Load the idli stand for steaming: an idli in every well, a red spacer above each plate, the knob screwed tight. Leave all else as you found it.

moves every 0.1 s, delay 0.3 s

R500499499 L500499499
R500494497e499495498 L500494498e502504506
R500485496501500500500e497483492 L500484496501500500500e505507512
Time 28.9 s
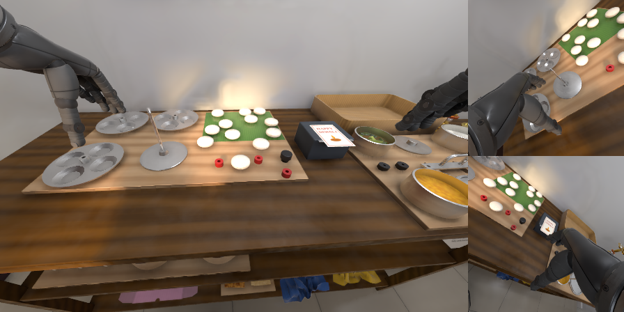C541 R568529288500600500496500600096t515488623i521606624m504606625r487607622l472604602e623503210 L442536313500600500504500400096t515512623i521394624m504394625r487393622l472396602e384524249 E498518

R500475495e496471488 L500474495502500500500e509504516
R500472496e495464490 L500471496e512501515
R500477499e496465494 L500477499e514500513
R500486503e497469497 L500487503499500500500e513503511
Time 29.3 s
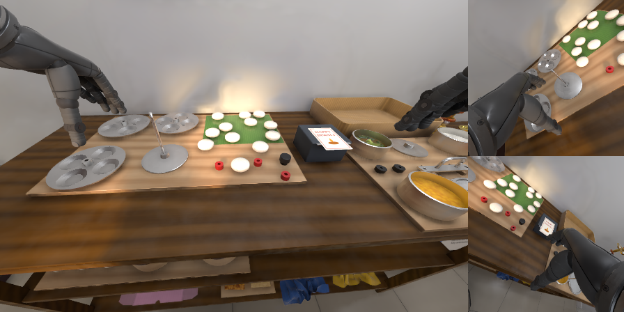C539 R567530290500600501496499600096t515488623i521606624m504606625r487607622l472604602e622503210 L442536316500600501504501400096t515512623i521394624m504394625r487393622l472396602e386531256 E498518

R500495505499500500500e498481501 L500498505498500500500e513511512
R499501503 Le509512510
hold
R500498499 L500497499
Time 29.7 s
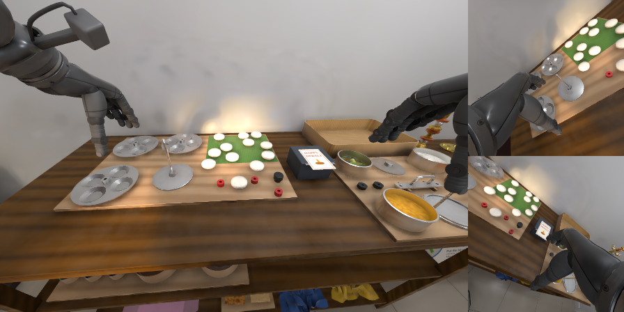C535 R567536300500600500495500600096t515488623i521606624m504606625r487607622l472604602e620504218 L441543325500600501504501400096t515512623i521394624m504394625r487393622l472396602e391546270 E498518

hold
hold
B502501500
B511505502
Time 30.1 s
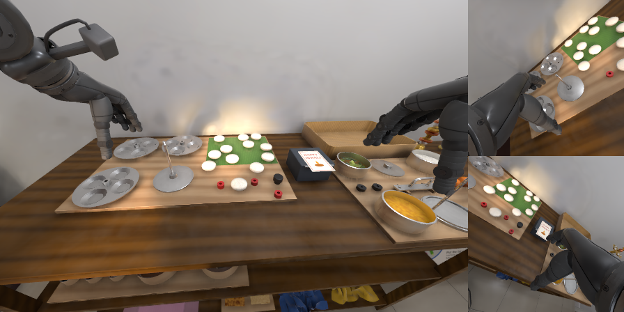C535 R567536300500600500496500600096t515488623i521606624m504606625r487607622l472604602e620504217 L441543325500600500504500400096t515512623i521394624m504394625r487393622l472396602e392547271 E498518

B526511505
B540517508
B549521510
B551522510
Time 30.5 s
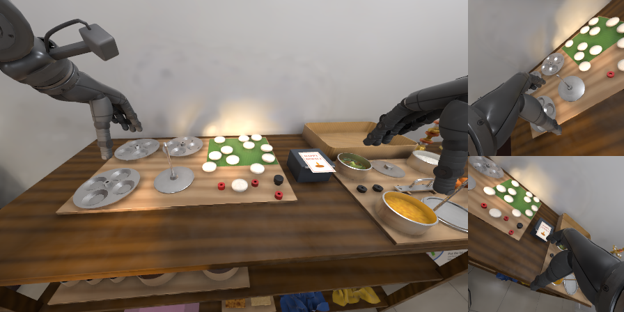C535 R567536300500600500496499600096t515488623i521606624m504606625r487607622l472604602e619504220 L441543326500600501504501400096t515512623i521394624m504394625r487393622l472396602e391548273 E498518

B548521509
B540517508
B526511506
hold
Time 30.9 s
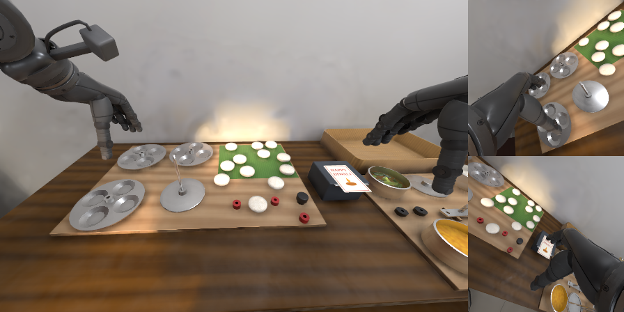C535 R567537300500600499496501600096t515488623i521606624m504606625r487607622l472604602e620504217 L441543325500600500504500400096t515512623i521394624m504394625r487393622l472396602e392547270 E498518

hold
hold
hold
hold
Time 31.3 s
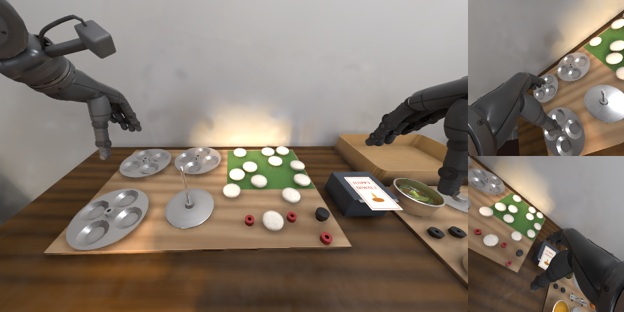C535 R567536299500600500496500600096t515488623i521606624m504606625r487607622l472604602e621504216 L441543324500600500504500400096t515512623i521394624m504394625r487393622l472396602e392547270 E498518

hold
hold
hold
hold
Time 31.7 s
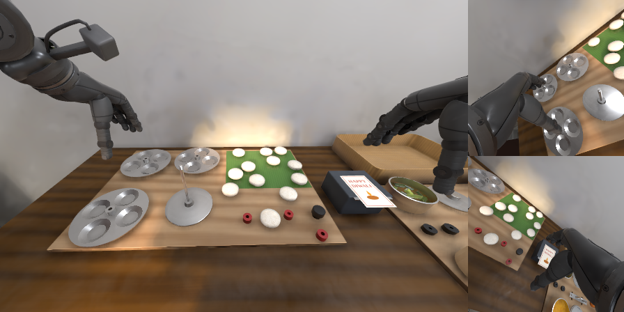C535 R567537300500600500496500600096t515488623i521606624m504606625r487607622l472604602e620504217 L441543325500600500504500400096t515512623i521394624m504394625r487393622l472396602e392547271 E498518

hold
hold
E509507
E528522
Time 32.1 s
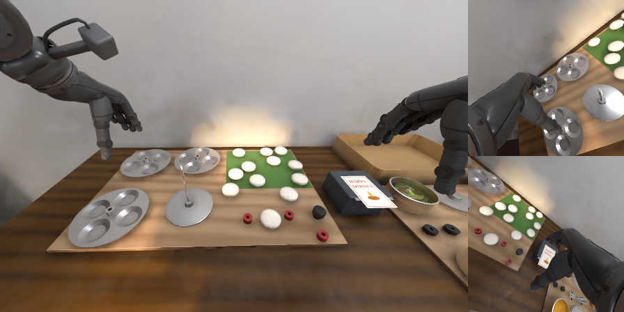C535 R567536300500600500496500600096t515488623i521606624m504606625r487607622l472604602e620504217 L441543325500600500504500400096t515512623i521394624m504394625r487393622l472396602e392547271 E498518

E545536
E548538
hold
hold
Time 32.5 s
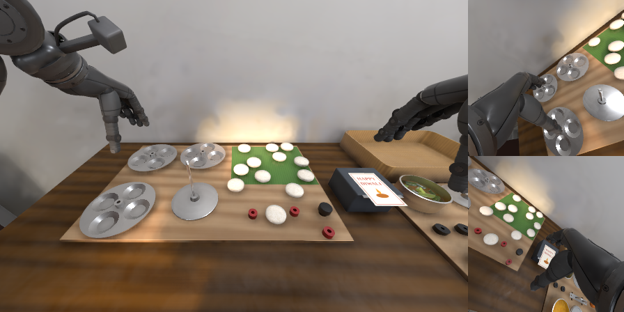C539 R573535295500600500503500600096t515488623i521606624m504606625r487607622l472604602e619502209 L449542330500600500497500400096t515512623i521394624m504394625r487393622l472396602e396546280 E503522

hold
hold
hold
hold
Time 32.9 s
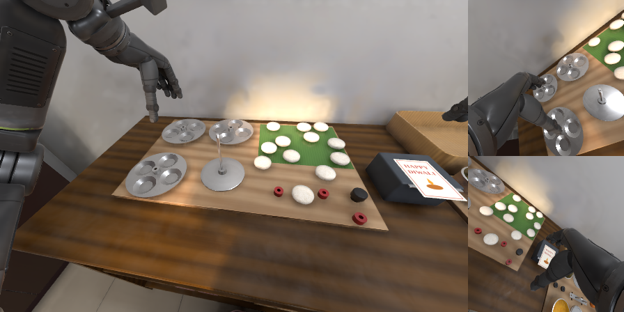C544 R580533287500600500514500599096t515488623i521606624m504606625r487607622l472604602e617501197 L461540336500600500486500401096t515512623i521394624m504394625r487393622l472396602e402544292 E509527

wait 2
R502499498
R506498497501502501500
R513497496502503503500e505508492
R518497494503505504500e507511488
R523498492503506505500e509516485
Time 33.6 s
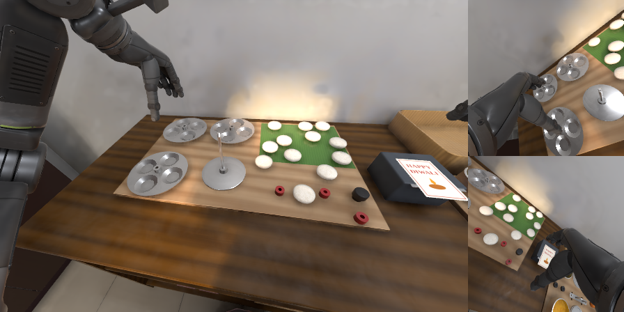C544 R581533287499600500515500599096t515488623i521606624m504606625r487607622l472604602e617501196 L461540336500600500485500401096t515512623i521394624m504394625r487393622l472396602e402544292 E509527

R526500491504506506500e511520484
R529503491504506508500e514526484
R529505491504506509500e515529484
R529509491504506510500e515533487
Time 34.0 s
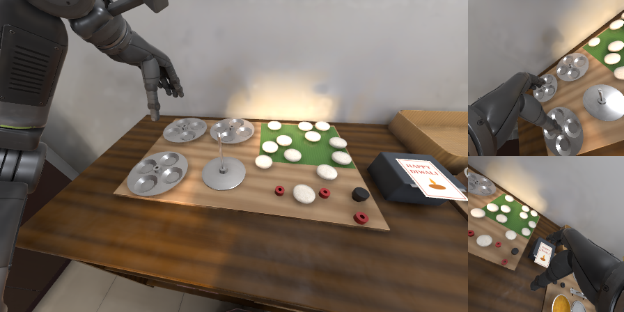C544 R590533285492600505523497597096t515488623i521606624m504606625r487607622l472604602e621508190 L461540336500600500485500401096t515512623i521394624m504394625r487393622l472396602e402544292 E509527

R526512493504505511500e515537489
R523515496503504512500e516540494
R518518500503502512500e516542500
R511520504502500511500e515541506
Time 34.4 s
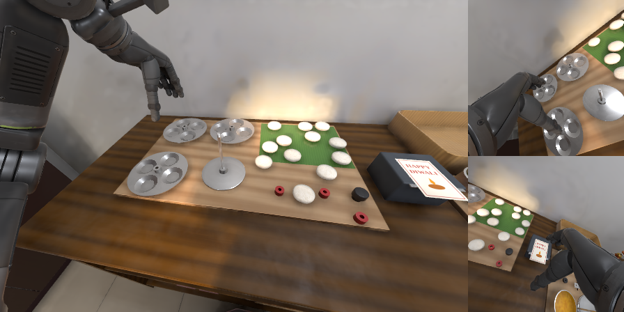C544 R601536282479597512531495595096t515488623i521606624m504606625r487607622l472604602e627522184 L461540336500600500485500401096t515512623i521394624m504394625r487393622l472396602e402544292 E509527

R503522508502498510500e514541513
R496521512501496510500e512537519
R488519516501494508500e511535525
R482517518501492506500e510530530
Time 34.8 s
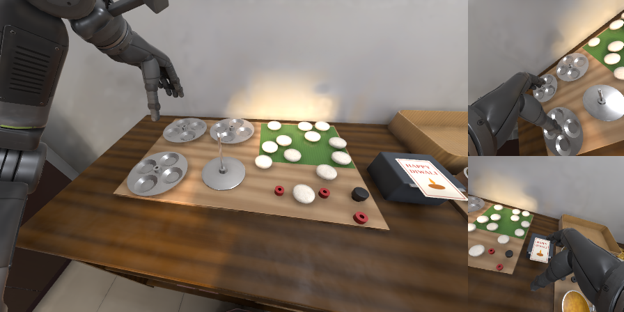C544 R605545284463592515532498595096t515488623i521606624m504606625r487607622l472604602e633539186 L461540336500600500485500401096t515512623i521394624m504394625r487393622l472396602e402544292 E509527

R476515520500491505500e507526534
R472511521500490503500e505519537 Le500499500
R470508520500490501500e503514538
R469505519500491499500e501508538
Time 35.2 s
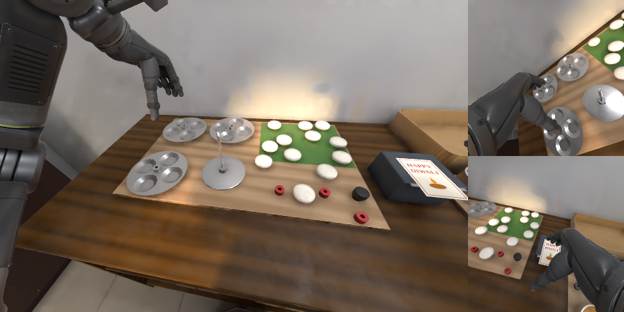C544 R599552291452587511522500597096t515488623i521606624m504606625r487607622l472604602e637551197 L461540336500600500485500401096t515512623i521394624m504394625r487393622l472396602e402544292 E509527

R469504517500491498500e499502535
R470501514500491497500e498498532
R473499511500492496500e498496526
R477500509500494496500e497495524
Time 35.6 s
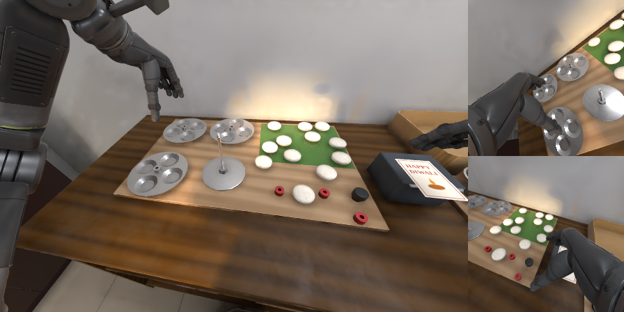C544 R586555299451587504509500600096t515488623i521606624m504606625r487607622l472604602e637555212 L461540336500600500485500401096t515512623i521394624m504394625r487393622l472396602e402544292 E509527

R481499507500495497500e497495519
R485499505500496497500e497496516
R490498503e498497510
R494499501501499499500
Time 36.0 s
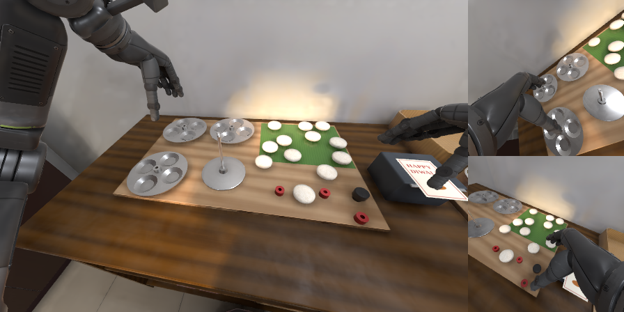C544 R577555303456590499499501600096t515488623i521606624m504606625r487607622l472604602e636553222 L461540336500600500485500401096t515512623i521394624m504394625r487393622l472396602e402544292 E509527

hold
hold
hold
hold
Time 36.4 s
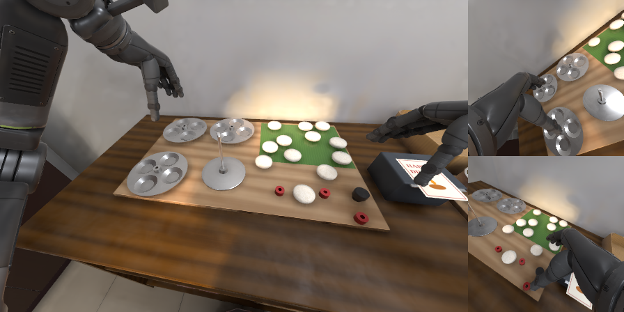C544 R574556304458591499497500600096t515488623i521606624m504606625r487607622l472604602e635552224 L461540336500600500485500401096t515512623i521394624m504394625r487393622l472396602e402544292 E509527

hold
R499498498
hold
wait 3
Ri499500500m500490500r500497501
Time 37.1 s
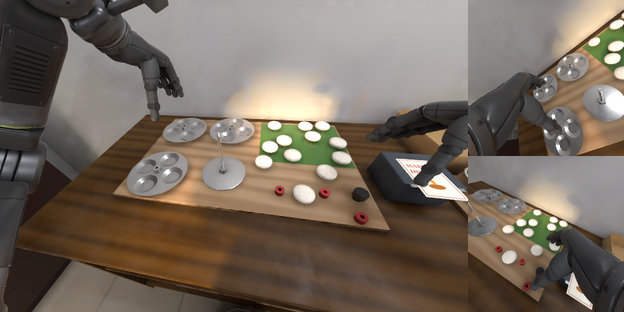C544 R574555304458591499497500600096t515488623i521606624m504606625r487607622l472604602e636552224 L461540336500600500485500401096t515512623i521394624m504394625r487393622l472396602e402544292 E509527

Ri497500500m500466493r500476499l501488505
Ri495500500m501445471r501442481l504457504
Ri495500500m502450457r502439455l507437481
Rm502471460r503460449l506448456
Rm501491479l503476456
Rm501497492l501497476
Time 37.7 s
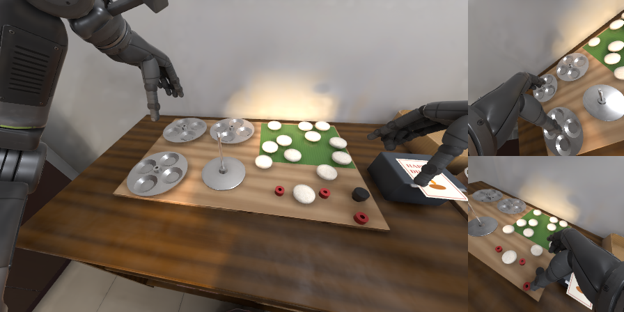C544 R574555304457591499497500600076t515488623i517605624m505553600r488552604l476563606e636552224 L461540336500600500485500401096t515512623i521394624m504394625r487393622l472396602e402544292 E509527

Rm500500495l500502493
Rr500500498l501500498
Rr500500498l500500498
Rm500500499r500500498l500500498
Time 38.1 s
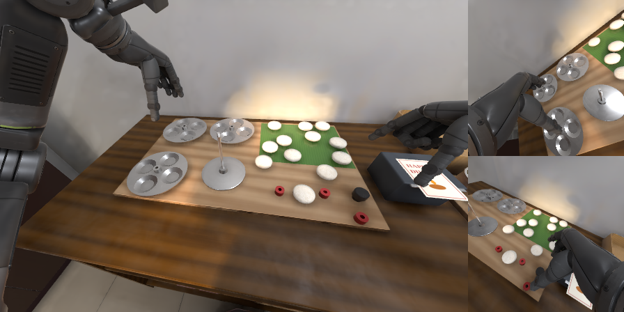C544 R574555304458591499497500600072t515488623i515605624m506543578r490540570l479539563e636552224 L461540336500600500485500401096t515512623i521394624m504394625r487393622l472396602e402544292 E509527

Rr500500498
Rl500500499 Lm500503500
Rr500501499l500500499 Li498500500m500520498r500513502l500503502
Li496500500m500547483r500546492l502524507
Li495500500m502556459r502562468l506556494
Lm502541454r503551450l507562465
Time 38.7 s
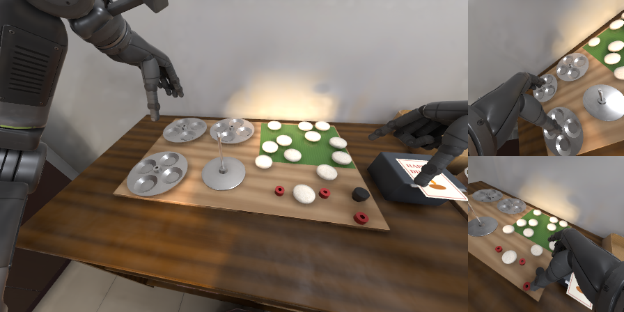C544 R574555304457591499497500600072t515488623i515605624m506544575r490540566l479539560e636552224 L461540336500600500485500401096t515512623i521394624m504399625r488395622l472396602e402544292 E509527

Li498500500m502517466r502523453l505539452
Lr501505474l501511465
Lm500501495l500498486
Lr500499497l501500496
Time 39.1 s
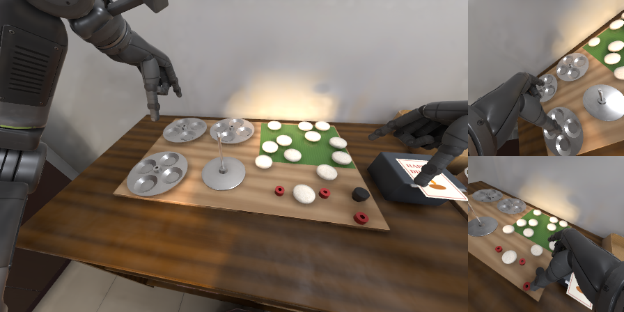C544 R574555304457591499497500600072t515488623i515605624m506544575r490540566l478539560e636552224 L461540336500600500485500401071t515512623i516396624m506456579r490460577l479462575e402544292 E509527

Lr500500498l501500498
Ll500500498
hold
Rt500504501i500490502 L501501501t500496501i500504501l500500499
Rt500510502 L505505507t500490501i499509501e499497499
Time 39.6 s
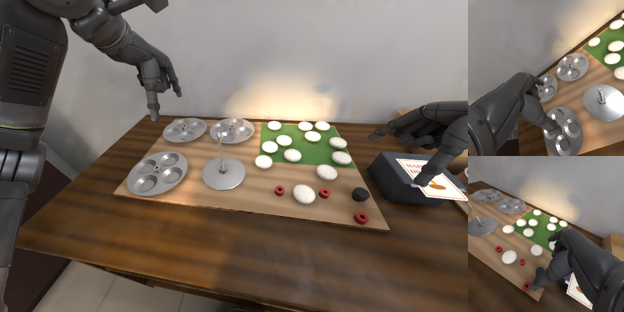C544 R574555304457591499497500600072t515488623i515605624m506544575r490540566l478539560e636552224 L461540336500600500485500401072t515512623i516395624m506457574r490460566l479461560e402544292 E509527

Rt500511501i500491501 L510512514500500499500t500489501i500511501e498495498
Rt500506500i500495500 L514517521499501497500t500487500i500513500e499497499
Rt500503500i500496500 L518522527499502494500t500488500i500513500e505506504
Ri500499500 L521526532498504491500t500487500i500513500e510515508
Rt500506501i500494501m500500498r500500498l501500499 L522529535498504489500t500486500i500513500e512520509
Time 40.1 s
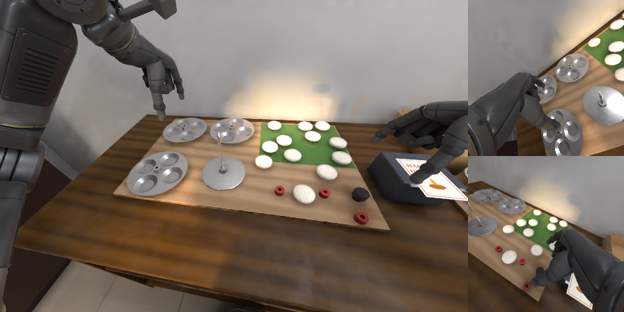C544 R574555304458591499497500600057t515498625i515595626m506544575r490540566l478539560e636552224 L464543340501600500485500401056t515502624i515405625m506457574r490460566l478461560e402543292 E509527

Rt500503500i500499500m500500499r499500500l501500500 L523529535498504488500t500495500i500504500m500500499r500499500e515524510
Rt500503500i500496500r500500499l500500499 L522528535498504487500t500501500i500501500m500499500e517526510
Rt500502500i500497500m500500497r500500498l500501498 L523530535497505487500t500498500i500502500
Rt500499500i500502500m500500501r500500501l500500501 L522530535498505487500m500500501
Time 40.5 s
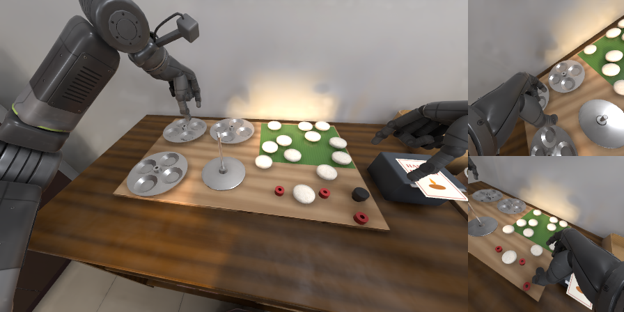C544 R574556304457591499497500600051t515501625i515590626m506544574r490540565l479539559e635552224 L473554353513599496480499402033t515487624i515421625m506457574r490460566l478461560e406550295 E509527

Rr500500501l500500501 L523530535498505488500
L522529533498504489500t500499500
L520527530498503490500t500496500i500505500m500500498r500500498l501500498
L517524525499502492500t500501500i499500500m500500499r500500501l501500500
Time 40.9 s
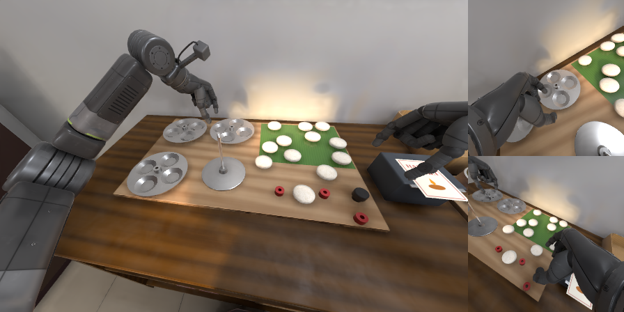C544 R574556304458591499497500600049t515503625i515589626m506544573r490540565l479539559e635552224 L483566367529595491473499404030t515485624i515423625m506456574r490460566l478461560e415559299 E509527

L513520520500501495500t500495500i500504500m500500499r500500499l500500499
L510517514500501497500t500499500i500498500m500500501r500500501l500500501
L506514509t500499500i500499500
R499498499 L503510505
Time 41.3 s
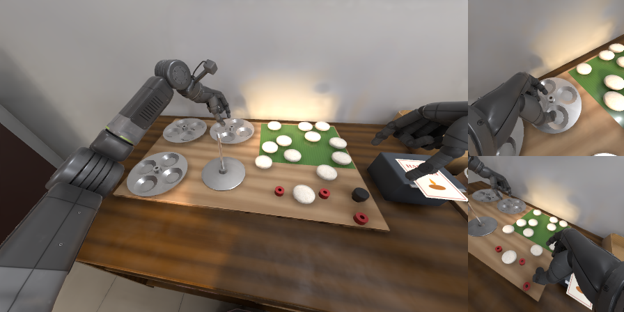C544 R574556304458591499497500600051t515502625i515592626m506544574r490540566l478539560e635552224 L491577379540591486469499405027t515483624i515425625m506457573r490460565l479461559e425563302 E509527

L501504502
hold
R499499499
L499499499
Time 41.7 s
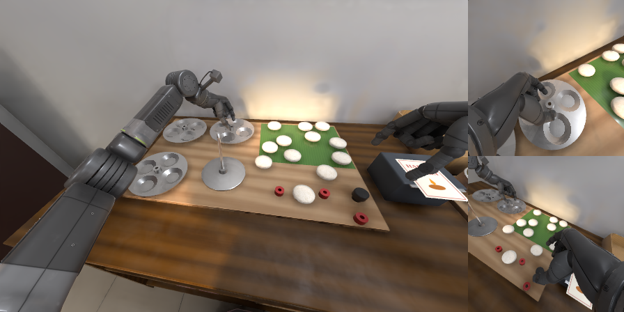C544 R574555304457591499497500600051t515502625i515592626m506544574r490540566l478539560e635552224 L494583383542590486469499405026t515482624i515424625m506457574r490460566l479461560e428565302 E509527

hold
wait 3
L499498498
L498497498
hold
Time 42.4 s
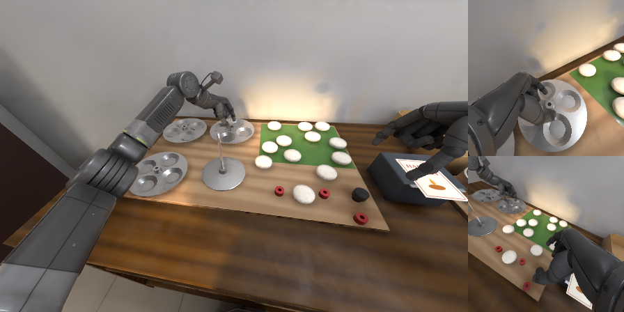C544 R574556304457590499497500600051t515502625i515592626m506544574r490540566l478539560e635552224 L494583383542590486469500405026t515482624i515424625m506457574r490460566l479461560e428565302 E509527

hold
hold
L499504498t500496500i500504500
L499508498t500495500
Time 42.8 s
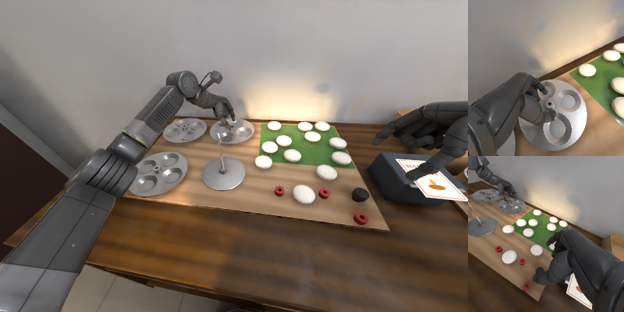C544 R574556304457590499497500600051t515502625i515592626m506544574r490540566l478539560e635552224 L493583383542590486469500405026t515482624i515424625m506457574r490460566l479461560e428565302 E509527

L499510499i500505500
L499508500t500496500i500504500
L499506499t500496500i500504500
L499504499t500496500i500504500
Lt500496500i500505500
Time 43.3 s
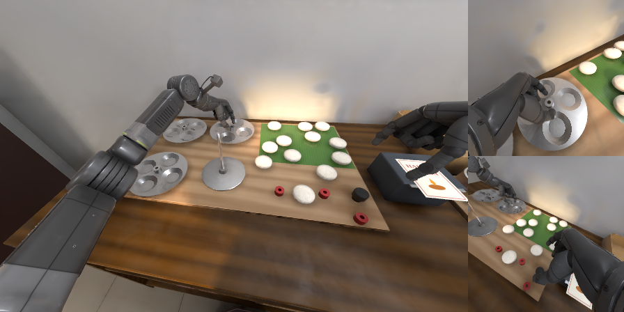C544 R574556304457591499497500600051t515502625i515592626m506544574r490540566l478539560e635552224 L493586383542590486469500405020t515477624i515428625m506457574r490460566l479461560e427567302 E509527

L499500499t500496500
Lt500496500i500505500
Lt500496500i500505500
Lt500496500i500505500
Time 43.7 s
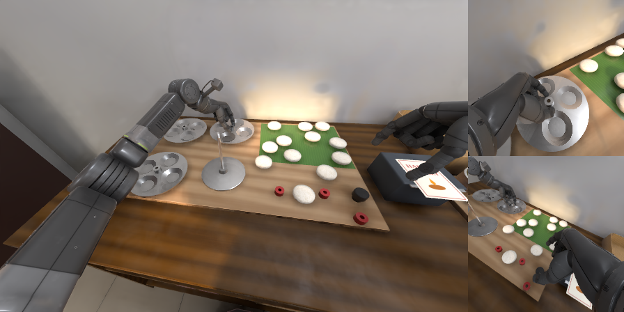C544 R574555304457591499497500600051t515502625i515592626m506544574r490540566l478539560e635552224 L493588383542590486469500405013t515473624i516433625m506457574r490460566l479461560e427568302 E509527

Lt500497499i500503499
Lt500493498i501507498m500500498r500500499l500500498
R497502502 L500496499t500492497m500500497r500500497
R494509508 L500489499t500490497i501510497l501500497
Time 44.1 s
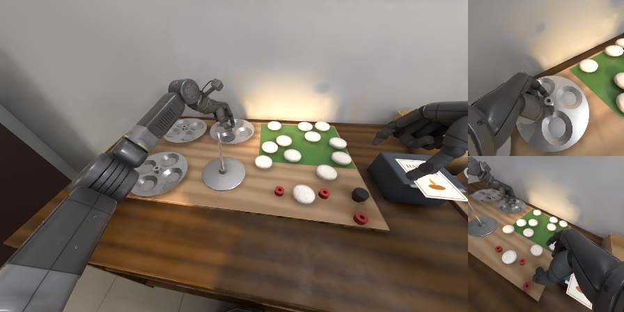C544 R574556304457591499497500600051t515502625i515592626m506544574r490540566l478539560e635552224 L493588383542590486469500405009t516471625i515436626m506457574r490460566l479461560e427568302 E509527

R492514512500498497500 L499479498t500491498i501509498m500500497r500500497
R491514513502495492500 L499470498t501494499i501507498m500500497r500500497l501499498
R491512511504492488500 L498460495t502493499i501508498m500500497l500500498e500478503
R491512510505491485500 L498453490t502491498i501509497m500500497r500500497l500500498e499475502
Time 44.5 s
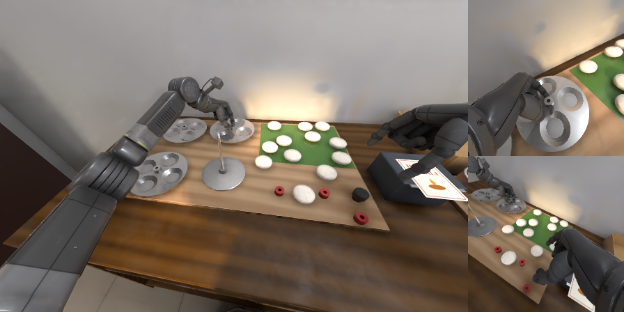C544 R573559307459591498496500600051t515502625i515592626m506544574r490540566l478539560e635553226 L493584383541590486469499405007t515469624i515437625m506456571r490460563l479461557e428566302 E509527

R491511510505490484500 L497448483t502489497i501510497m500500497l500500498e495476500
R491510509505490484500 L497448475t502488497i502512497m500500497r500499497l500499498e492479498
R492510508504490484500 L495453467t502486496i502513496m500500497l500499498
R492510508504490484500 L494459459t502485495i502514495m500500497r500499498l500499498
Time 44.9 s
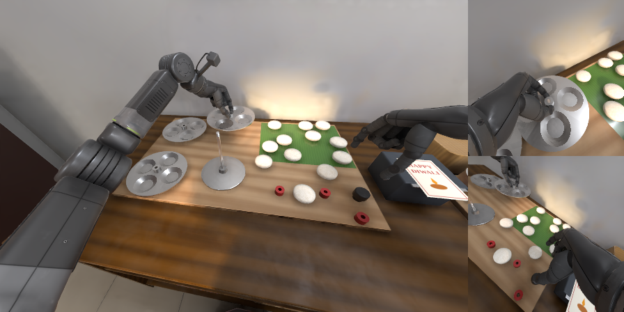C544 R570564311477597500484496599051t515502625i515592626m506544574r490540566l478539560e633553233 L493567379542590486469500405008t515469624i515438625m506456567r490460560l479460554e426557302 E509527

R492510508505490484500 L494467452r500499498
R492511507505490485500 L494476448m500499498l500499499
R492511507505490485500 L494482446t502486496r499499499l500499499
R492511508505490485500 L494486446e475500490
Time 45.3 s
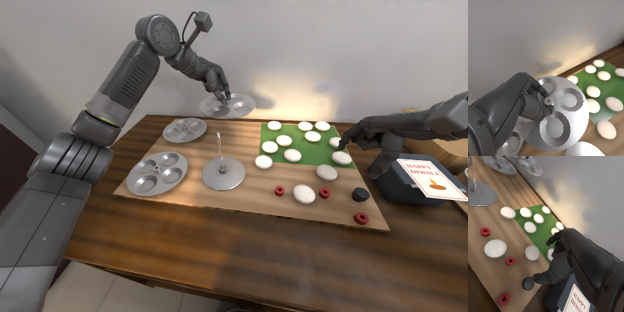C544 R568569315498600504469495595051t515502625i515592626m506544574r490540566l478539560e630553240 L492551364542590487469500405007t515469624i515438625m506456564r490459557l478459552e419553300 E509527

R493512508504490485500e493499513 L494491449e477499490
R493512507504491486500 L494494455
R493512508504493488500 L495498461
R493515508503494492500 L496503468
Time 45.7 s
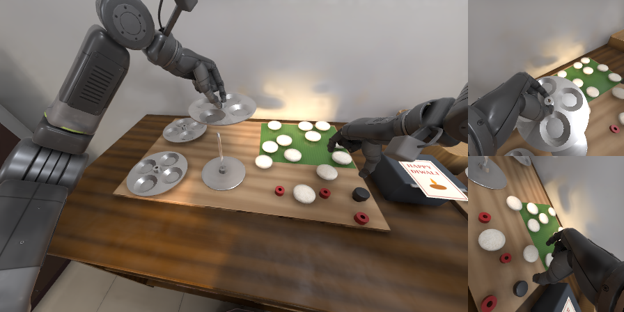C544 R566574319518598512455497589051t515502625i515592626m506544574r490540566l478539560e627553246 L490545343542590487469500405007t515469624i515438625m506455563r490458556l478458551e409552296 E509527

R495515508501497495500 L498507477
R497513506 L499509488
R498509503 L500508494
R499505500
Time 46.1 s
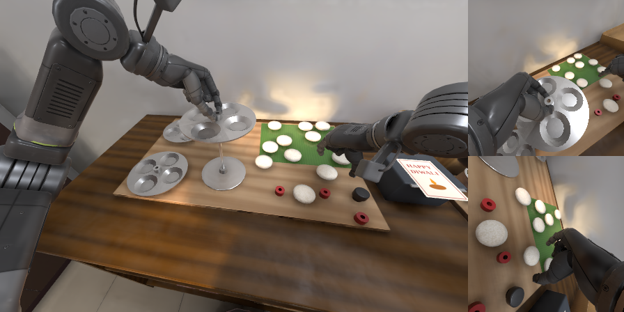C544 R564580323529594518447500585051t515502625i515592626m506544574r490540566l478539560e625554250 L488546330542590487469500405007t515469624i515438625m506455563r490458556l478458551e403554293 E509527

R499500499
hold
hold
hold
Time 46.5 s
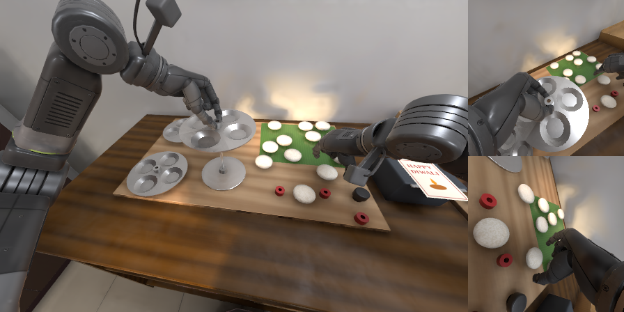C544 R564583324529594517448501585051t515502625i515592626m506544574r490540566l478539560e625556251 L488548329542590486469500405007t515469624i515438625m506455563r490458556l478458551e402556292 E509527

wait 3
L500499499
hold
hold
L500499498
L499499497
L499501497
L499502498
L499504499
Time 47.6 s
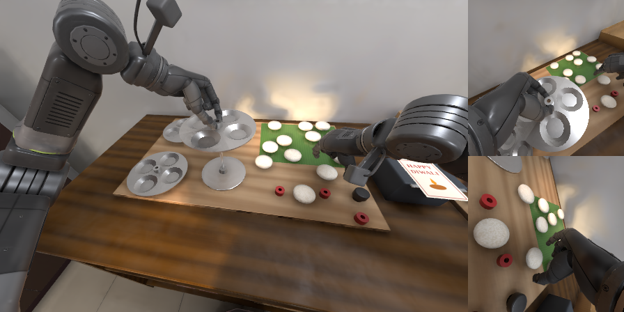C544 R564583324529594517448501585051t515502625i515592626m506544574r490540566l478539560e625555251 L488549328542590486469500405007t515469624i515438625m506455563r490458556l478458551e402556292 E509527

L499504499
L500505499
L500504499
L500504499
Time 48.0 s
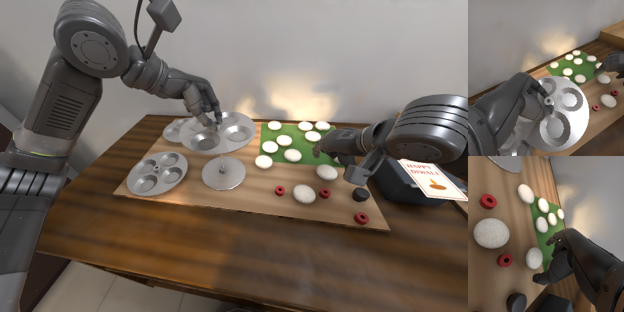C544 R564583324529594517448501585051t515502625i515592626m506544574r490540566l478539560e625555251 L488550328542590486469500405007t515469624i515438625m506455563r490458556l478458551e401557292 E509527

L500504499
L500504499
L500504499
L499503499
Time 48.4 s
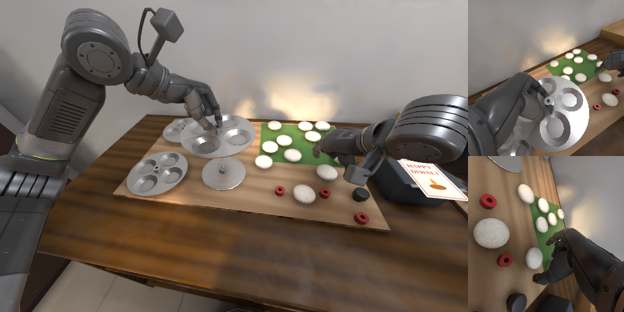C544 R564583324529594517448501585051t515502625i515592626m506544574r490540566l478539560e625555251 L488553328542590486469500405007t515469624i515438625m506455563r490458556l478458551e401558291 E509527

hold
hold
hold
R500505499t500503500i500497500 L500503498
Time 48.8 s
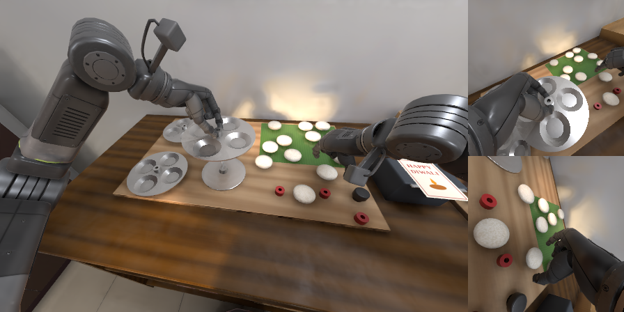C544 R564583324529594517448501585051t515502625i515592626m506544574r490540566l478539560e625555251 L488555328542590486469500405007t515469624i515438625m506455563r490458556l478458551e400559291 E509527

R499511500 L500509498
R499514500500499500500i500497500 L500516499
R499512500t500503500i500497500 L500519500
R500509499i500497500 L500521499
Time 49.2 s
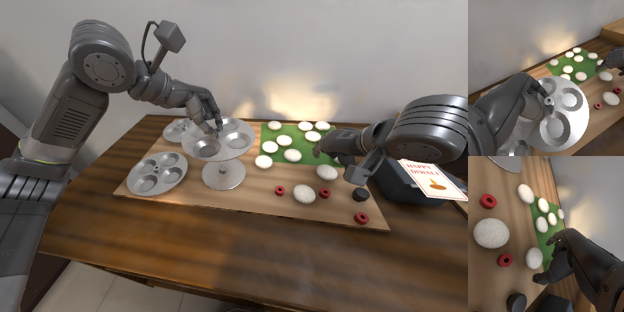C544 R564584324529594517448501585049t515503625i515590626m506544574r490540566l478539560e625557250 L488556328542590486469500405007t515469624i515438625m506455563r490458556l478458551e400560291 E509527

R500506499501500500500t500503500i500497500 L500523499
Ri500497500 L499523499
Rt500503500i500496500 L499524499
R500499499 L500522499
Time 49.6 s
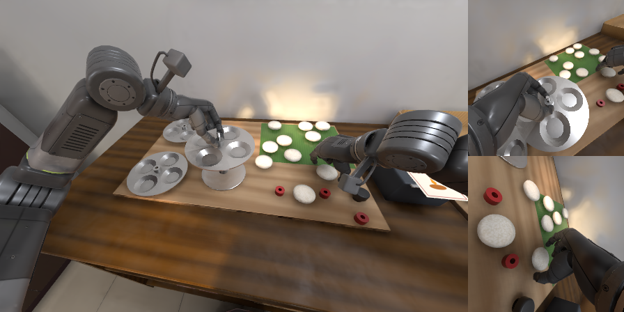C544 R563589324529594518447501585044t515506625i515587626m506544574r490540566l478539560e625559250 L488564328542590486469500405007t515469624i515438625m506455563r490458556l478458551e398565288 E509527

Ri500496500 L500521499e494508494
Rt500502500i500496500 L500518499
Rt500502500i500496500 L499515499
Rt500503500i500495500 L500512499
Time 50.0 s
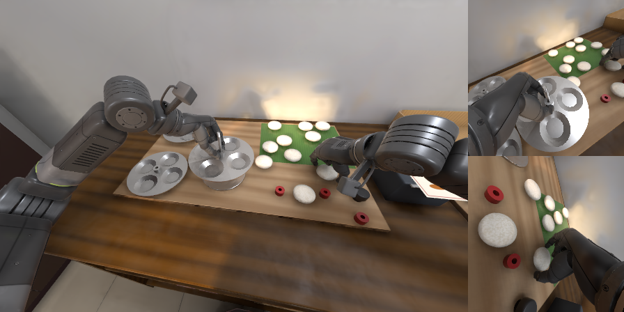C544 R563590324529594518447500585040t515509625i515583626m506544574r490540566l478539560e625559250 L488574328542590486469500405007t515469624i515438625m506455563r490458556l478458551e395570286 E509527

Rt500503500i500495500 L500509499
Rt500503500i500494500 L500506499
Rt500499500i500498500 L500504499
Rt500504499i500495499m500500499r500500499l501500499
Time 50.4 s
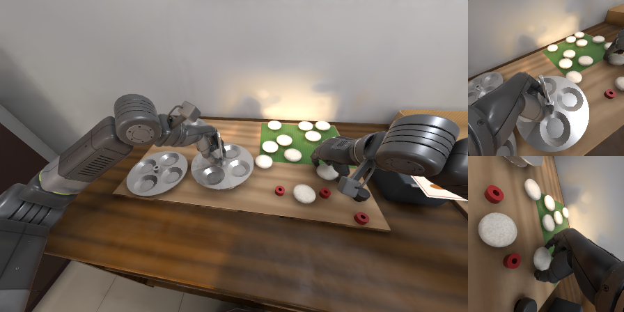C544 R563589324529594518447500585035t515511625i515578626m506544574r490540566l478539560e625559250 L488580328542590486469500405007t515469624i515438625m506455563r490458556l478458551e394572284 E509527

Rt500505499m500500497r500500497l501500497
Rt500507499i500495499
Ri500495499m500500497r500500497
Ri500494499m500500497r500500497l500501498
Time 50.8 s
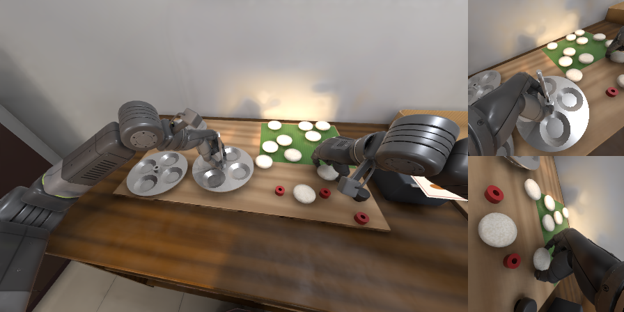C544 R563589324529594518447500585033t515511624i515575626m506544574r490540565l479539559e625559250 L488582328542590486469500405007t515469624i515438625m506455563r490458556l478458551e394573284 E509527

R499494499m500500497 Lt501493498i501507498
R497487500m500500497r500501498l500501498 Lt501500500i500501500
R489480505 Lt500501500i500499500
R478477511500501500500e483487525 L499498499t500502500i500498500
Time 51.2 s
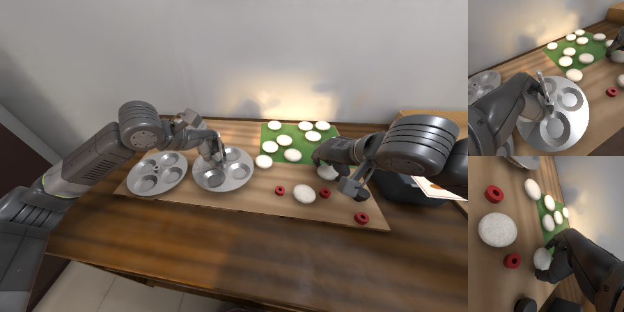C544 R563589324529594518447500585032t515512624i515575625m506544569r490540561l479540556e625559250 L488582328542590486469500405007t515469624i515438625m506455563r490458556l478458551e394573284 E509527

R465478517500502500500e474485535 L496495501t500502500i500498500
R455482522500502500500 L489490503t500502500i500498500
R450488525500502500500 L479485505t500508500i500492500m500501504r500500503l501502502
R449491526500503500500 L469481507501502500500t500511500i500489500r500501504l500501503
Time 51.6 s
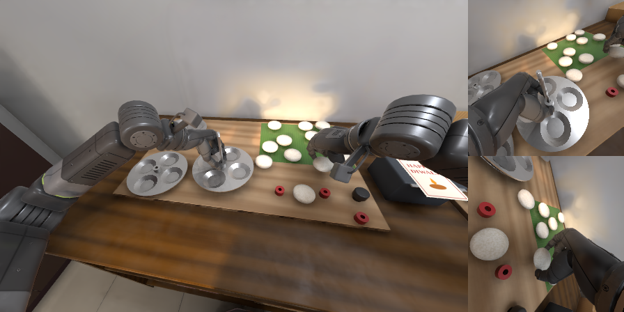C544 R555581328529594518448500585032t515512624i515574625m506544568r490541560l479540555e619554259 L488582328542590486469500405011t515471624i515435625m506455563r490458556l478458551e393573284 E509527

R449493525501503500500 L460480509501503500500m500501509r501503505l501502506
R449494525501503500500e450491532 L454480511500504500500r500501506l500500504
R449495525501503500500e448490528 L451481512500505500500m500500506l500500502
R449494526501504500500e445491524 L450482512500506500500m500500503r500499503l500500502
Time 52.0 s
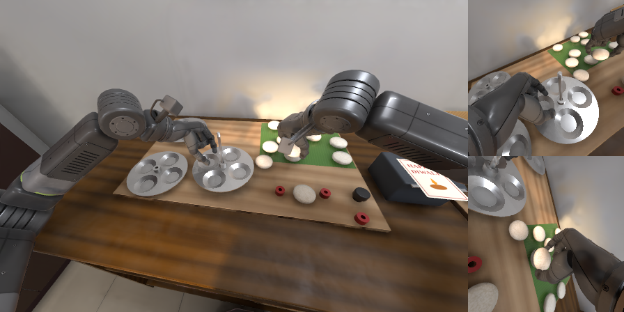C544 R535577338530594516451501587032t515512624i515574625m506544568r490541560l479540555e601551275 L476575331541590486467501406025t515481624i515425625m506456567r490459560l478460554e388569279 E509527

R448495524501504500500e443493520 L449483511500506500500r500500502
R448495521501503500500e442493516 L449484511500505500500m500500501r500500502
R447495515501503501500e443493511 L450484511500505501500l501500501
R445495507500503501500e442487506 L450484512500506501500
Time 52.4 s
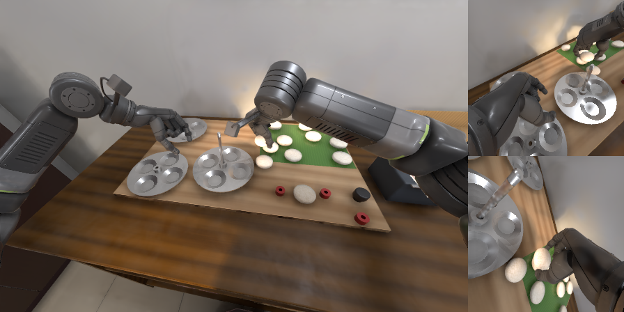C544 R514576349531594515456501590032t515512624i515574625m506544568r490541560l479540555e579547285 L456569336540590483460500408028t515483624i515424625m506457574r490460565l478460558e381566272 E509527

R447494493501503500500e450477500 L450483512500506500500l501500501
R453495477501502500500e462476497 L450485511500506500500l500501501
R462498466501502501500e474484497 L453485510501505501500
R471503461500502501500e483494498 L457485510501504501500
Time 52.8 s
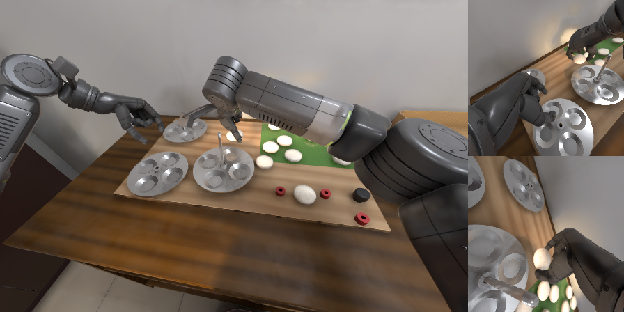C544 R492575352532594513460501592032t515512624i515574625m506544568r490541560l479540555e557541287 L435563341539590479453500412028t515483624i515424625m506457574r490460566l479460559e380563270 E509527

R480509466t499505500i501494500e489500499 L463488509500503501500
R486514475500501500500e492506500 L469490507
R491516484 L475492505
R497515492 L482493503
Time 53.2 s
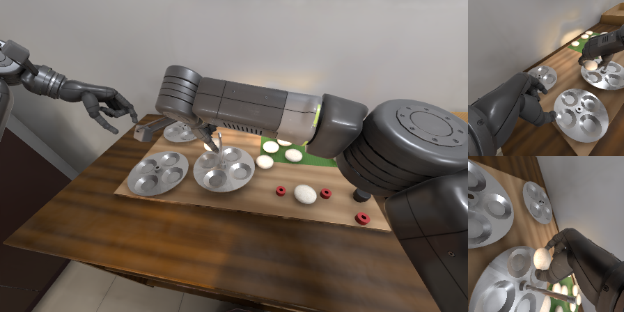C544 R479576338532594513462500593032t515512624i515574625m506544568r490541560l479540555e550537286 L417557345538590477448501415028t515483624i515424625m506457574r490460566l478461560e382558273 E509527

R500509497 L490495502
R501504499
L500498499
hold
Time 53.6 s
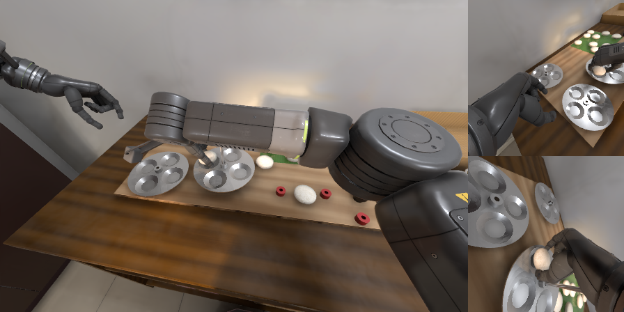C544 R477582334532594513463500593032t514512624i515574626m506544568r490541560l479540555e549540287 L409555347537590477447500415028t515483624i515424625m506457574r490460566l478461560e384555276 E509527

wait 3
R502498499 L502499498
hold
R502498499
hold
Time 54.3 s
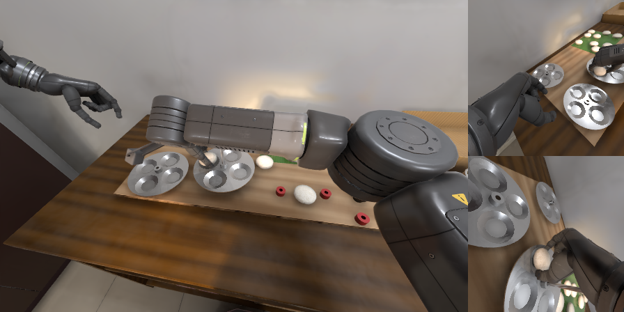C544 R477583334532594513463500593032t514512624i515574626m506544568r490541560l479540555e549540287 L408555348537590477447500415028t515483624i515424625m506457574r490460566l478461560e384555276 E509527

hold
Rt500503500i500498500
Rt501500500i500499500
Rt500499500i500501500
Rt500498500i500502500
Rt499498500i500502500
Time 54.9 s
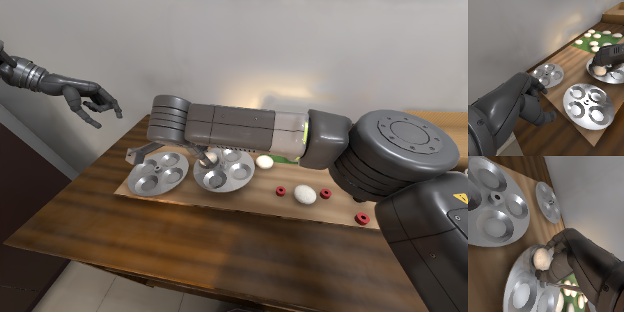C544 R477583334532594513463500593033t514511624i515575626m506544568r490541560l479540555e549540287 L408555347537590477447500415028t515483624i515424625m506457574r490460566l478461560e383555275 E509527

Rt500497500i500503500
Rt500492500i500511500m500500503r500500502l500500502
Rt500489500i500515499m500500504r500499503
Rt501492500m500500505r500499504l500500503 L501498499
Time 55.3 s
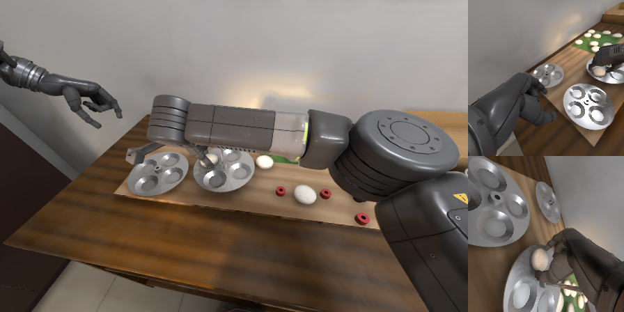C544 R477583334532594513463500593036t514509624i515577626m506544568r490541560l479540555e549540287 L408555347537590477447500415028t515483624i515424625m506457574r490460566l478461560e383555276 E509527

Rt501497500m500500504
R501498499t501502500i500502500r500500502l500500502
Rr500500502
R501492499
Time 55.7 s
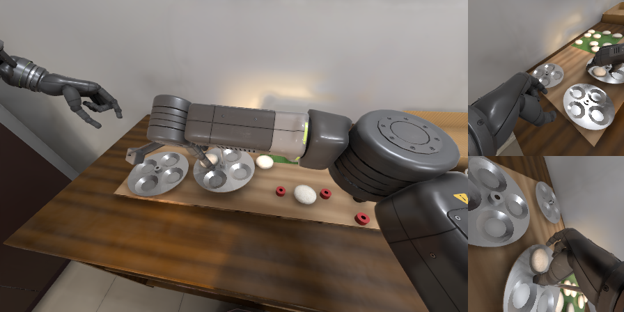C544 R477583334532594513463500593053t515500624i515592625m506544573r490540564l478540558e549540287 L408555348537590477447500415028t515483624i515424625m506457574r490460566l478461560e384555276 E509527

R501484498l500499501
R501473498l501499501e497479495
R501462498500499500500e496469492
R501451499500498500500e497462488 L501498498
R502445499500497500500e497464487
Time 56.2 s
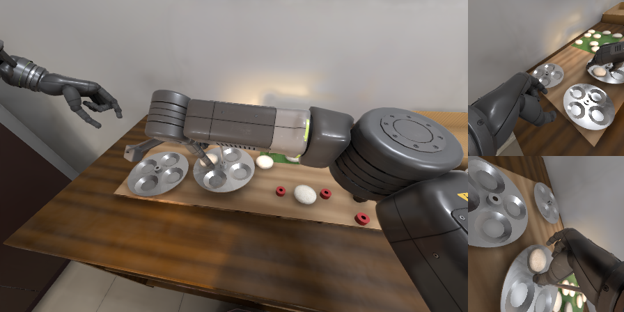C544 R477579334532594513463500593051t515502624i515592625m506544574r490540566l478540559e549536286 L408555347537590477447500415028t515483624i515424625m506457574r490460566l478461560e384555276 E509527

R509445499500496500500e502463485
R520450499500496501500e514467486
R533469500500496501500e529481492
R543494500500496500500e541502501
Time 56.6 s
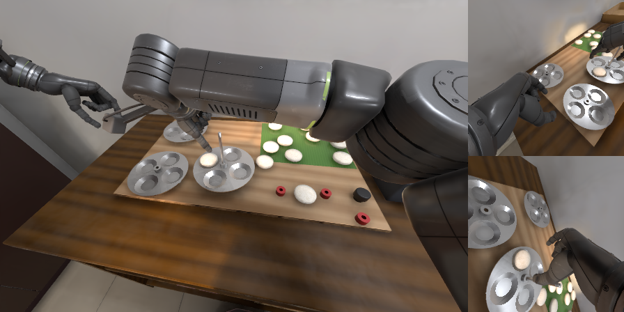C544 R478560334532594514460500592051t515502624i515592625m506544574r490540566l479539559e549521281 L409555347537590477447500415028t515483624i515424625m506457574r490460566l478461560e384555276 E509527

R547519500500496500500
R545532500500496500500
R542537500500496500500
R539538499500496500500
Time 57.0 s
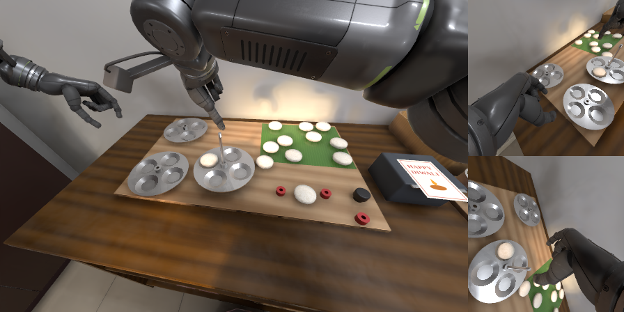C544 R491551335531594516455500589051t515502624i515592625m506544574r490540566l479539559e565518280 L409555347537590477447500415028t515483624i515424625m506457574r490460566l478461560e384555276 E509527

R538538499500497500500
R535537499500498500500
R530533499499498500500e528518494
R524528499
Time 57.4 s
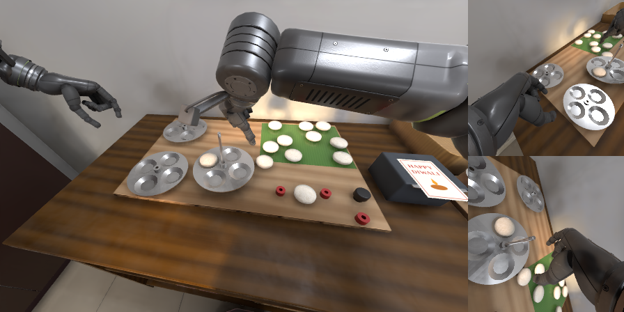C544 R507566335529594518450500586051t515502624i515592625m506544574r490540566l479539559e583528279 L408555347537590477447500415028t515483624i515424625m506457574r490460566l478461560e383555275 E509527

R517521499500499500500
R511517499
R506510500
hold
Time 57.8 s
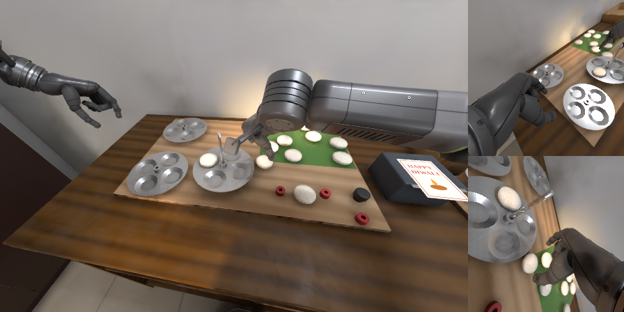C544 R518579335529594518448500585051t515502624i515592625m506544574r490540566l479539559e592535277 L408555347537590477447500415028t515483624i515424625m506457574r490460566l478461560e383555276 E509527

hold
hold
R501505498t500503500i500497500
R501511498t500505500i500495500
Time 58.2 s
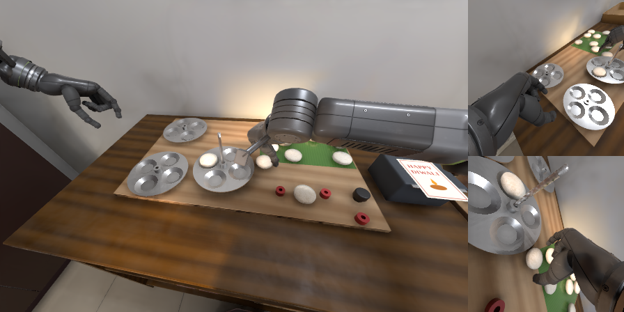C544 R520583336529594518447500585051t515502624i515592625m506544574r490540566l479539559e594537277 L408555347537590477447500415028t515483624i515424625m506457574r490460566l478461560e383555275 E509527

R501514498t500505500i500495500
R500511499t500505500i500495500
R500508499t500505500i500495500
R500505499i500495500
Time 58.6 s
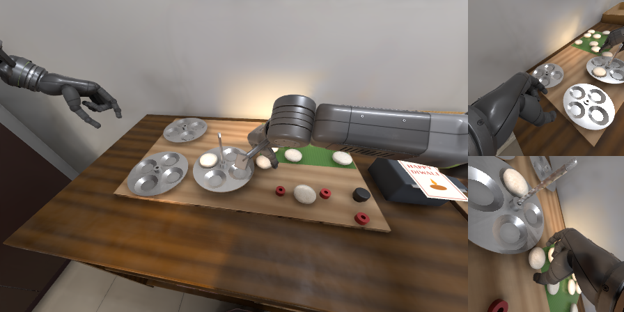C544 R521587335529594518447500585045t515506624i515588625m506544574r490540566l479539559e594539277 L408555347537590477447500415028t515483624i515424625m506457574r490460566l478461560e383555276 E509527

R501503499t500504500i500495500
Rt500504500i500495500
R501499499t500504500i500495500
Rt500503500i500495500
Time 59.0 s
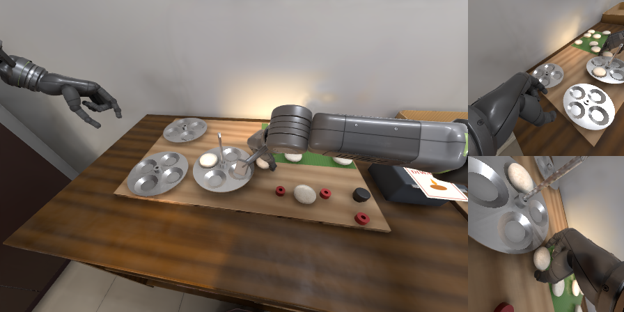C544 R520590335529594518447500585037t515510624i515582625m506544574r490540566l479539559e594541278 L408555347537590477447500415028t515483624i515424625m506457574r490460566l478461560e383555276 E509527

Rt500499500i500499500
Rt500503500i500496500r500500499
Rt500505500m500500497r500500497l500500498
R500494499t501506500i501495500
R500487498t500506499i501495499m500500497r500500497l500500497
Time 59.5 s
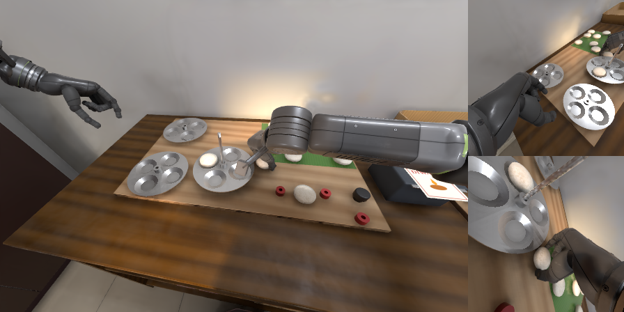C544 R520590335529594518447500585034t515512624i515578625m506544574r490540566l479539559e594541278 L408555347537590477447500415028t515483624i515424625m506457574r490460566l478461560e383555276 E509527

R497477494500498500500i501494499m500500497r500500497
R493469487500495500500m500500497l500500498e498483497
R485468476500491500500t500506500m500500497r499501498l500501498e498480496
R477475464500487500500
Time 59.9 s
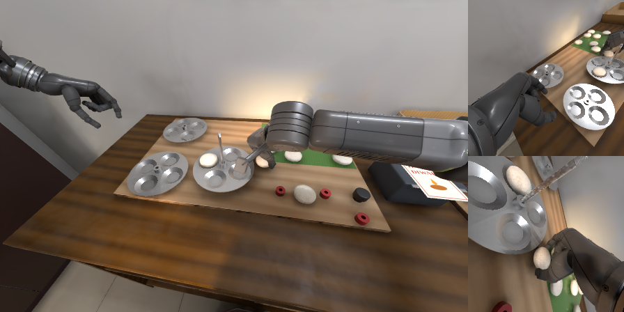C544 R520585335529594518447500585032t515514624i515577625m506544570r491540562l479539557e594539277 L408555347537590477447500415028t515483624i515424625m506457574r490460566l478461560e383555275 E509527

R470484456500484500500
R467491455500482500500
R462495462500482500500
R455497473500482500500e474496511
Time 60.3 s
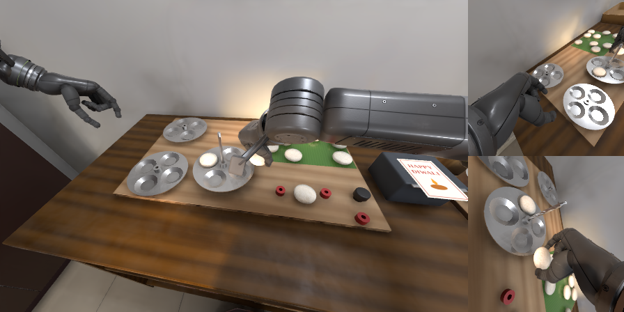C544 R511575322525594523433500575031t515514624i515577625m506544567r490541560l478540555e593532276 L408555347537590477447500415028t515483624i515424625m506457574r490460566l478461560e383555276 E509527

R454499488500484500500e468498513
R458501505500486500500e468503513
R468508512500490500500
R479516511500494501500
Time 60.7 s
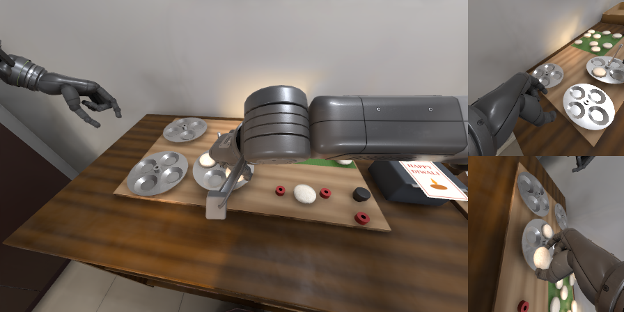C544 R494574311520594529417500556031t515514624i515577625m506544567r490541560l478540555e584530280 L408555347537590477447500415028t515483624i515424625m506457574r490460566l478461560e383555276 E509527

R490518506500497501500
R497515502
R500509500
hold
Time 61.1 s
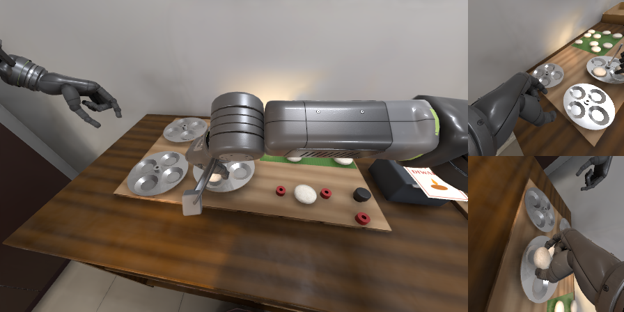C544 R484580315517594530412500547031t515514625i515577625m506544567r490541560l478540555e576535283 L408555347537590477447500415028t515483624i515424625m506457574r490460566l478461560e383555275 E509527

hold
hold
Rt500503500i500497500
Rt499500500i500499500
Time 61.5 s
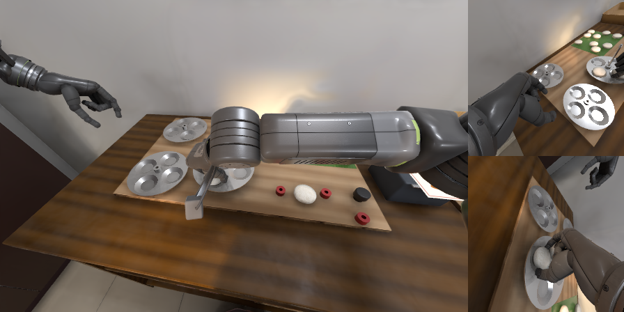C544 R483582316516594530412500547031t515514625i515577625m506544567r490541560l478540555e576536284 L408555347537590477447500415028t515483624i515424625m506457574r490460566l478461560e383555276 E509527

Rt500499500i500501500
Rt500498500i500502500
Rt500498500i500503500
Rt500497500i500503500
Rt500492500i500509500m500500503r500500502l500500502
Rt500490500i500511500m500500505
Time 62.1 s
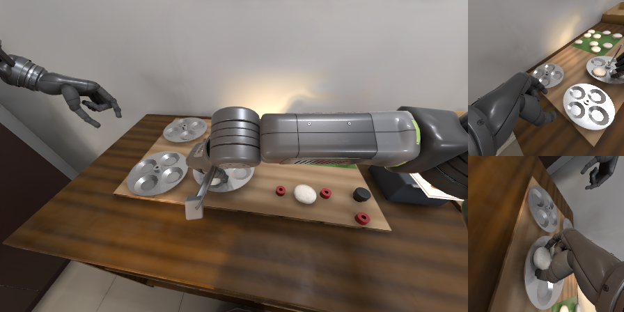C544 R483582316516594530412500547034t515512625i515579625m506544567r490541560l478540555e576536284 L408555347537590477447500415028t515483624i515424625m506457574r490460566l478461560e383555276 E509527

Rt500492500m500500505
Ri500505500m500500504r500500502l500500502
Rr500500502
Rr500500502
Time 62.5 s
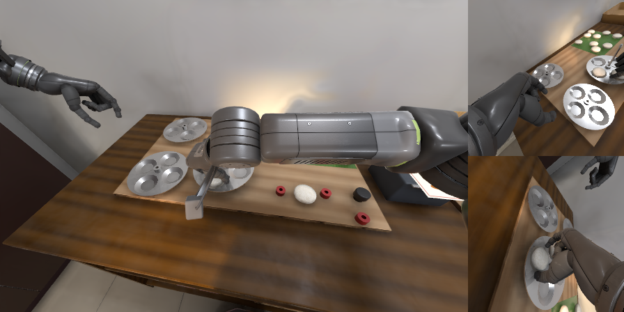C544 R483582316516594530412500547047t515504625i515589625m506544571r490540562l478540556e576536284 L408555347537590477447500415028t515483624i515424625m506457574r490460566l478461560e383555276 E509527

Rm500500501r500500502
R501498499r500500502l501499501
R501493499
R501485499
R503474498500502501500l500499501
R506464497498504502500e502481494
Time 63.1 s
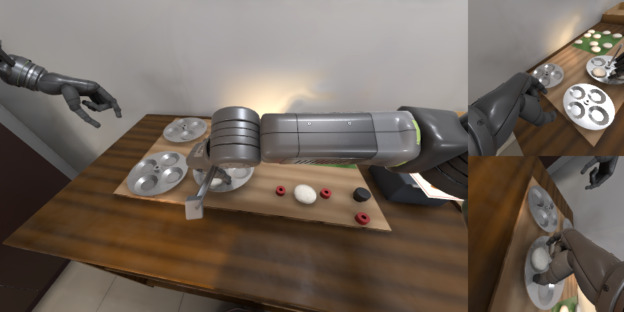C544 R484582316516594530412500547051t515501625i515592625m506544574r490540566l478540559e576536284 L408555347537590477447500415028t515483624i515424625m506457574r490460566l478461560e383555276 E509527

R515462495497506503500
R529466492496508504500
R541480494495510505500
R548497501494512505500
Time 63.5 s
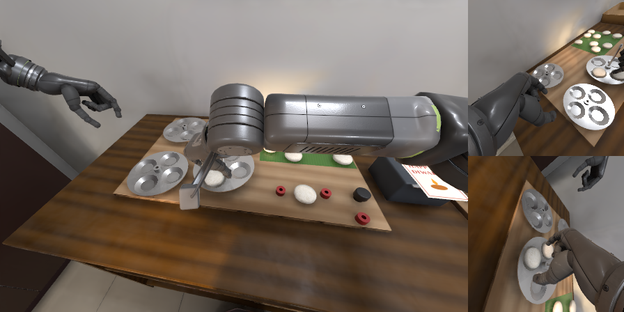C544 R485571315516595528413499550051t515501625i515592625m506544574r490540566l478539560e578530281 L408555347537590477447500415028t515483624i515424625m506457574r490460566l478461560e383555275 E509527

R548509514494513505500
R543513526494513506500e528516490
R537513536494512506500
R532513541494512506500
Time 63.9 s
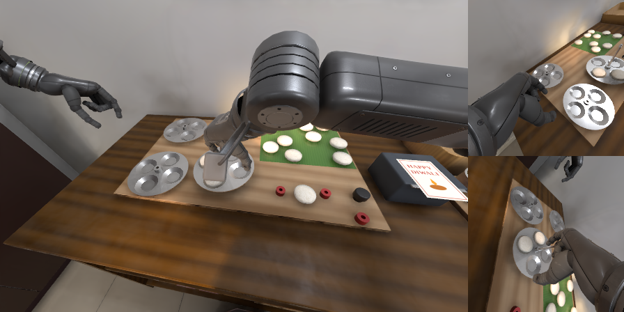C544 R501566315513597519422498562051t515501625i515592625m506544574r490540566l478539560e593532276 L408555347537590477447500415028t515483624i515424625m506457574r490460566l478461560e383555276 E509527

R529513543494512505500
R528513544494512505500
R525513542495510505500e497512504
R524513539497509504500
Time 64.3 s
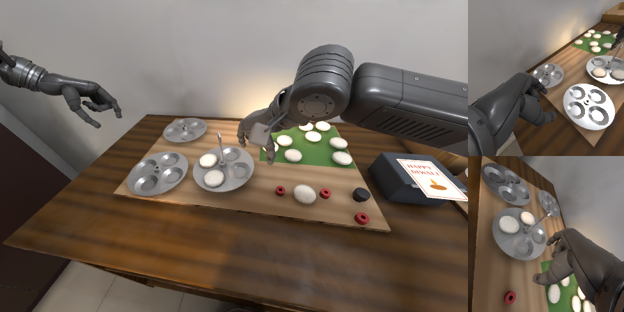C544 R515572329507599509434498575051t515501625i515592625m506544574r490540566l478539560e599539275 L408555347537590477447500415028t515483624i515424625m506457574r490460566l478461560e383555276 E509527

R521512533498506503500
R517512526499504502500
R512510519500502501500
R507509511
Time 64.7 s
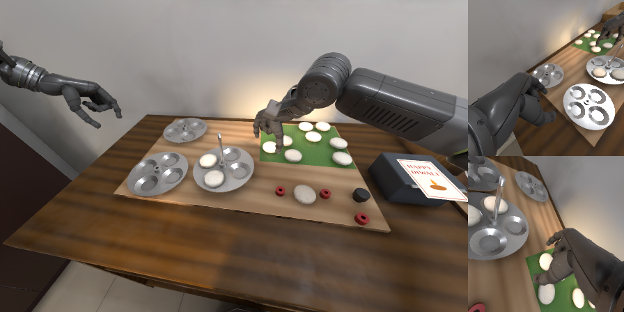C544 R524578346501600501445500584051t515501625i515592625m506544574r490540566l478539560e597544276 L408555347537590477447500415028t515483624i515424625m506457574r490460566l478461560e383555276 E509527

R504507505
hold
hold
hold
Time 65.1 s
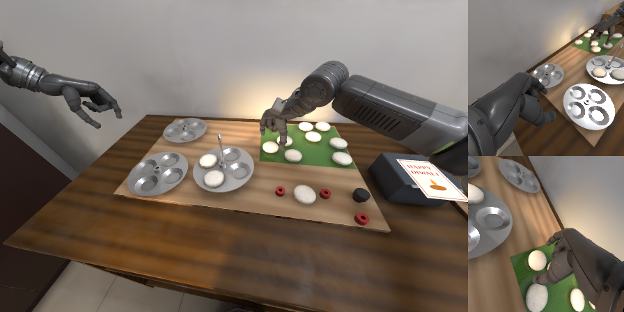C544 R528582353500600500447500585051t515501625i515592625m506544574r490540566l478539560e596547277 L408555347537590477447500415028t515483624i515424625m506457574r490460566l478461560e383555275 E509527

R501505499t500502500i500497500
R501511499t500504500i500495500
R501514499
R500511499t500504500i500495500
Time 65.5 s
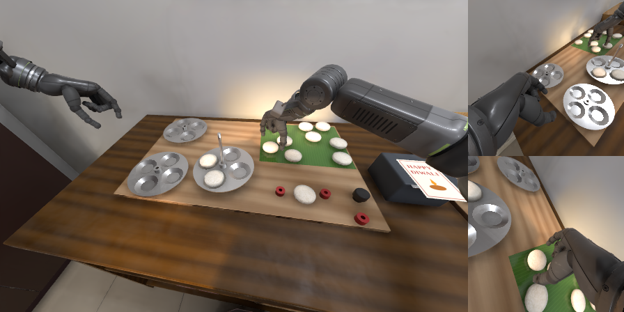C544 R529584354500600500447500585051t515502625i515591625m506544574r490540566l478539560e596547277 L408555347537590477447500415028t515483624i515424625m506457574r490460566l478461560e383555276 E509527

R500509498t500504500i500495500
R500506498i500495500
R501502499t500503500i500495500
Rt500503500i500495500
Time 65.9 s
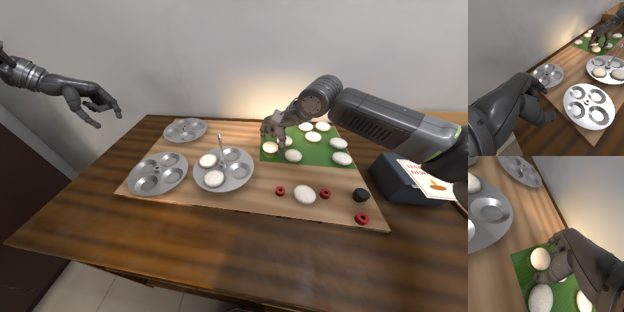C544 R529589354500600500447500585043t515506625i515585625m506544574r490540566l478539560e597550277 L408555347537590477447500415028t515483624i515424625m506457574r490460566l478461560e383555275 E509527

Rt500503500i500495500
Rt500503500i500495500
Rt500504500i500495500
Ri500495500
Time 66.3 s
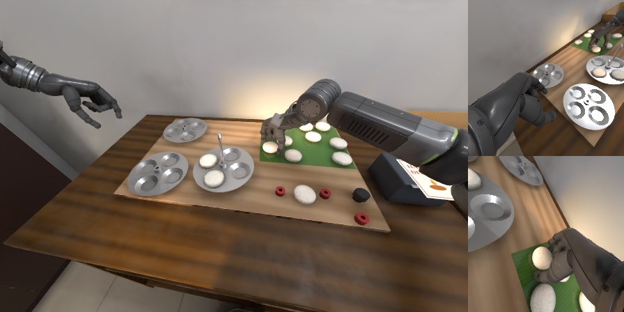C544 R529590354500600500447500585036t515510625i515579625m506544574r490540566l478539560e597551277 L408555347537590477447500415028t515483624i515424625m506457574r490460566l478461560e383555275 E509527

Rt500501500i500499500
R500495499t501504499i501495499m500500498r500500498l501501498
R499488498m500500497r500500497e497492502
R493480496t500506499i500494499m500500497l501500497e494487503
R485475493t500506500m500500497r500500497l500500497
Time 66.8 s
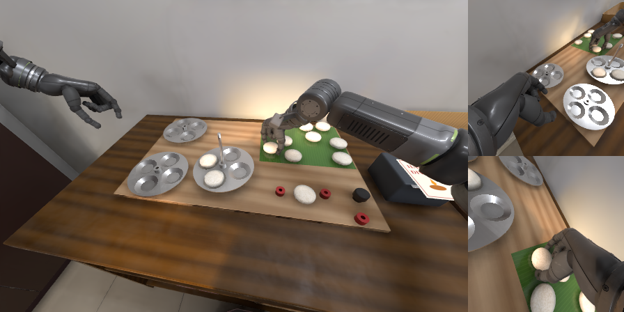C544 R529590354500600500447500585033t515511625i515576626m506544574r490540566l478539559e597551277 L408555347537590477447500415028t515483624i515424625m506457574r490460566l478461560e383555275 E509527

R474474489m500500497r500500497
R463478485m500500497l500501498
R456483482
R453489482499500500500m500500498r500501499e472488510
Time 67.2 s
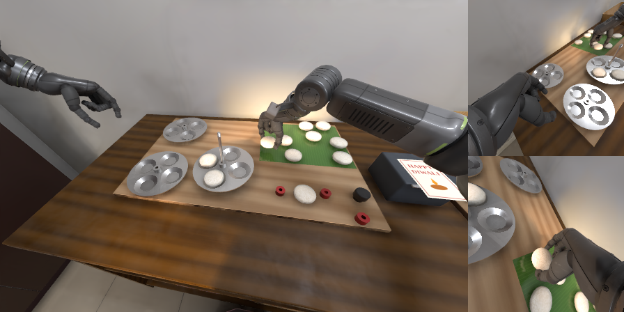C544 R523581351500600500447500585032t515512624i515575625m506544570r490540562l479539556e594545278 L408555347537590477447500415028t515483624i515424625m506457574r490460566l478461560e383555275 E509527

R456494483e473490509
R461499484e475494508
R469506487
R479511491
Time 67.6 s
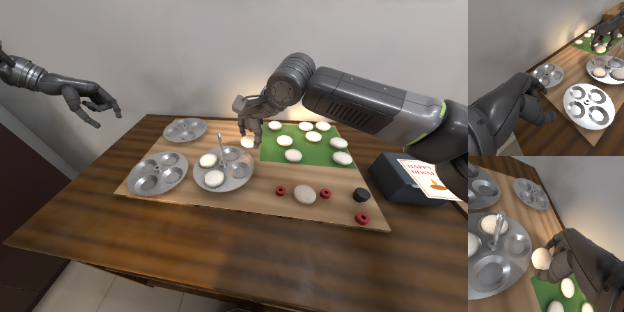C544 R505576345500600500447501585032t515512624i515575625m506544567r490541560l479540555e584540282 L408555347537590477447500415028t515483624i515424625m506457574r490460566l478461560e383555275 E509527

R487514494
R495512496
R499507498
R501503499
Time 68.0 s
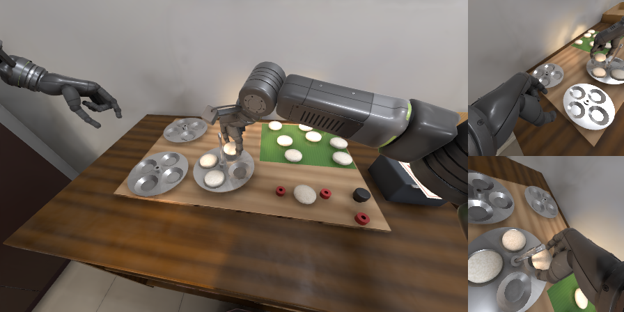C544 R495580341500600499447501585032t515512624i515575625m506544567r490541560l479540555e578541284 L408555347537590477447500415028t515483624i515424625m506457574r490460566l478461560e383555276 E509527

hold
hold
hold
Rt500503500i501497500
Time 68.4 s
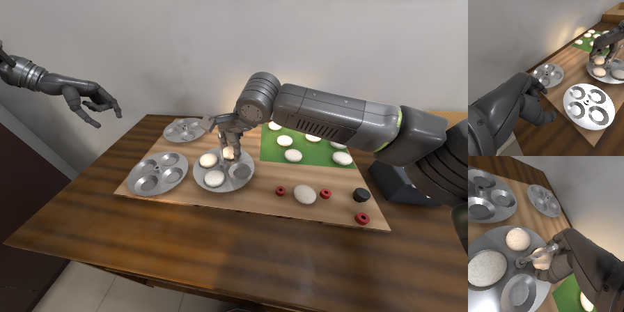C544 R494583341500600499447501585032t515512624i515575625m506544567r490541560l479540555e578542284 L408555347537590477447500415028t515483624i515424625m506457574r490460566l478461560e383555275 E509527

Rt500499500i500499500
Ri500501500
Rt500498500i500502500
Rt500498500i500503500
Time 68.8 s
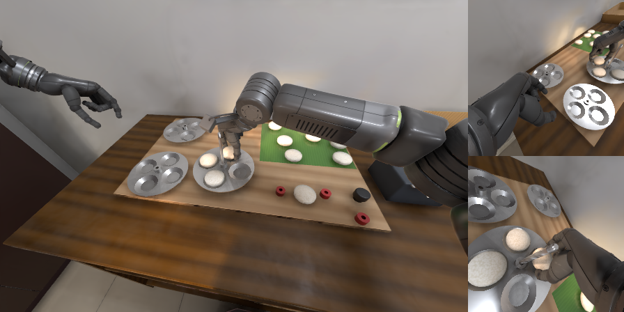C544 R494583341500600499447501585033t515512624i515575625m506544567r490541560l479540555e578542284 L408555347537590477447500415028t515483624i515424625m506457574r490460566l478461560e383555275 E509527

Rt500497500i500503500
Rt500492500i500510500m500500503r500500502l500500502
Rt500490500i500514500m500500505r500499503l500499503
Rt500493500m500500505r500499504
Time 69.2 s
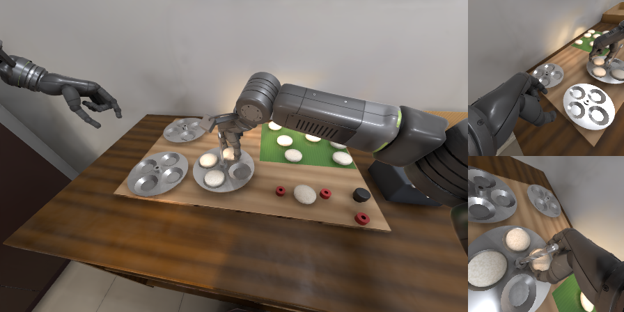C544 R494583341500600499447501585036t515509624i515578625m506544567r490541560l479540555e578542284 L408555347537590477447500415028t515483624i515424625m506457574r490460566l478461560e383555275 E509527

Rt500498500m500500504l501499503
Rr500500502
Rm500500502r500500502
Rl500500501
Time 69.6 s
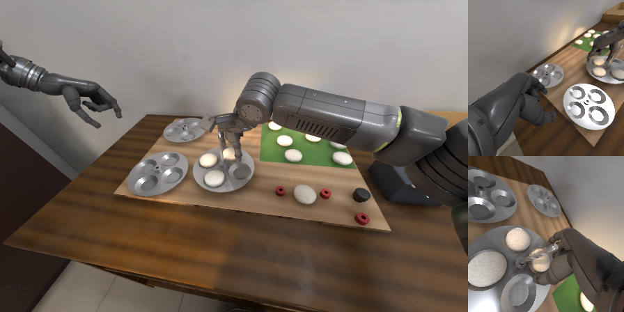C544 R494583341500600499447501585051t515501624i515592625m506543573r490540564l479539558e578542284 L408555347537590477447500415028t515483624i515424625m506457574r490460566l478461560e383555275 E509527

R501498498
R503493498
R509487499500501500500
R518484500501505500500
R529487500501511500500
R536491499500516500500e520491491
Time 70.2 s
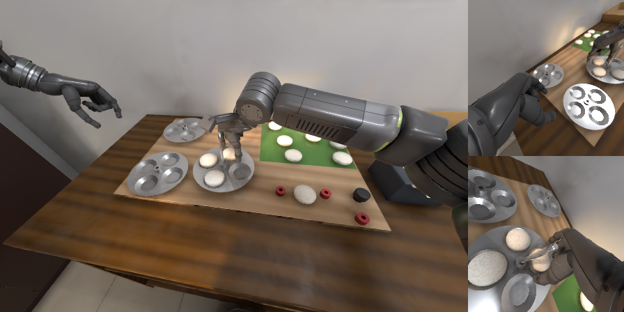C544 R495581341500600499447501585051t515502624i515592625m506543574r490540566l479539560e579541284 L408555347537590477447500415028t515483624i515424625m506457574r490460566l478461560e383555275 E509527

R537495499500518500500e519491491
R535498500500520500500e515492492
R533500500500520500500
R531500499500520500500
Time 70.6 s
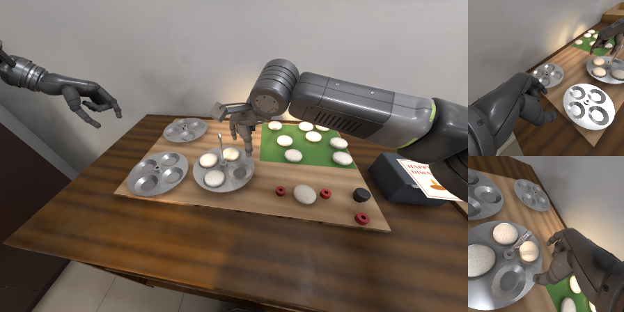C544 R506577341500600500462500592051t515502624i515592625m506543574r490540566l479539560e587538280 L408555347537590477447500415028t515483624i515424625m506457574r490460566l478461560e383555276 E509527

R531501499500520500500
R531501500500520500500
R532502500500520500500
R533502500500520500500
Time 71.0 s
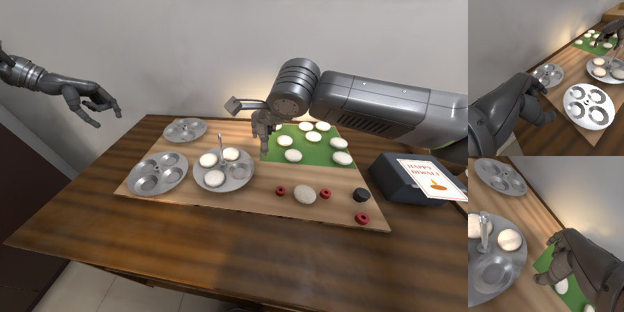C544 R519577341500600500489500599051t515502624i515592625m506543574r490540566l479539560e593536277 L408555347537590477447500415028t515483624i515424625m506457574r490460566l478461560e383555276 E509527

R533503500500518500500e509498494
R533504500500516500500
R531506499500512499500
R526508499500507499500
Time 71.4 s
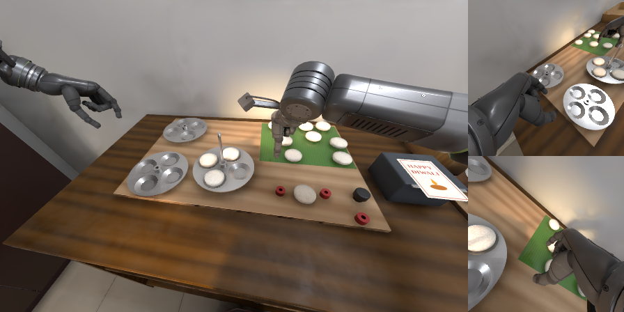C544 R532578342499600500517500599051t515502624i515592625m506543574r490540566l479539560e597536275 L408555347537590477447500415028t515483624i515424625m506457574r490460566l478461560e383555275 E509527

R518509499500503500500
R510506499
R504503499
hold
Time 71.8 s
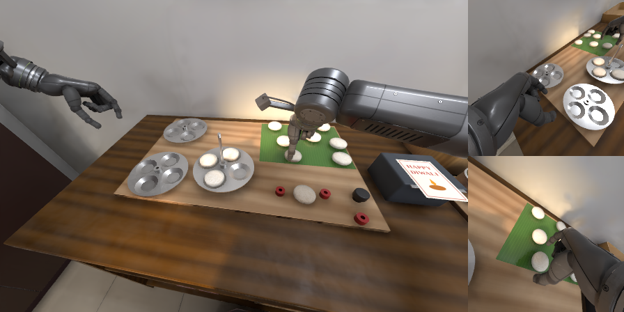C544 R543582342500600500531500595051t515502624i515592625m506543574r490540566l479539560e602538272 L408555348537590477447500415028t515483624i515424625m506457574r490460566l478461560e383555276 E509527

hold
R501499499
hold
hold
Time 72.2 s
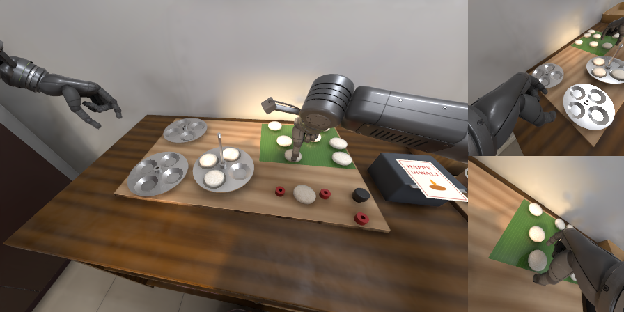C544 R545583343500600500532500595051t515502624i515592625m506543574r490540566l479539560e602538272 L408555348537590477447500415028t515483624i515424625m506457574r490460566l478461560e383555276 E509527

R501505499t500505500i500494500
R501511499
R501513499
R501511499t500504500i500495500
R501508499t500504500i500495500
R501506499t500504500i500495500
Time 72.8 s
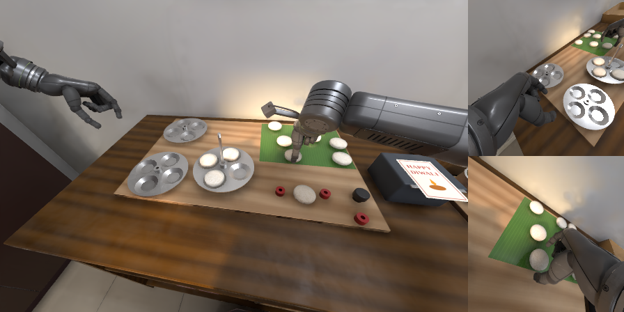C544 R545587343500600500532500595044t515506624i515586625m506543574r490540566l479539560e603540272 L408555348537590477447500415028t515483624i515424625m506457574r490460566l478461560e383555276 E509527

Rt500504500i500495500
R500500499t500504500i500495500
Rt500504500i500495500
Rt500504500i500495500
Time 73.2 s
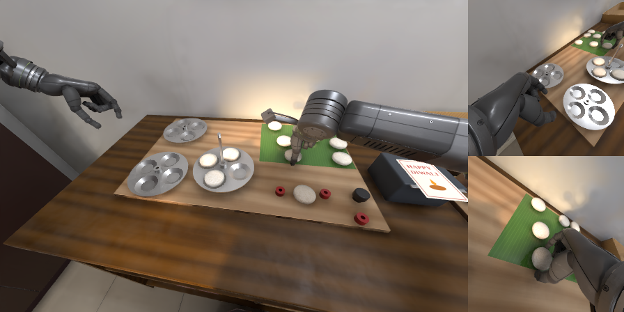C544 R545590343500600500532500595037t515510624i515580625m506543574r490540566l479539560e603542272 L408555347537590477447500415028t515483624i515424625m506457574r490460566l478461560e383555276 E509527

Rt501500500i500499500
Rt501504500i501495500m500500498r500500498l500500498
Rm500500497r500500497l501500497
R500495499t500506499i501495499m500500497
R499488498t500507499i500495499m500500497r500500497l501501497e497492501
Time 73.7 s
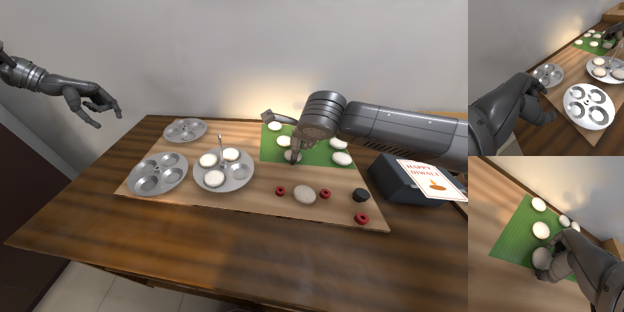C544 R545590343500600500532500595033t515512624i515577625m506543574r490540566l479539560e603542272 L408555347537590477447500415028t515483624i515424625m506457574r490460566l478461560e383555276 E509527

R494481496m500500497e494488502
R485477492m500500497r500501498e488486505
R473476487t500505500i501494500r500501498l500501499e484486507
R462479482e476485511
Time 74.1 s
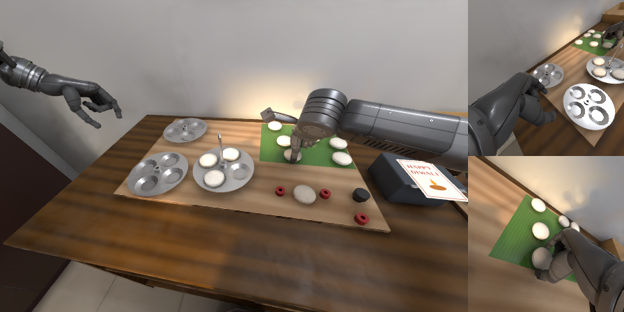C544 R544587342500600500532500595031t515514624i515576625m506544570r490540562l479539556e602539272 L408555347537590477447500415028t515483624i515424625m506457574r490460566l478461560e383555275 E509527

R456485479499499500500
R454488479
R454492479
R454495479500500500500
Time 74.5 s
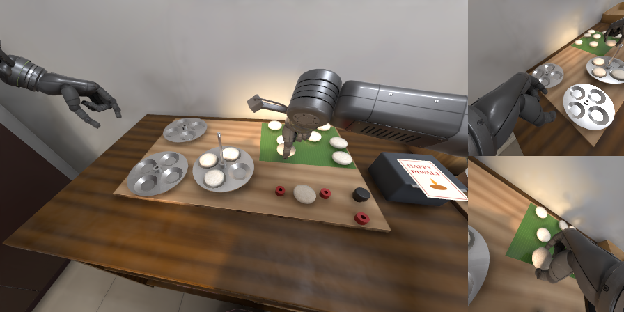C544 R532579337500600500532500595031t515513624i515576626m506544568r490541560l479541555e594533276 L408555347537590477447500415028t515483624i515424625m506457574r490460566l478461560e383555276 E509527

R457498480
R462501482e468495509
R470506485
R479511489
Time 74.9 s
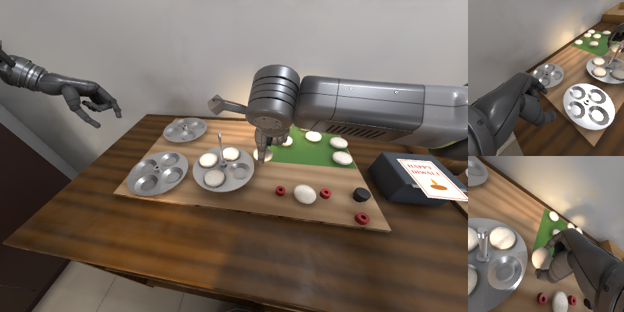C544 R514576328500600500531500595031t515513624i515576626m506544568r490541560l479541555e581531281 L408555347537590477447500415028t515483624i515424625m506457574r490460566l478461560e383555276 E509527

R487513493
R495512497
R499508498
hold
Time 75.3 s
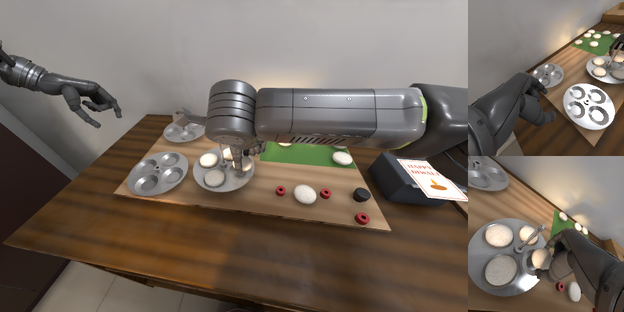C544 R503580323500600500531500595031t515513624i515576626m506544568r490541560l479541555e573531283 L408555347537590477447500415028t515483624i515424625m506457574r490460566l478461560e383555276 E509527

hold
hold
hold
Rt500503500i500498500
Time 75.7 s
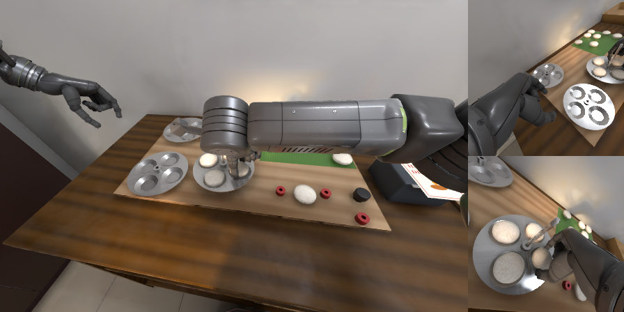C544 R501582323500600500531500595031t515513624i516576626m506544568r490541560l479541555e572532284 L408555347537590477447500415028t515483624i515424625m506457574r490460566l478461560e383555276 E509527

Rt500501500i500500501
Rt500499500i500501500
Rt500498500i500501500
Rt500497500i500502499
Rt500497500i500503500
Rt500492500i500511500m500500502r500500502l500500502
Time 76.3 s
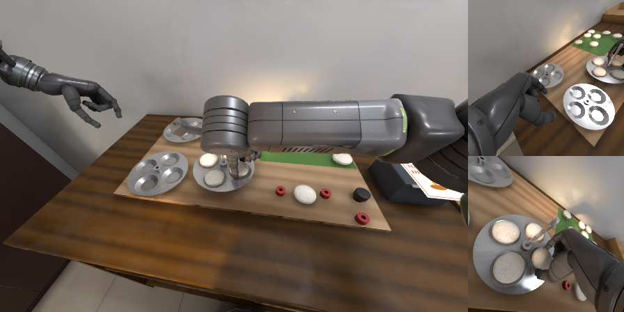C544 R501582323500600500531500595033t515512624i515577626m506544568r490541560l479541555e572532284 L408555347537590477447500415028t515483624i515424625m506457574r490460566l478461560e383555276 E509527

Rt500494500i500510500m500500504r500499503
Rt500496500m500500505
Rm500500504r500499503l500500502
hold
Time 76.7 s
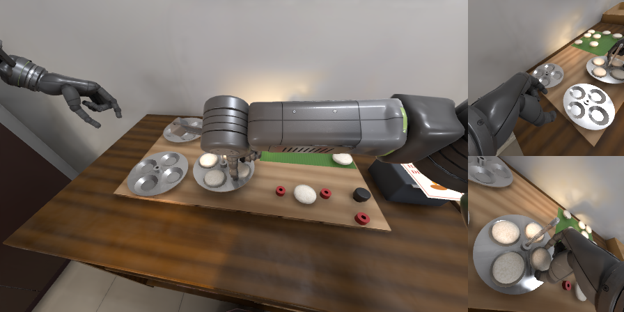C544 R502582323500600500531500595042t515507624i515584626m506543569r490541561l479541555e572532284 L408555347537590477447500415028t515483624i515424625m506457574r490460566l478461560e383555276 E509527

R501498499
R502494498r500501502l500499501
R505487497l500499502
R511484494500498502500l500499501
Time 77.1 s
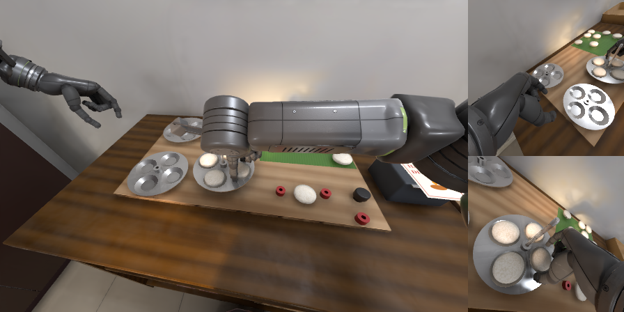C544 R502582323500600500531500595046t515505624i515588626m506543574r490540565l478540558e572532284 L408555347537590477447500415028t515483624i515424625m506457574r490460566l478461560e383555276 E509527

R518487490501494506500
R524492488501491510500
R526497487501489512500l501500500e550513484
R524500488501488513500e551515480
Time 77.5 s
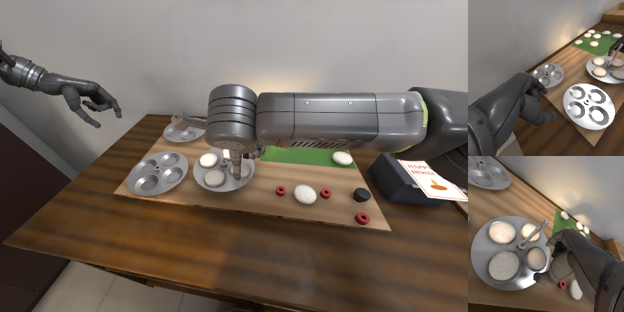C544 R505578321497600500528501596046t515505624i515588626m506543574r491541566l478539559e579531282 L408555347537590477447500415028t515483624i515424625m506457574r490460566l478461560e384555276 E509527

R522502489502487514500
R522503489501487514500
R523504489501488513500
R522504489501489512500
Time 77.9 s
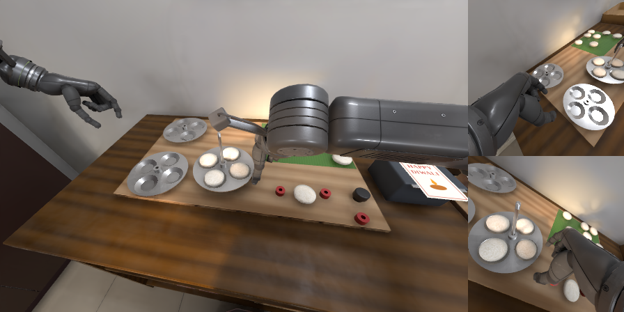C544 R514577317479598500511503599046t515505624i515588626m506543574r491541566l479539559e599537274 L408555347537590477447500415028t515483624i515424625m506457574r490460566l478461560e383555276 E509527

R521505489502489512500
R521506489501491510500
R520507490501494507500
R516508492500496504500
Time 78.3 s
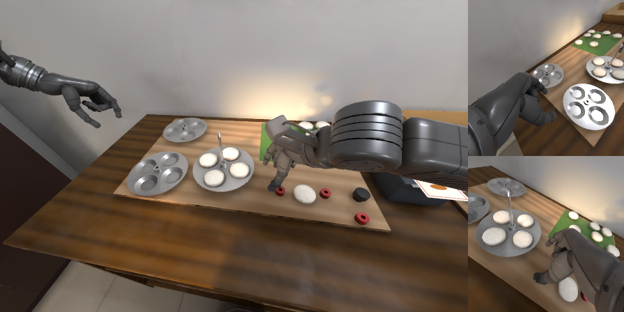C544 R522579313463593497494501600046t515505624i515588626m506543574r491541566l479539559e616547262 L408555347537590477447500415028t515483624i515424625m506457574r490460566l478461560e383555276 E509527

R511509494
R507508496
hold
hold
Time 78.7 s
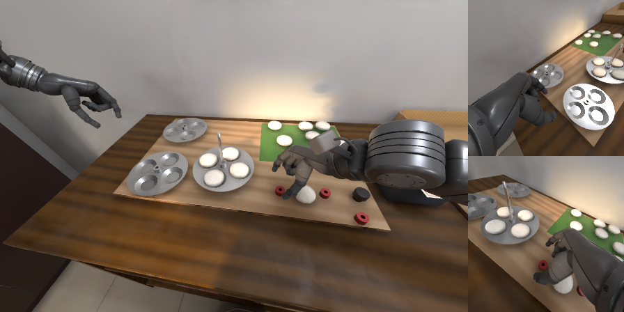C544 R528583310457590494488500599046t515505624i515588626m506543574r491541566l479539559e623553254 L408555347537590477447500415028t515483624i515424625m506457574r490460566l478461560e383555276 E509527

hold
R501500499t500502500i500498500
R501501499t500505500i500496500
R501502499
R501503499t500504500i500496500
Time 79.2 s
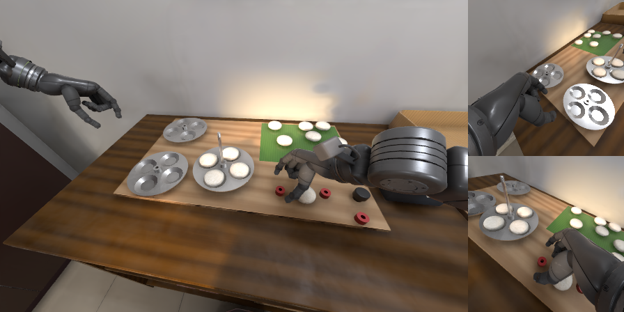C544 R529584309457590494488500599046t515505624i515588626m506543574r491541566l479539559e624553253 L408555347537590477447500415028t515483624i515424625m506457574r490460566l478461560e383555276 E509527

R501504498t500504500i500496500
R501505498t500504500i500496500
R501506498t500504500i500496500
R501506499t500503500i500496500
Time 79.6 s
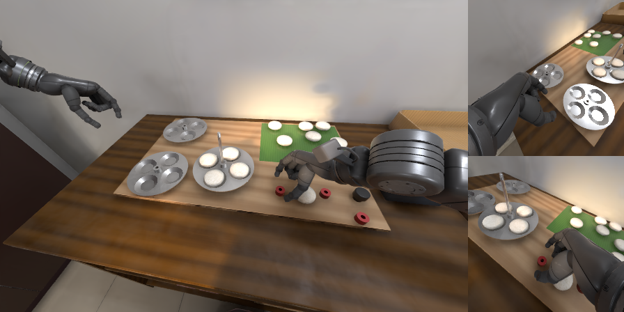C544 R529586309457590494488500599038t515510624i515583626m506543574r491541566l479539559e624554253 L408555347537590477447500415028t515483624i515424625m506457574r490460566l478461560e383555276 E509527

R501505499t500503500i500495500
R501504499t500504500i500495500
R501504499t500504500i500495500
R500503499t500504500i499494500e500499500
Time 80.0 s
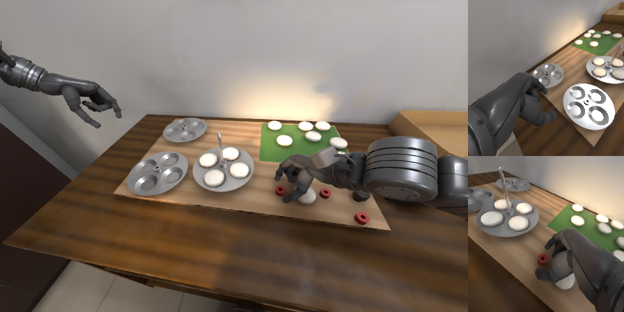C544 R529588309457590494488500599032t515514624i515578626m506543574r491541566l479539559e624556252 L408555347537590477447500415028t515483624i515424625m506457574r490460566l478461560e383555276 E509527

R500502499t500504500i499494500
Rt500504500i500494500
R501501499t500504500i500493500
Rt500504500i500493500m500500501
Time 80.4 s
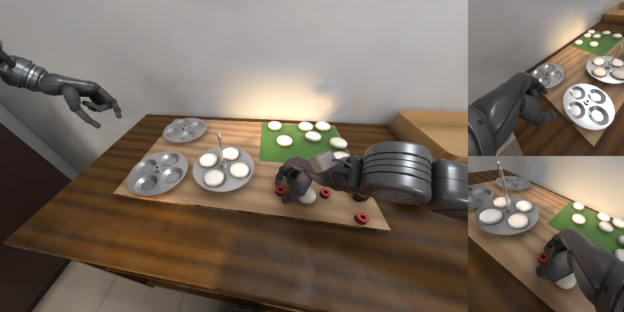C544 R529590309457590494488500599024t515519624i515572626m506543574r491541566l479539559e624556252 L408555348537590477447500415028t515483624i515424625m506457574r490460566l478461560e383555276 E509527

Rt500505500i500493500
Rt500505500i501492500
Rt500505500i501492500
Rt500505500i501492499
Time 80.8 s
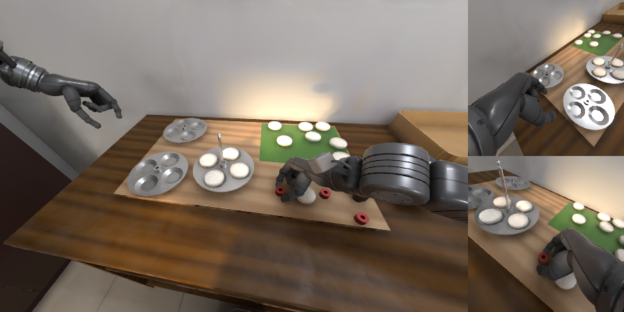C544 R529590309457590494488500599016t515523624i515565626m506543574r491541566l479539559e624556252 L408555348537590477447500415028t515483624i515424625m506457574r490460566l478461560e383555276 E509527

Rt500502499i501495498
R500496499t500506498i501493497m500500497r500500498l500500499
R499490499t500505499i501494498r499500497l500500497
R495480502501501500500t500506499i500495499m500500497
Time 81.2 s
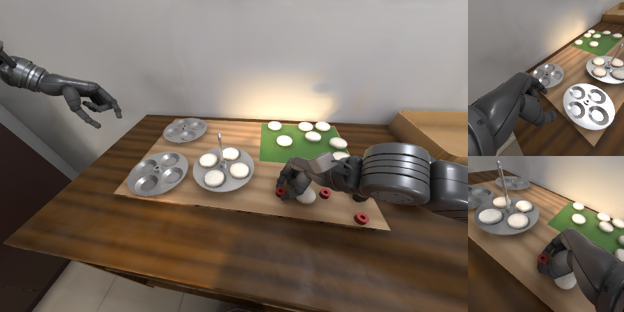C544 R529590309457590494488500599011t515526625i516560626m506543575r491541566l479539559e624556252 L408555348537590477447500415028t515483624i515424625m506457574r490460566l478461560e383555276 E509527

R490473505t500505499m500500497r500500497
R482467508500501500500m500500497r500500497l500501498
R474463512500502500500
R467462516500503500500e470475532
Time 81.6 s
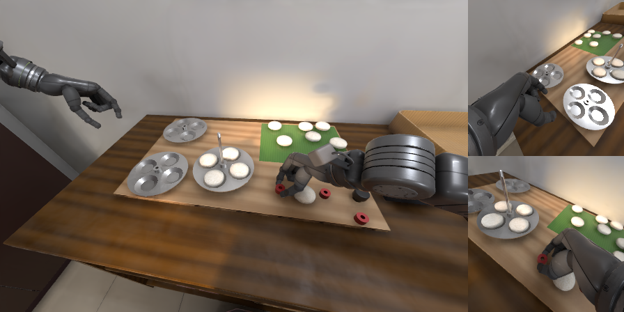C544 R527584310457590495489500599011t515526624i516559626m506544571r490540563l479540557e622553255 L408555348537590477447500415028t515483624i515424625m506457574r490460566l478461560e383555276 E509527

R463461518500503500500e465473532
R461462518501503500500e461473530
R462463518501503501500e460476526
R465468517501503501500e461479522
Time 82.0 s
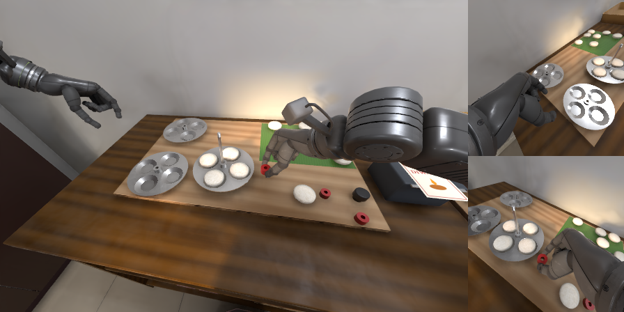C544 R514569316457590496492501600011t515526624i516559626m507544569r490540561l478540555e610543267 L408555347537590477447500415028t515483624i515424625m506457574r490460566l478461560e383555276 E509527

R468471516500503501500e463481518
R472477513500502500500
R476481511
R481487508
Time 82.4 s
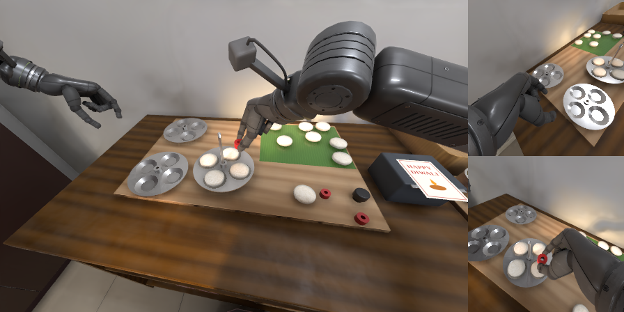C544 R499556324456590498496500600011t515526624i516559626m507544569r490540561l478540555e595534276 L408555347537590477447500415028t515483624i515424625m506457574r490460566l478461560e383555276 E509527

R488495506
R494499503
R498501501
hold
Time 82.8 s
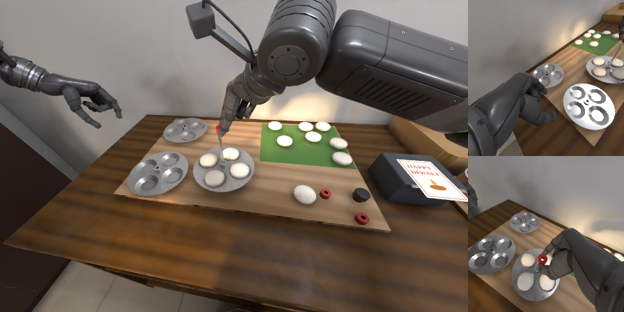C544 R491551328456590498497500600011t515526624i516559626m507544569r490540561l478540555e586531279 L408555347537590477447500415028t515483624i515424625m506457574r490460566l478461560e383555276 E509527

hold
hold
R501499499
R502500500
R502501501
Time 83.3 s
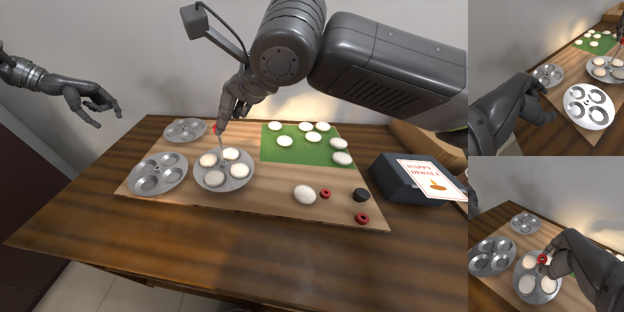C544 R490552328456590499497500600011t515526624i516559626m507544569r490540561l478540555e585531279 L408555347537590477447500415028t515483624i515424625m506457574r490460566l478461560e383555276 E509527

R501503500499500500500
R500504499499500499500
R500504499498500499500
R501504500498500499500
R501504500498500499500
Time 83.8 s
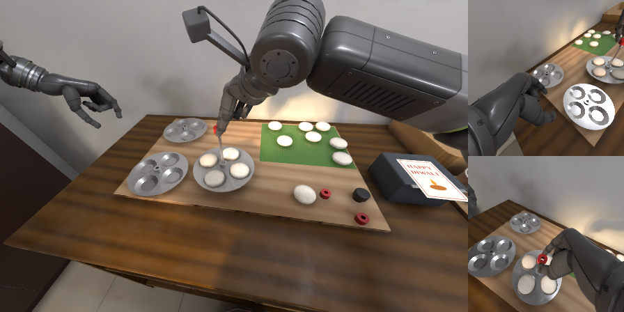C544 R490553329457590498497501600011t515526624i516559626m507544569r490540561l478540555e585532280 L408555347537590477447500415028t515483624i515424625m506457574r490460566l478461560e383555276 E509527

R501503499
hold
hold
hold
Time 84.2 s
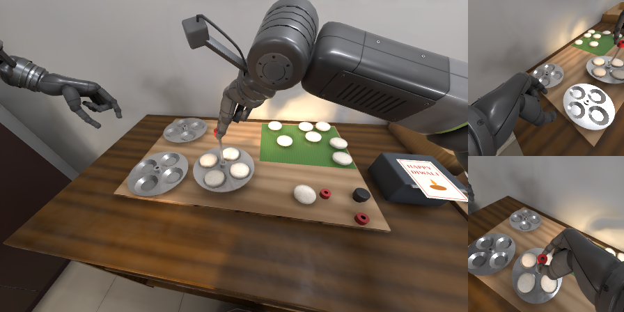C544 R490555329458591495497504600011t515526624i516559626m507544569r490540561l478540555e584532280 L408555347537590477447500415028t515483624i515424625m506457574r490460566l478461560e383555276 E509527

R501504499 L508504494t500499500i500501500
R501510499 L516511490500501500500
R501517499 L525519484500504500500
R501520499e501508502 L531523480500508500500
R501523499 L537527477500512500500
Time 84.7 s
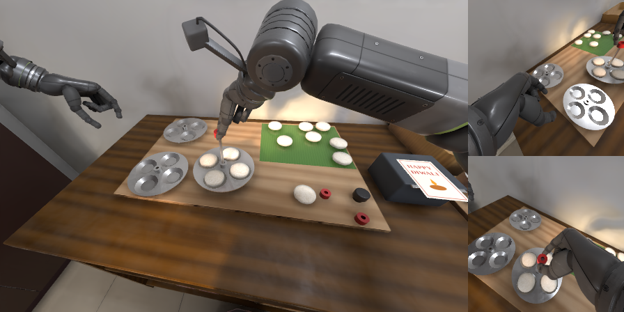C544 R490557329458591495497503600011t515526624i516559626m507544569r490540561l478540555e584534280 L410556346537590477447500415027t515483624i515424625m506457574r490460566l478461560e382557274 E509527

R501523499500500500500 L539529477500514499500
R501523498 L538529478500514499500e496513491
R501522499 L533528479500512500500
R501519499 L527524482500508500500
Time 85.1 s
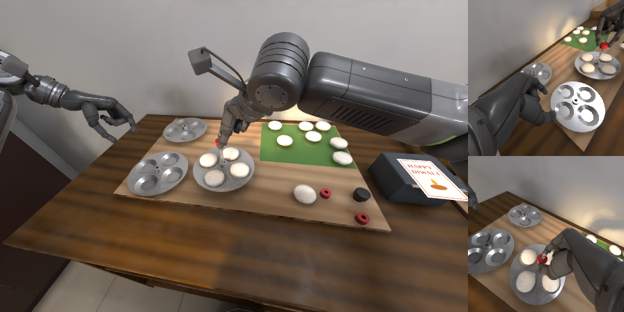C544 R490565329458591495497504600011t515526624i516559626m507544569r490540561l478540555e586537281 L423566339533590473437500422027t515482624i515424625m506457574r490460566l478461560e379564269 E509527

R500517499 L522521486500505499500
R500513499t501505499m500500499r500501499 L515516491
R501510499 L509512494500501500500
R501506499 L504506497
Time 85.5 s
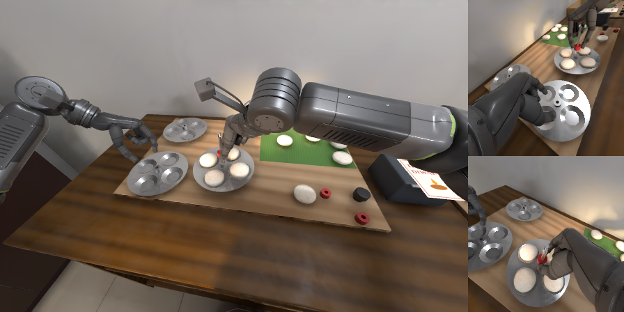C544 R490574329458591495497504600011t515526624i516559626m507544569r490540561l478540555e586542281 L435578331529590468426500432027t515482624i515424625m506457574r490460566l478461560e377568265 E509527

R501504499
hold
R501500499
hold
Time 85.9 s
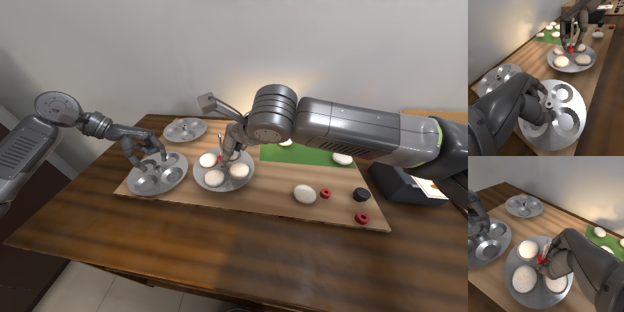C544 R490578329458591495497504600011t516526624i516559626m507544568r490541560l479541555e587544282 L438582329529590467425500434027t515482624i515424625m506457574r490460566l478461560e377569264 E509527

hold
Rt500503499i500498499 L501504499t500495500i500505500
Rt499500500i500499500 L501508499
R501498499t500499500i500501500 L501510499i500505500
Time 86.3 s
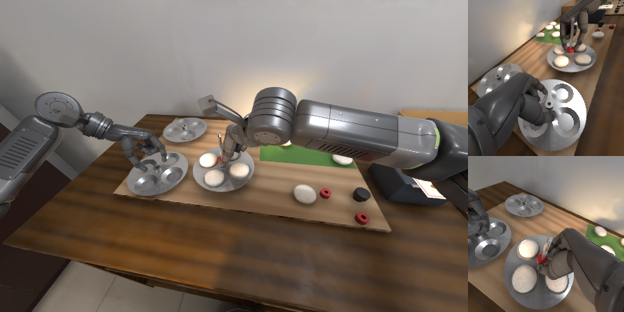C544 R490579329458591495497504600011t516526624i516559626m507544568r490541560l479541555e587544282 L438582329529590467425500434027t515482624i515424625m506457574r490460566l478461560e377569264 E509527

R502496499t500498500i500502500 L501508499t500496500i500505500
R508493501t501498500i500502500 L501506499t500496500i500505500
R517489504500500499500t500497500i499503500e509493495 L500504499t500496500i500505500
R528489510502497495500t500493500i499512500m500500502r500500502l500500502e514491492 Lt500496500i500505500
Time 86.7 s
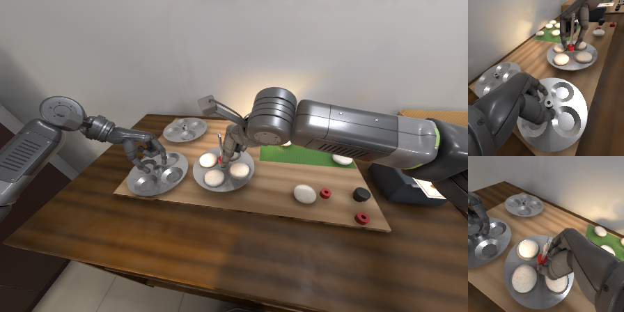C544 R490578329458591495497504600013t515524624i515560626m507544568r490541560l479541555e587544282 L438586329529590467425500434020t515478624i515429626m506457574r490460566l478461560e376570264 E509527

R534490516503493492500t499488500i499517499m500499503r500499503 Lt500496500i500505500
R537494521504489488500t500484500i500520499m500499504r500498503 Lt499495500i500506500
R537497522505488487500t500482500i500518499r500499503l500500502 Lt499495500i499501500
R534500521505487486500t500485500i500515500m500501503 L501500499t499495500
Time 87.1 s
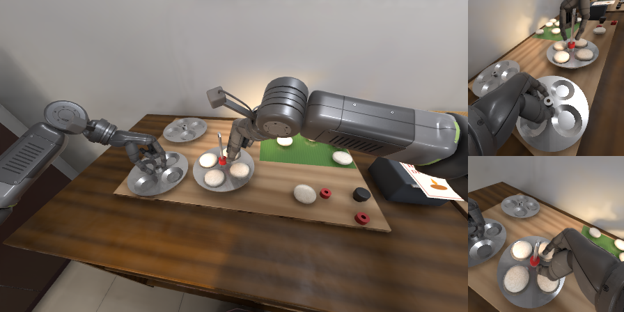C544 R498575332462593496494502600021t515520624i515567626m507544569r490541561l478540556e592542279 L438587330529590468425500433013t516474625i515435626m506457574r490460566l478461560e376570263 E509527

R532501521505487486500t500492500i500509500r500500502 Lt499494500
R530502520505487486500t500499500l500499501 Lt499496499i501508498r500500499
R531503520506488486500t500503500r500500501 Lt500492497i502515496m500500497r500500497l501499498
R532504520506488486500 Lt500488495i503520494
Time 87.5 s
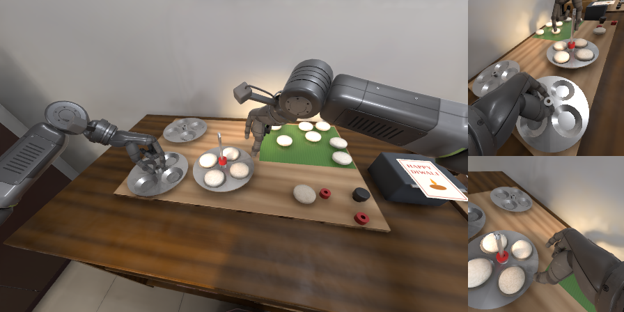C544 R513575341480598496478499597051t515500625i515589625m507543573r490540565l478540558e595541277 L438587330529590468425500433008t516470625i515436626m506456574r490460566l478461560e376570264 E509527

R533505521505488486500l501499501e501498499 Lt500487495i503517494m500500497r500500497l501499497
R533506521505488487500 Lt500485495i502515495m500500497r500500497
R532506521505490488500 Lt500485496m500500497l500500498
R529508518503492491500 Lm500500497r500500497l500500498
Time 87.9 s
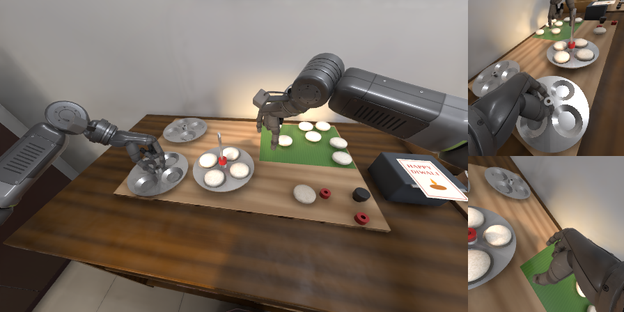C544 R526577350499600502461498592051t515502625i515592625m507544574r490540566l478540559e596541277 L438587330529590468425500433007t516470624i515440625m506456572r490460564l479460558e376570263 E509527

R525508515502495494500
R518508510 Lm500500497r500500497l500499498
R511508506501499499500
R505504502 Lm500500497r500499497l500499498
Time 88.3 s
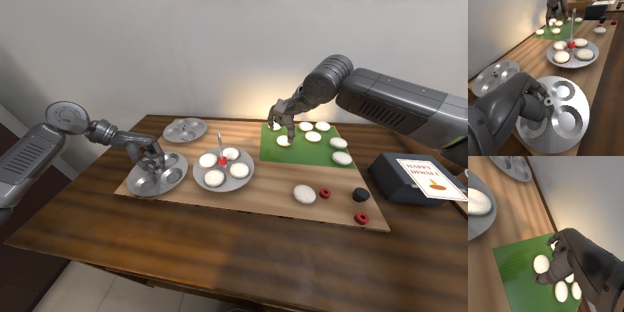C544 R538580359513599508449500586051t515502625i515592625m507544574r490540566l479539560e597543277 L438588330529590468425500433007t516470624i515440625m506456568r490460561l479460555e376570263 E509527

R502501500
Lm500500497l500499498
hold
Lm500499498r500499499
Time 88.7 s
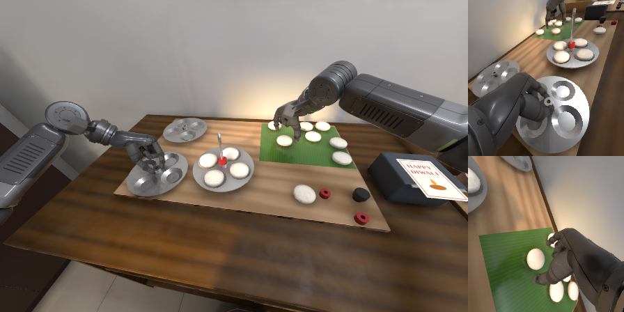C544 R542583362515598509447500585051t515502625i515592625m507544574r490540566l479539560e597544276 L438588330529590468425500433007t516470624i515440625m507456565r490459558l478459553e376570263 E509527

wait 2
L501494499
L501486499
L501475499500498500500t501487496i502512496r499499499
L502466498500496500500t501491498i501508498
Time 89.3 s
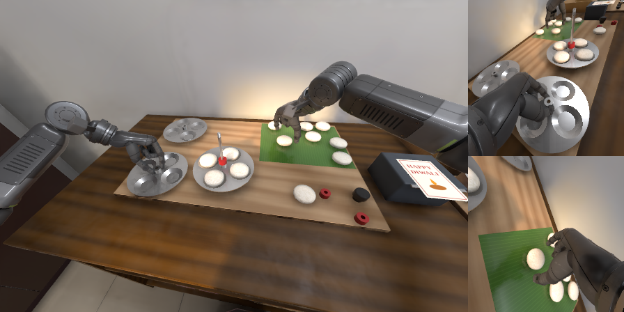C544 R542583362515598509447500585051t515502625i515592625m507544574r490540566l479539560e597544276 L438587330529590467425500434007t516470624i515440625m507455562r490458556l478458551e376570263 E509527

L506458498500494500500t501492498i501507498m500500501r500499500
L510452498500492500500t502490498i502509498
L517449498500490500500t502489497i502511496
L525450497500488500500t502488497i502513496
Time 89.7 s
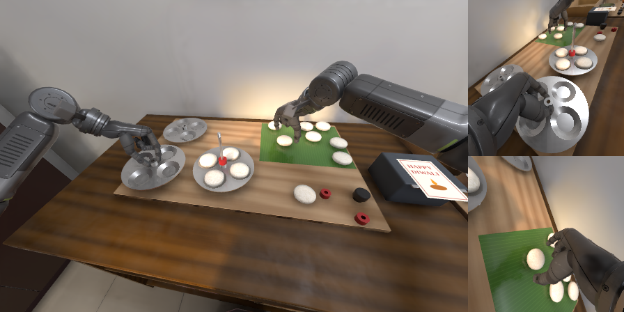C544 R542583362515598509447500585051t515502625i515592625m507544574r490540566l479539560e598544276 L439575329531590469429500430008t515470624i515439626m507455563r490457556l478458551e377567266 E509527

L534456497500486500500t502487496i502514495
L541462497500486500500t502485496i502515495m500500499
L547470497500486500500e519485523
L551477497500486500500
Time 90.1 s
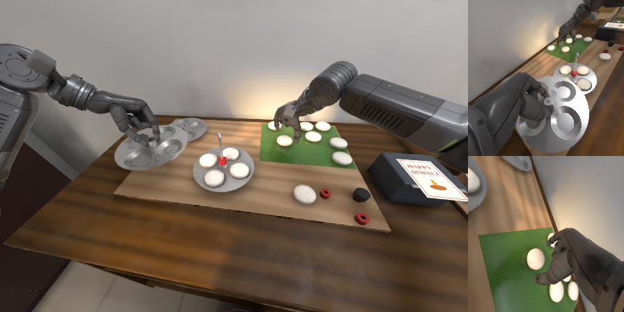C544 R542583362515598509447500585051t515502625i515592625m507544574r490540566l479539560e597544276 L448556329535590474441500419007t515469624i516439626m507455563r490457556l478458551e381562273 E509527

L552483497501487500500
L550487497501488500500
L546491497500490499500
L540495497500492499500
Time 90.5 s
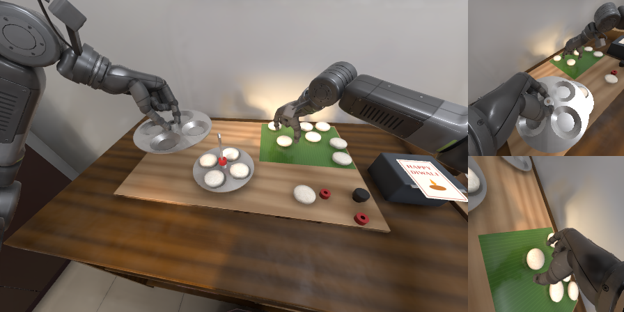C544 R542583362515598509447500585051t515502625i515592625m507544574r490540566l479539560e597544276 L468547329539590481457500410007t515469624i515439626m507455562r490457556l478458551e390556283 E509527

L533500497500495500500
L525504498500497500500
L516508499
L508510499
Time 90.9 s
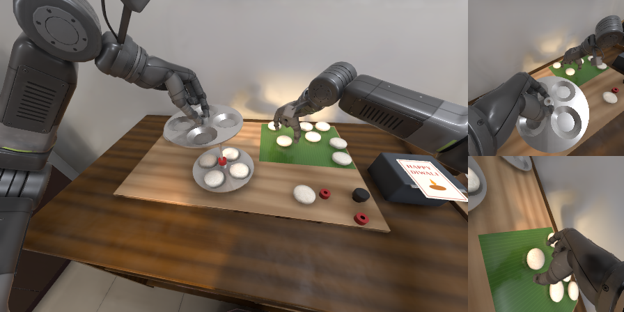C544 R542583362515598509447500585051t515502625i515592625m507544574r490540566l479539560e597544276 L484545329541590486468500405007t515469625i515439626m507455562r490457556l478458551e400553291 E509527

L502506499
hold
L500499499
hold
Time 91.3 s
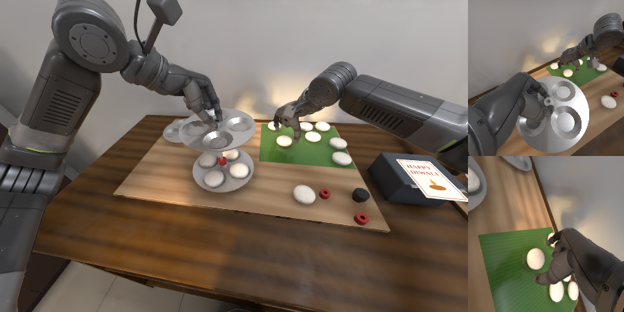C544 R542583362515598509447500585051t515502625i515592625m507544574r490540566l479539560e597544276 L489549329542590486469500405007t515469625i515439626m507455562r490457556l478458551e402554292 E509527

hold
hold
Lt503485495
hold
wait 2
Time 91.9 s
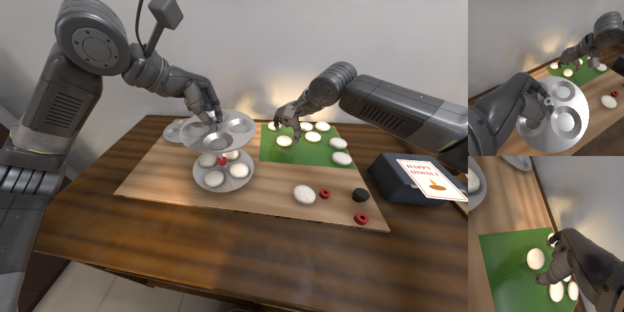C544 R542583362515598509447500585051t515502625i515592625m507544574r490540566l479539560e597544276 L489549329542590486469500405007t515469625i515439626m507455562r490457556l478458551e402555292 E509527

hold
L499499498
L499500498
L499502498
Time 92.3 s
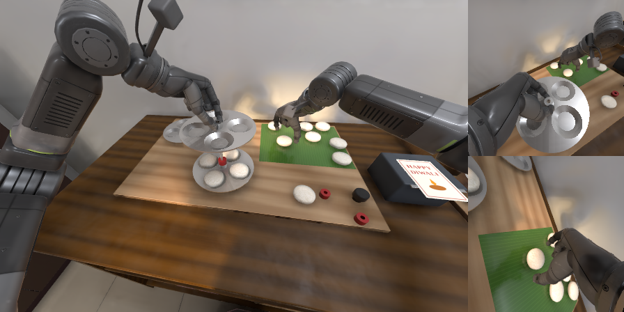C544 R542583362515598509447500585051t515502625i515592625m507544574r490540566l479539560e597544276 L489549329542590486469500405007t516469624i515439626m507455562r490457556l478458551e402555292 E509527

L500503498
L500504498
L500503499
L500503499
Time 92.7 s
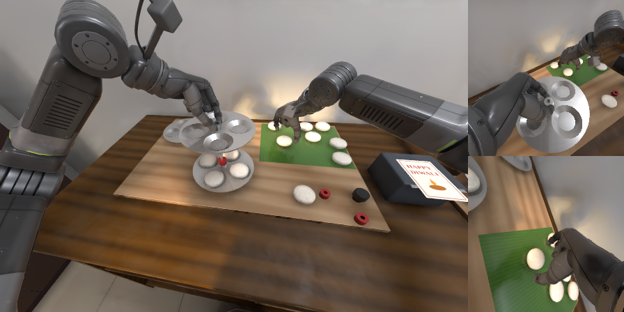C544 R542583362515598509447500585051t515502625i515592625m507544574r490540566l479539560e597544276 L488550328542590486469500405007t516469624i515439626m507455562r490457556l478458551e401555291 E509527

L500503499
L501504499
L500504499
L500504499
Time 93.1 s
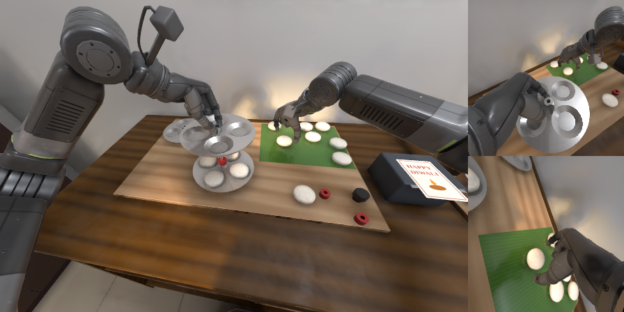C544 R542583362515598509447500585051t515502625i515592625m507544574r490540566l479539560e597544276 L488552328542590486469500405007t516469624i515439626m507455562r490457556l478458551e400557291 E509527

L500503499
L501502499e498500499
hold
hold
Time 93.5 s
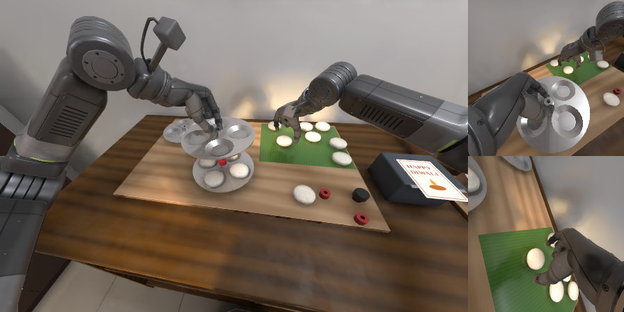C544 R542583362515598509447500585051t515502625i515592625m507544574r490540566l479539560e597544276 L488554328542590486469500405007t516469624i515439626m507455562r490457556l478458551e400558291 E509527

hold
hold
R500505499t500504500i500495500 L500504498
R500511500 L500510498
R500514500t500504500i500495500 L500516499
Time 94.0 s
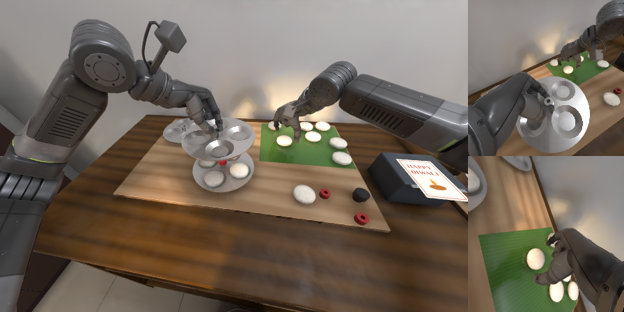C544 R542583362515598509447500585051t515502625i515592625m507544574r490540566l479539560e597544276 L488555328542590486469500405007t516469624i515439626m507455562r490457556l478458551e399557290 E509527

R500511499t500504500i500495500 L500519499
R500508499t500504500i500495500 L500520499
R500506499t500504500i500495500 L500520499
Rt500504500i500495500 L501518499
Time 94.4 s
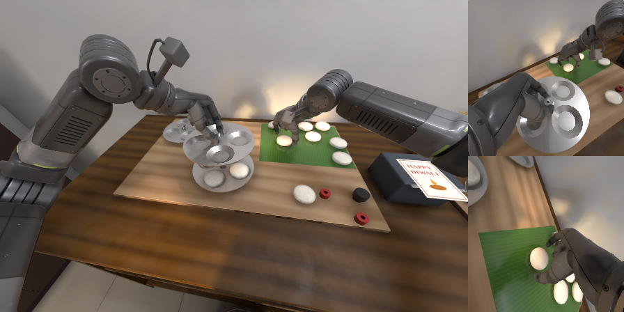C544 R542588362515598509447500585044t515506625i515586625m507544574r490540566l479539560e597547276 L488561328542590486469500405007t516469624i515439626m507455562r490457556l478458551e398561289 E509527

Ri500495500 L500516499t501486496
Rt500503500i500495500 L500513499
Rt500503500i500495500 L500509499
Rt500504500i500495500 L501506499
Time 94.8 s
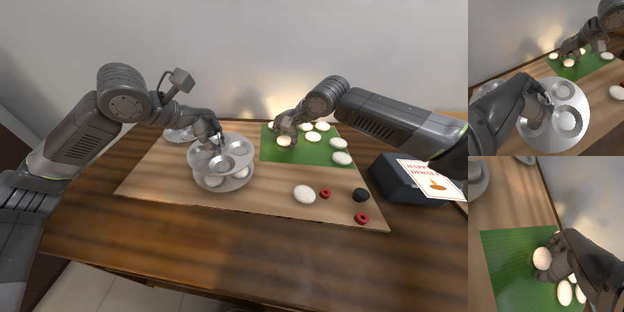C544 R542590362515598509447500585036t515511625i515579625m507544574r490540566l479539560e597548276 L488569328542590486469500405007t517469624i515439626m507455562r490457556l478458551e396565287 E509527

Rt500501500i500498500 L501504499
Rt501505500i501496500m500500498r500501498l500501498
Ri501496499m500500497r500500497l500500497
Rt501506499i501494499
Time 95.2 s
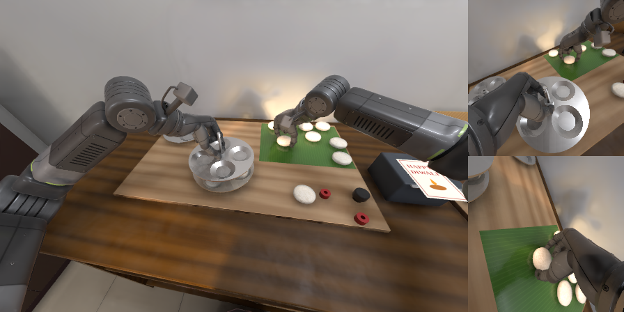C544 R542590362515598509447500585033t515512625i515576626m507544574r490540566l479539560e597548276 L488572328542590486469500405007t516469624i515439626m507455562r490457556l478458551e395567286 E509527

Rt500506499m500500497r500500497l500500498
Rm500500497l500501498
Rm500500497r500501498 Lt500493498i501508498
Rt500505500r500501498l500501498 Lt501500500i500501500
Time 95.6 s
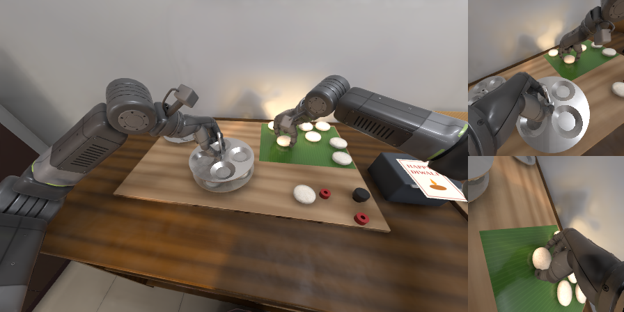C544 R542590362515598509447500585032t515513624i515575625m507544571r490540563l479539557e597548276 L488573328542590486469500405007t516469624i515439626m507455562r490457556l478458551e395567286 E509527

Lt500501500i500499500
Lt500502500i500499500
Lt500502500i500498500
Lt500502500i499497500
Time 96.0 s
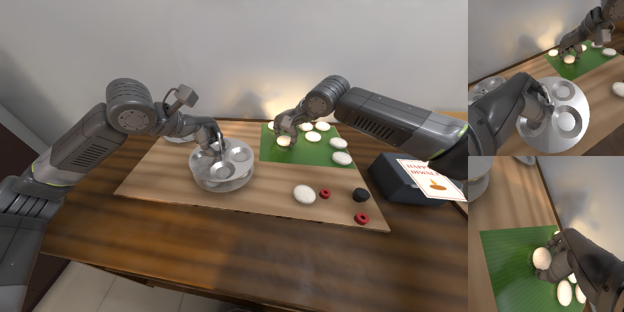C544 R542590362515598509447500585032t515513624i515575625m507544568r490541560l478540554e597548277 L488573328542590486469500405009t516471625i515438626m507455562r490457556l478458551e395567286 E509527

Lt500507500i500491500m500501504r500502503l501502502
Lt500511500i500487499r500503504l500501502
Lt499509500m500501508r500502506l501502506
Ll500500504
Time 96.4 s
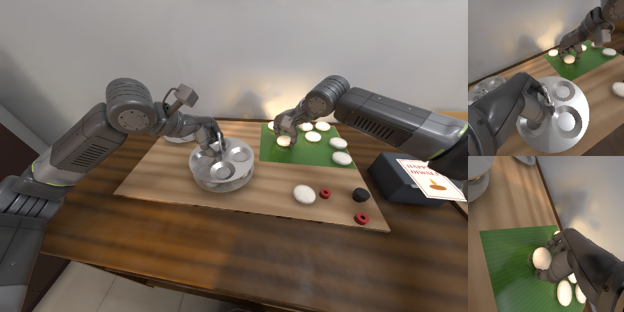C544 R542590362515598509447500585032t515513624i515575625m507544568r490541560l478540554e597548277 L488572328542590486469500405014t516474625i515434626m507455563r490457557l478459552e395567286 E509527

Li500498500m500500506r500500503l500501503
Lm499500504r500500502l500500502
R500495498 Lr500500502
R498487498 L500498499m500500502r500500502
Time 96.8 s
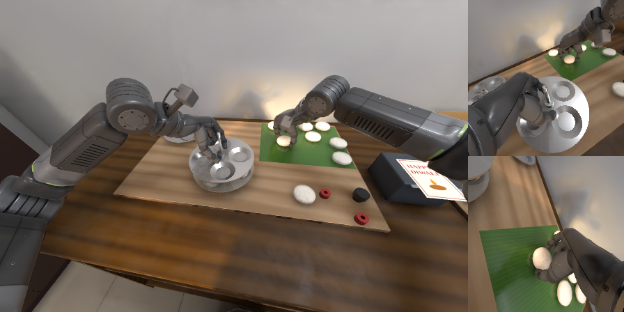C544 R542590362515598509447500585032t515513624i515575625m507544568r490541560l478540554e597548277 L488573328542590486469500405027t515482625i515423625m507457571r490460563l478460557e395567286 E509527

R490478497e493486502 L496495500r500500502l500500501
R479473495 L489490501
R466472492 L479486504l500500501
R456475490 L469484508500502500500
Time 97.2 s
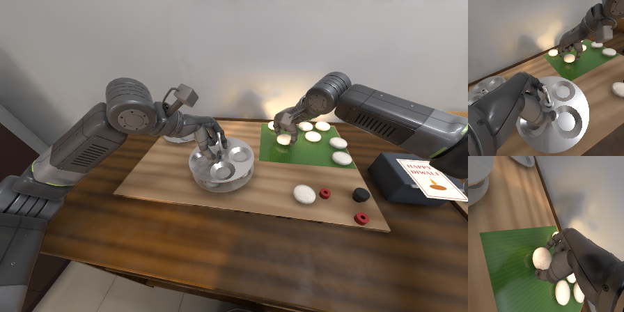C544 R540586362515598509447500585032t515513624i515575625m507544568r490541560l478540554e596545277 L488572329542590486469500405028t515483625i515423625m506457574r490460565l478460558e395567286 E509527

R449478489 L460484510500503500500
R447480489 L454485511500504500500l501501501
R446482488e463485510 L451487512500505500500e479493481
R446484488e461485509 L449489512500506500500
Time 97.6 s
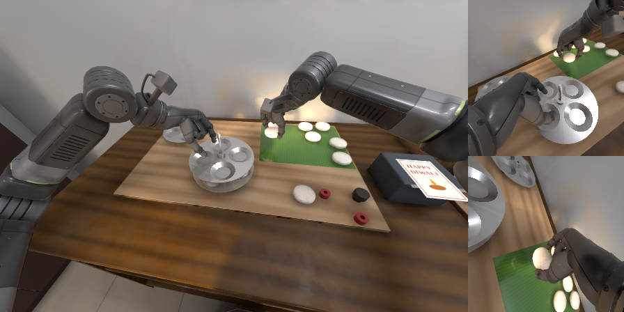C544 R524576358515598509447500585032t515513624i515575625m507544568r490541560l478540554e587539280 L476567332541590485467500406028t515483625i515423625m507457574r490460566l478460559e389565282 E509527

R448486487e461489507 L450490512501506500500
R448485486e458490506 L450490511501506500500
R449484482e460489503 L450491511500506501500
R450485477e460487501 L449491512500506501500
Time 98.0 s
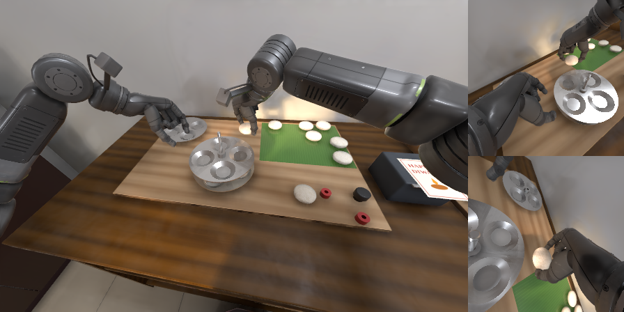C544 R502570353515598509447500585032t515513624i515575625m507544568r490541560l478540554e572533284 L456562336541590482460500408028t515483625i515423625m507457574r490460566l479461560e382562273 E509527

R457486471 L450491512500505500500
R466486461 L450491511500505500500
R478492456 L452491510500505501500
R489503457 L458491509501504501500
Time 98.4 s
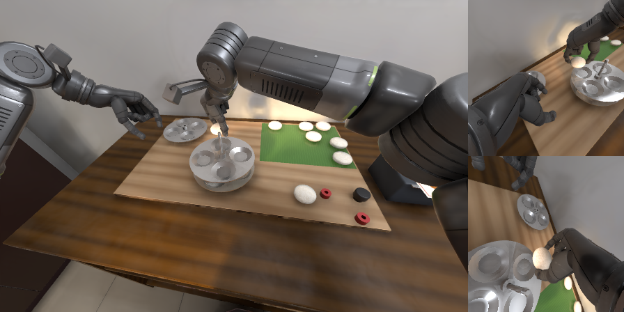C544 R483564345515598509447500585032t515513624i515575625m507544568r490541560l478540554e558528284 L435559341539590479453500412028t515483625i515423625m507457574r490460566l479461560e380560271 E509527

R497515467 L464493509500503501500
R499522479e505506502 L469495508500502501500
R501522490e503506502 L475495506
R501516496 L482496503
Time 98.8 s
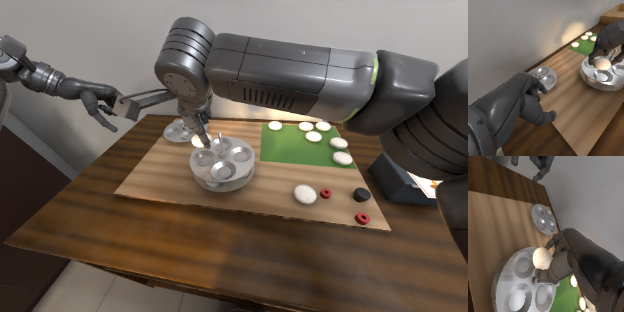C544 R476565329515598510447500585032t515513624i515575625m507544568r490541560l478540554e559526283 L417556345538590477448500415028t515483625i515423625m507457574r490460566l479461560e382557273 E509527

R500509497 L489496500
L496498499
hold
hold
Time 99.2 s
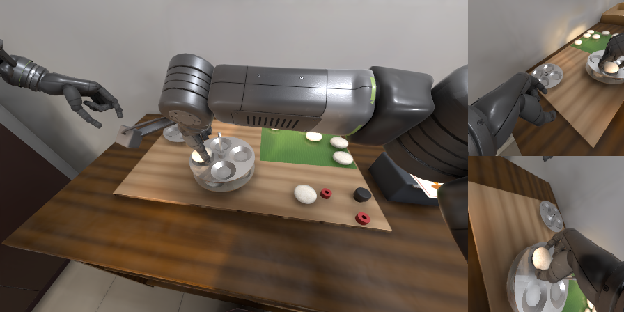C544 R476572326515598509447500585032t515513624i515575625m507544568r490541560l478540554e560527283 L408555347537590477447500415028t515483625i515423625m507457574r490460566l479461560e383555275 E509527

hold
R501499499
Rt501504500i500496500m500500499
Rt500501500i500499500m500500499
R501498499t500499500i500501500m500500501
Rt500499500i500501500m500500501
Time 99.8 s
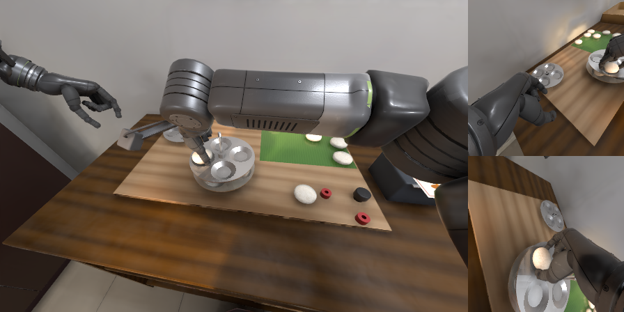C544 R476573326515598509447500585032t515513624i515575625m507544568r490541560l478540554e560528284 L408555347537590477447500415028t515483625i515423625m507457574r490460566l479461560e383554275 E509527

Rt500498500i500502500
Rt500497500i500502500
Rt500494500i500507500m500500501r500500501l500500501
Rt500490500i500513500m500500503r500500502l500499502
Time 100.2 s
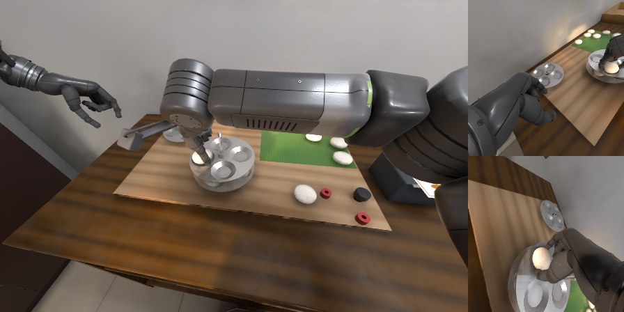C544 R476573326515598509447500585034t515512624i515577625m507544568r490541560l478540554e560528284 L408555347537590477447500415028t515483625i515423625m507457574r490460566l479461560e383554275 E509527

R501499499t500492500i500512500m500500504r500498503l501498503
Rm500500504r500499503l501498503
Rt500499500i500503500m500500503r500499503
Rl500500502
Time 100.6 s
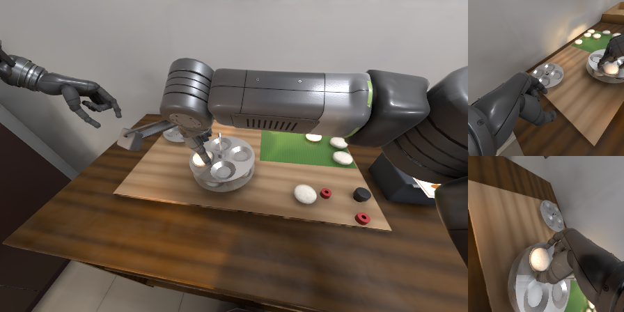C544 R476572326515598509447500585046t515504625i515587626m507544570r490541561l478540556e560528284 L408555347537590477447500415028t515483625i515423625m507457574r490460566l479461560e383554275 E509527

Rr500500502
R501498499
R501496499
R502489496
R503483491
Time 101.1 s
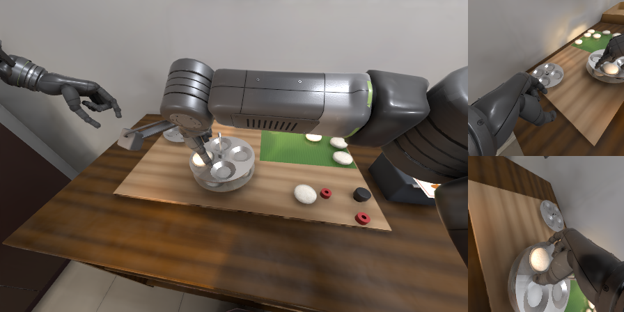C544 R476573326515598509447500585051t515502625i515592626m507544574r490540565l479539559e560528284 L408555347537590477447500415028t515483625i515423625m507457574r490460566l479461560e383554275 E509527

R507482478500498501500l500500501
R512486465499496502500
R523493459498495502500e531495494
R533499462498494502500e542500492
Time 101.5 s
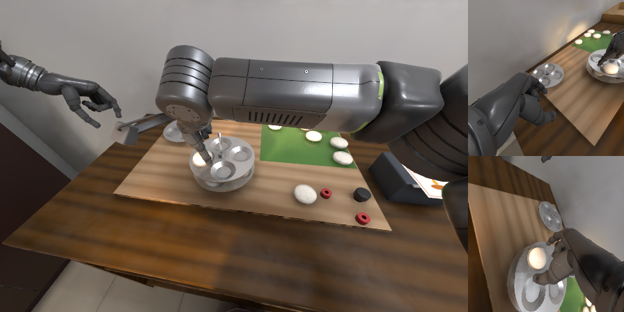C544 R477568323515599509447500585051t515502625i515592626m507544574r490540566l479539559e562525282 L408555347537590477447500415028t515483625i515423625m507457574r490460566l479461560e383554275 E509527

R544504471497493503500e550508490
R552504480497492503500e559515486
R557505488496492503500e561521482
R556505494496492503500e557522478
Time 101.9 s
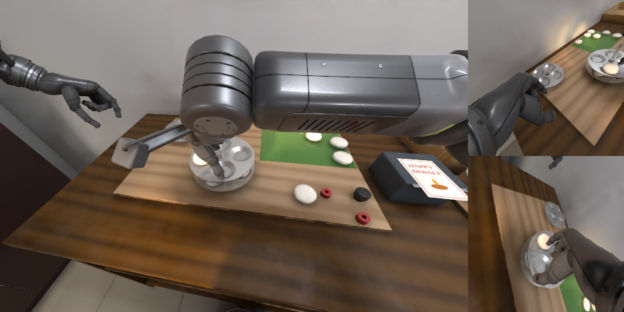C544 R489567309510599508440500580051t515502625i515592626m507544574r490540566l478539560e578525280 L408555347537590477447500415028t515483625i515423625m507457574r490460566l479461560e383555275 E509527

R557504497497492503500
R556505498497491503500
R555506499497492503500
R554509500497493502500
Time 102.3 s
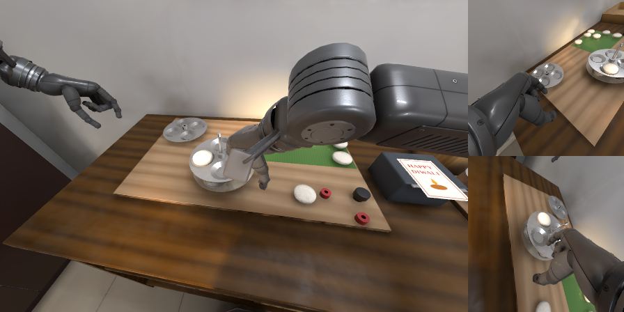C544 R511569306505600505431500573051t515502625i515592626m507544574r490540566l478539560e602533270 L408555347537590477447500415028t515483625i515423625m507457574r490460566l479461560e383554275 E509527

R550512500498494502500e532519467
R544515500498495502500
R533518499499496501500
R524521499
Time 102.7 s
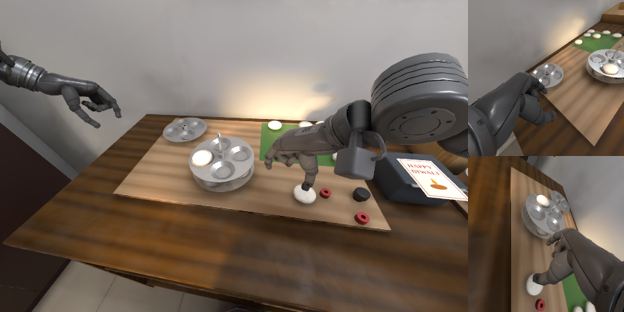C544 R532573306501600502424500565051t515502625i515592626m507544574r490540566l478539560e619543257 L408555347537590477447500415028t515483625i515423625m507457574r490460566l479461560e383555275 E509527

R513518499500499500500
R505514499
R501508499
hold
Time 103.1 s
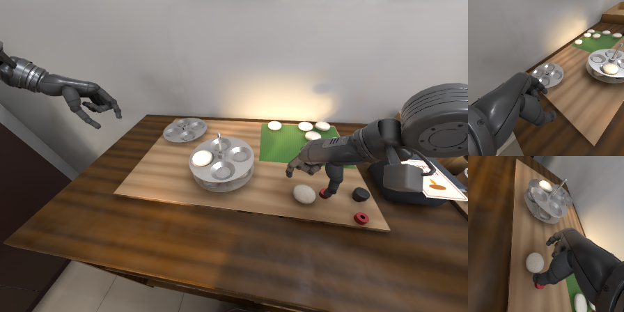C544 R543581306500600501422500562051t515502625i515592626m507544574r490540566l478539560e626549249 L408555348537590477447500415028t515483625i515423625m507457574r490460566l479461560e383555275 E509527

hold
hold
R500505498t500504500i500496500
R500511498
R500514498t500504500i500496500
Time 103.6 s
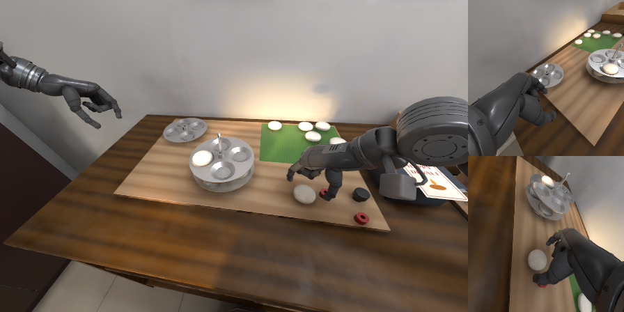C544 R543583306500600501422500562051t515502625i515592626m507544574r490540566l478539560e626550249 L408555348537590477447500415028t515483625i515423625m507457574r490460566l479461560e383555275 E509527

R501511499t500504500i500496500
R501509499t500504500i500496500
R501506499t500504500i500496500
Rt500504500i500496500
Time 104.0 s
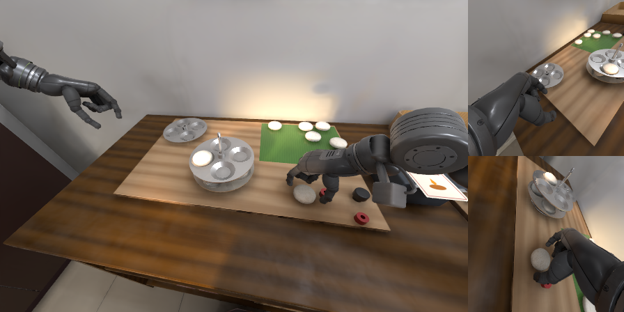C544 R543588306500600500422500562045t515506625i515587626m507544574r490540566l478539560e626553249 L408555348537590477447500415028t515483625i515423625m507457574r490460566l479461560e383555275 E509527

Ri500496500
Rt500503500i500495500
Rt500503500i500495500
Rt500503500i500495500
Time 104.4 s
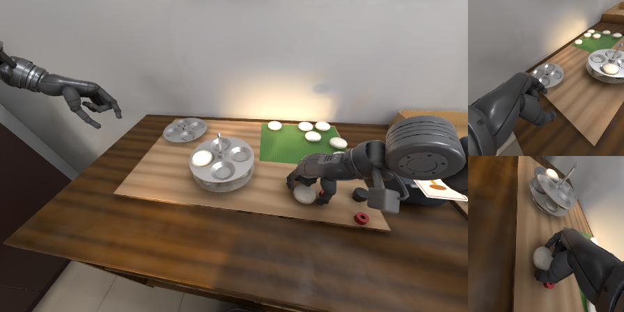C544 R543590306500600501422500562037t515510625i515582626m507544574r490540566l478539560e626553248 L408555348537590477447500415028t515483625i515423625m507457574r490460566l479461560e383555275 E509527

Rt500504500i500495500
Rt500501500i500498500
R500495499t500505499i500495499m500500498r500501498l500501498
R500487499m500500497r500500497l501500497
R497476502t500506499i500494499m500500497
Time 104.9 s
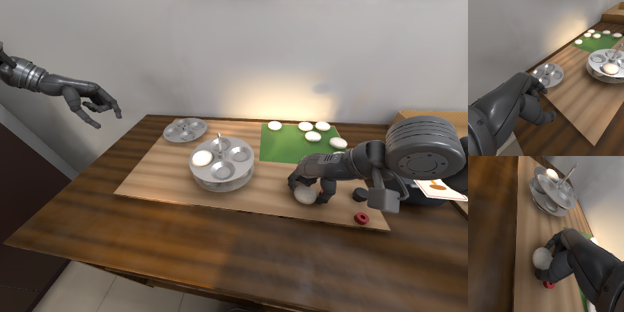C544 R543590306500600501422500562033t515513625i515577626m507544574r490540566l478539560e626553248 L408555348537590477447500415028t515483625i515423625m507457574r490460566l479461560e383555275 E509527

R492467508t500506500i501495500m500500497r500500497l501500497e489482515
R483464517499499500500m500500497
R474466526m500500497
R468473533500500500500r499501498l500501499
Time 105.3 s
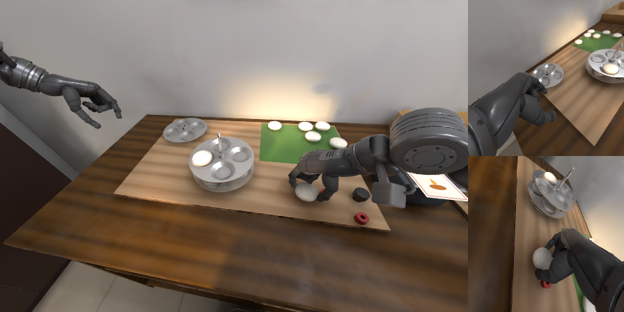C544 R542584307500600501422500562032t515513624i514577625m507544571r491540563l479539557e625550251 L408555348537590477447500415028t515483625i515423625m507457574r490460566l479461560e383555275 E509527

R464480537
R462485539
R462489539e456490534
R461491538e454490530
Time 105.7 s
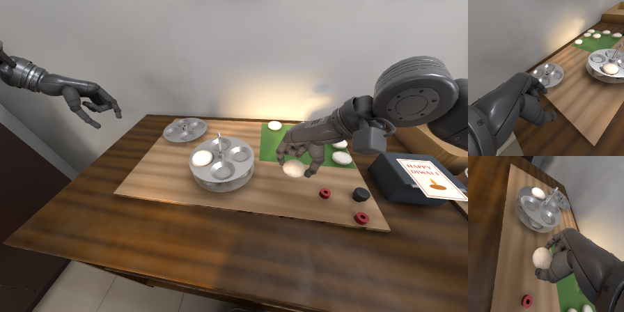C544 R531572318500600500421500562031t515514624i515577626m507544568r490540561l479540555e612543265 L408555348537590477447500415028t515483625i515423625m507457574r490460566l479461560e383555275 E509527

R460492537e451492528
R457492534e448493525
R455494530e446494522
R455494518e451494516
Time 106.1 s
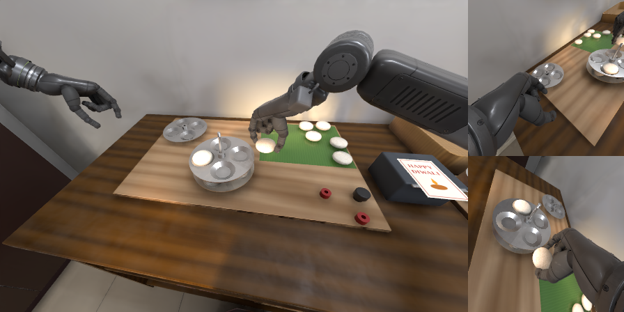C544 R515567334500600499421501562031t515514624i515577626m507544568r490541560l479540555e593539278 L408555347537590477447500415028t515483625i515423625m507457574r490460566l479461560e383555275 E509527

R457498502e462496510
R466505492e476500506
R478515490e488506504
R489519494e494510504
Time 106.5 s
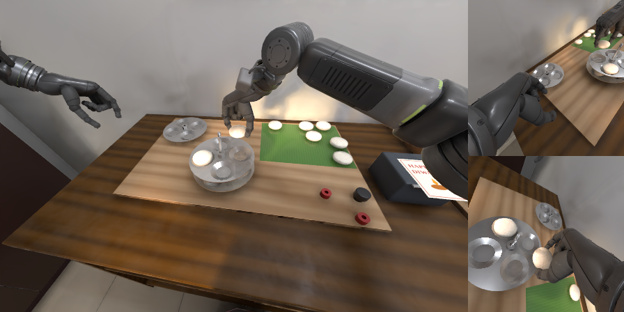C544 R496565344501600499421501562031t515514624i515577626m507544568r490541560l479540555e575536284 L408555347537590477447500415028t515483625i515423625m507457574r490460566l479461560e383554275 E509527

R496515497e499509502
R500510498e499506502
hold
hold
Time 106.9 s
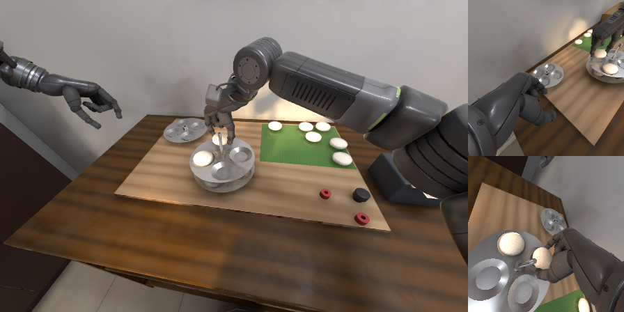C544 R487571341500600500421500562031t515514624i515577626m507544568r490541560l479540555e572539285 L408555347537590477447500415028t515483625i515423625m507457574r490460566l479461560e383555275 E509527

R501499499
hold
hold
hold
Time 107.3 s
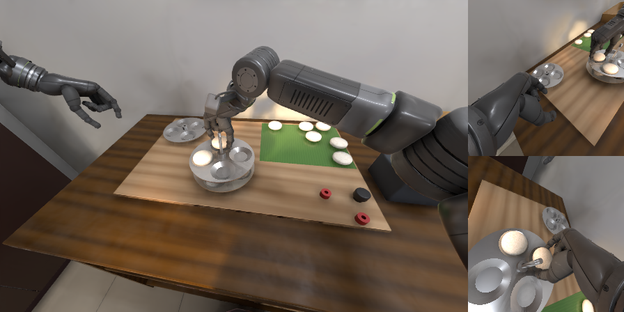C544 R487573341500600500421500562031t515514624i515577626m507544568r490541560l479540555e572539285 L408555347537590477447500415028t515483625i515423625m507457574r490460566l479461560e383555275 E509527

hold
Rt500502500i500497500
Rt500499500i500499500
Ri500501500
Rt500498500i500502500
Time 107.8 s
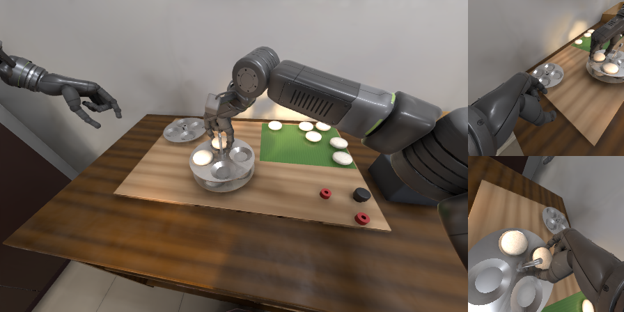C544 R487573341500600500421500562031t515514624i515577626m507544568r490541560l479540555e572539285 L408555347537590477447500415028t515483625i515423625m507457574r490460566l479461560e383555275 E509527

Rt500498500i500503500
Rt500497500i500503500
Rt500491500i500509500m500500503r500500502l500500502
Rt500485500i500512500m500500504r500499503l500499502
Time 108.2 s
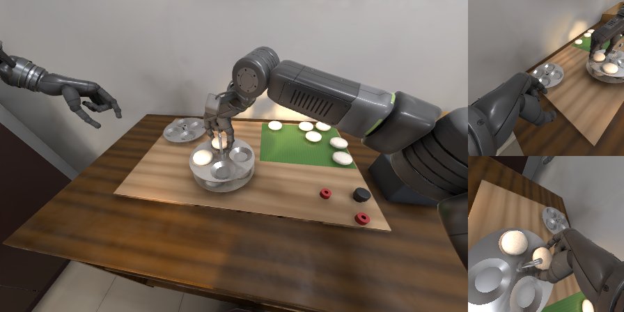C544 R487573341500600500421500562034t515512624i515579626m507544568r490541560l479540555e572539285 L408555347537590477447500415028t515483625i515423625m507457574r490460566l479461560e383555275 E509527

Rt500485499m500500505l500499504
Rt501489499m500500504r500499503
R501498499t501500500
R501497499t500505500r500500502
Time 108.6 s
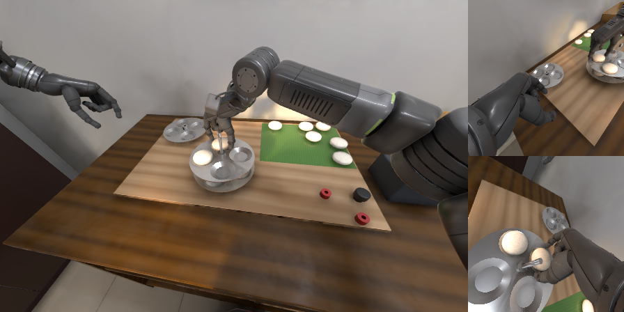C544 R487573341500600500421500562050t515502625i515589626m507544571r490540562l478540556e572539285 L408555347537590477447500415028t515483625i515423625m507457574r490460566l479461560e383555275 E509527

R503494501l501500501
R507488504t500504500r500501501
R514486510500504501500
R521490516499510503500
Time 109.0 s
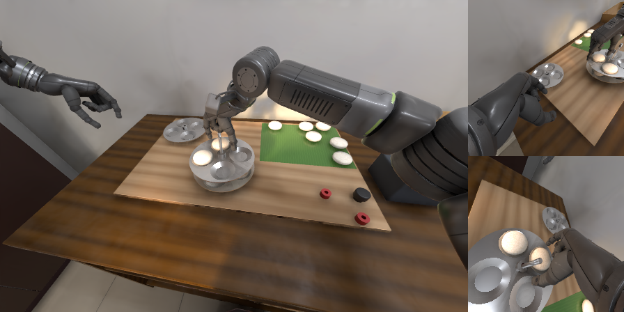C544 R488573341500600500421500562054t515499624i515592626m507544574r490540565l478539559e572539285 L408555347537590477447500415028t515483625i515423625m507457574r490460566l479461560e383555275 E509527

R525496519499516504500
R525500519500519505500
R525501519500520505500
R523502517500520505500e509498497
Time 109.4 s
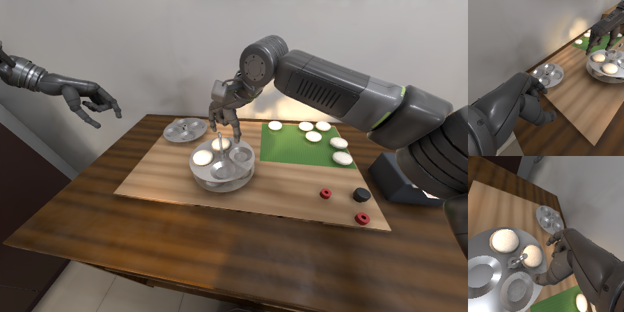C544 R493569346498600499427499569051t515501624i515592626m507544574r490540566l479539560e575538284 L408555347537590477447500415028t515483625i515423625m507457574r490460566l479461560e383555275 E509527

R521503516499520505500
R520503515500519505500
R520504514500519504500
R520504514500520504500
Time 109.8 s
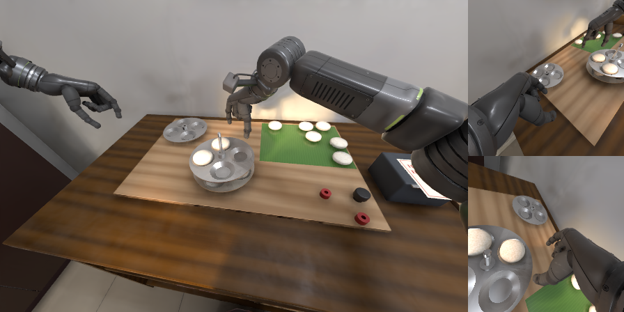C544 R502570354491600500449495586051t515501624i515592626m507544574r490540566l479539560e579538283 L408555347537590477447500415028t515483625i515423625m507457574r490460566l479461560e383555275 E509527

R518503513500520505500
R518503514500520505500
R519503514499520505500e499499500
R519504514499519505500e497498501
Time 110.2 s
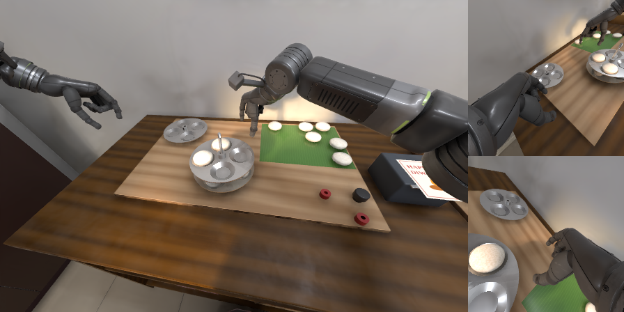C544 R510572361485599503475493597051t515501624i515592626m507544574r490540566l479539560e582539282 L408556347537590477447500415028t515483625i515423625m507457574r490460566l479461560e383555275 E509527

R519503513500519505500
R519503513500520504500
R519504513500520504500
R519505515500520505500
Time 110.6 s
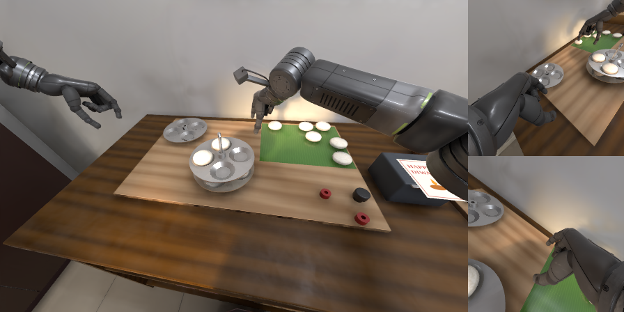C544 R517574367479597507503494600051t515501624i515592626m507544574r490540566l479539560e582538282 L408555347537590477447500415028t515483625i515423625m507457574r490460566l479461560e383555275 E509527

R520505516500520505500
R521505516499520505500
R522506516499519504500
R522507516500518504500
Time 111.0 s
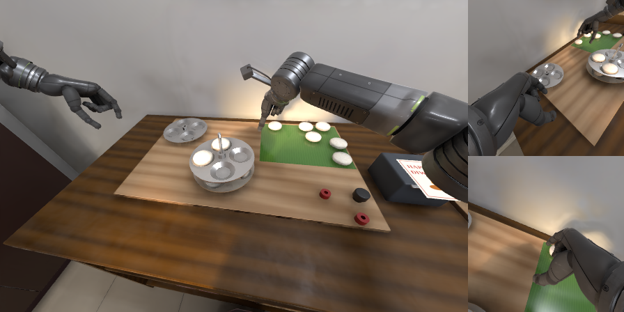C544 R524576374475596513531495595051t515501624i515592626m507544574r490540566l479539560e580539283 L408555347537590477447500415028t515483625i515423625m507457574r490460566l479461560e383555275 E509527

R521507516500515504500
R520508515500512503500
R517509512500507501500
R513509508
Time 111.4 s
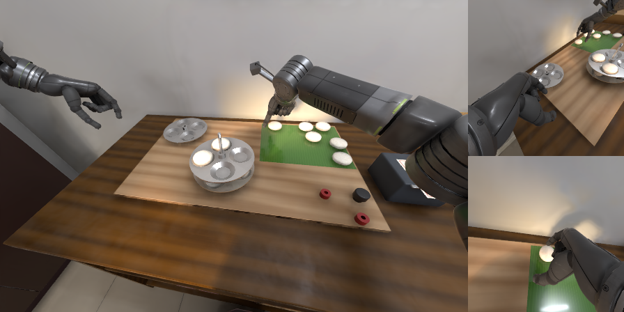C544 R532579381473595519555499584051t515501624i515592626m507544574r490540566l479539560e576542285 L408555347537590477447500415028t515483625i515423625m507457574r490460566l479461560e383555275 E509527

R508506505501501500500
R503503501
R501501499
hold
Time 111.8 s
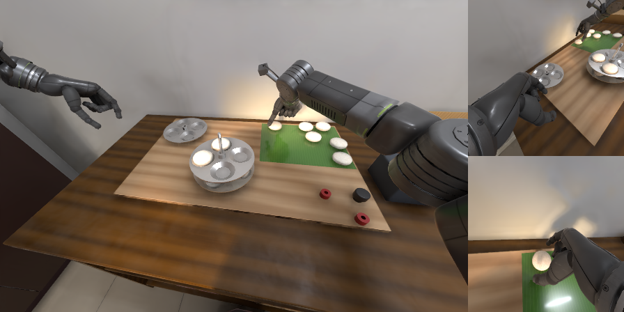C544 R539583386473594520562500579051t515501624i515592626m507544574r490540566l479539560e573544286 L408555347537590477447500415028t515483625i515423625m507457574r490460566l479461560e383555275 E509527

hold
hold
R501504498t500506500i500497499
R501510498e499503501
R501513498t500506500i500496500
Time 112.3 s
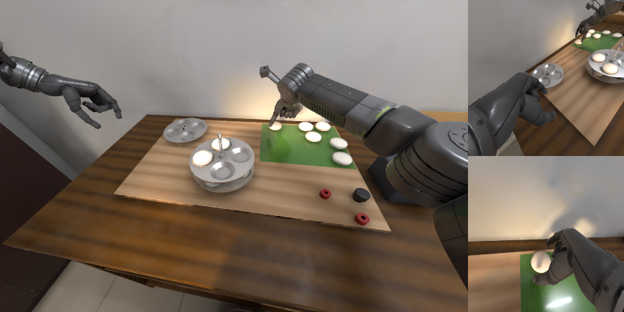C544 R539584387473594521562500579051t515501624i515592626m507544574r490540566l479539560e573545286 L408555347537590477447500415028t515483625i515423625m507457574r490460566l479461560e383555275 E509527

R500510498t500505500i500494500
R500508498t500505500i500493500
R501505498t500505500i500495500
Rt500504500i500495500
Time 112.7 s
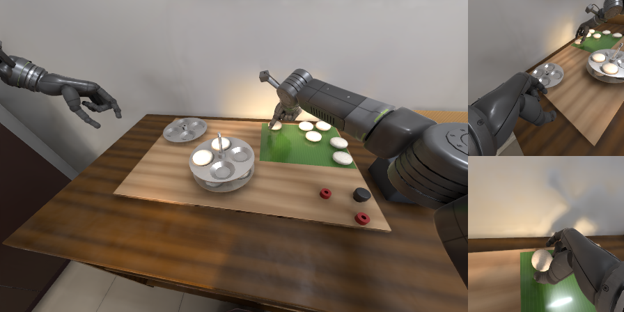C544 R539588386473594521562500579042t515508624i515587625m507544574r490540566l479539560e574546285 L408555347537590477447500415028t515483625i515423625m507457574r490460566l479461560e383554275 E509527

Rt500503500i500495500
R501499499t500503500i500495500
Rt500503500i500495500
Rt500501500i500499500
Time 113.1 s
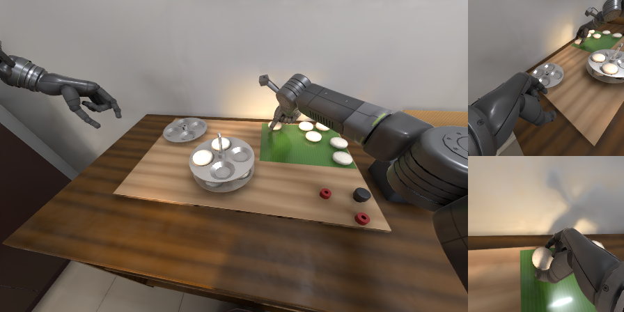C544 R539590386473594521562500579034t515513624i515580625m507544574r490540566l479539560e574546286 L408555347537590477447500415028t515483625i515423625m507457574r490460566l479461560e383555275 E509527

Rt500504500i500496500m500500498r500500498l500500498
Rm500500497r500500497
R500495498t500506500i500495500m500500497l500500497
R500487497i500495500m500500497r500500497
R498478492i501494499m500500497l501500498
R495471484m500500497r500501498l501501498
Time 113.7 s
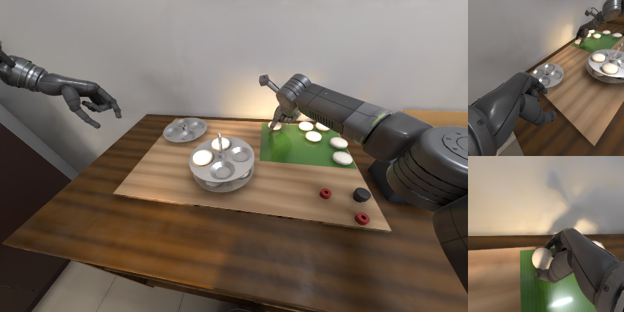C544 R539589386473594521562500579032t515514624i515578625m507544571r490540563l479539558e574546286 L408555347537590477447500415028t515483625i515423625m507457574r490460566l479461560e383555275 E509527

R490469472
R485471462e519479490
R482477454e520480489
R481483450e518485490
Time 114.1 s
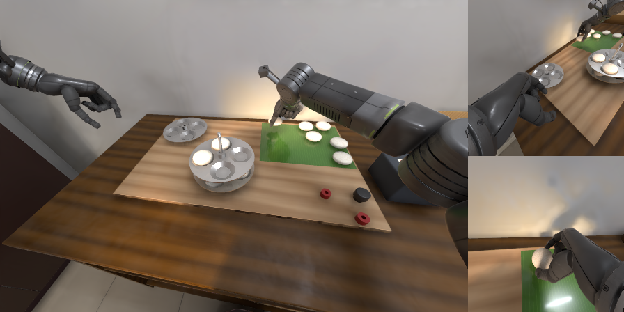C544 R536580381473594521562500578031t515514625i515577625m507544568r490541561l479540555e578541284 L408555347537590477447500415028t515483625i515423625m507457574r490460566l479461560e383554275 E509527

R480488449e515488491
R480490448e512489492
R479491448e507487493
R479491448e505489494
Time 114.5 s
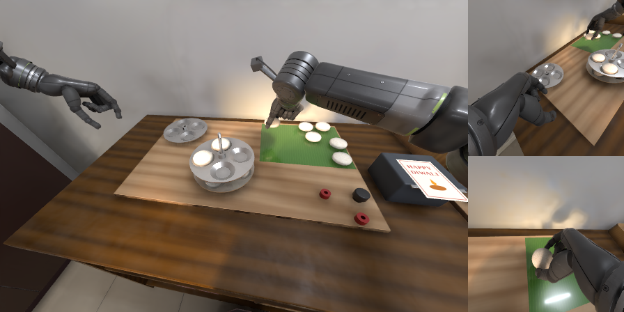C544 R529572362473594522562499578031t515514625i515577625m507544568r490541561l479540555e587534280 L408555347537590477447500415028t515483625i515423625m507457574r490460566l479461560e383555275 E509527

R478491448e501490496
R478492449e498489497
R476492449e493488499
R474492451e487487501
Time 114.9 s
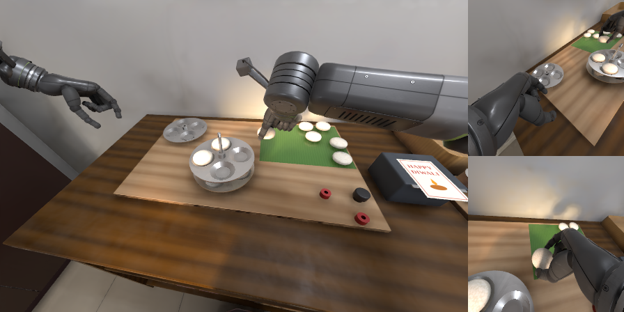C544 R521569342473594522562499578031t515514625i515577625m507544568r490541561l479540555e590529277 L408555347537590477447500415028t515483625i515423625m507457574r490460566l479461560e383555275 E509527

R469492454e479486505
R464491460e471487506
R461495471e465490508
R459500485e460495510
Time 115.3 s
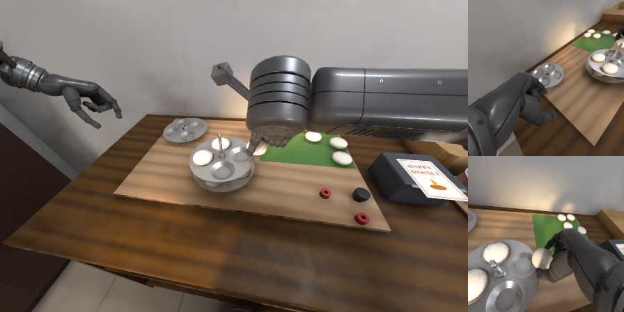C544 R510566322473594522562499578031t515514625i515577625m507544568r490541561l479540555e585524277 L408555347537590477447500415028t515483625i515423625m507457574r490460566l479461560e383555275 E509527

R466508495e464500509
R477513499
R489518499499500501500
R496515500
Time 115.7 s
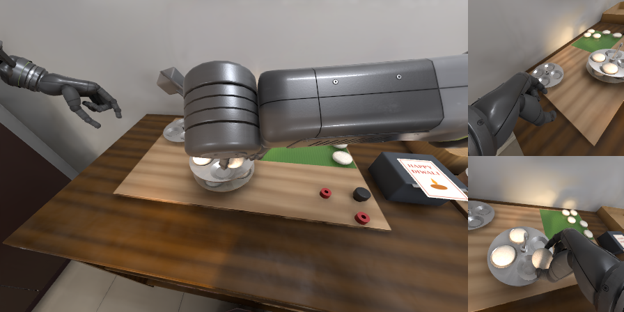C544 R495566315474594522562499578031t515514625i515577625m507544568r490541561l479540555e571521280 L408556348537590477447500415028t515483625i515423625m507457574r490460566l479461560e383555275 E509527

R500509500
hold
hold
hold
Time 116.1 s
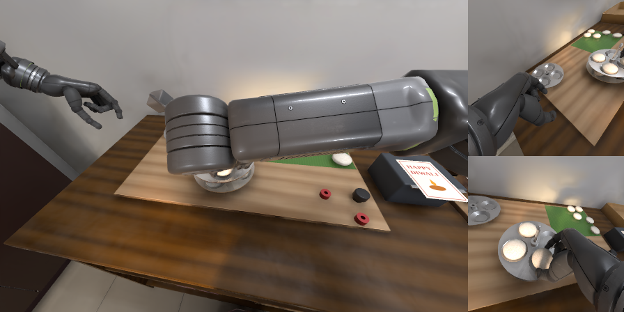C544 R492573315473594521562501578031t515514625i515577625m507544568r490541561l479540555e568524282 L408556348537590477447500415028t515483625i515423625m507457574r490460566l479461560e383555275 E509527

hold
Ri500497500r500500499l500500499
Rt500502500i500499500
Rt500499500i500501500r500500501l500500501
Rt500498500i500501500r500500501l500500501
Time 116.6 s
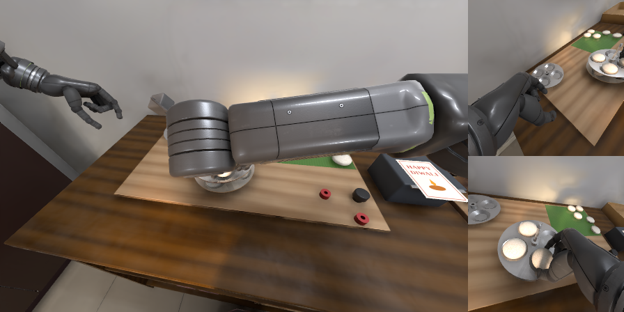C544 R492573315473594521562501579031t515514625i515577625m507544568r490541561l479540555e568524282 L408556348537590477447500415028t515483625i515423625m507457574r490460566l479461560e383555275 E509527

Rt500498500i500502500
Rt500497500i500502500
Rt500495500i500506500m500500501
Rt500490500i500511500m500500504r500500502l500500502
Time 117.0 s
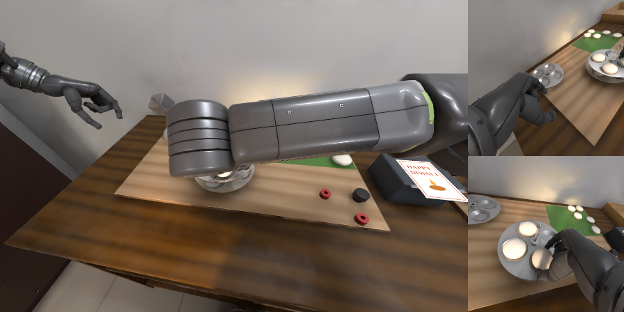C544 R492573315473594521562501579034t515513625i515579625m507544568r490541561l479540555e568524282 L408556348537590477447500415028t515483625i515423625m507457574r490460566l479461560e383555275 E509527

Rt500491500i500511500m500500505
Rm500500505
Rr500500502l500500502
hold
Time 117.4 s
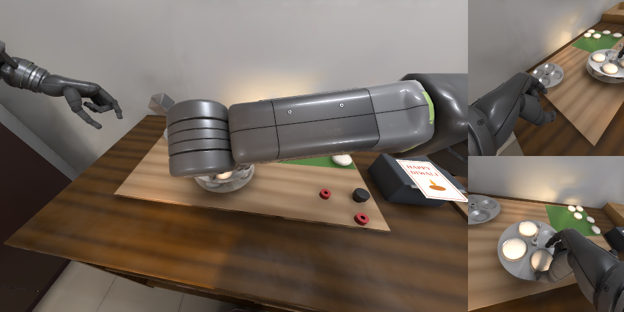C544 R492573315473594521562501578047t515504625i515589625m507544571r490541562l478540557e568524282 L408556348537590477447500415028t515483625i515423625m507457574r490460566l479461560e383555275 E509527

Rr500500502
Rr500500502l501499501
R501497499
R505491500
R512486502500499500500
R526487505500496499500
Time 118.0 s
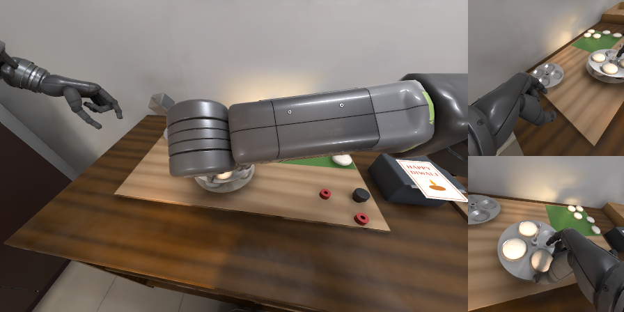C544 R492573315473594521562501579051t515502625i515592625m507544574r490541566l479539559e568524282 L408556348537590477447500415028t515483625i515423625m507457574r490460566l479461560e383555275 E509527

R539492508500493497500
R549497511499489495500e549504486
R552501512499486494500e552509483
R553504513499485494500e551512480
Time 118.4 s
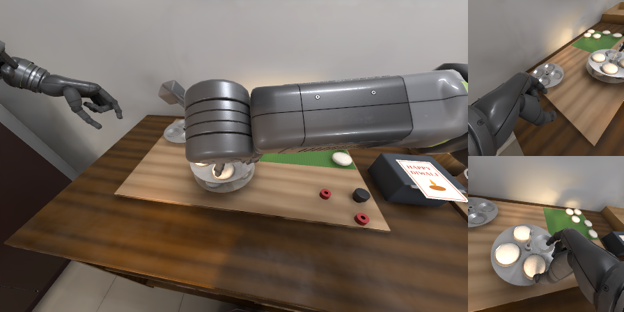C544 R501569318474595519558500581051t515502625i515592625m507544574r490541566l479539559e578524279 L408556348537590477447500415028t515483625i515423625m507457574r490460566l479461560e383555275 E509527

R552506512499484494500e550515477
R552505512499483493500e544513475
R551507511498482493500
R550507512498482493500
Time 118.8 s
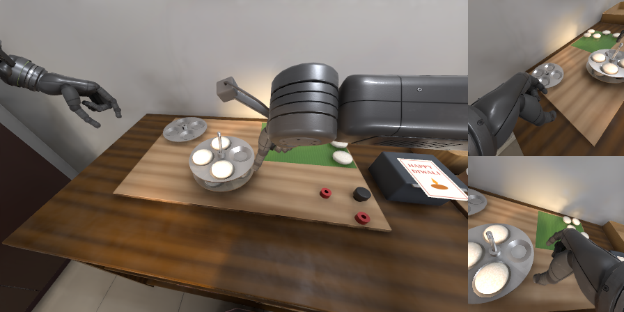C544 R521570323478597513540497592051t515502625i515592625m507544574r490541566l479539559e598527271 L408555347537590477447500415028t515483625i515423625m507457574r490460566l479461560e383554275 E509527

R550506512499482493500
R552507512499482492500
R552507512499483492500e523511476
R552508512499484493500
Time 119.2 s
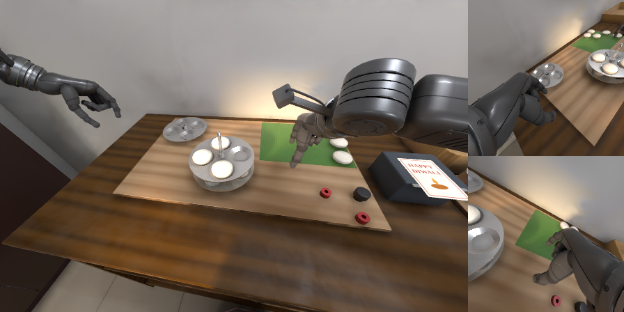C544 R542572328486599506515497599051t515502625i515592625m507544574r490541566l479539559e614534260 L408555347537590477447500415028t515483625i515423625m507457574r490460566l479461560e383554275 E509527

R552508512499484494500
R549510511499486494500
R544508510499489495500
R536508508499492497500
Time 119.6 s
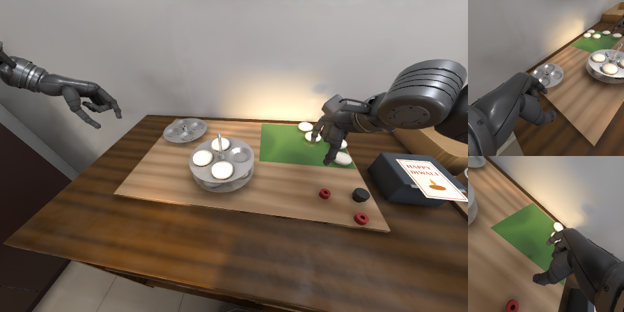C544 R563577334494600501492498600051t515502625i515592625m507544574r490541566l479539559e623540252 L408556348537590477447500415028t515483625i515423625m507457574r490460566l479461560e383555276 E509527

R529508506500495498500
R520509504
R512508501
R506505500
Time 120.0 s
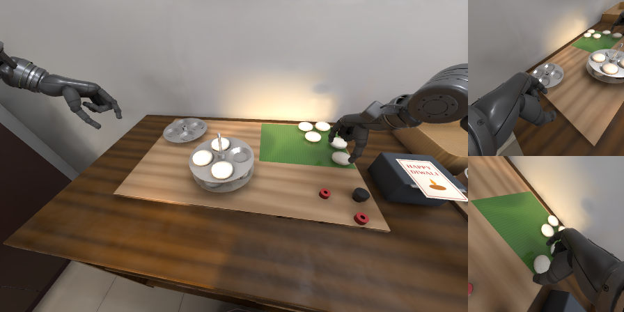C544 R578581337499600500480500598051t515502625i515592625m507544574r490541566l479539559e626544248 L408555348537590477447500415028t515483625i515423625m507457574r490460566l479461560e383555275 E509527

hold
hold
hold
hold
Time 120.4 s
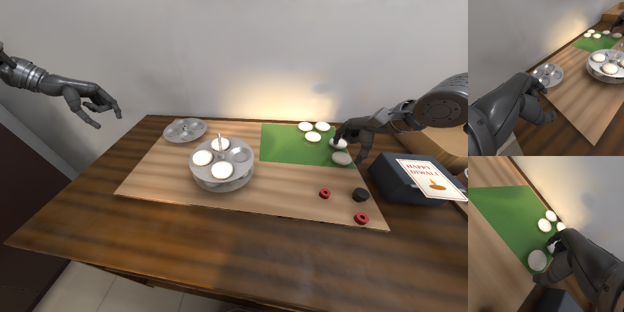C544 R581583338500600500480500598051t515502625i515592625m507544574r490541566l479539559e627545247 L408555348537590477447500415028t515483625i515423625m507457574r490460566l479461560e383555275 E509527

hold
R500500499
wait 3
R500504498t500502500i500497500e500499500
R499510498t500504500i500495500
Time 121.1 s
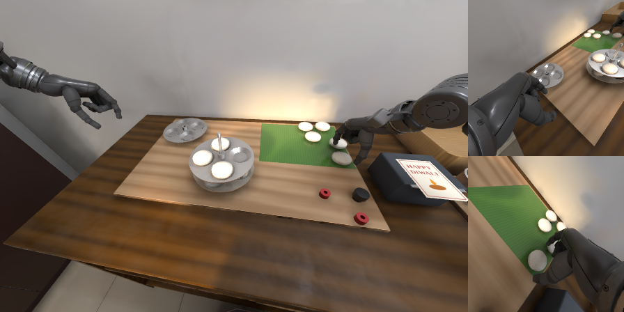C544 R581583338500600500480500598051t515502625i515592625m507544574r490541566l479539559e627545247 L408555348537590477447500415028t515483625i515423625m507457574r490460566l479461560e383555275 E509527

R500513498i500495500
R500512499t500504500i500495500
R501508499t500504500i500495500
R501505499i500495500
R501502499t500503500i500495500
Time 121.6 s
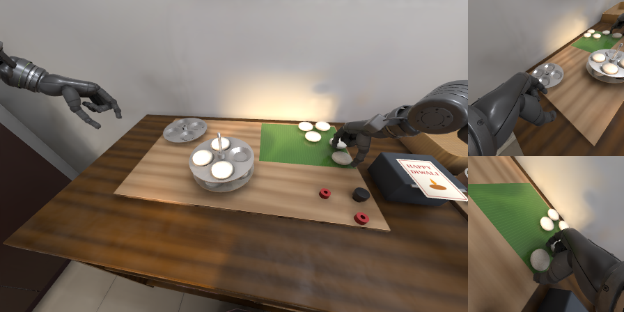C544 R581587338500600500480500598045t515505625i515587625m507544574r490541566l479539559e627546246 L408555347537590477447500415028t515483625i515423625m507457574r490460566l479461560e383555275 E509527

Rt500503500i500495500
R500499499t500503500i500495500
Rt500503500i500495500
Rt500504500i500495500
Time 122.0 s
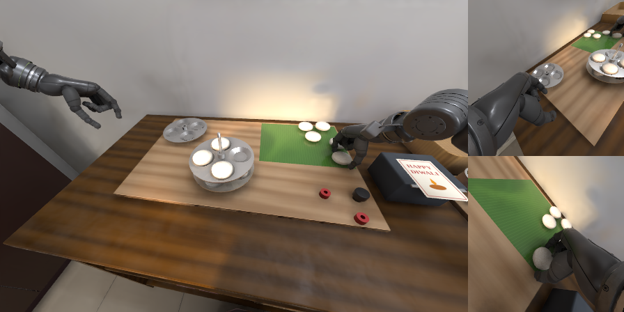C544 R581590338500600500480500598039t515509625i515581625m507544574r490541566l479539559e627547246 L408555347537590477447500415028t515483625i515423625m507457574r490460566l479461560e383555275 E509527

Rt500504500i500495500
Rt500503500i500497500
R499495499t501504500i501496500m500500498r500500497l500500498
R497487498t501506499i501495499m500500497
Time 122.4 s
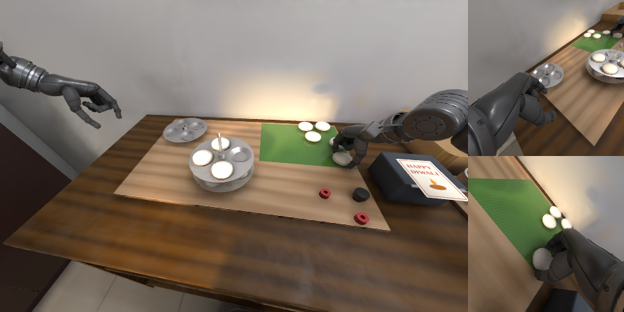C544 R581590338500600500480500598033t515511625i515576626m507544574r490541566l479539559e627547246 L408555347537590477447500415028t515483625i515423625m507457574r490460566l479461560e383555275 E509527

R489479498i501494499l500500497
R478474497i500494499m500500497r500500497
R464474496t500506500m500500497l500500498e488484516
R453476495l500501498e483481521
R447480494m500500498r499501498
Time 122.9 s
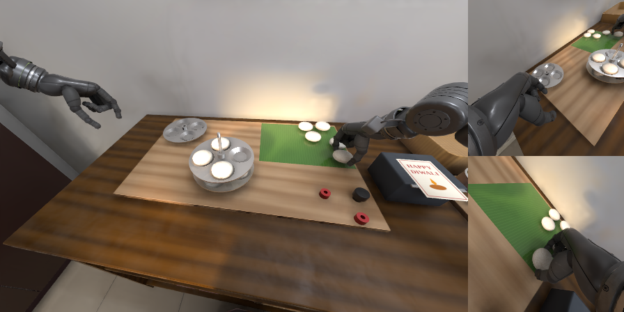C544 R578584338500600500480500598032t515512624i516575625m507544571r490540563l479539557e626544248 L408555347537590477447500415028t515483625i515423625m507457574r490460566l479461560e382555275 E509527

R444483494
R445487494499499500500
R444488494e471484527
R444488494500500500500
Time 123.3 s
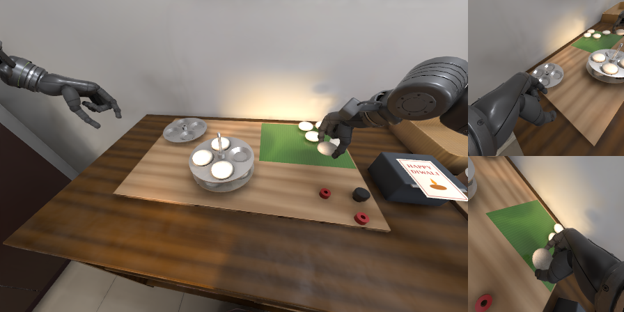C544 R559576336500600500480500598032t515512624i515575625m507544568r490541560l478540555e619538257 L408555348537590477447500415028t515483625i515423625m507457574r490460566l479461560e383555275 E509527

R444488493
R444488494
R445489494e461487523
R447493494e460486520
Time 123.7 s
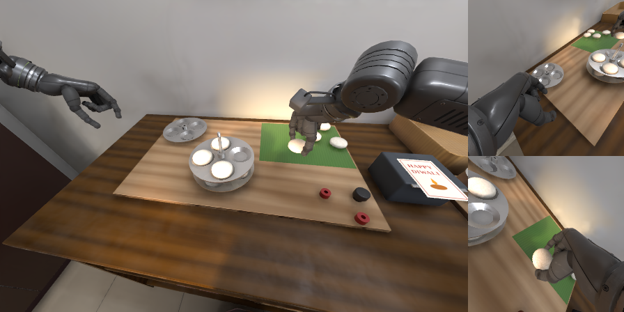C544 R536571333500600500479500598032t515512624i515575625m507544567r490541560l478540555e606531267 L408555347537590477447500415028t515483625i515423625m507457574r490460566l479461560e383554275 E509527

R451496494
R460502495
R469506496
R480511497
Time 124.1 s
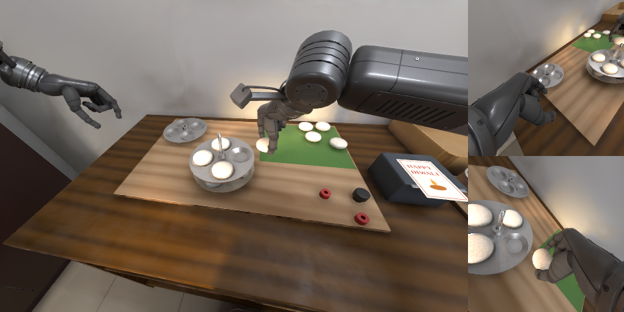C544 R514568331500600500479500598032t515512624i515575625m507544567r490541560l478540555e590526275 L408555347537590477447500415028t515483625i515423625m507457574r490460566l479461560e383555275 E509527

R490512498
R497508499
R500503499
hold
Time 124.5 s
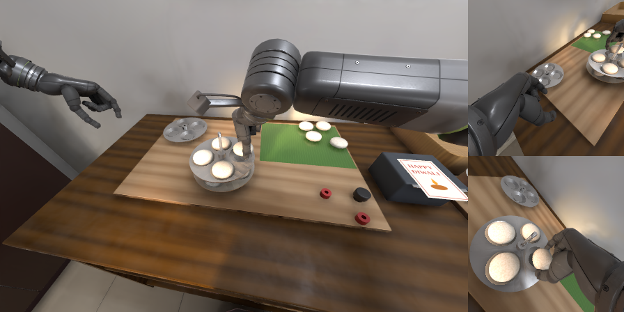C544 R502571330500600500479500598032t515512624i515575625m507544567r490541560l478540555e583527279 L408555347537590477447500415028t515483625i515423625m507457574r490460566l479461560e383554275 E509527

R501499498
hold
Rt500504500i501496500
Rt500501500i500499500
Rt500499500i500501500
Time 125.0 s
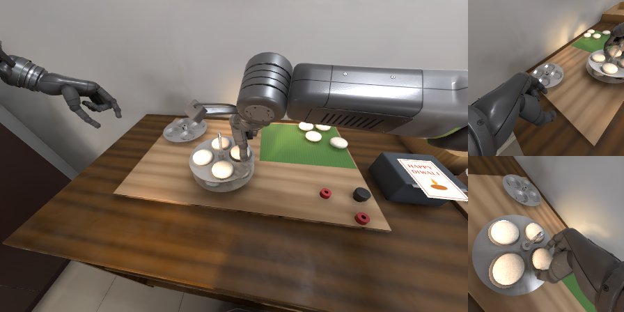C544 R502573330500600500479500598032t515512624i515575625m507544567r490541560l478540555e583527279 L408555347537590477447500415028t515483625i515423625m507457574r490460566l479461560e383554275 E509527

Rt500499500i500501500
Rt500498500i500502500
Rt500497500i500503500
Rt500494500i500508500m500500501r500500501l500500501
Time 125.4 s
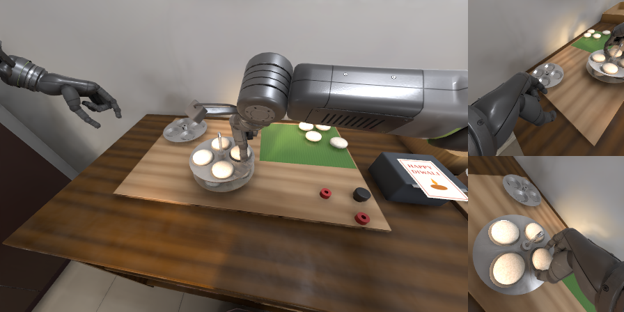C544 R502573330500600500479500598034t515511624i515576625m507544567r490541560l478540555e583527279 L408555347537590477447500415028t515483625i515423625m507457574r490460566l479461560e383555275 E509527

Rt500493500i500512500m500500504r500499503l500499502
Rt500496500i500509500m500500505r500498503l501499503
Rt500499500m500500505r500499503l501499503
hold
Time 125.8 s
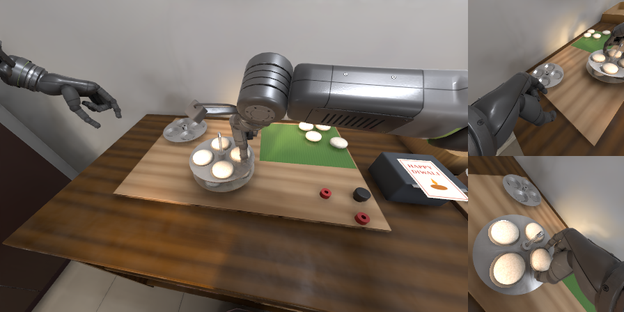C544 R502573330500600500479500598043t515506625i515584626m507544569r490541561l478540555e583527279 L408555347537590477447500415028t515483625i515423625m507457574r490460566l479461560e383555275 E509527

R501498499t500501500r500500502l500500502
R502497499r500500502
R505492497
R512487494m499500501
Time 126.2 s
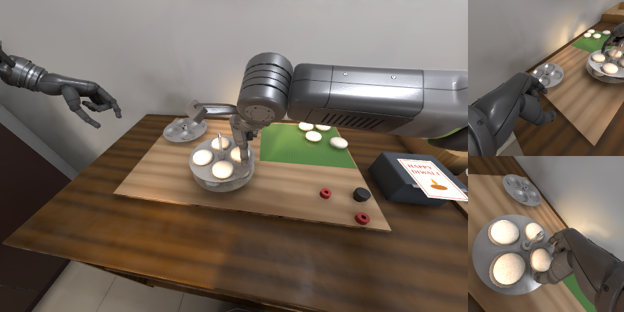C544 R502573330500600500479500598046t515505625i515588625m507544573r490540564l479539558e583527279 L408555347537590477447500415028t515483625i515423625m507457574r490460566l479461560e383554275 E509527

R525489489499499503500e526499488
R537495484498497507500e542505481
R547502480497496510500
R551507479496495512500
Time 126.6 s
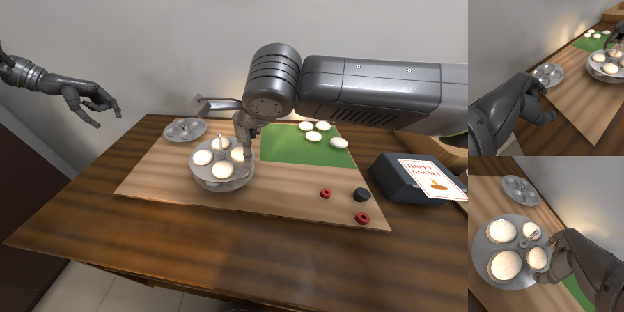C544 R507570328499600499479500598046t515505625i515588625m506544574r490540566l478539559e588526276 L408555347537590477447500415028t515483625i515423625m507457574r490460566l479461560e383555275 E509527

R552509479496495514500
R552512479496494515500
R551513479496494514500e547531452
R550514479495494514500e540527449
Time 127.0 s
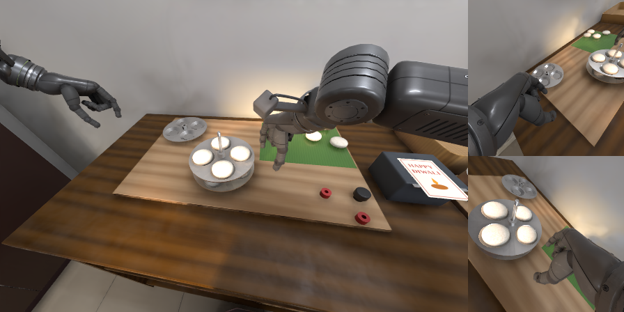C544 R525571320483598494473501596046t515505625i515588625m506544574r490540566l478539559e611535263 L408555347537590477447500415028t515483625i515423625m507457574r490460566l479461560e383554275 E509527

R547514481496495512500
R542514483497496510500
R534512486498498507500
R528512488498499504500
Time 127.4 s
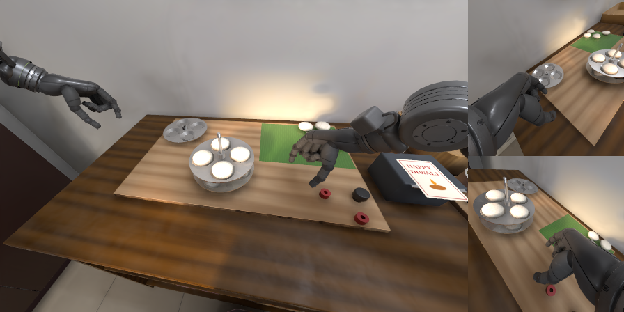C544 R544578312465593487465500594046t515505625i515588625m506544574r490540566l478539559e628547244 L408555348537590477447500415028t515483625i515423625m507457574r490460566l479461560e383555275 E509527

R518510491
R511509494
R505506497
hold
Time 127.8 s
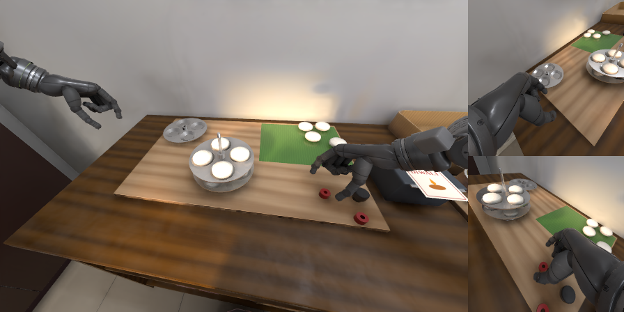C544 R556583308459590484463500593046t515505625i515588625m506544574r490540566l478539559e634552232 L408555348537590477447500415028t515483625i515423625m507457574r490460566l479461560e383555276 E509527

hold
hold
R500499499t500502500i500498500
R500500499t500504500i500495500
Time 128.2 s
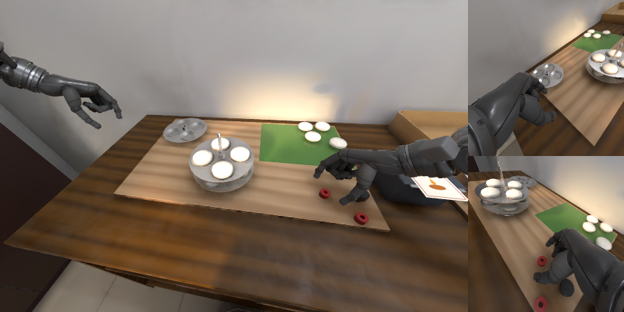C544 R557584307460590484463500593045t515505625i515588625m506544574r490540566l478539559e634553231 L408555348537590477447500415028t515483625i515423625m507457574r490460566l479461560e383555276 E509527

R500502499
R500503499t500504500i500495500
R500504499t500503500i500495500
R500505499t500503500i500495500
R500506499t500503500i500495500
R501506499t500504500i500495500
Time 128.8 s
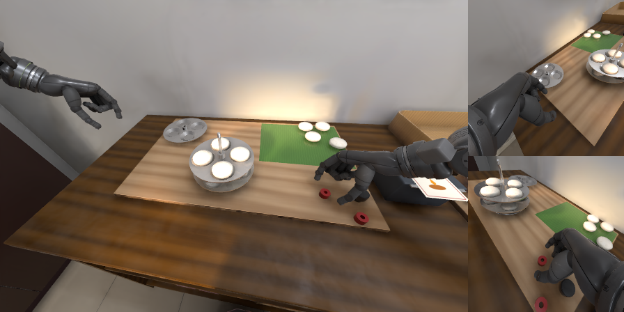C544 R557586307460590484463500593038t515510625i515582625m506544574r490540566l478539559e634554231 L408555348537590477447500415028t515483625i515423625m507457574r490460566l479461560e383555276 E509527

R501505499i500495500
R500504499t500504500i500495500
R500503499t501504500i500495500
R500502499t501504500i500495500
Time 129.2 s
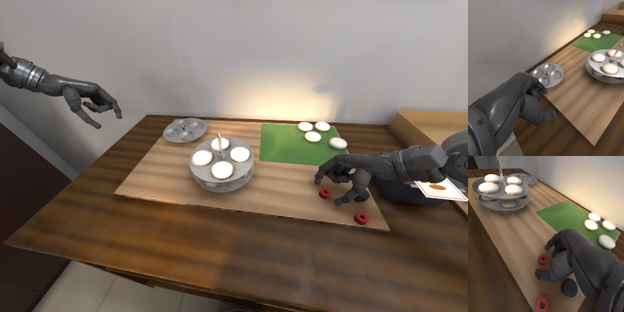C544 R557589307460590484463500593031t515514624i515576626m506544574r490540566l478539559e634554231 L408555348537590477447500415028t515483625i515423625m507457574r490460566l479461560e383555276 E509527

R501502499t500504500i499495500
Rt500505500i500494500
R500501499t500505500i500494500
Rt500505500i500494500
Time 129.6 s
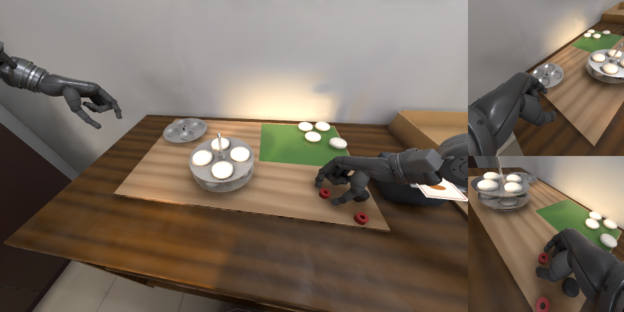C544 R557590307460590484463500593024t515518624i515571626m506543574r490540566l478539559e634555231 L408555348537590477447500415028t515483625i515423625m507457574r490460566l479461560e383555276 E509527

R500499499500499501500t500505500i500494500
Rt499505500i500494500
Rt500505500i501493500
Rt500505500i501493500
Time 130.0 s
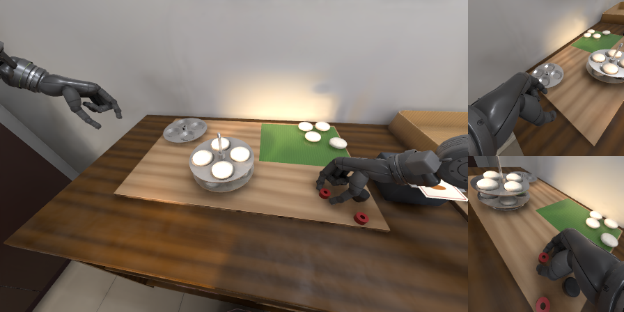C544 R557590307459590483463500593015t515524625i515564626m506543574r490540566l478539559e634555231 L408555348537590477447500415028t515483625i515423625m507457574r490460566l479461560e383555276 E509527

Rt500503499i500496499
R500496499t501506498i501494497m500500497r500501498l501500498
R499490500r500500497
R494482502t501509498i501493498l501500497
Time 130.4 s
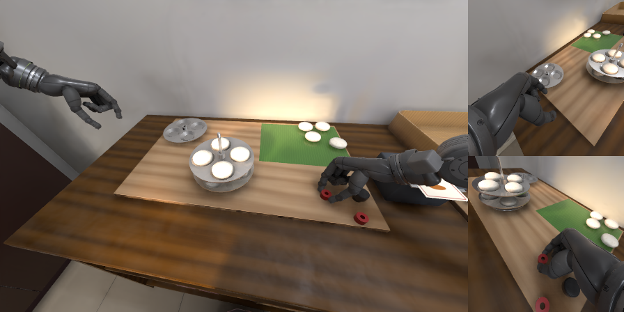C544 R557590307459590483462500593011t515526625i516560627m506544574r490540566l478539559e634555231 L408555348537590477447500415028t515483625i515423625m507457574r490460566l479461560e383555276 E509527

R486476504m501500497r500500497
R476472507e492487523
R466470510t500508499i501492498m500500497r500501498l500501498
R458469513
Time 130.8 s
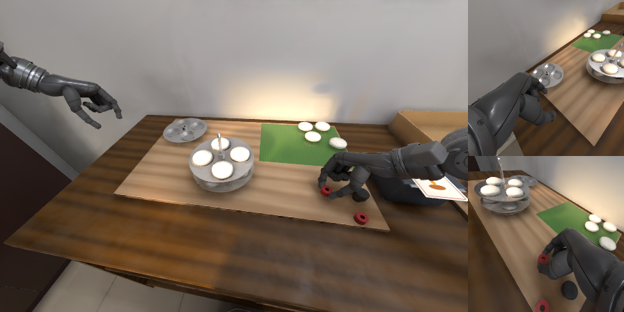C544 R554584308459590483462500593010t515527624i516560626m506544571r490540562l479539557e633554234 L408555348537590477447500415028t515483625i515423625m507457574r490460566l479461560e383555276 E509527

R453470515
R452472515
R451473516501501500500e468478541
R451473516e465476538
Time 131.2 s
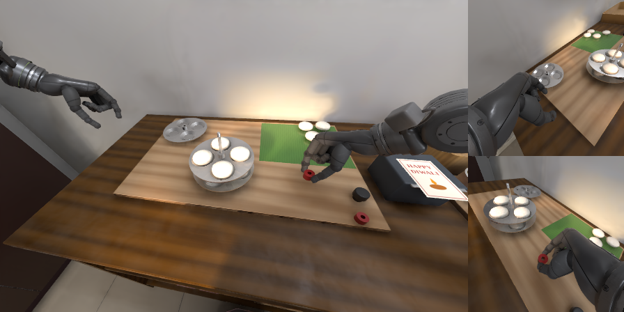C544 R538572313459590483462500593010t515527625i516559626m506544569r490541561l479540555e626547248 L408555347537590477447500415028t515483625i515423625m507457574r490460566l479461560e383555275 E509527

R450473515e462477536
R452475515e461482533
R454476515e460482529
R456477514e460483525
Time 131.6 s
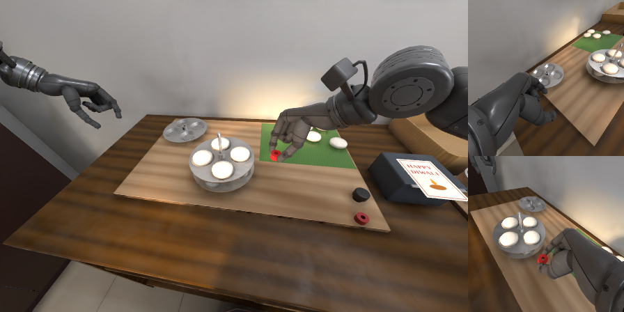C544 R518562320460590484463500593010t515527625i516559626m506544569r490541561l479540555e612538264 L408555347537590477447500415028t515483625i515423625m507457574r490460566l479461560e383555275 E509527

R461481512e463485520
R467485510
R473488509
R479493506
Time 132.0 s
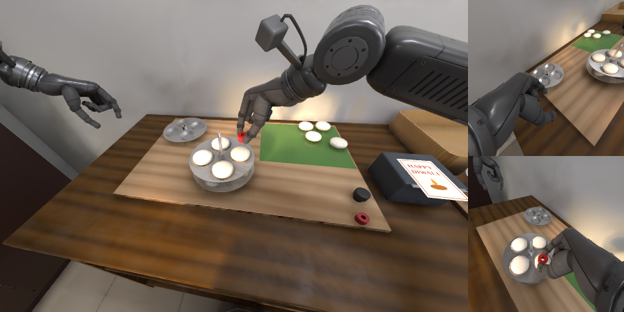C544 R500553325460590483463500593010t515527625i516559626m506544569r490541561l479540555e597531273 L408555347537590477447500415028t515483625i515423625m507457574r490460566l479461560e383555275 E509527

R485498504
R492501502
R497501500
R500500499
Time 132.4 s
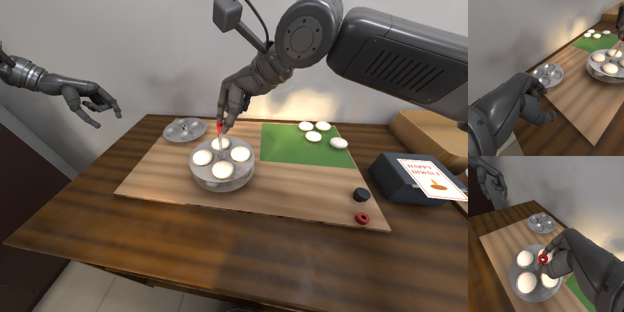C544 R491551328460590484463500593010t515527625i516559626m506544569r490541561l479540555e588528277 L408555347537590477447500415028t515483625i515423625m507457574r490460566l479461560e383555275 E509527

hold
hold
hold
hold
hold
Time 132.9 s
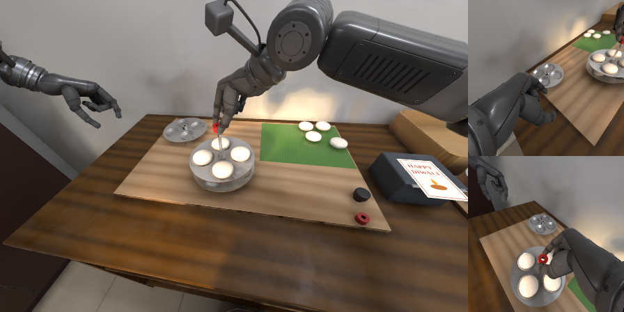C544 R489551329459590484463500593010t515527625i516559626m506544569r490541561l479540555e587529278 L408555347537590477447500415028t515483625i515423625m507457574r490460566l479461560e383555275 E509527

R502499499
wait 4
R500500498
R500501497
R501503498
R501504499499500499500
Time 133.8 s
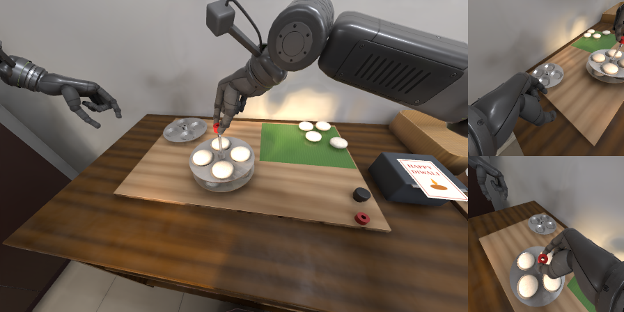C544 R490551329459590484463500593010t515527625i516559626m506544569r490541561l479540555e587529278 L408555347537590477447500415028t515483625i515423625m507457574r490460566l479461560e383555275 E509527

R501504499
R500504499498500499500
R501504499
R501503499499500499500
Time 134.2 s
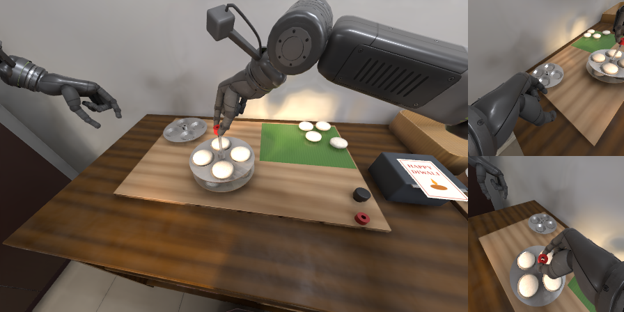C544 R490553329460590483463501593010t515527625i516559626m506544569r490541561l479540555e587529278 L408555347537590477447500415028t515483625i515423625m507457574r490460566l479461560e383555275 E509527

R501501499
hold
hold
R501504499 L507502505t500499500i500501500
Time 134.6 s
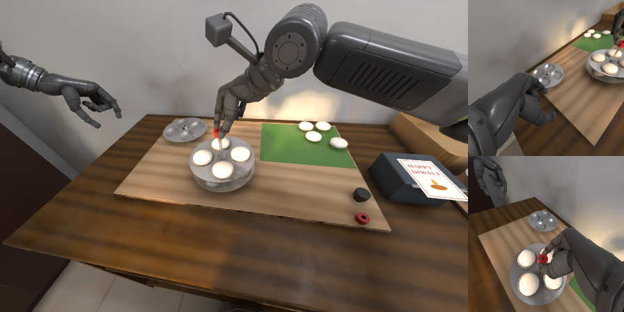C544 R490555329461590482463503593010t515527625i516559626m506544569r490541561l479540555e586530278 L408555347537590477447500415028t515483625i515423625m507457574r490460566l479461560e383555275 E509527

R501510499 L513506512
R501517499e502506501 L521512519500499500500
R501519499 L526514524500497500500
R501519498 L530517528500494500500
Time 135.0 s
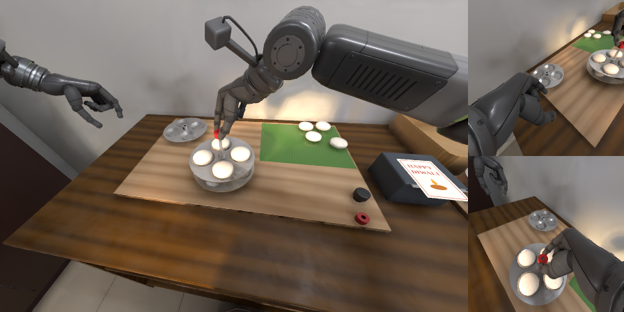C544 R490557329461590482463503593010t515527625i516559626m506544569r490541561l479540555e587531279 L410557350537590477447500415027t515482625i515424625m507457574r490460566l479461560e384555277 E509527

R501516499 L532518531501493500500
R501513499 L534520532501492500500
R500511499 L534520533500491500500
R500508498 L534520532500491500500
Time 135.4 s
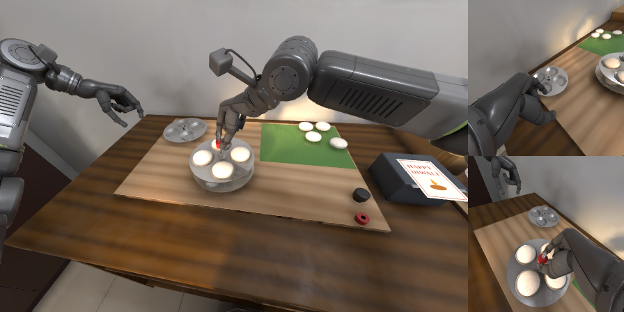C544 R490565329461590482463503593010t515527625i516559626m506544569r490541561l479540555e588534279 L421564361538590479452500412027t515482625i515424625m507457574r490460566l479461560e390557283 E509527

R501504498 L533519531501492500500
L530519528501493500500e523502515
R501499499 L527518525501494500500
L521515520501496500500
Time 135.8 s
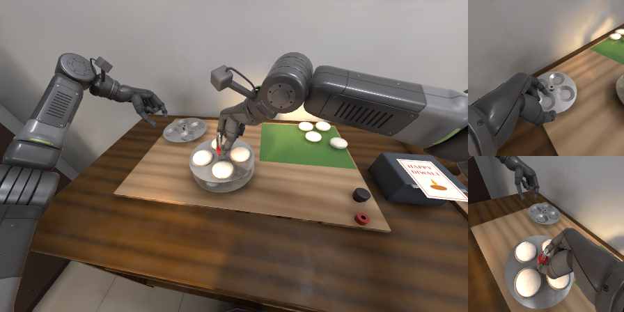C544 R489569329461590482463503593010t515527625i516559626m506544569r490541561l479540555e588536279 L434572375541590483463500407027t515482625i515424625m507457574r490460566l479461560e399560290 E509527

L517514515
L512512510
L508509505
L503505502500499500500
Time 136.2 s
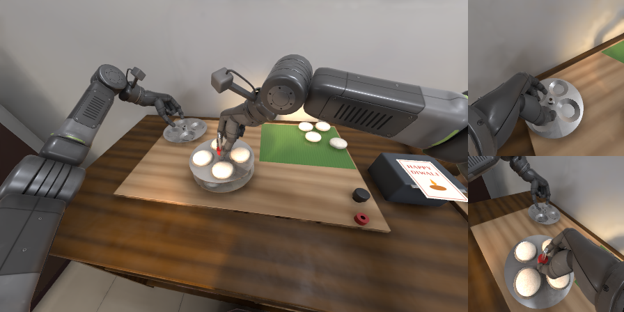C544 R489569329461590482463503593010t515527625i516559626m506544569r490541561l479540555e588536279 L443580384542590486468500405027t515482625i515424625m507457574r490460566l479461560e407561295 E509527

hold
hold
hold
Rt500504499i500496499 L501504498t500495500i500505500
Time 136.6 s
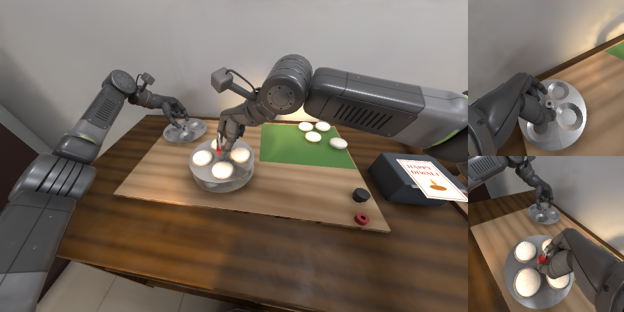C544 R489569329461590482463503593010t515527625i516559626m506544569r490541561l479540555e588536279 L445583386542590486469500405027t515482625i515424625m507457574r490460566l479461560e410561296 E509527

Rt500501500i500499500 L502508499
Rt500499500i500501500 L501510499t500495500i500505500
R502497499t500498500i500502500 L501507499t500495500i500505500
R508493502t500498500i500502500 L501506498t500495500i500505500
R517489507t500497500i499503500 L501504498t500495500i500505500
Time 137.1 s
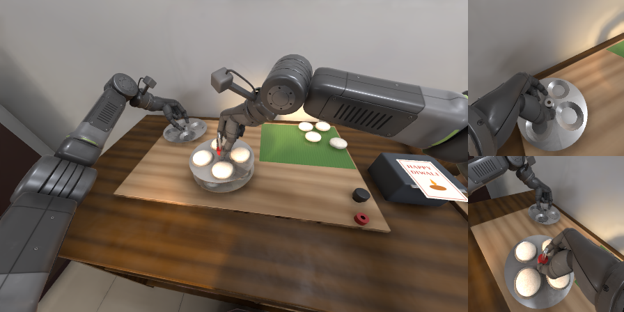C544 R489569329461590482463503593012t515526625i515560626m506544569r490541561l479540555e588536279 L445586387542590486469500405020t515478625i515429625m507457574r490460566l479461560e410563296 E509527

R529489513500503499500t500493499i499511499m500500502r500500502l500500502 Lt500495500i500505500
R538493519500507498500t500489499i499515499m500499503l500499503 Lt499495500i500505500
R544497522500510497500t500485499i500518499m500499504r500501503l500499504e516498491 Lt499495500i500501500
R548501525500511496500t500483500i500518500r500500502e515497491 L501501499t499494500
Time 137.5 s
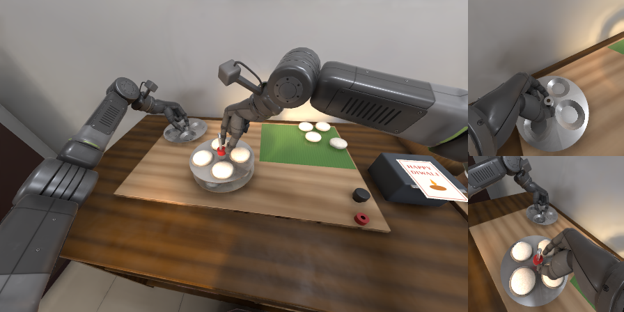C544 R496566332461591482464503593017t515522625i515564626m506544569r490541561l479540555e591536278 L445588387542590486469500405013t516473625i515434626m507457574r490460566l479461560e409564296 E509527

R549503525500513496500t500484500i500516500m500501503r500500502e514497491 Lt499494499
R549506526500514496500t500491500m500501502r500500502 Lt499493499
R549507526501515495500t500498500r500500502 Lt498497499i500502499
R550508526501515494500 Lt499494498i501508498m500500499l500500499
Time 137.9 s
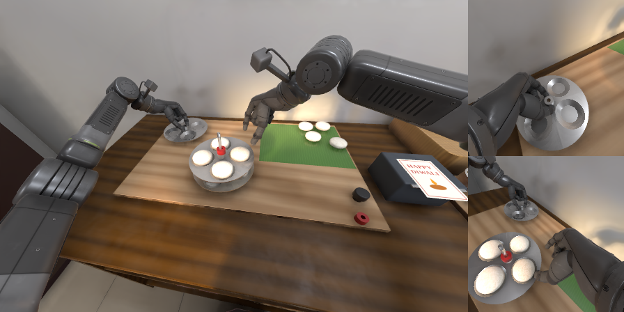C544 R514566342463592488479505598046t515504624i515587626m506543573r490541564l478539559e597535274 L445587387542590486469500405008t517468625i515434626m507457574r490460566l479461560e409564295 E509527

R548507525500516494500r500499501 Lt500489496i502514496m500500497r500500497l500500497
R548507525500516495500e503498497 Lt500485495i502517495l501500497
R547508525501516495500 Lm500500497
R548507525501516494500 Li502515496m500500497r500500497l501499497
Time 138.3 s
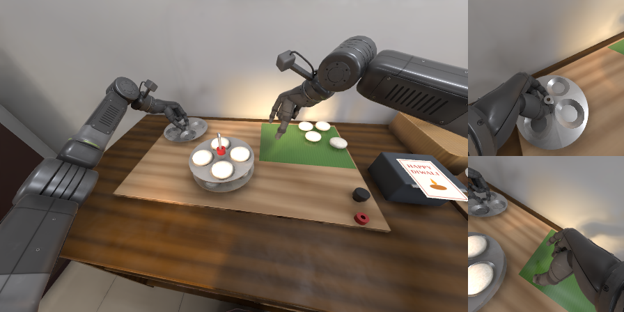C544 R534570354468595495501505600051t515501624i515592625m506544574r490541566l478539559e601535272 L445587387542590486469500405006t517467624i515434625m507456573r490460565l479461559e409564295 E509527

R547508525500516495500 Lm500500497
R548508526500515495500 Lm500500497r500500497
R548509526501514495500 Lm500500497r500500497l500500498
R547509525501513495500
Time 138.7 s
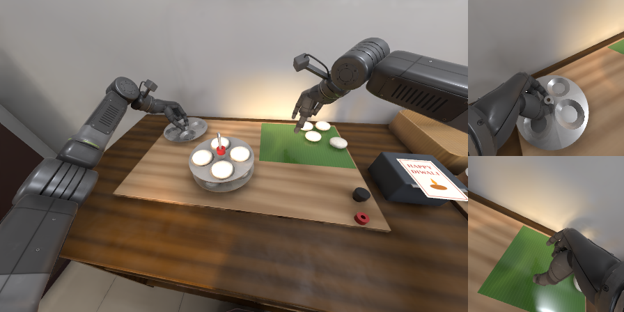C544 R553573365475597502523504597051t515501624i515592625m506544574r490540566l478539559e601535272 L445587387542590486469500405006t516467624i515436625m507456570r491460561l479460555e409564295 E509527

R544509523501512496500e487505510 Lm500500497r500499497l500500498
R541509521501510496500e485505511
R534508518501507497500 Lm500500497r499499498l500499498
R527509514500504498500
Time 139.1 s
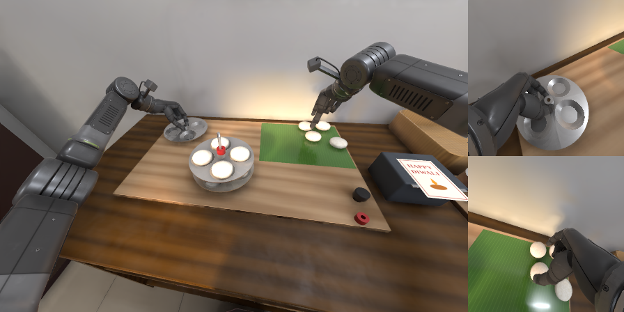C544 R572577375481598506541502591051t515501624i515592625m506544574r490540566l478539559e597538275 L445587386542590487469500405006t516467624i515436625m507456566r491460558l479460553e409564295 E509527

R519509509
R511508505 Lm500499499r500498499l500499499
R505505501
R501502500
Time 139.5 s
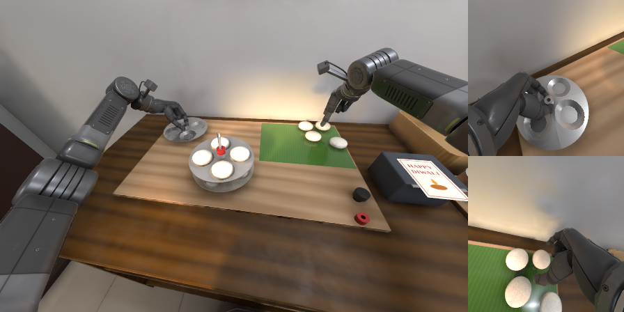C544 R583581382485599507547501588051t515501624i515592625m506544574r490540566l478539559e592540278 L445587386542590486469500405006t516467624i515436625m507456564r490459557l479459551e409564295 E509527

hold
hold
hold
hold
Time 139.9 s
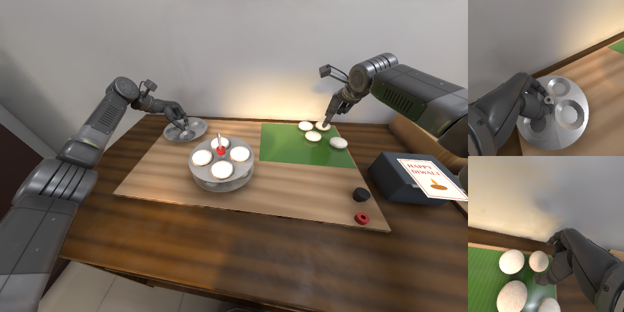C544 R585583383485599508547501588051t515501624i515592625m506544574r490540566l478539559e592542278 L445587386542590486469500405006t516467624i515436625m507455563r490457556l478459551e409564295 E509527

hold
hold
R499499498
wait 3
L501494498
L501486498
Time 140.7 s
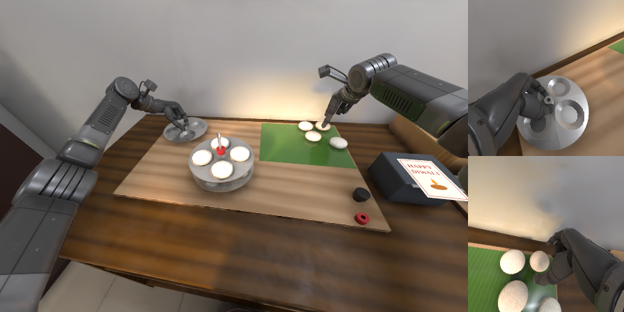C544 R584583383485599508547500588051t515501624i515592625m506544574r490540566l478539559e592542278 L445587386542590486469500405006t516467624i515436625m507455563r490457556l478459551e409564295 E509527

L503474496t502487496i502512496
L505465492t503492498i501508498
L510457484t503493498i501507498l500500501
L515454477t502491498i501509498e491485496
R500499498 L522456470t501490497i501511497
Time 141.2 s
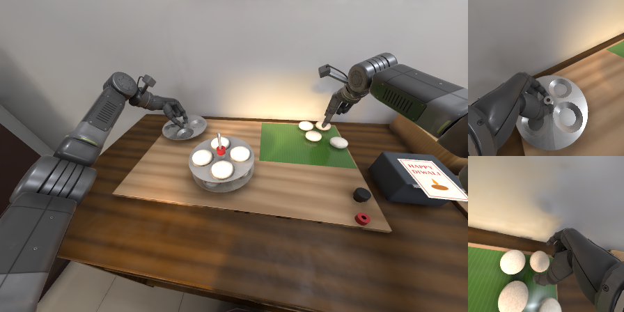C544 R584583383485599507547500588051t515501624i515592625m506544574r490540566l478539559e592541278 L446581385542590486469500405006t515467624i515435625m507455563r490457556l478459551e409561295 E509527

L526461464t501488497i501512497
L529468460t502487496i502513496
L530471457t502485495i502515495
L531474456l500500499
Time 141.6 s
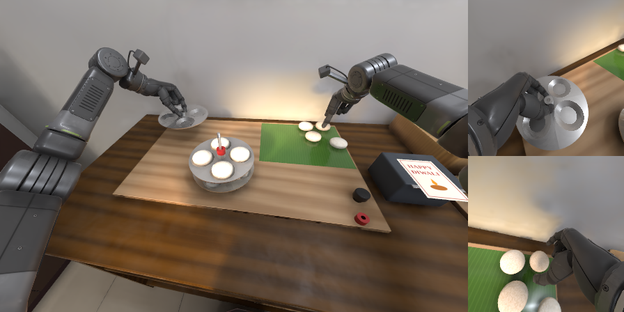C544 R584583383485599508547500588051t515501624i515592625m506544574r490540566l478539559e592542278 L452565377542590487469500405006t516467624i515435625m507455563r490457556l478459551e403557293 E509527

L532475454
L533476454
L533477455e501490501
L532479456e503489502
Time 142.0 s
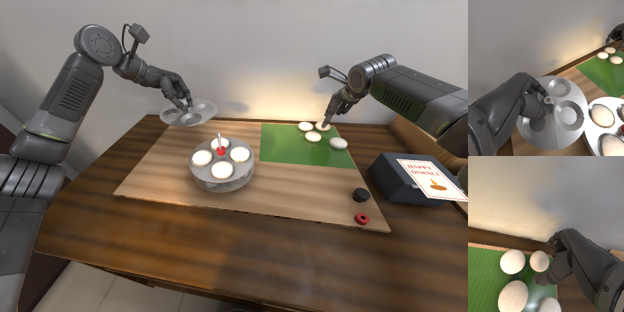C544 R584583383485599507547501588051t515501624i515592625m506544574r490540566l478539559e592542278 L464554360542590487469500405006t516466624i515436625m507455563r490457556l478459551e399556290 E509527

L530482457e505490503
L528487460500501500500e507492504
L525493465
L520502472
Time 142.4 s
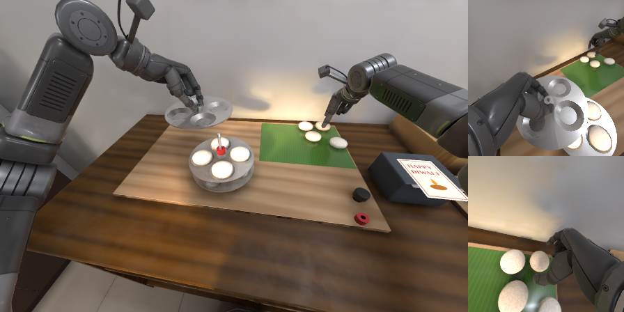C544 R584583383485599508547501588051t515501624i515592625m506544574r490540566l478539559e592542278 L477545342542590487469500405006t516466624i515435625m507455563r490457556l478459550e400552290 E509527

L515509479
L508513488
L503511494
L500507498
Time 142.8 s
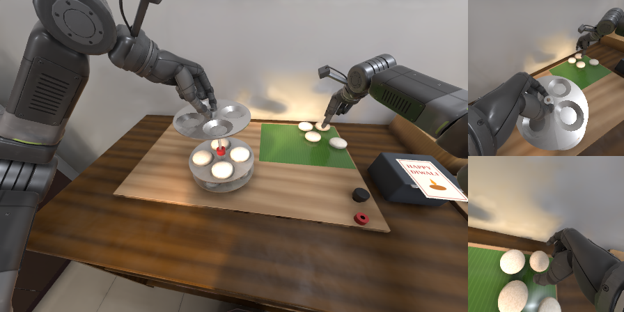C544 R584583383485599508547500588051t515501624i515592625m506544574r490540566l478539559e592542279 L487545329541590487469501405006t516466624i515436625m507455563r490457556l478459550e401552291 E509527

hold
hold
hold
L500499500
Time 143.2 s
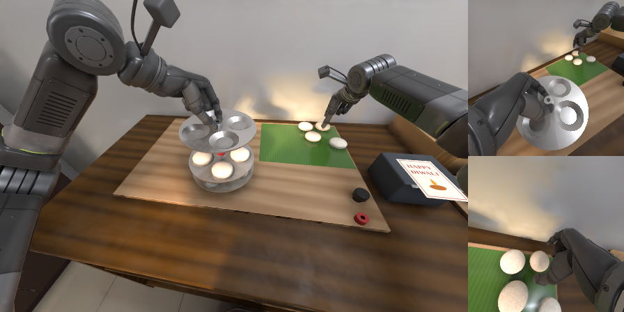C544 R584583383485599508547500588051t515501624i515592625m506544574r490540566l478539559e592542279 L488549327542590486468500405006t516466624i515436625m507455563r490457556l478459550e400554291 E509527

L499500500
L499501500
L499502499
L500504499
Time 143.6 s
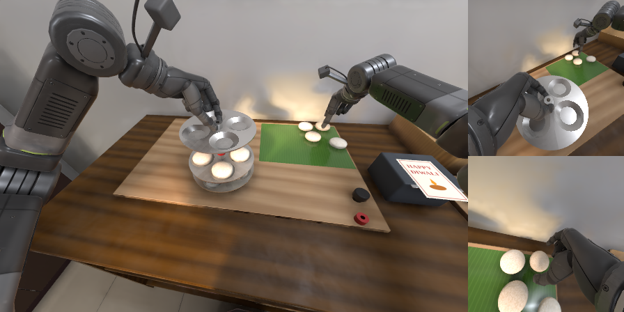C544 R584583383485599508547500588051t515501624i515592625m506544574r490540566l478539559e592542279 L488549328542590486468500405006t516466624i515436625m507455563r490457556l478459550e400554291 E509527

L500504499
L500504499
L500504499
L500504499
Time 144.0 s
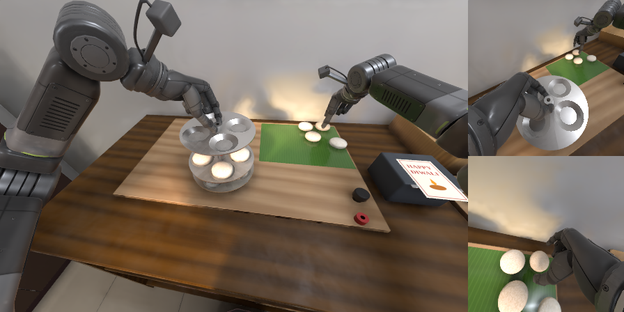C544 R584583383485599508547500588051t515501624i515592625m506544574r490540566l478539559e592542279 L488551328542590486468500405006t516466624i515436625m507455563r490457556l478459550e400555291 E509527

L500504499
L500504499
L500504499
L500503499
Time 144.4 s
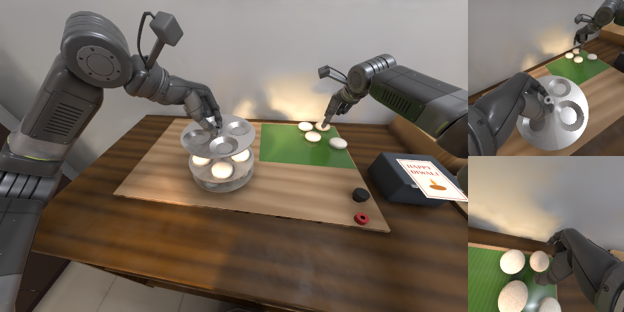C544 R584583383485599508547500588051t515501624i515592625m506544574r490540566l478539559e592542279 L488553328542590486468500405006t516466624i515436625m507455563r490457556l478459550e399556290 E509527

hold
hold
hold
R500505498t500505500i500495500 L500503499
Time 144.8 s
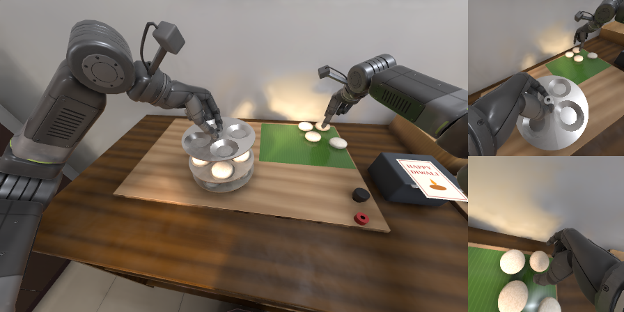C544 R584583383485599508547500588051t515501624i515592625m506544574r490540566l478539559e592542279 L488555328542590486468500405006t516466624i515436625m507455563r490457556l478459550e399557290 E509527

R500511498 L500508499
R501514498501501500500t500505500 L500513499
R501511498t500505500i500495500 L500513499
R500508498t500505500i500495500 L500511499
R500505498t500505500 L500508499
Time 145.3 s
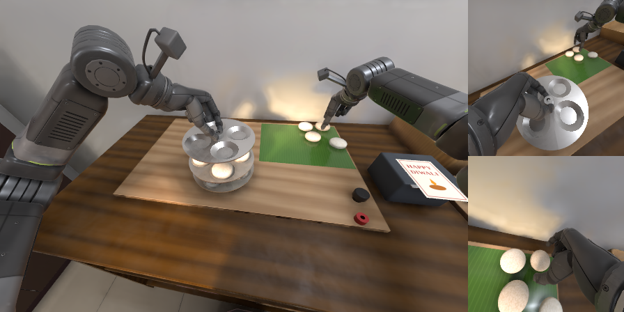C544 R584586383485599508547500588045t515505624i515587625m506544574r490540566l478539559e593544278 L488557328542590486468500405006t516466624i515436625m507455563r490457556l478459550e398559289 E509527

R500502499t500504500i500495500 L500506499
Rt500504500i500495500 L500504499
Ri500495500
Rt500504500i500495500
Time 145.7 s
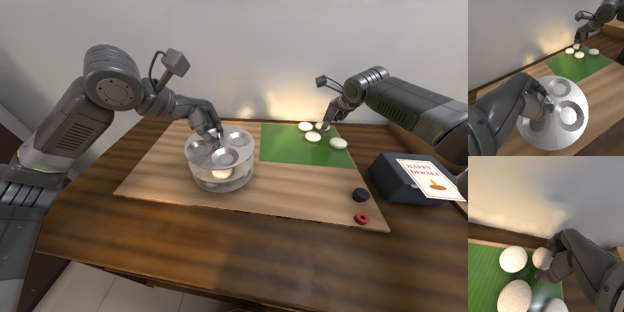C544 R584590383485598509548500588037t515511624i515582625m506544574r490540566l478539559e594545278 L488562328542590486468500405006t516467624i515436625m507455563r490457556l478459550e397562288 E509527

R500499498t501500500i500499500
Rt501504500i501495500m500500499r500500499l501500499
Rm500500497r500500497l501500498
R500494498t500506499i501494499l501500497 Lt501493498i501507498
R499487498m500500497r500500497 Lt501500500i500501500
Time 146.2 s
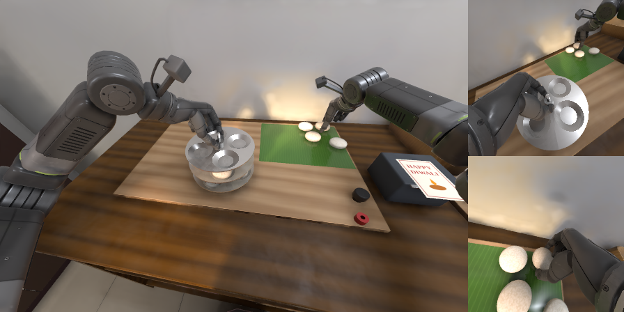C544 R584590383485598509548500588033t515513624i515578626m506544574r490540566l478539559e594545278 L488563328542590486468500405006t516467624i515436625m507455563r490457556l478459550e396562288 E509527

R493477496m500500497r500500497l500500498 Lt500501500i500499500
R484470492t500506500m500500497l500501498 L500498498t500501500i500498500
R473467488i500495500m500500497r500501498e498480497 L496495500t500502500i500498500
R463469483e498478497 L488490502t500502500i500497500
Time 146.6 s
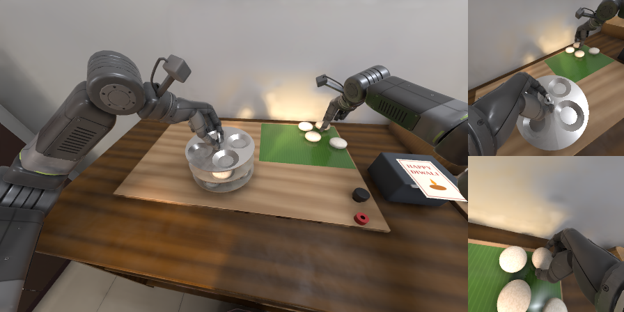C544 R584587383485598508548500588031t515514624i515577625m506544571r490540563l479539556e593543278 L488563328542590486468500405008t516468625i515435625m507455563r490457556l478459550e396562288 E509527

R454474480e497480496 L475487506t499510500i500492500m500501504r500501504l501501503
R450480478e495484498 L462486509500502500500t499513500i500490500m500502507
R449483478e491485500 L453487512500504500500i500493500m500502508r500502507l501502506
R448485477 L447490514500505500500m499500506l500501503
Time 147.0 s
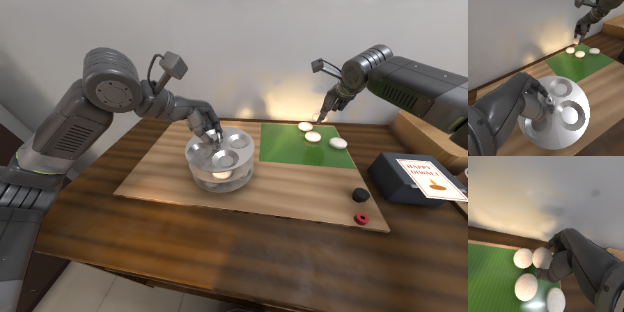C544 R572575378485598509548499588031t515515624i515577626m506544568r490541561l479540554e594534276 L485561328542590486468500405011t516470625i515432625m507455563r490457556l478459551e394561286 E509527

R449487477 L444493514500506500500m499499505r500500503
R449488477 L443497514500506500500r500500502l500500502
R450488478e480488505 L444497513500506500500r500500502
R450488478e477487505 L444498513500506501500r500501503e489496488
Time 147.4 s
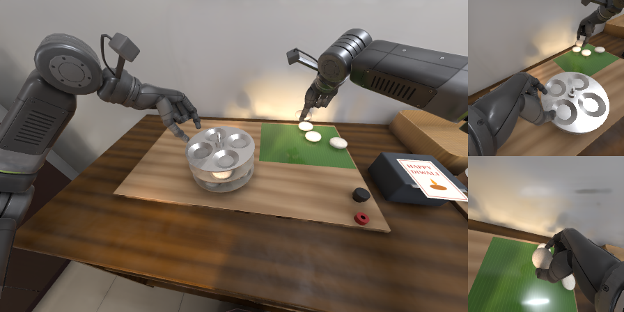C544 R552569369485598509548499588031t515515624i515577626m506544567r490541561l479540554e591529276 L465557334541590484463500407027t515482625i515424625m506457572r490459563l478461556e386560278 E509527

R450488478e474488505 L444497513500507501500l501500502e493493492
R449486477e471489506 L444496514501507501500
R450488477e470490505 L446498512500506500500
R451489478e466489505 L450499512500505500500l500500501
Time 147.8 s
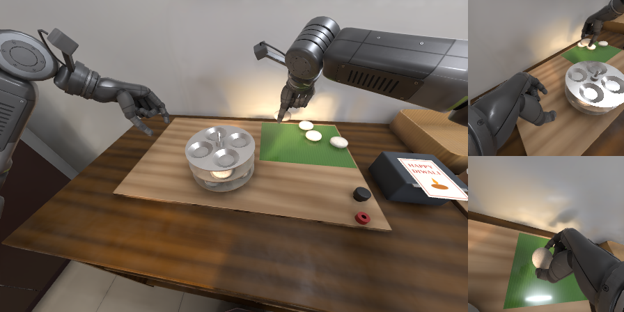C544 R532564360485599509548499588031t515515624i515577626m506544567r490541561l479540554e582523277 L442556339539590480455500410028t515483625i515423625m506456574r490460565l478461558e381559272 E509527

R450489478e465489503 L455498511500504501500
R450489478e463491502 L463498508
R452492478 L471498506500501501500
R457497481e467503504 L479499504
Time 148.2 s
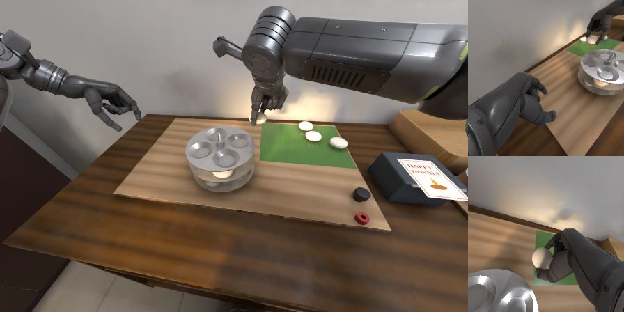C544 R511560351485599509548499588031t515515624i515577626m506544567r490541561l479540554e570518278 L420556344538589477448500414028t515483625i515423625m506456574r490460566l479461559e381557273 E509527

R464501484e472509506 L488497503
R472507486499499501500
R483511491
R492511495
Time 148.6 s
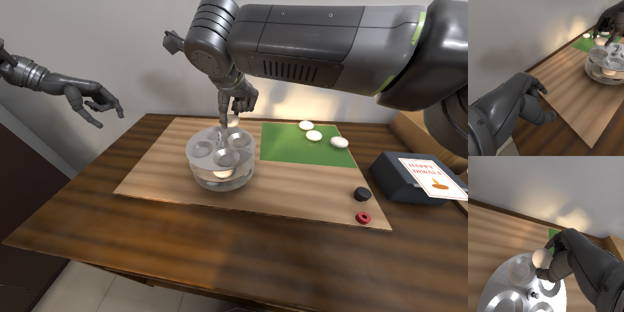C544 R492558343485598509548499588031t515515624i515577626m506544567r490541561l479540554e557518279 L409555347537590476447500415028t515483625i515423625m506456574r490460566l479461560e383554275 E509527

R498509498
hold
hold
hold
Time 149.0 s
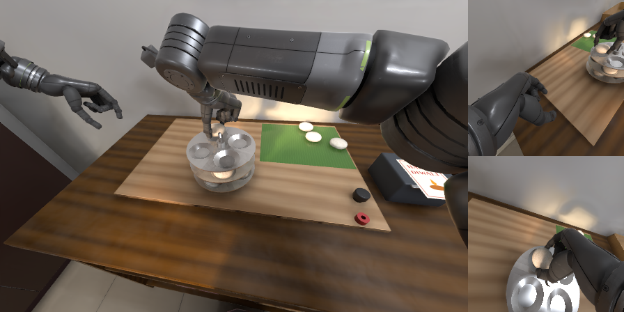C544 R486563340484598508547501588031t515515624i515577626m506544567r490541561l479540554e554521281 L408556347537590476447499415028t515483625i515423625m506456574r490460566l479461560e383554275 E509527

hold
hold
hold
R502498499
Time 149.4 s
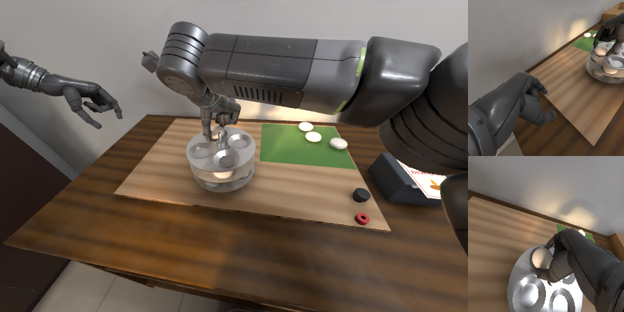C544 R486563340484598508547501588031t515515624i515577626m506544567r490541561l479540554e554521281 L408556347537590476447499415028t515483625i515423625m506456574r490460566l479461560e383554275 E509527

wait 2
R501499499
hold
Rt499504500i500496500r500501499
Rt500501500i500498500r500500499
Rt500499500i500501500r500499500
Ri500501500r500500501
Rt500498500i500502500
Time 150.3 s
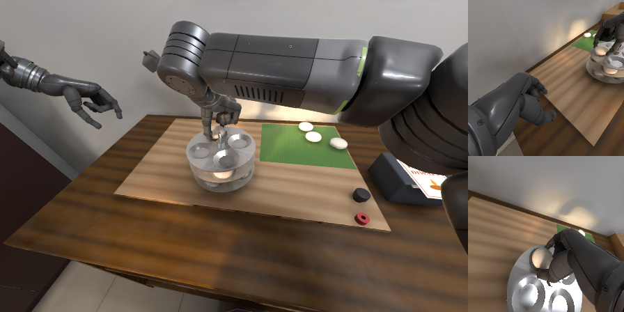C544 R486563341484598508547501588031t515514624i515577626m506544567r490541560l479540554e555521281 L408556347537590476447499415028t515483625i515423625m506456574r490460566l479461560e383554275 E509527

Rt500497500i500503500
Rt500494500i500507500m500500501r500500501l500500501
Rt500490500i500511500m500500504r500500502l500499502
Ri500510500m500500505l500499504
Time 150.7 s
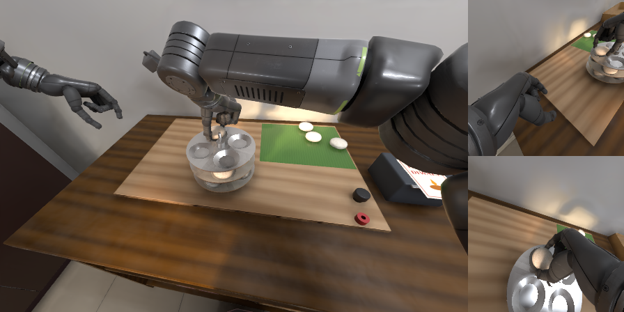C544 R486563341484598508547501588034t515513624i515579626m506544567r491541561l479540554e555521281 L408556347537590476447499415028t515483625i515423625m506456574r490460566l479461560e383554275 E509527

Rm500500505r499500502
Rr499500502
Rm500500502l500500502
Rr500500502
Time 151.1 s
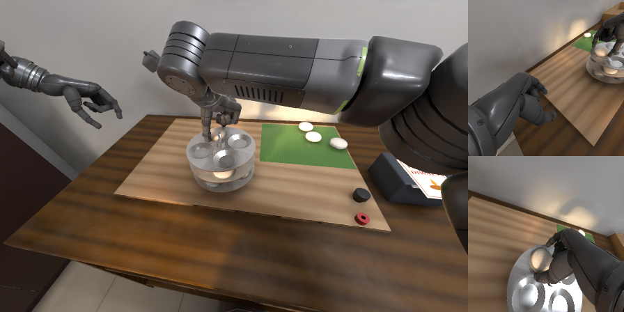C544 R486563341484598508547501588049t515503625i515590626m506544571r491541563l479539557e555521281 L408556347537590476447499415028t515483625i515423625m506456574r490460566l479461560e383554275 E509527

R501498499
R501496499
R501487498
R504478499
R514470500501497499500
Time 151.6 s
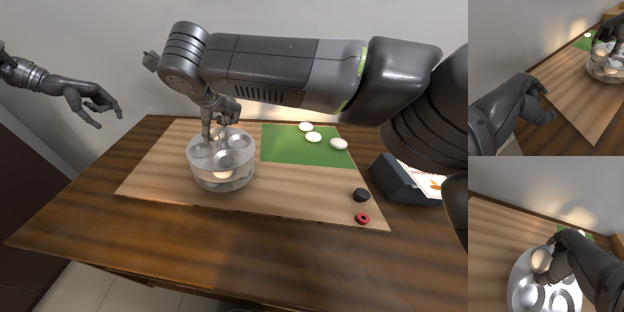C544 R486563341484598508547501588050t515502624i515591626m506544574r490541565l478539560e554521281 L408556347537590476447499415028t515483625i515423625m506456574r490460566l479461560e383554275 E509527

R527468503501493498500
R542477505500490498500e536491493
R553491507499489498500
R558504507500488498500
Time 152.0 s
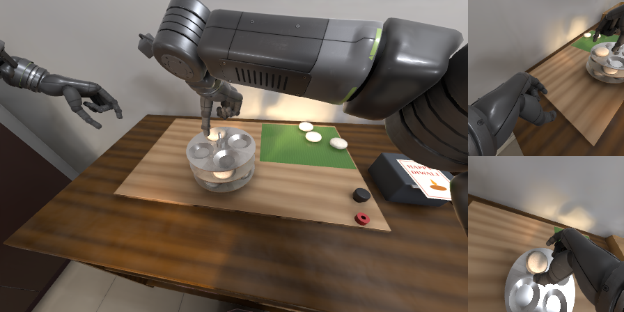C544 R489554341485599508544499590050t515502624i515591626m506544574r490541566l478539560e559517279 L408556347537590476447499415028t515483625i515423625m506456574r490460566l479461560e383554275 E509527

R558511507500486497500
R555516507500485497500
R555518507500484497500e548520489
R555519507500484497500e544520487
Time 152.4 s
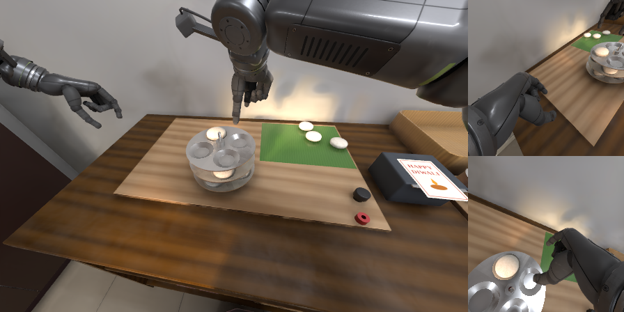C544 R509551344487599506530499595050t515502624i515591626m506544574r490541566l478539560e579519277 L408555347537590476447499415028t515483625i515423625m506456574r490460566l479461560e383554275 E509527

R556519507500484497500e541521485
R556519507500484496500
R555517507500485496500
R555519507500485497500
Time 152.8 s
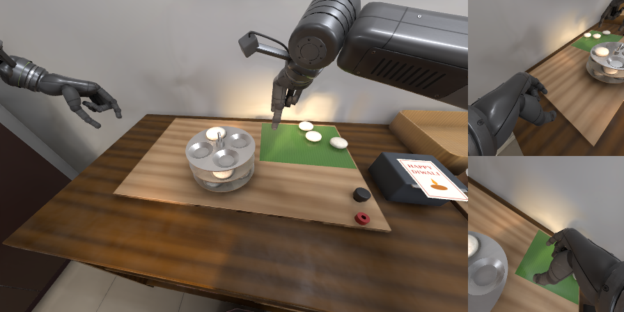C544 R531559347491600503508498600050t515502624i515591626m506544574r490541566l478539560e598527271 L408555347537590476447499415028t515483625i515423625m506456574r490460566l479461560e383554275 E509527

R556519508500485497500
R555519507500486497500e520518487
R555518507500487497500e516516489
R551518506500488497500e512515491
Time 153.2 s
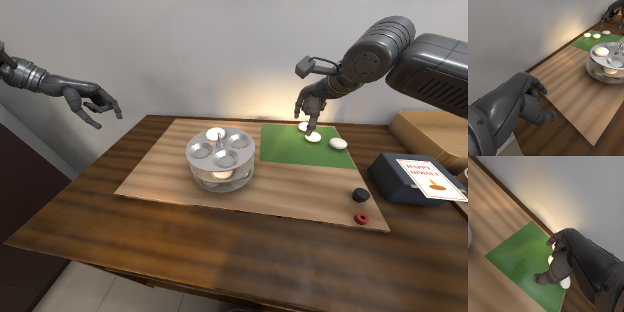C544 R554568351495600501486498599050t515502624i515591626m506544574r490541566l478539560e610537265 L408556348537590476447499415028t515483625i515423625m506456574r490460566l479461560e383554275 E509527

R547518505500490498500
R539516504500493498500
R532516503500495499500
R521513503
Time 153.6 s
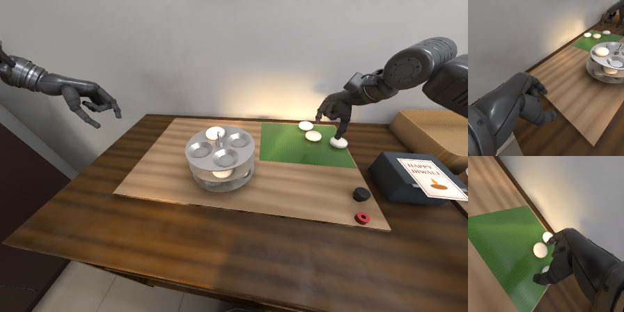C544 R575575354499600500469500595050t515502624i515591626m506544574r490541566l478539560e616543261 L408555347537590476447499415028t515483625i515423625m506456574r490460566l479461560e382554275 E509527

R514511501
R506506500
R503502499
R500499499
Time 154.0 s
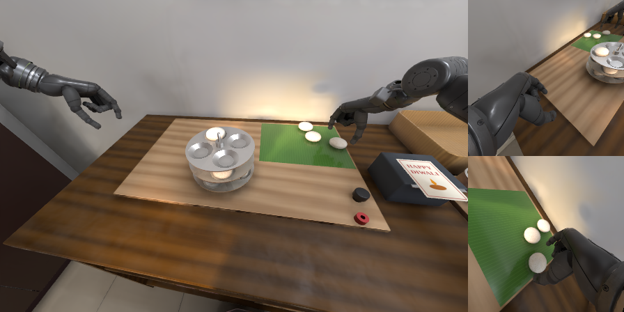C544 R586582356500600500463500593050t515502624i515591626m506544574r490541566l478539560e617547260 L408555347537590476447499415028t515483625i515423625m506456574r490460566l479461560e382554275 E509527

hold
hold
hold
hold
R499499498
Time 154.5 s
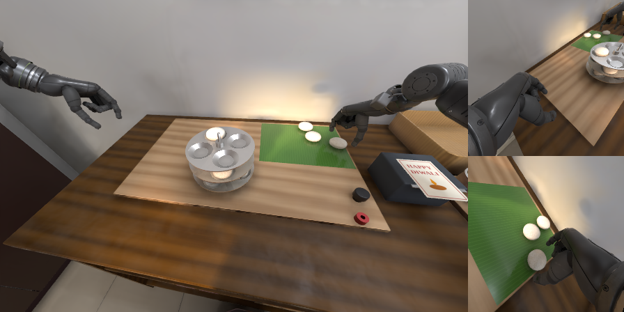C544 R587583356500600500463500593050t515502624i515591626m506544574r490541566l478539560e617548260 L408555347537590476447499415028t515483625i515423625m506456574r490460566l479461560e382554275 E509527

hold
hold
R501499499
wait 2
R500505499t500504500i500497500
R501511500
R501514500t500504500
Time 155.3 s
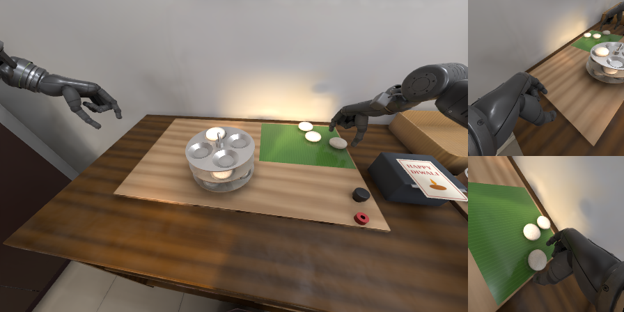C544 R587583356500600500463500593050t515502624i515591626m506544574r490541566l478539560e617548260 L408555347537590476447499415028t515483625i515423625m506456574r490460566l479461560e382554275 E509527

R501512499t500504500i500497500
R500509498t500504500
R501506499t500504500
R501503499t500504500i500497500
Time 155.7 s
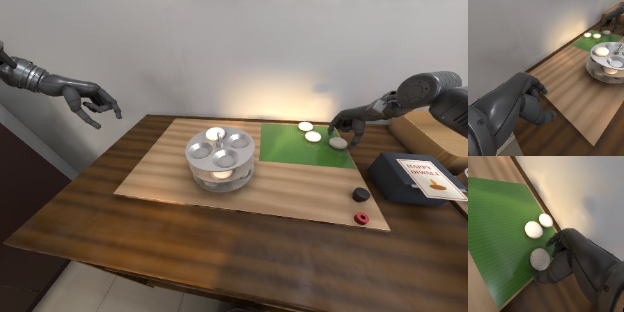C544 R587588357500600500463500593045t515506624i515588626m506544574r490541566l478539560e618550260 L408555347537590476447499415028t515483625i515423625m506456574r490460566l479461560e382554275 E509527

Rt500504500
Ri500497500
Rt500503500i500497500
Rt500503500i500497500
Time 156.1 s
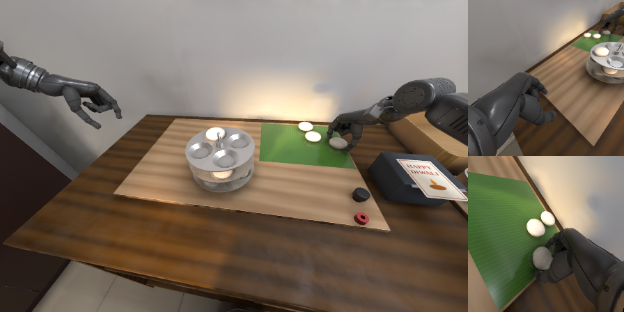C544 R587590357500600500463500593037t515512624i515584626m506544574r490541566l478539560e618551260 L408555347537590476447499415028t515483625i515423625m506456574r490460566l479461560e382554275 E509527

Rt500503500i500497500
Rt500503500i500496500
Rt500503500i500495500
Rt501500500i500499500
Rt501504499i501496499m500500498r500500499l501500498
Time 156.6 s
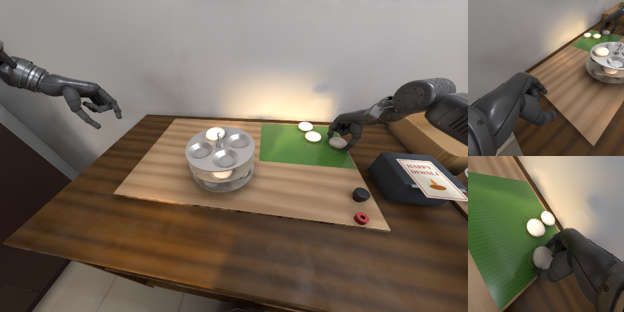C544 R587590357500600500463500593033t514515624i515581626m506544574r490541566l478539560e618551260 L408555347537590476447499415028t515483625i515423625m506456574r490460566l479461560e382554275 E509527

Rt501505499m500500497r500500497
Rt500506499i501495499m500500497l501500497
Rm500500497r500500497
Rt500505500i500495500m500500497r500500497l500500498
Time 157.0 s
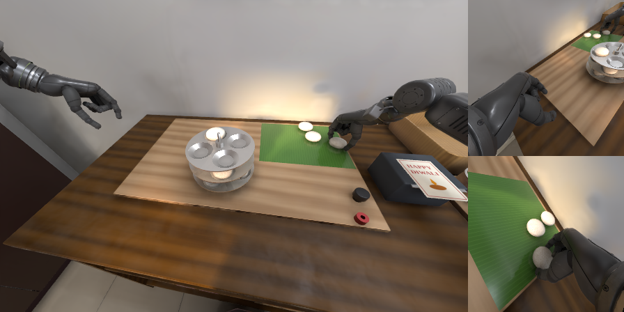C544 R587590357500600500463500593031t515515624i515579625m506544572r490541564l479539559e618551260 L408555347537590476447499415028t515483625i515423625m506456574r490460566l479461560e382554275 E509527

Rm500500497l500501498
R500497499r500501498
R499491498
R495482497e498489502
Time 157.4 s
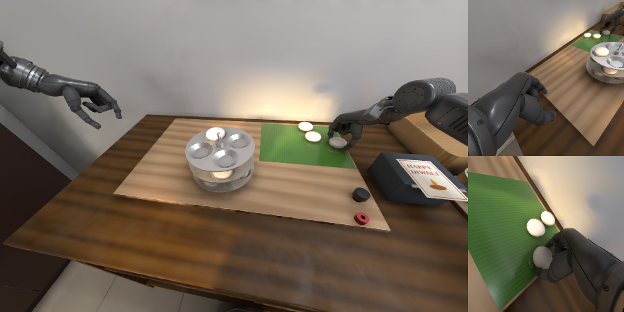C544 R587590357500600500463500593031t515516624i515579625m506544569r490541561l479539556e618551260 L408555347537590476447499415028t515483625i515423625m506456574r490460566l479461560e382554275 E509527

R485474495
R474470491
R462471488
R454473485
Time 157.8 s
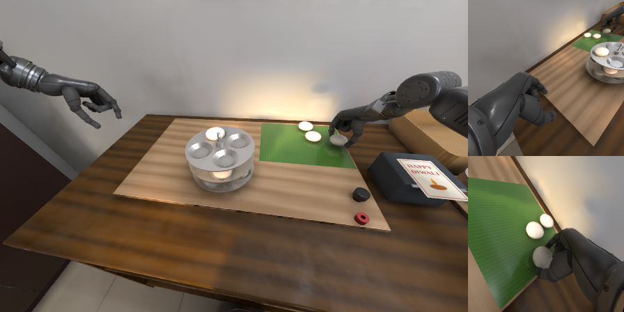C544 R585584355500600500463500593031t515516624i515579625m506544568r490541560l479540555e618547259 L408555347537590476447499415028t515483625i515423625m506456574r490460566l479461560e382554275 E509527

R449476484
R449477484e487483510
R448480484e485483511
R448480484e483484512
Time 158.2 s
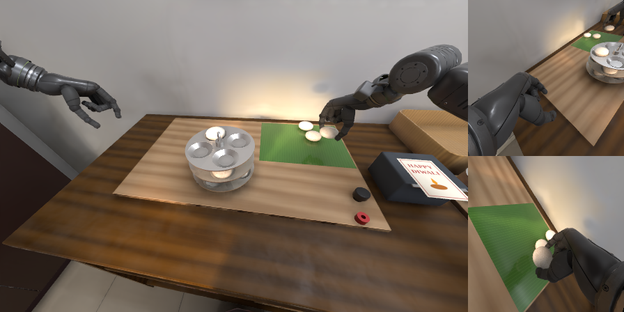C544 R567573350500600500463500593031t515516624i515579625m506544568r490541560l479540555e615541261 L408555347537590476447499415028t515483625i515423625m506456574r490460566l479461560e382554275 E509527

R448482483e480484514
R448481483e478484514
R448481483e473482516
R448480484e472483515
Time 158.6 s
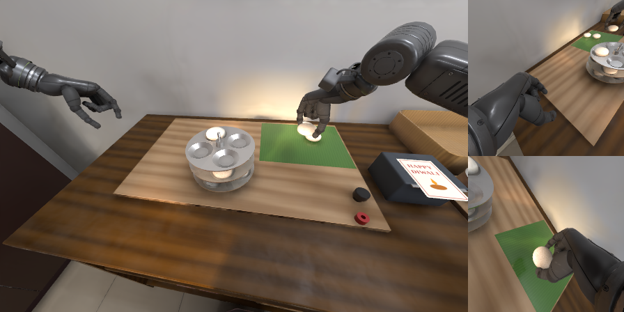C544 R546566344500600500463500593031t515516624i515579625m506544568r490541560l479540555e609534265 L408555347537590476447499415028t515483625i515423625m506456574r490460566l479461560e383554275 E509527

R448481484e470482514
R447481483500499500500e467482514
R448481483e463481513
R448482483e463483511
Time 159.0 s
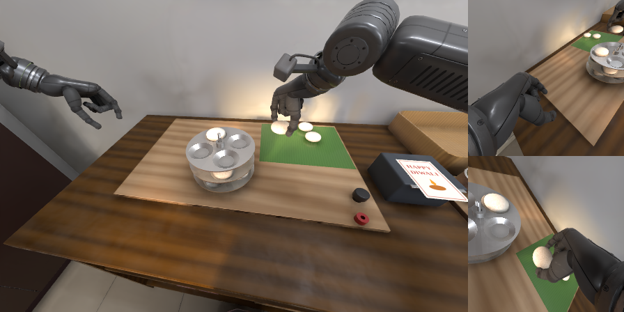C544 R525559338500600500463500593031t515516624i515579625m506544568r490541560l479540555e598527271 L408556347537590476447499415028t515483625i515423625m506456574r490460566l479461560e383554275 E509527

R448481484e458483511
R448483483e458485509
R447489483e456486507
R449499483
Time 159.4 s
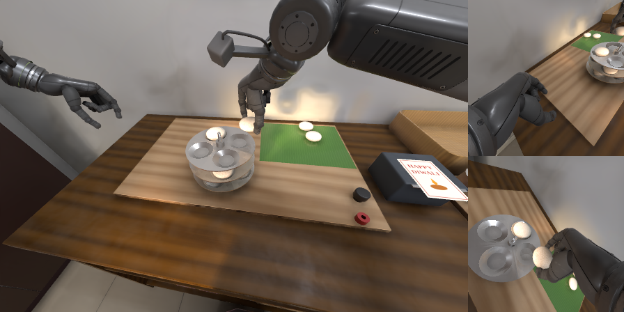C544 R504551331500600500463500593031t515516624i515579625m506544568r490541560l479540555e584520275 L408555347537590476447499415028t515483625i515423625m506456574r490460566l479461560e383554275 E509527

R455512486 L501499499
R466521489
R481527493
R492526496
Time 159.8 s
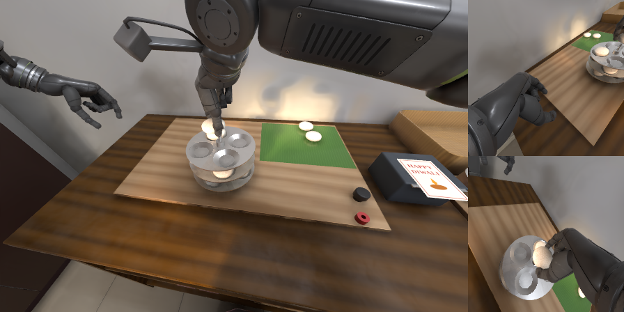C544 R483551325501600500462500593031t515516624i515579625m506544568r490541560l479540555e567516278 L408555347537590476447499415028t515483625i515423625m506456574r490460566l479461560e383554275 E509527

R498521498
R500515499
hold
R501501499e498497499
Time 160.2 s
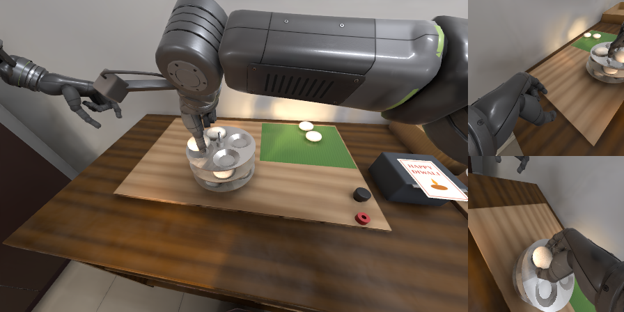C544 R477561323500600500463500593031t515516624i515579625m506544568r490541560l479540555e564520280 L408555347537590476447499415028t515483625i515423625m506456574r490460566l479461560e383554275 E509527

Re498497499
hold
hold
R501499499
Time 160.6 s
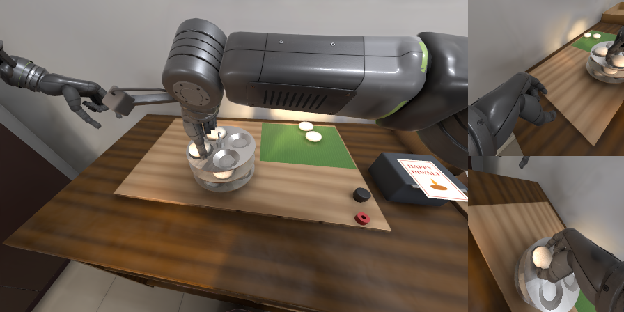C544 R477564323500600500462500593031t515516624i515579625m506544568r490541560l479540555e564520280 L408556348537590476447499415028t515483625i515423625m506456574r490460566l479461560e383554275 E509527

hold
hold
R502499499
hold
hold
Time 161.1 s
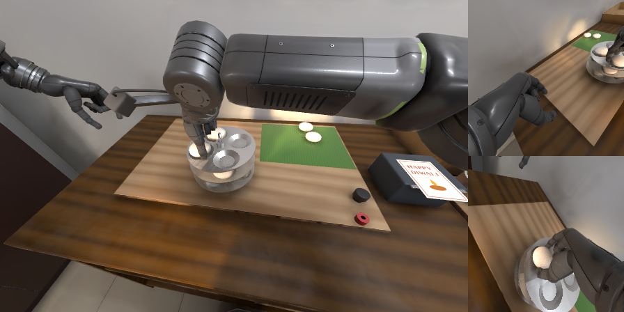C544 R477564323500600500463500593031t515516624i515579625m506544568r490541560l479540555e564520280 L408556348537590476447499415028t515483625i515423625m506456574r490460566l479461560e383554275 E509527

hold
Rt500504500i500496500l500500499
Rt500501500i500499500l500500499
Rt500499500i500501500l500500501
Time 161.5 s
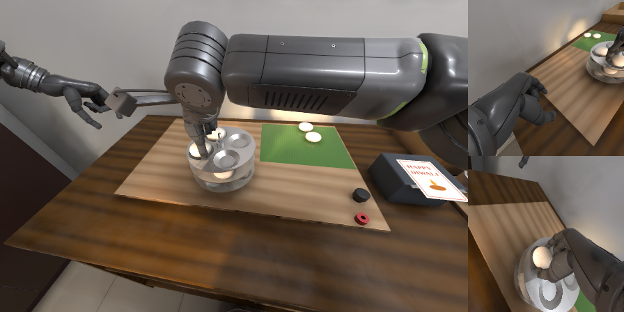C544 R478564323500600500463500593031t515516624i515579625m506544568r490541560l479540555e565521281 L408556348537590476447499415028t515483625i515423625m506456574r490460566l479461560e383554275 E509527

Rt500499500i500501500l500500501
Rt500498500i500502500
Rt500497500i500503500
Rt500493500i500506500m500500501r500500501
Rt500487500i500511500m500500503r500500502l500500502
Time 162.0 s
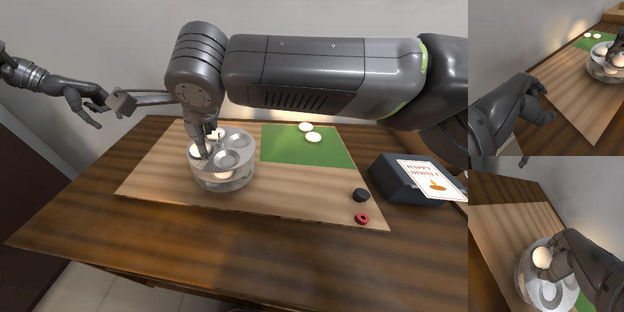C544 R478564323500600500463500593033t515514624i515581626m506544568r490541560l478540555e564520281 L408556348537590476447499415028t515483625i515423625m506456574r490460566l479461560e383554275 E509527

Rt500489500i500509500m500500505
Rt500493500i500505500r500500502
R501498499m500500503r500500502l501500502
Rm500500502r500500502
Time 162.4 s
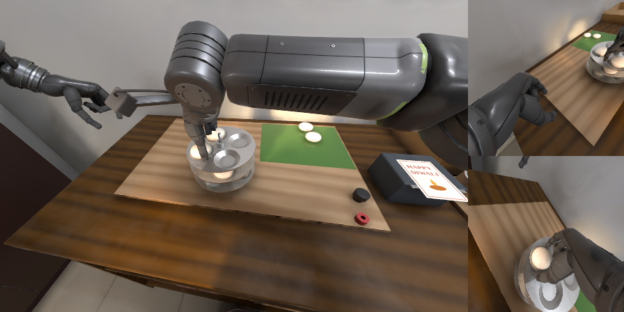C544 R478564323500600500463500593049t515504625i515591626m506544571r490541562l478540557e564520281 L408556348537590476447499415028t515483625i515423625m506456574r490460566l479461560e383554275 E509527

R501496499r500500502
R502489499l500499501
R504481501500501500500r500499501
R514476507500504501500r500499501
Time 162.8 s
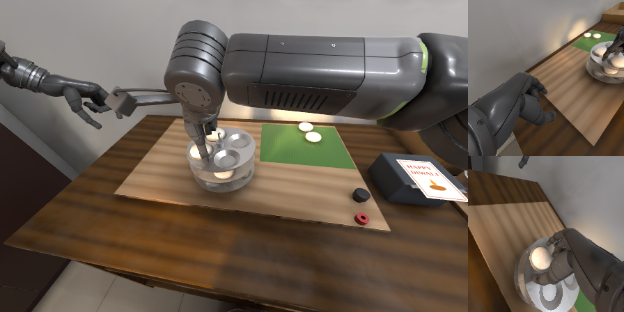C544 R478564323500600500462500593051t515501625i515592626m506544574r490541564l479540558e564520280 L408556348537590476447499415028t515483625i515423625m506456574r490460566l479461560e383554275 E509527

R525477514501507501500
R538485522501510502500r500499501
R544495526500512502500r500500501
R547505529500514502500e524506497
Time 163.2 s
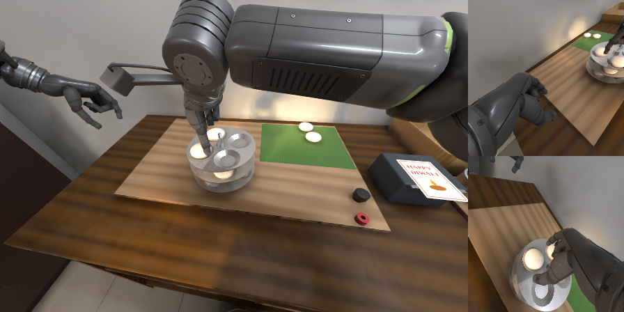C544 R483556327500600500467500594051t515501625i515592626m506544574r490540565l478539559e567518279 L408556348537590476447499415028t515483625i515423625m506456574r490460566l479461560e383554275 E509527

R546510528501515502500e521507498
R546512528501516503500e521509498
R546513527501516503500e518511500
R546514528501517503500e516510499
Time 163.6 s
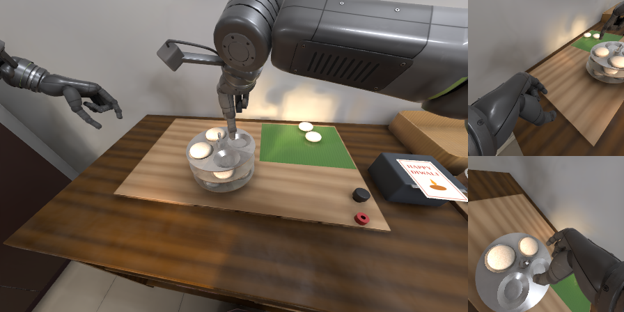C544 R500556338497600501485498599051t515501625i515592626m506544574r490540566l478539559e576519278 L408556347537590476447499415028t515483625i515423625m506456574r490460566l479461560e383554275 E509527

R546514527501518503500
R546514527501518503500
R545514527500518503500
R545513527501518503500
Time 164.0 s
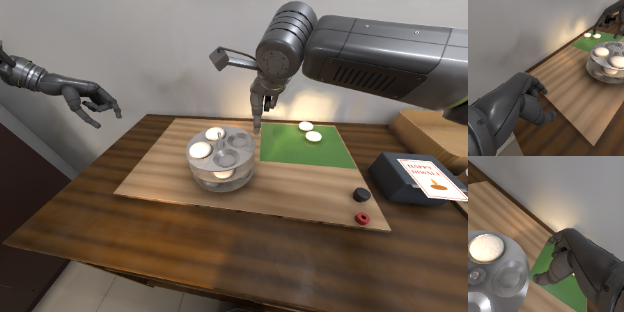C544 R518562350493600503509497600051t515501625i515592626m506544574r490540566l478539559e584523277 L408555347537590476447499415028t515483625i515423625m506456574r490460566l479461560e383554275 E509527

R546513527501517503500
R546513527501516503500e502511504
R545514527501516503500e499510504
R544514527501515502500
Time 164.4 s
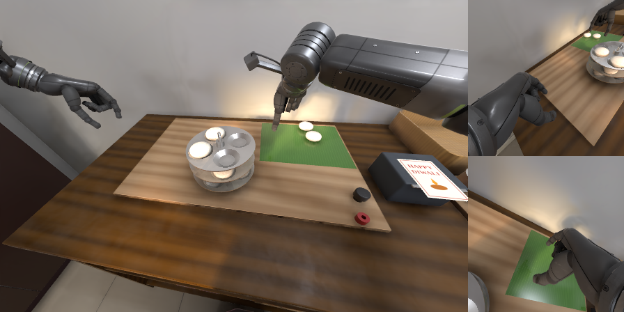C544 R536568362489599506533498594051t515501625i515592626m506544574r490540566l478539559e588529277 L408555347537590476447499415028t515483625i515423625m506456574r490460566l479461560e383554275 E509527

R544514526501514502500
R541515524501512502500
R537514522501510502500
R531513518501507501500
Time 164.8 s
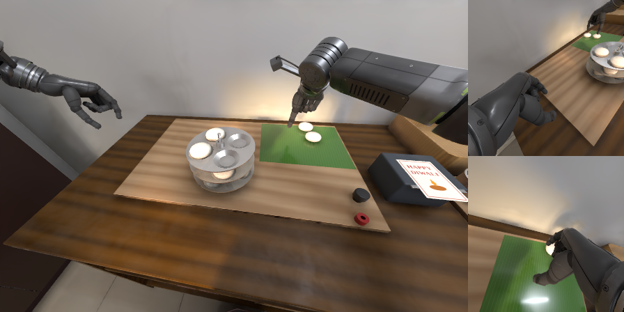C544 R553575374487599509552499585051t515501625i515592626m506544574r490540566l478539559e588534279 L408556347537590476447499415028t515483625i515423625m506456574r490460566l479461560e383554275 E509527

R525512514501505500500
R517510509
R510508505
R505505502500500500500
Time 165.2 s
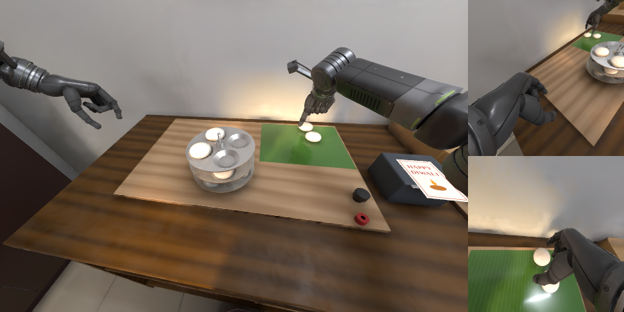C544 R566580382486598511561500579051t515501625i515592626m506544574r490540566l478539559e585539281 L408556347537590476447499415028t515483625i515423625m506456574r490460566l479461560e383554275 E509527

hold
hold
hold
hold
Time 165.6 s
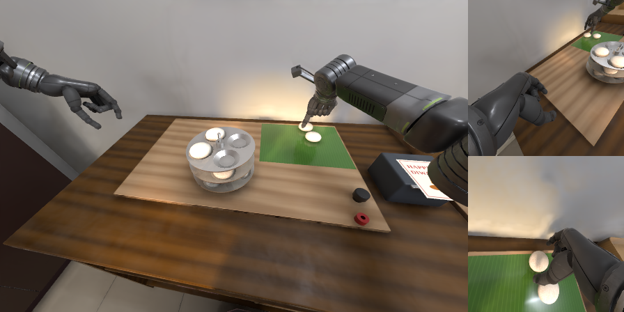C544 R569583384487599511562500579051t515501625i515592626m506544574r490540566l478539559e584541282 L408556347537590476447499415028t515483625i515423625m506456574r490460566l479461560e383554275 E509527

R500505498t500502500i500498500
R500511498t500504500i500496500
R500514498
R501512498t500504500i500496500
R501509498t500504500i500496500
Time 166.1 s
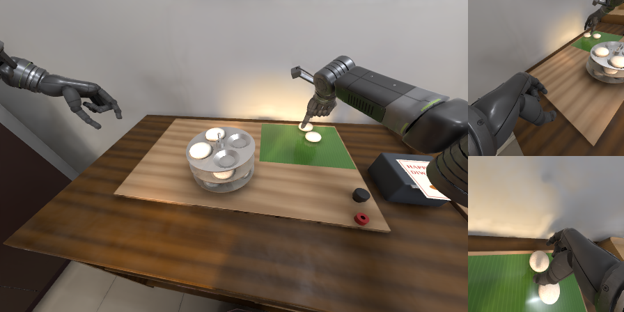C544 R568585384487599511562500579049t515503625i515590626m506544574r490540566l478539559e584542282 L408556347537590476447499415028t515483625i515423625m506456574r490460566l479461560e383554275 E509527

R501506498t500504500i500496500
R500502498t500504500i500496500
Rt500504500i500496500
Ri500496500
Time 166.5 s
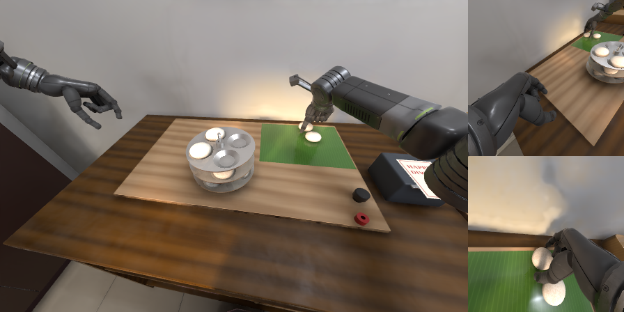C544 R568590384487599511562500579042t515507625i515585626m506544574r490540566l478539559e585544282 L408556347537590476447499415028t515483625i515423625m506456574r490460566l479461560e383554275 E509527

Rt500503500i500496500
Rt500503500i500495500
Rt500503500i500495500
Rt500504500i500495500
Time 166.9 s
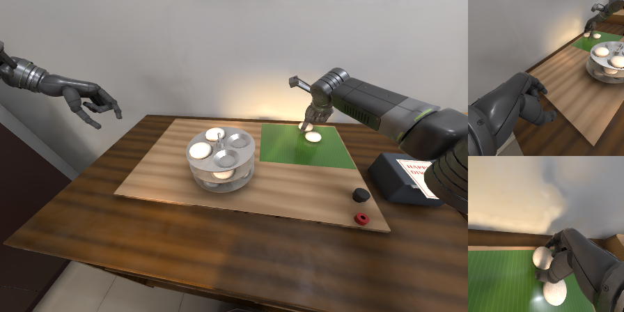C544 R568590383487599511562500579036t515511625i515581626m506544574r490540566l478539559e585544282 L408556347537590476447499415028t515483625i515423625m506456574r490460566l479461560e383554275 E509527

Rt500501500i500498500
Rt501505499i501495499m500500498r500500498l501500499
Rm500500497r500500497l501500497
Rt501506499i501494499m500500497
Rt500506500m500500497r500500497
Rm500500497r500500497l500501498
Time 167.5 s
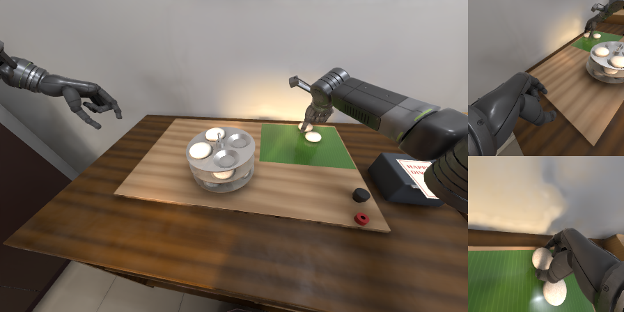C544 R568590383487599511562500579032t515513624i515576625m506544572r490540565l479539558e585544282 L408556347537590476447499415028t515483625i515423625m506456574r490460566l479461560e383554275 E509527

Rt500505500m500500497
R501497499e496497501
R500490498r500501499l500500499
R496482495
R488475487
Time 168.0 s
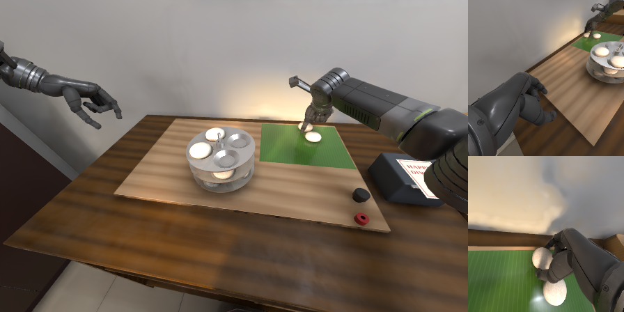C544 R568590383487599511562500579031t515514624i515576625m506544568r490540561l479540555e585544282 L408556347537590476447499415028t515483625i515423625m506456574r490460566l479461560e383554275 E509527

R479471478
R470470470
R464473466e506479491
R461477463e502479493
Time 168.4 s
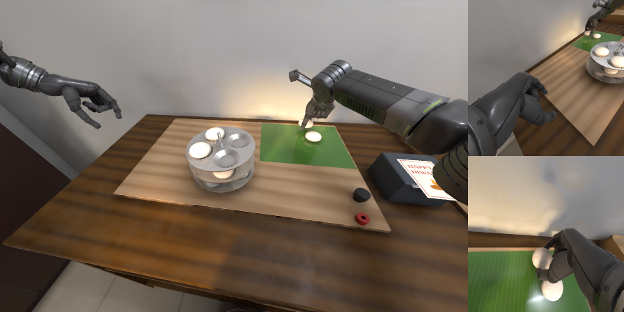C544 R565583380487598511562500579031t515514624i515576625m506544568r490541560l479540554e587538280 L408555347537590476447499415028t515483625i515423625m506456574r490460566l479461560e383554275 E509527

R459480461e499482495
R459482461e495484497
R458483461e491483498
R458482461
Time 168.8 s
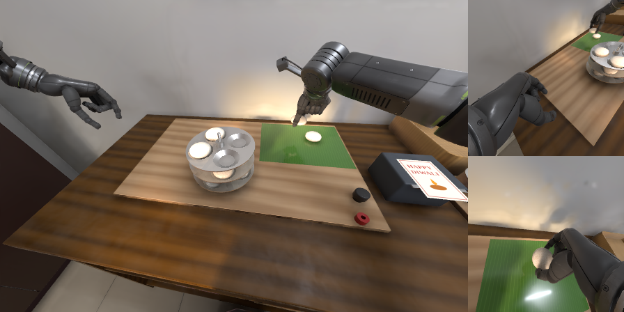C544 R551573367487598512562499579031t515514624i515576625m506544568r490541560l479540554e589530277 L408556347537590476447499415028t515483625i515423625m506456574r490460566l479461560e383554275 E509527

R458483461
R458483461
R459484462
R459483462e477483500
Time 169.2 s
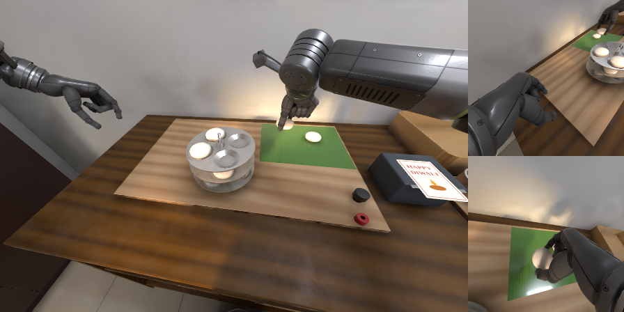C544 R534566352487598511562499578031t515514624i515576625m506544568r490541560l479540554e586523276 L408556347537590476447499415028t515483625i515423625m506456574r490460566l479461560e383554275 E509527

R458483461e475482499
R459484461e473483499
R459487461e472487500
R462493464e472491501
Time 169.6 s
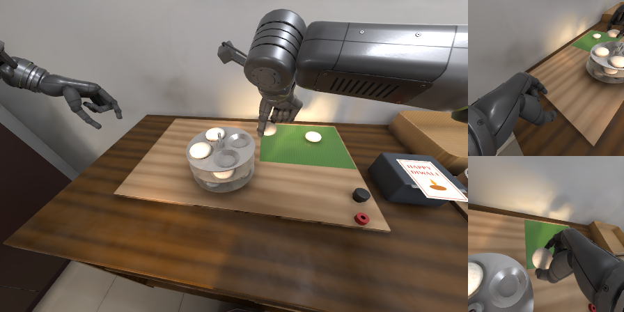C544 R517560336487598511562499579031t515514624i515576625m506544568r490541560l479540554e578516275 L408556347537590476447499415028t515483625i515423625m506456574r490460566l479461560e383554275 E509527

R466501467e473495502
R475509476e479499503
R483515483e486503504
R492516491e494507505
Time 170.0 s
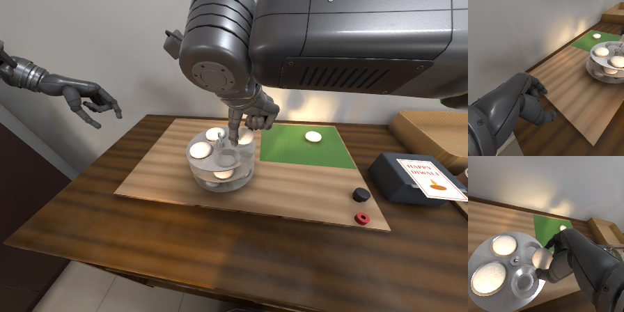C544 R501556321487598511562499579031t515514624i515576625m506544568r490541560l479540554e567511275 L408555347537590476447499415028t515483625i515423625m506456574r490460566l479461560e383554275 E509527

R498513496e496506504
R501507499
R501502499500500501500
hold
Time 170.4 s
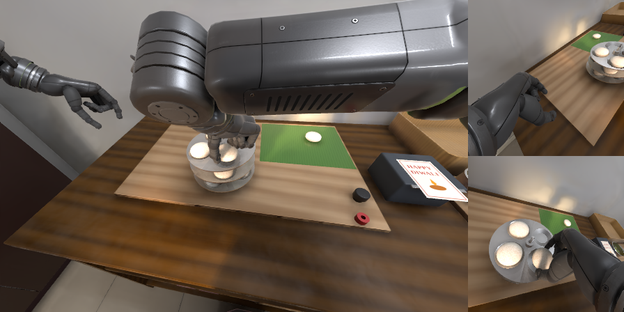C544 R495562315487598511562500579031t515514624i515576625m506544568r490541560l479540554e564513277 L408556347537590476447499415028t515483625i515423625m506456574r490460566l479461560e383554275 E509527

hold
hold
Rt501503500i500497500
Rt500501500i500499500
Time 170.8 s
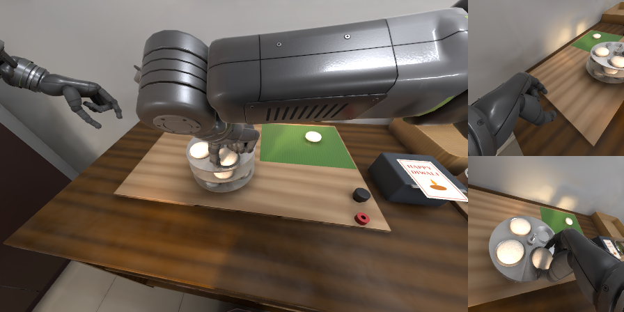C544 R494563315486598511562500579031t515514624i515576625m506544568r490541560l479540554e564513277 L408555347537590476447499415028t515483625i515423625m506456574r490460566l479461560e383554275 E509527

R501498499t500499500i500501500
Rt500498500i500502500
Rt500497500i500503500
Rt500497500i500503500
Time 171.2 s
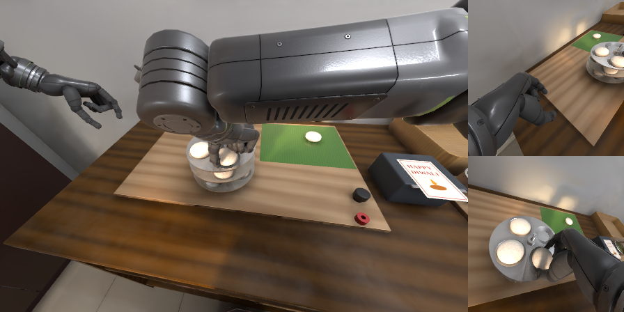C544 R494563315486598511562500579032t515513624i515577625m506544568r490541560l479540554e564513277 L408556347537590476447499415028t515483625i515423625m506456574r490460566l479461560e383554275 E509527

Rt500492500i500509500m500500502r500500502l500500502
Rt500490500i500512500m500500504l500499503
Rt500492500m500500505r500500503
Rt500496500m500500504l501499503
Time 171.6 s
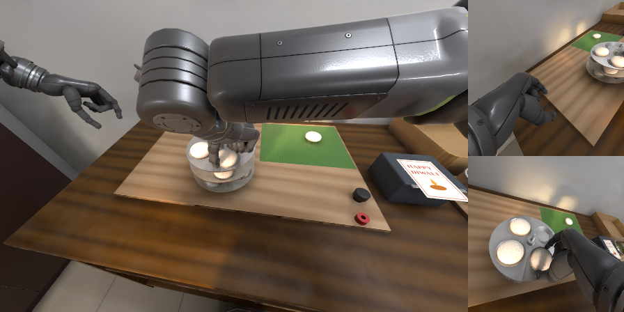C544 R494563316486598511562500579038t515509624i515582625m506544568r490541561l478540555e564513277 L408556347537590476447499415028t515483625i515423625m506456574r490460566l479461560e383554275 E509527

Rr500500502
Rr500500502
Rm500500501l500500501
R501498499r500499502
R502493500
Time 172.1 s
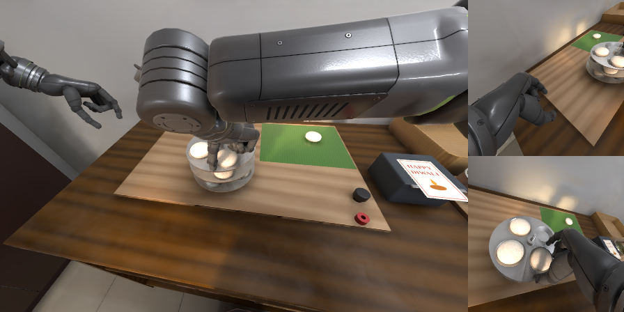C544 R494563316486598511562500579051t515501624i515591625m506544574r490541565l479539559e564513277 L408556347537590476447499415028t515483625i515423625m506456574r490460566l479461560e383554275 E509527

R504485501
R513482507500498499500
R526484515500494499500
R537491523500491498500
R545499528500488498500
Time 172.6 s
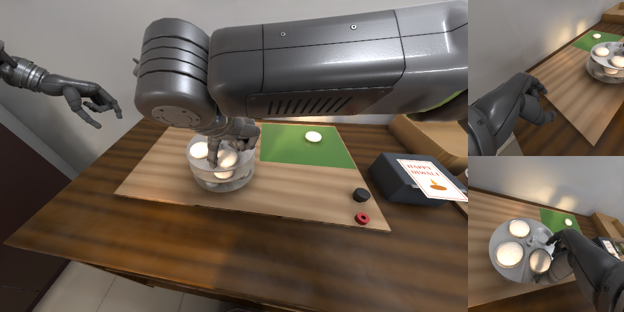C544 R495560316486598511562500579051t515501624i515591625m506544574r491540566l479539559e566512276 L408556347537590476447499415028t515483625i515423625m506456574r490460566l479461560e383554275 E509527

R547506530499486497500e541514495
R547510530499484497500e540515493
R545511529500483496500
R546513529500482496500
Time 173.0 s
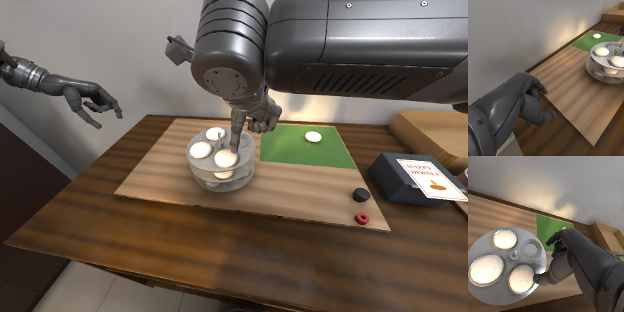C544 R510557326488599508550499586051t515501624i515591625m506544574r491540566l479539559e581516274 L408556348537590476447499415028t515483625i515423625m506456574r490460566l479461560e383554275 E509527

R546512530500482496500
R546513529499482497500
R546513530499482497500
R545513529500482496500
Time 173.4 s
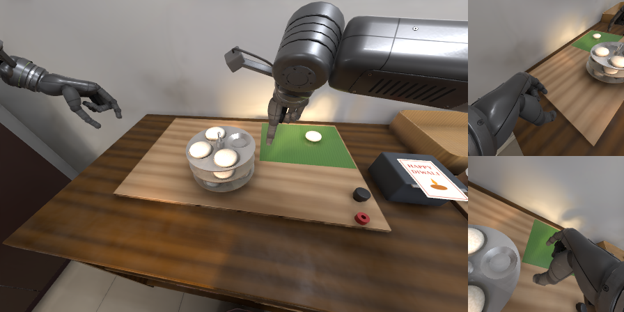C544 R528562339491600504528498596051t515501624i515591625m506544574r491540566l479539559e596524271 L408555347537590476447499415028t515483625i515423625m506456574r490460566l479461560e383554275 E509527

R546513529500483496500e514518496
R545514528500484497500e509516499
R543516527500486497500
R539517525500488497500
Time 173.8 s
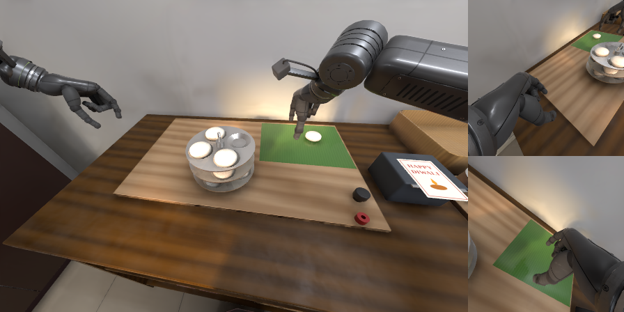C544 R546568351496600501503499600051t515501624i515591625m506544574r491540566l479539559e604532269 L408555347537590476447499415028t515483625i515423625m506456574r490460566l479461560e383554275 E509527

R534517521500490498500
R526517516501493499500
R518517510501496499500
R510515505
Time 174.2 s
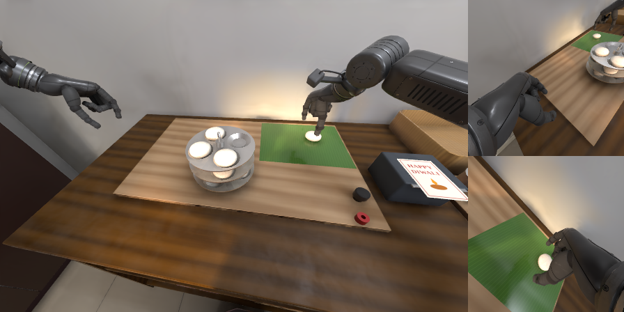C544 R563575362499600500485500599051t515501624i515591625m506544574r491540566l479539559e605539270 L408555347537590476447499415028t515483625i515423625m506456574r490460566l479461560e382554275 E509527

R504511501
R501504500
hold
hold
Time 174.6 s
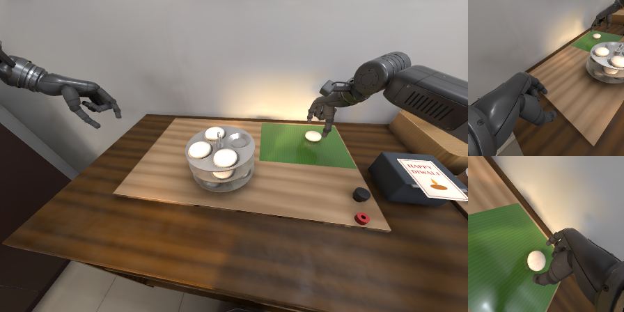C544 R569582367500600500479500598051t515501624i515591625m506544574r491540566l479539559e605543271 L408555347537590476447499415028t515483625i515423625m506456574r490460566l479461560e382554275 E509527

hold
R501506499t500502500i500497500
R500512499t500505500i500495500
R501515498i500495500
R501511498t500504500i500495500
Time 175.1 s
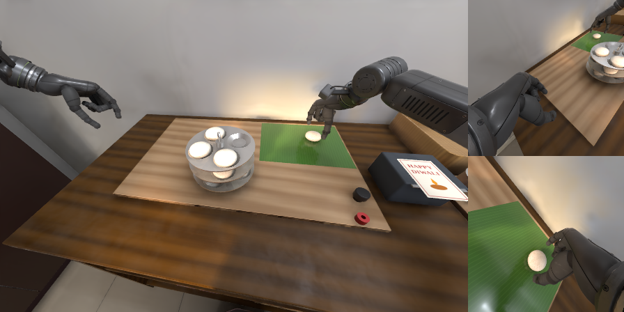C544 R569583367500600500480500598051t515501624i515591625m506544574r491540566l479539559e605544271 L408555347537590476447499415028t515483625i515423625m506456574r490460566l479461560e382554275 E509527

R501509499t500504500i500495500e499502501
R500506499t500504500i500495500
R500502499t500504500i500495500
Rt500504500i500495500
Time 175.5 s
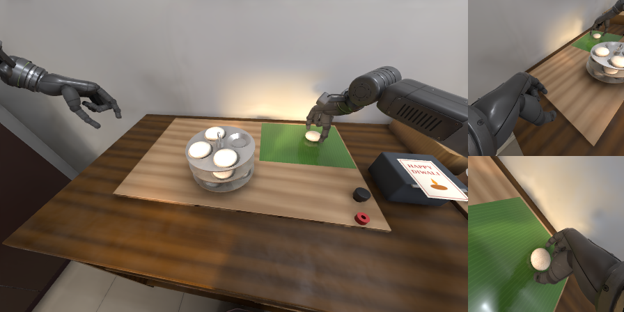C544 R569588367500600500479500598043t515506624i515585625m506544574r491540566l479539559e606546271 L408555347537590476447499415028t515483625i515423625m506456574r490460566l479461560e382554275 E509527

Rt500504500i500495500
Rt500504500i500495500
Rt500504500i499495500
Rt500502500i500497500r500500499
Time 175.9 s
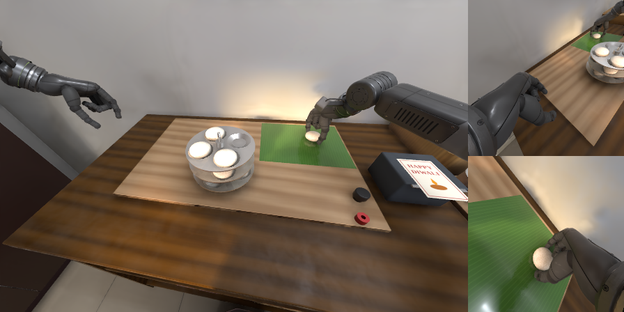C544 R569590367500600500480500598035t515511624i515579625m506544574r491540566l479539559e606546271 L408555347537590476447499415028t515483625i515423625m506456574r490460566l479461560e383554275 E509527

Rt500504500i500496500m500500497r500500497l500501498
R500495498t501506499i501494499l501500497
R499487498m500500497r500500497
R492478495t501506499m500500497r500500497l500500498
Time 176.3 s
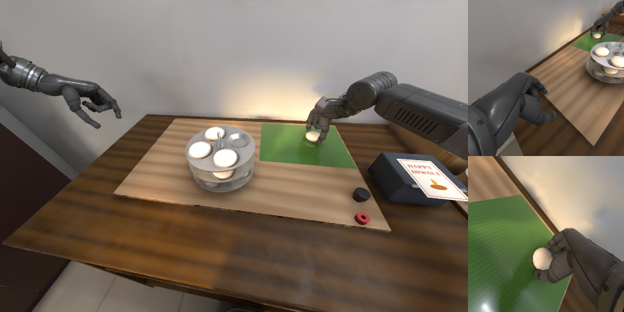C544 R569590367500600500480500598033t515512625i515577626m506544574r491540566l479539559e606546271 L408555347537590476447499415028t515483625i515423625m506456574r490460566l479461560e382554275 E509527

R481471490t500506500m500500497l500501498
R470469484m500500497r499501498
R461470479
R456474477e491481502
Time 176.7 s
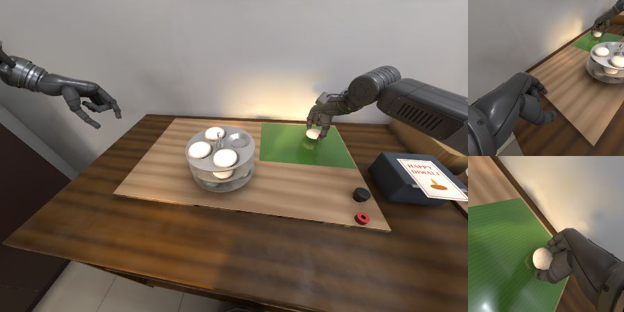C544 R567584366500600500480500598032t515513624i515576625m506544570r491540562l479539556e605543270 L408555347537590476447499415028t515483625i515423625m506456574r490460566l479461560e382554275 E509527

R453477476e488481504
R453479475e485482506
R451481475e483485507
R452480475e480482507
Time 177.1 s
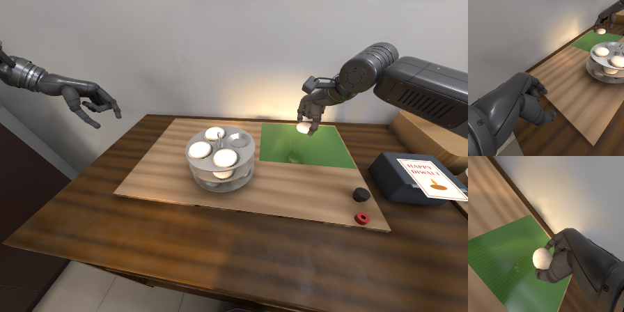C544 R551573358500600501480500598032t515513624i515576625m506544568r490541561l479540555e603535271 L408555347537590476447499415028t515483625i515423625m506456574r490460566l479461560e383554275 E509527

R452481475
R452481475
R451483475
R454485476
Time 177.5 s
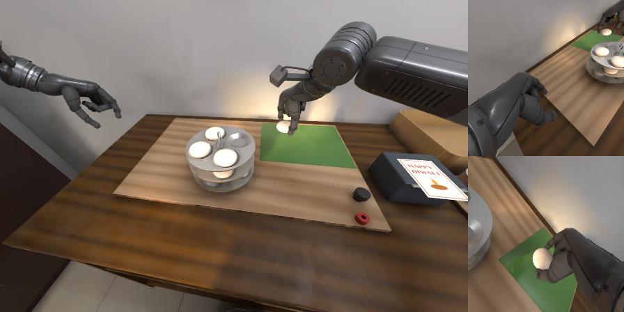C544 R532566348500600500480500598032t515513624i515576625m506544568r490541561l479540555e596528273 L408555347537590476447499415028t515483625i515423625m506456574r490460566l479461560e383554275 E509527

R458490478e473486506
R464495481
R471502484
R481508489
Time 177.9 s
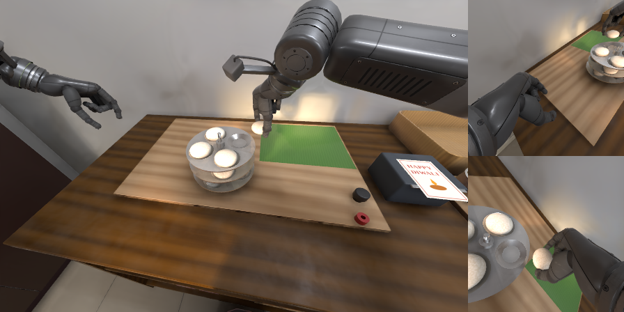C544 R512560338500600500480500598032t515513624i515576625m506544568r490541561l479540555e586522276 L408556347537590476447499415028t515483625i515423625m506456574r490460566l479461560e383554275 E509527

R491511494
R498508498t499506500r500501499
hold
R501500499
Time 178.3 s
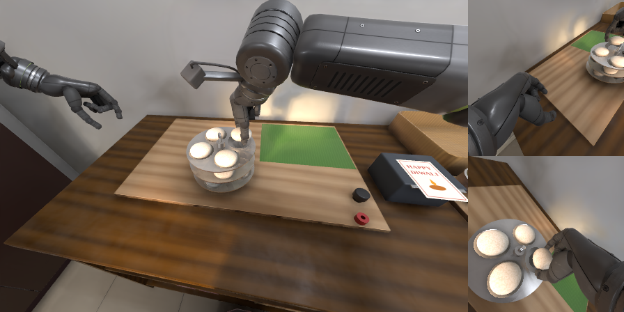C544 R502562333500600500480500598032t515513624i515576625m506544568r490541561l479540555e580522278 L408556348537590476447499415028t515483625i515423625m506456574r490460566l479461560e383555275 E509527

hold
hold
hold
Rt500504500i501496500
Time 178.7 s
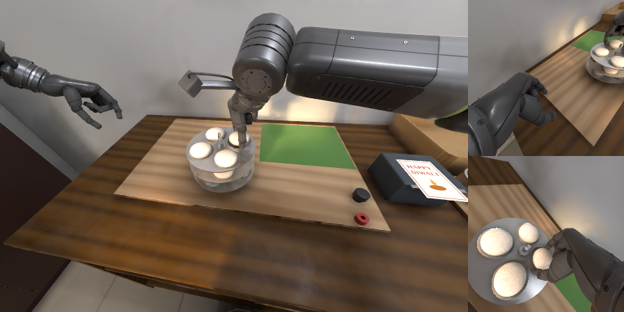C544 R501564333500600500480500598032t514513625i515576625m506544568r490541560l479540555e580522278 L408556348537590476447499415028t515483625i515423625m506456574r490460566l479461560e383554275 E509527

Rt500501500i500499500
Rt500499500i500501500
Rt500499500i500501500
Rt500498500i500502500
Rt500497500i500502500
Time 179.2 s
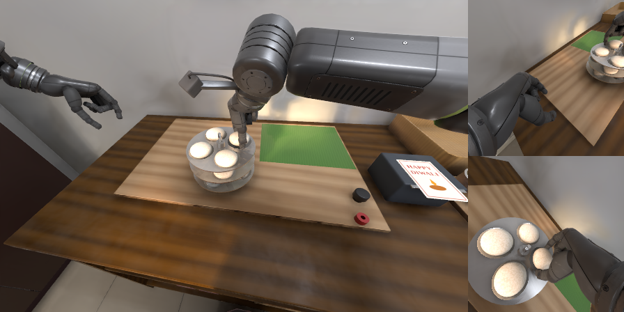C544 R501564333500600500480500598033t514513625i515577625m506544568r490541560l479540555e580522278 L408556348537590476447499415028t515483625i515423625m506456574r490460566l479461560e383554275 E509527

Rt500494500i500507500m500500501r500500501l500500501
Rt501491500i500511500m500500504r500499503l500500502
Rt501491499i500508500m500500505r500499504
Rt501496500r500499504l500500502
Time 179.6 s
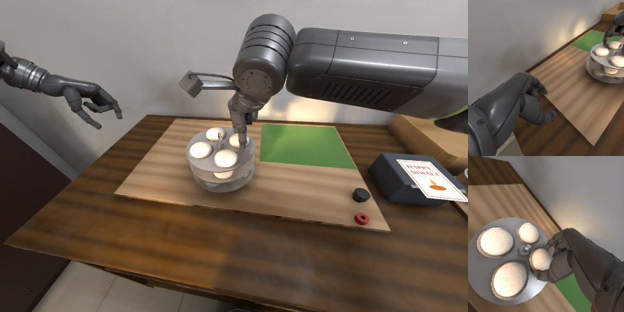C544 R501564333500600500480500598037t514510625i515580625m506544568r490541560l479540555e580522278 L408556348537590476447499415028t515483625i515423625m506456574r490460566l479461560e383554275 E509527

R501498498t500501500m500500503r500500502l500500502
Rt500503500r500500502
R502496498
R505492496l501500501
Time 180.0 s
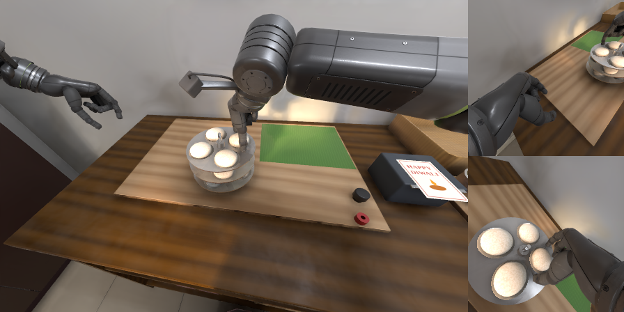C544 R501564333500600500480500598048t515503625i515588625m506543573r490540564l478540557e580522278 L408556348537590476447499415028t515483625i515423625m506456574r490460566l479461560e383554275 E509527

R511488493r500500501
R523490485500497500500
R534497478499495501500l500499501e537502484
R543505473499492502500e546509480
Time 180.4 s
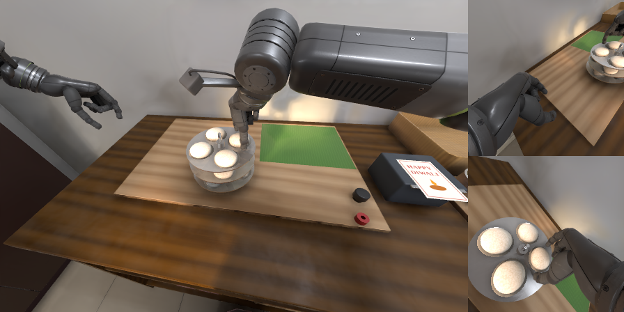C544 R503561332500600500480500598046t515505624i515588625m506543574r490540566l479540559e582521277 L408556347537590476447499415028t515483625i515423625m506456574r490460566l479461560e383554275 E509527

R545509471499490502500e549515476
R546512470499489501500e551520472
R545515471499489501500e548523469
R545514472499488502500e546524464
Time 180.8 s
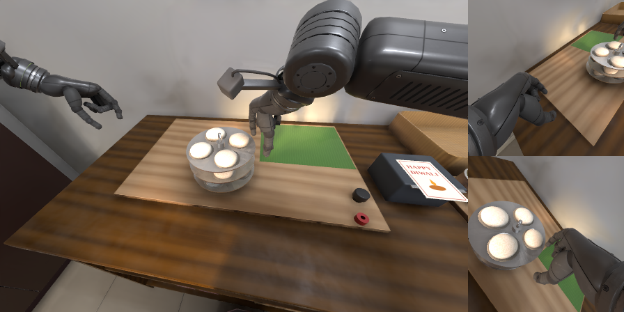C544 R519563323498600500470500595046t515505624i515588625m506543574r490540566l479539560e600525269 L408556348537590476447500415028t515483625i515423625m506456574r490460566l479461560e383555275 E509527

R546515471498487502500
R546515470498487502500
R545516471498488502500
R545515472499488502500
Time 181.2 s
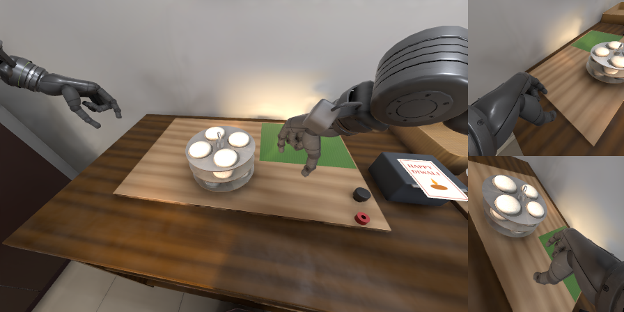C544 R537568311496600498454500589046t515505624i515588625m506543574r490540566l479539560e619534254 L408555348537590476447500415028t515483625i515423625m506456574r490460566l479461560e383554275 E509527

R544516472499489501500
R541515473499490501500
R537515476499492501500
R532514480499494501500
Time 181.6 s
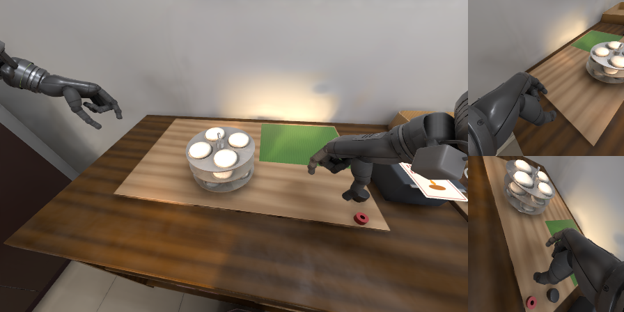C544 R554575300494600496440500580046t515505624i515588625m506543574r490540566l479539560e632544235 L408556348537590476447499415028t515483625i515423625m506456574r490460566l479461560e383555275 E509527

R525513484
R517512489
R510510493
R504506497
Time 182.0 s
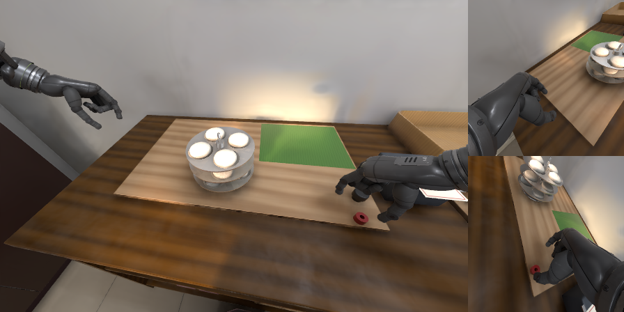C544 R567581292493600494434500575046t515505624i515588625m506543574r490540566l479539560e637550219 L408556348537590476447499415028t515483625i515423625m506456574r490460566l479461560e382555276 E509527

hold
hold
hold
R501499499
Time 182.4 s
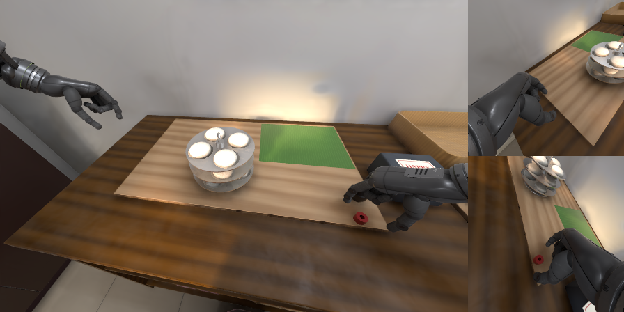C544 R570584291493600494434500575046t515505624i515588625m506543574r490540566l479539560e637551216 L408556348537590476447499415028t515483625i515423625m506456574r490460566l479461560e383555276 E509527

Rt500503500i500497500
Rt500505500i500495500
R500501499
R500502499t500504500i500495500
R500503499500499500500t500504500i500495500
R500504499t500504500i500495500
R499505499i500495500
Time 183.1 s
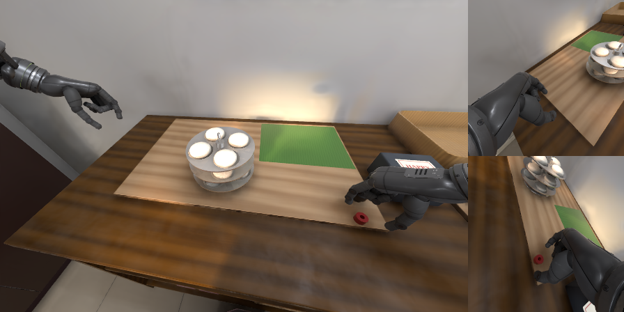C544 R570585291494600494434500575039t515509624i515583625m506543574r490540566l479539560e637552216 L408556348537590476447499415028t515483625i515423625m506456574r490460566l479461560e383555276 E509527

R499505499t500504500i500495500
R500505499t500504500i500495500
R500505499t500504500i500495500
R500505499t500504500i500495500
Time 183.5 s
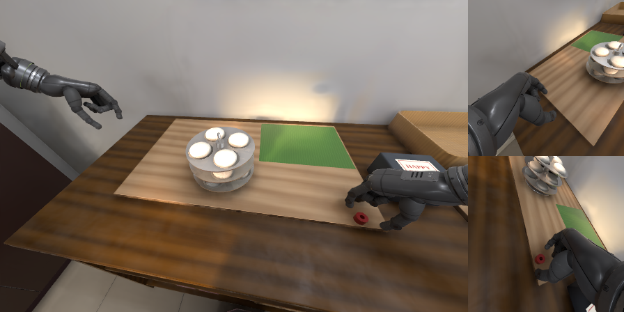C544 R570587290494600494433500574032t515513624i515577625m506543574r490540566l479539560e637552216 L408556348537590476447499415028t515483625i515423625m506456574r490460566l479461560e383555276 E509527

R500504499t500504500i500495500
R500503499t500504500i500495500
R500502499t500504500i500495500
R501501499t500504500i500495500
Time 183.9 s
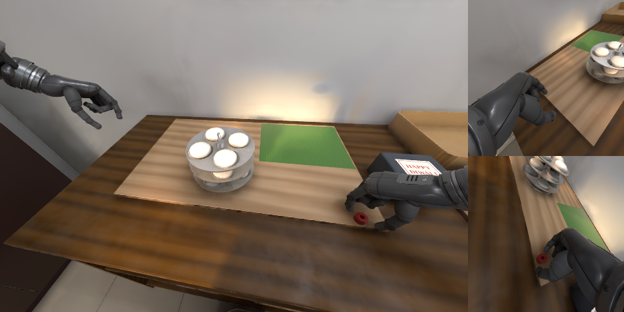C544 R570589290494600494433500574025t515518624i515572626m506543574r490540566l479539560e637552216 L408556348537590476447499415028t515483625i515423625m506456574r490460566l479461560e383555276 E509527

Rt500504500i500495500
R500500499t500505500i500494500
Rt500505500i500494500
Rt500505500i500494500
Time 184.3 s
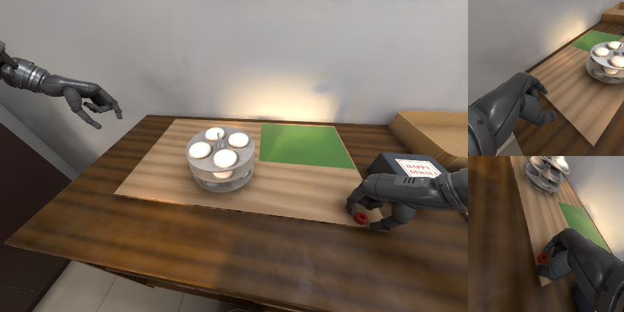C544 R570590290494600494433500574017t515522624i516566626m506543574r490540566l479539560e637553215 L408556348537590476447499415028t515483625i515423625m506456574r490460566l479461560e383555276 E509527

Rt500501500i500498500
Rt500505499i501494498m500500499r500500498l500500499
Rm500500497r500500497l501500497
Rt500508498i501493498
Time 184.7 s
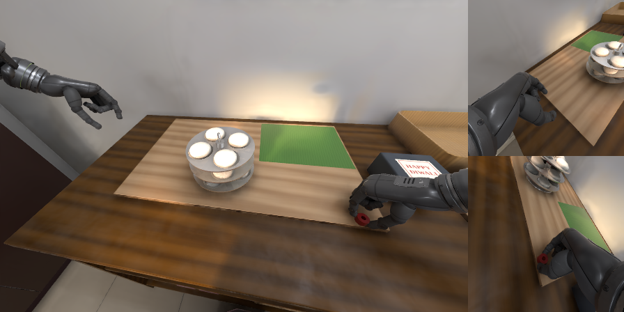C544 R570590290494600494433500574011t515526625i515561626m506543574r490540566l479539560e637553215 L408556348537590476447499415028t515483625i515423625m506456574r490460566l479461560e383555276 E509527

Rm500500497r500500497
Rm500500497r500500497l500501498
Ri501493498m500500497
hold
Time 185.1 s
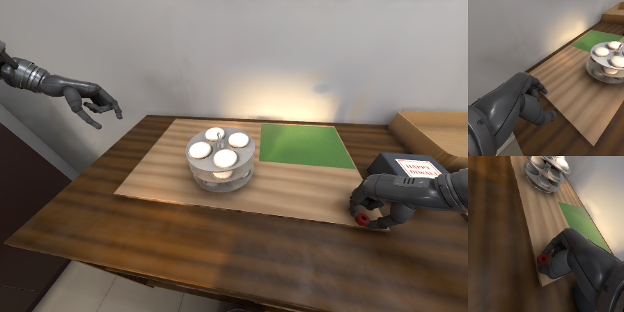C544 R570590290494600494433500574010t515527624i516560626m506544571r490540564l479539557e637553215 L408556348537590476447499415028t515483625i515423625m506456574r490460566l479461560e383555276 E509527

Rt500506499m500500498r500501498l500501499
hold
hold
R500493499
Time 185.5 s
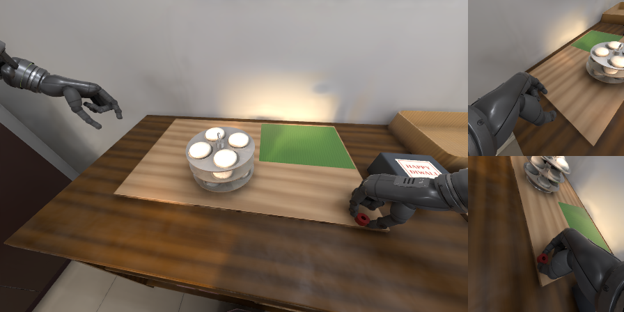C544 R570590290494600494433500574010t515527624i515560626m506544568r490540561l479540555e637553215 L408556348537590476447499415028t515483625i515423625m506456574r490460566l479461560e383555276 E509527

R498486500
R493478503501500500500e499491510
R487473506
R477470510
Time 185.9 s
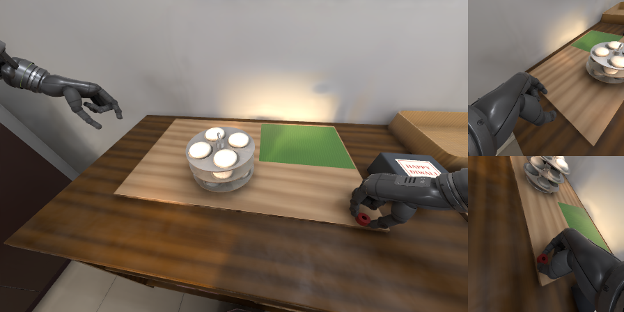C544 R569588291494600494433500574010t515527624i516560626m507544568r490541560l478541555e637552216 L408556348537590476447499415028t515483625i515423625m506456574r490460566l479461560e383555276 E509527

R468469515
R460471519
R456475520
R453477521e476478550
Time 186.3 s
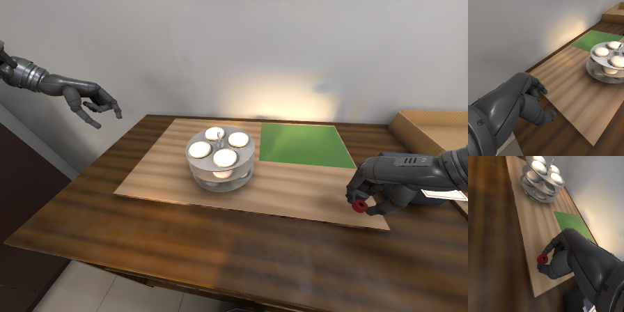C544 R561577295494600494433500574010t515527625i516560626m507544568r490541560l478541555e635547227 L408555348537590476447499415028t515483625i515423625m506456574r490460566l479461560e382554276 E509527

R453480522e473476546
R453481522
R453481522
R453481521
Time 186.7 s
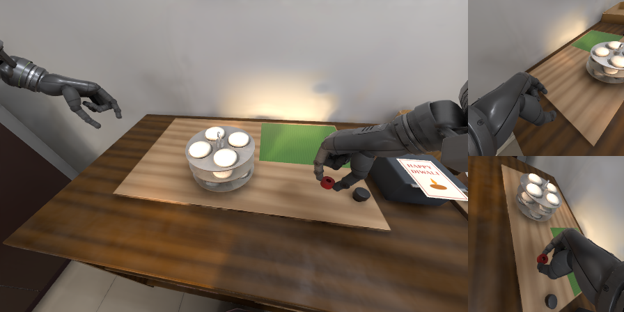C544 R542567303494600494433500574010t515527625i516560626m507544568r490541560l478541555e626538246 L408555347537590476447499415028t515483625i515423625m506456574r490460566l479461560e383554275 E509527

R453481522
R453481522e459482532
R453481522e456481529
R455482520
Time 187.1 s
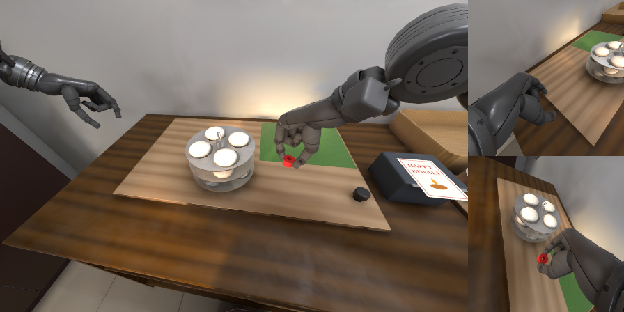C544 R523560312494600494433501574010t515527625i516560626m507544568r490541560l478541555e611530262 L408555347537590476447499415028t515483625i515423625m506456574r490460566l479461560e383554275 E509527

R458485519
R461486518
R466488516
R472491513
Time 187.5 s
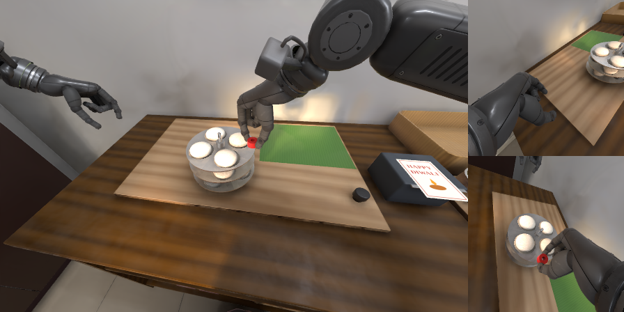C544 R504554321494600494433501574010t515527625i516560626m507544568r490541560l478541555e593524273 L408556347537590476447499415028t515483625i515423625m506456574r490460566l479461560e383554275 E509527

R477494510
R484499507e481497505
R491503504
R497502502
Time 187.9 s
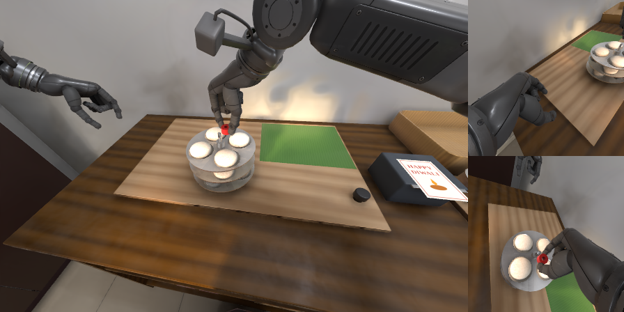C544 R492550327494600494433501574010t515527625i516560626m507544568r490541560l478541555e580522278 L408555347537590476447499415028t515483625i515423625m506456574r490460566l479461560e383554275 E509527

R499501500
hold
hold
hold
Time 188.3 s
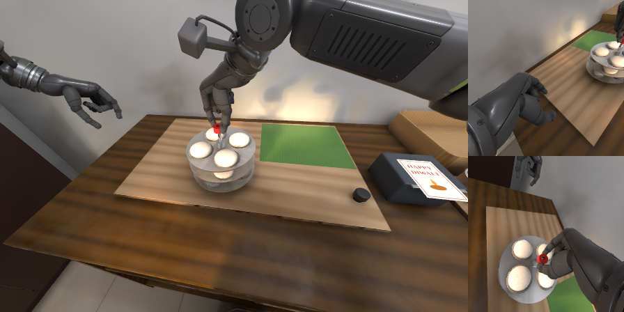C544 R489551329494600494433500574010t515527625i516560626m507544568r490541560l478541555e577522278 L408555347537590476447499415028t515483625i515423625m506456574r490460566l479461560e383554275 E509527

hold
hold
R502498498
hold
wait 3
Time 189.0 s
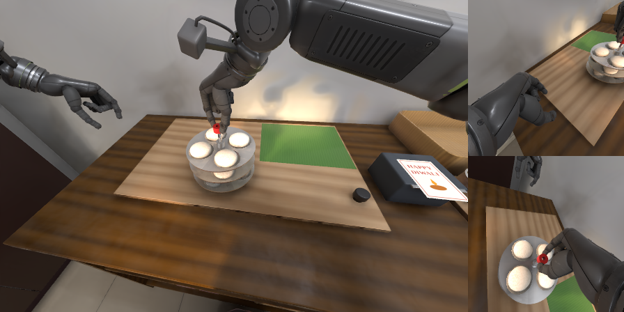C544 R489551328494600494433500574010t515527625i516560626m507544568r490541560l478541555e577522278 L408556347537590476447499415028t515483625i515423625m506456574r490460566l479461560e383554275 E509527

R501501499
R501503498
R501505498
R501504499
R501504499
R501504499
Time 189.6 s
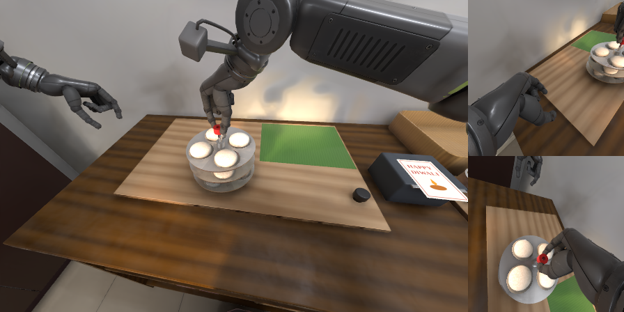C544 R489553328494600494433500574010t515527625i516560626m507544568r490541560l478541555e578522279 L408556347537590476447499415028t515483625i515423625m506456574r490460566l479461560e383554275 E509527

R501505499
R501505499
R501505499
R501505499
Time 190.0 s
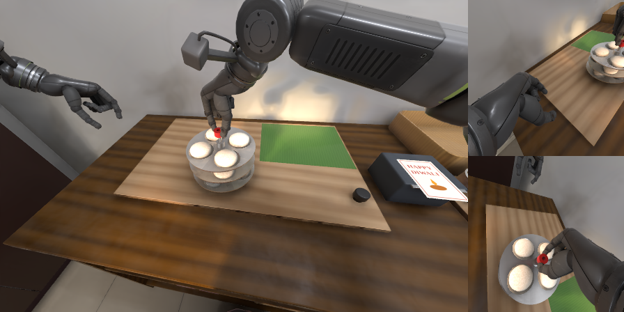C544 R489555328494600494433500574010t515527625i516560626m507544568r490541560l478541555e578524279 L408556347537590476447499415028t515483625i515423625m506456574r490460566l479461560e383554275 E509527

R501505499
R501505498
R501504498
R501504499
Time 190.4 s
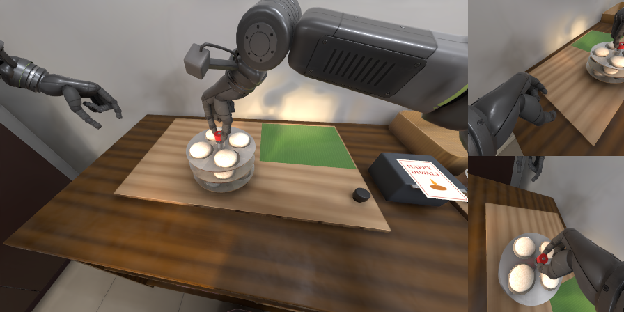C544 R489557328494600494433500574010t515527625i516560626m507544568r490541560l478541555e579525279 L408556347537590476447499415028t515483625i515423625m506456574r490460566l479461560e383554275 E509527

hold
hold
hold
Rt501505499i501495499
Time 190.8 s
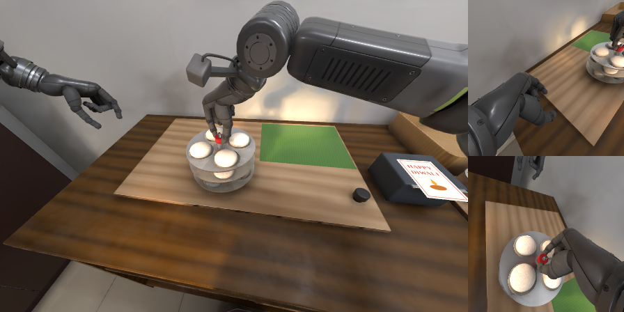C544 R489560328494600494433500574010t515527625i516560626m507544568r490541560l478541555e579526280 L408556347537590476447499415028t515483625i515423625m506456574r490460566l479461560e383554275 E509527

Rt500502500i500498500
Rt500499500i500501500
Rt500498500
Rt500498500i500502500
Rt500498500i500503500
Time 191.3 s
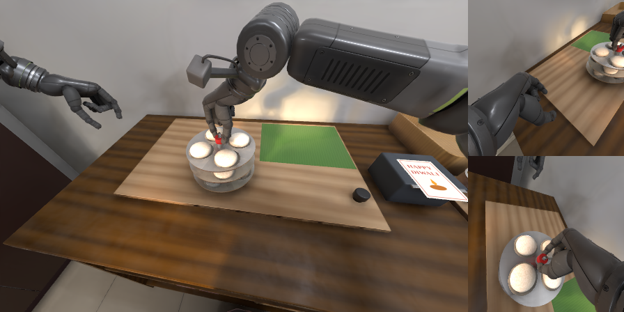C544 R489559328494600494433500574012t515526625i515561626m507544567r490541560l478541555e579526280 L408556347537590476447499415028t515483625i515423625m506456574r490460566l479461560e383554275 E509527

Rt500495500i499507500m500500501r500500501l500500501
Rt500490500i499513500m500499503r500500502l500500502
Rt500486500i499517500m500500505
Rt500491499i500513499m500500505r500500502
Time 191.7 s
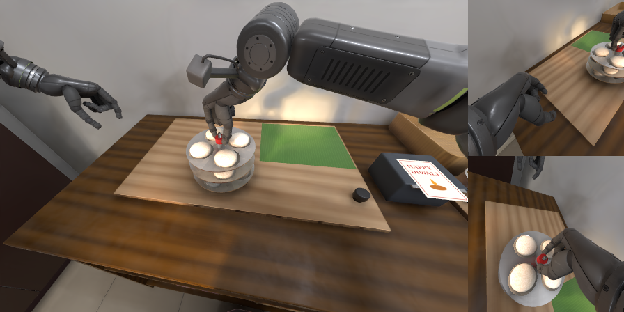C544 R489559328494600494433500574016t515523625i515564626m507544568r490541560l478541555e579526280 L408556347537590476447499415028t515483625i515423625m506456574r490460566l479461560e383554275 E509527

Rt500497499r500500502l500500502
Rt500501500m500500502
Rr500500502
Rr500500502l500499501
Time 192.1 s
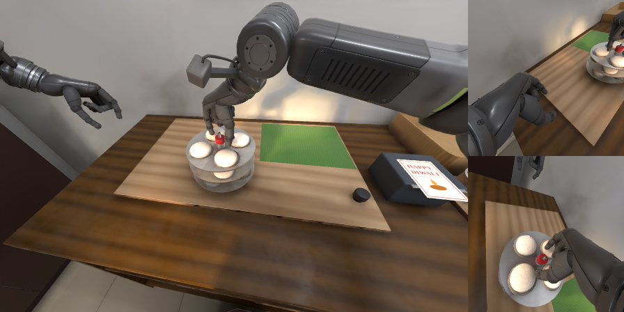C544 R489559328494600494433500574035t515512624i515580625m507543573r490541562l478541557e579526280 L408556347537590476447499415028t515483625i515423625m506456574r490460566l479461560e383554275 E509527

R502497499
R507492502r500500502
R515487505r500499501l501499501
R528487503
R539491499e527499489
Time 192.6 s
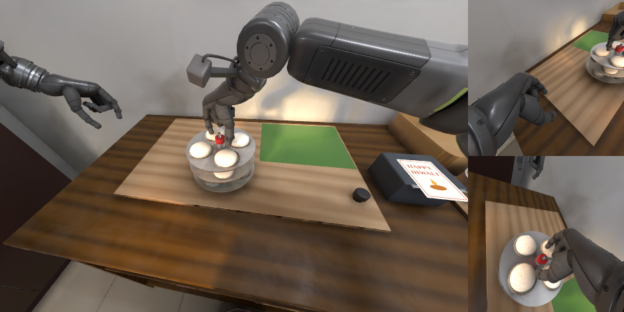C544 R490558329494600494433500574034t515513625i515581625m507543574r490541565l478540559e579526279 L408556347537590476447499415028t515483625i515423625m506456574r490460566l479461560e383554275 E509527

R549498493501499499500
R552504488
R552510483501498499500
R551513482501498499500
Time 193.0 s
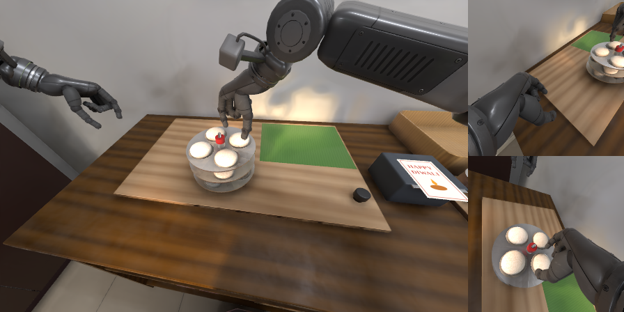C544 R504555329494600495433500574034t515513625i515581625m507543574r490540566l479539560e590525275 L408555347537590476447499415028t515483625i515423625m506456574r490460566l479461560e383554275 E509527

R550515481501498498500e540515474
R550516480501498498500e538514471
R549516480e536516469
R549517480501498499500e534518467
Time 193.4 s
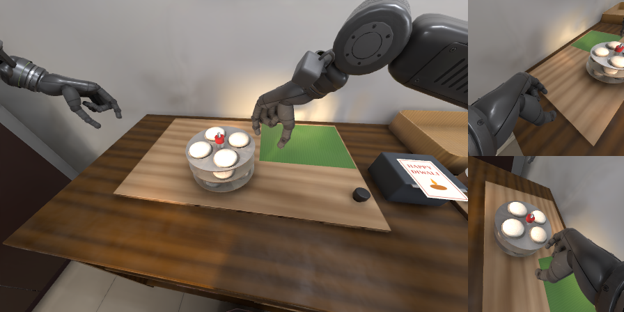C544 R524560323496600497431499572034t515513625i515581625m507543574r490540566l479539560e608532266 L408555347537590476447499415028t515483625i515423625m506456574r490460566l479461560e383554275 E509527

R549516480501498499500e531518465
R549516480501498498500e528516463
R549516480
R548517480500499499500
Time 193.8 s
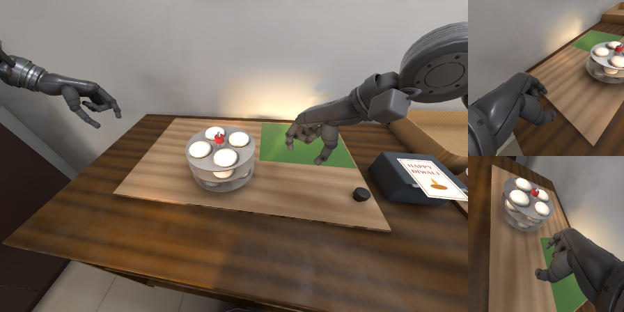C544 R544567315497600499429499571034t515513625i515581625m507543574r490540566l479539560e622538252 L408555347537590476447499415028t515483625i515423625m506456574r490460566l479461560e383554275 E509527

R545517482500498499500
R541516484
R534514487501499499500
R527513489
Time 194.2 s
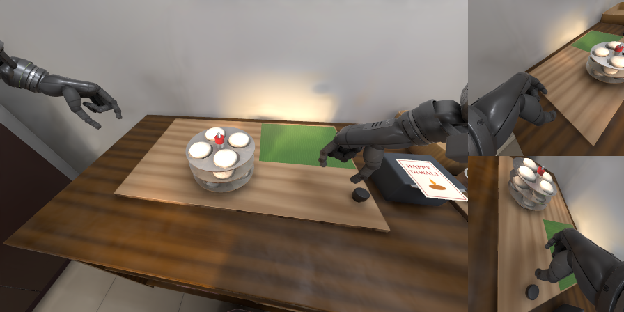C544 R563575308499600500428500569034t515513625i515581625m507543574r490540566l479539560e632546236 L408556348537590476447499415028t515483625i515423625m506456574r490460566l479461560e382554275 E509527

R517511492
R511510495
R505506498
R502502499
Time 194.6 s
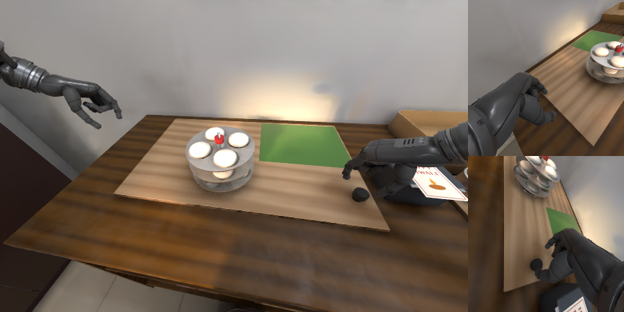C544 R575580304500600501427499569034t515513625i515581625m507543574r490540566l479539560e635550226 L408555348537590476447499415028t515483625i515423625m506456574r490460566l479461560e382554276 E509527

hold
hold
R500499499
hold
R499499499
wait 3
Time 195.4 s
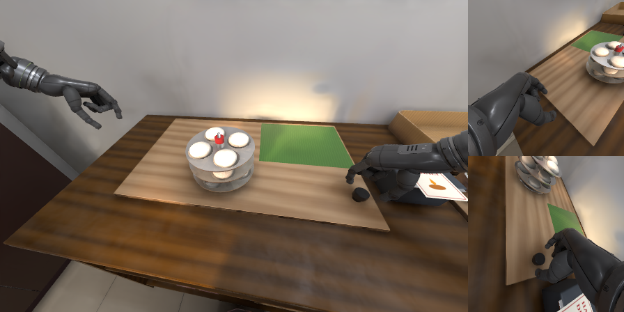C544 R576582304500600500427500569034t515513625i515581625m507543574r490540566l479539560e636550225 L408555348537590476447499415028t515483625i515423625m506456574r490460566l479461560e382554275 E509527

R500505500t500505500i500495500
R500510500
R500512500i500495501
R500509499500500500500t500504499i500496500
R500508499t500504500i500495500
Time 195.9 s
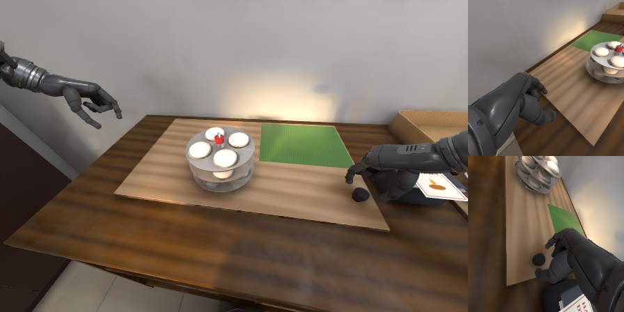C544 R576584304500600500427500569031t515515625i515579625m507543574r490540566l479539560e636551225 L408555348537590476447499415028t515483625i515423625m506456574r490460566l479461560e383554276 E509527

R500505499t500504500i500494500
R500502499t500503500i500495500
Rt500504500i500495500
Rt500504500i500494500
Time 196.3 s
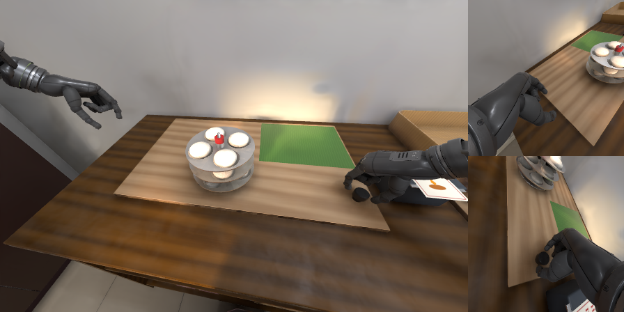C544 R575588304500600500427500568023t515520624i515573625m507543574r490540566l479539560e636552224 L408555348537590476447499415028t515483625i515423625m506456574r490460566l479461560e382554275 E509527

Rt500504500
Rt499500500i500499500
Rt500504499i501495499l500500499
Rt500509498i501491497m500500497r500500497l500500497
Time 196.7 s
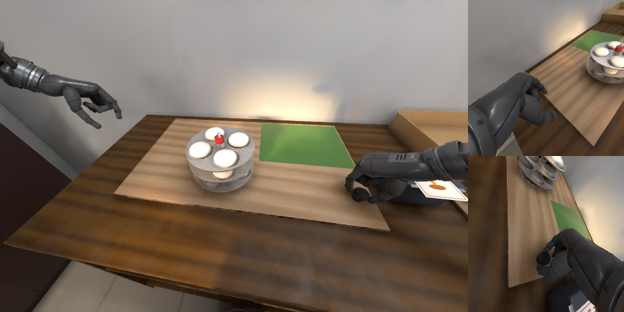C544 R575588304500600500427500568017t515523625i515568626m507543574r490540566l479539560e636552224 L408555348537590476447499415028t515483625i515423625m506456574r490460566l479461560e383554275 E509527

R500496499t501509498l501500497
R499490500t501510498i501491498m500500497r500500497
R494483501m500500497r500500497l501501497e498493508
R486478503m500500497e496489514
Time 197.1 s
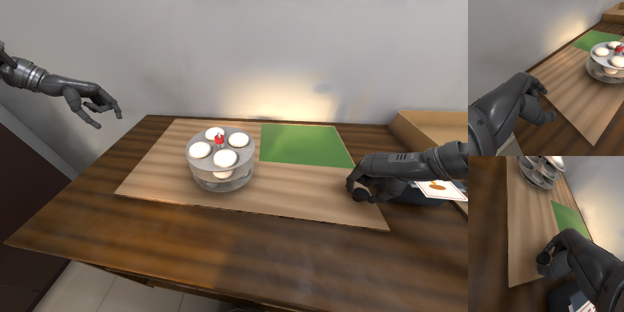C544 R575588304500600500427500569016t515524624i515566625m507544572r490540564l479539558e636552224 L408556348537590476447499415028t515483625i515423625m506456574r490460566l479461560e382554275 E509527

R476475506m500500497r500500497
R467473509m500500497r500500497l500500498
R459475511
R454476512m500500497r500501497l500500498
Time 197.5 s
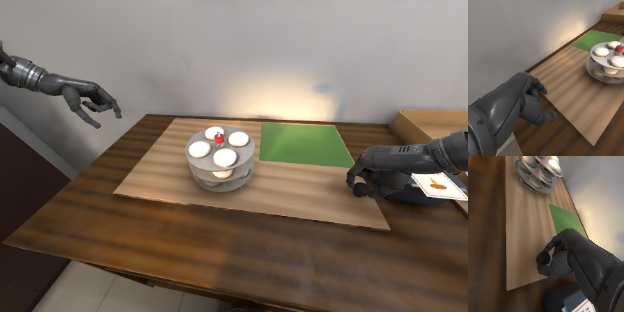C544 R572581305500600500427500568015t515525624i515566626m507544569r491540561l479540555e634548229 L408555347537590476447499415028t515483625i515423625m506456574r490460566l479461560e382554275 E509527

R451477513e478481541
R451478513e474478540
R451478513m500501498r499501499l500501499e471479539
R450479513e468481538
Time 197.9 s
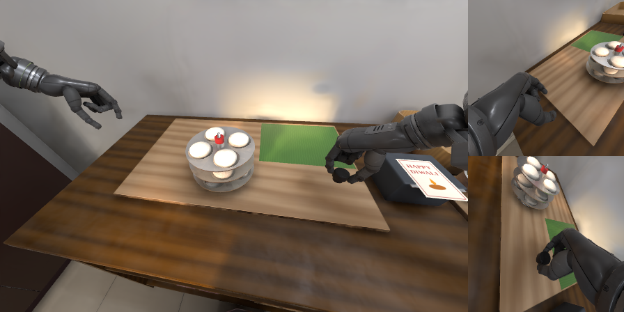C544 R555572310500600500427500568015t515525624i515566626m507544565r491540558l479540552e627542245 L408556348537590476447499415028t515483625i515423625m506456574r490460566l479461560e383554275 E509527

R451480513e465482536
R451480513r500502499l500501499e462480533
R451480513e461480529
R451479513
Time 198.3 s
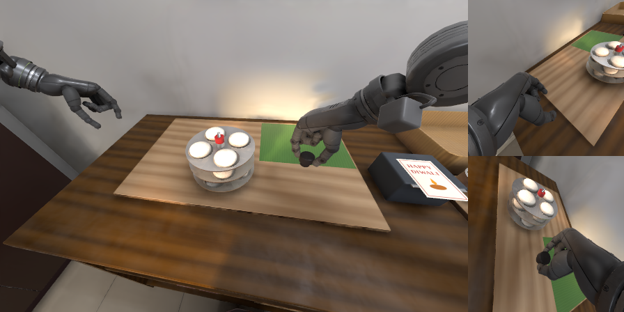C544 R534563315500600500427500568016t515525624i515566626m507545563r490541557l479541551e614533260 L408555347537590476447499415028t515483625i515423625m506456574r490460566l479461560e383554275 E509527

R453480513
R454481512
R458484511
R463486510e461487513
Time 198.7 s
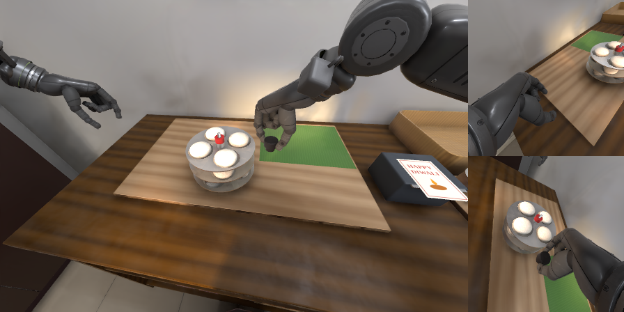C544 R514556321500600500427500568016t515525624i515566626m507545563r490543556l478542551e598526271 L408555347537590476447499415028t515483625i515423625m506456574r490460566l479461560e383554275 E509527

R468489508
R473492507
R480496505
R487500503
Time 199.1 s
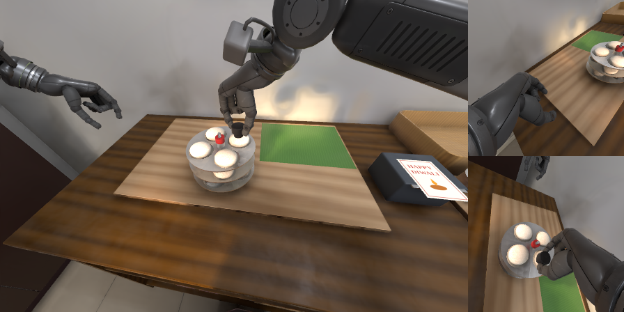C544 R497550326500600500427501569016t515525624i515566626m507545563r490543556l478542551e582521276 L408555347537590476447499415028t515483625i515423625m506456574r490460566l479461560e383554275 E509527

R493502501
hold
R500500499
hold
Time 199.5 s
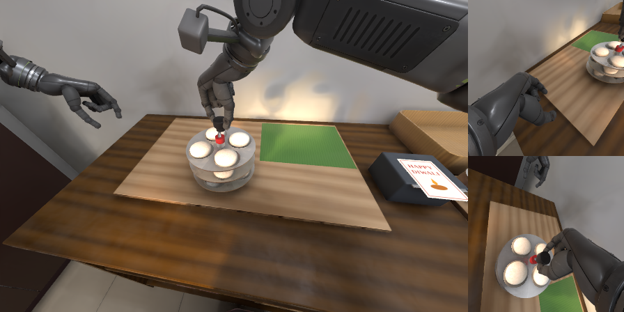C544 R489549328500600500427500568016t515525624i515566626m507545563r490543556l478542551e576520278 L408555347537590476447499415028t515483625i515423625m506456574r490460566l479461560e383554275 E509527

R501499499
hold
hold
hold
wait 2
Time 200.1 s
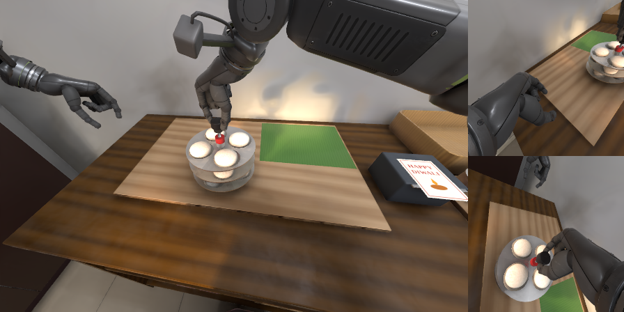C544 R489549328500600500427500568016t515525624i515566626m507545563r490543556l478542551e576520278 L408555347537590476447499415028t515483625i515423625m506456574r490460566l479461560e383554275 E509527

R502498498
hold
hold
R501499499
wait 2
R500501499
R500503498
R501504498
R501503498
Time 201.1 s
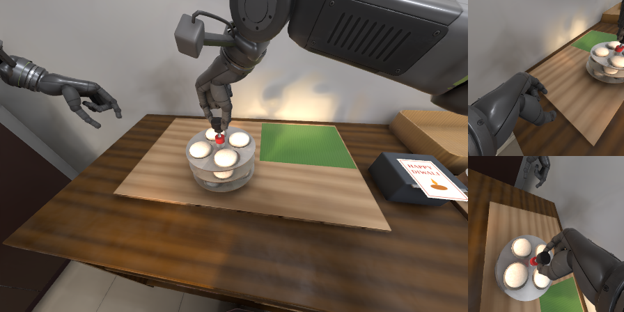C544 R489549328500600500427500569016t515525624i515566626m507545563r490543556l478542551e576521278 L408555347537590476447499415028t515483625i515423625m506456574r490460566l479461560e383554275 E509527

R501503499
R501503499
R501503499
R501503498
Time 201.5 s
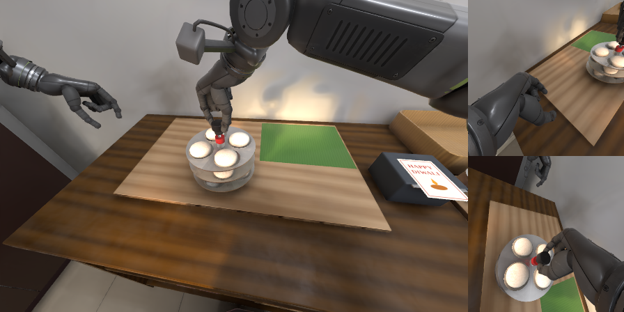C544 R489551328500600500427500569016t515525624i515566626m507545563r490543556l478542551e577521278 L408555347537590476447499415028t515483625i515423625m506456574r490460566l479461560e383554275 E509527

hold
hold
Rt501508498i501492498m500500501
Rt500499500i500501500m500500502r500500501l500500501
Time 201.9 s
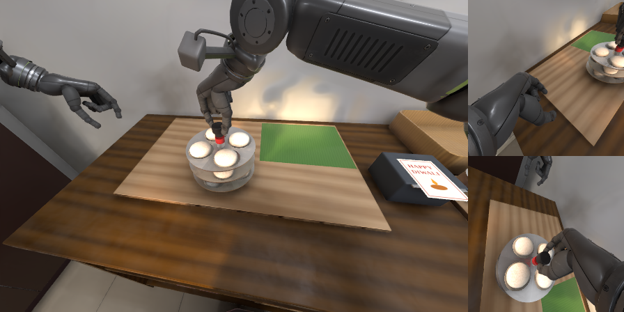C544 R489553328500600500427500569016t515525624i515567626m507545563r490543556l478542551e577522279 L408555347537590476447499415028t515483625i515423625m506456574r490460566l479461560e383554275 E509527

Rt500495500i501505500m500500503r500499502l500499502
Rt495496500i504504500r500499503
Rt489499500i511500500m500500502l501499502
Rt483505500i515495500m500500502r500500502l501500502
Rt484508500i514492500r500500502
Rt492509500i507491500m500500502
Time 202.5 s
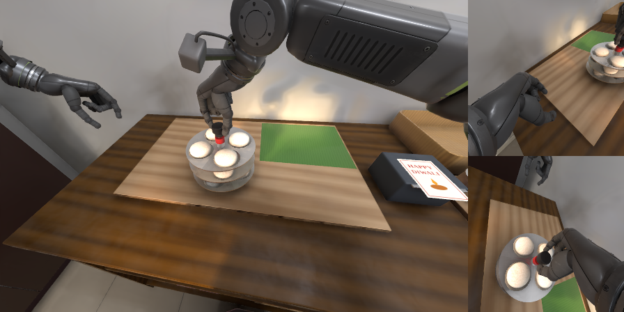C544 R489553328500600500427500568021t513521624i518571626m507545566r490542558l478541552e577522279 L408555347537590476447499415028t515483625i515423625m506456574r490460566l479461560e383554275 E509527

Rt502510500i500490499l500500501
Rt508511500i494489498r500500501
Rt510508500m500500501
Rt509506500i495494498
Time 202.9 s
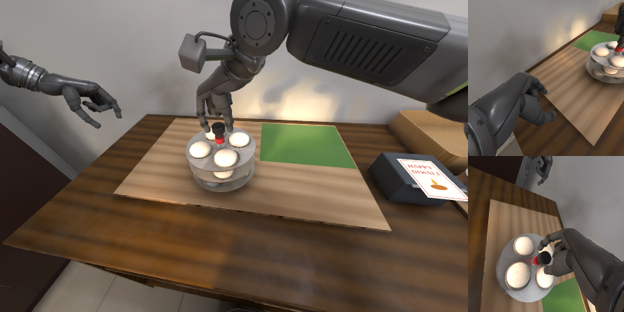C544 R489553328500600500427500568010t496529624i533562626m507545568r490542560l479541554e577522279 L408555347537590476447499415028t515483625i515423625m506456574r490460566l479461560e383554275 E509527

Rt510505500i495494498
Rt510505499i493495497
Rt511506498i492495497l500500501
Rt512506498i491495497
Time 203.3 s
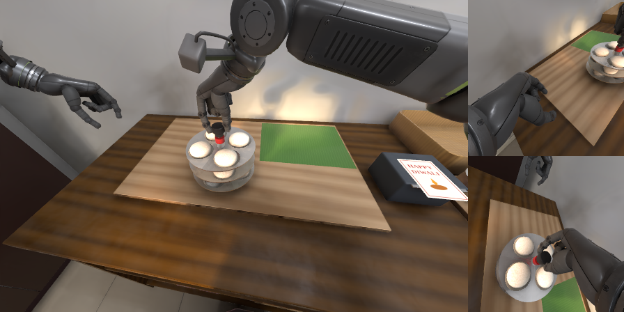C544 R489553328500600500427500568006t500531625i530560626m507544569r490542561l478541555e577522279 L408555347537590476447499415028t515483625i515423625m506456574r490460566l479461560e383554275 E509527

R501499499t512508497i492493497m500500501r500500501
Rt512509497i493492497
Rt510510498
Rt506500500i497500500
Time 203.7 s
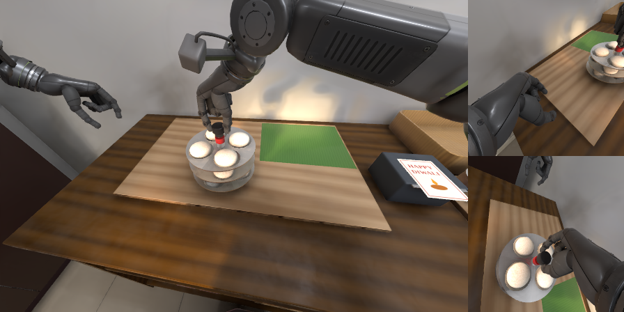C544 R489553328500600500427500568014t507526625i522565626m507544569r490542561l478541556e577522279 L408555347537590476447499415028t515483625i515423625m506456574r490460566l479461560e383554275 E509527

Rt503498500i498503500
Rt502496499i499505500
Rt499496500i501503500
Rt491498500i508501500
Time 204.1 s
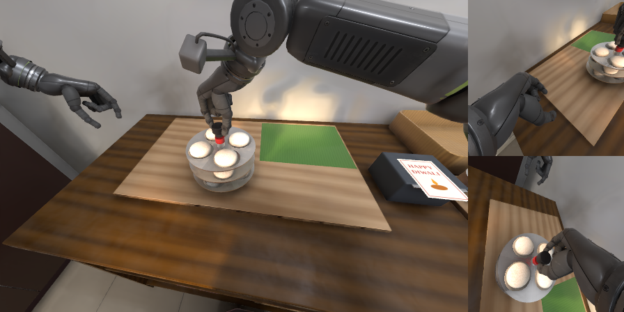C544 R489553328500600500427500568017t516524625i515567626m507544570r490542562l478541556e577522279 L408555347537590476447499415028t515483625i515423625m506456574r490460566l479461560e383554275 E509527

Rt484503500i515496500
Rt481508500i517492500
Rt487510500i511491500
Rt497510500i503491499
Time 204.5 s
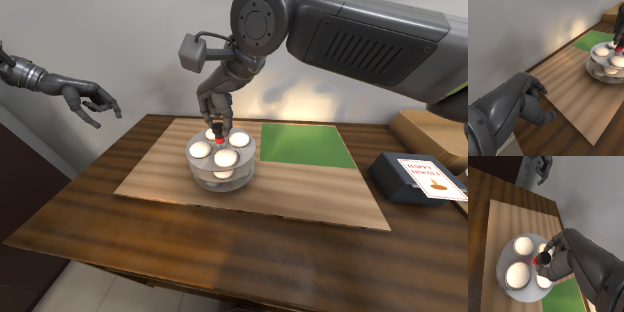C544 R489553328500600500427500568022t512520624i519570626m507545570r490542562l478541556e577522279 L408555347537590476447499415028t515483625i515423625m506456574r490460566l479461560e383554275 E509527

Rt506511499i496490498
Rt509511499i494490497
Rt509506500i495493498
Rt509505500i494494498
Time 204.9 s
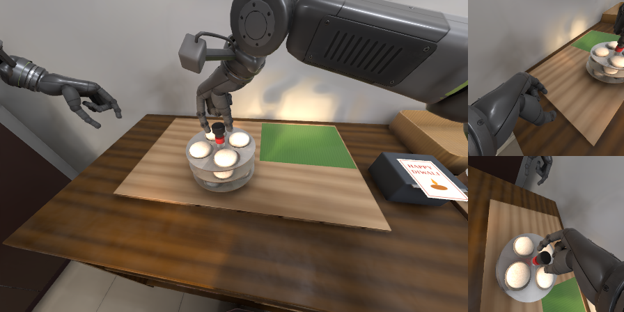C544 R489553328500600500427500568007t497531625i532560625m507545570r490542562l478541556e577522279 L408555347537590476447499415028t515483625i515423625m506456574r490460566l479461560e383554275 E509527

Rt510505500i493495498
Rt511505499i492495498
Rt512506498i492495497
Rt513507497i492494497
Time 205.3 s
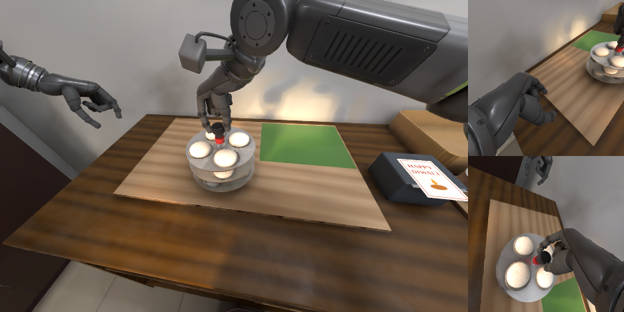C544 R489553328500600500427500568007t500530625i530560625m507545570r490542562l478541556e577522279 L408555347537590476447499415028t515483625i515423625m506456574r490460566l479461560e383554275 E509527

Rt513508497i493492497
Rt511510498i494491498
hold
Rt504499500i498501500
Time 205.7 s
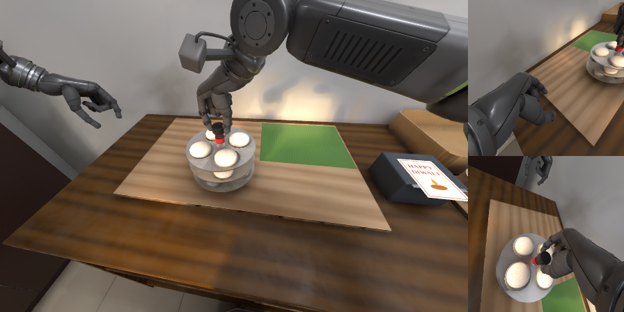C544 R489553328500600500427500568015t509525624i520565626m507545570r490542562l478541556e577522279 L408555347537590476447499415028t515483625i515423625m506456574r490460566l479461560e383554275 E509527

Rt502496500i499504500
R500499498i500504499
Rt495497500i505503500
Rt486501500i512499500
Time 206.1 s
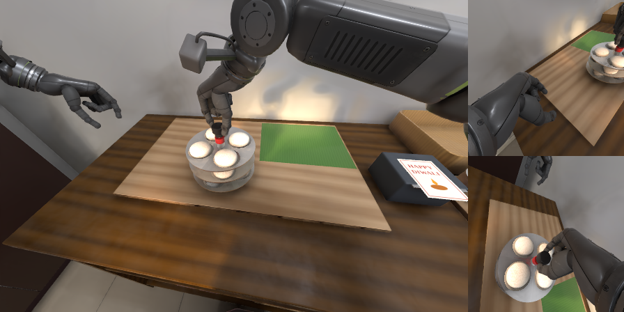C544 R489553328500600500427500569017t516524625i515568626m507545570r490542562l478541556e577522279 L408555347537590476447499415028t515483625i515423625m506456574r490460566l479461560e383554275 E509527

Rt481506499i517494500
Rt484509500i515492500
Rt493510499i507491499
Rt503511500i498490499
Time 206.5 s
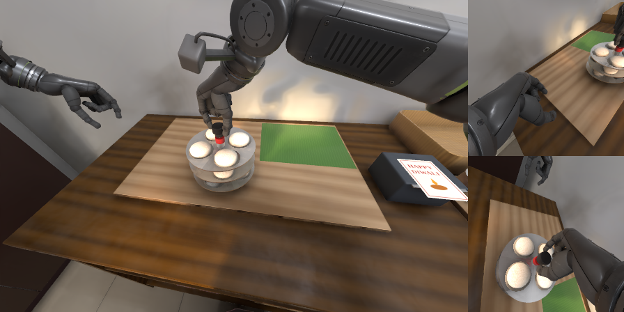C544 R489553328500600500427500568021t508521625i523570626m507545570r490542562l478541556e577522279 L408555347537590476447499415028t515483625i515423625m506456574r490460566l479461560e383554275 E509527

Rt508511499i493488498
Rt510507500i494492498
Rt509506500i495494498
Rt510505500i495494498
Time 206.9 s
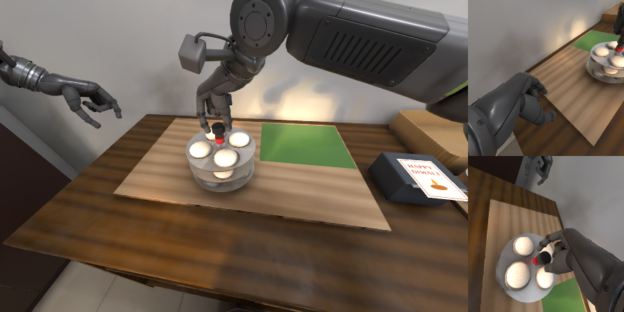C544 R489553328500600500427500569005t498532624i532559625m507545570r490542562l478541556e577522279 L408555347537590476447499415028t515483625i515423625m506456574r490460566l479461560e383554275 E509527

Rt511505499i494495497
Rt512505498i492495497
Rt513506498i491495497
Rt513508498i491493498
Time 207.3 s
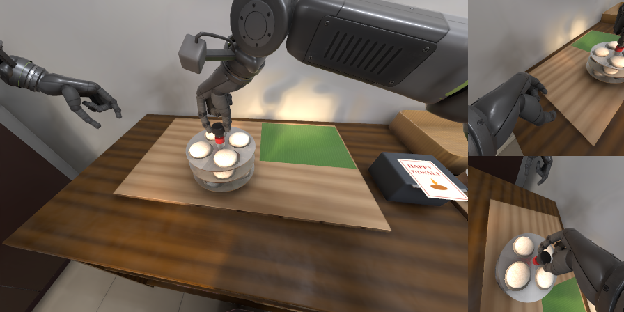C544 R489553328500600500427500568008t501530625i529560626m507545570r490542562l478541556e577522279 L408555347537590476447499415028t515483625i515423625m506456574r490460566l479461560e383554275 E509527

Rt512509498i493492498
Rt510510498
Rt505500500i497500500
Rt503497500i499503500
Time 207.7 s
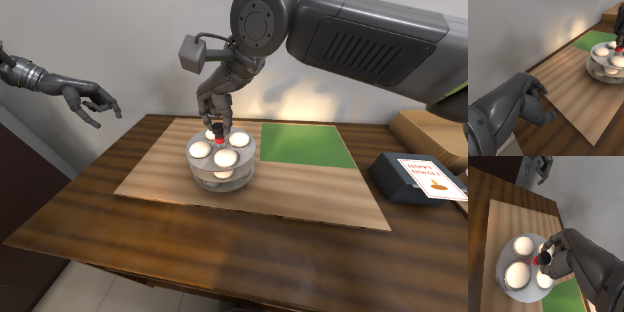C544 R489553328500600500427500568015t510525625i519566626m507545570r490542562l478541556e577522279 L408555347537590476447499415028t515483625i515423625m506456574r490460566l479461560e383554275 E509527

Rt502496499i499504499
Rt498497499i502503499
Rt489499500i509501500
Rt483504500i516496500
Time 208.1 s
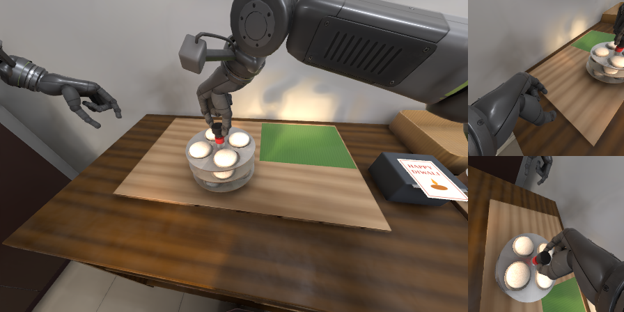C544 R489553328500600500427500568019t516523625i515569626m507545570r490542562l478541556e577522279 L408555347537590476447499415028t515483625i515423625m506456574r490460566l479461560e383554275 E509527

Rt482508500i517492500
Rt490510500i510491500
Rt499510500i501490499
Rt506511499i494489498
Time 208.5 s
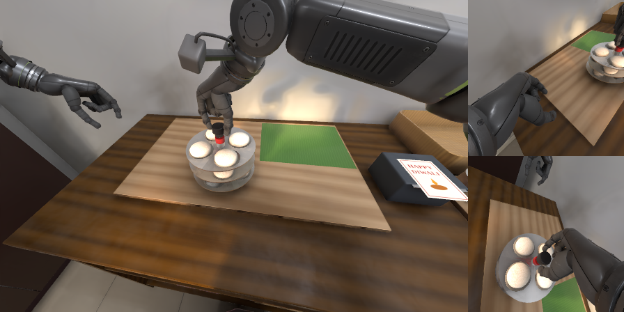C544 R489553328500600500427500568019t504522625i527569626m507545570r490542562l478541556e577522279 L408555347537590476447499415028t515483625i515423625m506456574r490460566l479461560e383554275 E509527

Rt508510499i493490497
Rt509506500i495494498
Rt510505500i495494498
Rt511505499i494495498
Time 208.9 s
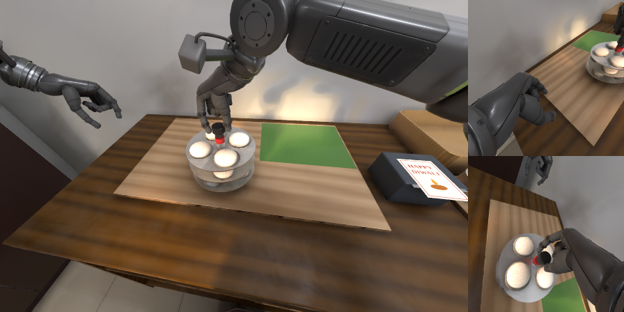C544 R489553328500600500427500569005t498531624i531559625m507545570r490542562l478541556e577522279 L408555347537590476447499415028t515483625i515423625m506456574r490460566l479461560e383554275 E509527

Rt512506499i493495498
Rt512506498i492495497
Rt513507498i492494497
Rt512509497i492493497
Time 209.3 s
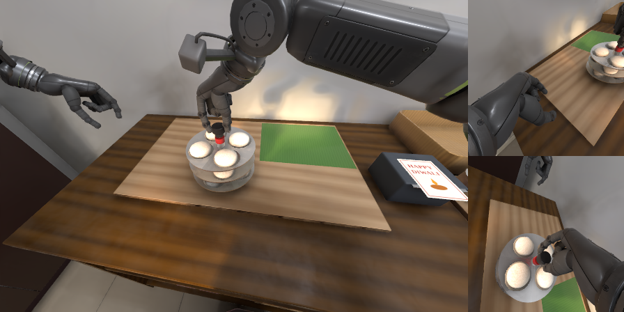C544 R489553328500600500427500568009t502528625i528561626m507545570r490542562l478541556e577522279 L408555347537590476447499415028t515483625i515423625m506456574r490460566l479461560e383554275 E509527

Rt511510498
Ri497491498
Rt504499500i498502500
Rt502496499i498505500
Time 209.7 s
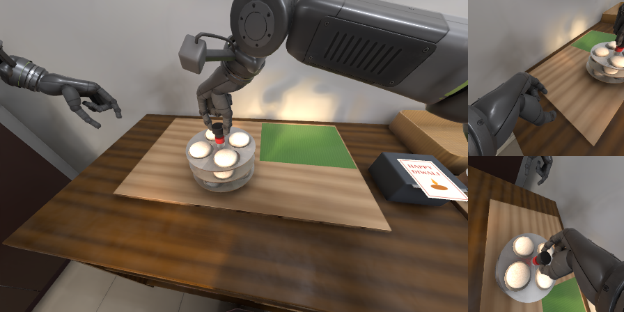C544 R489553328500600500427500568016t512525624i518566626m507545570r490542562l478541556e577522279 L408555347537590476447499415028t515483625i515423625m506456574r490460566l479461560e383554275 E509527

Rt500496500i500504500
Rt493497500i506502500
Rt485502500i514497500
Rt481507500i517493500
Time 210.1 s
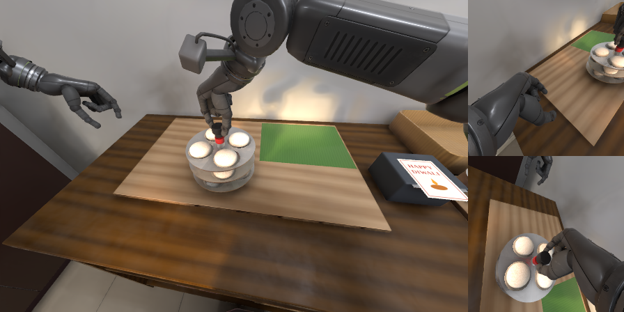C544 R489553328500600500427500568019t517523624i514569626m507545570r490542562l478541556e577522279 L408555347537590476447499415028t515483625i515423625m506456574r490460566l479461560e383554275 E509527

Rt486510500i513491500
Rt495510500i505491499
Rt504511499i497490498
Rt508511499i493489498
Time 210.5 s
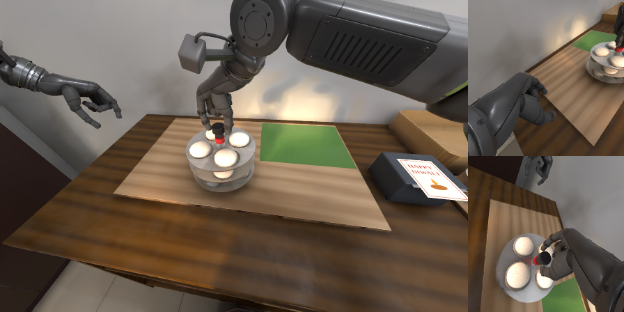C544 R489553328500600500427500568016t500524625i530566626m507545570r490542562l478541556e577522279 L408555347537590476447499415028t515483625i515423625m506456574r490460566l479461560e383554275 E509527

Rt509507500i494493499
Rt509505500i495494498
Rt510505499i494495497
R501500499t511505499i494495497
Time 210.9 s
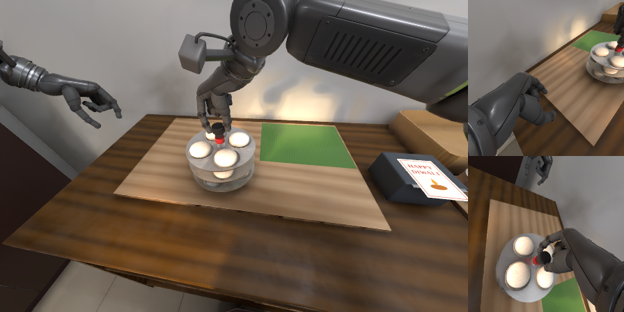C544 R489553328500600500427500569005t498532624i530559626m507545570r490542562l478541556e577522279 L408555347537590476447499415028t515483625i515423625m506456574r490460566l479461560e383554275 E509527

Rt512506498i492495497
Rt513507498i492494498
Rt513508498i492493498
Rt512509498i494492498
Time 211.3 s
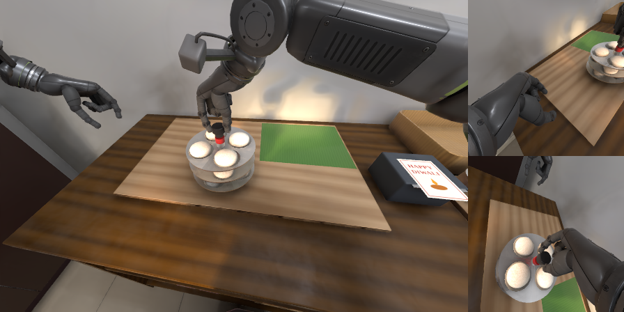C544 R489553328500600500427500568011t503528625i527562626m507545570r490542562l478541556e577522279 L408555347537590476447499415028t515483625i515423625m506456574r490460566l479461560e383554275 E509527

hold
Rt504499500i497501500
Rt502496500i498504500
Rt501495499i499504499
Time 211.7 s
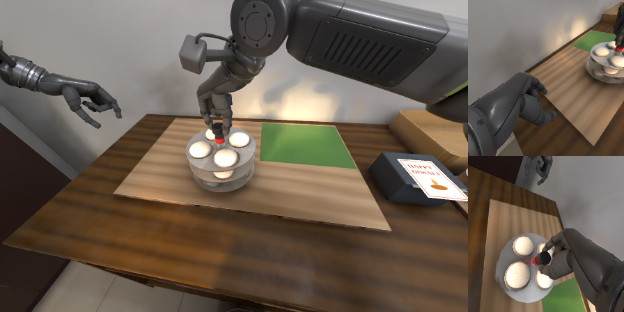C544 R489553328500600500427500568016t514525625i516566626m507545570r490542562l478541556e577522279 L408555347537590476447499415028t515483625i515423625m506456574r490460566l479461560e383554275 E509527

Rt496497499i503503499
Rt488500500i511500500
Rt482506500i517495500
Rt483509500i516492500
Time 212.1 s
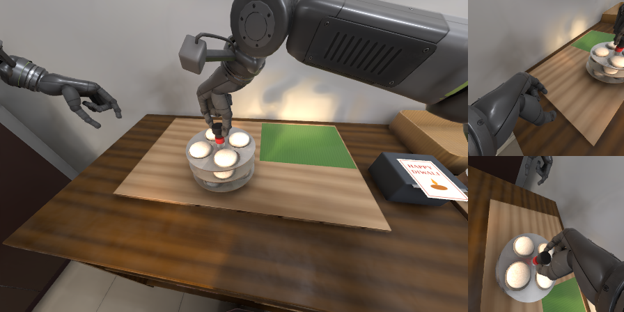C544 R489553328500600500427500568021t516521624i514570626m507545570r490542562l478541556e577522279 L408555347537590476447499415028t515483625i515423625m506456574r490460566l479461560e383554275 E509527

Rt491510500i508491500
Rt501510500i499490499
Rt508511500i494489498
Rt510507500i494491498
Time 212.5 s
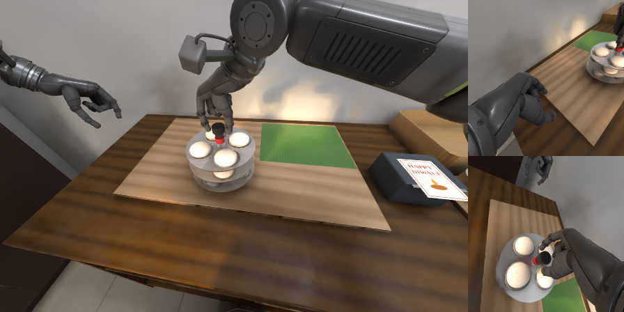C544 R489553328500600500427500568014t497526624i532565626m507545570r490542562l478541556e577522279 L408555347537590476447499415028t515483625i515423625m506456574r490460566l479461560e383554275 E509527

hold
Rt510505500i495494498
Rt510505499i493495497
Rt512505498i492495497
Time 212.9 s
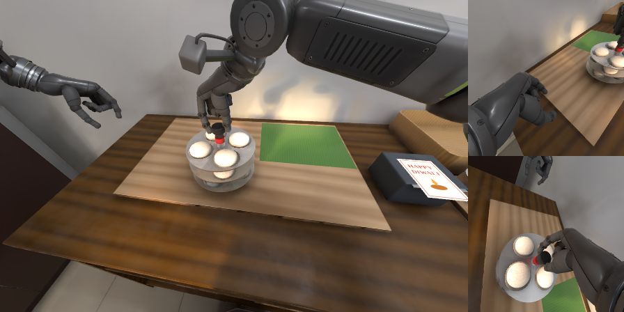C544 R489553328500600500427500569005t499531625i530559626m507545570r490542562l478541556e577522279 L408555347537590476447499415028t515483625i515423625m506456574r490460566l479461560e383554275 E509527

Rt513506498i492495497
Rt513507497i492493497
Rt512509498i493492498
Rt511510498i495491498
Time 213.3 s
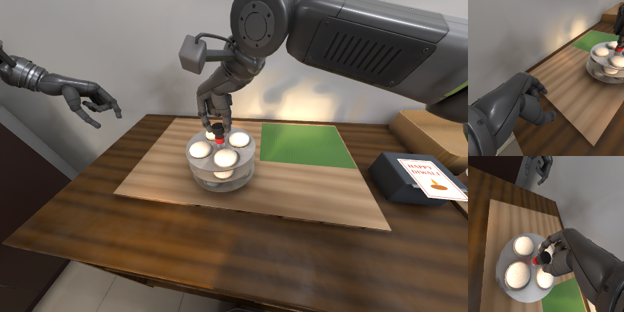C544 R489553328500600500427500568012t504527625i525563626m507545570r490542562l478541556e577522279 L408555347537590476447499415028t515483625i515423625m506456574r490460566l479461560e383554275 E509527

Rt505500500i496501500
Rt503498500i498502500
Rt502496500i499504500
Rt499496500i501503500
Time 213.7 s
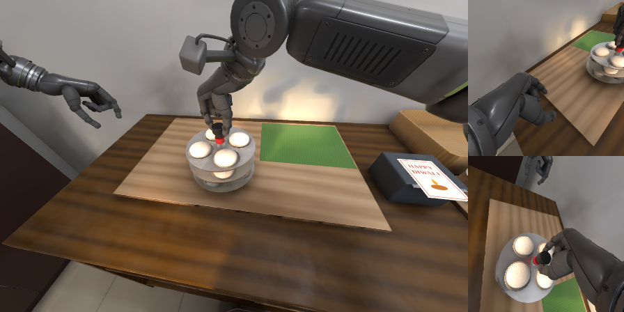C544 R489553328500600500427500569016t515525625i516567626m507545570r490542562l478541556e577522279 L408555347537590476447499415028t515483625i515423625m506456574r490460566l479461560e383554275 E509527

Rt492498500i508501500
Rt484503500i515497500
Rt481508499i517492499
Rt487510499i511491499
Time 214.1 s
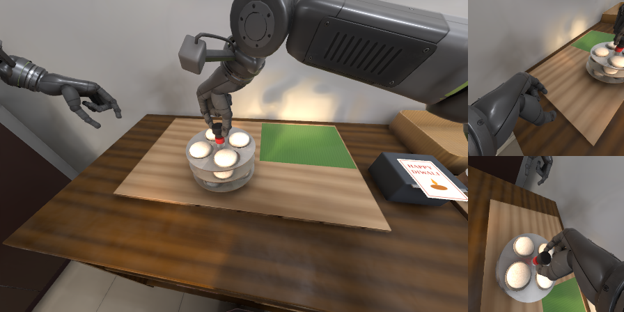C544 R489553328500600500427500568022t516521625i515570626m507545570r490542562l478541556e577522279 L408555347537590476447499415028t515483625i515423625m506456574r490460566l479461560e383554275 E509527

Rt497510500i503491499
Rt506511500i496490499
Rt509511500i494490498
Rt509506500i494493498
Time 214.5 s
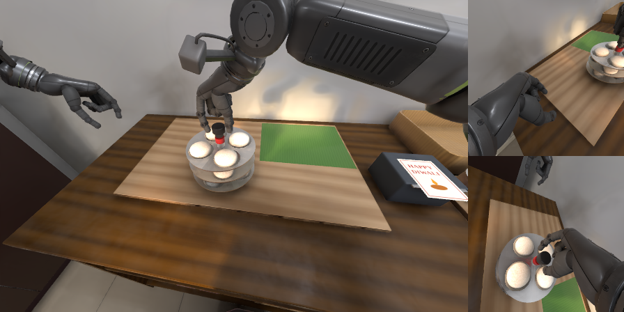C544 R489553328500600500427500568010t496528624i533563625m507545570r490542562l478541556e577522279 L408555347537590476447499415028t515483625i515423625m506456574r490460566l479461560e383554275 E509527

Rt509505500i494494498
Rt511505499i494495497
Rt511505498i493495497
Rt512506498i492495497
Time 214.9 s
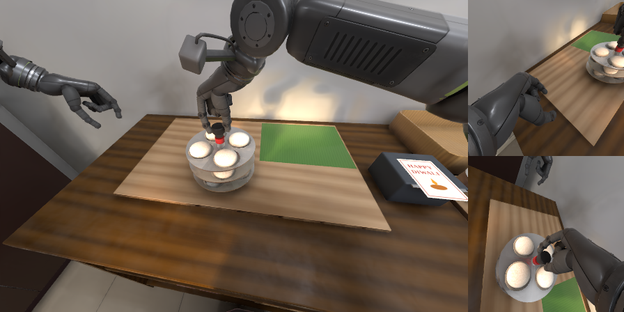C544 R489553328500600500427500568006t499531625i530559626m507545570r490542562l478541556e577522279 L408555347537590476447499415028t515483625i515423625m506456574r490460566l479461560e383554275 E509527

Rt513507498i492494498
Rt512508498i492493498
Rt511510498
Rt509510497
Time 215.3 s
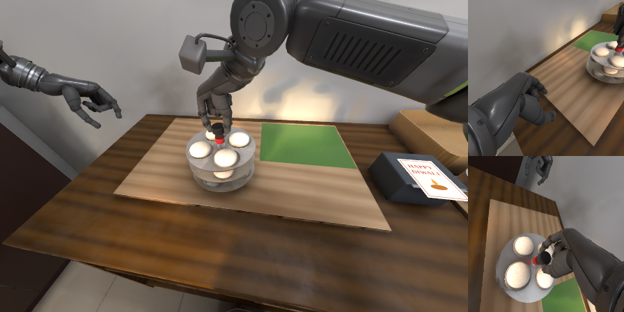C544 R489553328500600500427500568013t506526624i523564626m507545570r490542562l478541556e577522279 L408555347537590476447499415028t515483625i515423625m506456574r490460566l479461560e383554275 E509527

Rt504499500i498501500
Rt502496500i498504500
Rt501496500i499505500
Rt495497500i505503500
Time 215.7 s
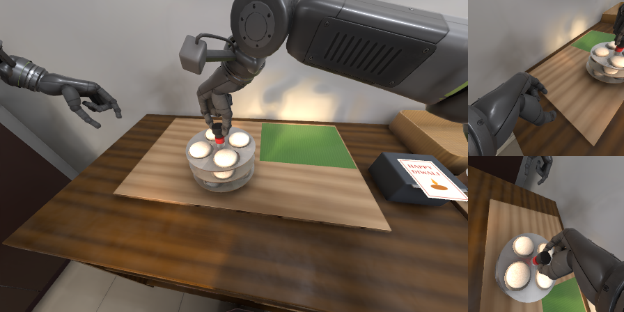C544 R489553328500600500427500569016t515525625i516567626m507545570r490542562l478541556e577522279 L408555347537590476447499415028t515483625i515423625m506456574r490460566l479461560e383554275 E509527

Rt487501500i512499500
Rt482506500i517493500
Rt484509499i514492499
Rt493510500i507491499
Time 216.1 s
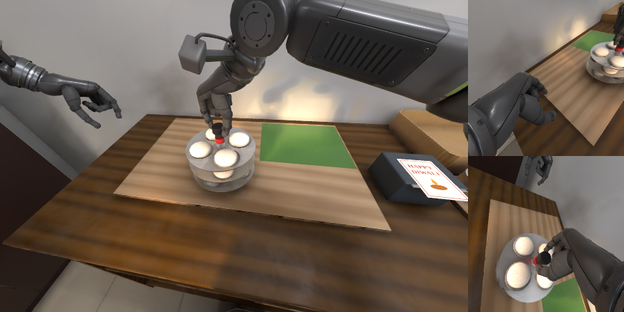C544 R489553328500600500427500568022t514521625i517571626m507545570r490542562l478541556e577522279 L408555347537590476447499415028t515483625i515423625m506456574r490460566l479461560e383554275 E509527

Rt502511499i498490498
Rt508511500i494489498
Rt509507500i494492498
Rt509506500
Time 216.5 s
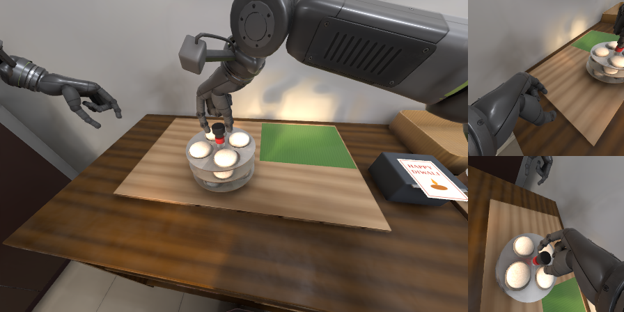C544 R489553328500600500427500568009t497529625i533562625m507545570r490542562l478541556e577522279 L408555347537590476447499415028t515483625i515423625m506456574r490460566l479461560e383554275 E509527

Rt510505499i494495498
Rt511505499i493495498
Rt512505498i492495497
Rt512507498i492494497
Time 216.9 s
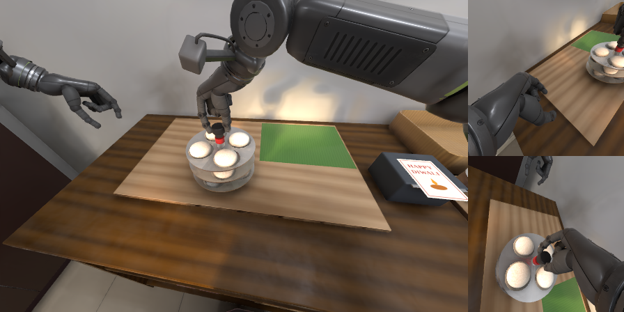C544 R489553328500600500427500568006t500531625i530559625m507545570r490542562l478541556e577522279 L408555347537590476447499415028t515483625i515423625m506456574r490460566l479461560e383554275 E509527

Rt512508497i492493497
Rt512509498i493492498
Rt510510498
Rt505500500i497501500
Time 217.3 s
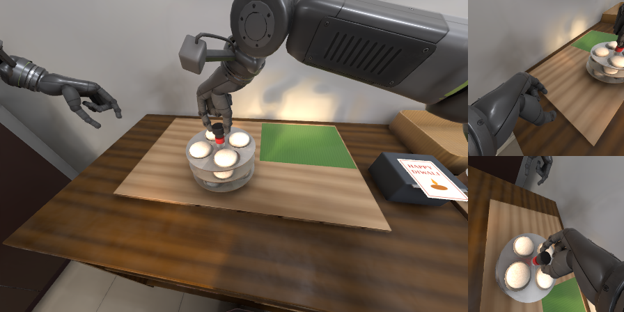C544 R489553328500600500427500568014t507526624i522565626m507545570r490542562l478541556e577522279 L408555347537590476447499415028t515483625i515423625m506456574r490460566l479461560e383554275 E509527

R500499498t503497500i499503500
Rt502496500i499504500
Rt498497500i502503500
Rt490499500i509501500
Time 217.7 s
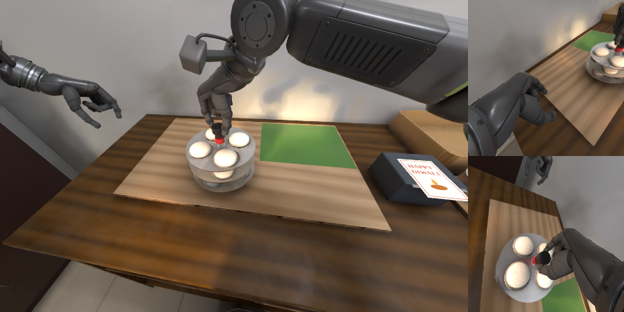C544 R489553328500600500427500569017t515524625i515568626m507545570r490542562l478541556e577522279 L408555347537590476447499415028t515483625i515423625m506456574r490460566l479461560e383554275 E509527

Rt483504500i516496500
Rt482508500i517492500
Rt489510499i510491499
Rt499511499i501490498
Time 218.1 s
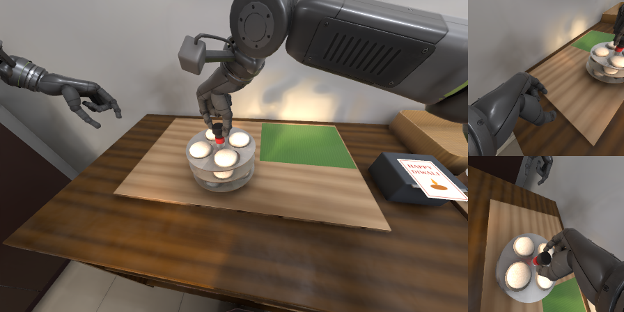C544 R489553328500600500427500568022t511521625i520571626m507545570r490542562l478541556e577522279 L408555347537590476447499415028t515483625i515423625m506456574r490460566l479461560e383554275 E509527

Rt507511499i495489498
Rt508510500i493490498
Rt509506500i495494498
Rt509505500i494495498
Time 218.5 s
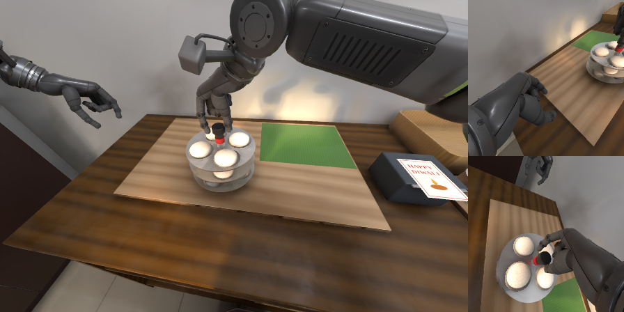C544 R489553328500600500427500569006t497531624i532560625m507545570r490542562l478541556e577522279 L408555347537590476447499415028t515483625i515423625m506456574r490460566l479461560e383554275 E509527

Rt511505499i494495497
Rt512505499i493495498
Rt513506498i492495497
Rt513507498i492494498
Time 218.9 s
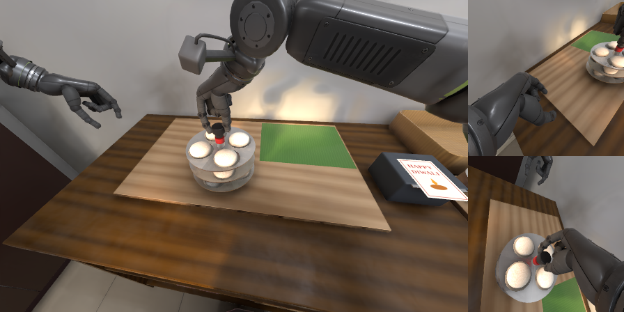C544 R489553328500600500427500568007t500530625i529560625m507545570r490542562l478541556e577522279 L408555347537590476447499415028t515483625i515423625m506456574r490460566l479461560e383554275 E509527

Rt512509497i492493497
Rt511510498i495491498
Ri497491498
Rt504499500i498502500
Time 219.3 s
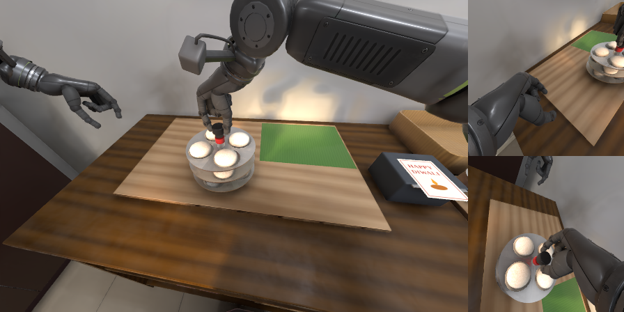C544 R489553328500600500427500568015t509525625i520565626m507545570r490542562l478541556e577522279 L408555347537590476447499415028t515483625i515423625m506456574r490460566l479461560e383554275 E509527

Rt502496500i499505500
Rt500496500
Rt493498500i506502500
Rt485502500i514498500
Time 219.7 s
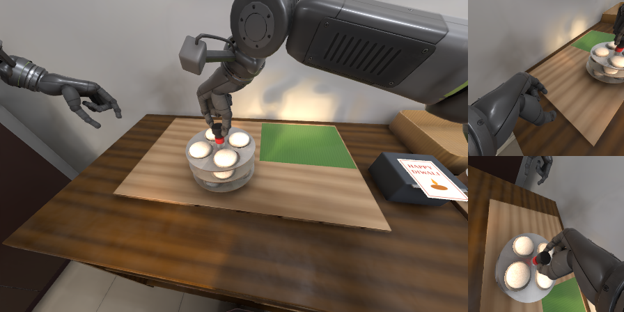C544 R489553328500600500427500568017t516524625i515568626m507545570r490542562l478541556e577522279 L408555347537590476447499415028t515483625i515423625m506456574r490460566l479461560e383554275 E509527

Rt482507500i518493500
Rt486509499i513491499
Rt495510499i505491499
R501499499t504511499i497490498
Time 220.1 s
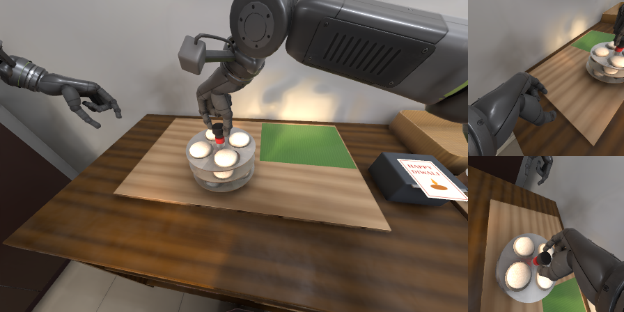C544 R489553328500600500427500568020t506522625i524570626m507545570r490542562l478541556e577522279 L408555347537590476447499415028t515483625i515423625m506456574r490460566l479461560e383554275 E509527

Rt508511500i493489498
Rt509507500i494493498
Rt509506500
Rt510505500i495495498
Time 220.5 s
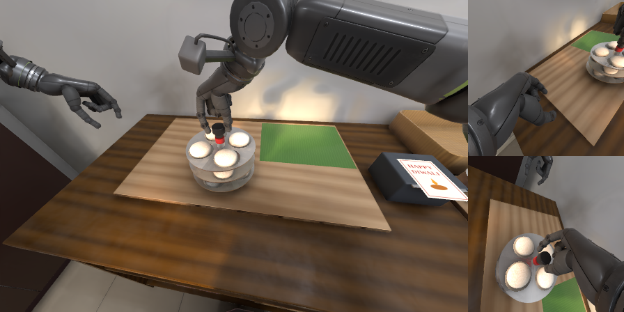C544 R489553328500600500427500569005t498531624i531559625m507545570r490542562l478541556e577522279 L408555347537590476447499415028t515483625i515423625m506456574r490460566l479461560e383554275 E509527

Rt511506499i494495498
Rt512506498i492495497
Rt513507498i491495498
Rt513508497i492494497
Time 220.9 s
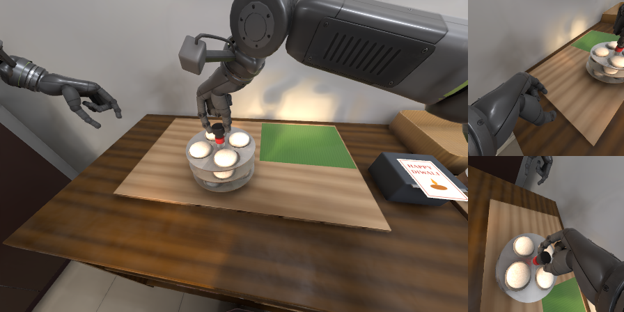C544 R489553328500600500427500568008t501529625i529560626m507545570r490542562l478541556e577522279 L408555347537590476447499415028t515483625i515423625m506456574r490460566l479461560e383554275 E509527

Rt512509498i493492498
hold
Rt505500500i497501500
Rt503497500i499504500
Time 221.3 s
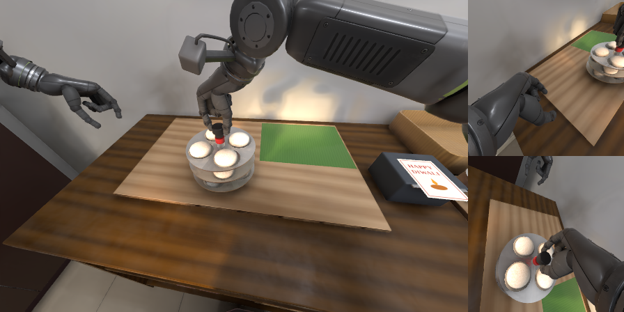C544 R489553328500600500427500568015t511525625i519566626m507545570r490542562l478541556e577522279 L408555347537590476447499415028t515483625i515423625m506456574r490460566l479461560e383554275 E509527

Rt502496500i500505500
Rt496497500i503503500
Rt488500500i511500500
Rt482505500i517494500
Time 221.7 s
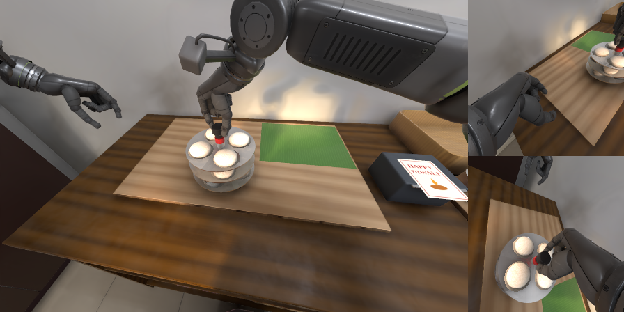C544 R489553328500600500427500568019t517523625i514569626m507545570r490542562l478541556e577522279 L408555347537590476447499415028t515483625i515423625m506456574r490460566l479461560e383554275 E509527

Rt483509500i516492500
Rt491510499i508491499
Rt500511499i499490498
Rt507511499i494489498
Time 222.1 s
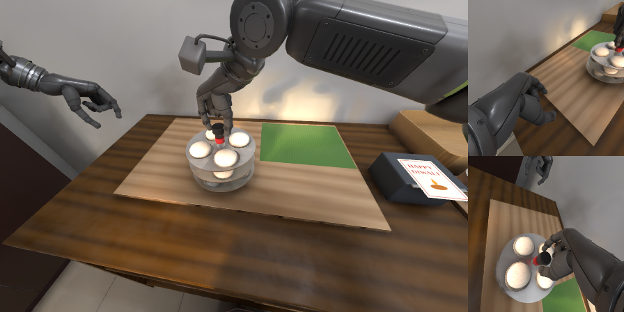C544 R489553328500600500427500568018t503523625i528568626m507545570r490542562l478541556e577522279 L408555347537590476447499415028t515483625i515423625m506456574r490460566l479461560e383554275 E509527

Rt510507500i494492498
hold
Rt510505500i495495498
Rt511505499i494495498
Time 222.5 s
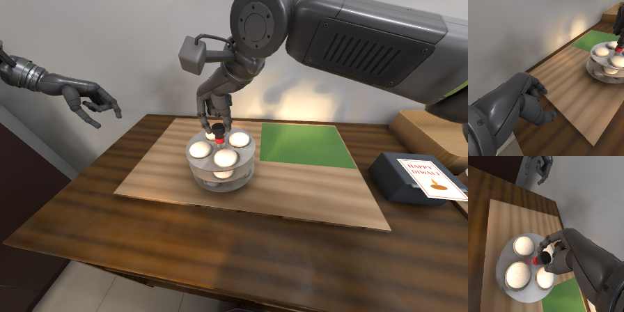C544 R489553328500600500427500569005t498532624i531559625m507545570r490542562l478541556e577522279 L408555347537590476447499415028t515483625i515423625m506456574r490460566l479461560e383554275 E509527

Rt511506499i492495498
Rt513506498i492495497
Rt513508498i492494497
Rt513509497i493493497
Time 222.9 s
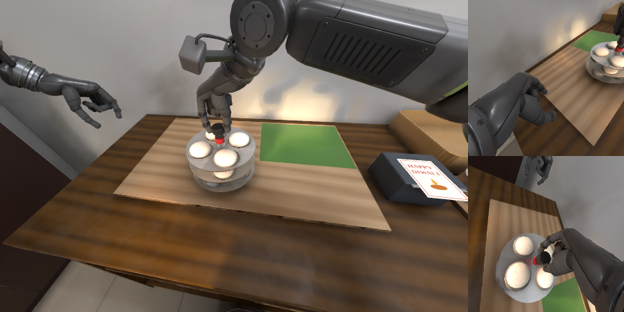C544 R489553328500600500427500568009t502528625i528561626m507545570r490542562l478541556e577522279 L408555347537590476447499415028t515483625i515423625m506456574r490460566l479461560e383554275 E509527

R501499498i495491498
Rt506500499i496501500
Rt503498500i498503500
Rt503496500i499504500
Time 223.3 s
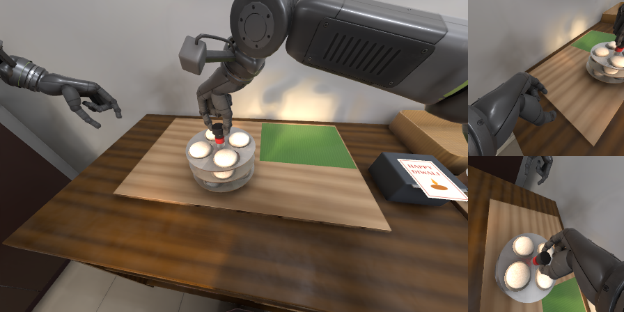C544 R489553328500600500427500568016t512525625i517566626m507545570r490542562l478541556e577522279 L408555347537590476447499415028t515483625i515423625m506456574r490460566l479461560e383554275 E509527

Rt499497500i501503500
Rt492499500i508501500
Rt484503500i515497500
Rt481508500i517492500
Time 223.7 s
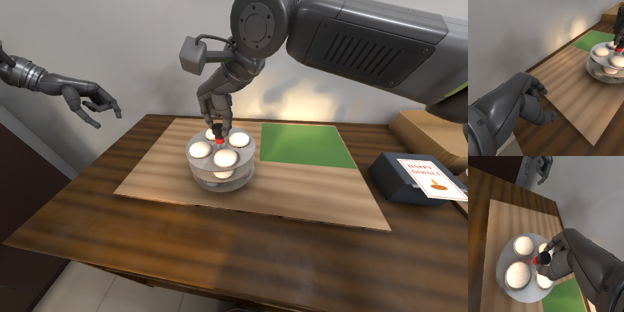C544 R489553328500600500427500568020t517522624i515570626m507545570r490542562l478541556e577522279 L408555347537590476447499415028t515483625i515423625m506456574r490460566l479461560e383554275 E509527

R501499499t487509500i511491500
Rt497510500i503491499
Rt506511500i496490498
Rt509511499i494489497
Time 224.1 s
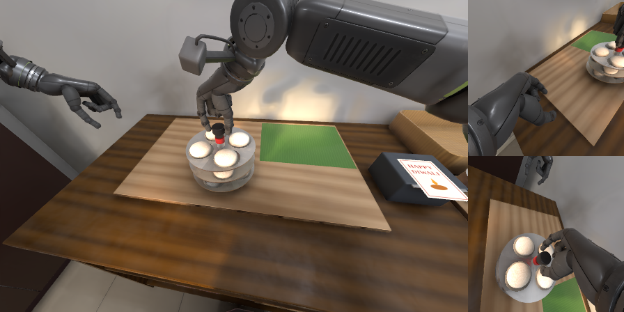C544 R489553328500600500427500568015t499525625i531566626m507545570r490542562l478541556e577522279 L408555347537590476447499415028t515483625i515423625m506456574r490460566l479461560e383554275 E509527

Rt509506500i494493498
Rt509505499i494494498
Rt510505499i493495498
Rt511506499i493495498
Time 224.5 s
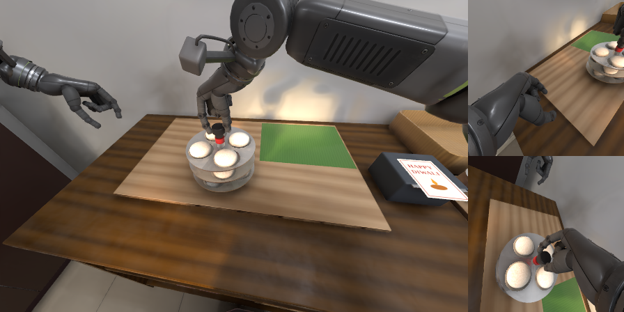C544 R489553328500600500427500569005t499532625i531558625m507545570r490542562l478541556e577522279 L408555347537590476447499415028t515483625i515423625m506456574r490460566l479461560e383554275 E509527

Rt512506498i492495497
Rt513507498i492494497
Rt513509497i493493497
Rt511510498i494491498
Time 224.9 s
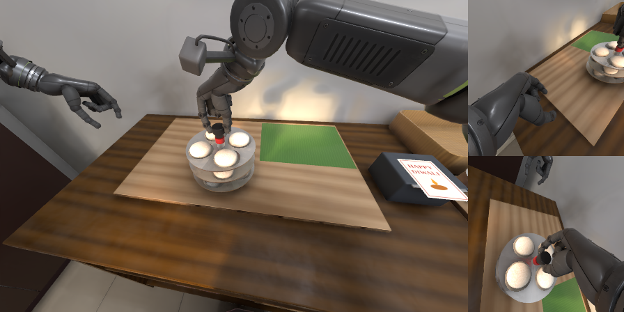C544 R489553328500600500427500568011t503527625i526563626m507545570r490542562l478541556e577522279 L408555347537590476447499415028t515483625i515423625m506456574r490460566l479461560e383554275 E509527

Rt509511498i497491498
Rt504499500i497502500
Rt502496500i499504500
Ri499504499
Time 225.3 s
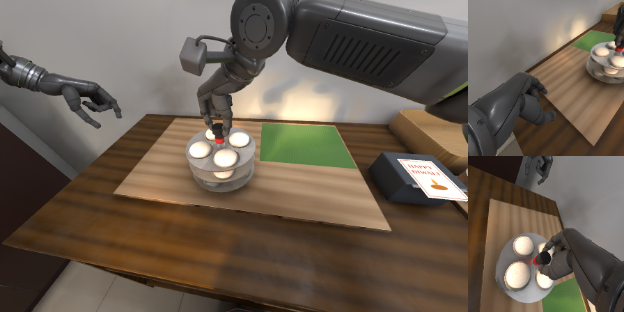C544 R489553328500600500427500568016t514525625i516566626m507545570r490542562l478541556e577522279 L408555347537590476447499415028t515483625i515423625m506456574r490460566l479461560e383554275 E509527

Rt495497500i505503500
Rt486501500i512499500
Rt481506499i517494500
Rt484509500i515492500
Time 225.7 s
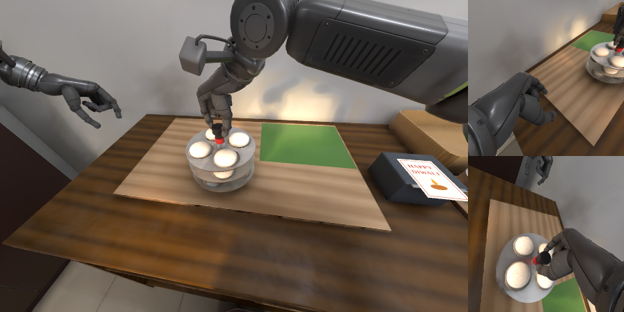C544 R489553328500600500427500568021t517521625i514570626m507545570r490542562l478541556e577522279 L408555347537590476447499415028t515483625i515423625m506456574r490460566l479461560e383554275 E509527

Rt493510499i507491499
Rt503511500i499490499
Rt508512499i493489498
Rt510507500
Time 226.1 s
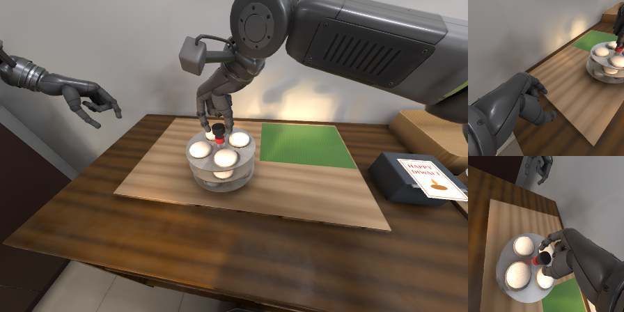C544 R489553328500600500427500568013t497526625i533565626m507545570r490542562l478541556e577522279 L408555347537590476447499415028t515483625i515423625m506456574r490460566l479461560e383554275 E509527

Rt509505500
Rt510505500i495494498
Rt511505499i494495497
Rt512505498i492495497
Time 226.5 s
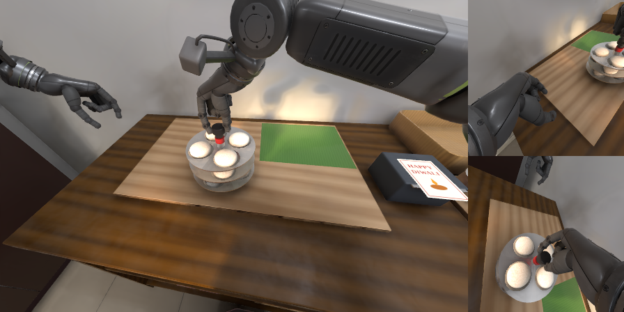C544 R489553328500600500427500569005t499532624i530559626m507545570r490542562l478541556e577522279 L408555347537590476447499415028t515483625i515423625m506456574r490460566l479461560e383554275 E509527

Rt513506498i492495497
Rt513508498i492493498
Rt512509498i493492498
Rt510510498
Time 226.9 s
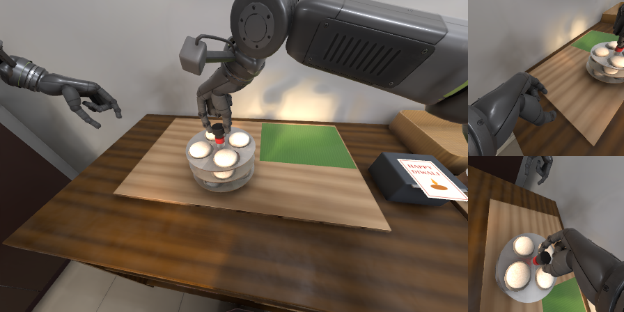C544 R489553328500600500427500568012t505527624i525563626m507545570r490542562l478541556e577522279 L408555347537590476447499415028t515483625i515423625m506456574r490460566l479461560e383554275 E509527

Rt506500500i496501500
Rt504497499i498503499
Rt503496499i499505499
Rt498497499i502503499
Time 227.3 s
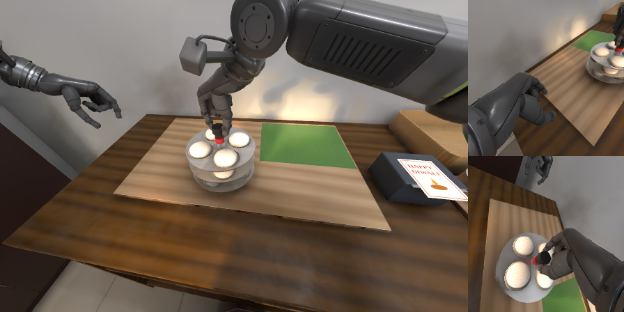C544 R489553328500600500427500569016t514525625i516567626m507545570r490542562l478541556e577522279 L408555347537590476447499415028t515483625i515423625m506456574r490460566l479461560e383554275 E509527

Rt489499500i509501500
Rt483504500i516495500
Rt482508500i517492500
Rt489510500i510491500
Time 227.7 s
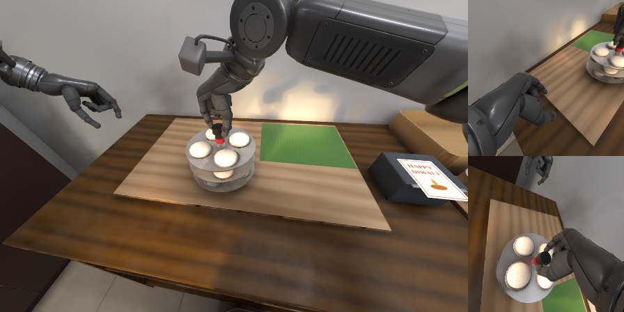C544 R489553328500600500427500568022t515521624i516571625m507545570r490542562l478541556e577522279 L408555347537590476447499415028t515483625i515423625m506456574r490460566l479461560e383554275 E509527

Rt499510500i501491499
Rt507511500i495489498
Rt508510500i493489498
Rt509506500i495494498
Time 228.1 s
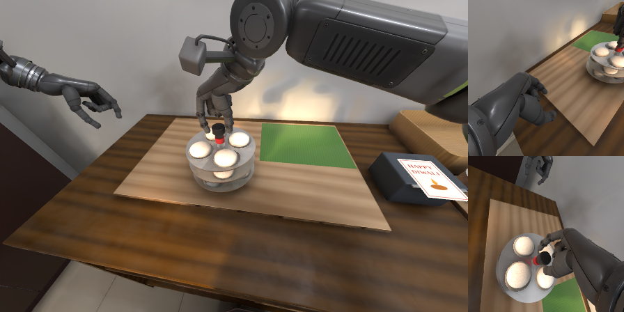C544 R489553328500600500427500568010t496528624i533563626m507545570r490542562l478541556e577522279 L408555347537590476447499415028t515483625i515423625m506456574r490460566l479461560e383554275 E509527

Rt509505500i494495498
Rt511505499i494495497
Rt512505499i493495498
Rt512506498i492495497
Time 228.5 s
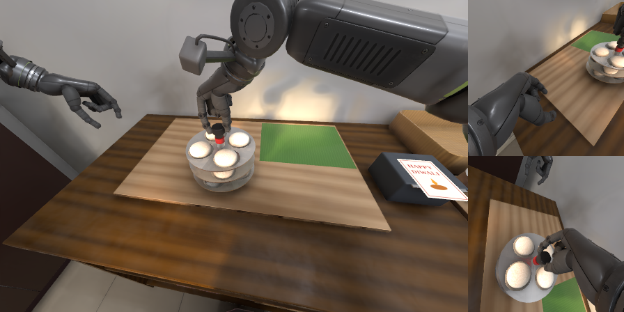C544 R489553328500600500427500569006t499531625i530559625m507545570r490542562l478541556e577522279 L408555347537590476447499415028t515483625i515423625m506456574r490460566l479461560e383554275 E509527

Rt513507498i492494498
Rt512509497i492493497
Rt511510498
Ri497491498
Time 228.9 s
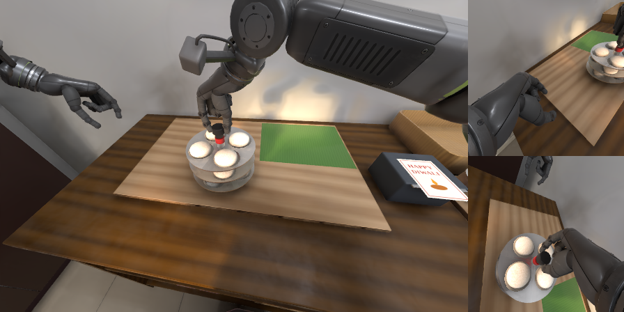C544 R489553328500600500427500568013t506526625i523564626m507545570r490542562l478541556e577522279 L408555347537590476447499415028t515483625i515423625m506456574r490460566l479461560e383554275 E509527

Rt504499499i498502500
Rt503496499i499505500
R500499498t500496500
Rt493498500i506502500
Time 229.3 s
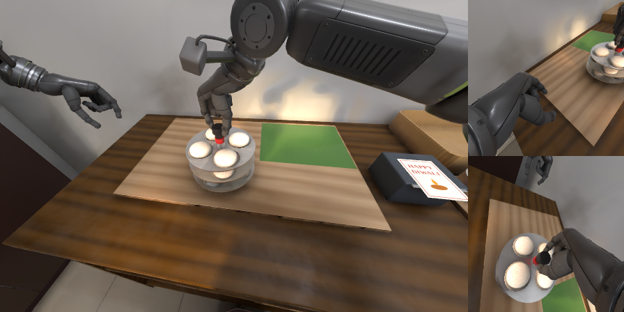C544 R489553328500600500427500569016t515525625i515567626m507545570r490542562l478541556e577522279 L408555347537590476447499415028t515483625i515423625m506456574r490460566l479461560e383554275 E509527

Rt485502500i514497500
Rt481507500i517493500
Rt486509500i513491500
Rt495510500i505491499
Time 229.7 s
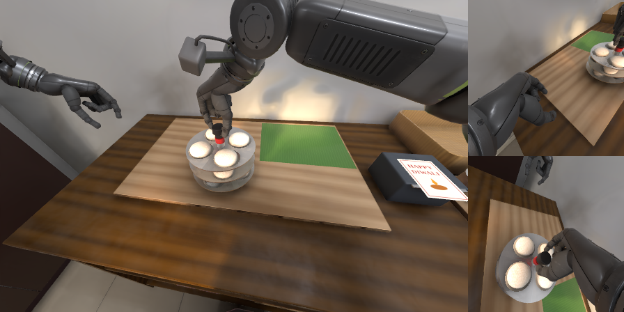C544 R489553328500600500427500568022t513521624i518571626m507545570r490542562l478541556e577522279 L408555347537590476447499415028t515483625i515423625m506456574r490460566l479461560e383554275 E509527

Rt504511500i497490499
Rt508511499i493489497
Rt509507500i494493498
Rt509506500i495494498
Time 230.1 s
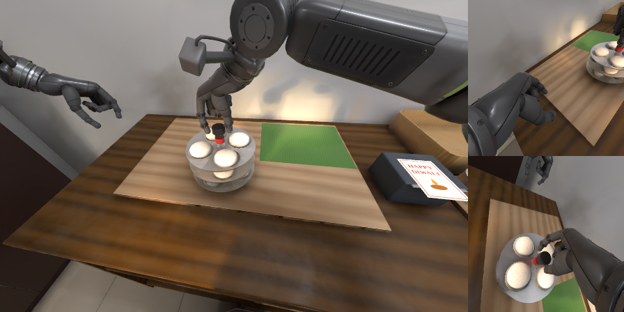C544 R489553328500600500427500568008t497530624i533561625m507545570r490542562l478541556e577522279 L408555347537590476447499415028t515483625i515423625m506456574r490460566l479461560e383554275 E509527

Rt510505500i494495498
Rt511506499i493495498
Rt512506498i492495497
Rt513507498i492494497
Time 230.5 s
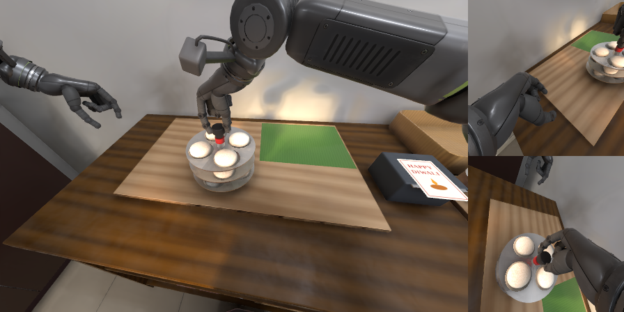C544 R489553328500600500427500568007t500530625i529560626m507545570r490542562l478541556e577522279 L408555347537590476447499415028t515483625i515423625m506456574r490460566l479461560e383554275 E509527

Rt513508497i493493497
Rt511510497i494492497
Rt509511497
Rt504500500i497501500
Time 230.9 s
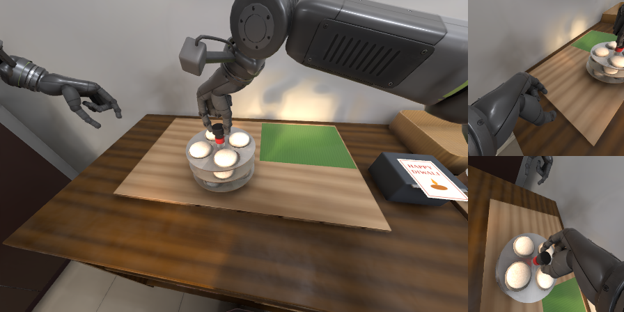C544 R489554328500600500427500568014t508525625i521565626m507545570r490542562l478541556e577522279 L408555347537590476447499415028t515483625i515423625m506456574r490460566l479461560e383554275 E509527

Rt503497500i499504501
Rt501496500i499505500
Rt497497500i504503500
Rt488500500i511500500
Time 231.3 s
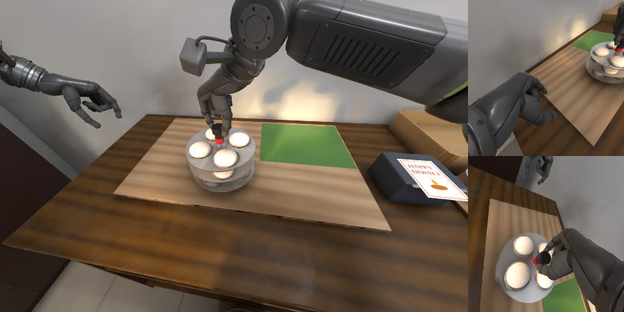C544 R489554328500600500427500568017t515524625i515567626m507545570r490542562l478541556e577522279 L408555347537590476447499415028t515483625i515423625m506456574r490460566l479461560e383554275 E509527

Rt482505500i516495500
Rt483509500i516492500
Rt491510499i508491499
Rt501511499i500490498
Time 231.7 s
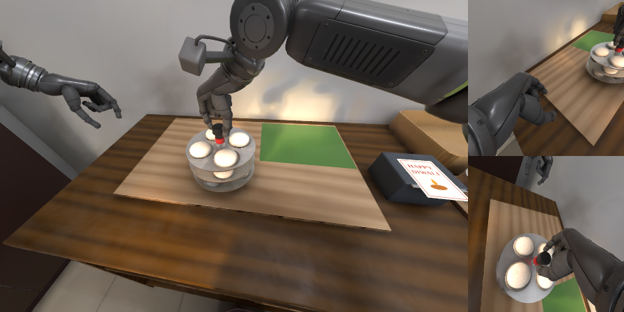C544 R489553328500600500427500568022t509521625i522571626m507545570r490542562l478541556e577522279 L408555347537590476447499415028t515483625i515423625m506456574r490460566l479461560e383554275 E509527

Rt508511499i494489498
Rt510507500i494491498
Ri495494499
Rt510505500i495495498
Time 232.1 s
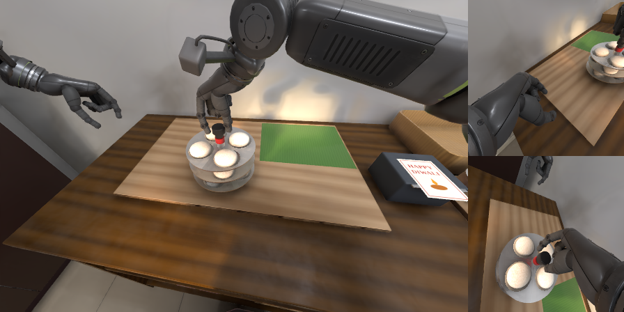C544 R489553328500600500427500569005t498532624i532559625m507545570r490542562l478541556e577522279 L408555347537590476447499415028t515483625i515423625m506456574r490460566l479461560e383554275 E509527

Rt510505499i493495497
Rt512505498i493495497
Rt513506498i492495497
Rt513507498i492494498
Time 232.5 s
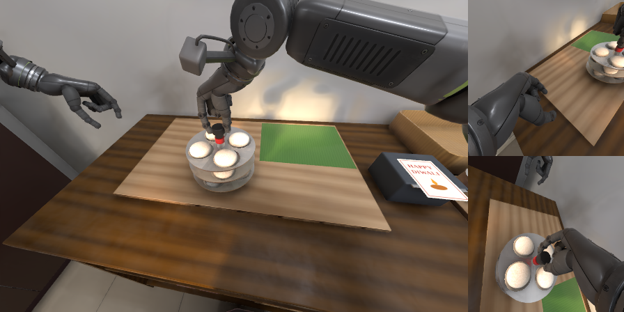C544 R489553328500600500427500568007t501530625i529560626m507545570r490542562l478541556e577522279 L408555347537590476447499415028t515483625i515423625m506456574r490460566l479461560e383554275 E509527

R501499498t512509498i492493498
Rt511510498
Rt506500500i496501500
Rt504498500i499502500
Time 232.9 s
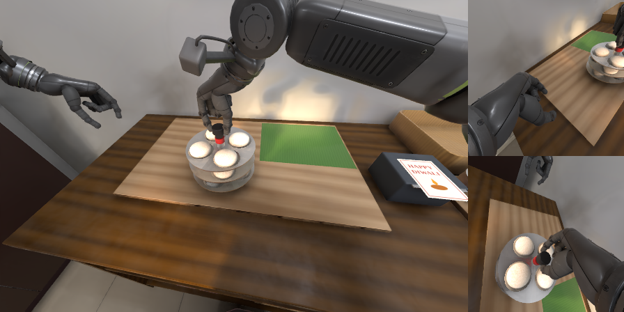C544 R489553328500600500427500568015t509525624i520565626m507545570r490542562l478541556e577522279 L408555347537590476447499415028t515483625i515423625m506456574r490460566l479461560e383554275 E509527

Rt502496500i499505500
Rt499496500i501503500
Rt491498500i508501500
Rt484503500i515496500
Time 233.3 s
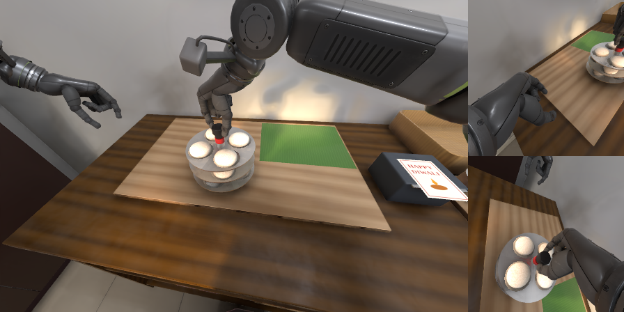C544 R489553328500600500427500568018t516523625i515568626m507545570r490542562l478541556e577522279 L408555347537590476447499415028t515483625i515423625m506456574r490460566l479461560e383554275 E509527

Rt481508500i517492500
Rt487510499i511491499
Rt497511499i503491499
R501499499t506511499i496490498
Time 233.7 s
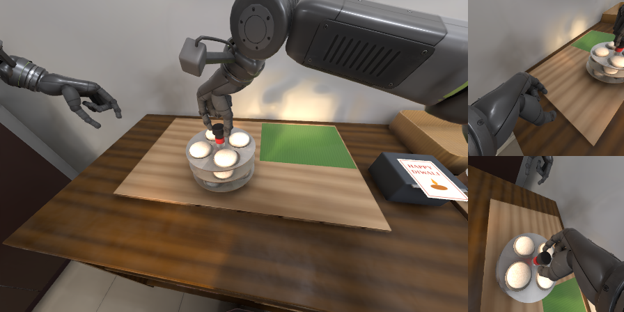C544 R489554328500600500427500568020t505522625i525569626m507545570r490542562l478541556e577523279 L408555347537590476447499415028t515483625i515423625m506456574r490460566l479461560e383554275 E509527

Rt509510499i494490498
Rt510506500i495493498
Ri494494498
Rt510505500i493495498
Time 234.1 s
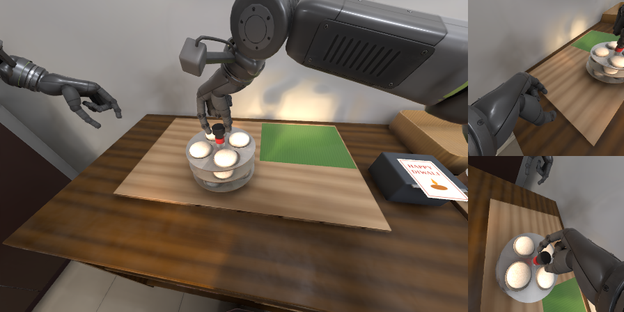C544 R489554328500600500427500569005t498532624i531559625m507545570r490542562l478541556e577523279 L408555347537590476447499415028t515483625i515423625m506456574r490460566l479461560e383554275 E509527

Rt511505499i493495498
Rt512506498i492495497
Rt513507498i492494497
Rt513508498i492493497
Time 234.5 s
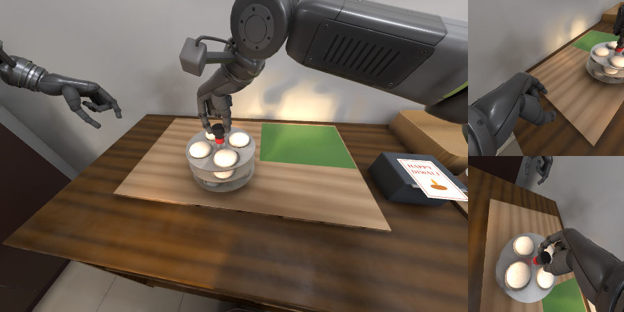C544 R489554328500600500427500568009t501529625i528561626m507545570r490542562l478541556e577523279 L408555347537590476447499415028t515483625i515423625m506456574r490460566l479461560e383554275 E509527

Rt512509498i494491498
hold
Rt505499500i498501500
Rt502496500i499504500
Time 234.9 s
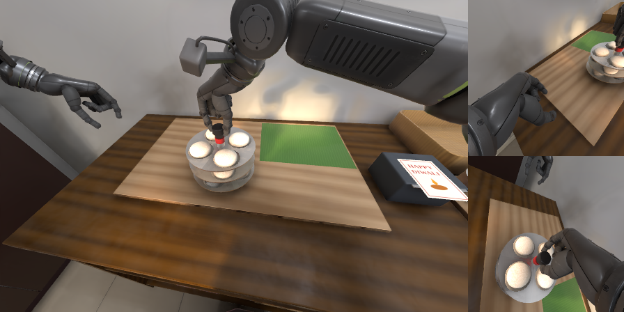C544 R489554328500600500427500568015t511525625i518566626m507545570r490542562l478541556e577523279 L408555347537590476447499415028t515483625i515423625m506456574r490460566l479461560e383554275 E509527

Rt501496499
Rt495497499i505503499
Rt487501500i513499500
Rt481506500i517494500
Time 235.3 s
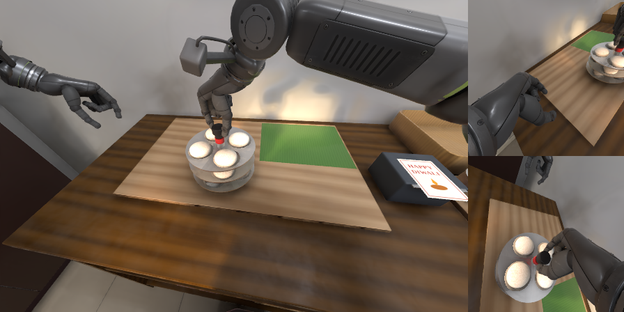C544 R489554328500600500427500568019t516522625i514569626m507545570r490542562l478541556e577523279 L408555347537590476447499415028t515483625i515423625m506456574r490460566l479461560e383554275 E509527

Rt484509500i515492500
Rt493510500i506491499
Rt503511500i498490499
Rt508511500i493489498
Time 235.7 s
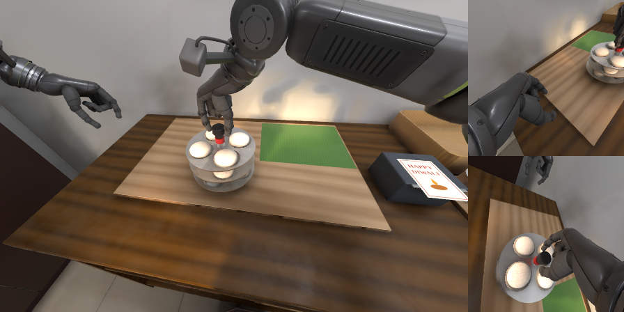C544 R489554328500600500427500568017t501523625i529567626m507545570r490542562l478541556e577523279 L408555347537590476447499415028t515483625i515423625m506456574r490460566l479461560e383554275 E509527

Rt509507500
Rt509506500i495494498
Rt510505499i495494497
Rt511505499i494495497
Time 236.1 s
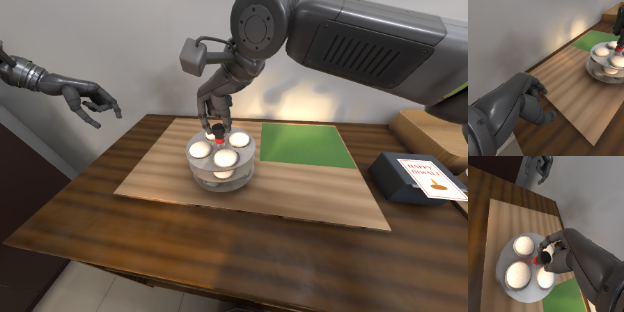C544 R489554328500600500427500569005t498532625i531559626m507545570r490542562l478541556e577523279 L408555347537590476447499415028t515483625i515423625m506456574r490460566l479461560e383554275 E509527

Rt512506498i492495497
Rt513506498i492494497
Rt513508498i492493498
Rt512509498i493492498
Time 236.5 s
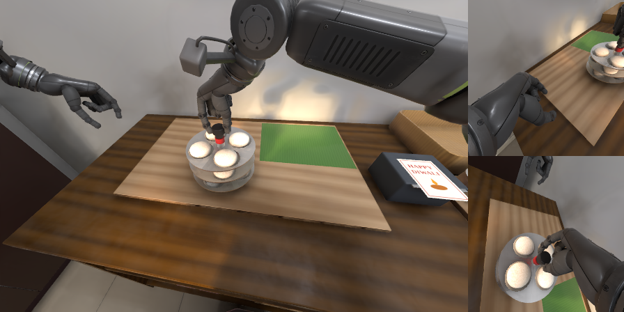C544 R489554328500600500427500568010t502528625i527562626m507545570r490542562l478541556e577523279 L408555347537590476447499415028t515483625i515423625m506456574r490460566l479461560e383554275 E509527

Rt510510498
Rt505500500i496501500
Rt503497500i498503500
Rt502496499i499504499
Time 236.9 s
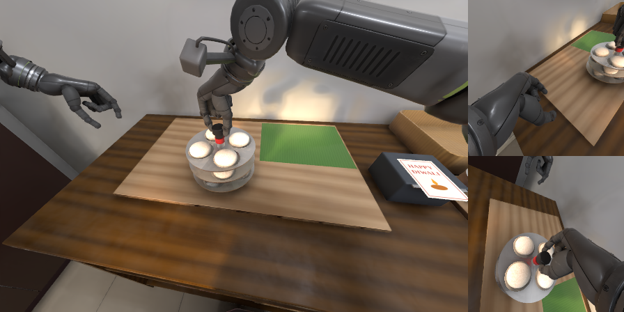C544 R489554328500600500427500569016t513525625i517566626m507545570r490542562l478541556e577523279 L408555347537590476447499415028t515483625i515423625m506456574r490460566l479461560e383554275 E509527

Rt498497499i503503499
Rt490499500i510501500
Rt483504500i516496500
Rt482508500i516492500
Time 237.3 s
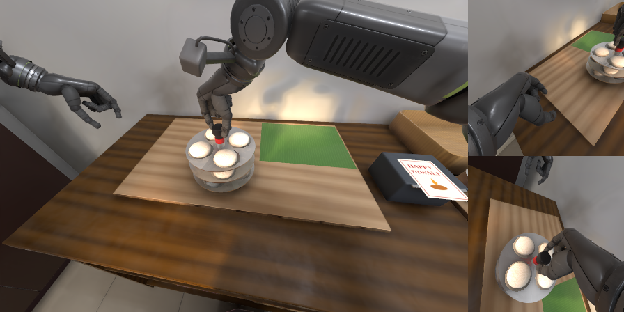C544 R489554328500600500427500568020t517522624i514570626m507545570r490542562l478541556e577523279 L408555347537590476447499415028t515483625i515423625m506456574r490460566l479461560e383554275 E509527

Rt489510500i509491500
Rt499510500i501490499
Rt507511499i495489498
Rt509510499i494490498
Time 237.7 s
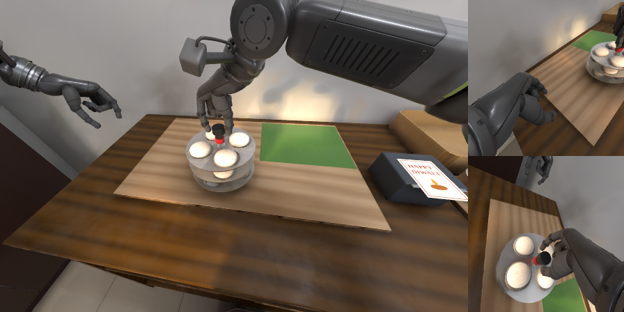C544 R489554328500600500427500568015t499525625i532565626m507545570r490542562l478541556e577523279 L408555347537590476447499415028t515483625i515423625m506456574r490460566l479461560e383554275 E509527

Rt509506500i495494499
Rt509505500i494494498
Rt510505499i493495497
Rt511505499i492495497
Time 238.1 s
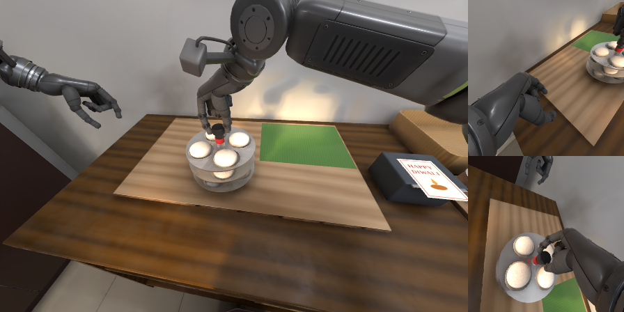C544 R489554328500600500427500569005t499532624i531559626m507545570r490542562l478541556e577523279 L408555347537590476447499415028t515483625i515423625m506456574r490460566l479461560e383554275 E509527

Rt512506498i492495497
Rt513507498i493494498
Rt512509497i493492497
Rt511510497
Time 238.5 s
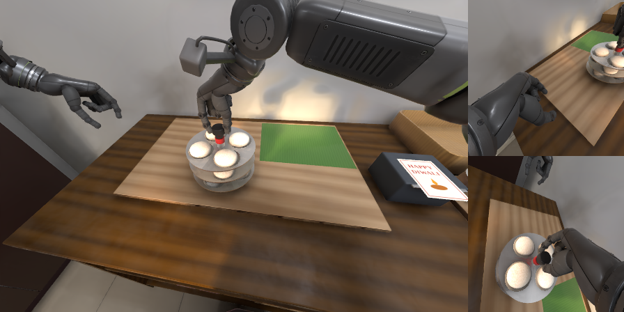C544 R489554328500600500427500568012t504527625i525563626m507545570r490542562l478541556e577523279 L408555347537590476447499415028t515483625i515423625m506456574r490460566l479461560e383554275 E509527

Ri497491498
Rt504499500i498502500
Rt502496500i498505500
Rt500496500i500504500
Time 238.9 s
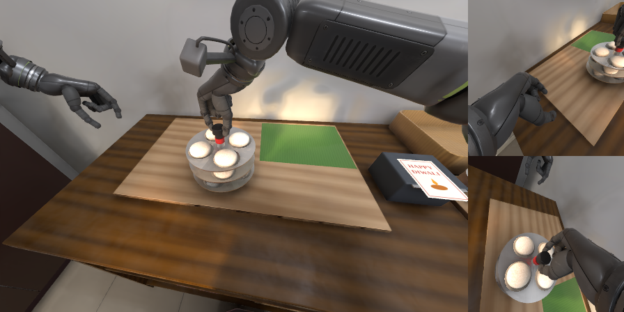C544 R489554328500600500427500568016t514524624i516566626m507545570r490542562l478541556e577523279 L408555347537590476447499415028t515483625i515423625m506456574r490460566l479461560e383554275 E509527

Rt493498500i506502500
Rt485502500i514498500
Rt481507500i517493500
Rt486509500i513491500
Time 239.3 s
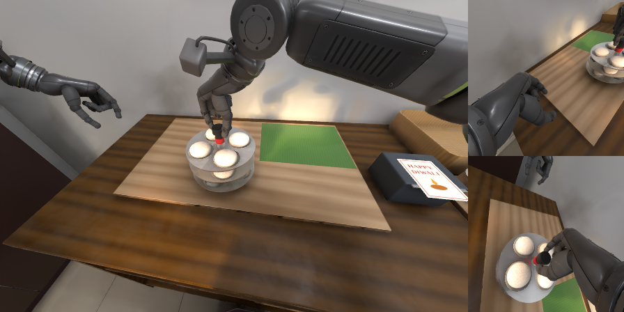C544 R489554328500600500427500568021t516521624i515571626m507545570r490542562l478541556e577523279 L408555347537590476447499415028t515483625i515423625m506456574r490460566l479461560e383554275 E509527

Rt496510500i505491499
Rt504511499i497490498
Rt508511499i493489497
Rt509507500i494493498
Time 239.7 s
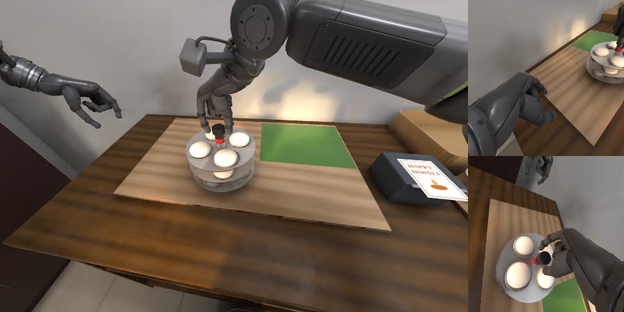C544 R489554328500600500427500568012t497527625i533564626m507545570r490542562l478541556e577523279 L408555347537590476447499415028t515483625i515423625m506456574r490460566l479461560e383554275 E509527

Rt509505500
Rt510505499i494495498
Rt511505499i493495498
Rt512506498i492495497
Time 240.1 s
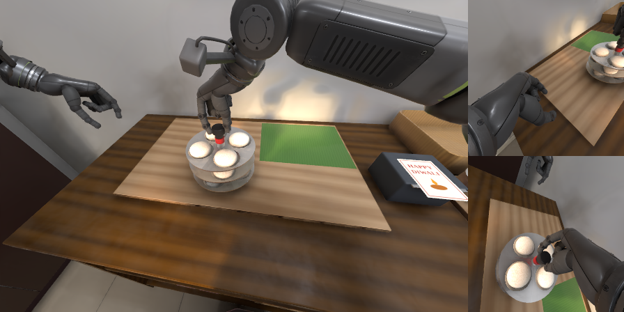C544 R489554328500600500427500568006t499531625i530559625m507545570r490542562l478541556e577523279 L408555347537590476447499415028t515483625i515423625m506456574r490460566l479461560e383554275 E509527

Rt512507498i492494497
Rt513508497i493493497
R501499498t512509498i494492498
Rt510510498
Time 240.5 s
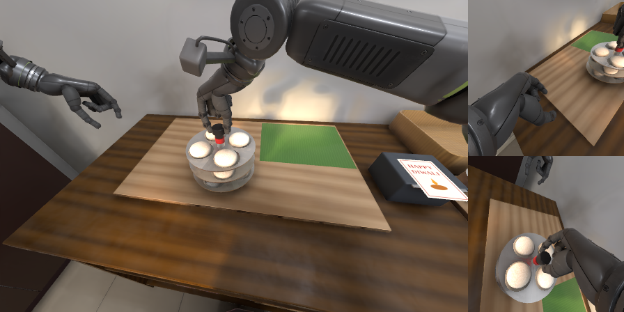C544 R489554328500600500427500568013t505527625i524564626m507545570r490542562l478541556e577523279 L408555347537590476447499415028t515483625i515423625m506456574r490460566l479461560e383554275 E509527

Rt505500500i497501500
Rt503497500i499504500
Rt501496500i499504500
Rt496497500i503503500
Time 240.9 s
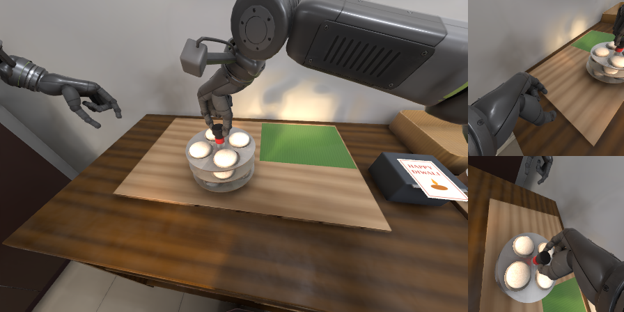C544 R489554328500600500427500569016t515525625i515567626m507545570r490542562l478541556e577523279 L408555347537590476447499415028t515483625i515423625m506456574r490460566l479461560e383554275 E509527

Rt488500500i511499500
Rt482505500i517495500
Rt483509500i516492500
Rt491510499i508491499
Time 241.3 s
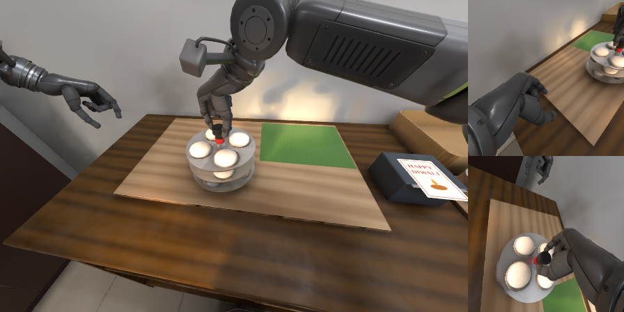C544 R489554328500600500427500568022t514521625i516571626m507545570r490542562l478541556e577523279 L408555347537590476447499415028t515483625i515423625m506456574r490460566l479461560e383554275 E509527

Rt501511499i499490498
Rt508511499i494489497
Rt510507500i494492498
Rt509505500
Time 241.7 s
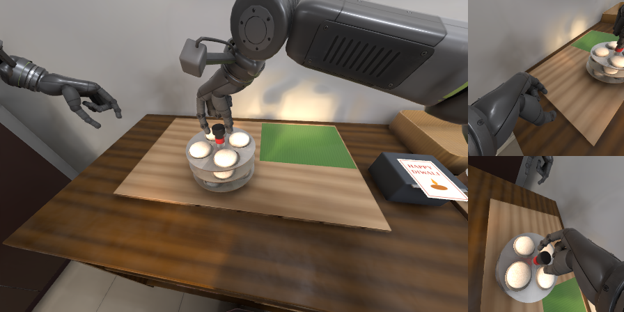C544 R489554328500600500427500568009t496530624i533562626m507545570r490542562l478541556e577523279 L408555347537590476447499415028t515483625i515423625m506456574r490460566l479461560e383554275 E509527

Rt510505500i495494498
Rt510505499i493495498
Rt511505499i492495498
Rt513506498i492495497
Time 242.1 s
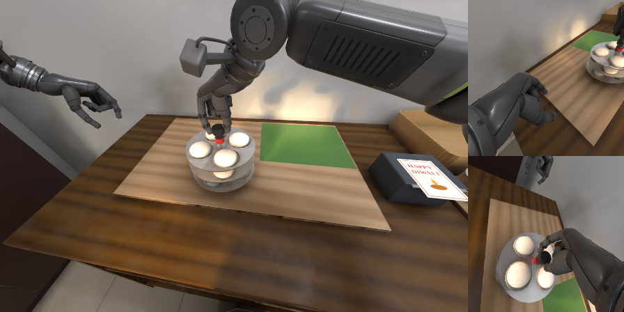C544 R489554328500600500427500569006t500531624i530560625m507545570r490542562l478541556e577523279 L408555347537590476447499415028t515483625i515423625m506456574r490460566l479461560e383554275 E509527

Rt513507498i492493497
Rt513509497i493492497
Ri495491498
Rt505500500i496501500
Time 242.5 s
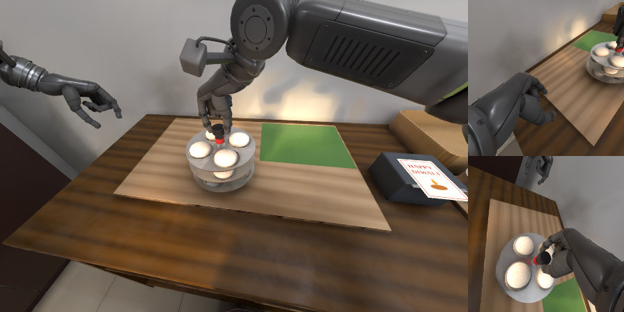C544 R489554328500600500427500568013t507526625i523565626m507545570r490542562l478541556e577523279 L408555347537590476447499415028t515483625i515423625m506456574r490460566l479461560e383554275 E509527

Rt503498500i498503500
Rt503495500i499504500
Rt499496500i501503500
Rt491498500i508501500
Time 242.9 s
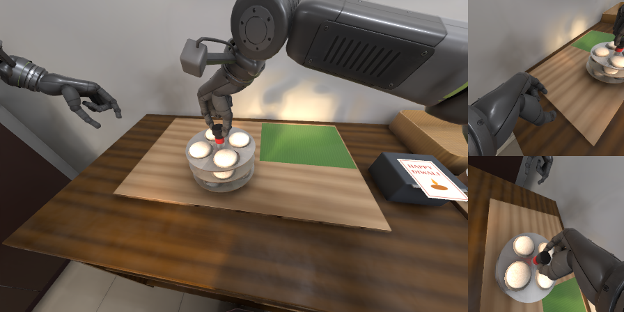C544 R489554328500600500427500568017t515524624i515568626m507545570r490542562l478541556e577523279 L408555347537590476447499415028t515483625i515423625m506456574r490460566l479461560e383554275 E509527

Rt484504500i515497500
Rt482508500i517492500
R501499499t488510500i512491500
Rt497510500i503490499
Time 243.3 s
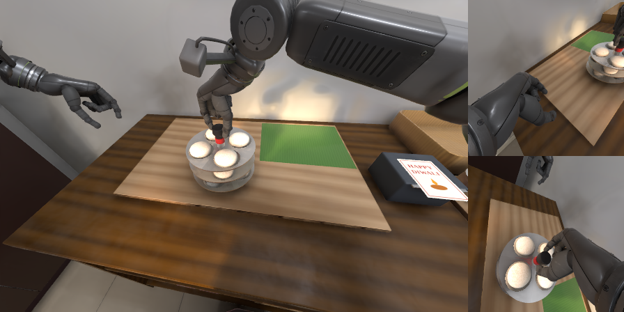C544 R489554328500600500427500568022t511520625i519571626m507545570r490542562l478541556e577523279 L408555347537590476447499415028t515483625i515423625m506456574r490460566l479461560e383554275 E509527

Rt505511499i495490498
Rt508511499i493489497
Rt509506500i495493498
Rt509505500i495494498
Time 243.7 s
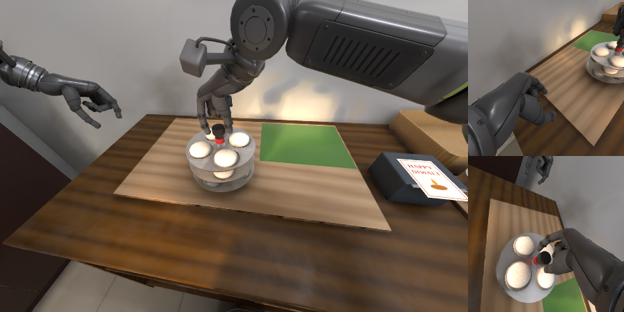C544 R489554328500600500427500569007t497531625i533560626m507545570r490542562l478541556e577523279 L408555347537590476447499415028t515483625i515423625m506456574r490460566l479461560e383554275 E509527

Rt511505500i494495498
Rt511505499i492495498
Rt512506498i492495497
Rt513507498i492494497
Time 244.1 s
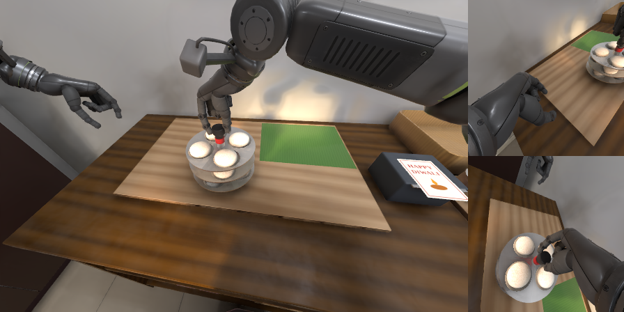C544 R489554328500600500427500568007t500530625i530560626m507545570r490542562l478541556e577523279 L408555347537590476447499415028t515483625i515423625m506456574r490460566l479461560e383554275 E509527

Rt513508497i493493497
Rt512510497i494492497
Ri496491498
Rt504499500i497501500
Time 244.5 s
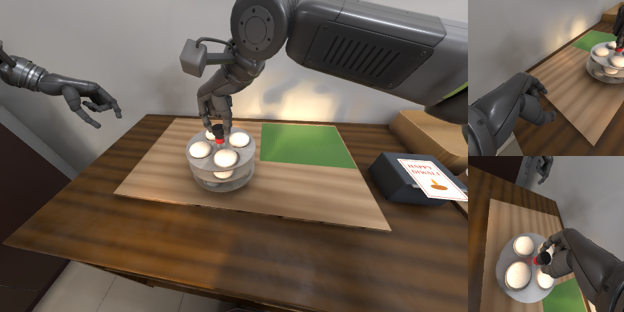C544 R489554328500600500427500568014t508526625i521565626m507545570r490542562l478541556e577523279 L408555347537590476447499415028t515483625i515423625m506456574r490460566l479461560e383554275 E509527

Rt502496500i498504500
Ri499504500
Rt495497500i505502500
Rt486501500i512499500
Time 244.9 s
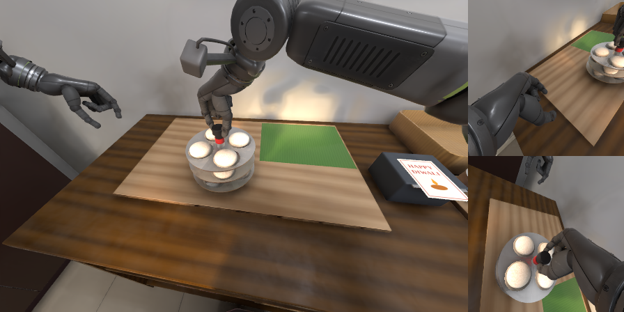C544 R489554328500600500427500568017t516524624i515568626m507545570r490542562l478541556e577523279 L408555347537590476447499415028t515483625i515423625m506456574r490460566l479461560e383554275 E509527

Rt481506500i517494500
Rt484509500i515492500
Rt493510499i507491499
Rt503511499i499490498
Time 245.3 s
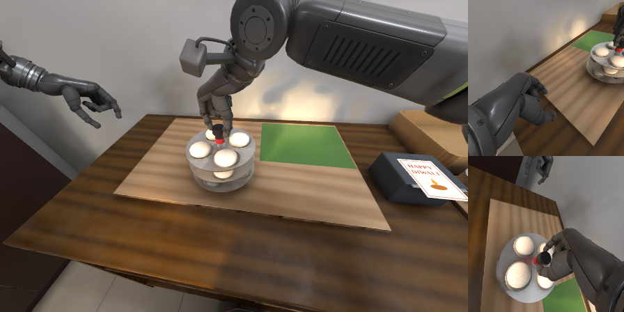C544 R489554328500600500427500568021t508521625i522570626m507545570r490542562l478541556e577523279 L408555347537590476447499415028t515483625i515423625m506456574r490460566l479461560e383554275 E509527

Rt508511499i493489497
Rt509506500i494492498
Rt509505500
Rt510505500i495494498
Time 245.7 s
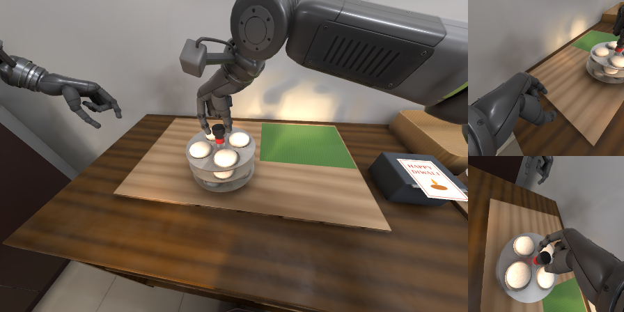C544 R489554328500600500427500569005t498532624i532559625m507545570r490542562l478541556e577523279 L408555347537590476447499415028t515483625i515423625m506456574r490460566l479461560e383554275 E509527

Rt511505499i494495498
Rt512505499i492495498
Rt513506498i491495497
Rt513507498i491494497
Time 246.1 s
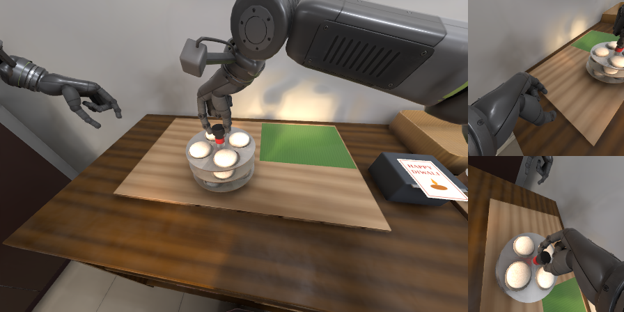C544 R489554328500600500427500568007t501530624i529560625m507545570r490542562l478541556e577523279 L408555347537590476447499415028t515483625i515423625m506456574r490460566l479461560e383554275 E509527

Rt512509497i492492497
Rt511510498
Rt505500499i497501500
Rt503497500i499503500
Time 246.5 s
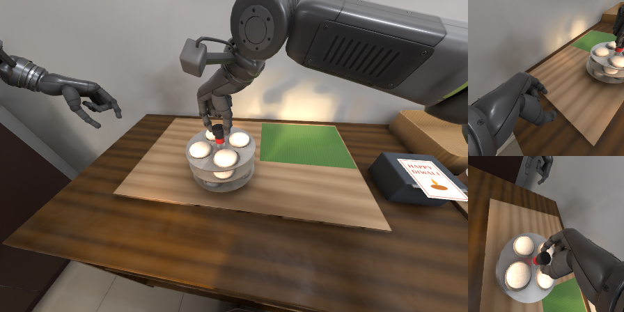C544 R489554328500600500427500568015t510525625i519566626m507545570r490542562l478541556e577523279 L408555347537590476447499415028t515483625i515423625m506456574r490460566l479461560e383554275 E509527

R500499498t501496500i499505500
Rt497497500i502503500
Rt490499500i510500500
Rt483504500i516495500
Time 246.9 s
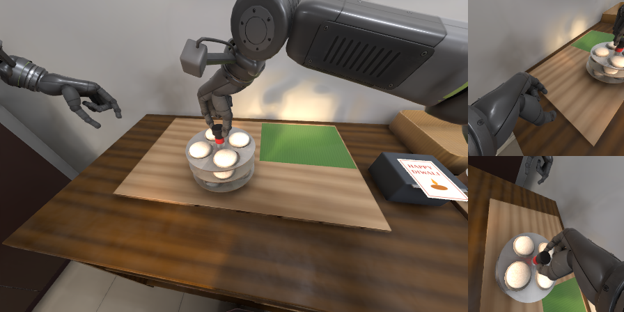C544 R489554328500600500427500568019t516523624i514569626m507545570r490542562l478541556e577523279 L408555347537590476447499415028t515483625i515423625m506456574r490460566l479461560e383554275 E509527

Rt482508500i517492500
Rt489510500i509491500
Rt499511500i501491499
Rt507511499i495489498
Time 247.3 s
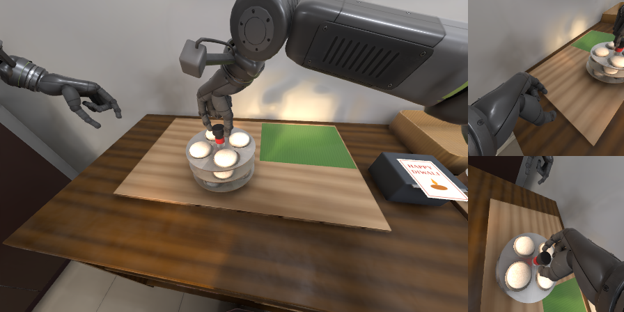C544 R489554328500600500427500568019t504522625i527568626m507545570r490542562l478541556e577523279 L408555347537590476447499415028t515483625i515423625m506456574r490460566l479461560e383554275 E509527

Rt509510499i494490497
Rt509506500i495494498
Rt509505500i494494498
Rt511505499i494495498
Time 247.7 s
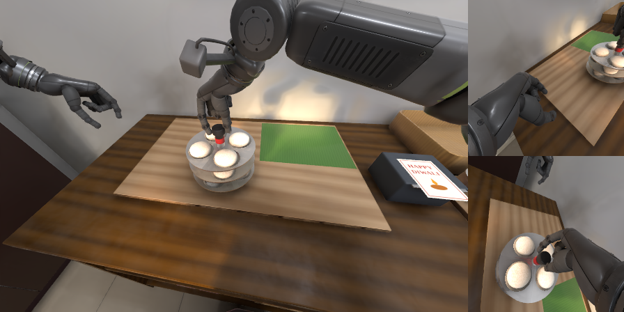C544 R489554328500600500427500569005t498532624i531559625m507545570r490542562l478541556e577523279 L408555347537590476447499415028t515483625i515423625m506456574r490460566l479461560e383554275 E509527

Rt512505499i493495498
Rt513506498i492495497
Rt513507498i491494497
Rt512509497i492493497
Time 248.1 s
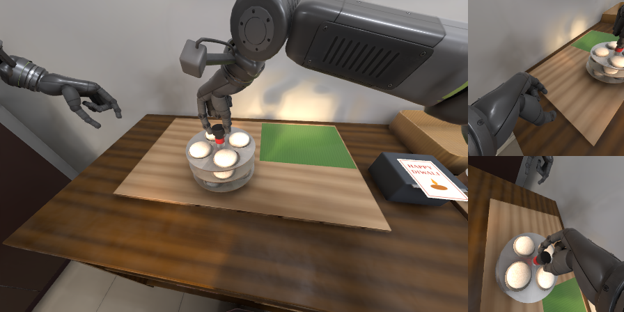C544 R489554328500600500427500568009t501529625i528561626m507545570r490542562l478541556e577523279 L408555347537590476447499415028t515483625i515423625m506456574r490460566l479461560e383554275 E509527

Rt511510498
Ri498491498
Rt505499500i498502500
Rt503496499i498505500
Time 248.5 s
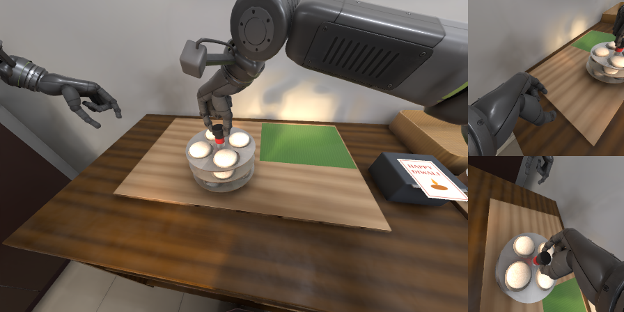C544 R489554328500600500427500568016t511525624i517566626m507545570r490542562l478541556e577523279 L408555347537590476447499415028t515483625i515423625m506456574r490460566l479461560e383554275 E509527

Rt501496500i499505500
Rt493498500i506502500
Rt486502500i514498500
Rt482507500i518493500
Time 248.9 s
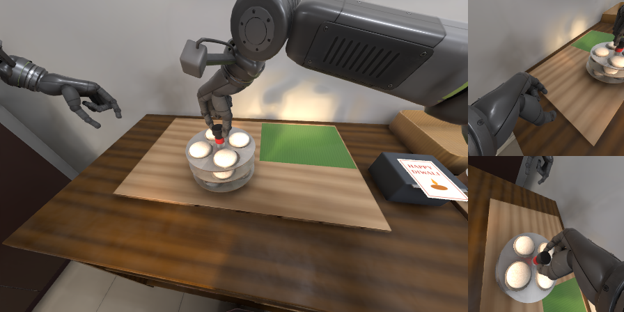C544 R489554328500600500427500568020t516522624i514569626m507545570r490542562l478541556e577523279 L408555347537590476447499415028t515483625i515423625m506456574r490460566l479461560e383554275 E509527

Rt486509500i513491500
Rt495510500i505490499
Rt504511499i497489498
Rt508511499i493489497
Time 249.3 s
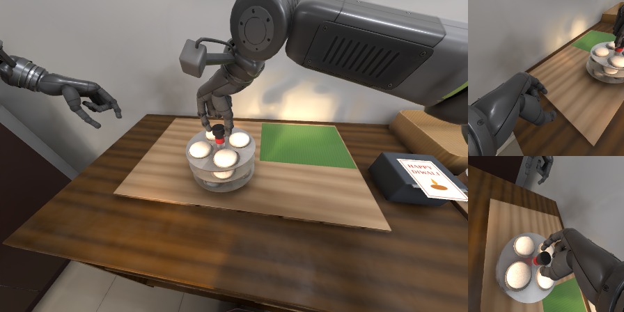C544 R489554328500600500427500568017t500524625i530567626m507545570r490542562l478541556e577523279 L408555347537590476447499415028t515483625i515423625m506456574r490460566l479461560e383554275 E509527

Rt509507500i494493499
Rt509505500
Rt510505500i494495498
Rt511505499i493495497
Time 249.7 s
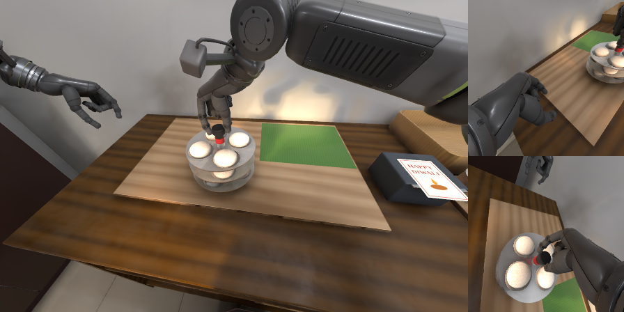C544 R489554328500600500427500569005t498532624i531558625m507545570r490542562l478541556e577523279 L408555347537590476447499415028t515483625i515423625m506456574r490460566l479461560e383554275 E509527

Rt513505498i492496497
Rt514506498i492495497
Rt514508498i492494498
Rt513509498i493492498
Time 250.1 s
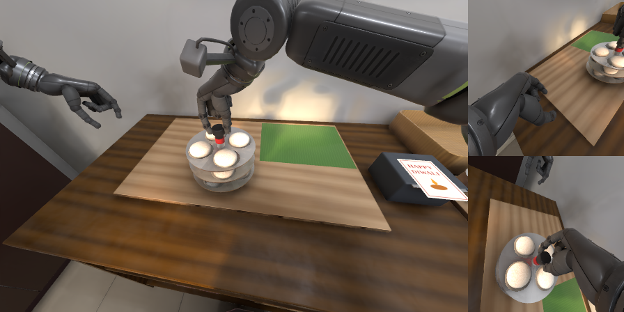C544 R489554328500600500427500568010t502528625i527562626m507545570r490542562l478541556e577523279 L408555347537590476447499415028t515483625i515423625m506456574r490460566l479461560e383554275 E509527

Rt512510498
Rt508499500i497502500
Rt506497500i498504500
Rt505496500i499505500
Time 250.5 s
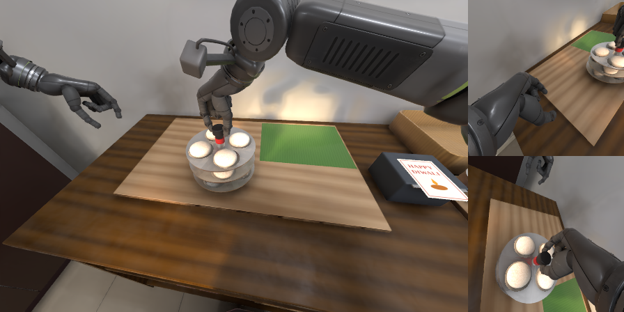C544 R489554328500600500427500568015t510525624i517566626m507545570r490542562l478541556e577523279 L408555347537590476447499415028t515483625i515423625m506456574r490460566l479461560e383554275 E509527

Rt497497500i503503500
Rt488500500i510500500
Rt482505500i516495500
Rt483509500i516492500
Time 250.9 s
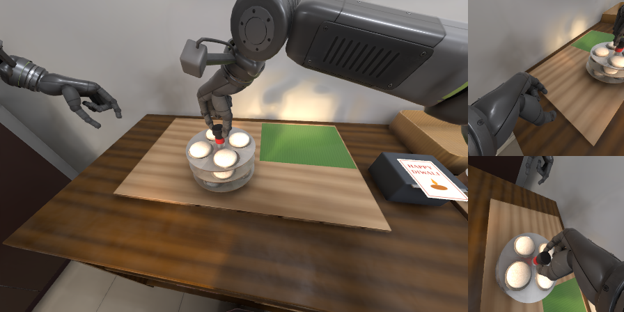C544 R489554328500600500427500568021t517521624i515570626m507545570r490542562l478541556e577523279 L408555347537590476447499415028t515483625i515423625m506456574r490460566l479461560e383554275 E509527

Rt491510500i508491499
Rt501511499i500490498
Rt508512499i494489497
Rt510507500i494492498
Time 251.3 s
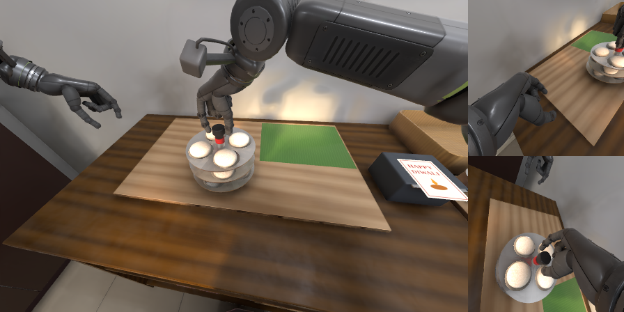C544 R489554328500600500427500569014t497526625i532565626m507545570r490542562l478541556e577523279 L408555347537590476447499415028t515483625i515423625m506456574r490460566l479461560e383554275 E509527

hold
Rt510505499i495494498
Rt511505499i494495498
Rt513504499i493495498
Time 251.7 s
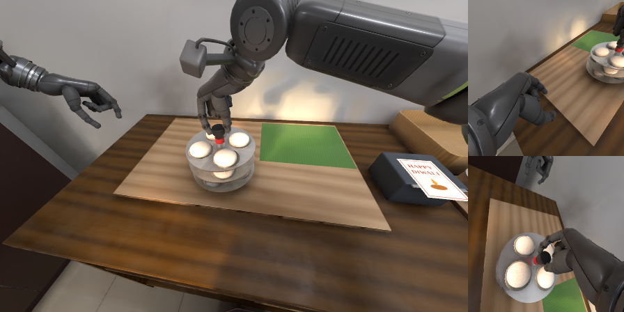C544 R489554328500600500427500569005t499532624i530559625m507545570r490542562l478541556e577523279 L408555347537590476447499415028t515483625i515423625m506456574r490460566l479461560e383554275 E509527

R501499499t514505499i491496498
Rt516506499i491495498
Rt517507499i492494498
hold
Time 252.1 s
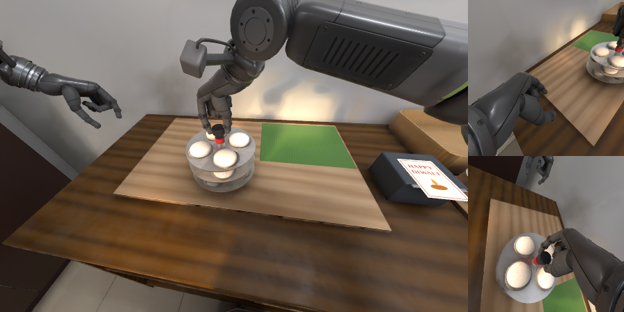C544 R489554328500600500427500568009t500529624i526561626m507545570r490542562l478541556e577523279 L408555347537590476447499415028t515483625i515423625m506456574r490460566l479461560e383554275 E509527

Rt512509498
Rt510504499i498496498
Rt511497500i498502499
Rt510494501i497506500
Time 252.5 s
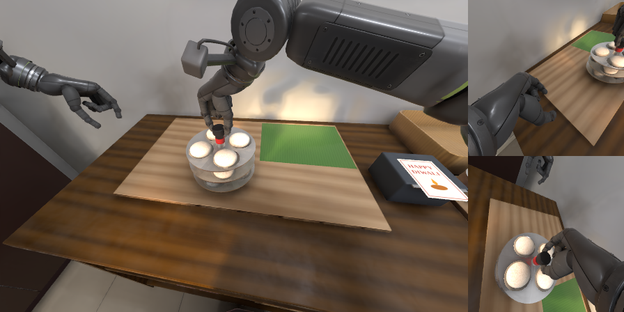C544 R489554328500600500427500568014t506526624i517565626m507545570r490542562l478541556e577523279 L408555347537590476447499415028t515483625i515423625m506456574r490460566l479461560e383554275 E509527

hold
Ri499503500
Rt499499500i500501500
Ri501500500
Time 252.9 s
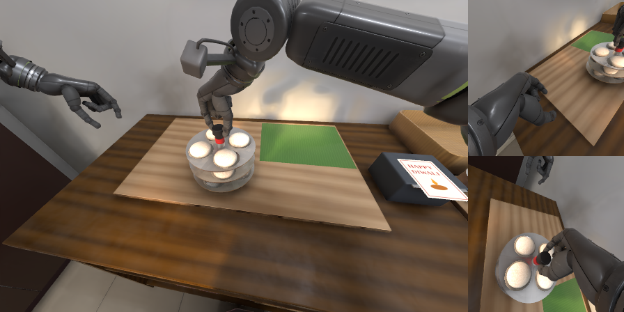C544 R489554328500600500427500568020t516522624i515569626m507545570r490542562l478541556e577523279 L408555347537590476447499415028t515483625i515423625m506456574r490460566l479461560e383554275 E509527

Rt500501500i500501500
Rt499501500i500501500m500500502r500499502l500499501
Rm499500502r500498504l500500502
Rm499500502
R501495498m500500502r500500502l500500502
R501489498r500500501l501499502
R501486498
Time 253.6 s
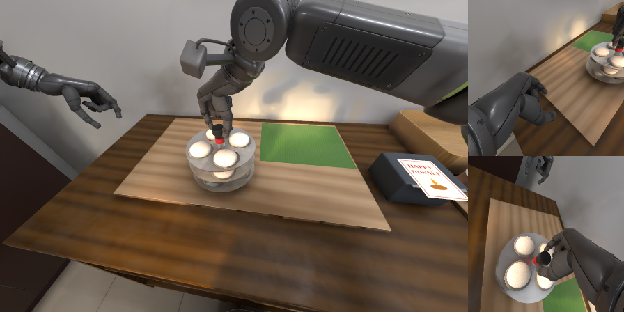C544 R489554328500600500427500569022t515521624i515572626m506544572r490540565l478540557e577523279 L408555347537590476447499415028t515483625i515423625m506456574r490460566l479461560e383554275 E509527

R501487499m500499501
R501491499
hold
hold
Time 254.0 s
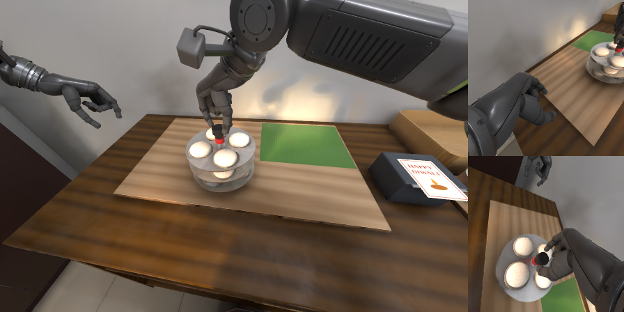C544 R489550328500600500427500568022t515521624i515572626m507544573r490540566l479539559e576521278 L408555347537590476447499415028t515483625i515423625m506456574r490460566l479461560e383554275 E509527

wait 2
Rt500496501i501506501m499500505
Rt500485501i501516501m499503521
Rt500478501i503524500m497532545
Rt501476499i506521499m499555545
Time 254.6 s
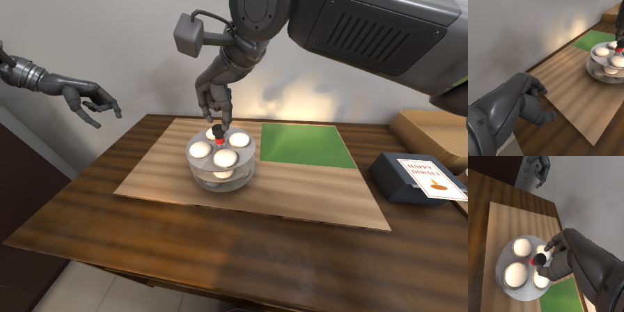C544 R489549328500600500427500568022t515521624i515573626m507543574r490540566l479539559e576521278 L408555347537590476447499415028t515483625i515423625m506456574r490460566l479461560e383554275 E509527

Rt501483498i506518497m500552528
Rt500488498i506510498m503531507
Rt500492498i503506498m502515499
Ri502502500m501510500
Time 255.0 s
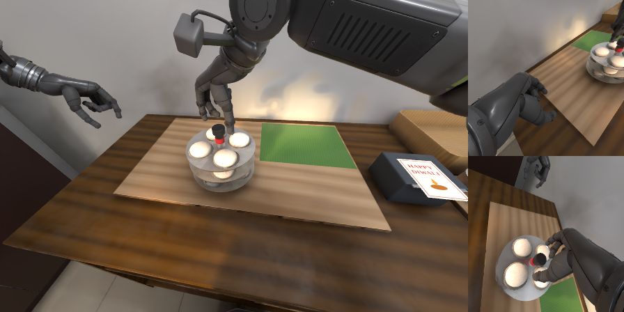C544 R489549328500600500427500568076t515498625i519597626m504580623r490540566l479539559e576521278 L408555347537590476447499415028t515483625i515423625m506456574r490460566l479461560e383554275 E509527

Ri501501500
Ri500500501
Ri500500501
hold
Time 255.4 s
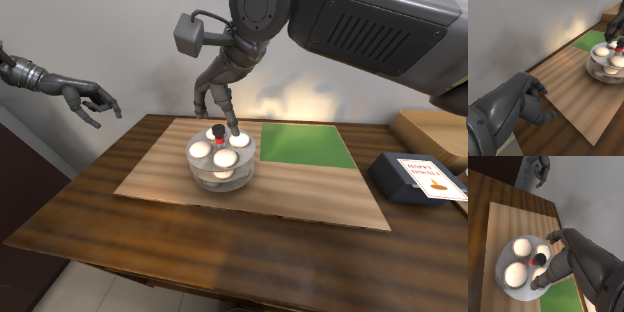C544 R489549328500600500427500569096t515488623i523606624m506605625r490540566l479539559e576521278 L408555347537590476447499415028t515483625i515423625m506456574r490460566l479461560e383554275 E509527

hold
hold
hold
hold
hold
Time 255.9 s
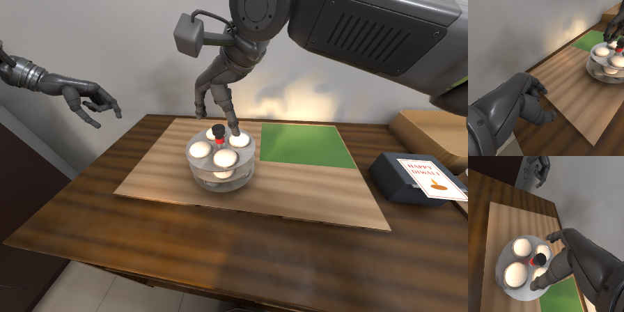C544 R489549328500600500427500569096t516488623i523604625m506607625r490540566l479539559e576521278 L408555347537590476447499415028t515483625i515423625m506456574r490460566l479461560e383554275 E509527

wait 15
R501500499t499505501i500499500m500499500
R501501499t499512502i500493501m500493500
R501503499t500517501i500489500m500488500
R501504499t500514500m500488500
R501504499t500511500m500488500e498500501
R501503499t500511500i500495499m500488500e498498500
R501502498t500509500i500489500m500488500e499501501
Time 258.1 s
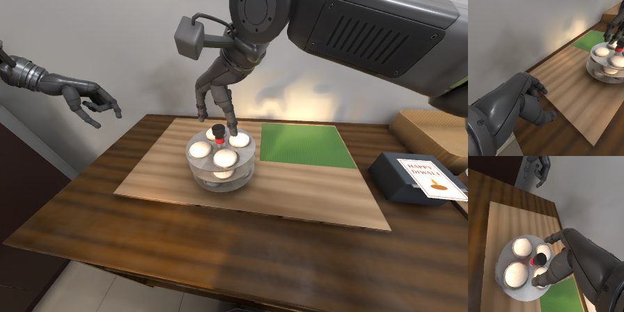C544 R489550328500600500427500568079t515501625i523593627m506598625r490540566l479539559e576522279 L408555347537590476447499415028t515483625i515423625m506456574r490460566l479461560e383554275 E509527

R501503498t500507500i500488500m500488500e499503502
R501503499t500504500i500488500m500494500
R501502499i500495500m500495500
Rt500503500i500496500m500496500
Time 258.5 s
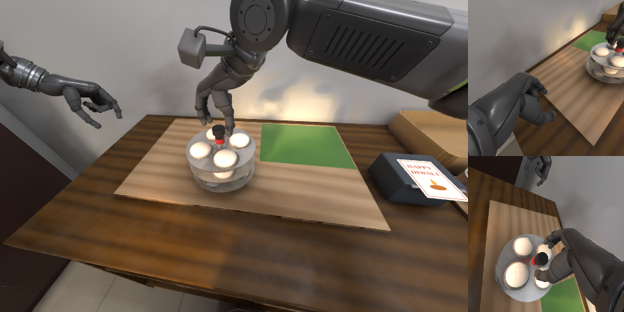C544 R489552328500600500427500568056t515513624i523585625m506583625r490540566l479539559e577522279 L408555347537590476447499415028t515483625i515423625m506456574r490460566l479461560e383554275 E509527

R501500499t500502500m500498500
Rt501512498i500493499m500494498r500500498l500500499
Rt500501500i500499500m500499500r499500500l500499500
hold
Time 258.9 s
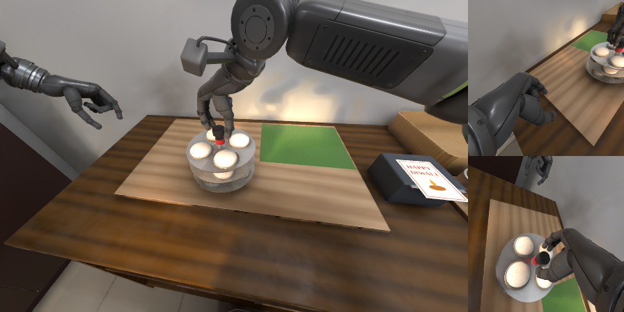C544 R489554328500600500427500569045t515517624i523577625m506576625r490540566l479539559e577523279 L408556348537590476447499415028t515483625i515423625m506456574r490460566l479461560e383555275 E509527

Rm500502501r500500501l500500501
hold
R501499499t500504500i500495500m500495500
R501500499t500505500m500495500
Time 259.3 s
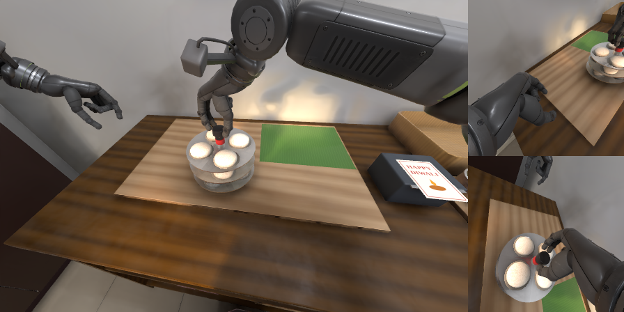C544 R489554328500600500427500569040t515520624i523575625m506575625r490540566l479539559e577523279 L408556348537590476447499415028t515483625i515423625m506456574r490460566l479461560e383555275 E509527

Rt500505500m500495500
R501500498t500505500i500495500m500495500
R501500498t500504500i500495500m500495500
Rt500504500i500495500m500495500
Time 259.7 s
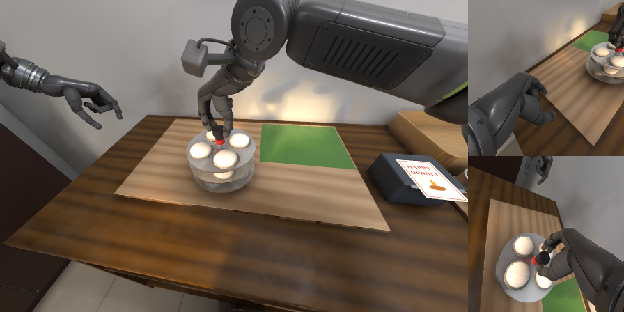C544 R489554328500600500427500569032t515523624i523570625m506570625r490540566l479539560e577523279 L408556348537590476447499415028t515483625i515423625m506456574r490460566l479461560e383555275 E509527

Rt500499500m500498500
Rt501513497i500494498m500495498r500500499l500500499
Rt502526491i499488496m500489495r500500497l501500497
Rt504536486i498484494m499484493
Rr500500497
Ri497483494m499484493r500500497l501500497
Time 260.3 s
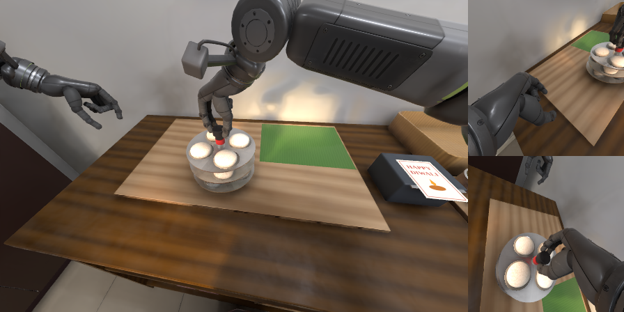C544 R489554328500600500427500569025t515525624i524566625m506566625r490540566l479539559e577523279 L408556348537590476447499415028t515483625i515423625m506456574r490460566l479461560e383555275 E509527

Rr500500497
Rr500500497
R501500499500501500500r500500497l500500498
R501502499500503500500
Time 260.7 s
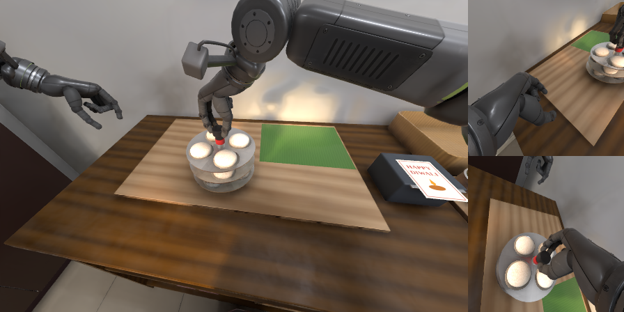C544 R489554328500600500427500569023t515527624i524565625m505565625r490540562l479539556e577523279 L408556348537590476447499415028t515483625i515423625m506456574r490460566l479461560e383555275 E509527

R501503499500508500500
R501504500500514500500r499501498l500501498
R501504500500517500500
R501504500500518500500
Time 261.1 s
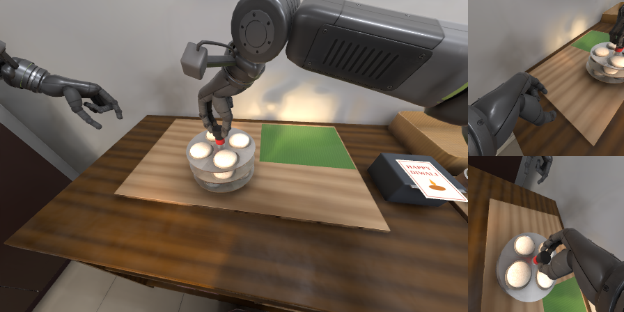C544 R489555328500600500429500570023t515527624i524565625m505565625r491540559l479539553e577522279 L408556348537590476447499415028t515483625i515423625m506456574r490460566l479461560e383555275 E509527

R502504500500519499500e491486495
R502504500500519499500t510534486i498485495m500483493r500501499l500501499
R503504501500514500500
R503504501499509500500t514534486m499482492r500502499
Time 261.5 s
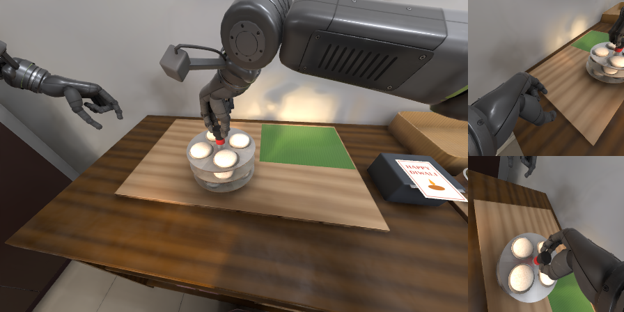C544 R489555328499600500446499584022t510527624i524564625m506566625r490541557l479540552e575518277 L408556348537590476447499415028t515483625i515423625m506456574r490460566l479461560e383555276 E509527

R503504500499507500500
R503504500500506499500t516534486
R503504500500506499500
R503504500500506499500t517534486i496486495
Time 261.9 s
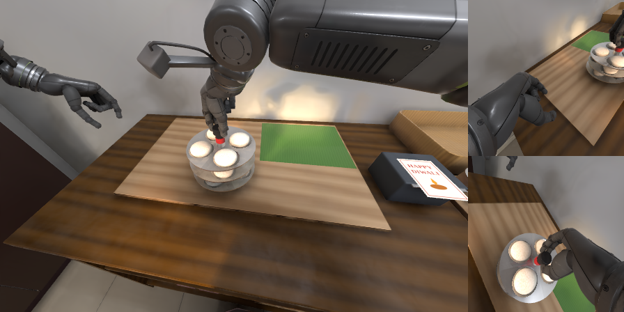C544 R489554328500600500460500592022t508528623i525562624m507566625r490542556l478541551e573514276 L408555348537590476447499415028t515483625i515423625m506456574r490460566l479461560e383554276 E509527

R502504500499506500500
R502504500499505500500t517535486
R502504500499505500500
R502504500500505500500t518535485
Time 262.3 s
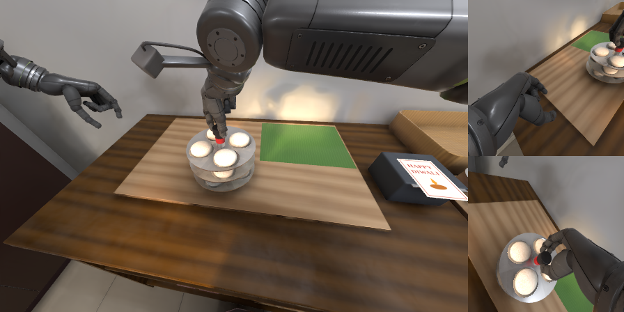C544 R489554328500600501467499594022t509528623i525563625m506566625r490542556l478541551e572513276 L408555348537590476447499415028t515483625i515423625m506456574r490460566l479461560e383554276 E509527

R502505500500506499500
R502505499500506499500
R502505499499505500500
R502505500499505500500t518535485i497484494
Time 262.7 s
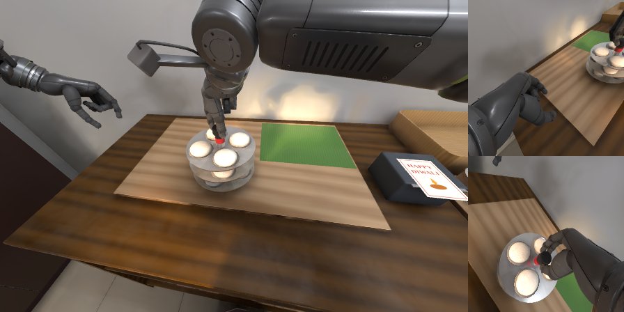C544 R489554328499600500471499596022t510527624i524563625m506566625r490542556l478541551e571512275 L408555347537590476447499415028t515483625i515423625m506456574r490460566l479461560e383554276 E509527

R502505500500505500500
R502505499500505499500t519535484m499483493
R502505499500505500500
R502505500499506500500
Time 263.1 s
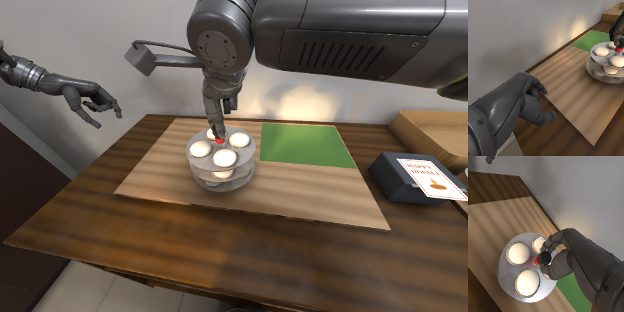C544 R489554328500600500477500597022t510527624i524563625m506566624r490542556l478541551e570512275 L408555347537590476447499415028t515483625i515423625m506456574r490460566l479461560e383554276 E509527

R501505500499506500500
R501499499500499500500t518535484i496482493
hold
hold
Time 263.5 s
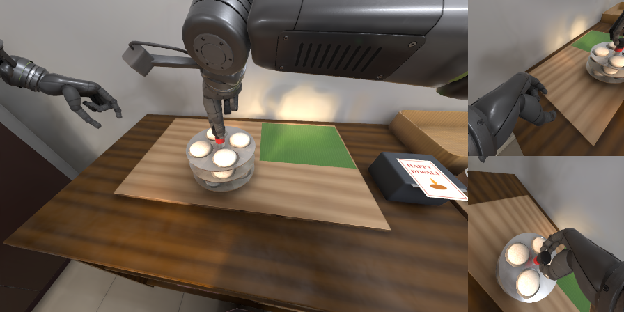C544 R489554328499600501482499598022t512527624i525564625m505565624r490542556l478541551e569511275 L408555348537590476447499415028t515483625i515423625m506456574r490460566l479461560e383554276 E509527

hold
Rt513535485m501486494
hold
Rt509534486i496479493
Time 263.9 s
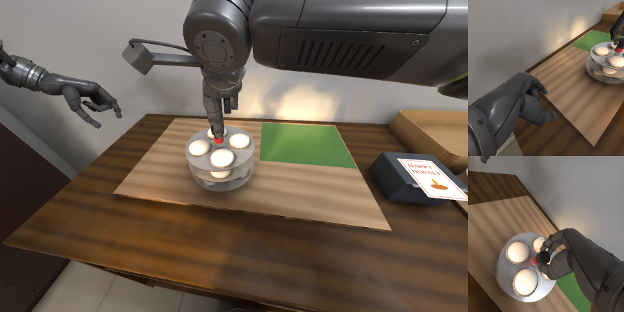C544 R489554328499600501479499598022t518527624i525565625m505564624r490542556l478541551e570511275 L408555347537590476447499415028t515483625i515423625m506456574r490460566l479461560e383554275 E509527

hold
Rt504530489i496480493m499489495
R501499499500496500500t502514496i497491497m500495498
R501498499500490500500t500500499i500500499m501500500
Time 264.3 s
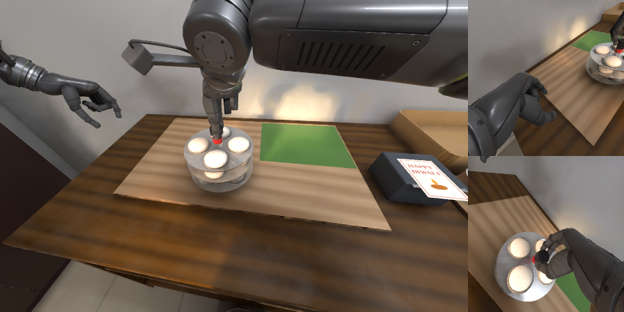C544 R489554328499600501479499598022t523528624i525566625m506562624r490542556l478541551e570511275 L408555347537590476447499415028t515483625i515423625m506456574r490460566l479461560e383554275 E509527

R501497499500487500500t501499500i500501500m501501500
R501496499501487500500t500499500i500501500m500502500
R500492498501491500500t499498500i500502500m500502500
R500487498t499497500i500503500m500504500
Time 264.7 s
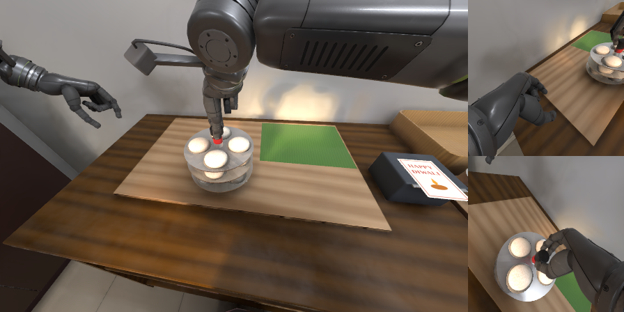C544 R489554328499600500471500596024t524526624i525568625m506563624r490542556l478541551e572513275 L408555347537590476447499415028t515483625i515423625m506456574r490460566l479461560e383554275 E509527

R503478498500500501500t496491500i500509500m500510500r500500503l500500503
R506471498499503502500t494487500i499513500m500515501r500499504l500499503e498488493
R518470495499507503500t494487500i499513500m500515501r500500505l501498506
R530475490499512505500t495491500i499507500m500510501r500500504l500499504
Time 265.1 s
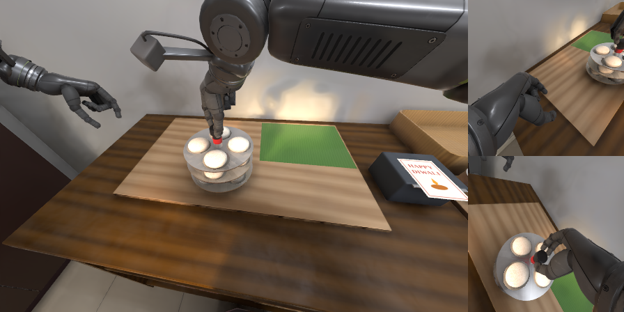C544 R489550327499600501461499592030t523523624i525571625m506567624r490542556l478541551e573513275 L408555347537590476447499415028t515483625i515423625m506456574r490460566l479461560e383554275 E509527

R539485487499515507500t497496500m500505500r500500504l500500503
R541493488499517508500r500500502l500500502
R540498488499517508500r500500502
R538500488499517508500l500500502e532500482
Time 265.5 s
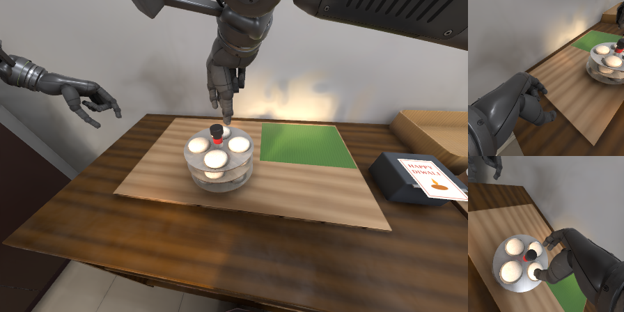C544 R497540325494600500472498596059t516510624i524584625m506583625r490542562l478540556e581509270 L408555347537590476447499415028t515483625i515423625m506456574r490460566l479461560e383554275 E509527

R536499488499515507500r500499501
R535499488499514506500r500499501l501500501
R532499490499512505500
R529499491499510505500r500499501
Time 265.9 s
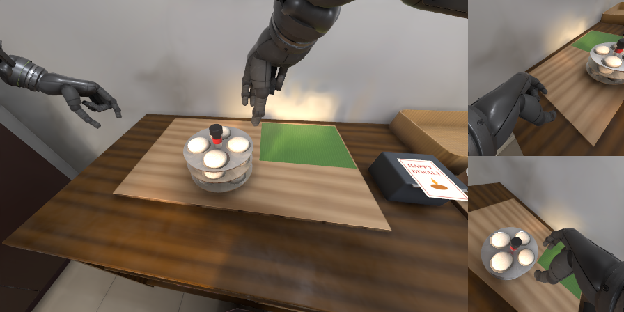C544 R512539321483598502496497600060t515509624i524584625m506584625r490542564l478540559e595509262 L408555347537590476447499415028t515483625i515423625m506456574r490460566l479461560e383554275 E509527

R523499492499507504500
R518499493499505502500
R511499496l500499500
R505499498500501500500
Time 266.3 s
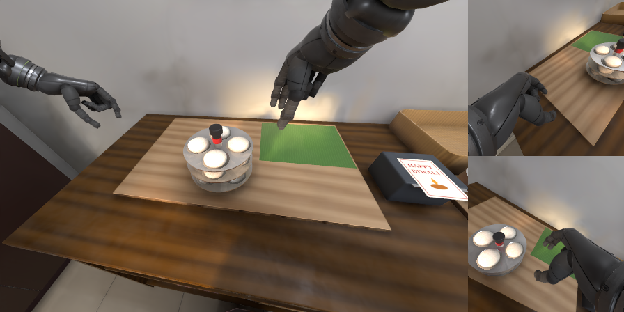C544 R524539317476597504512499599060t515509624i524584625m506584625r490541565l479540559e604511257 L408555347537590476447499415028t515483625i515423625m506456574r490460566l479461560e383554275 E509527

hold
hold
hold
hold
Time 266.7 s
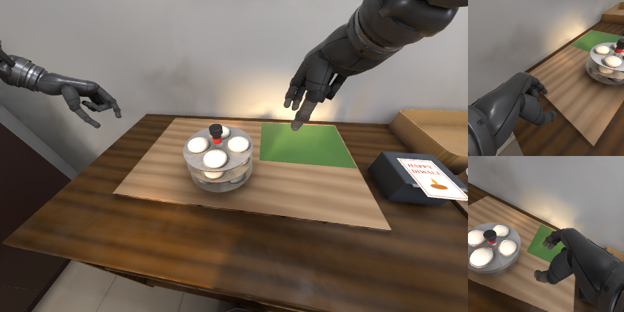C544 R528539316475597504515500599060t515509624i524584625m506584625r490540566l479539559e606512255 L408555347537590476447499415028t515483625i515423625m506456574r490460566l479461560e383554275 E509527

hold
hold
hold
hold
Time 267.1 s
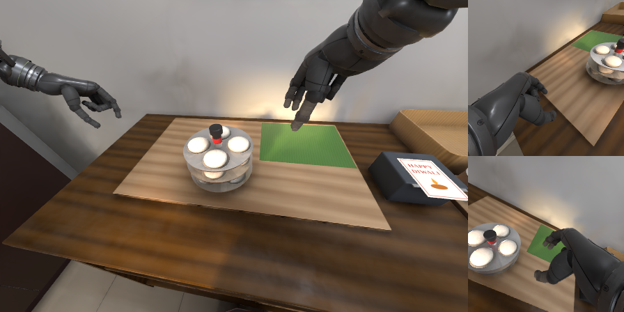C544 R528539316475597504515500599060t515509624i524584625m506584625r490540566l479539559e606512255 L408555347537590476447499415028t515483625i515423625m506456574r490460566l479461560e383554275 E509527

hold
hold
hold
hold
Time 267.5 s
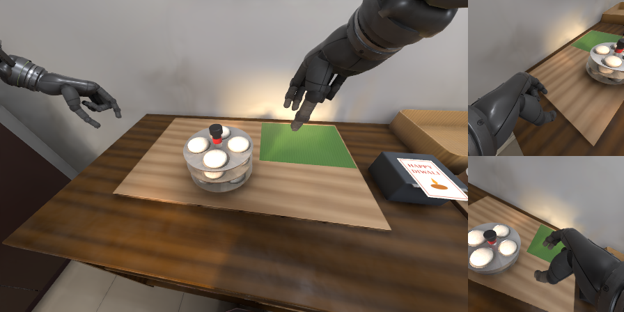C544 R528539316475597504515500599060t515509624i524584625m506584625r490540566l479539559e606512256 L408555347537590476447499415028t515483625i515423625m506456574r490460566l479461560e383554275 E509527

done
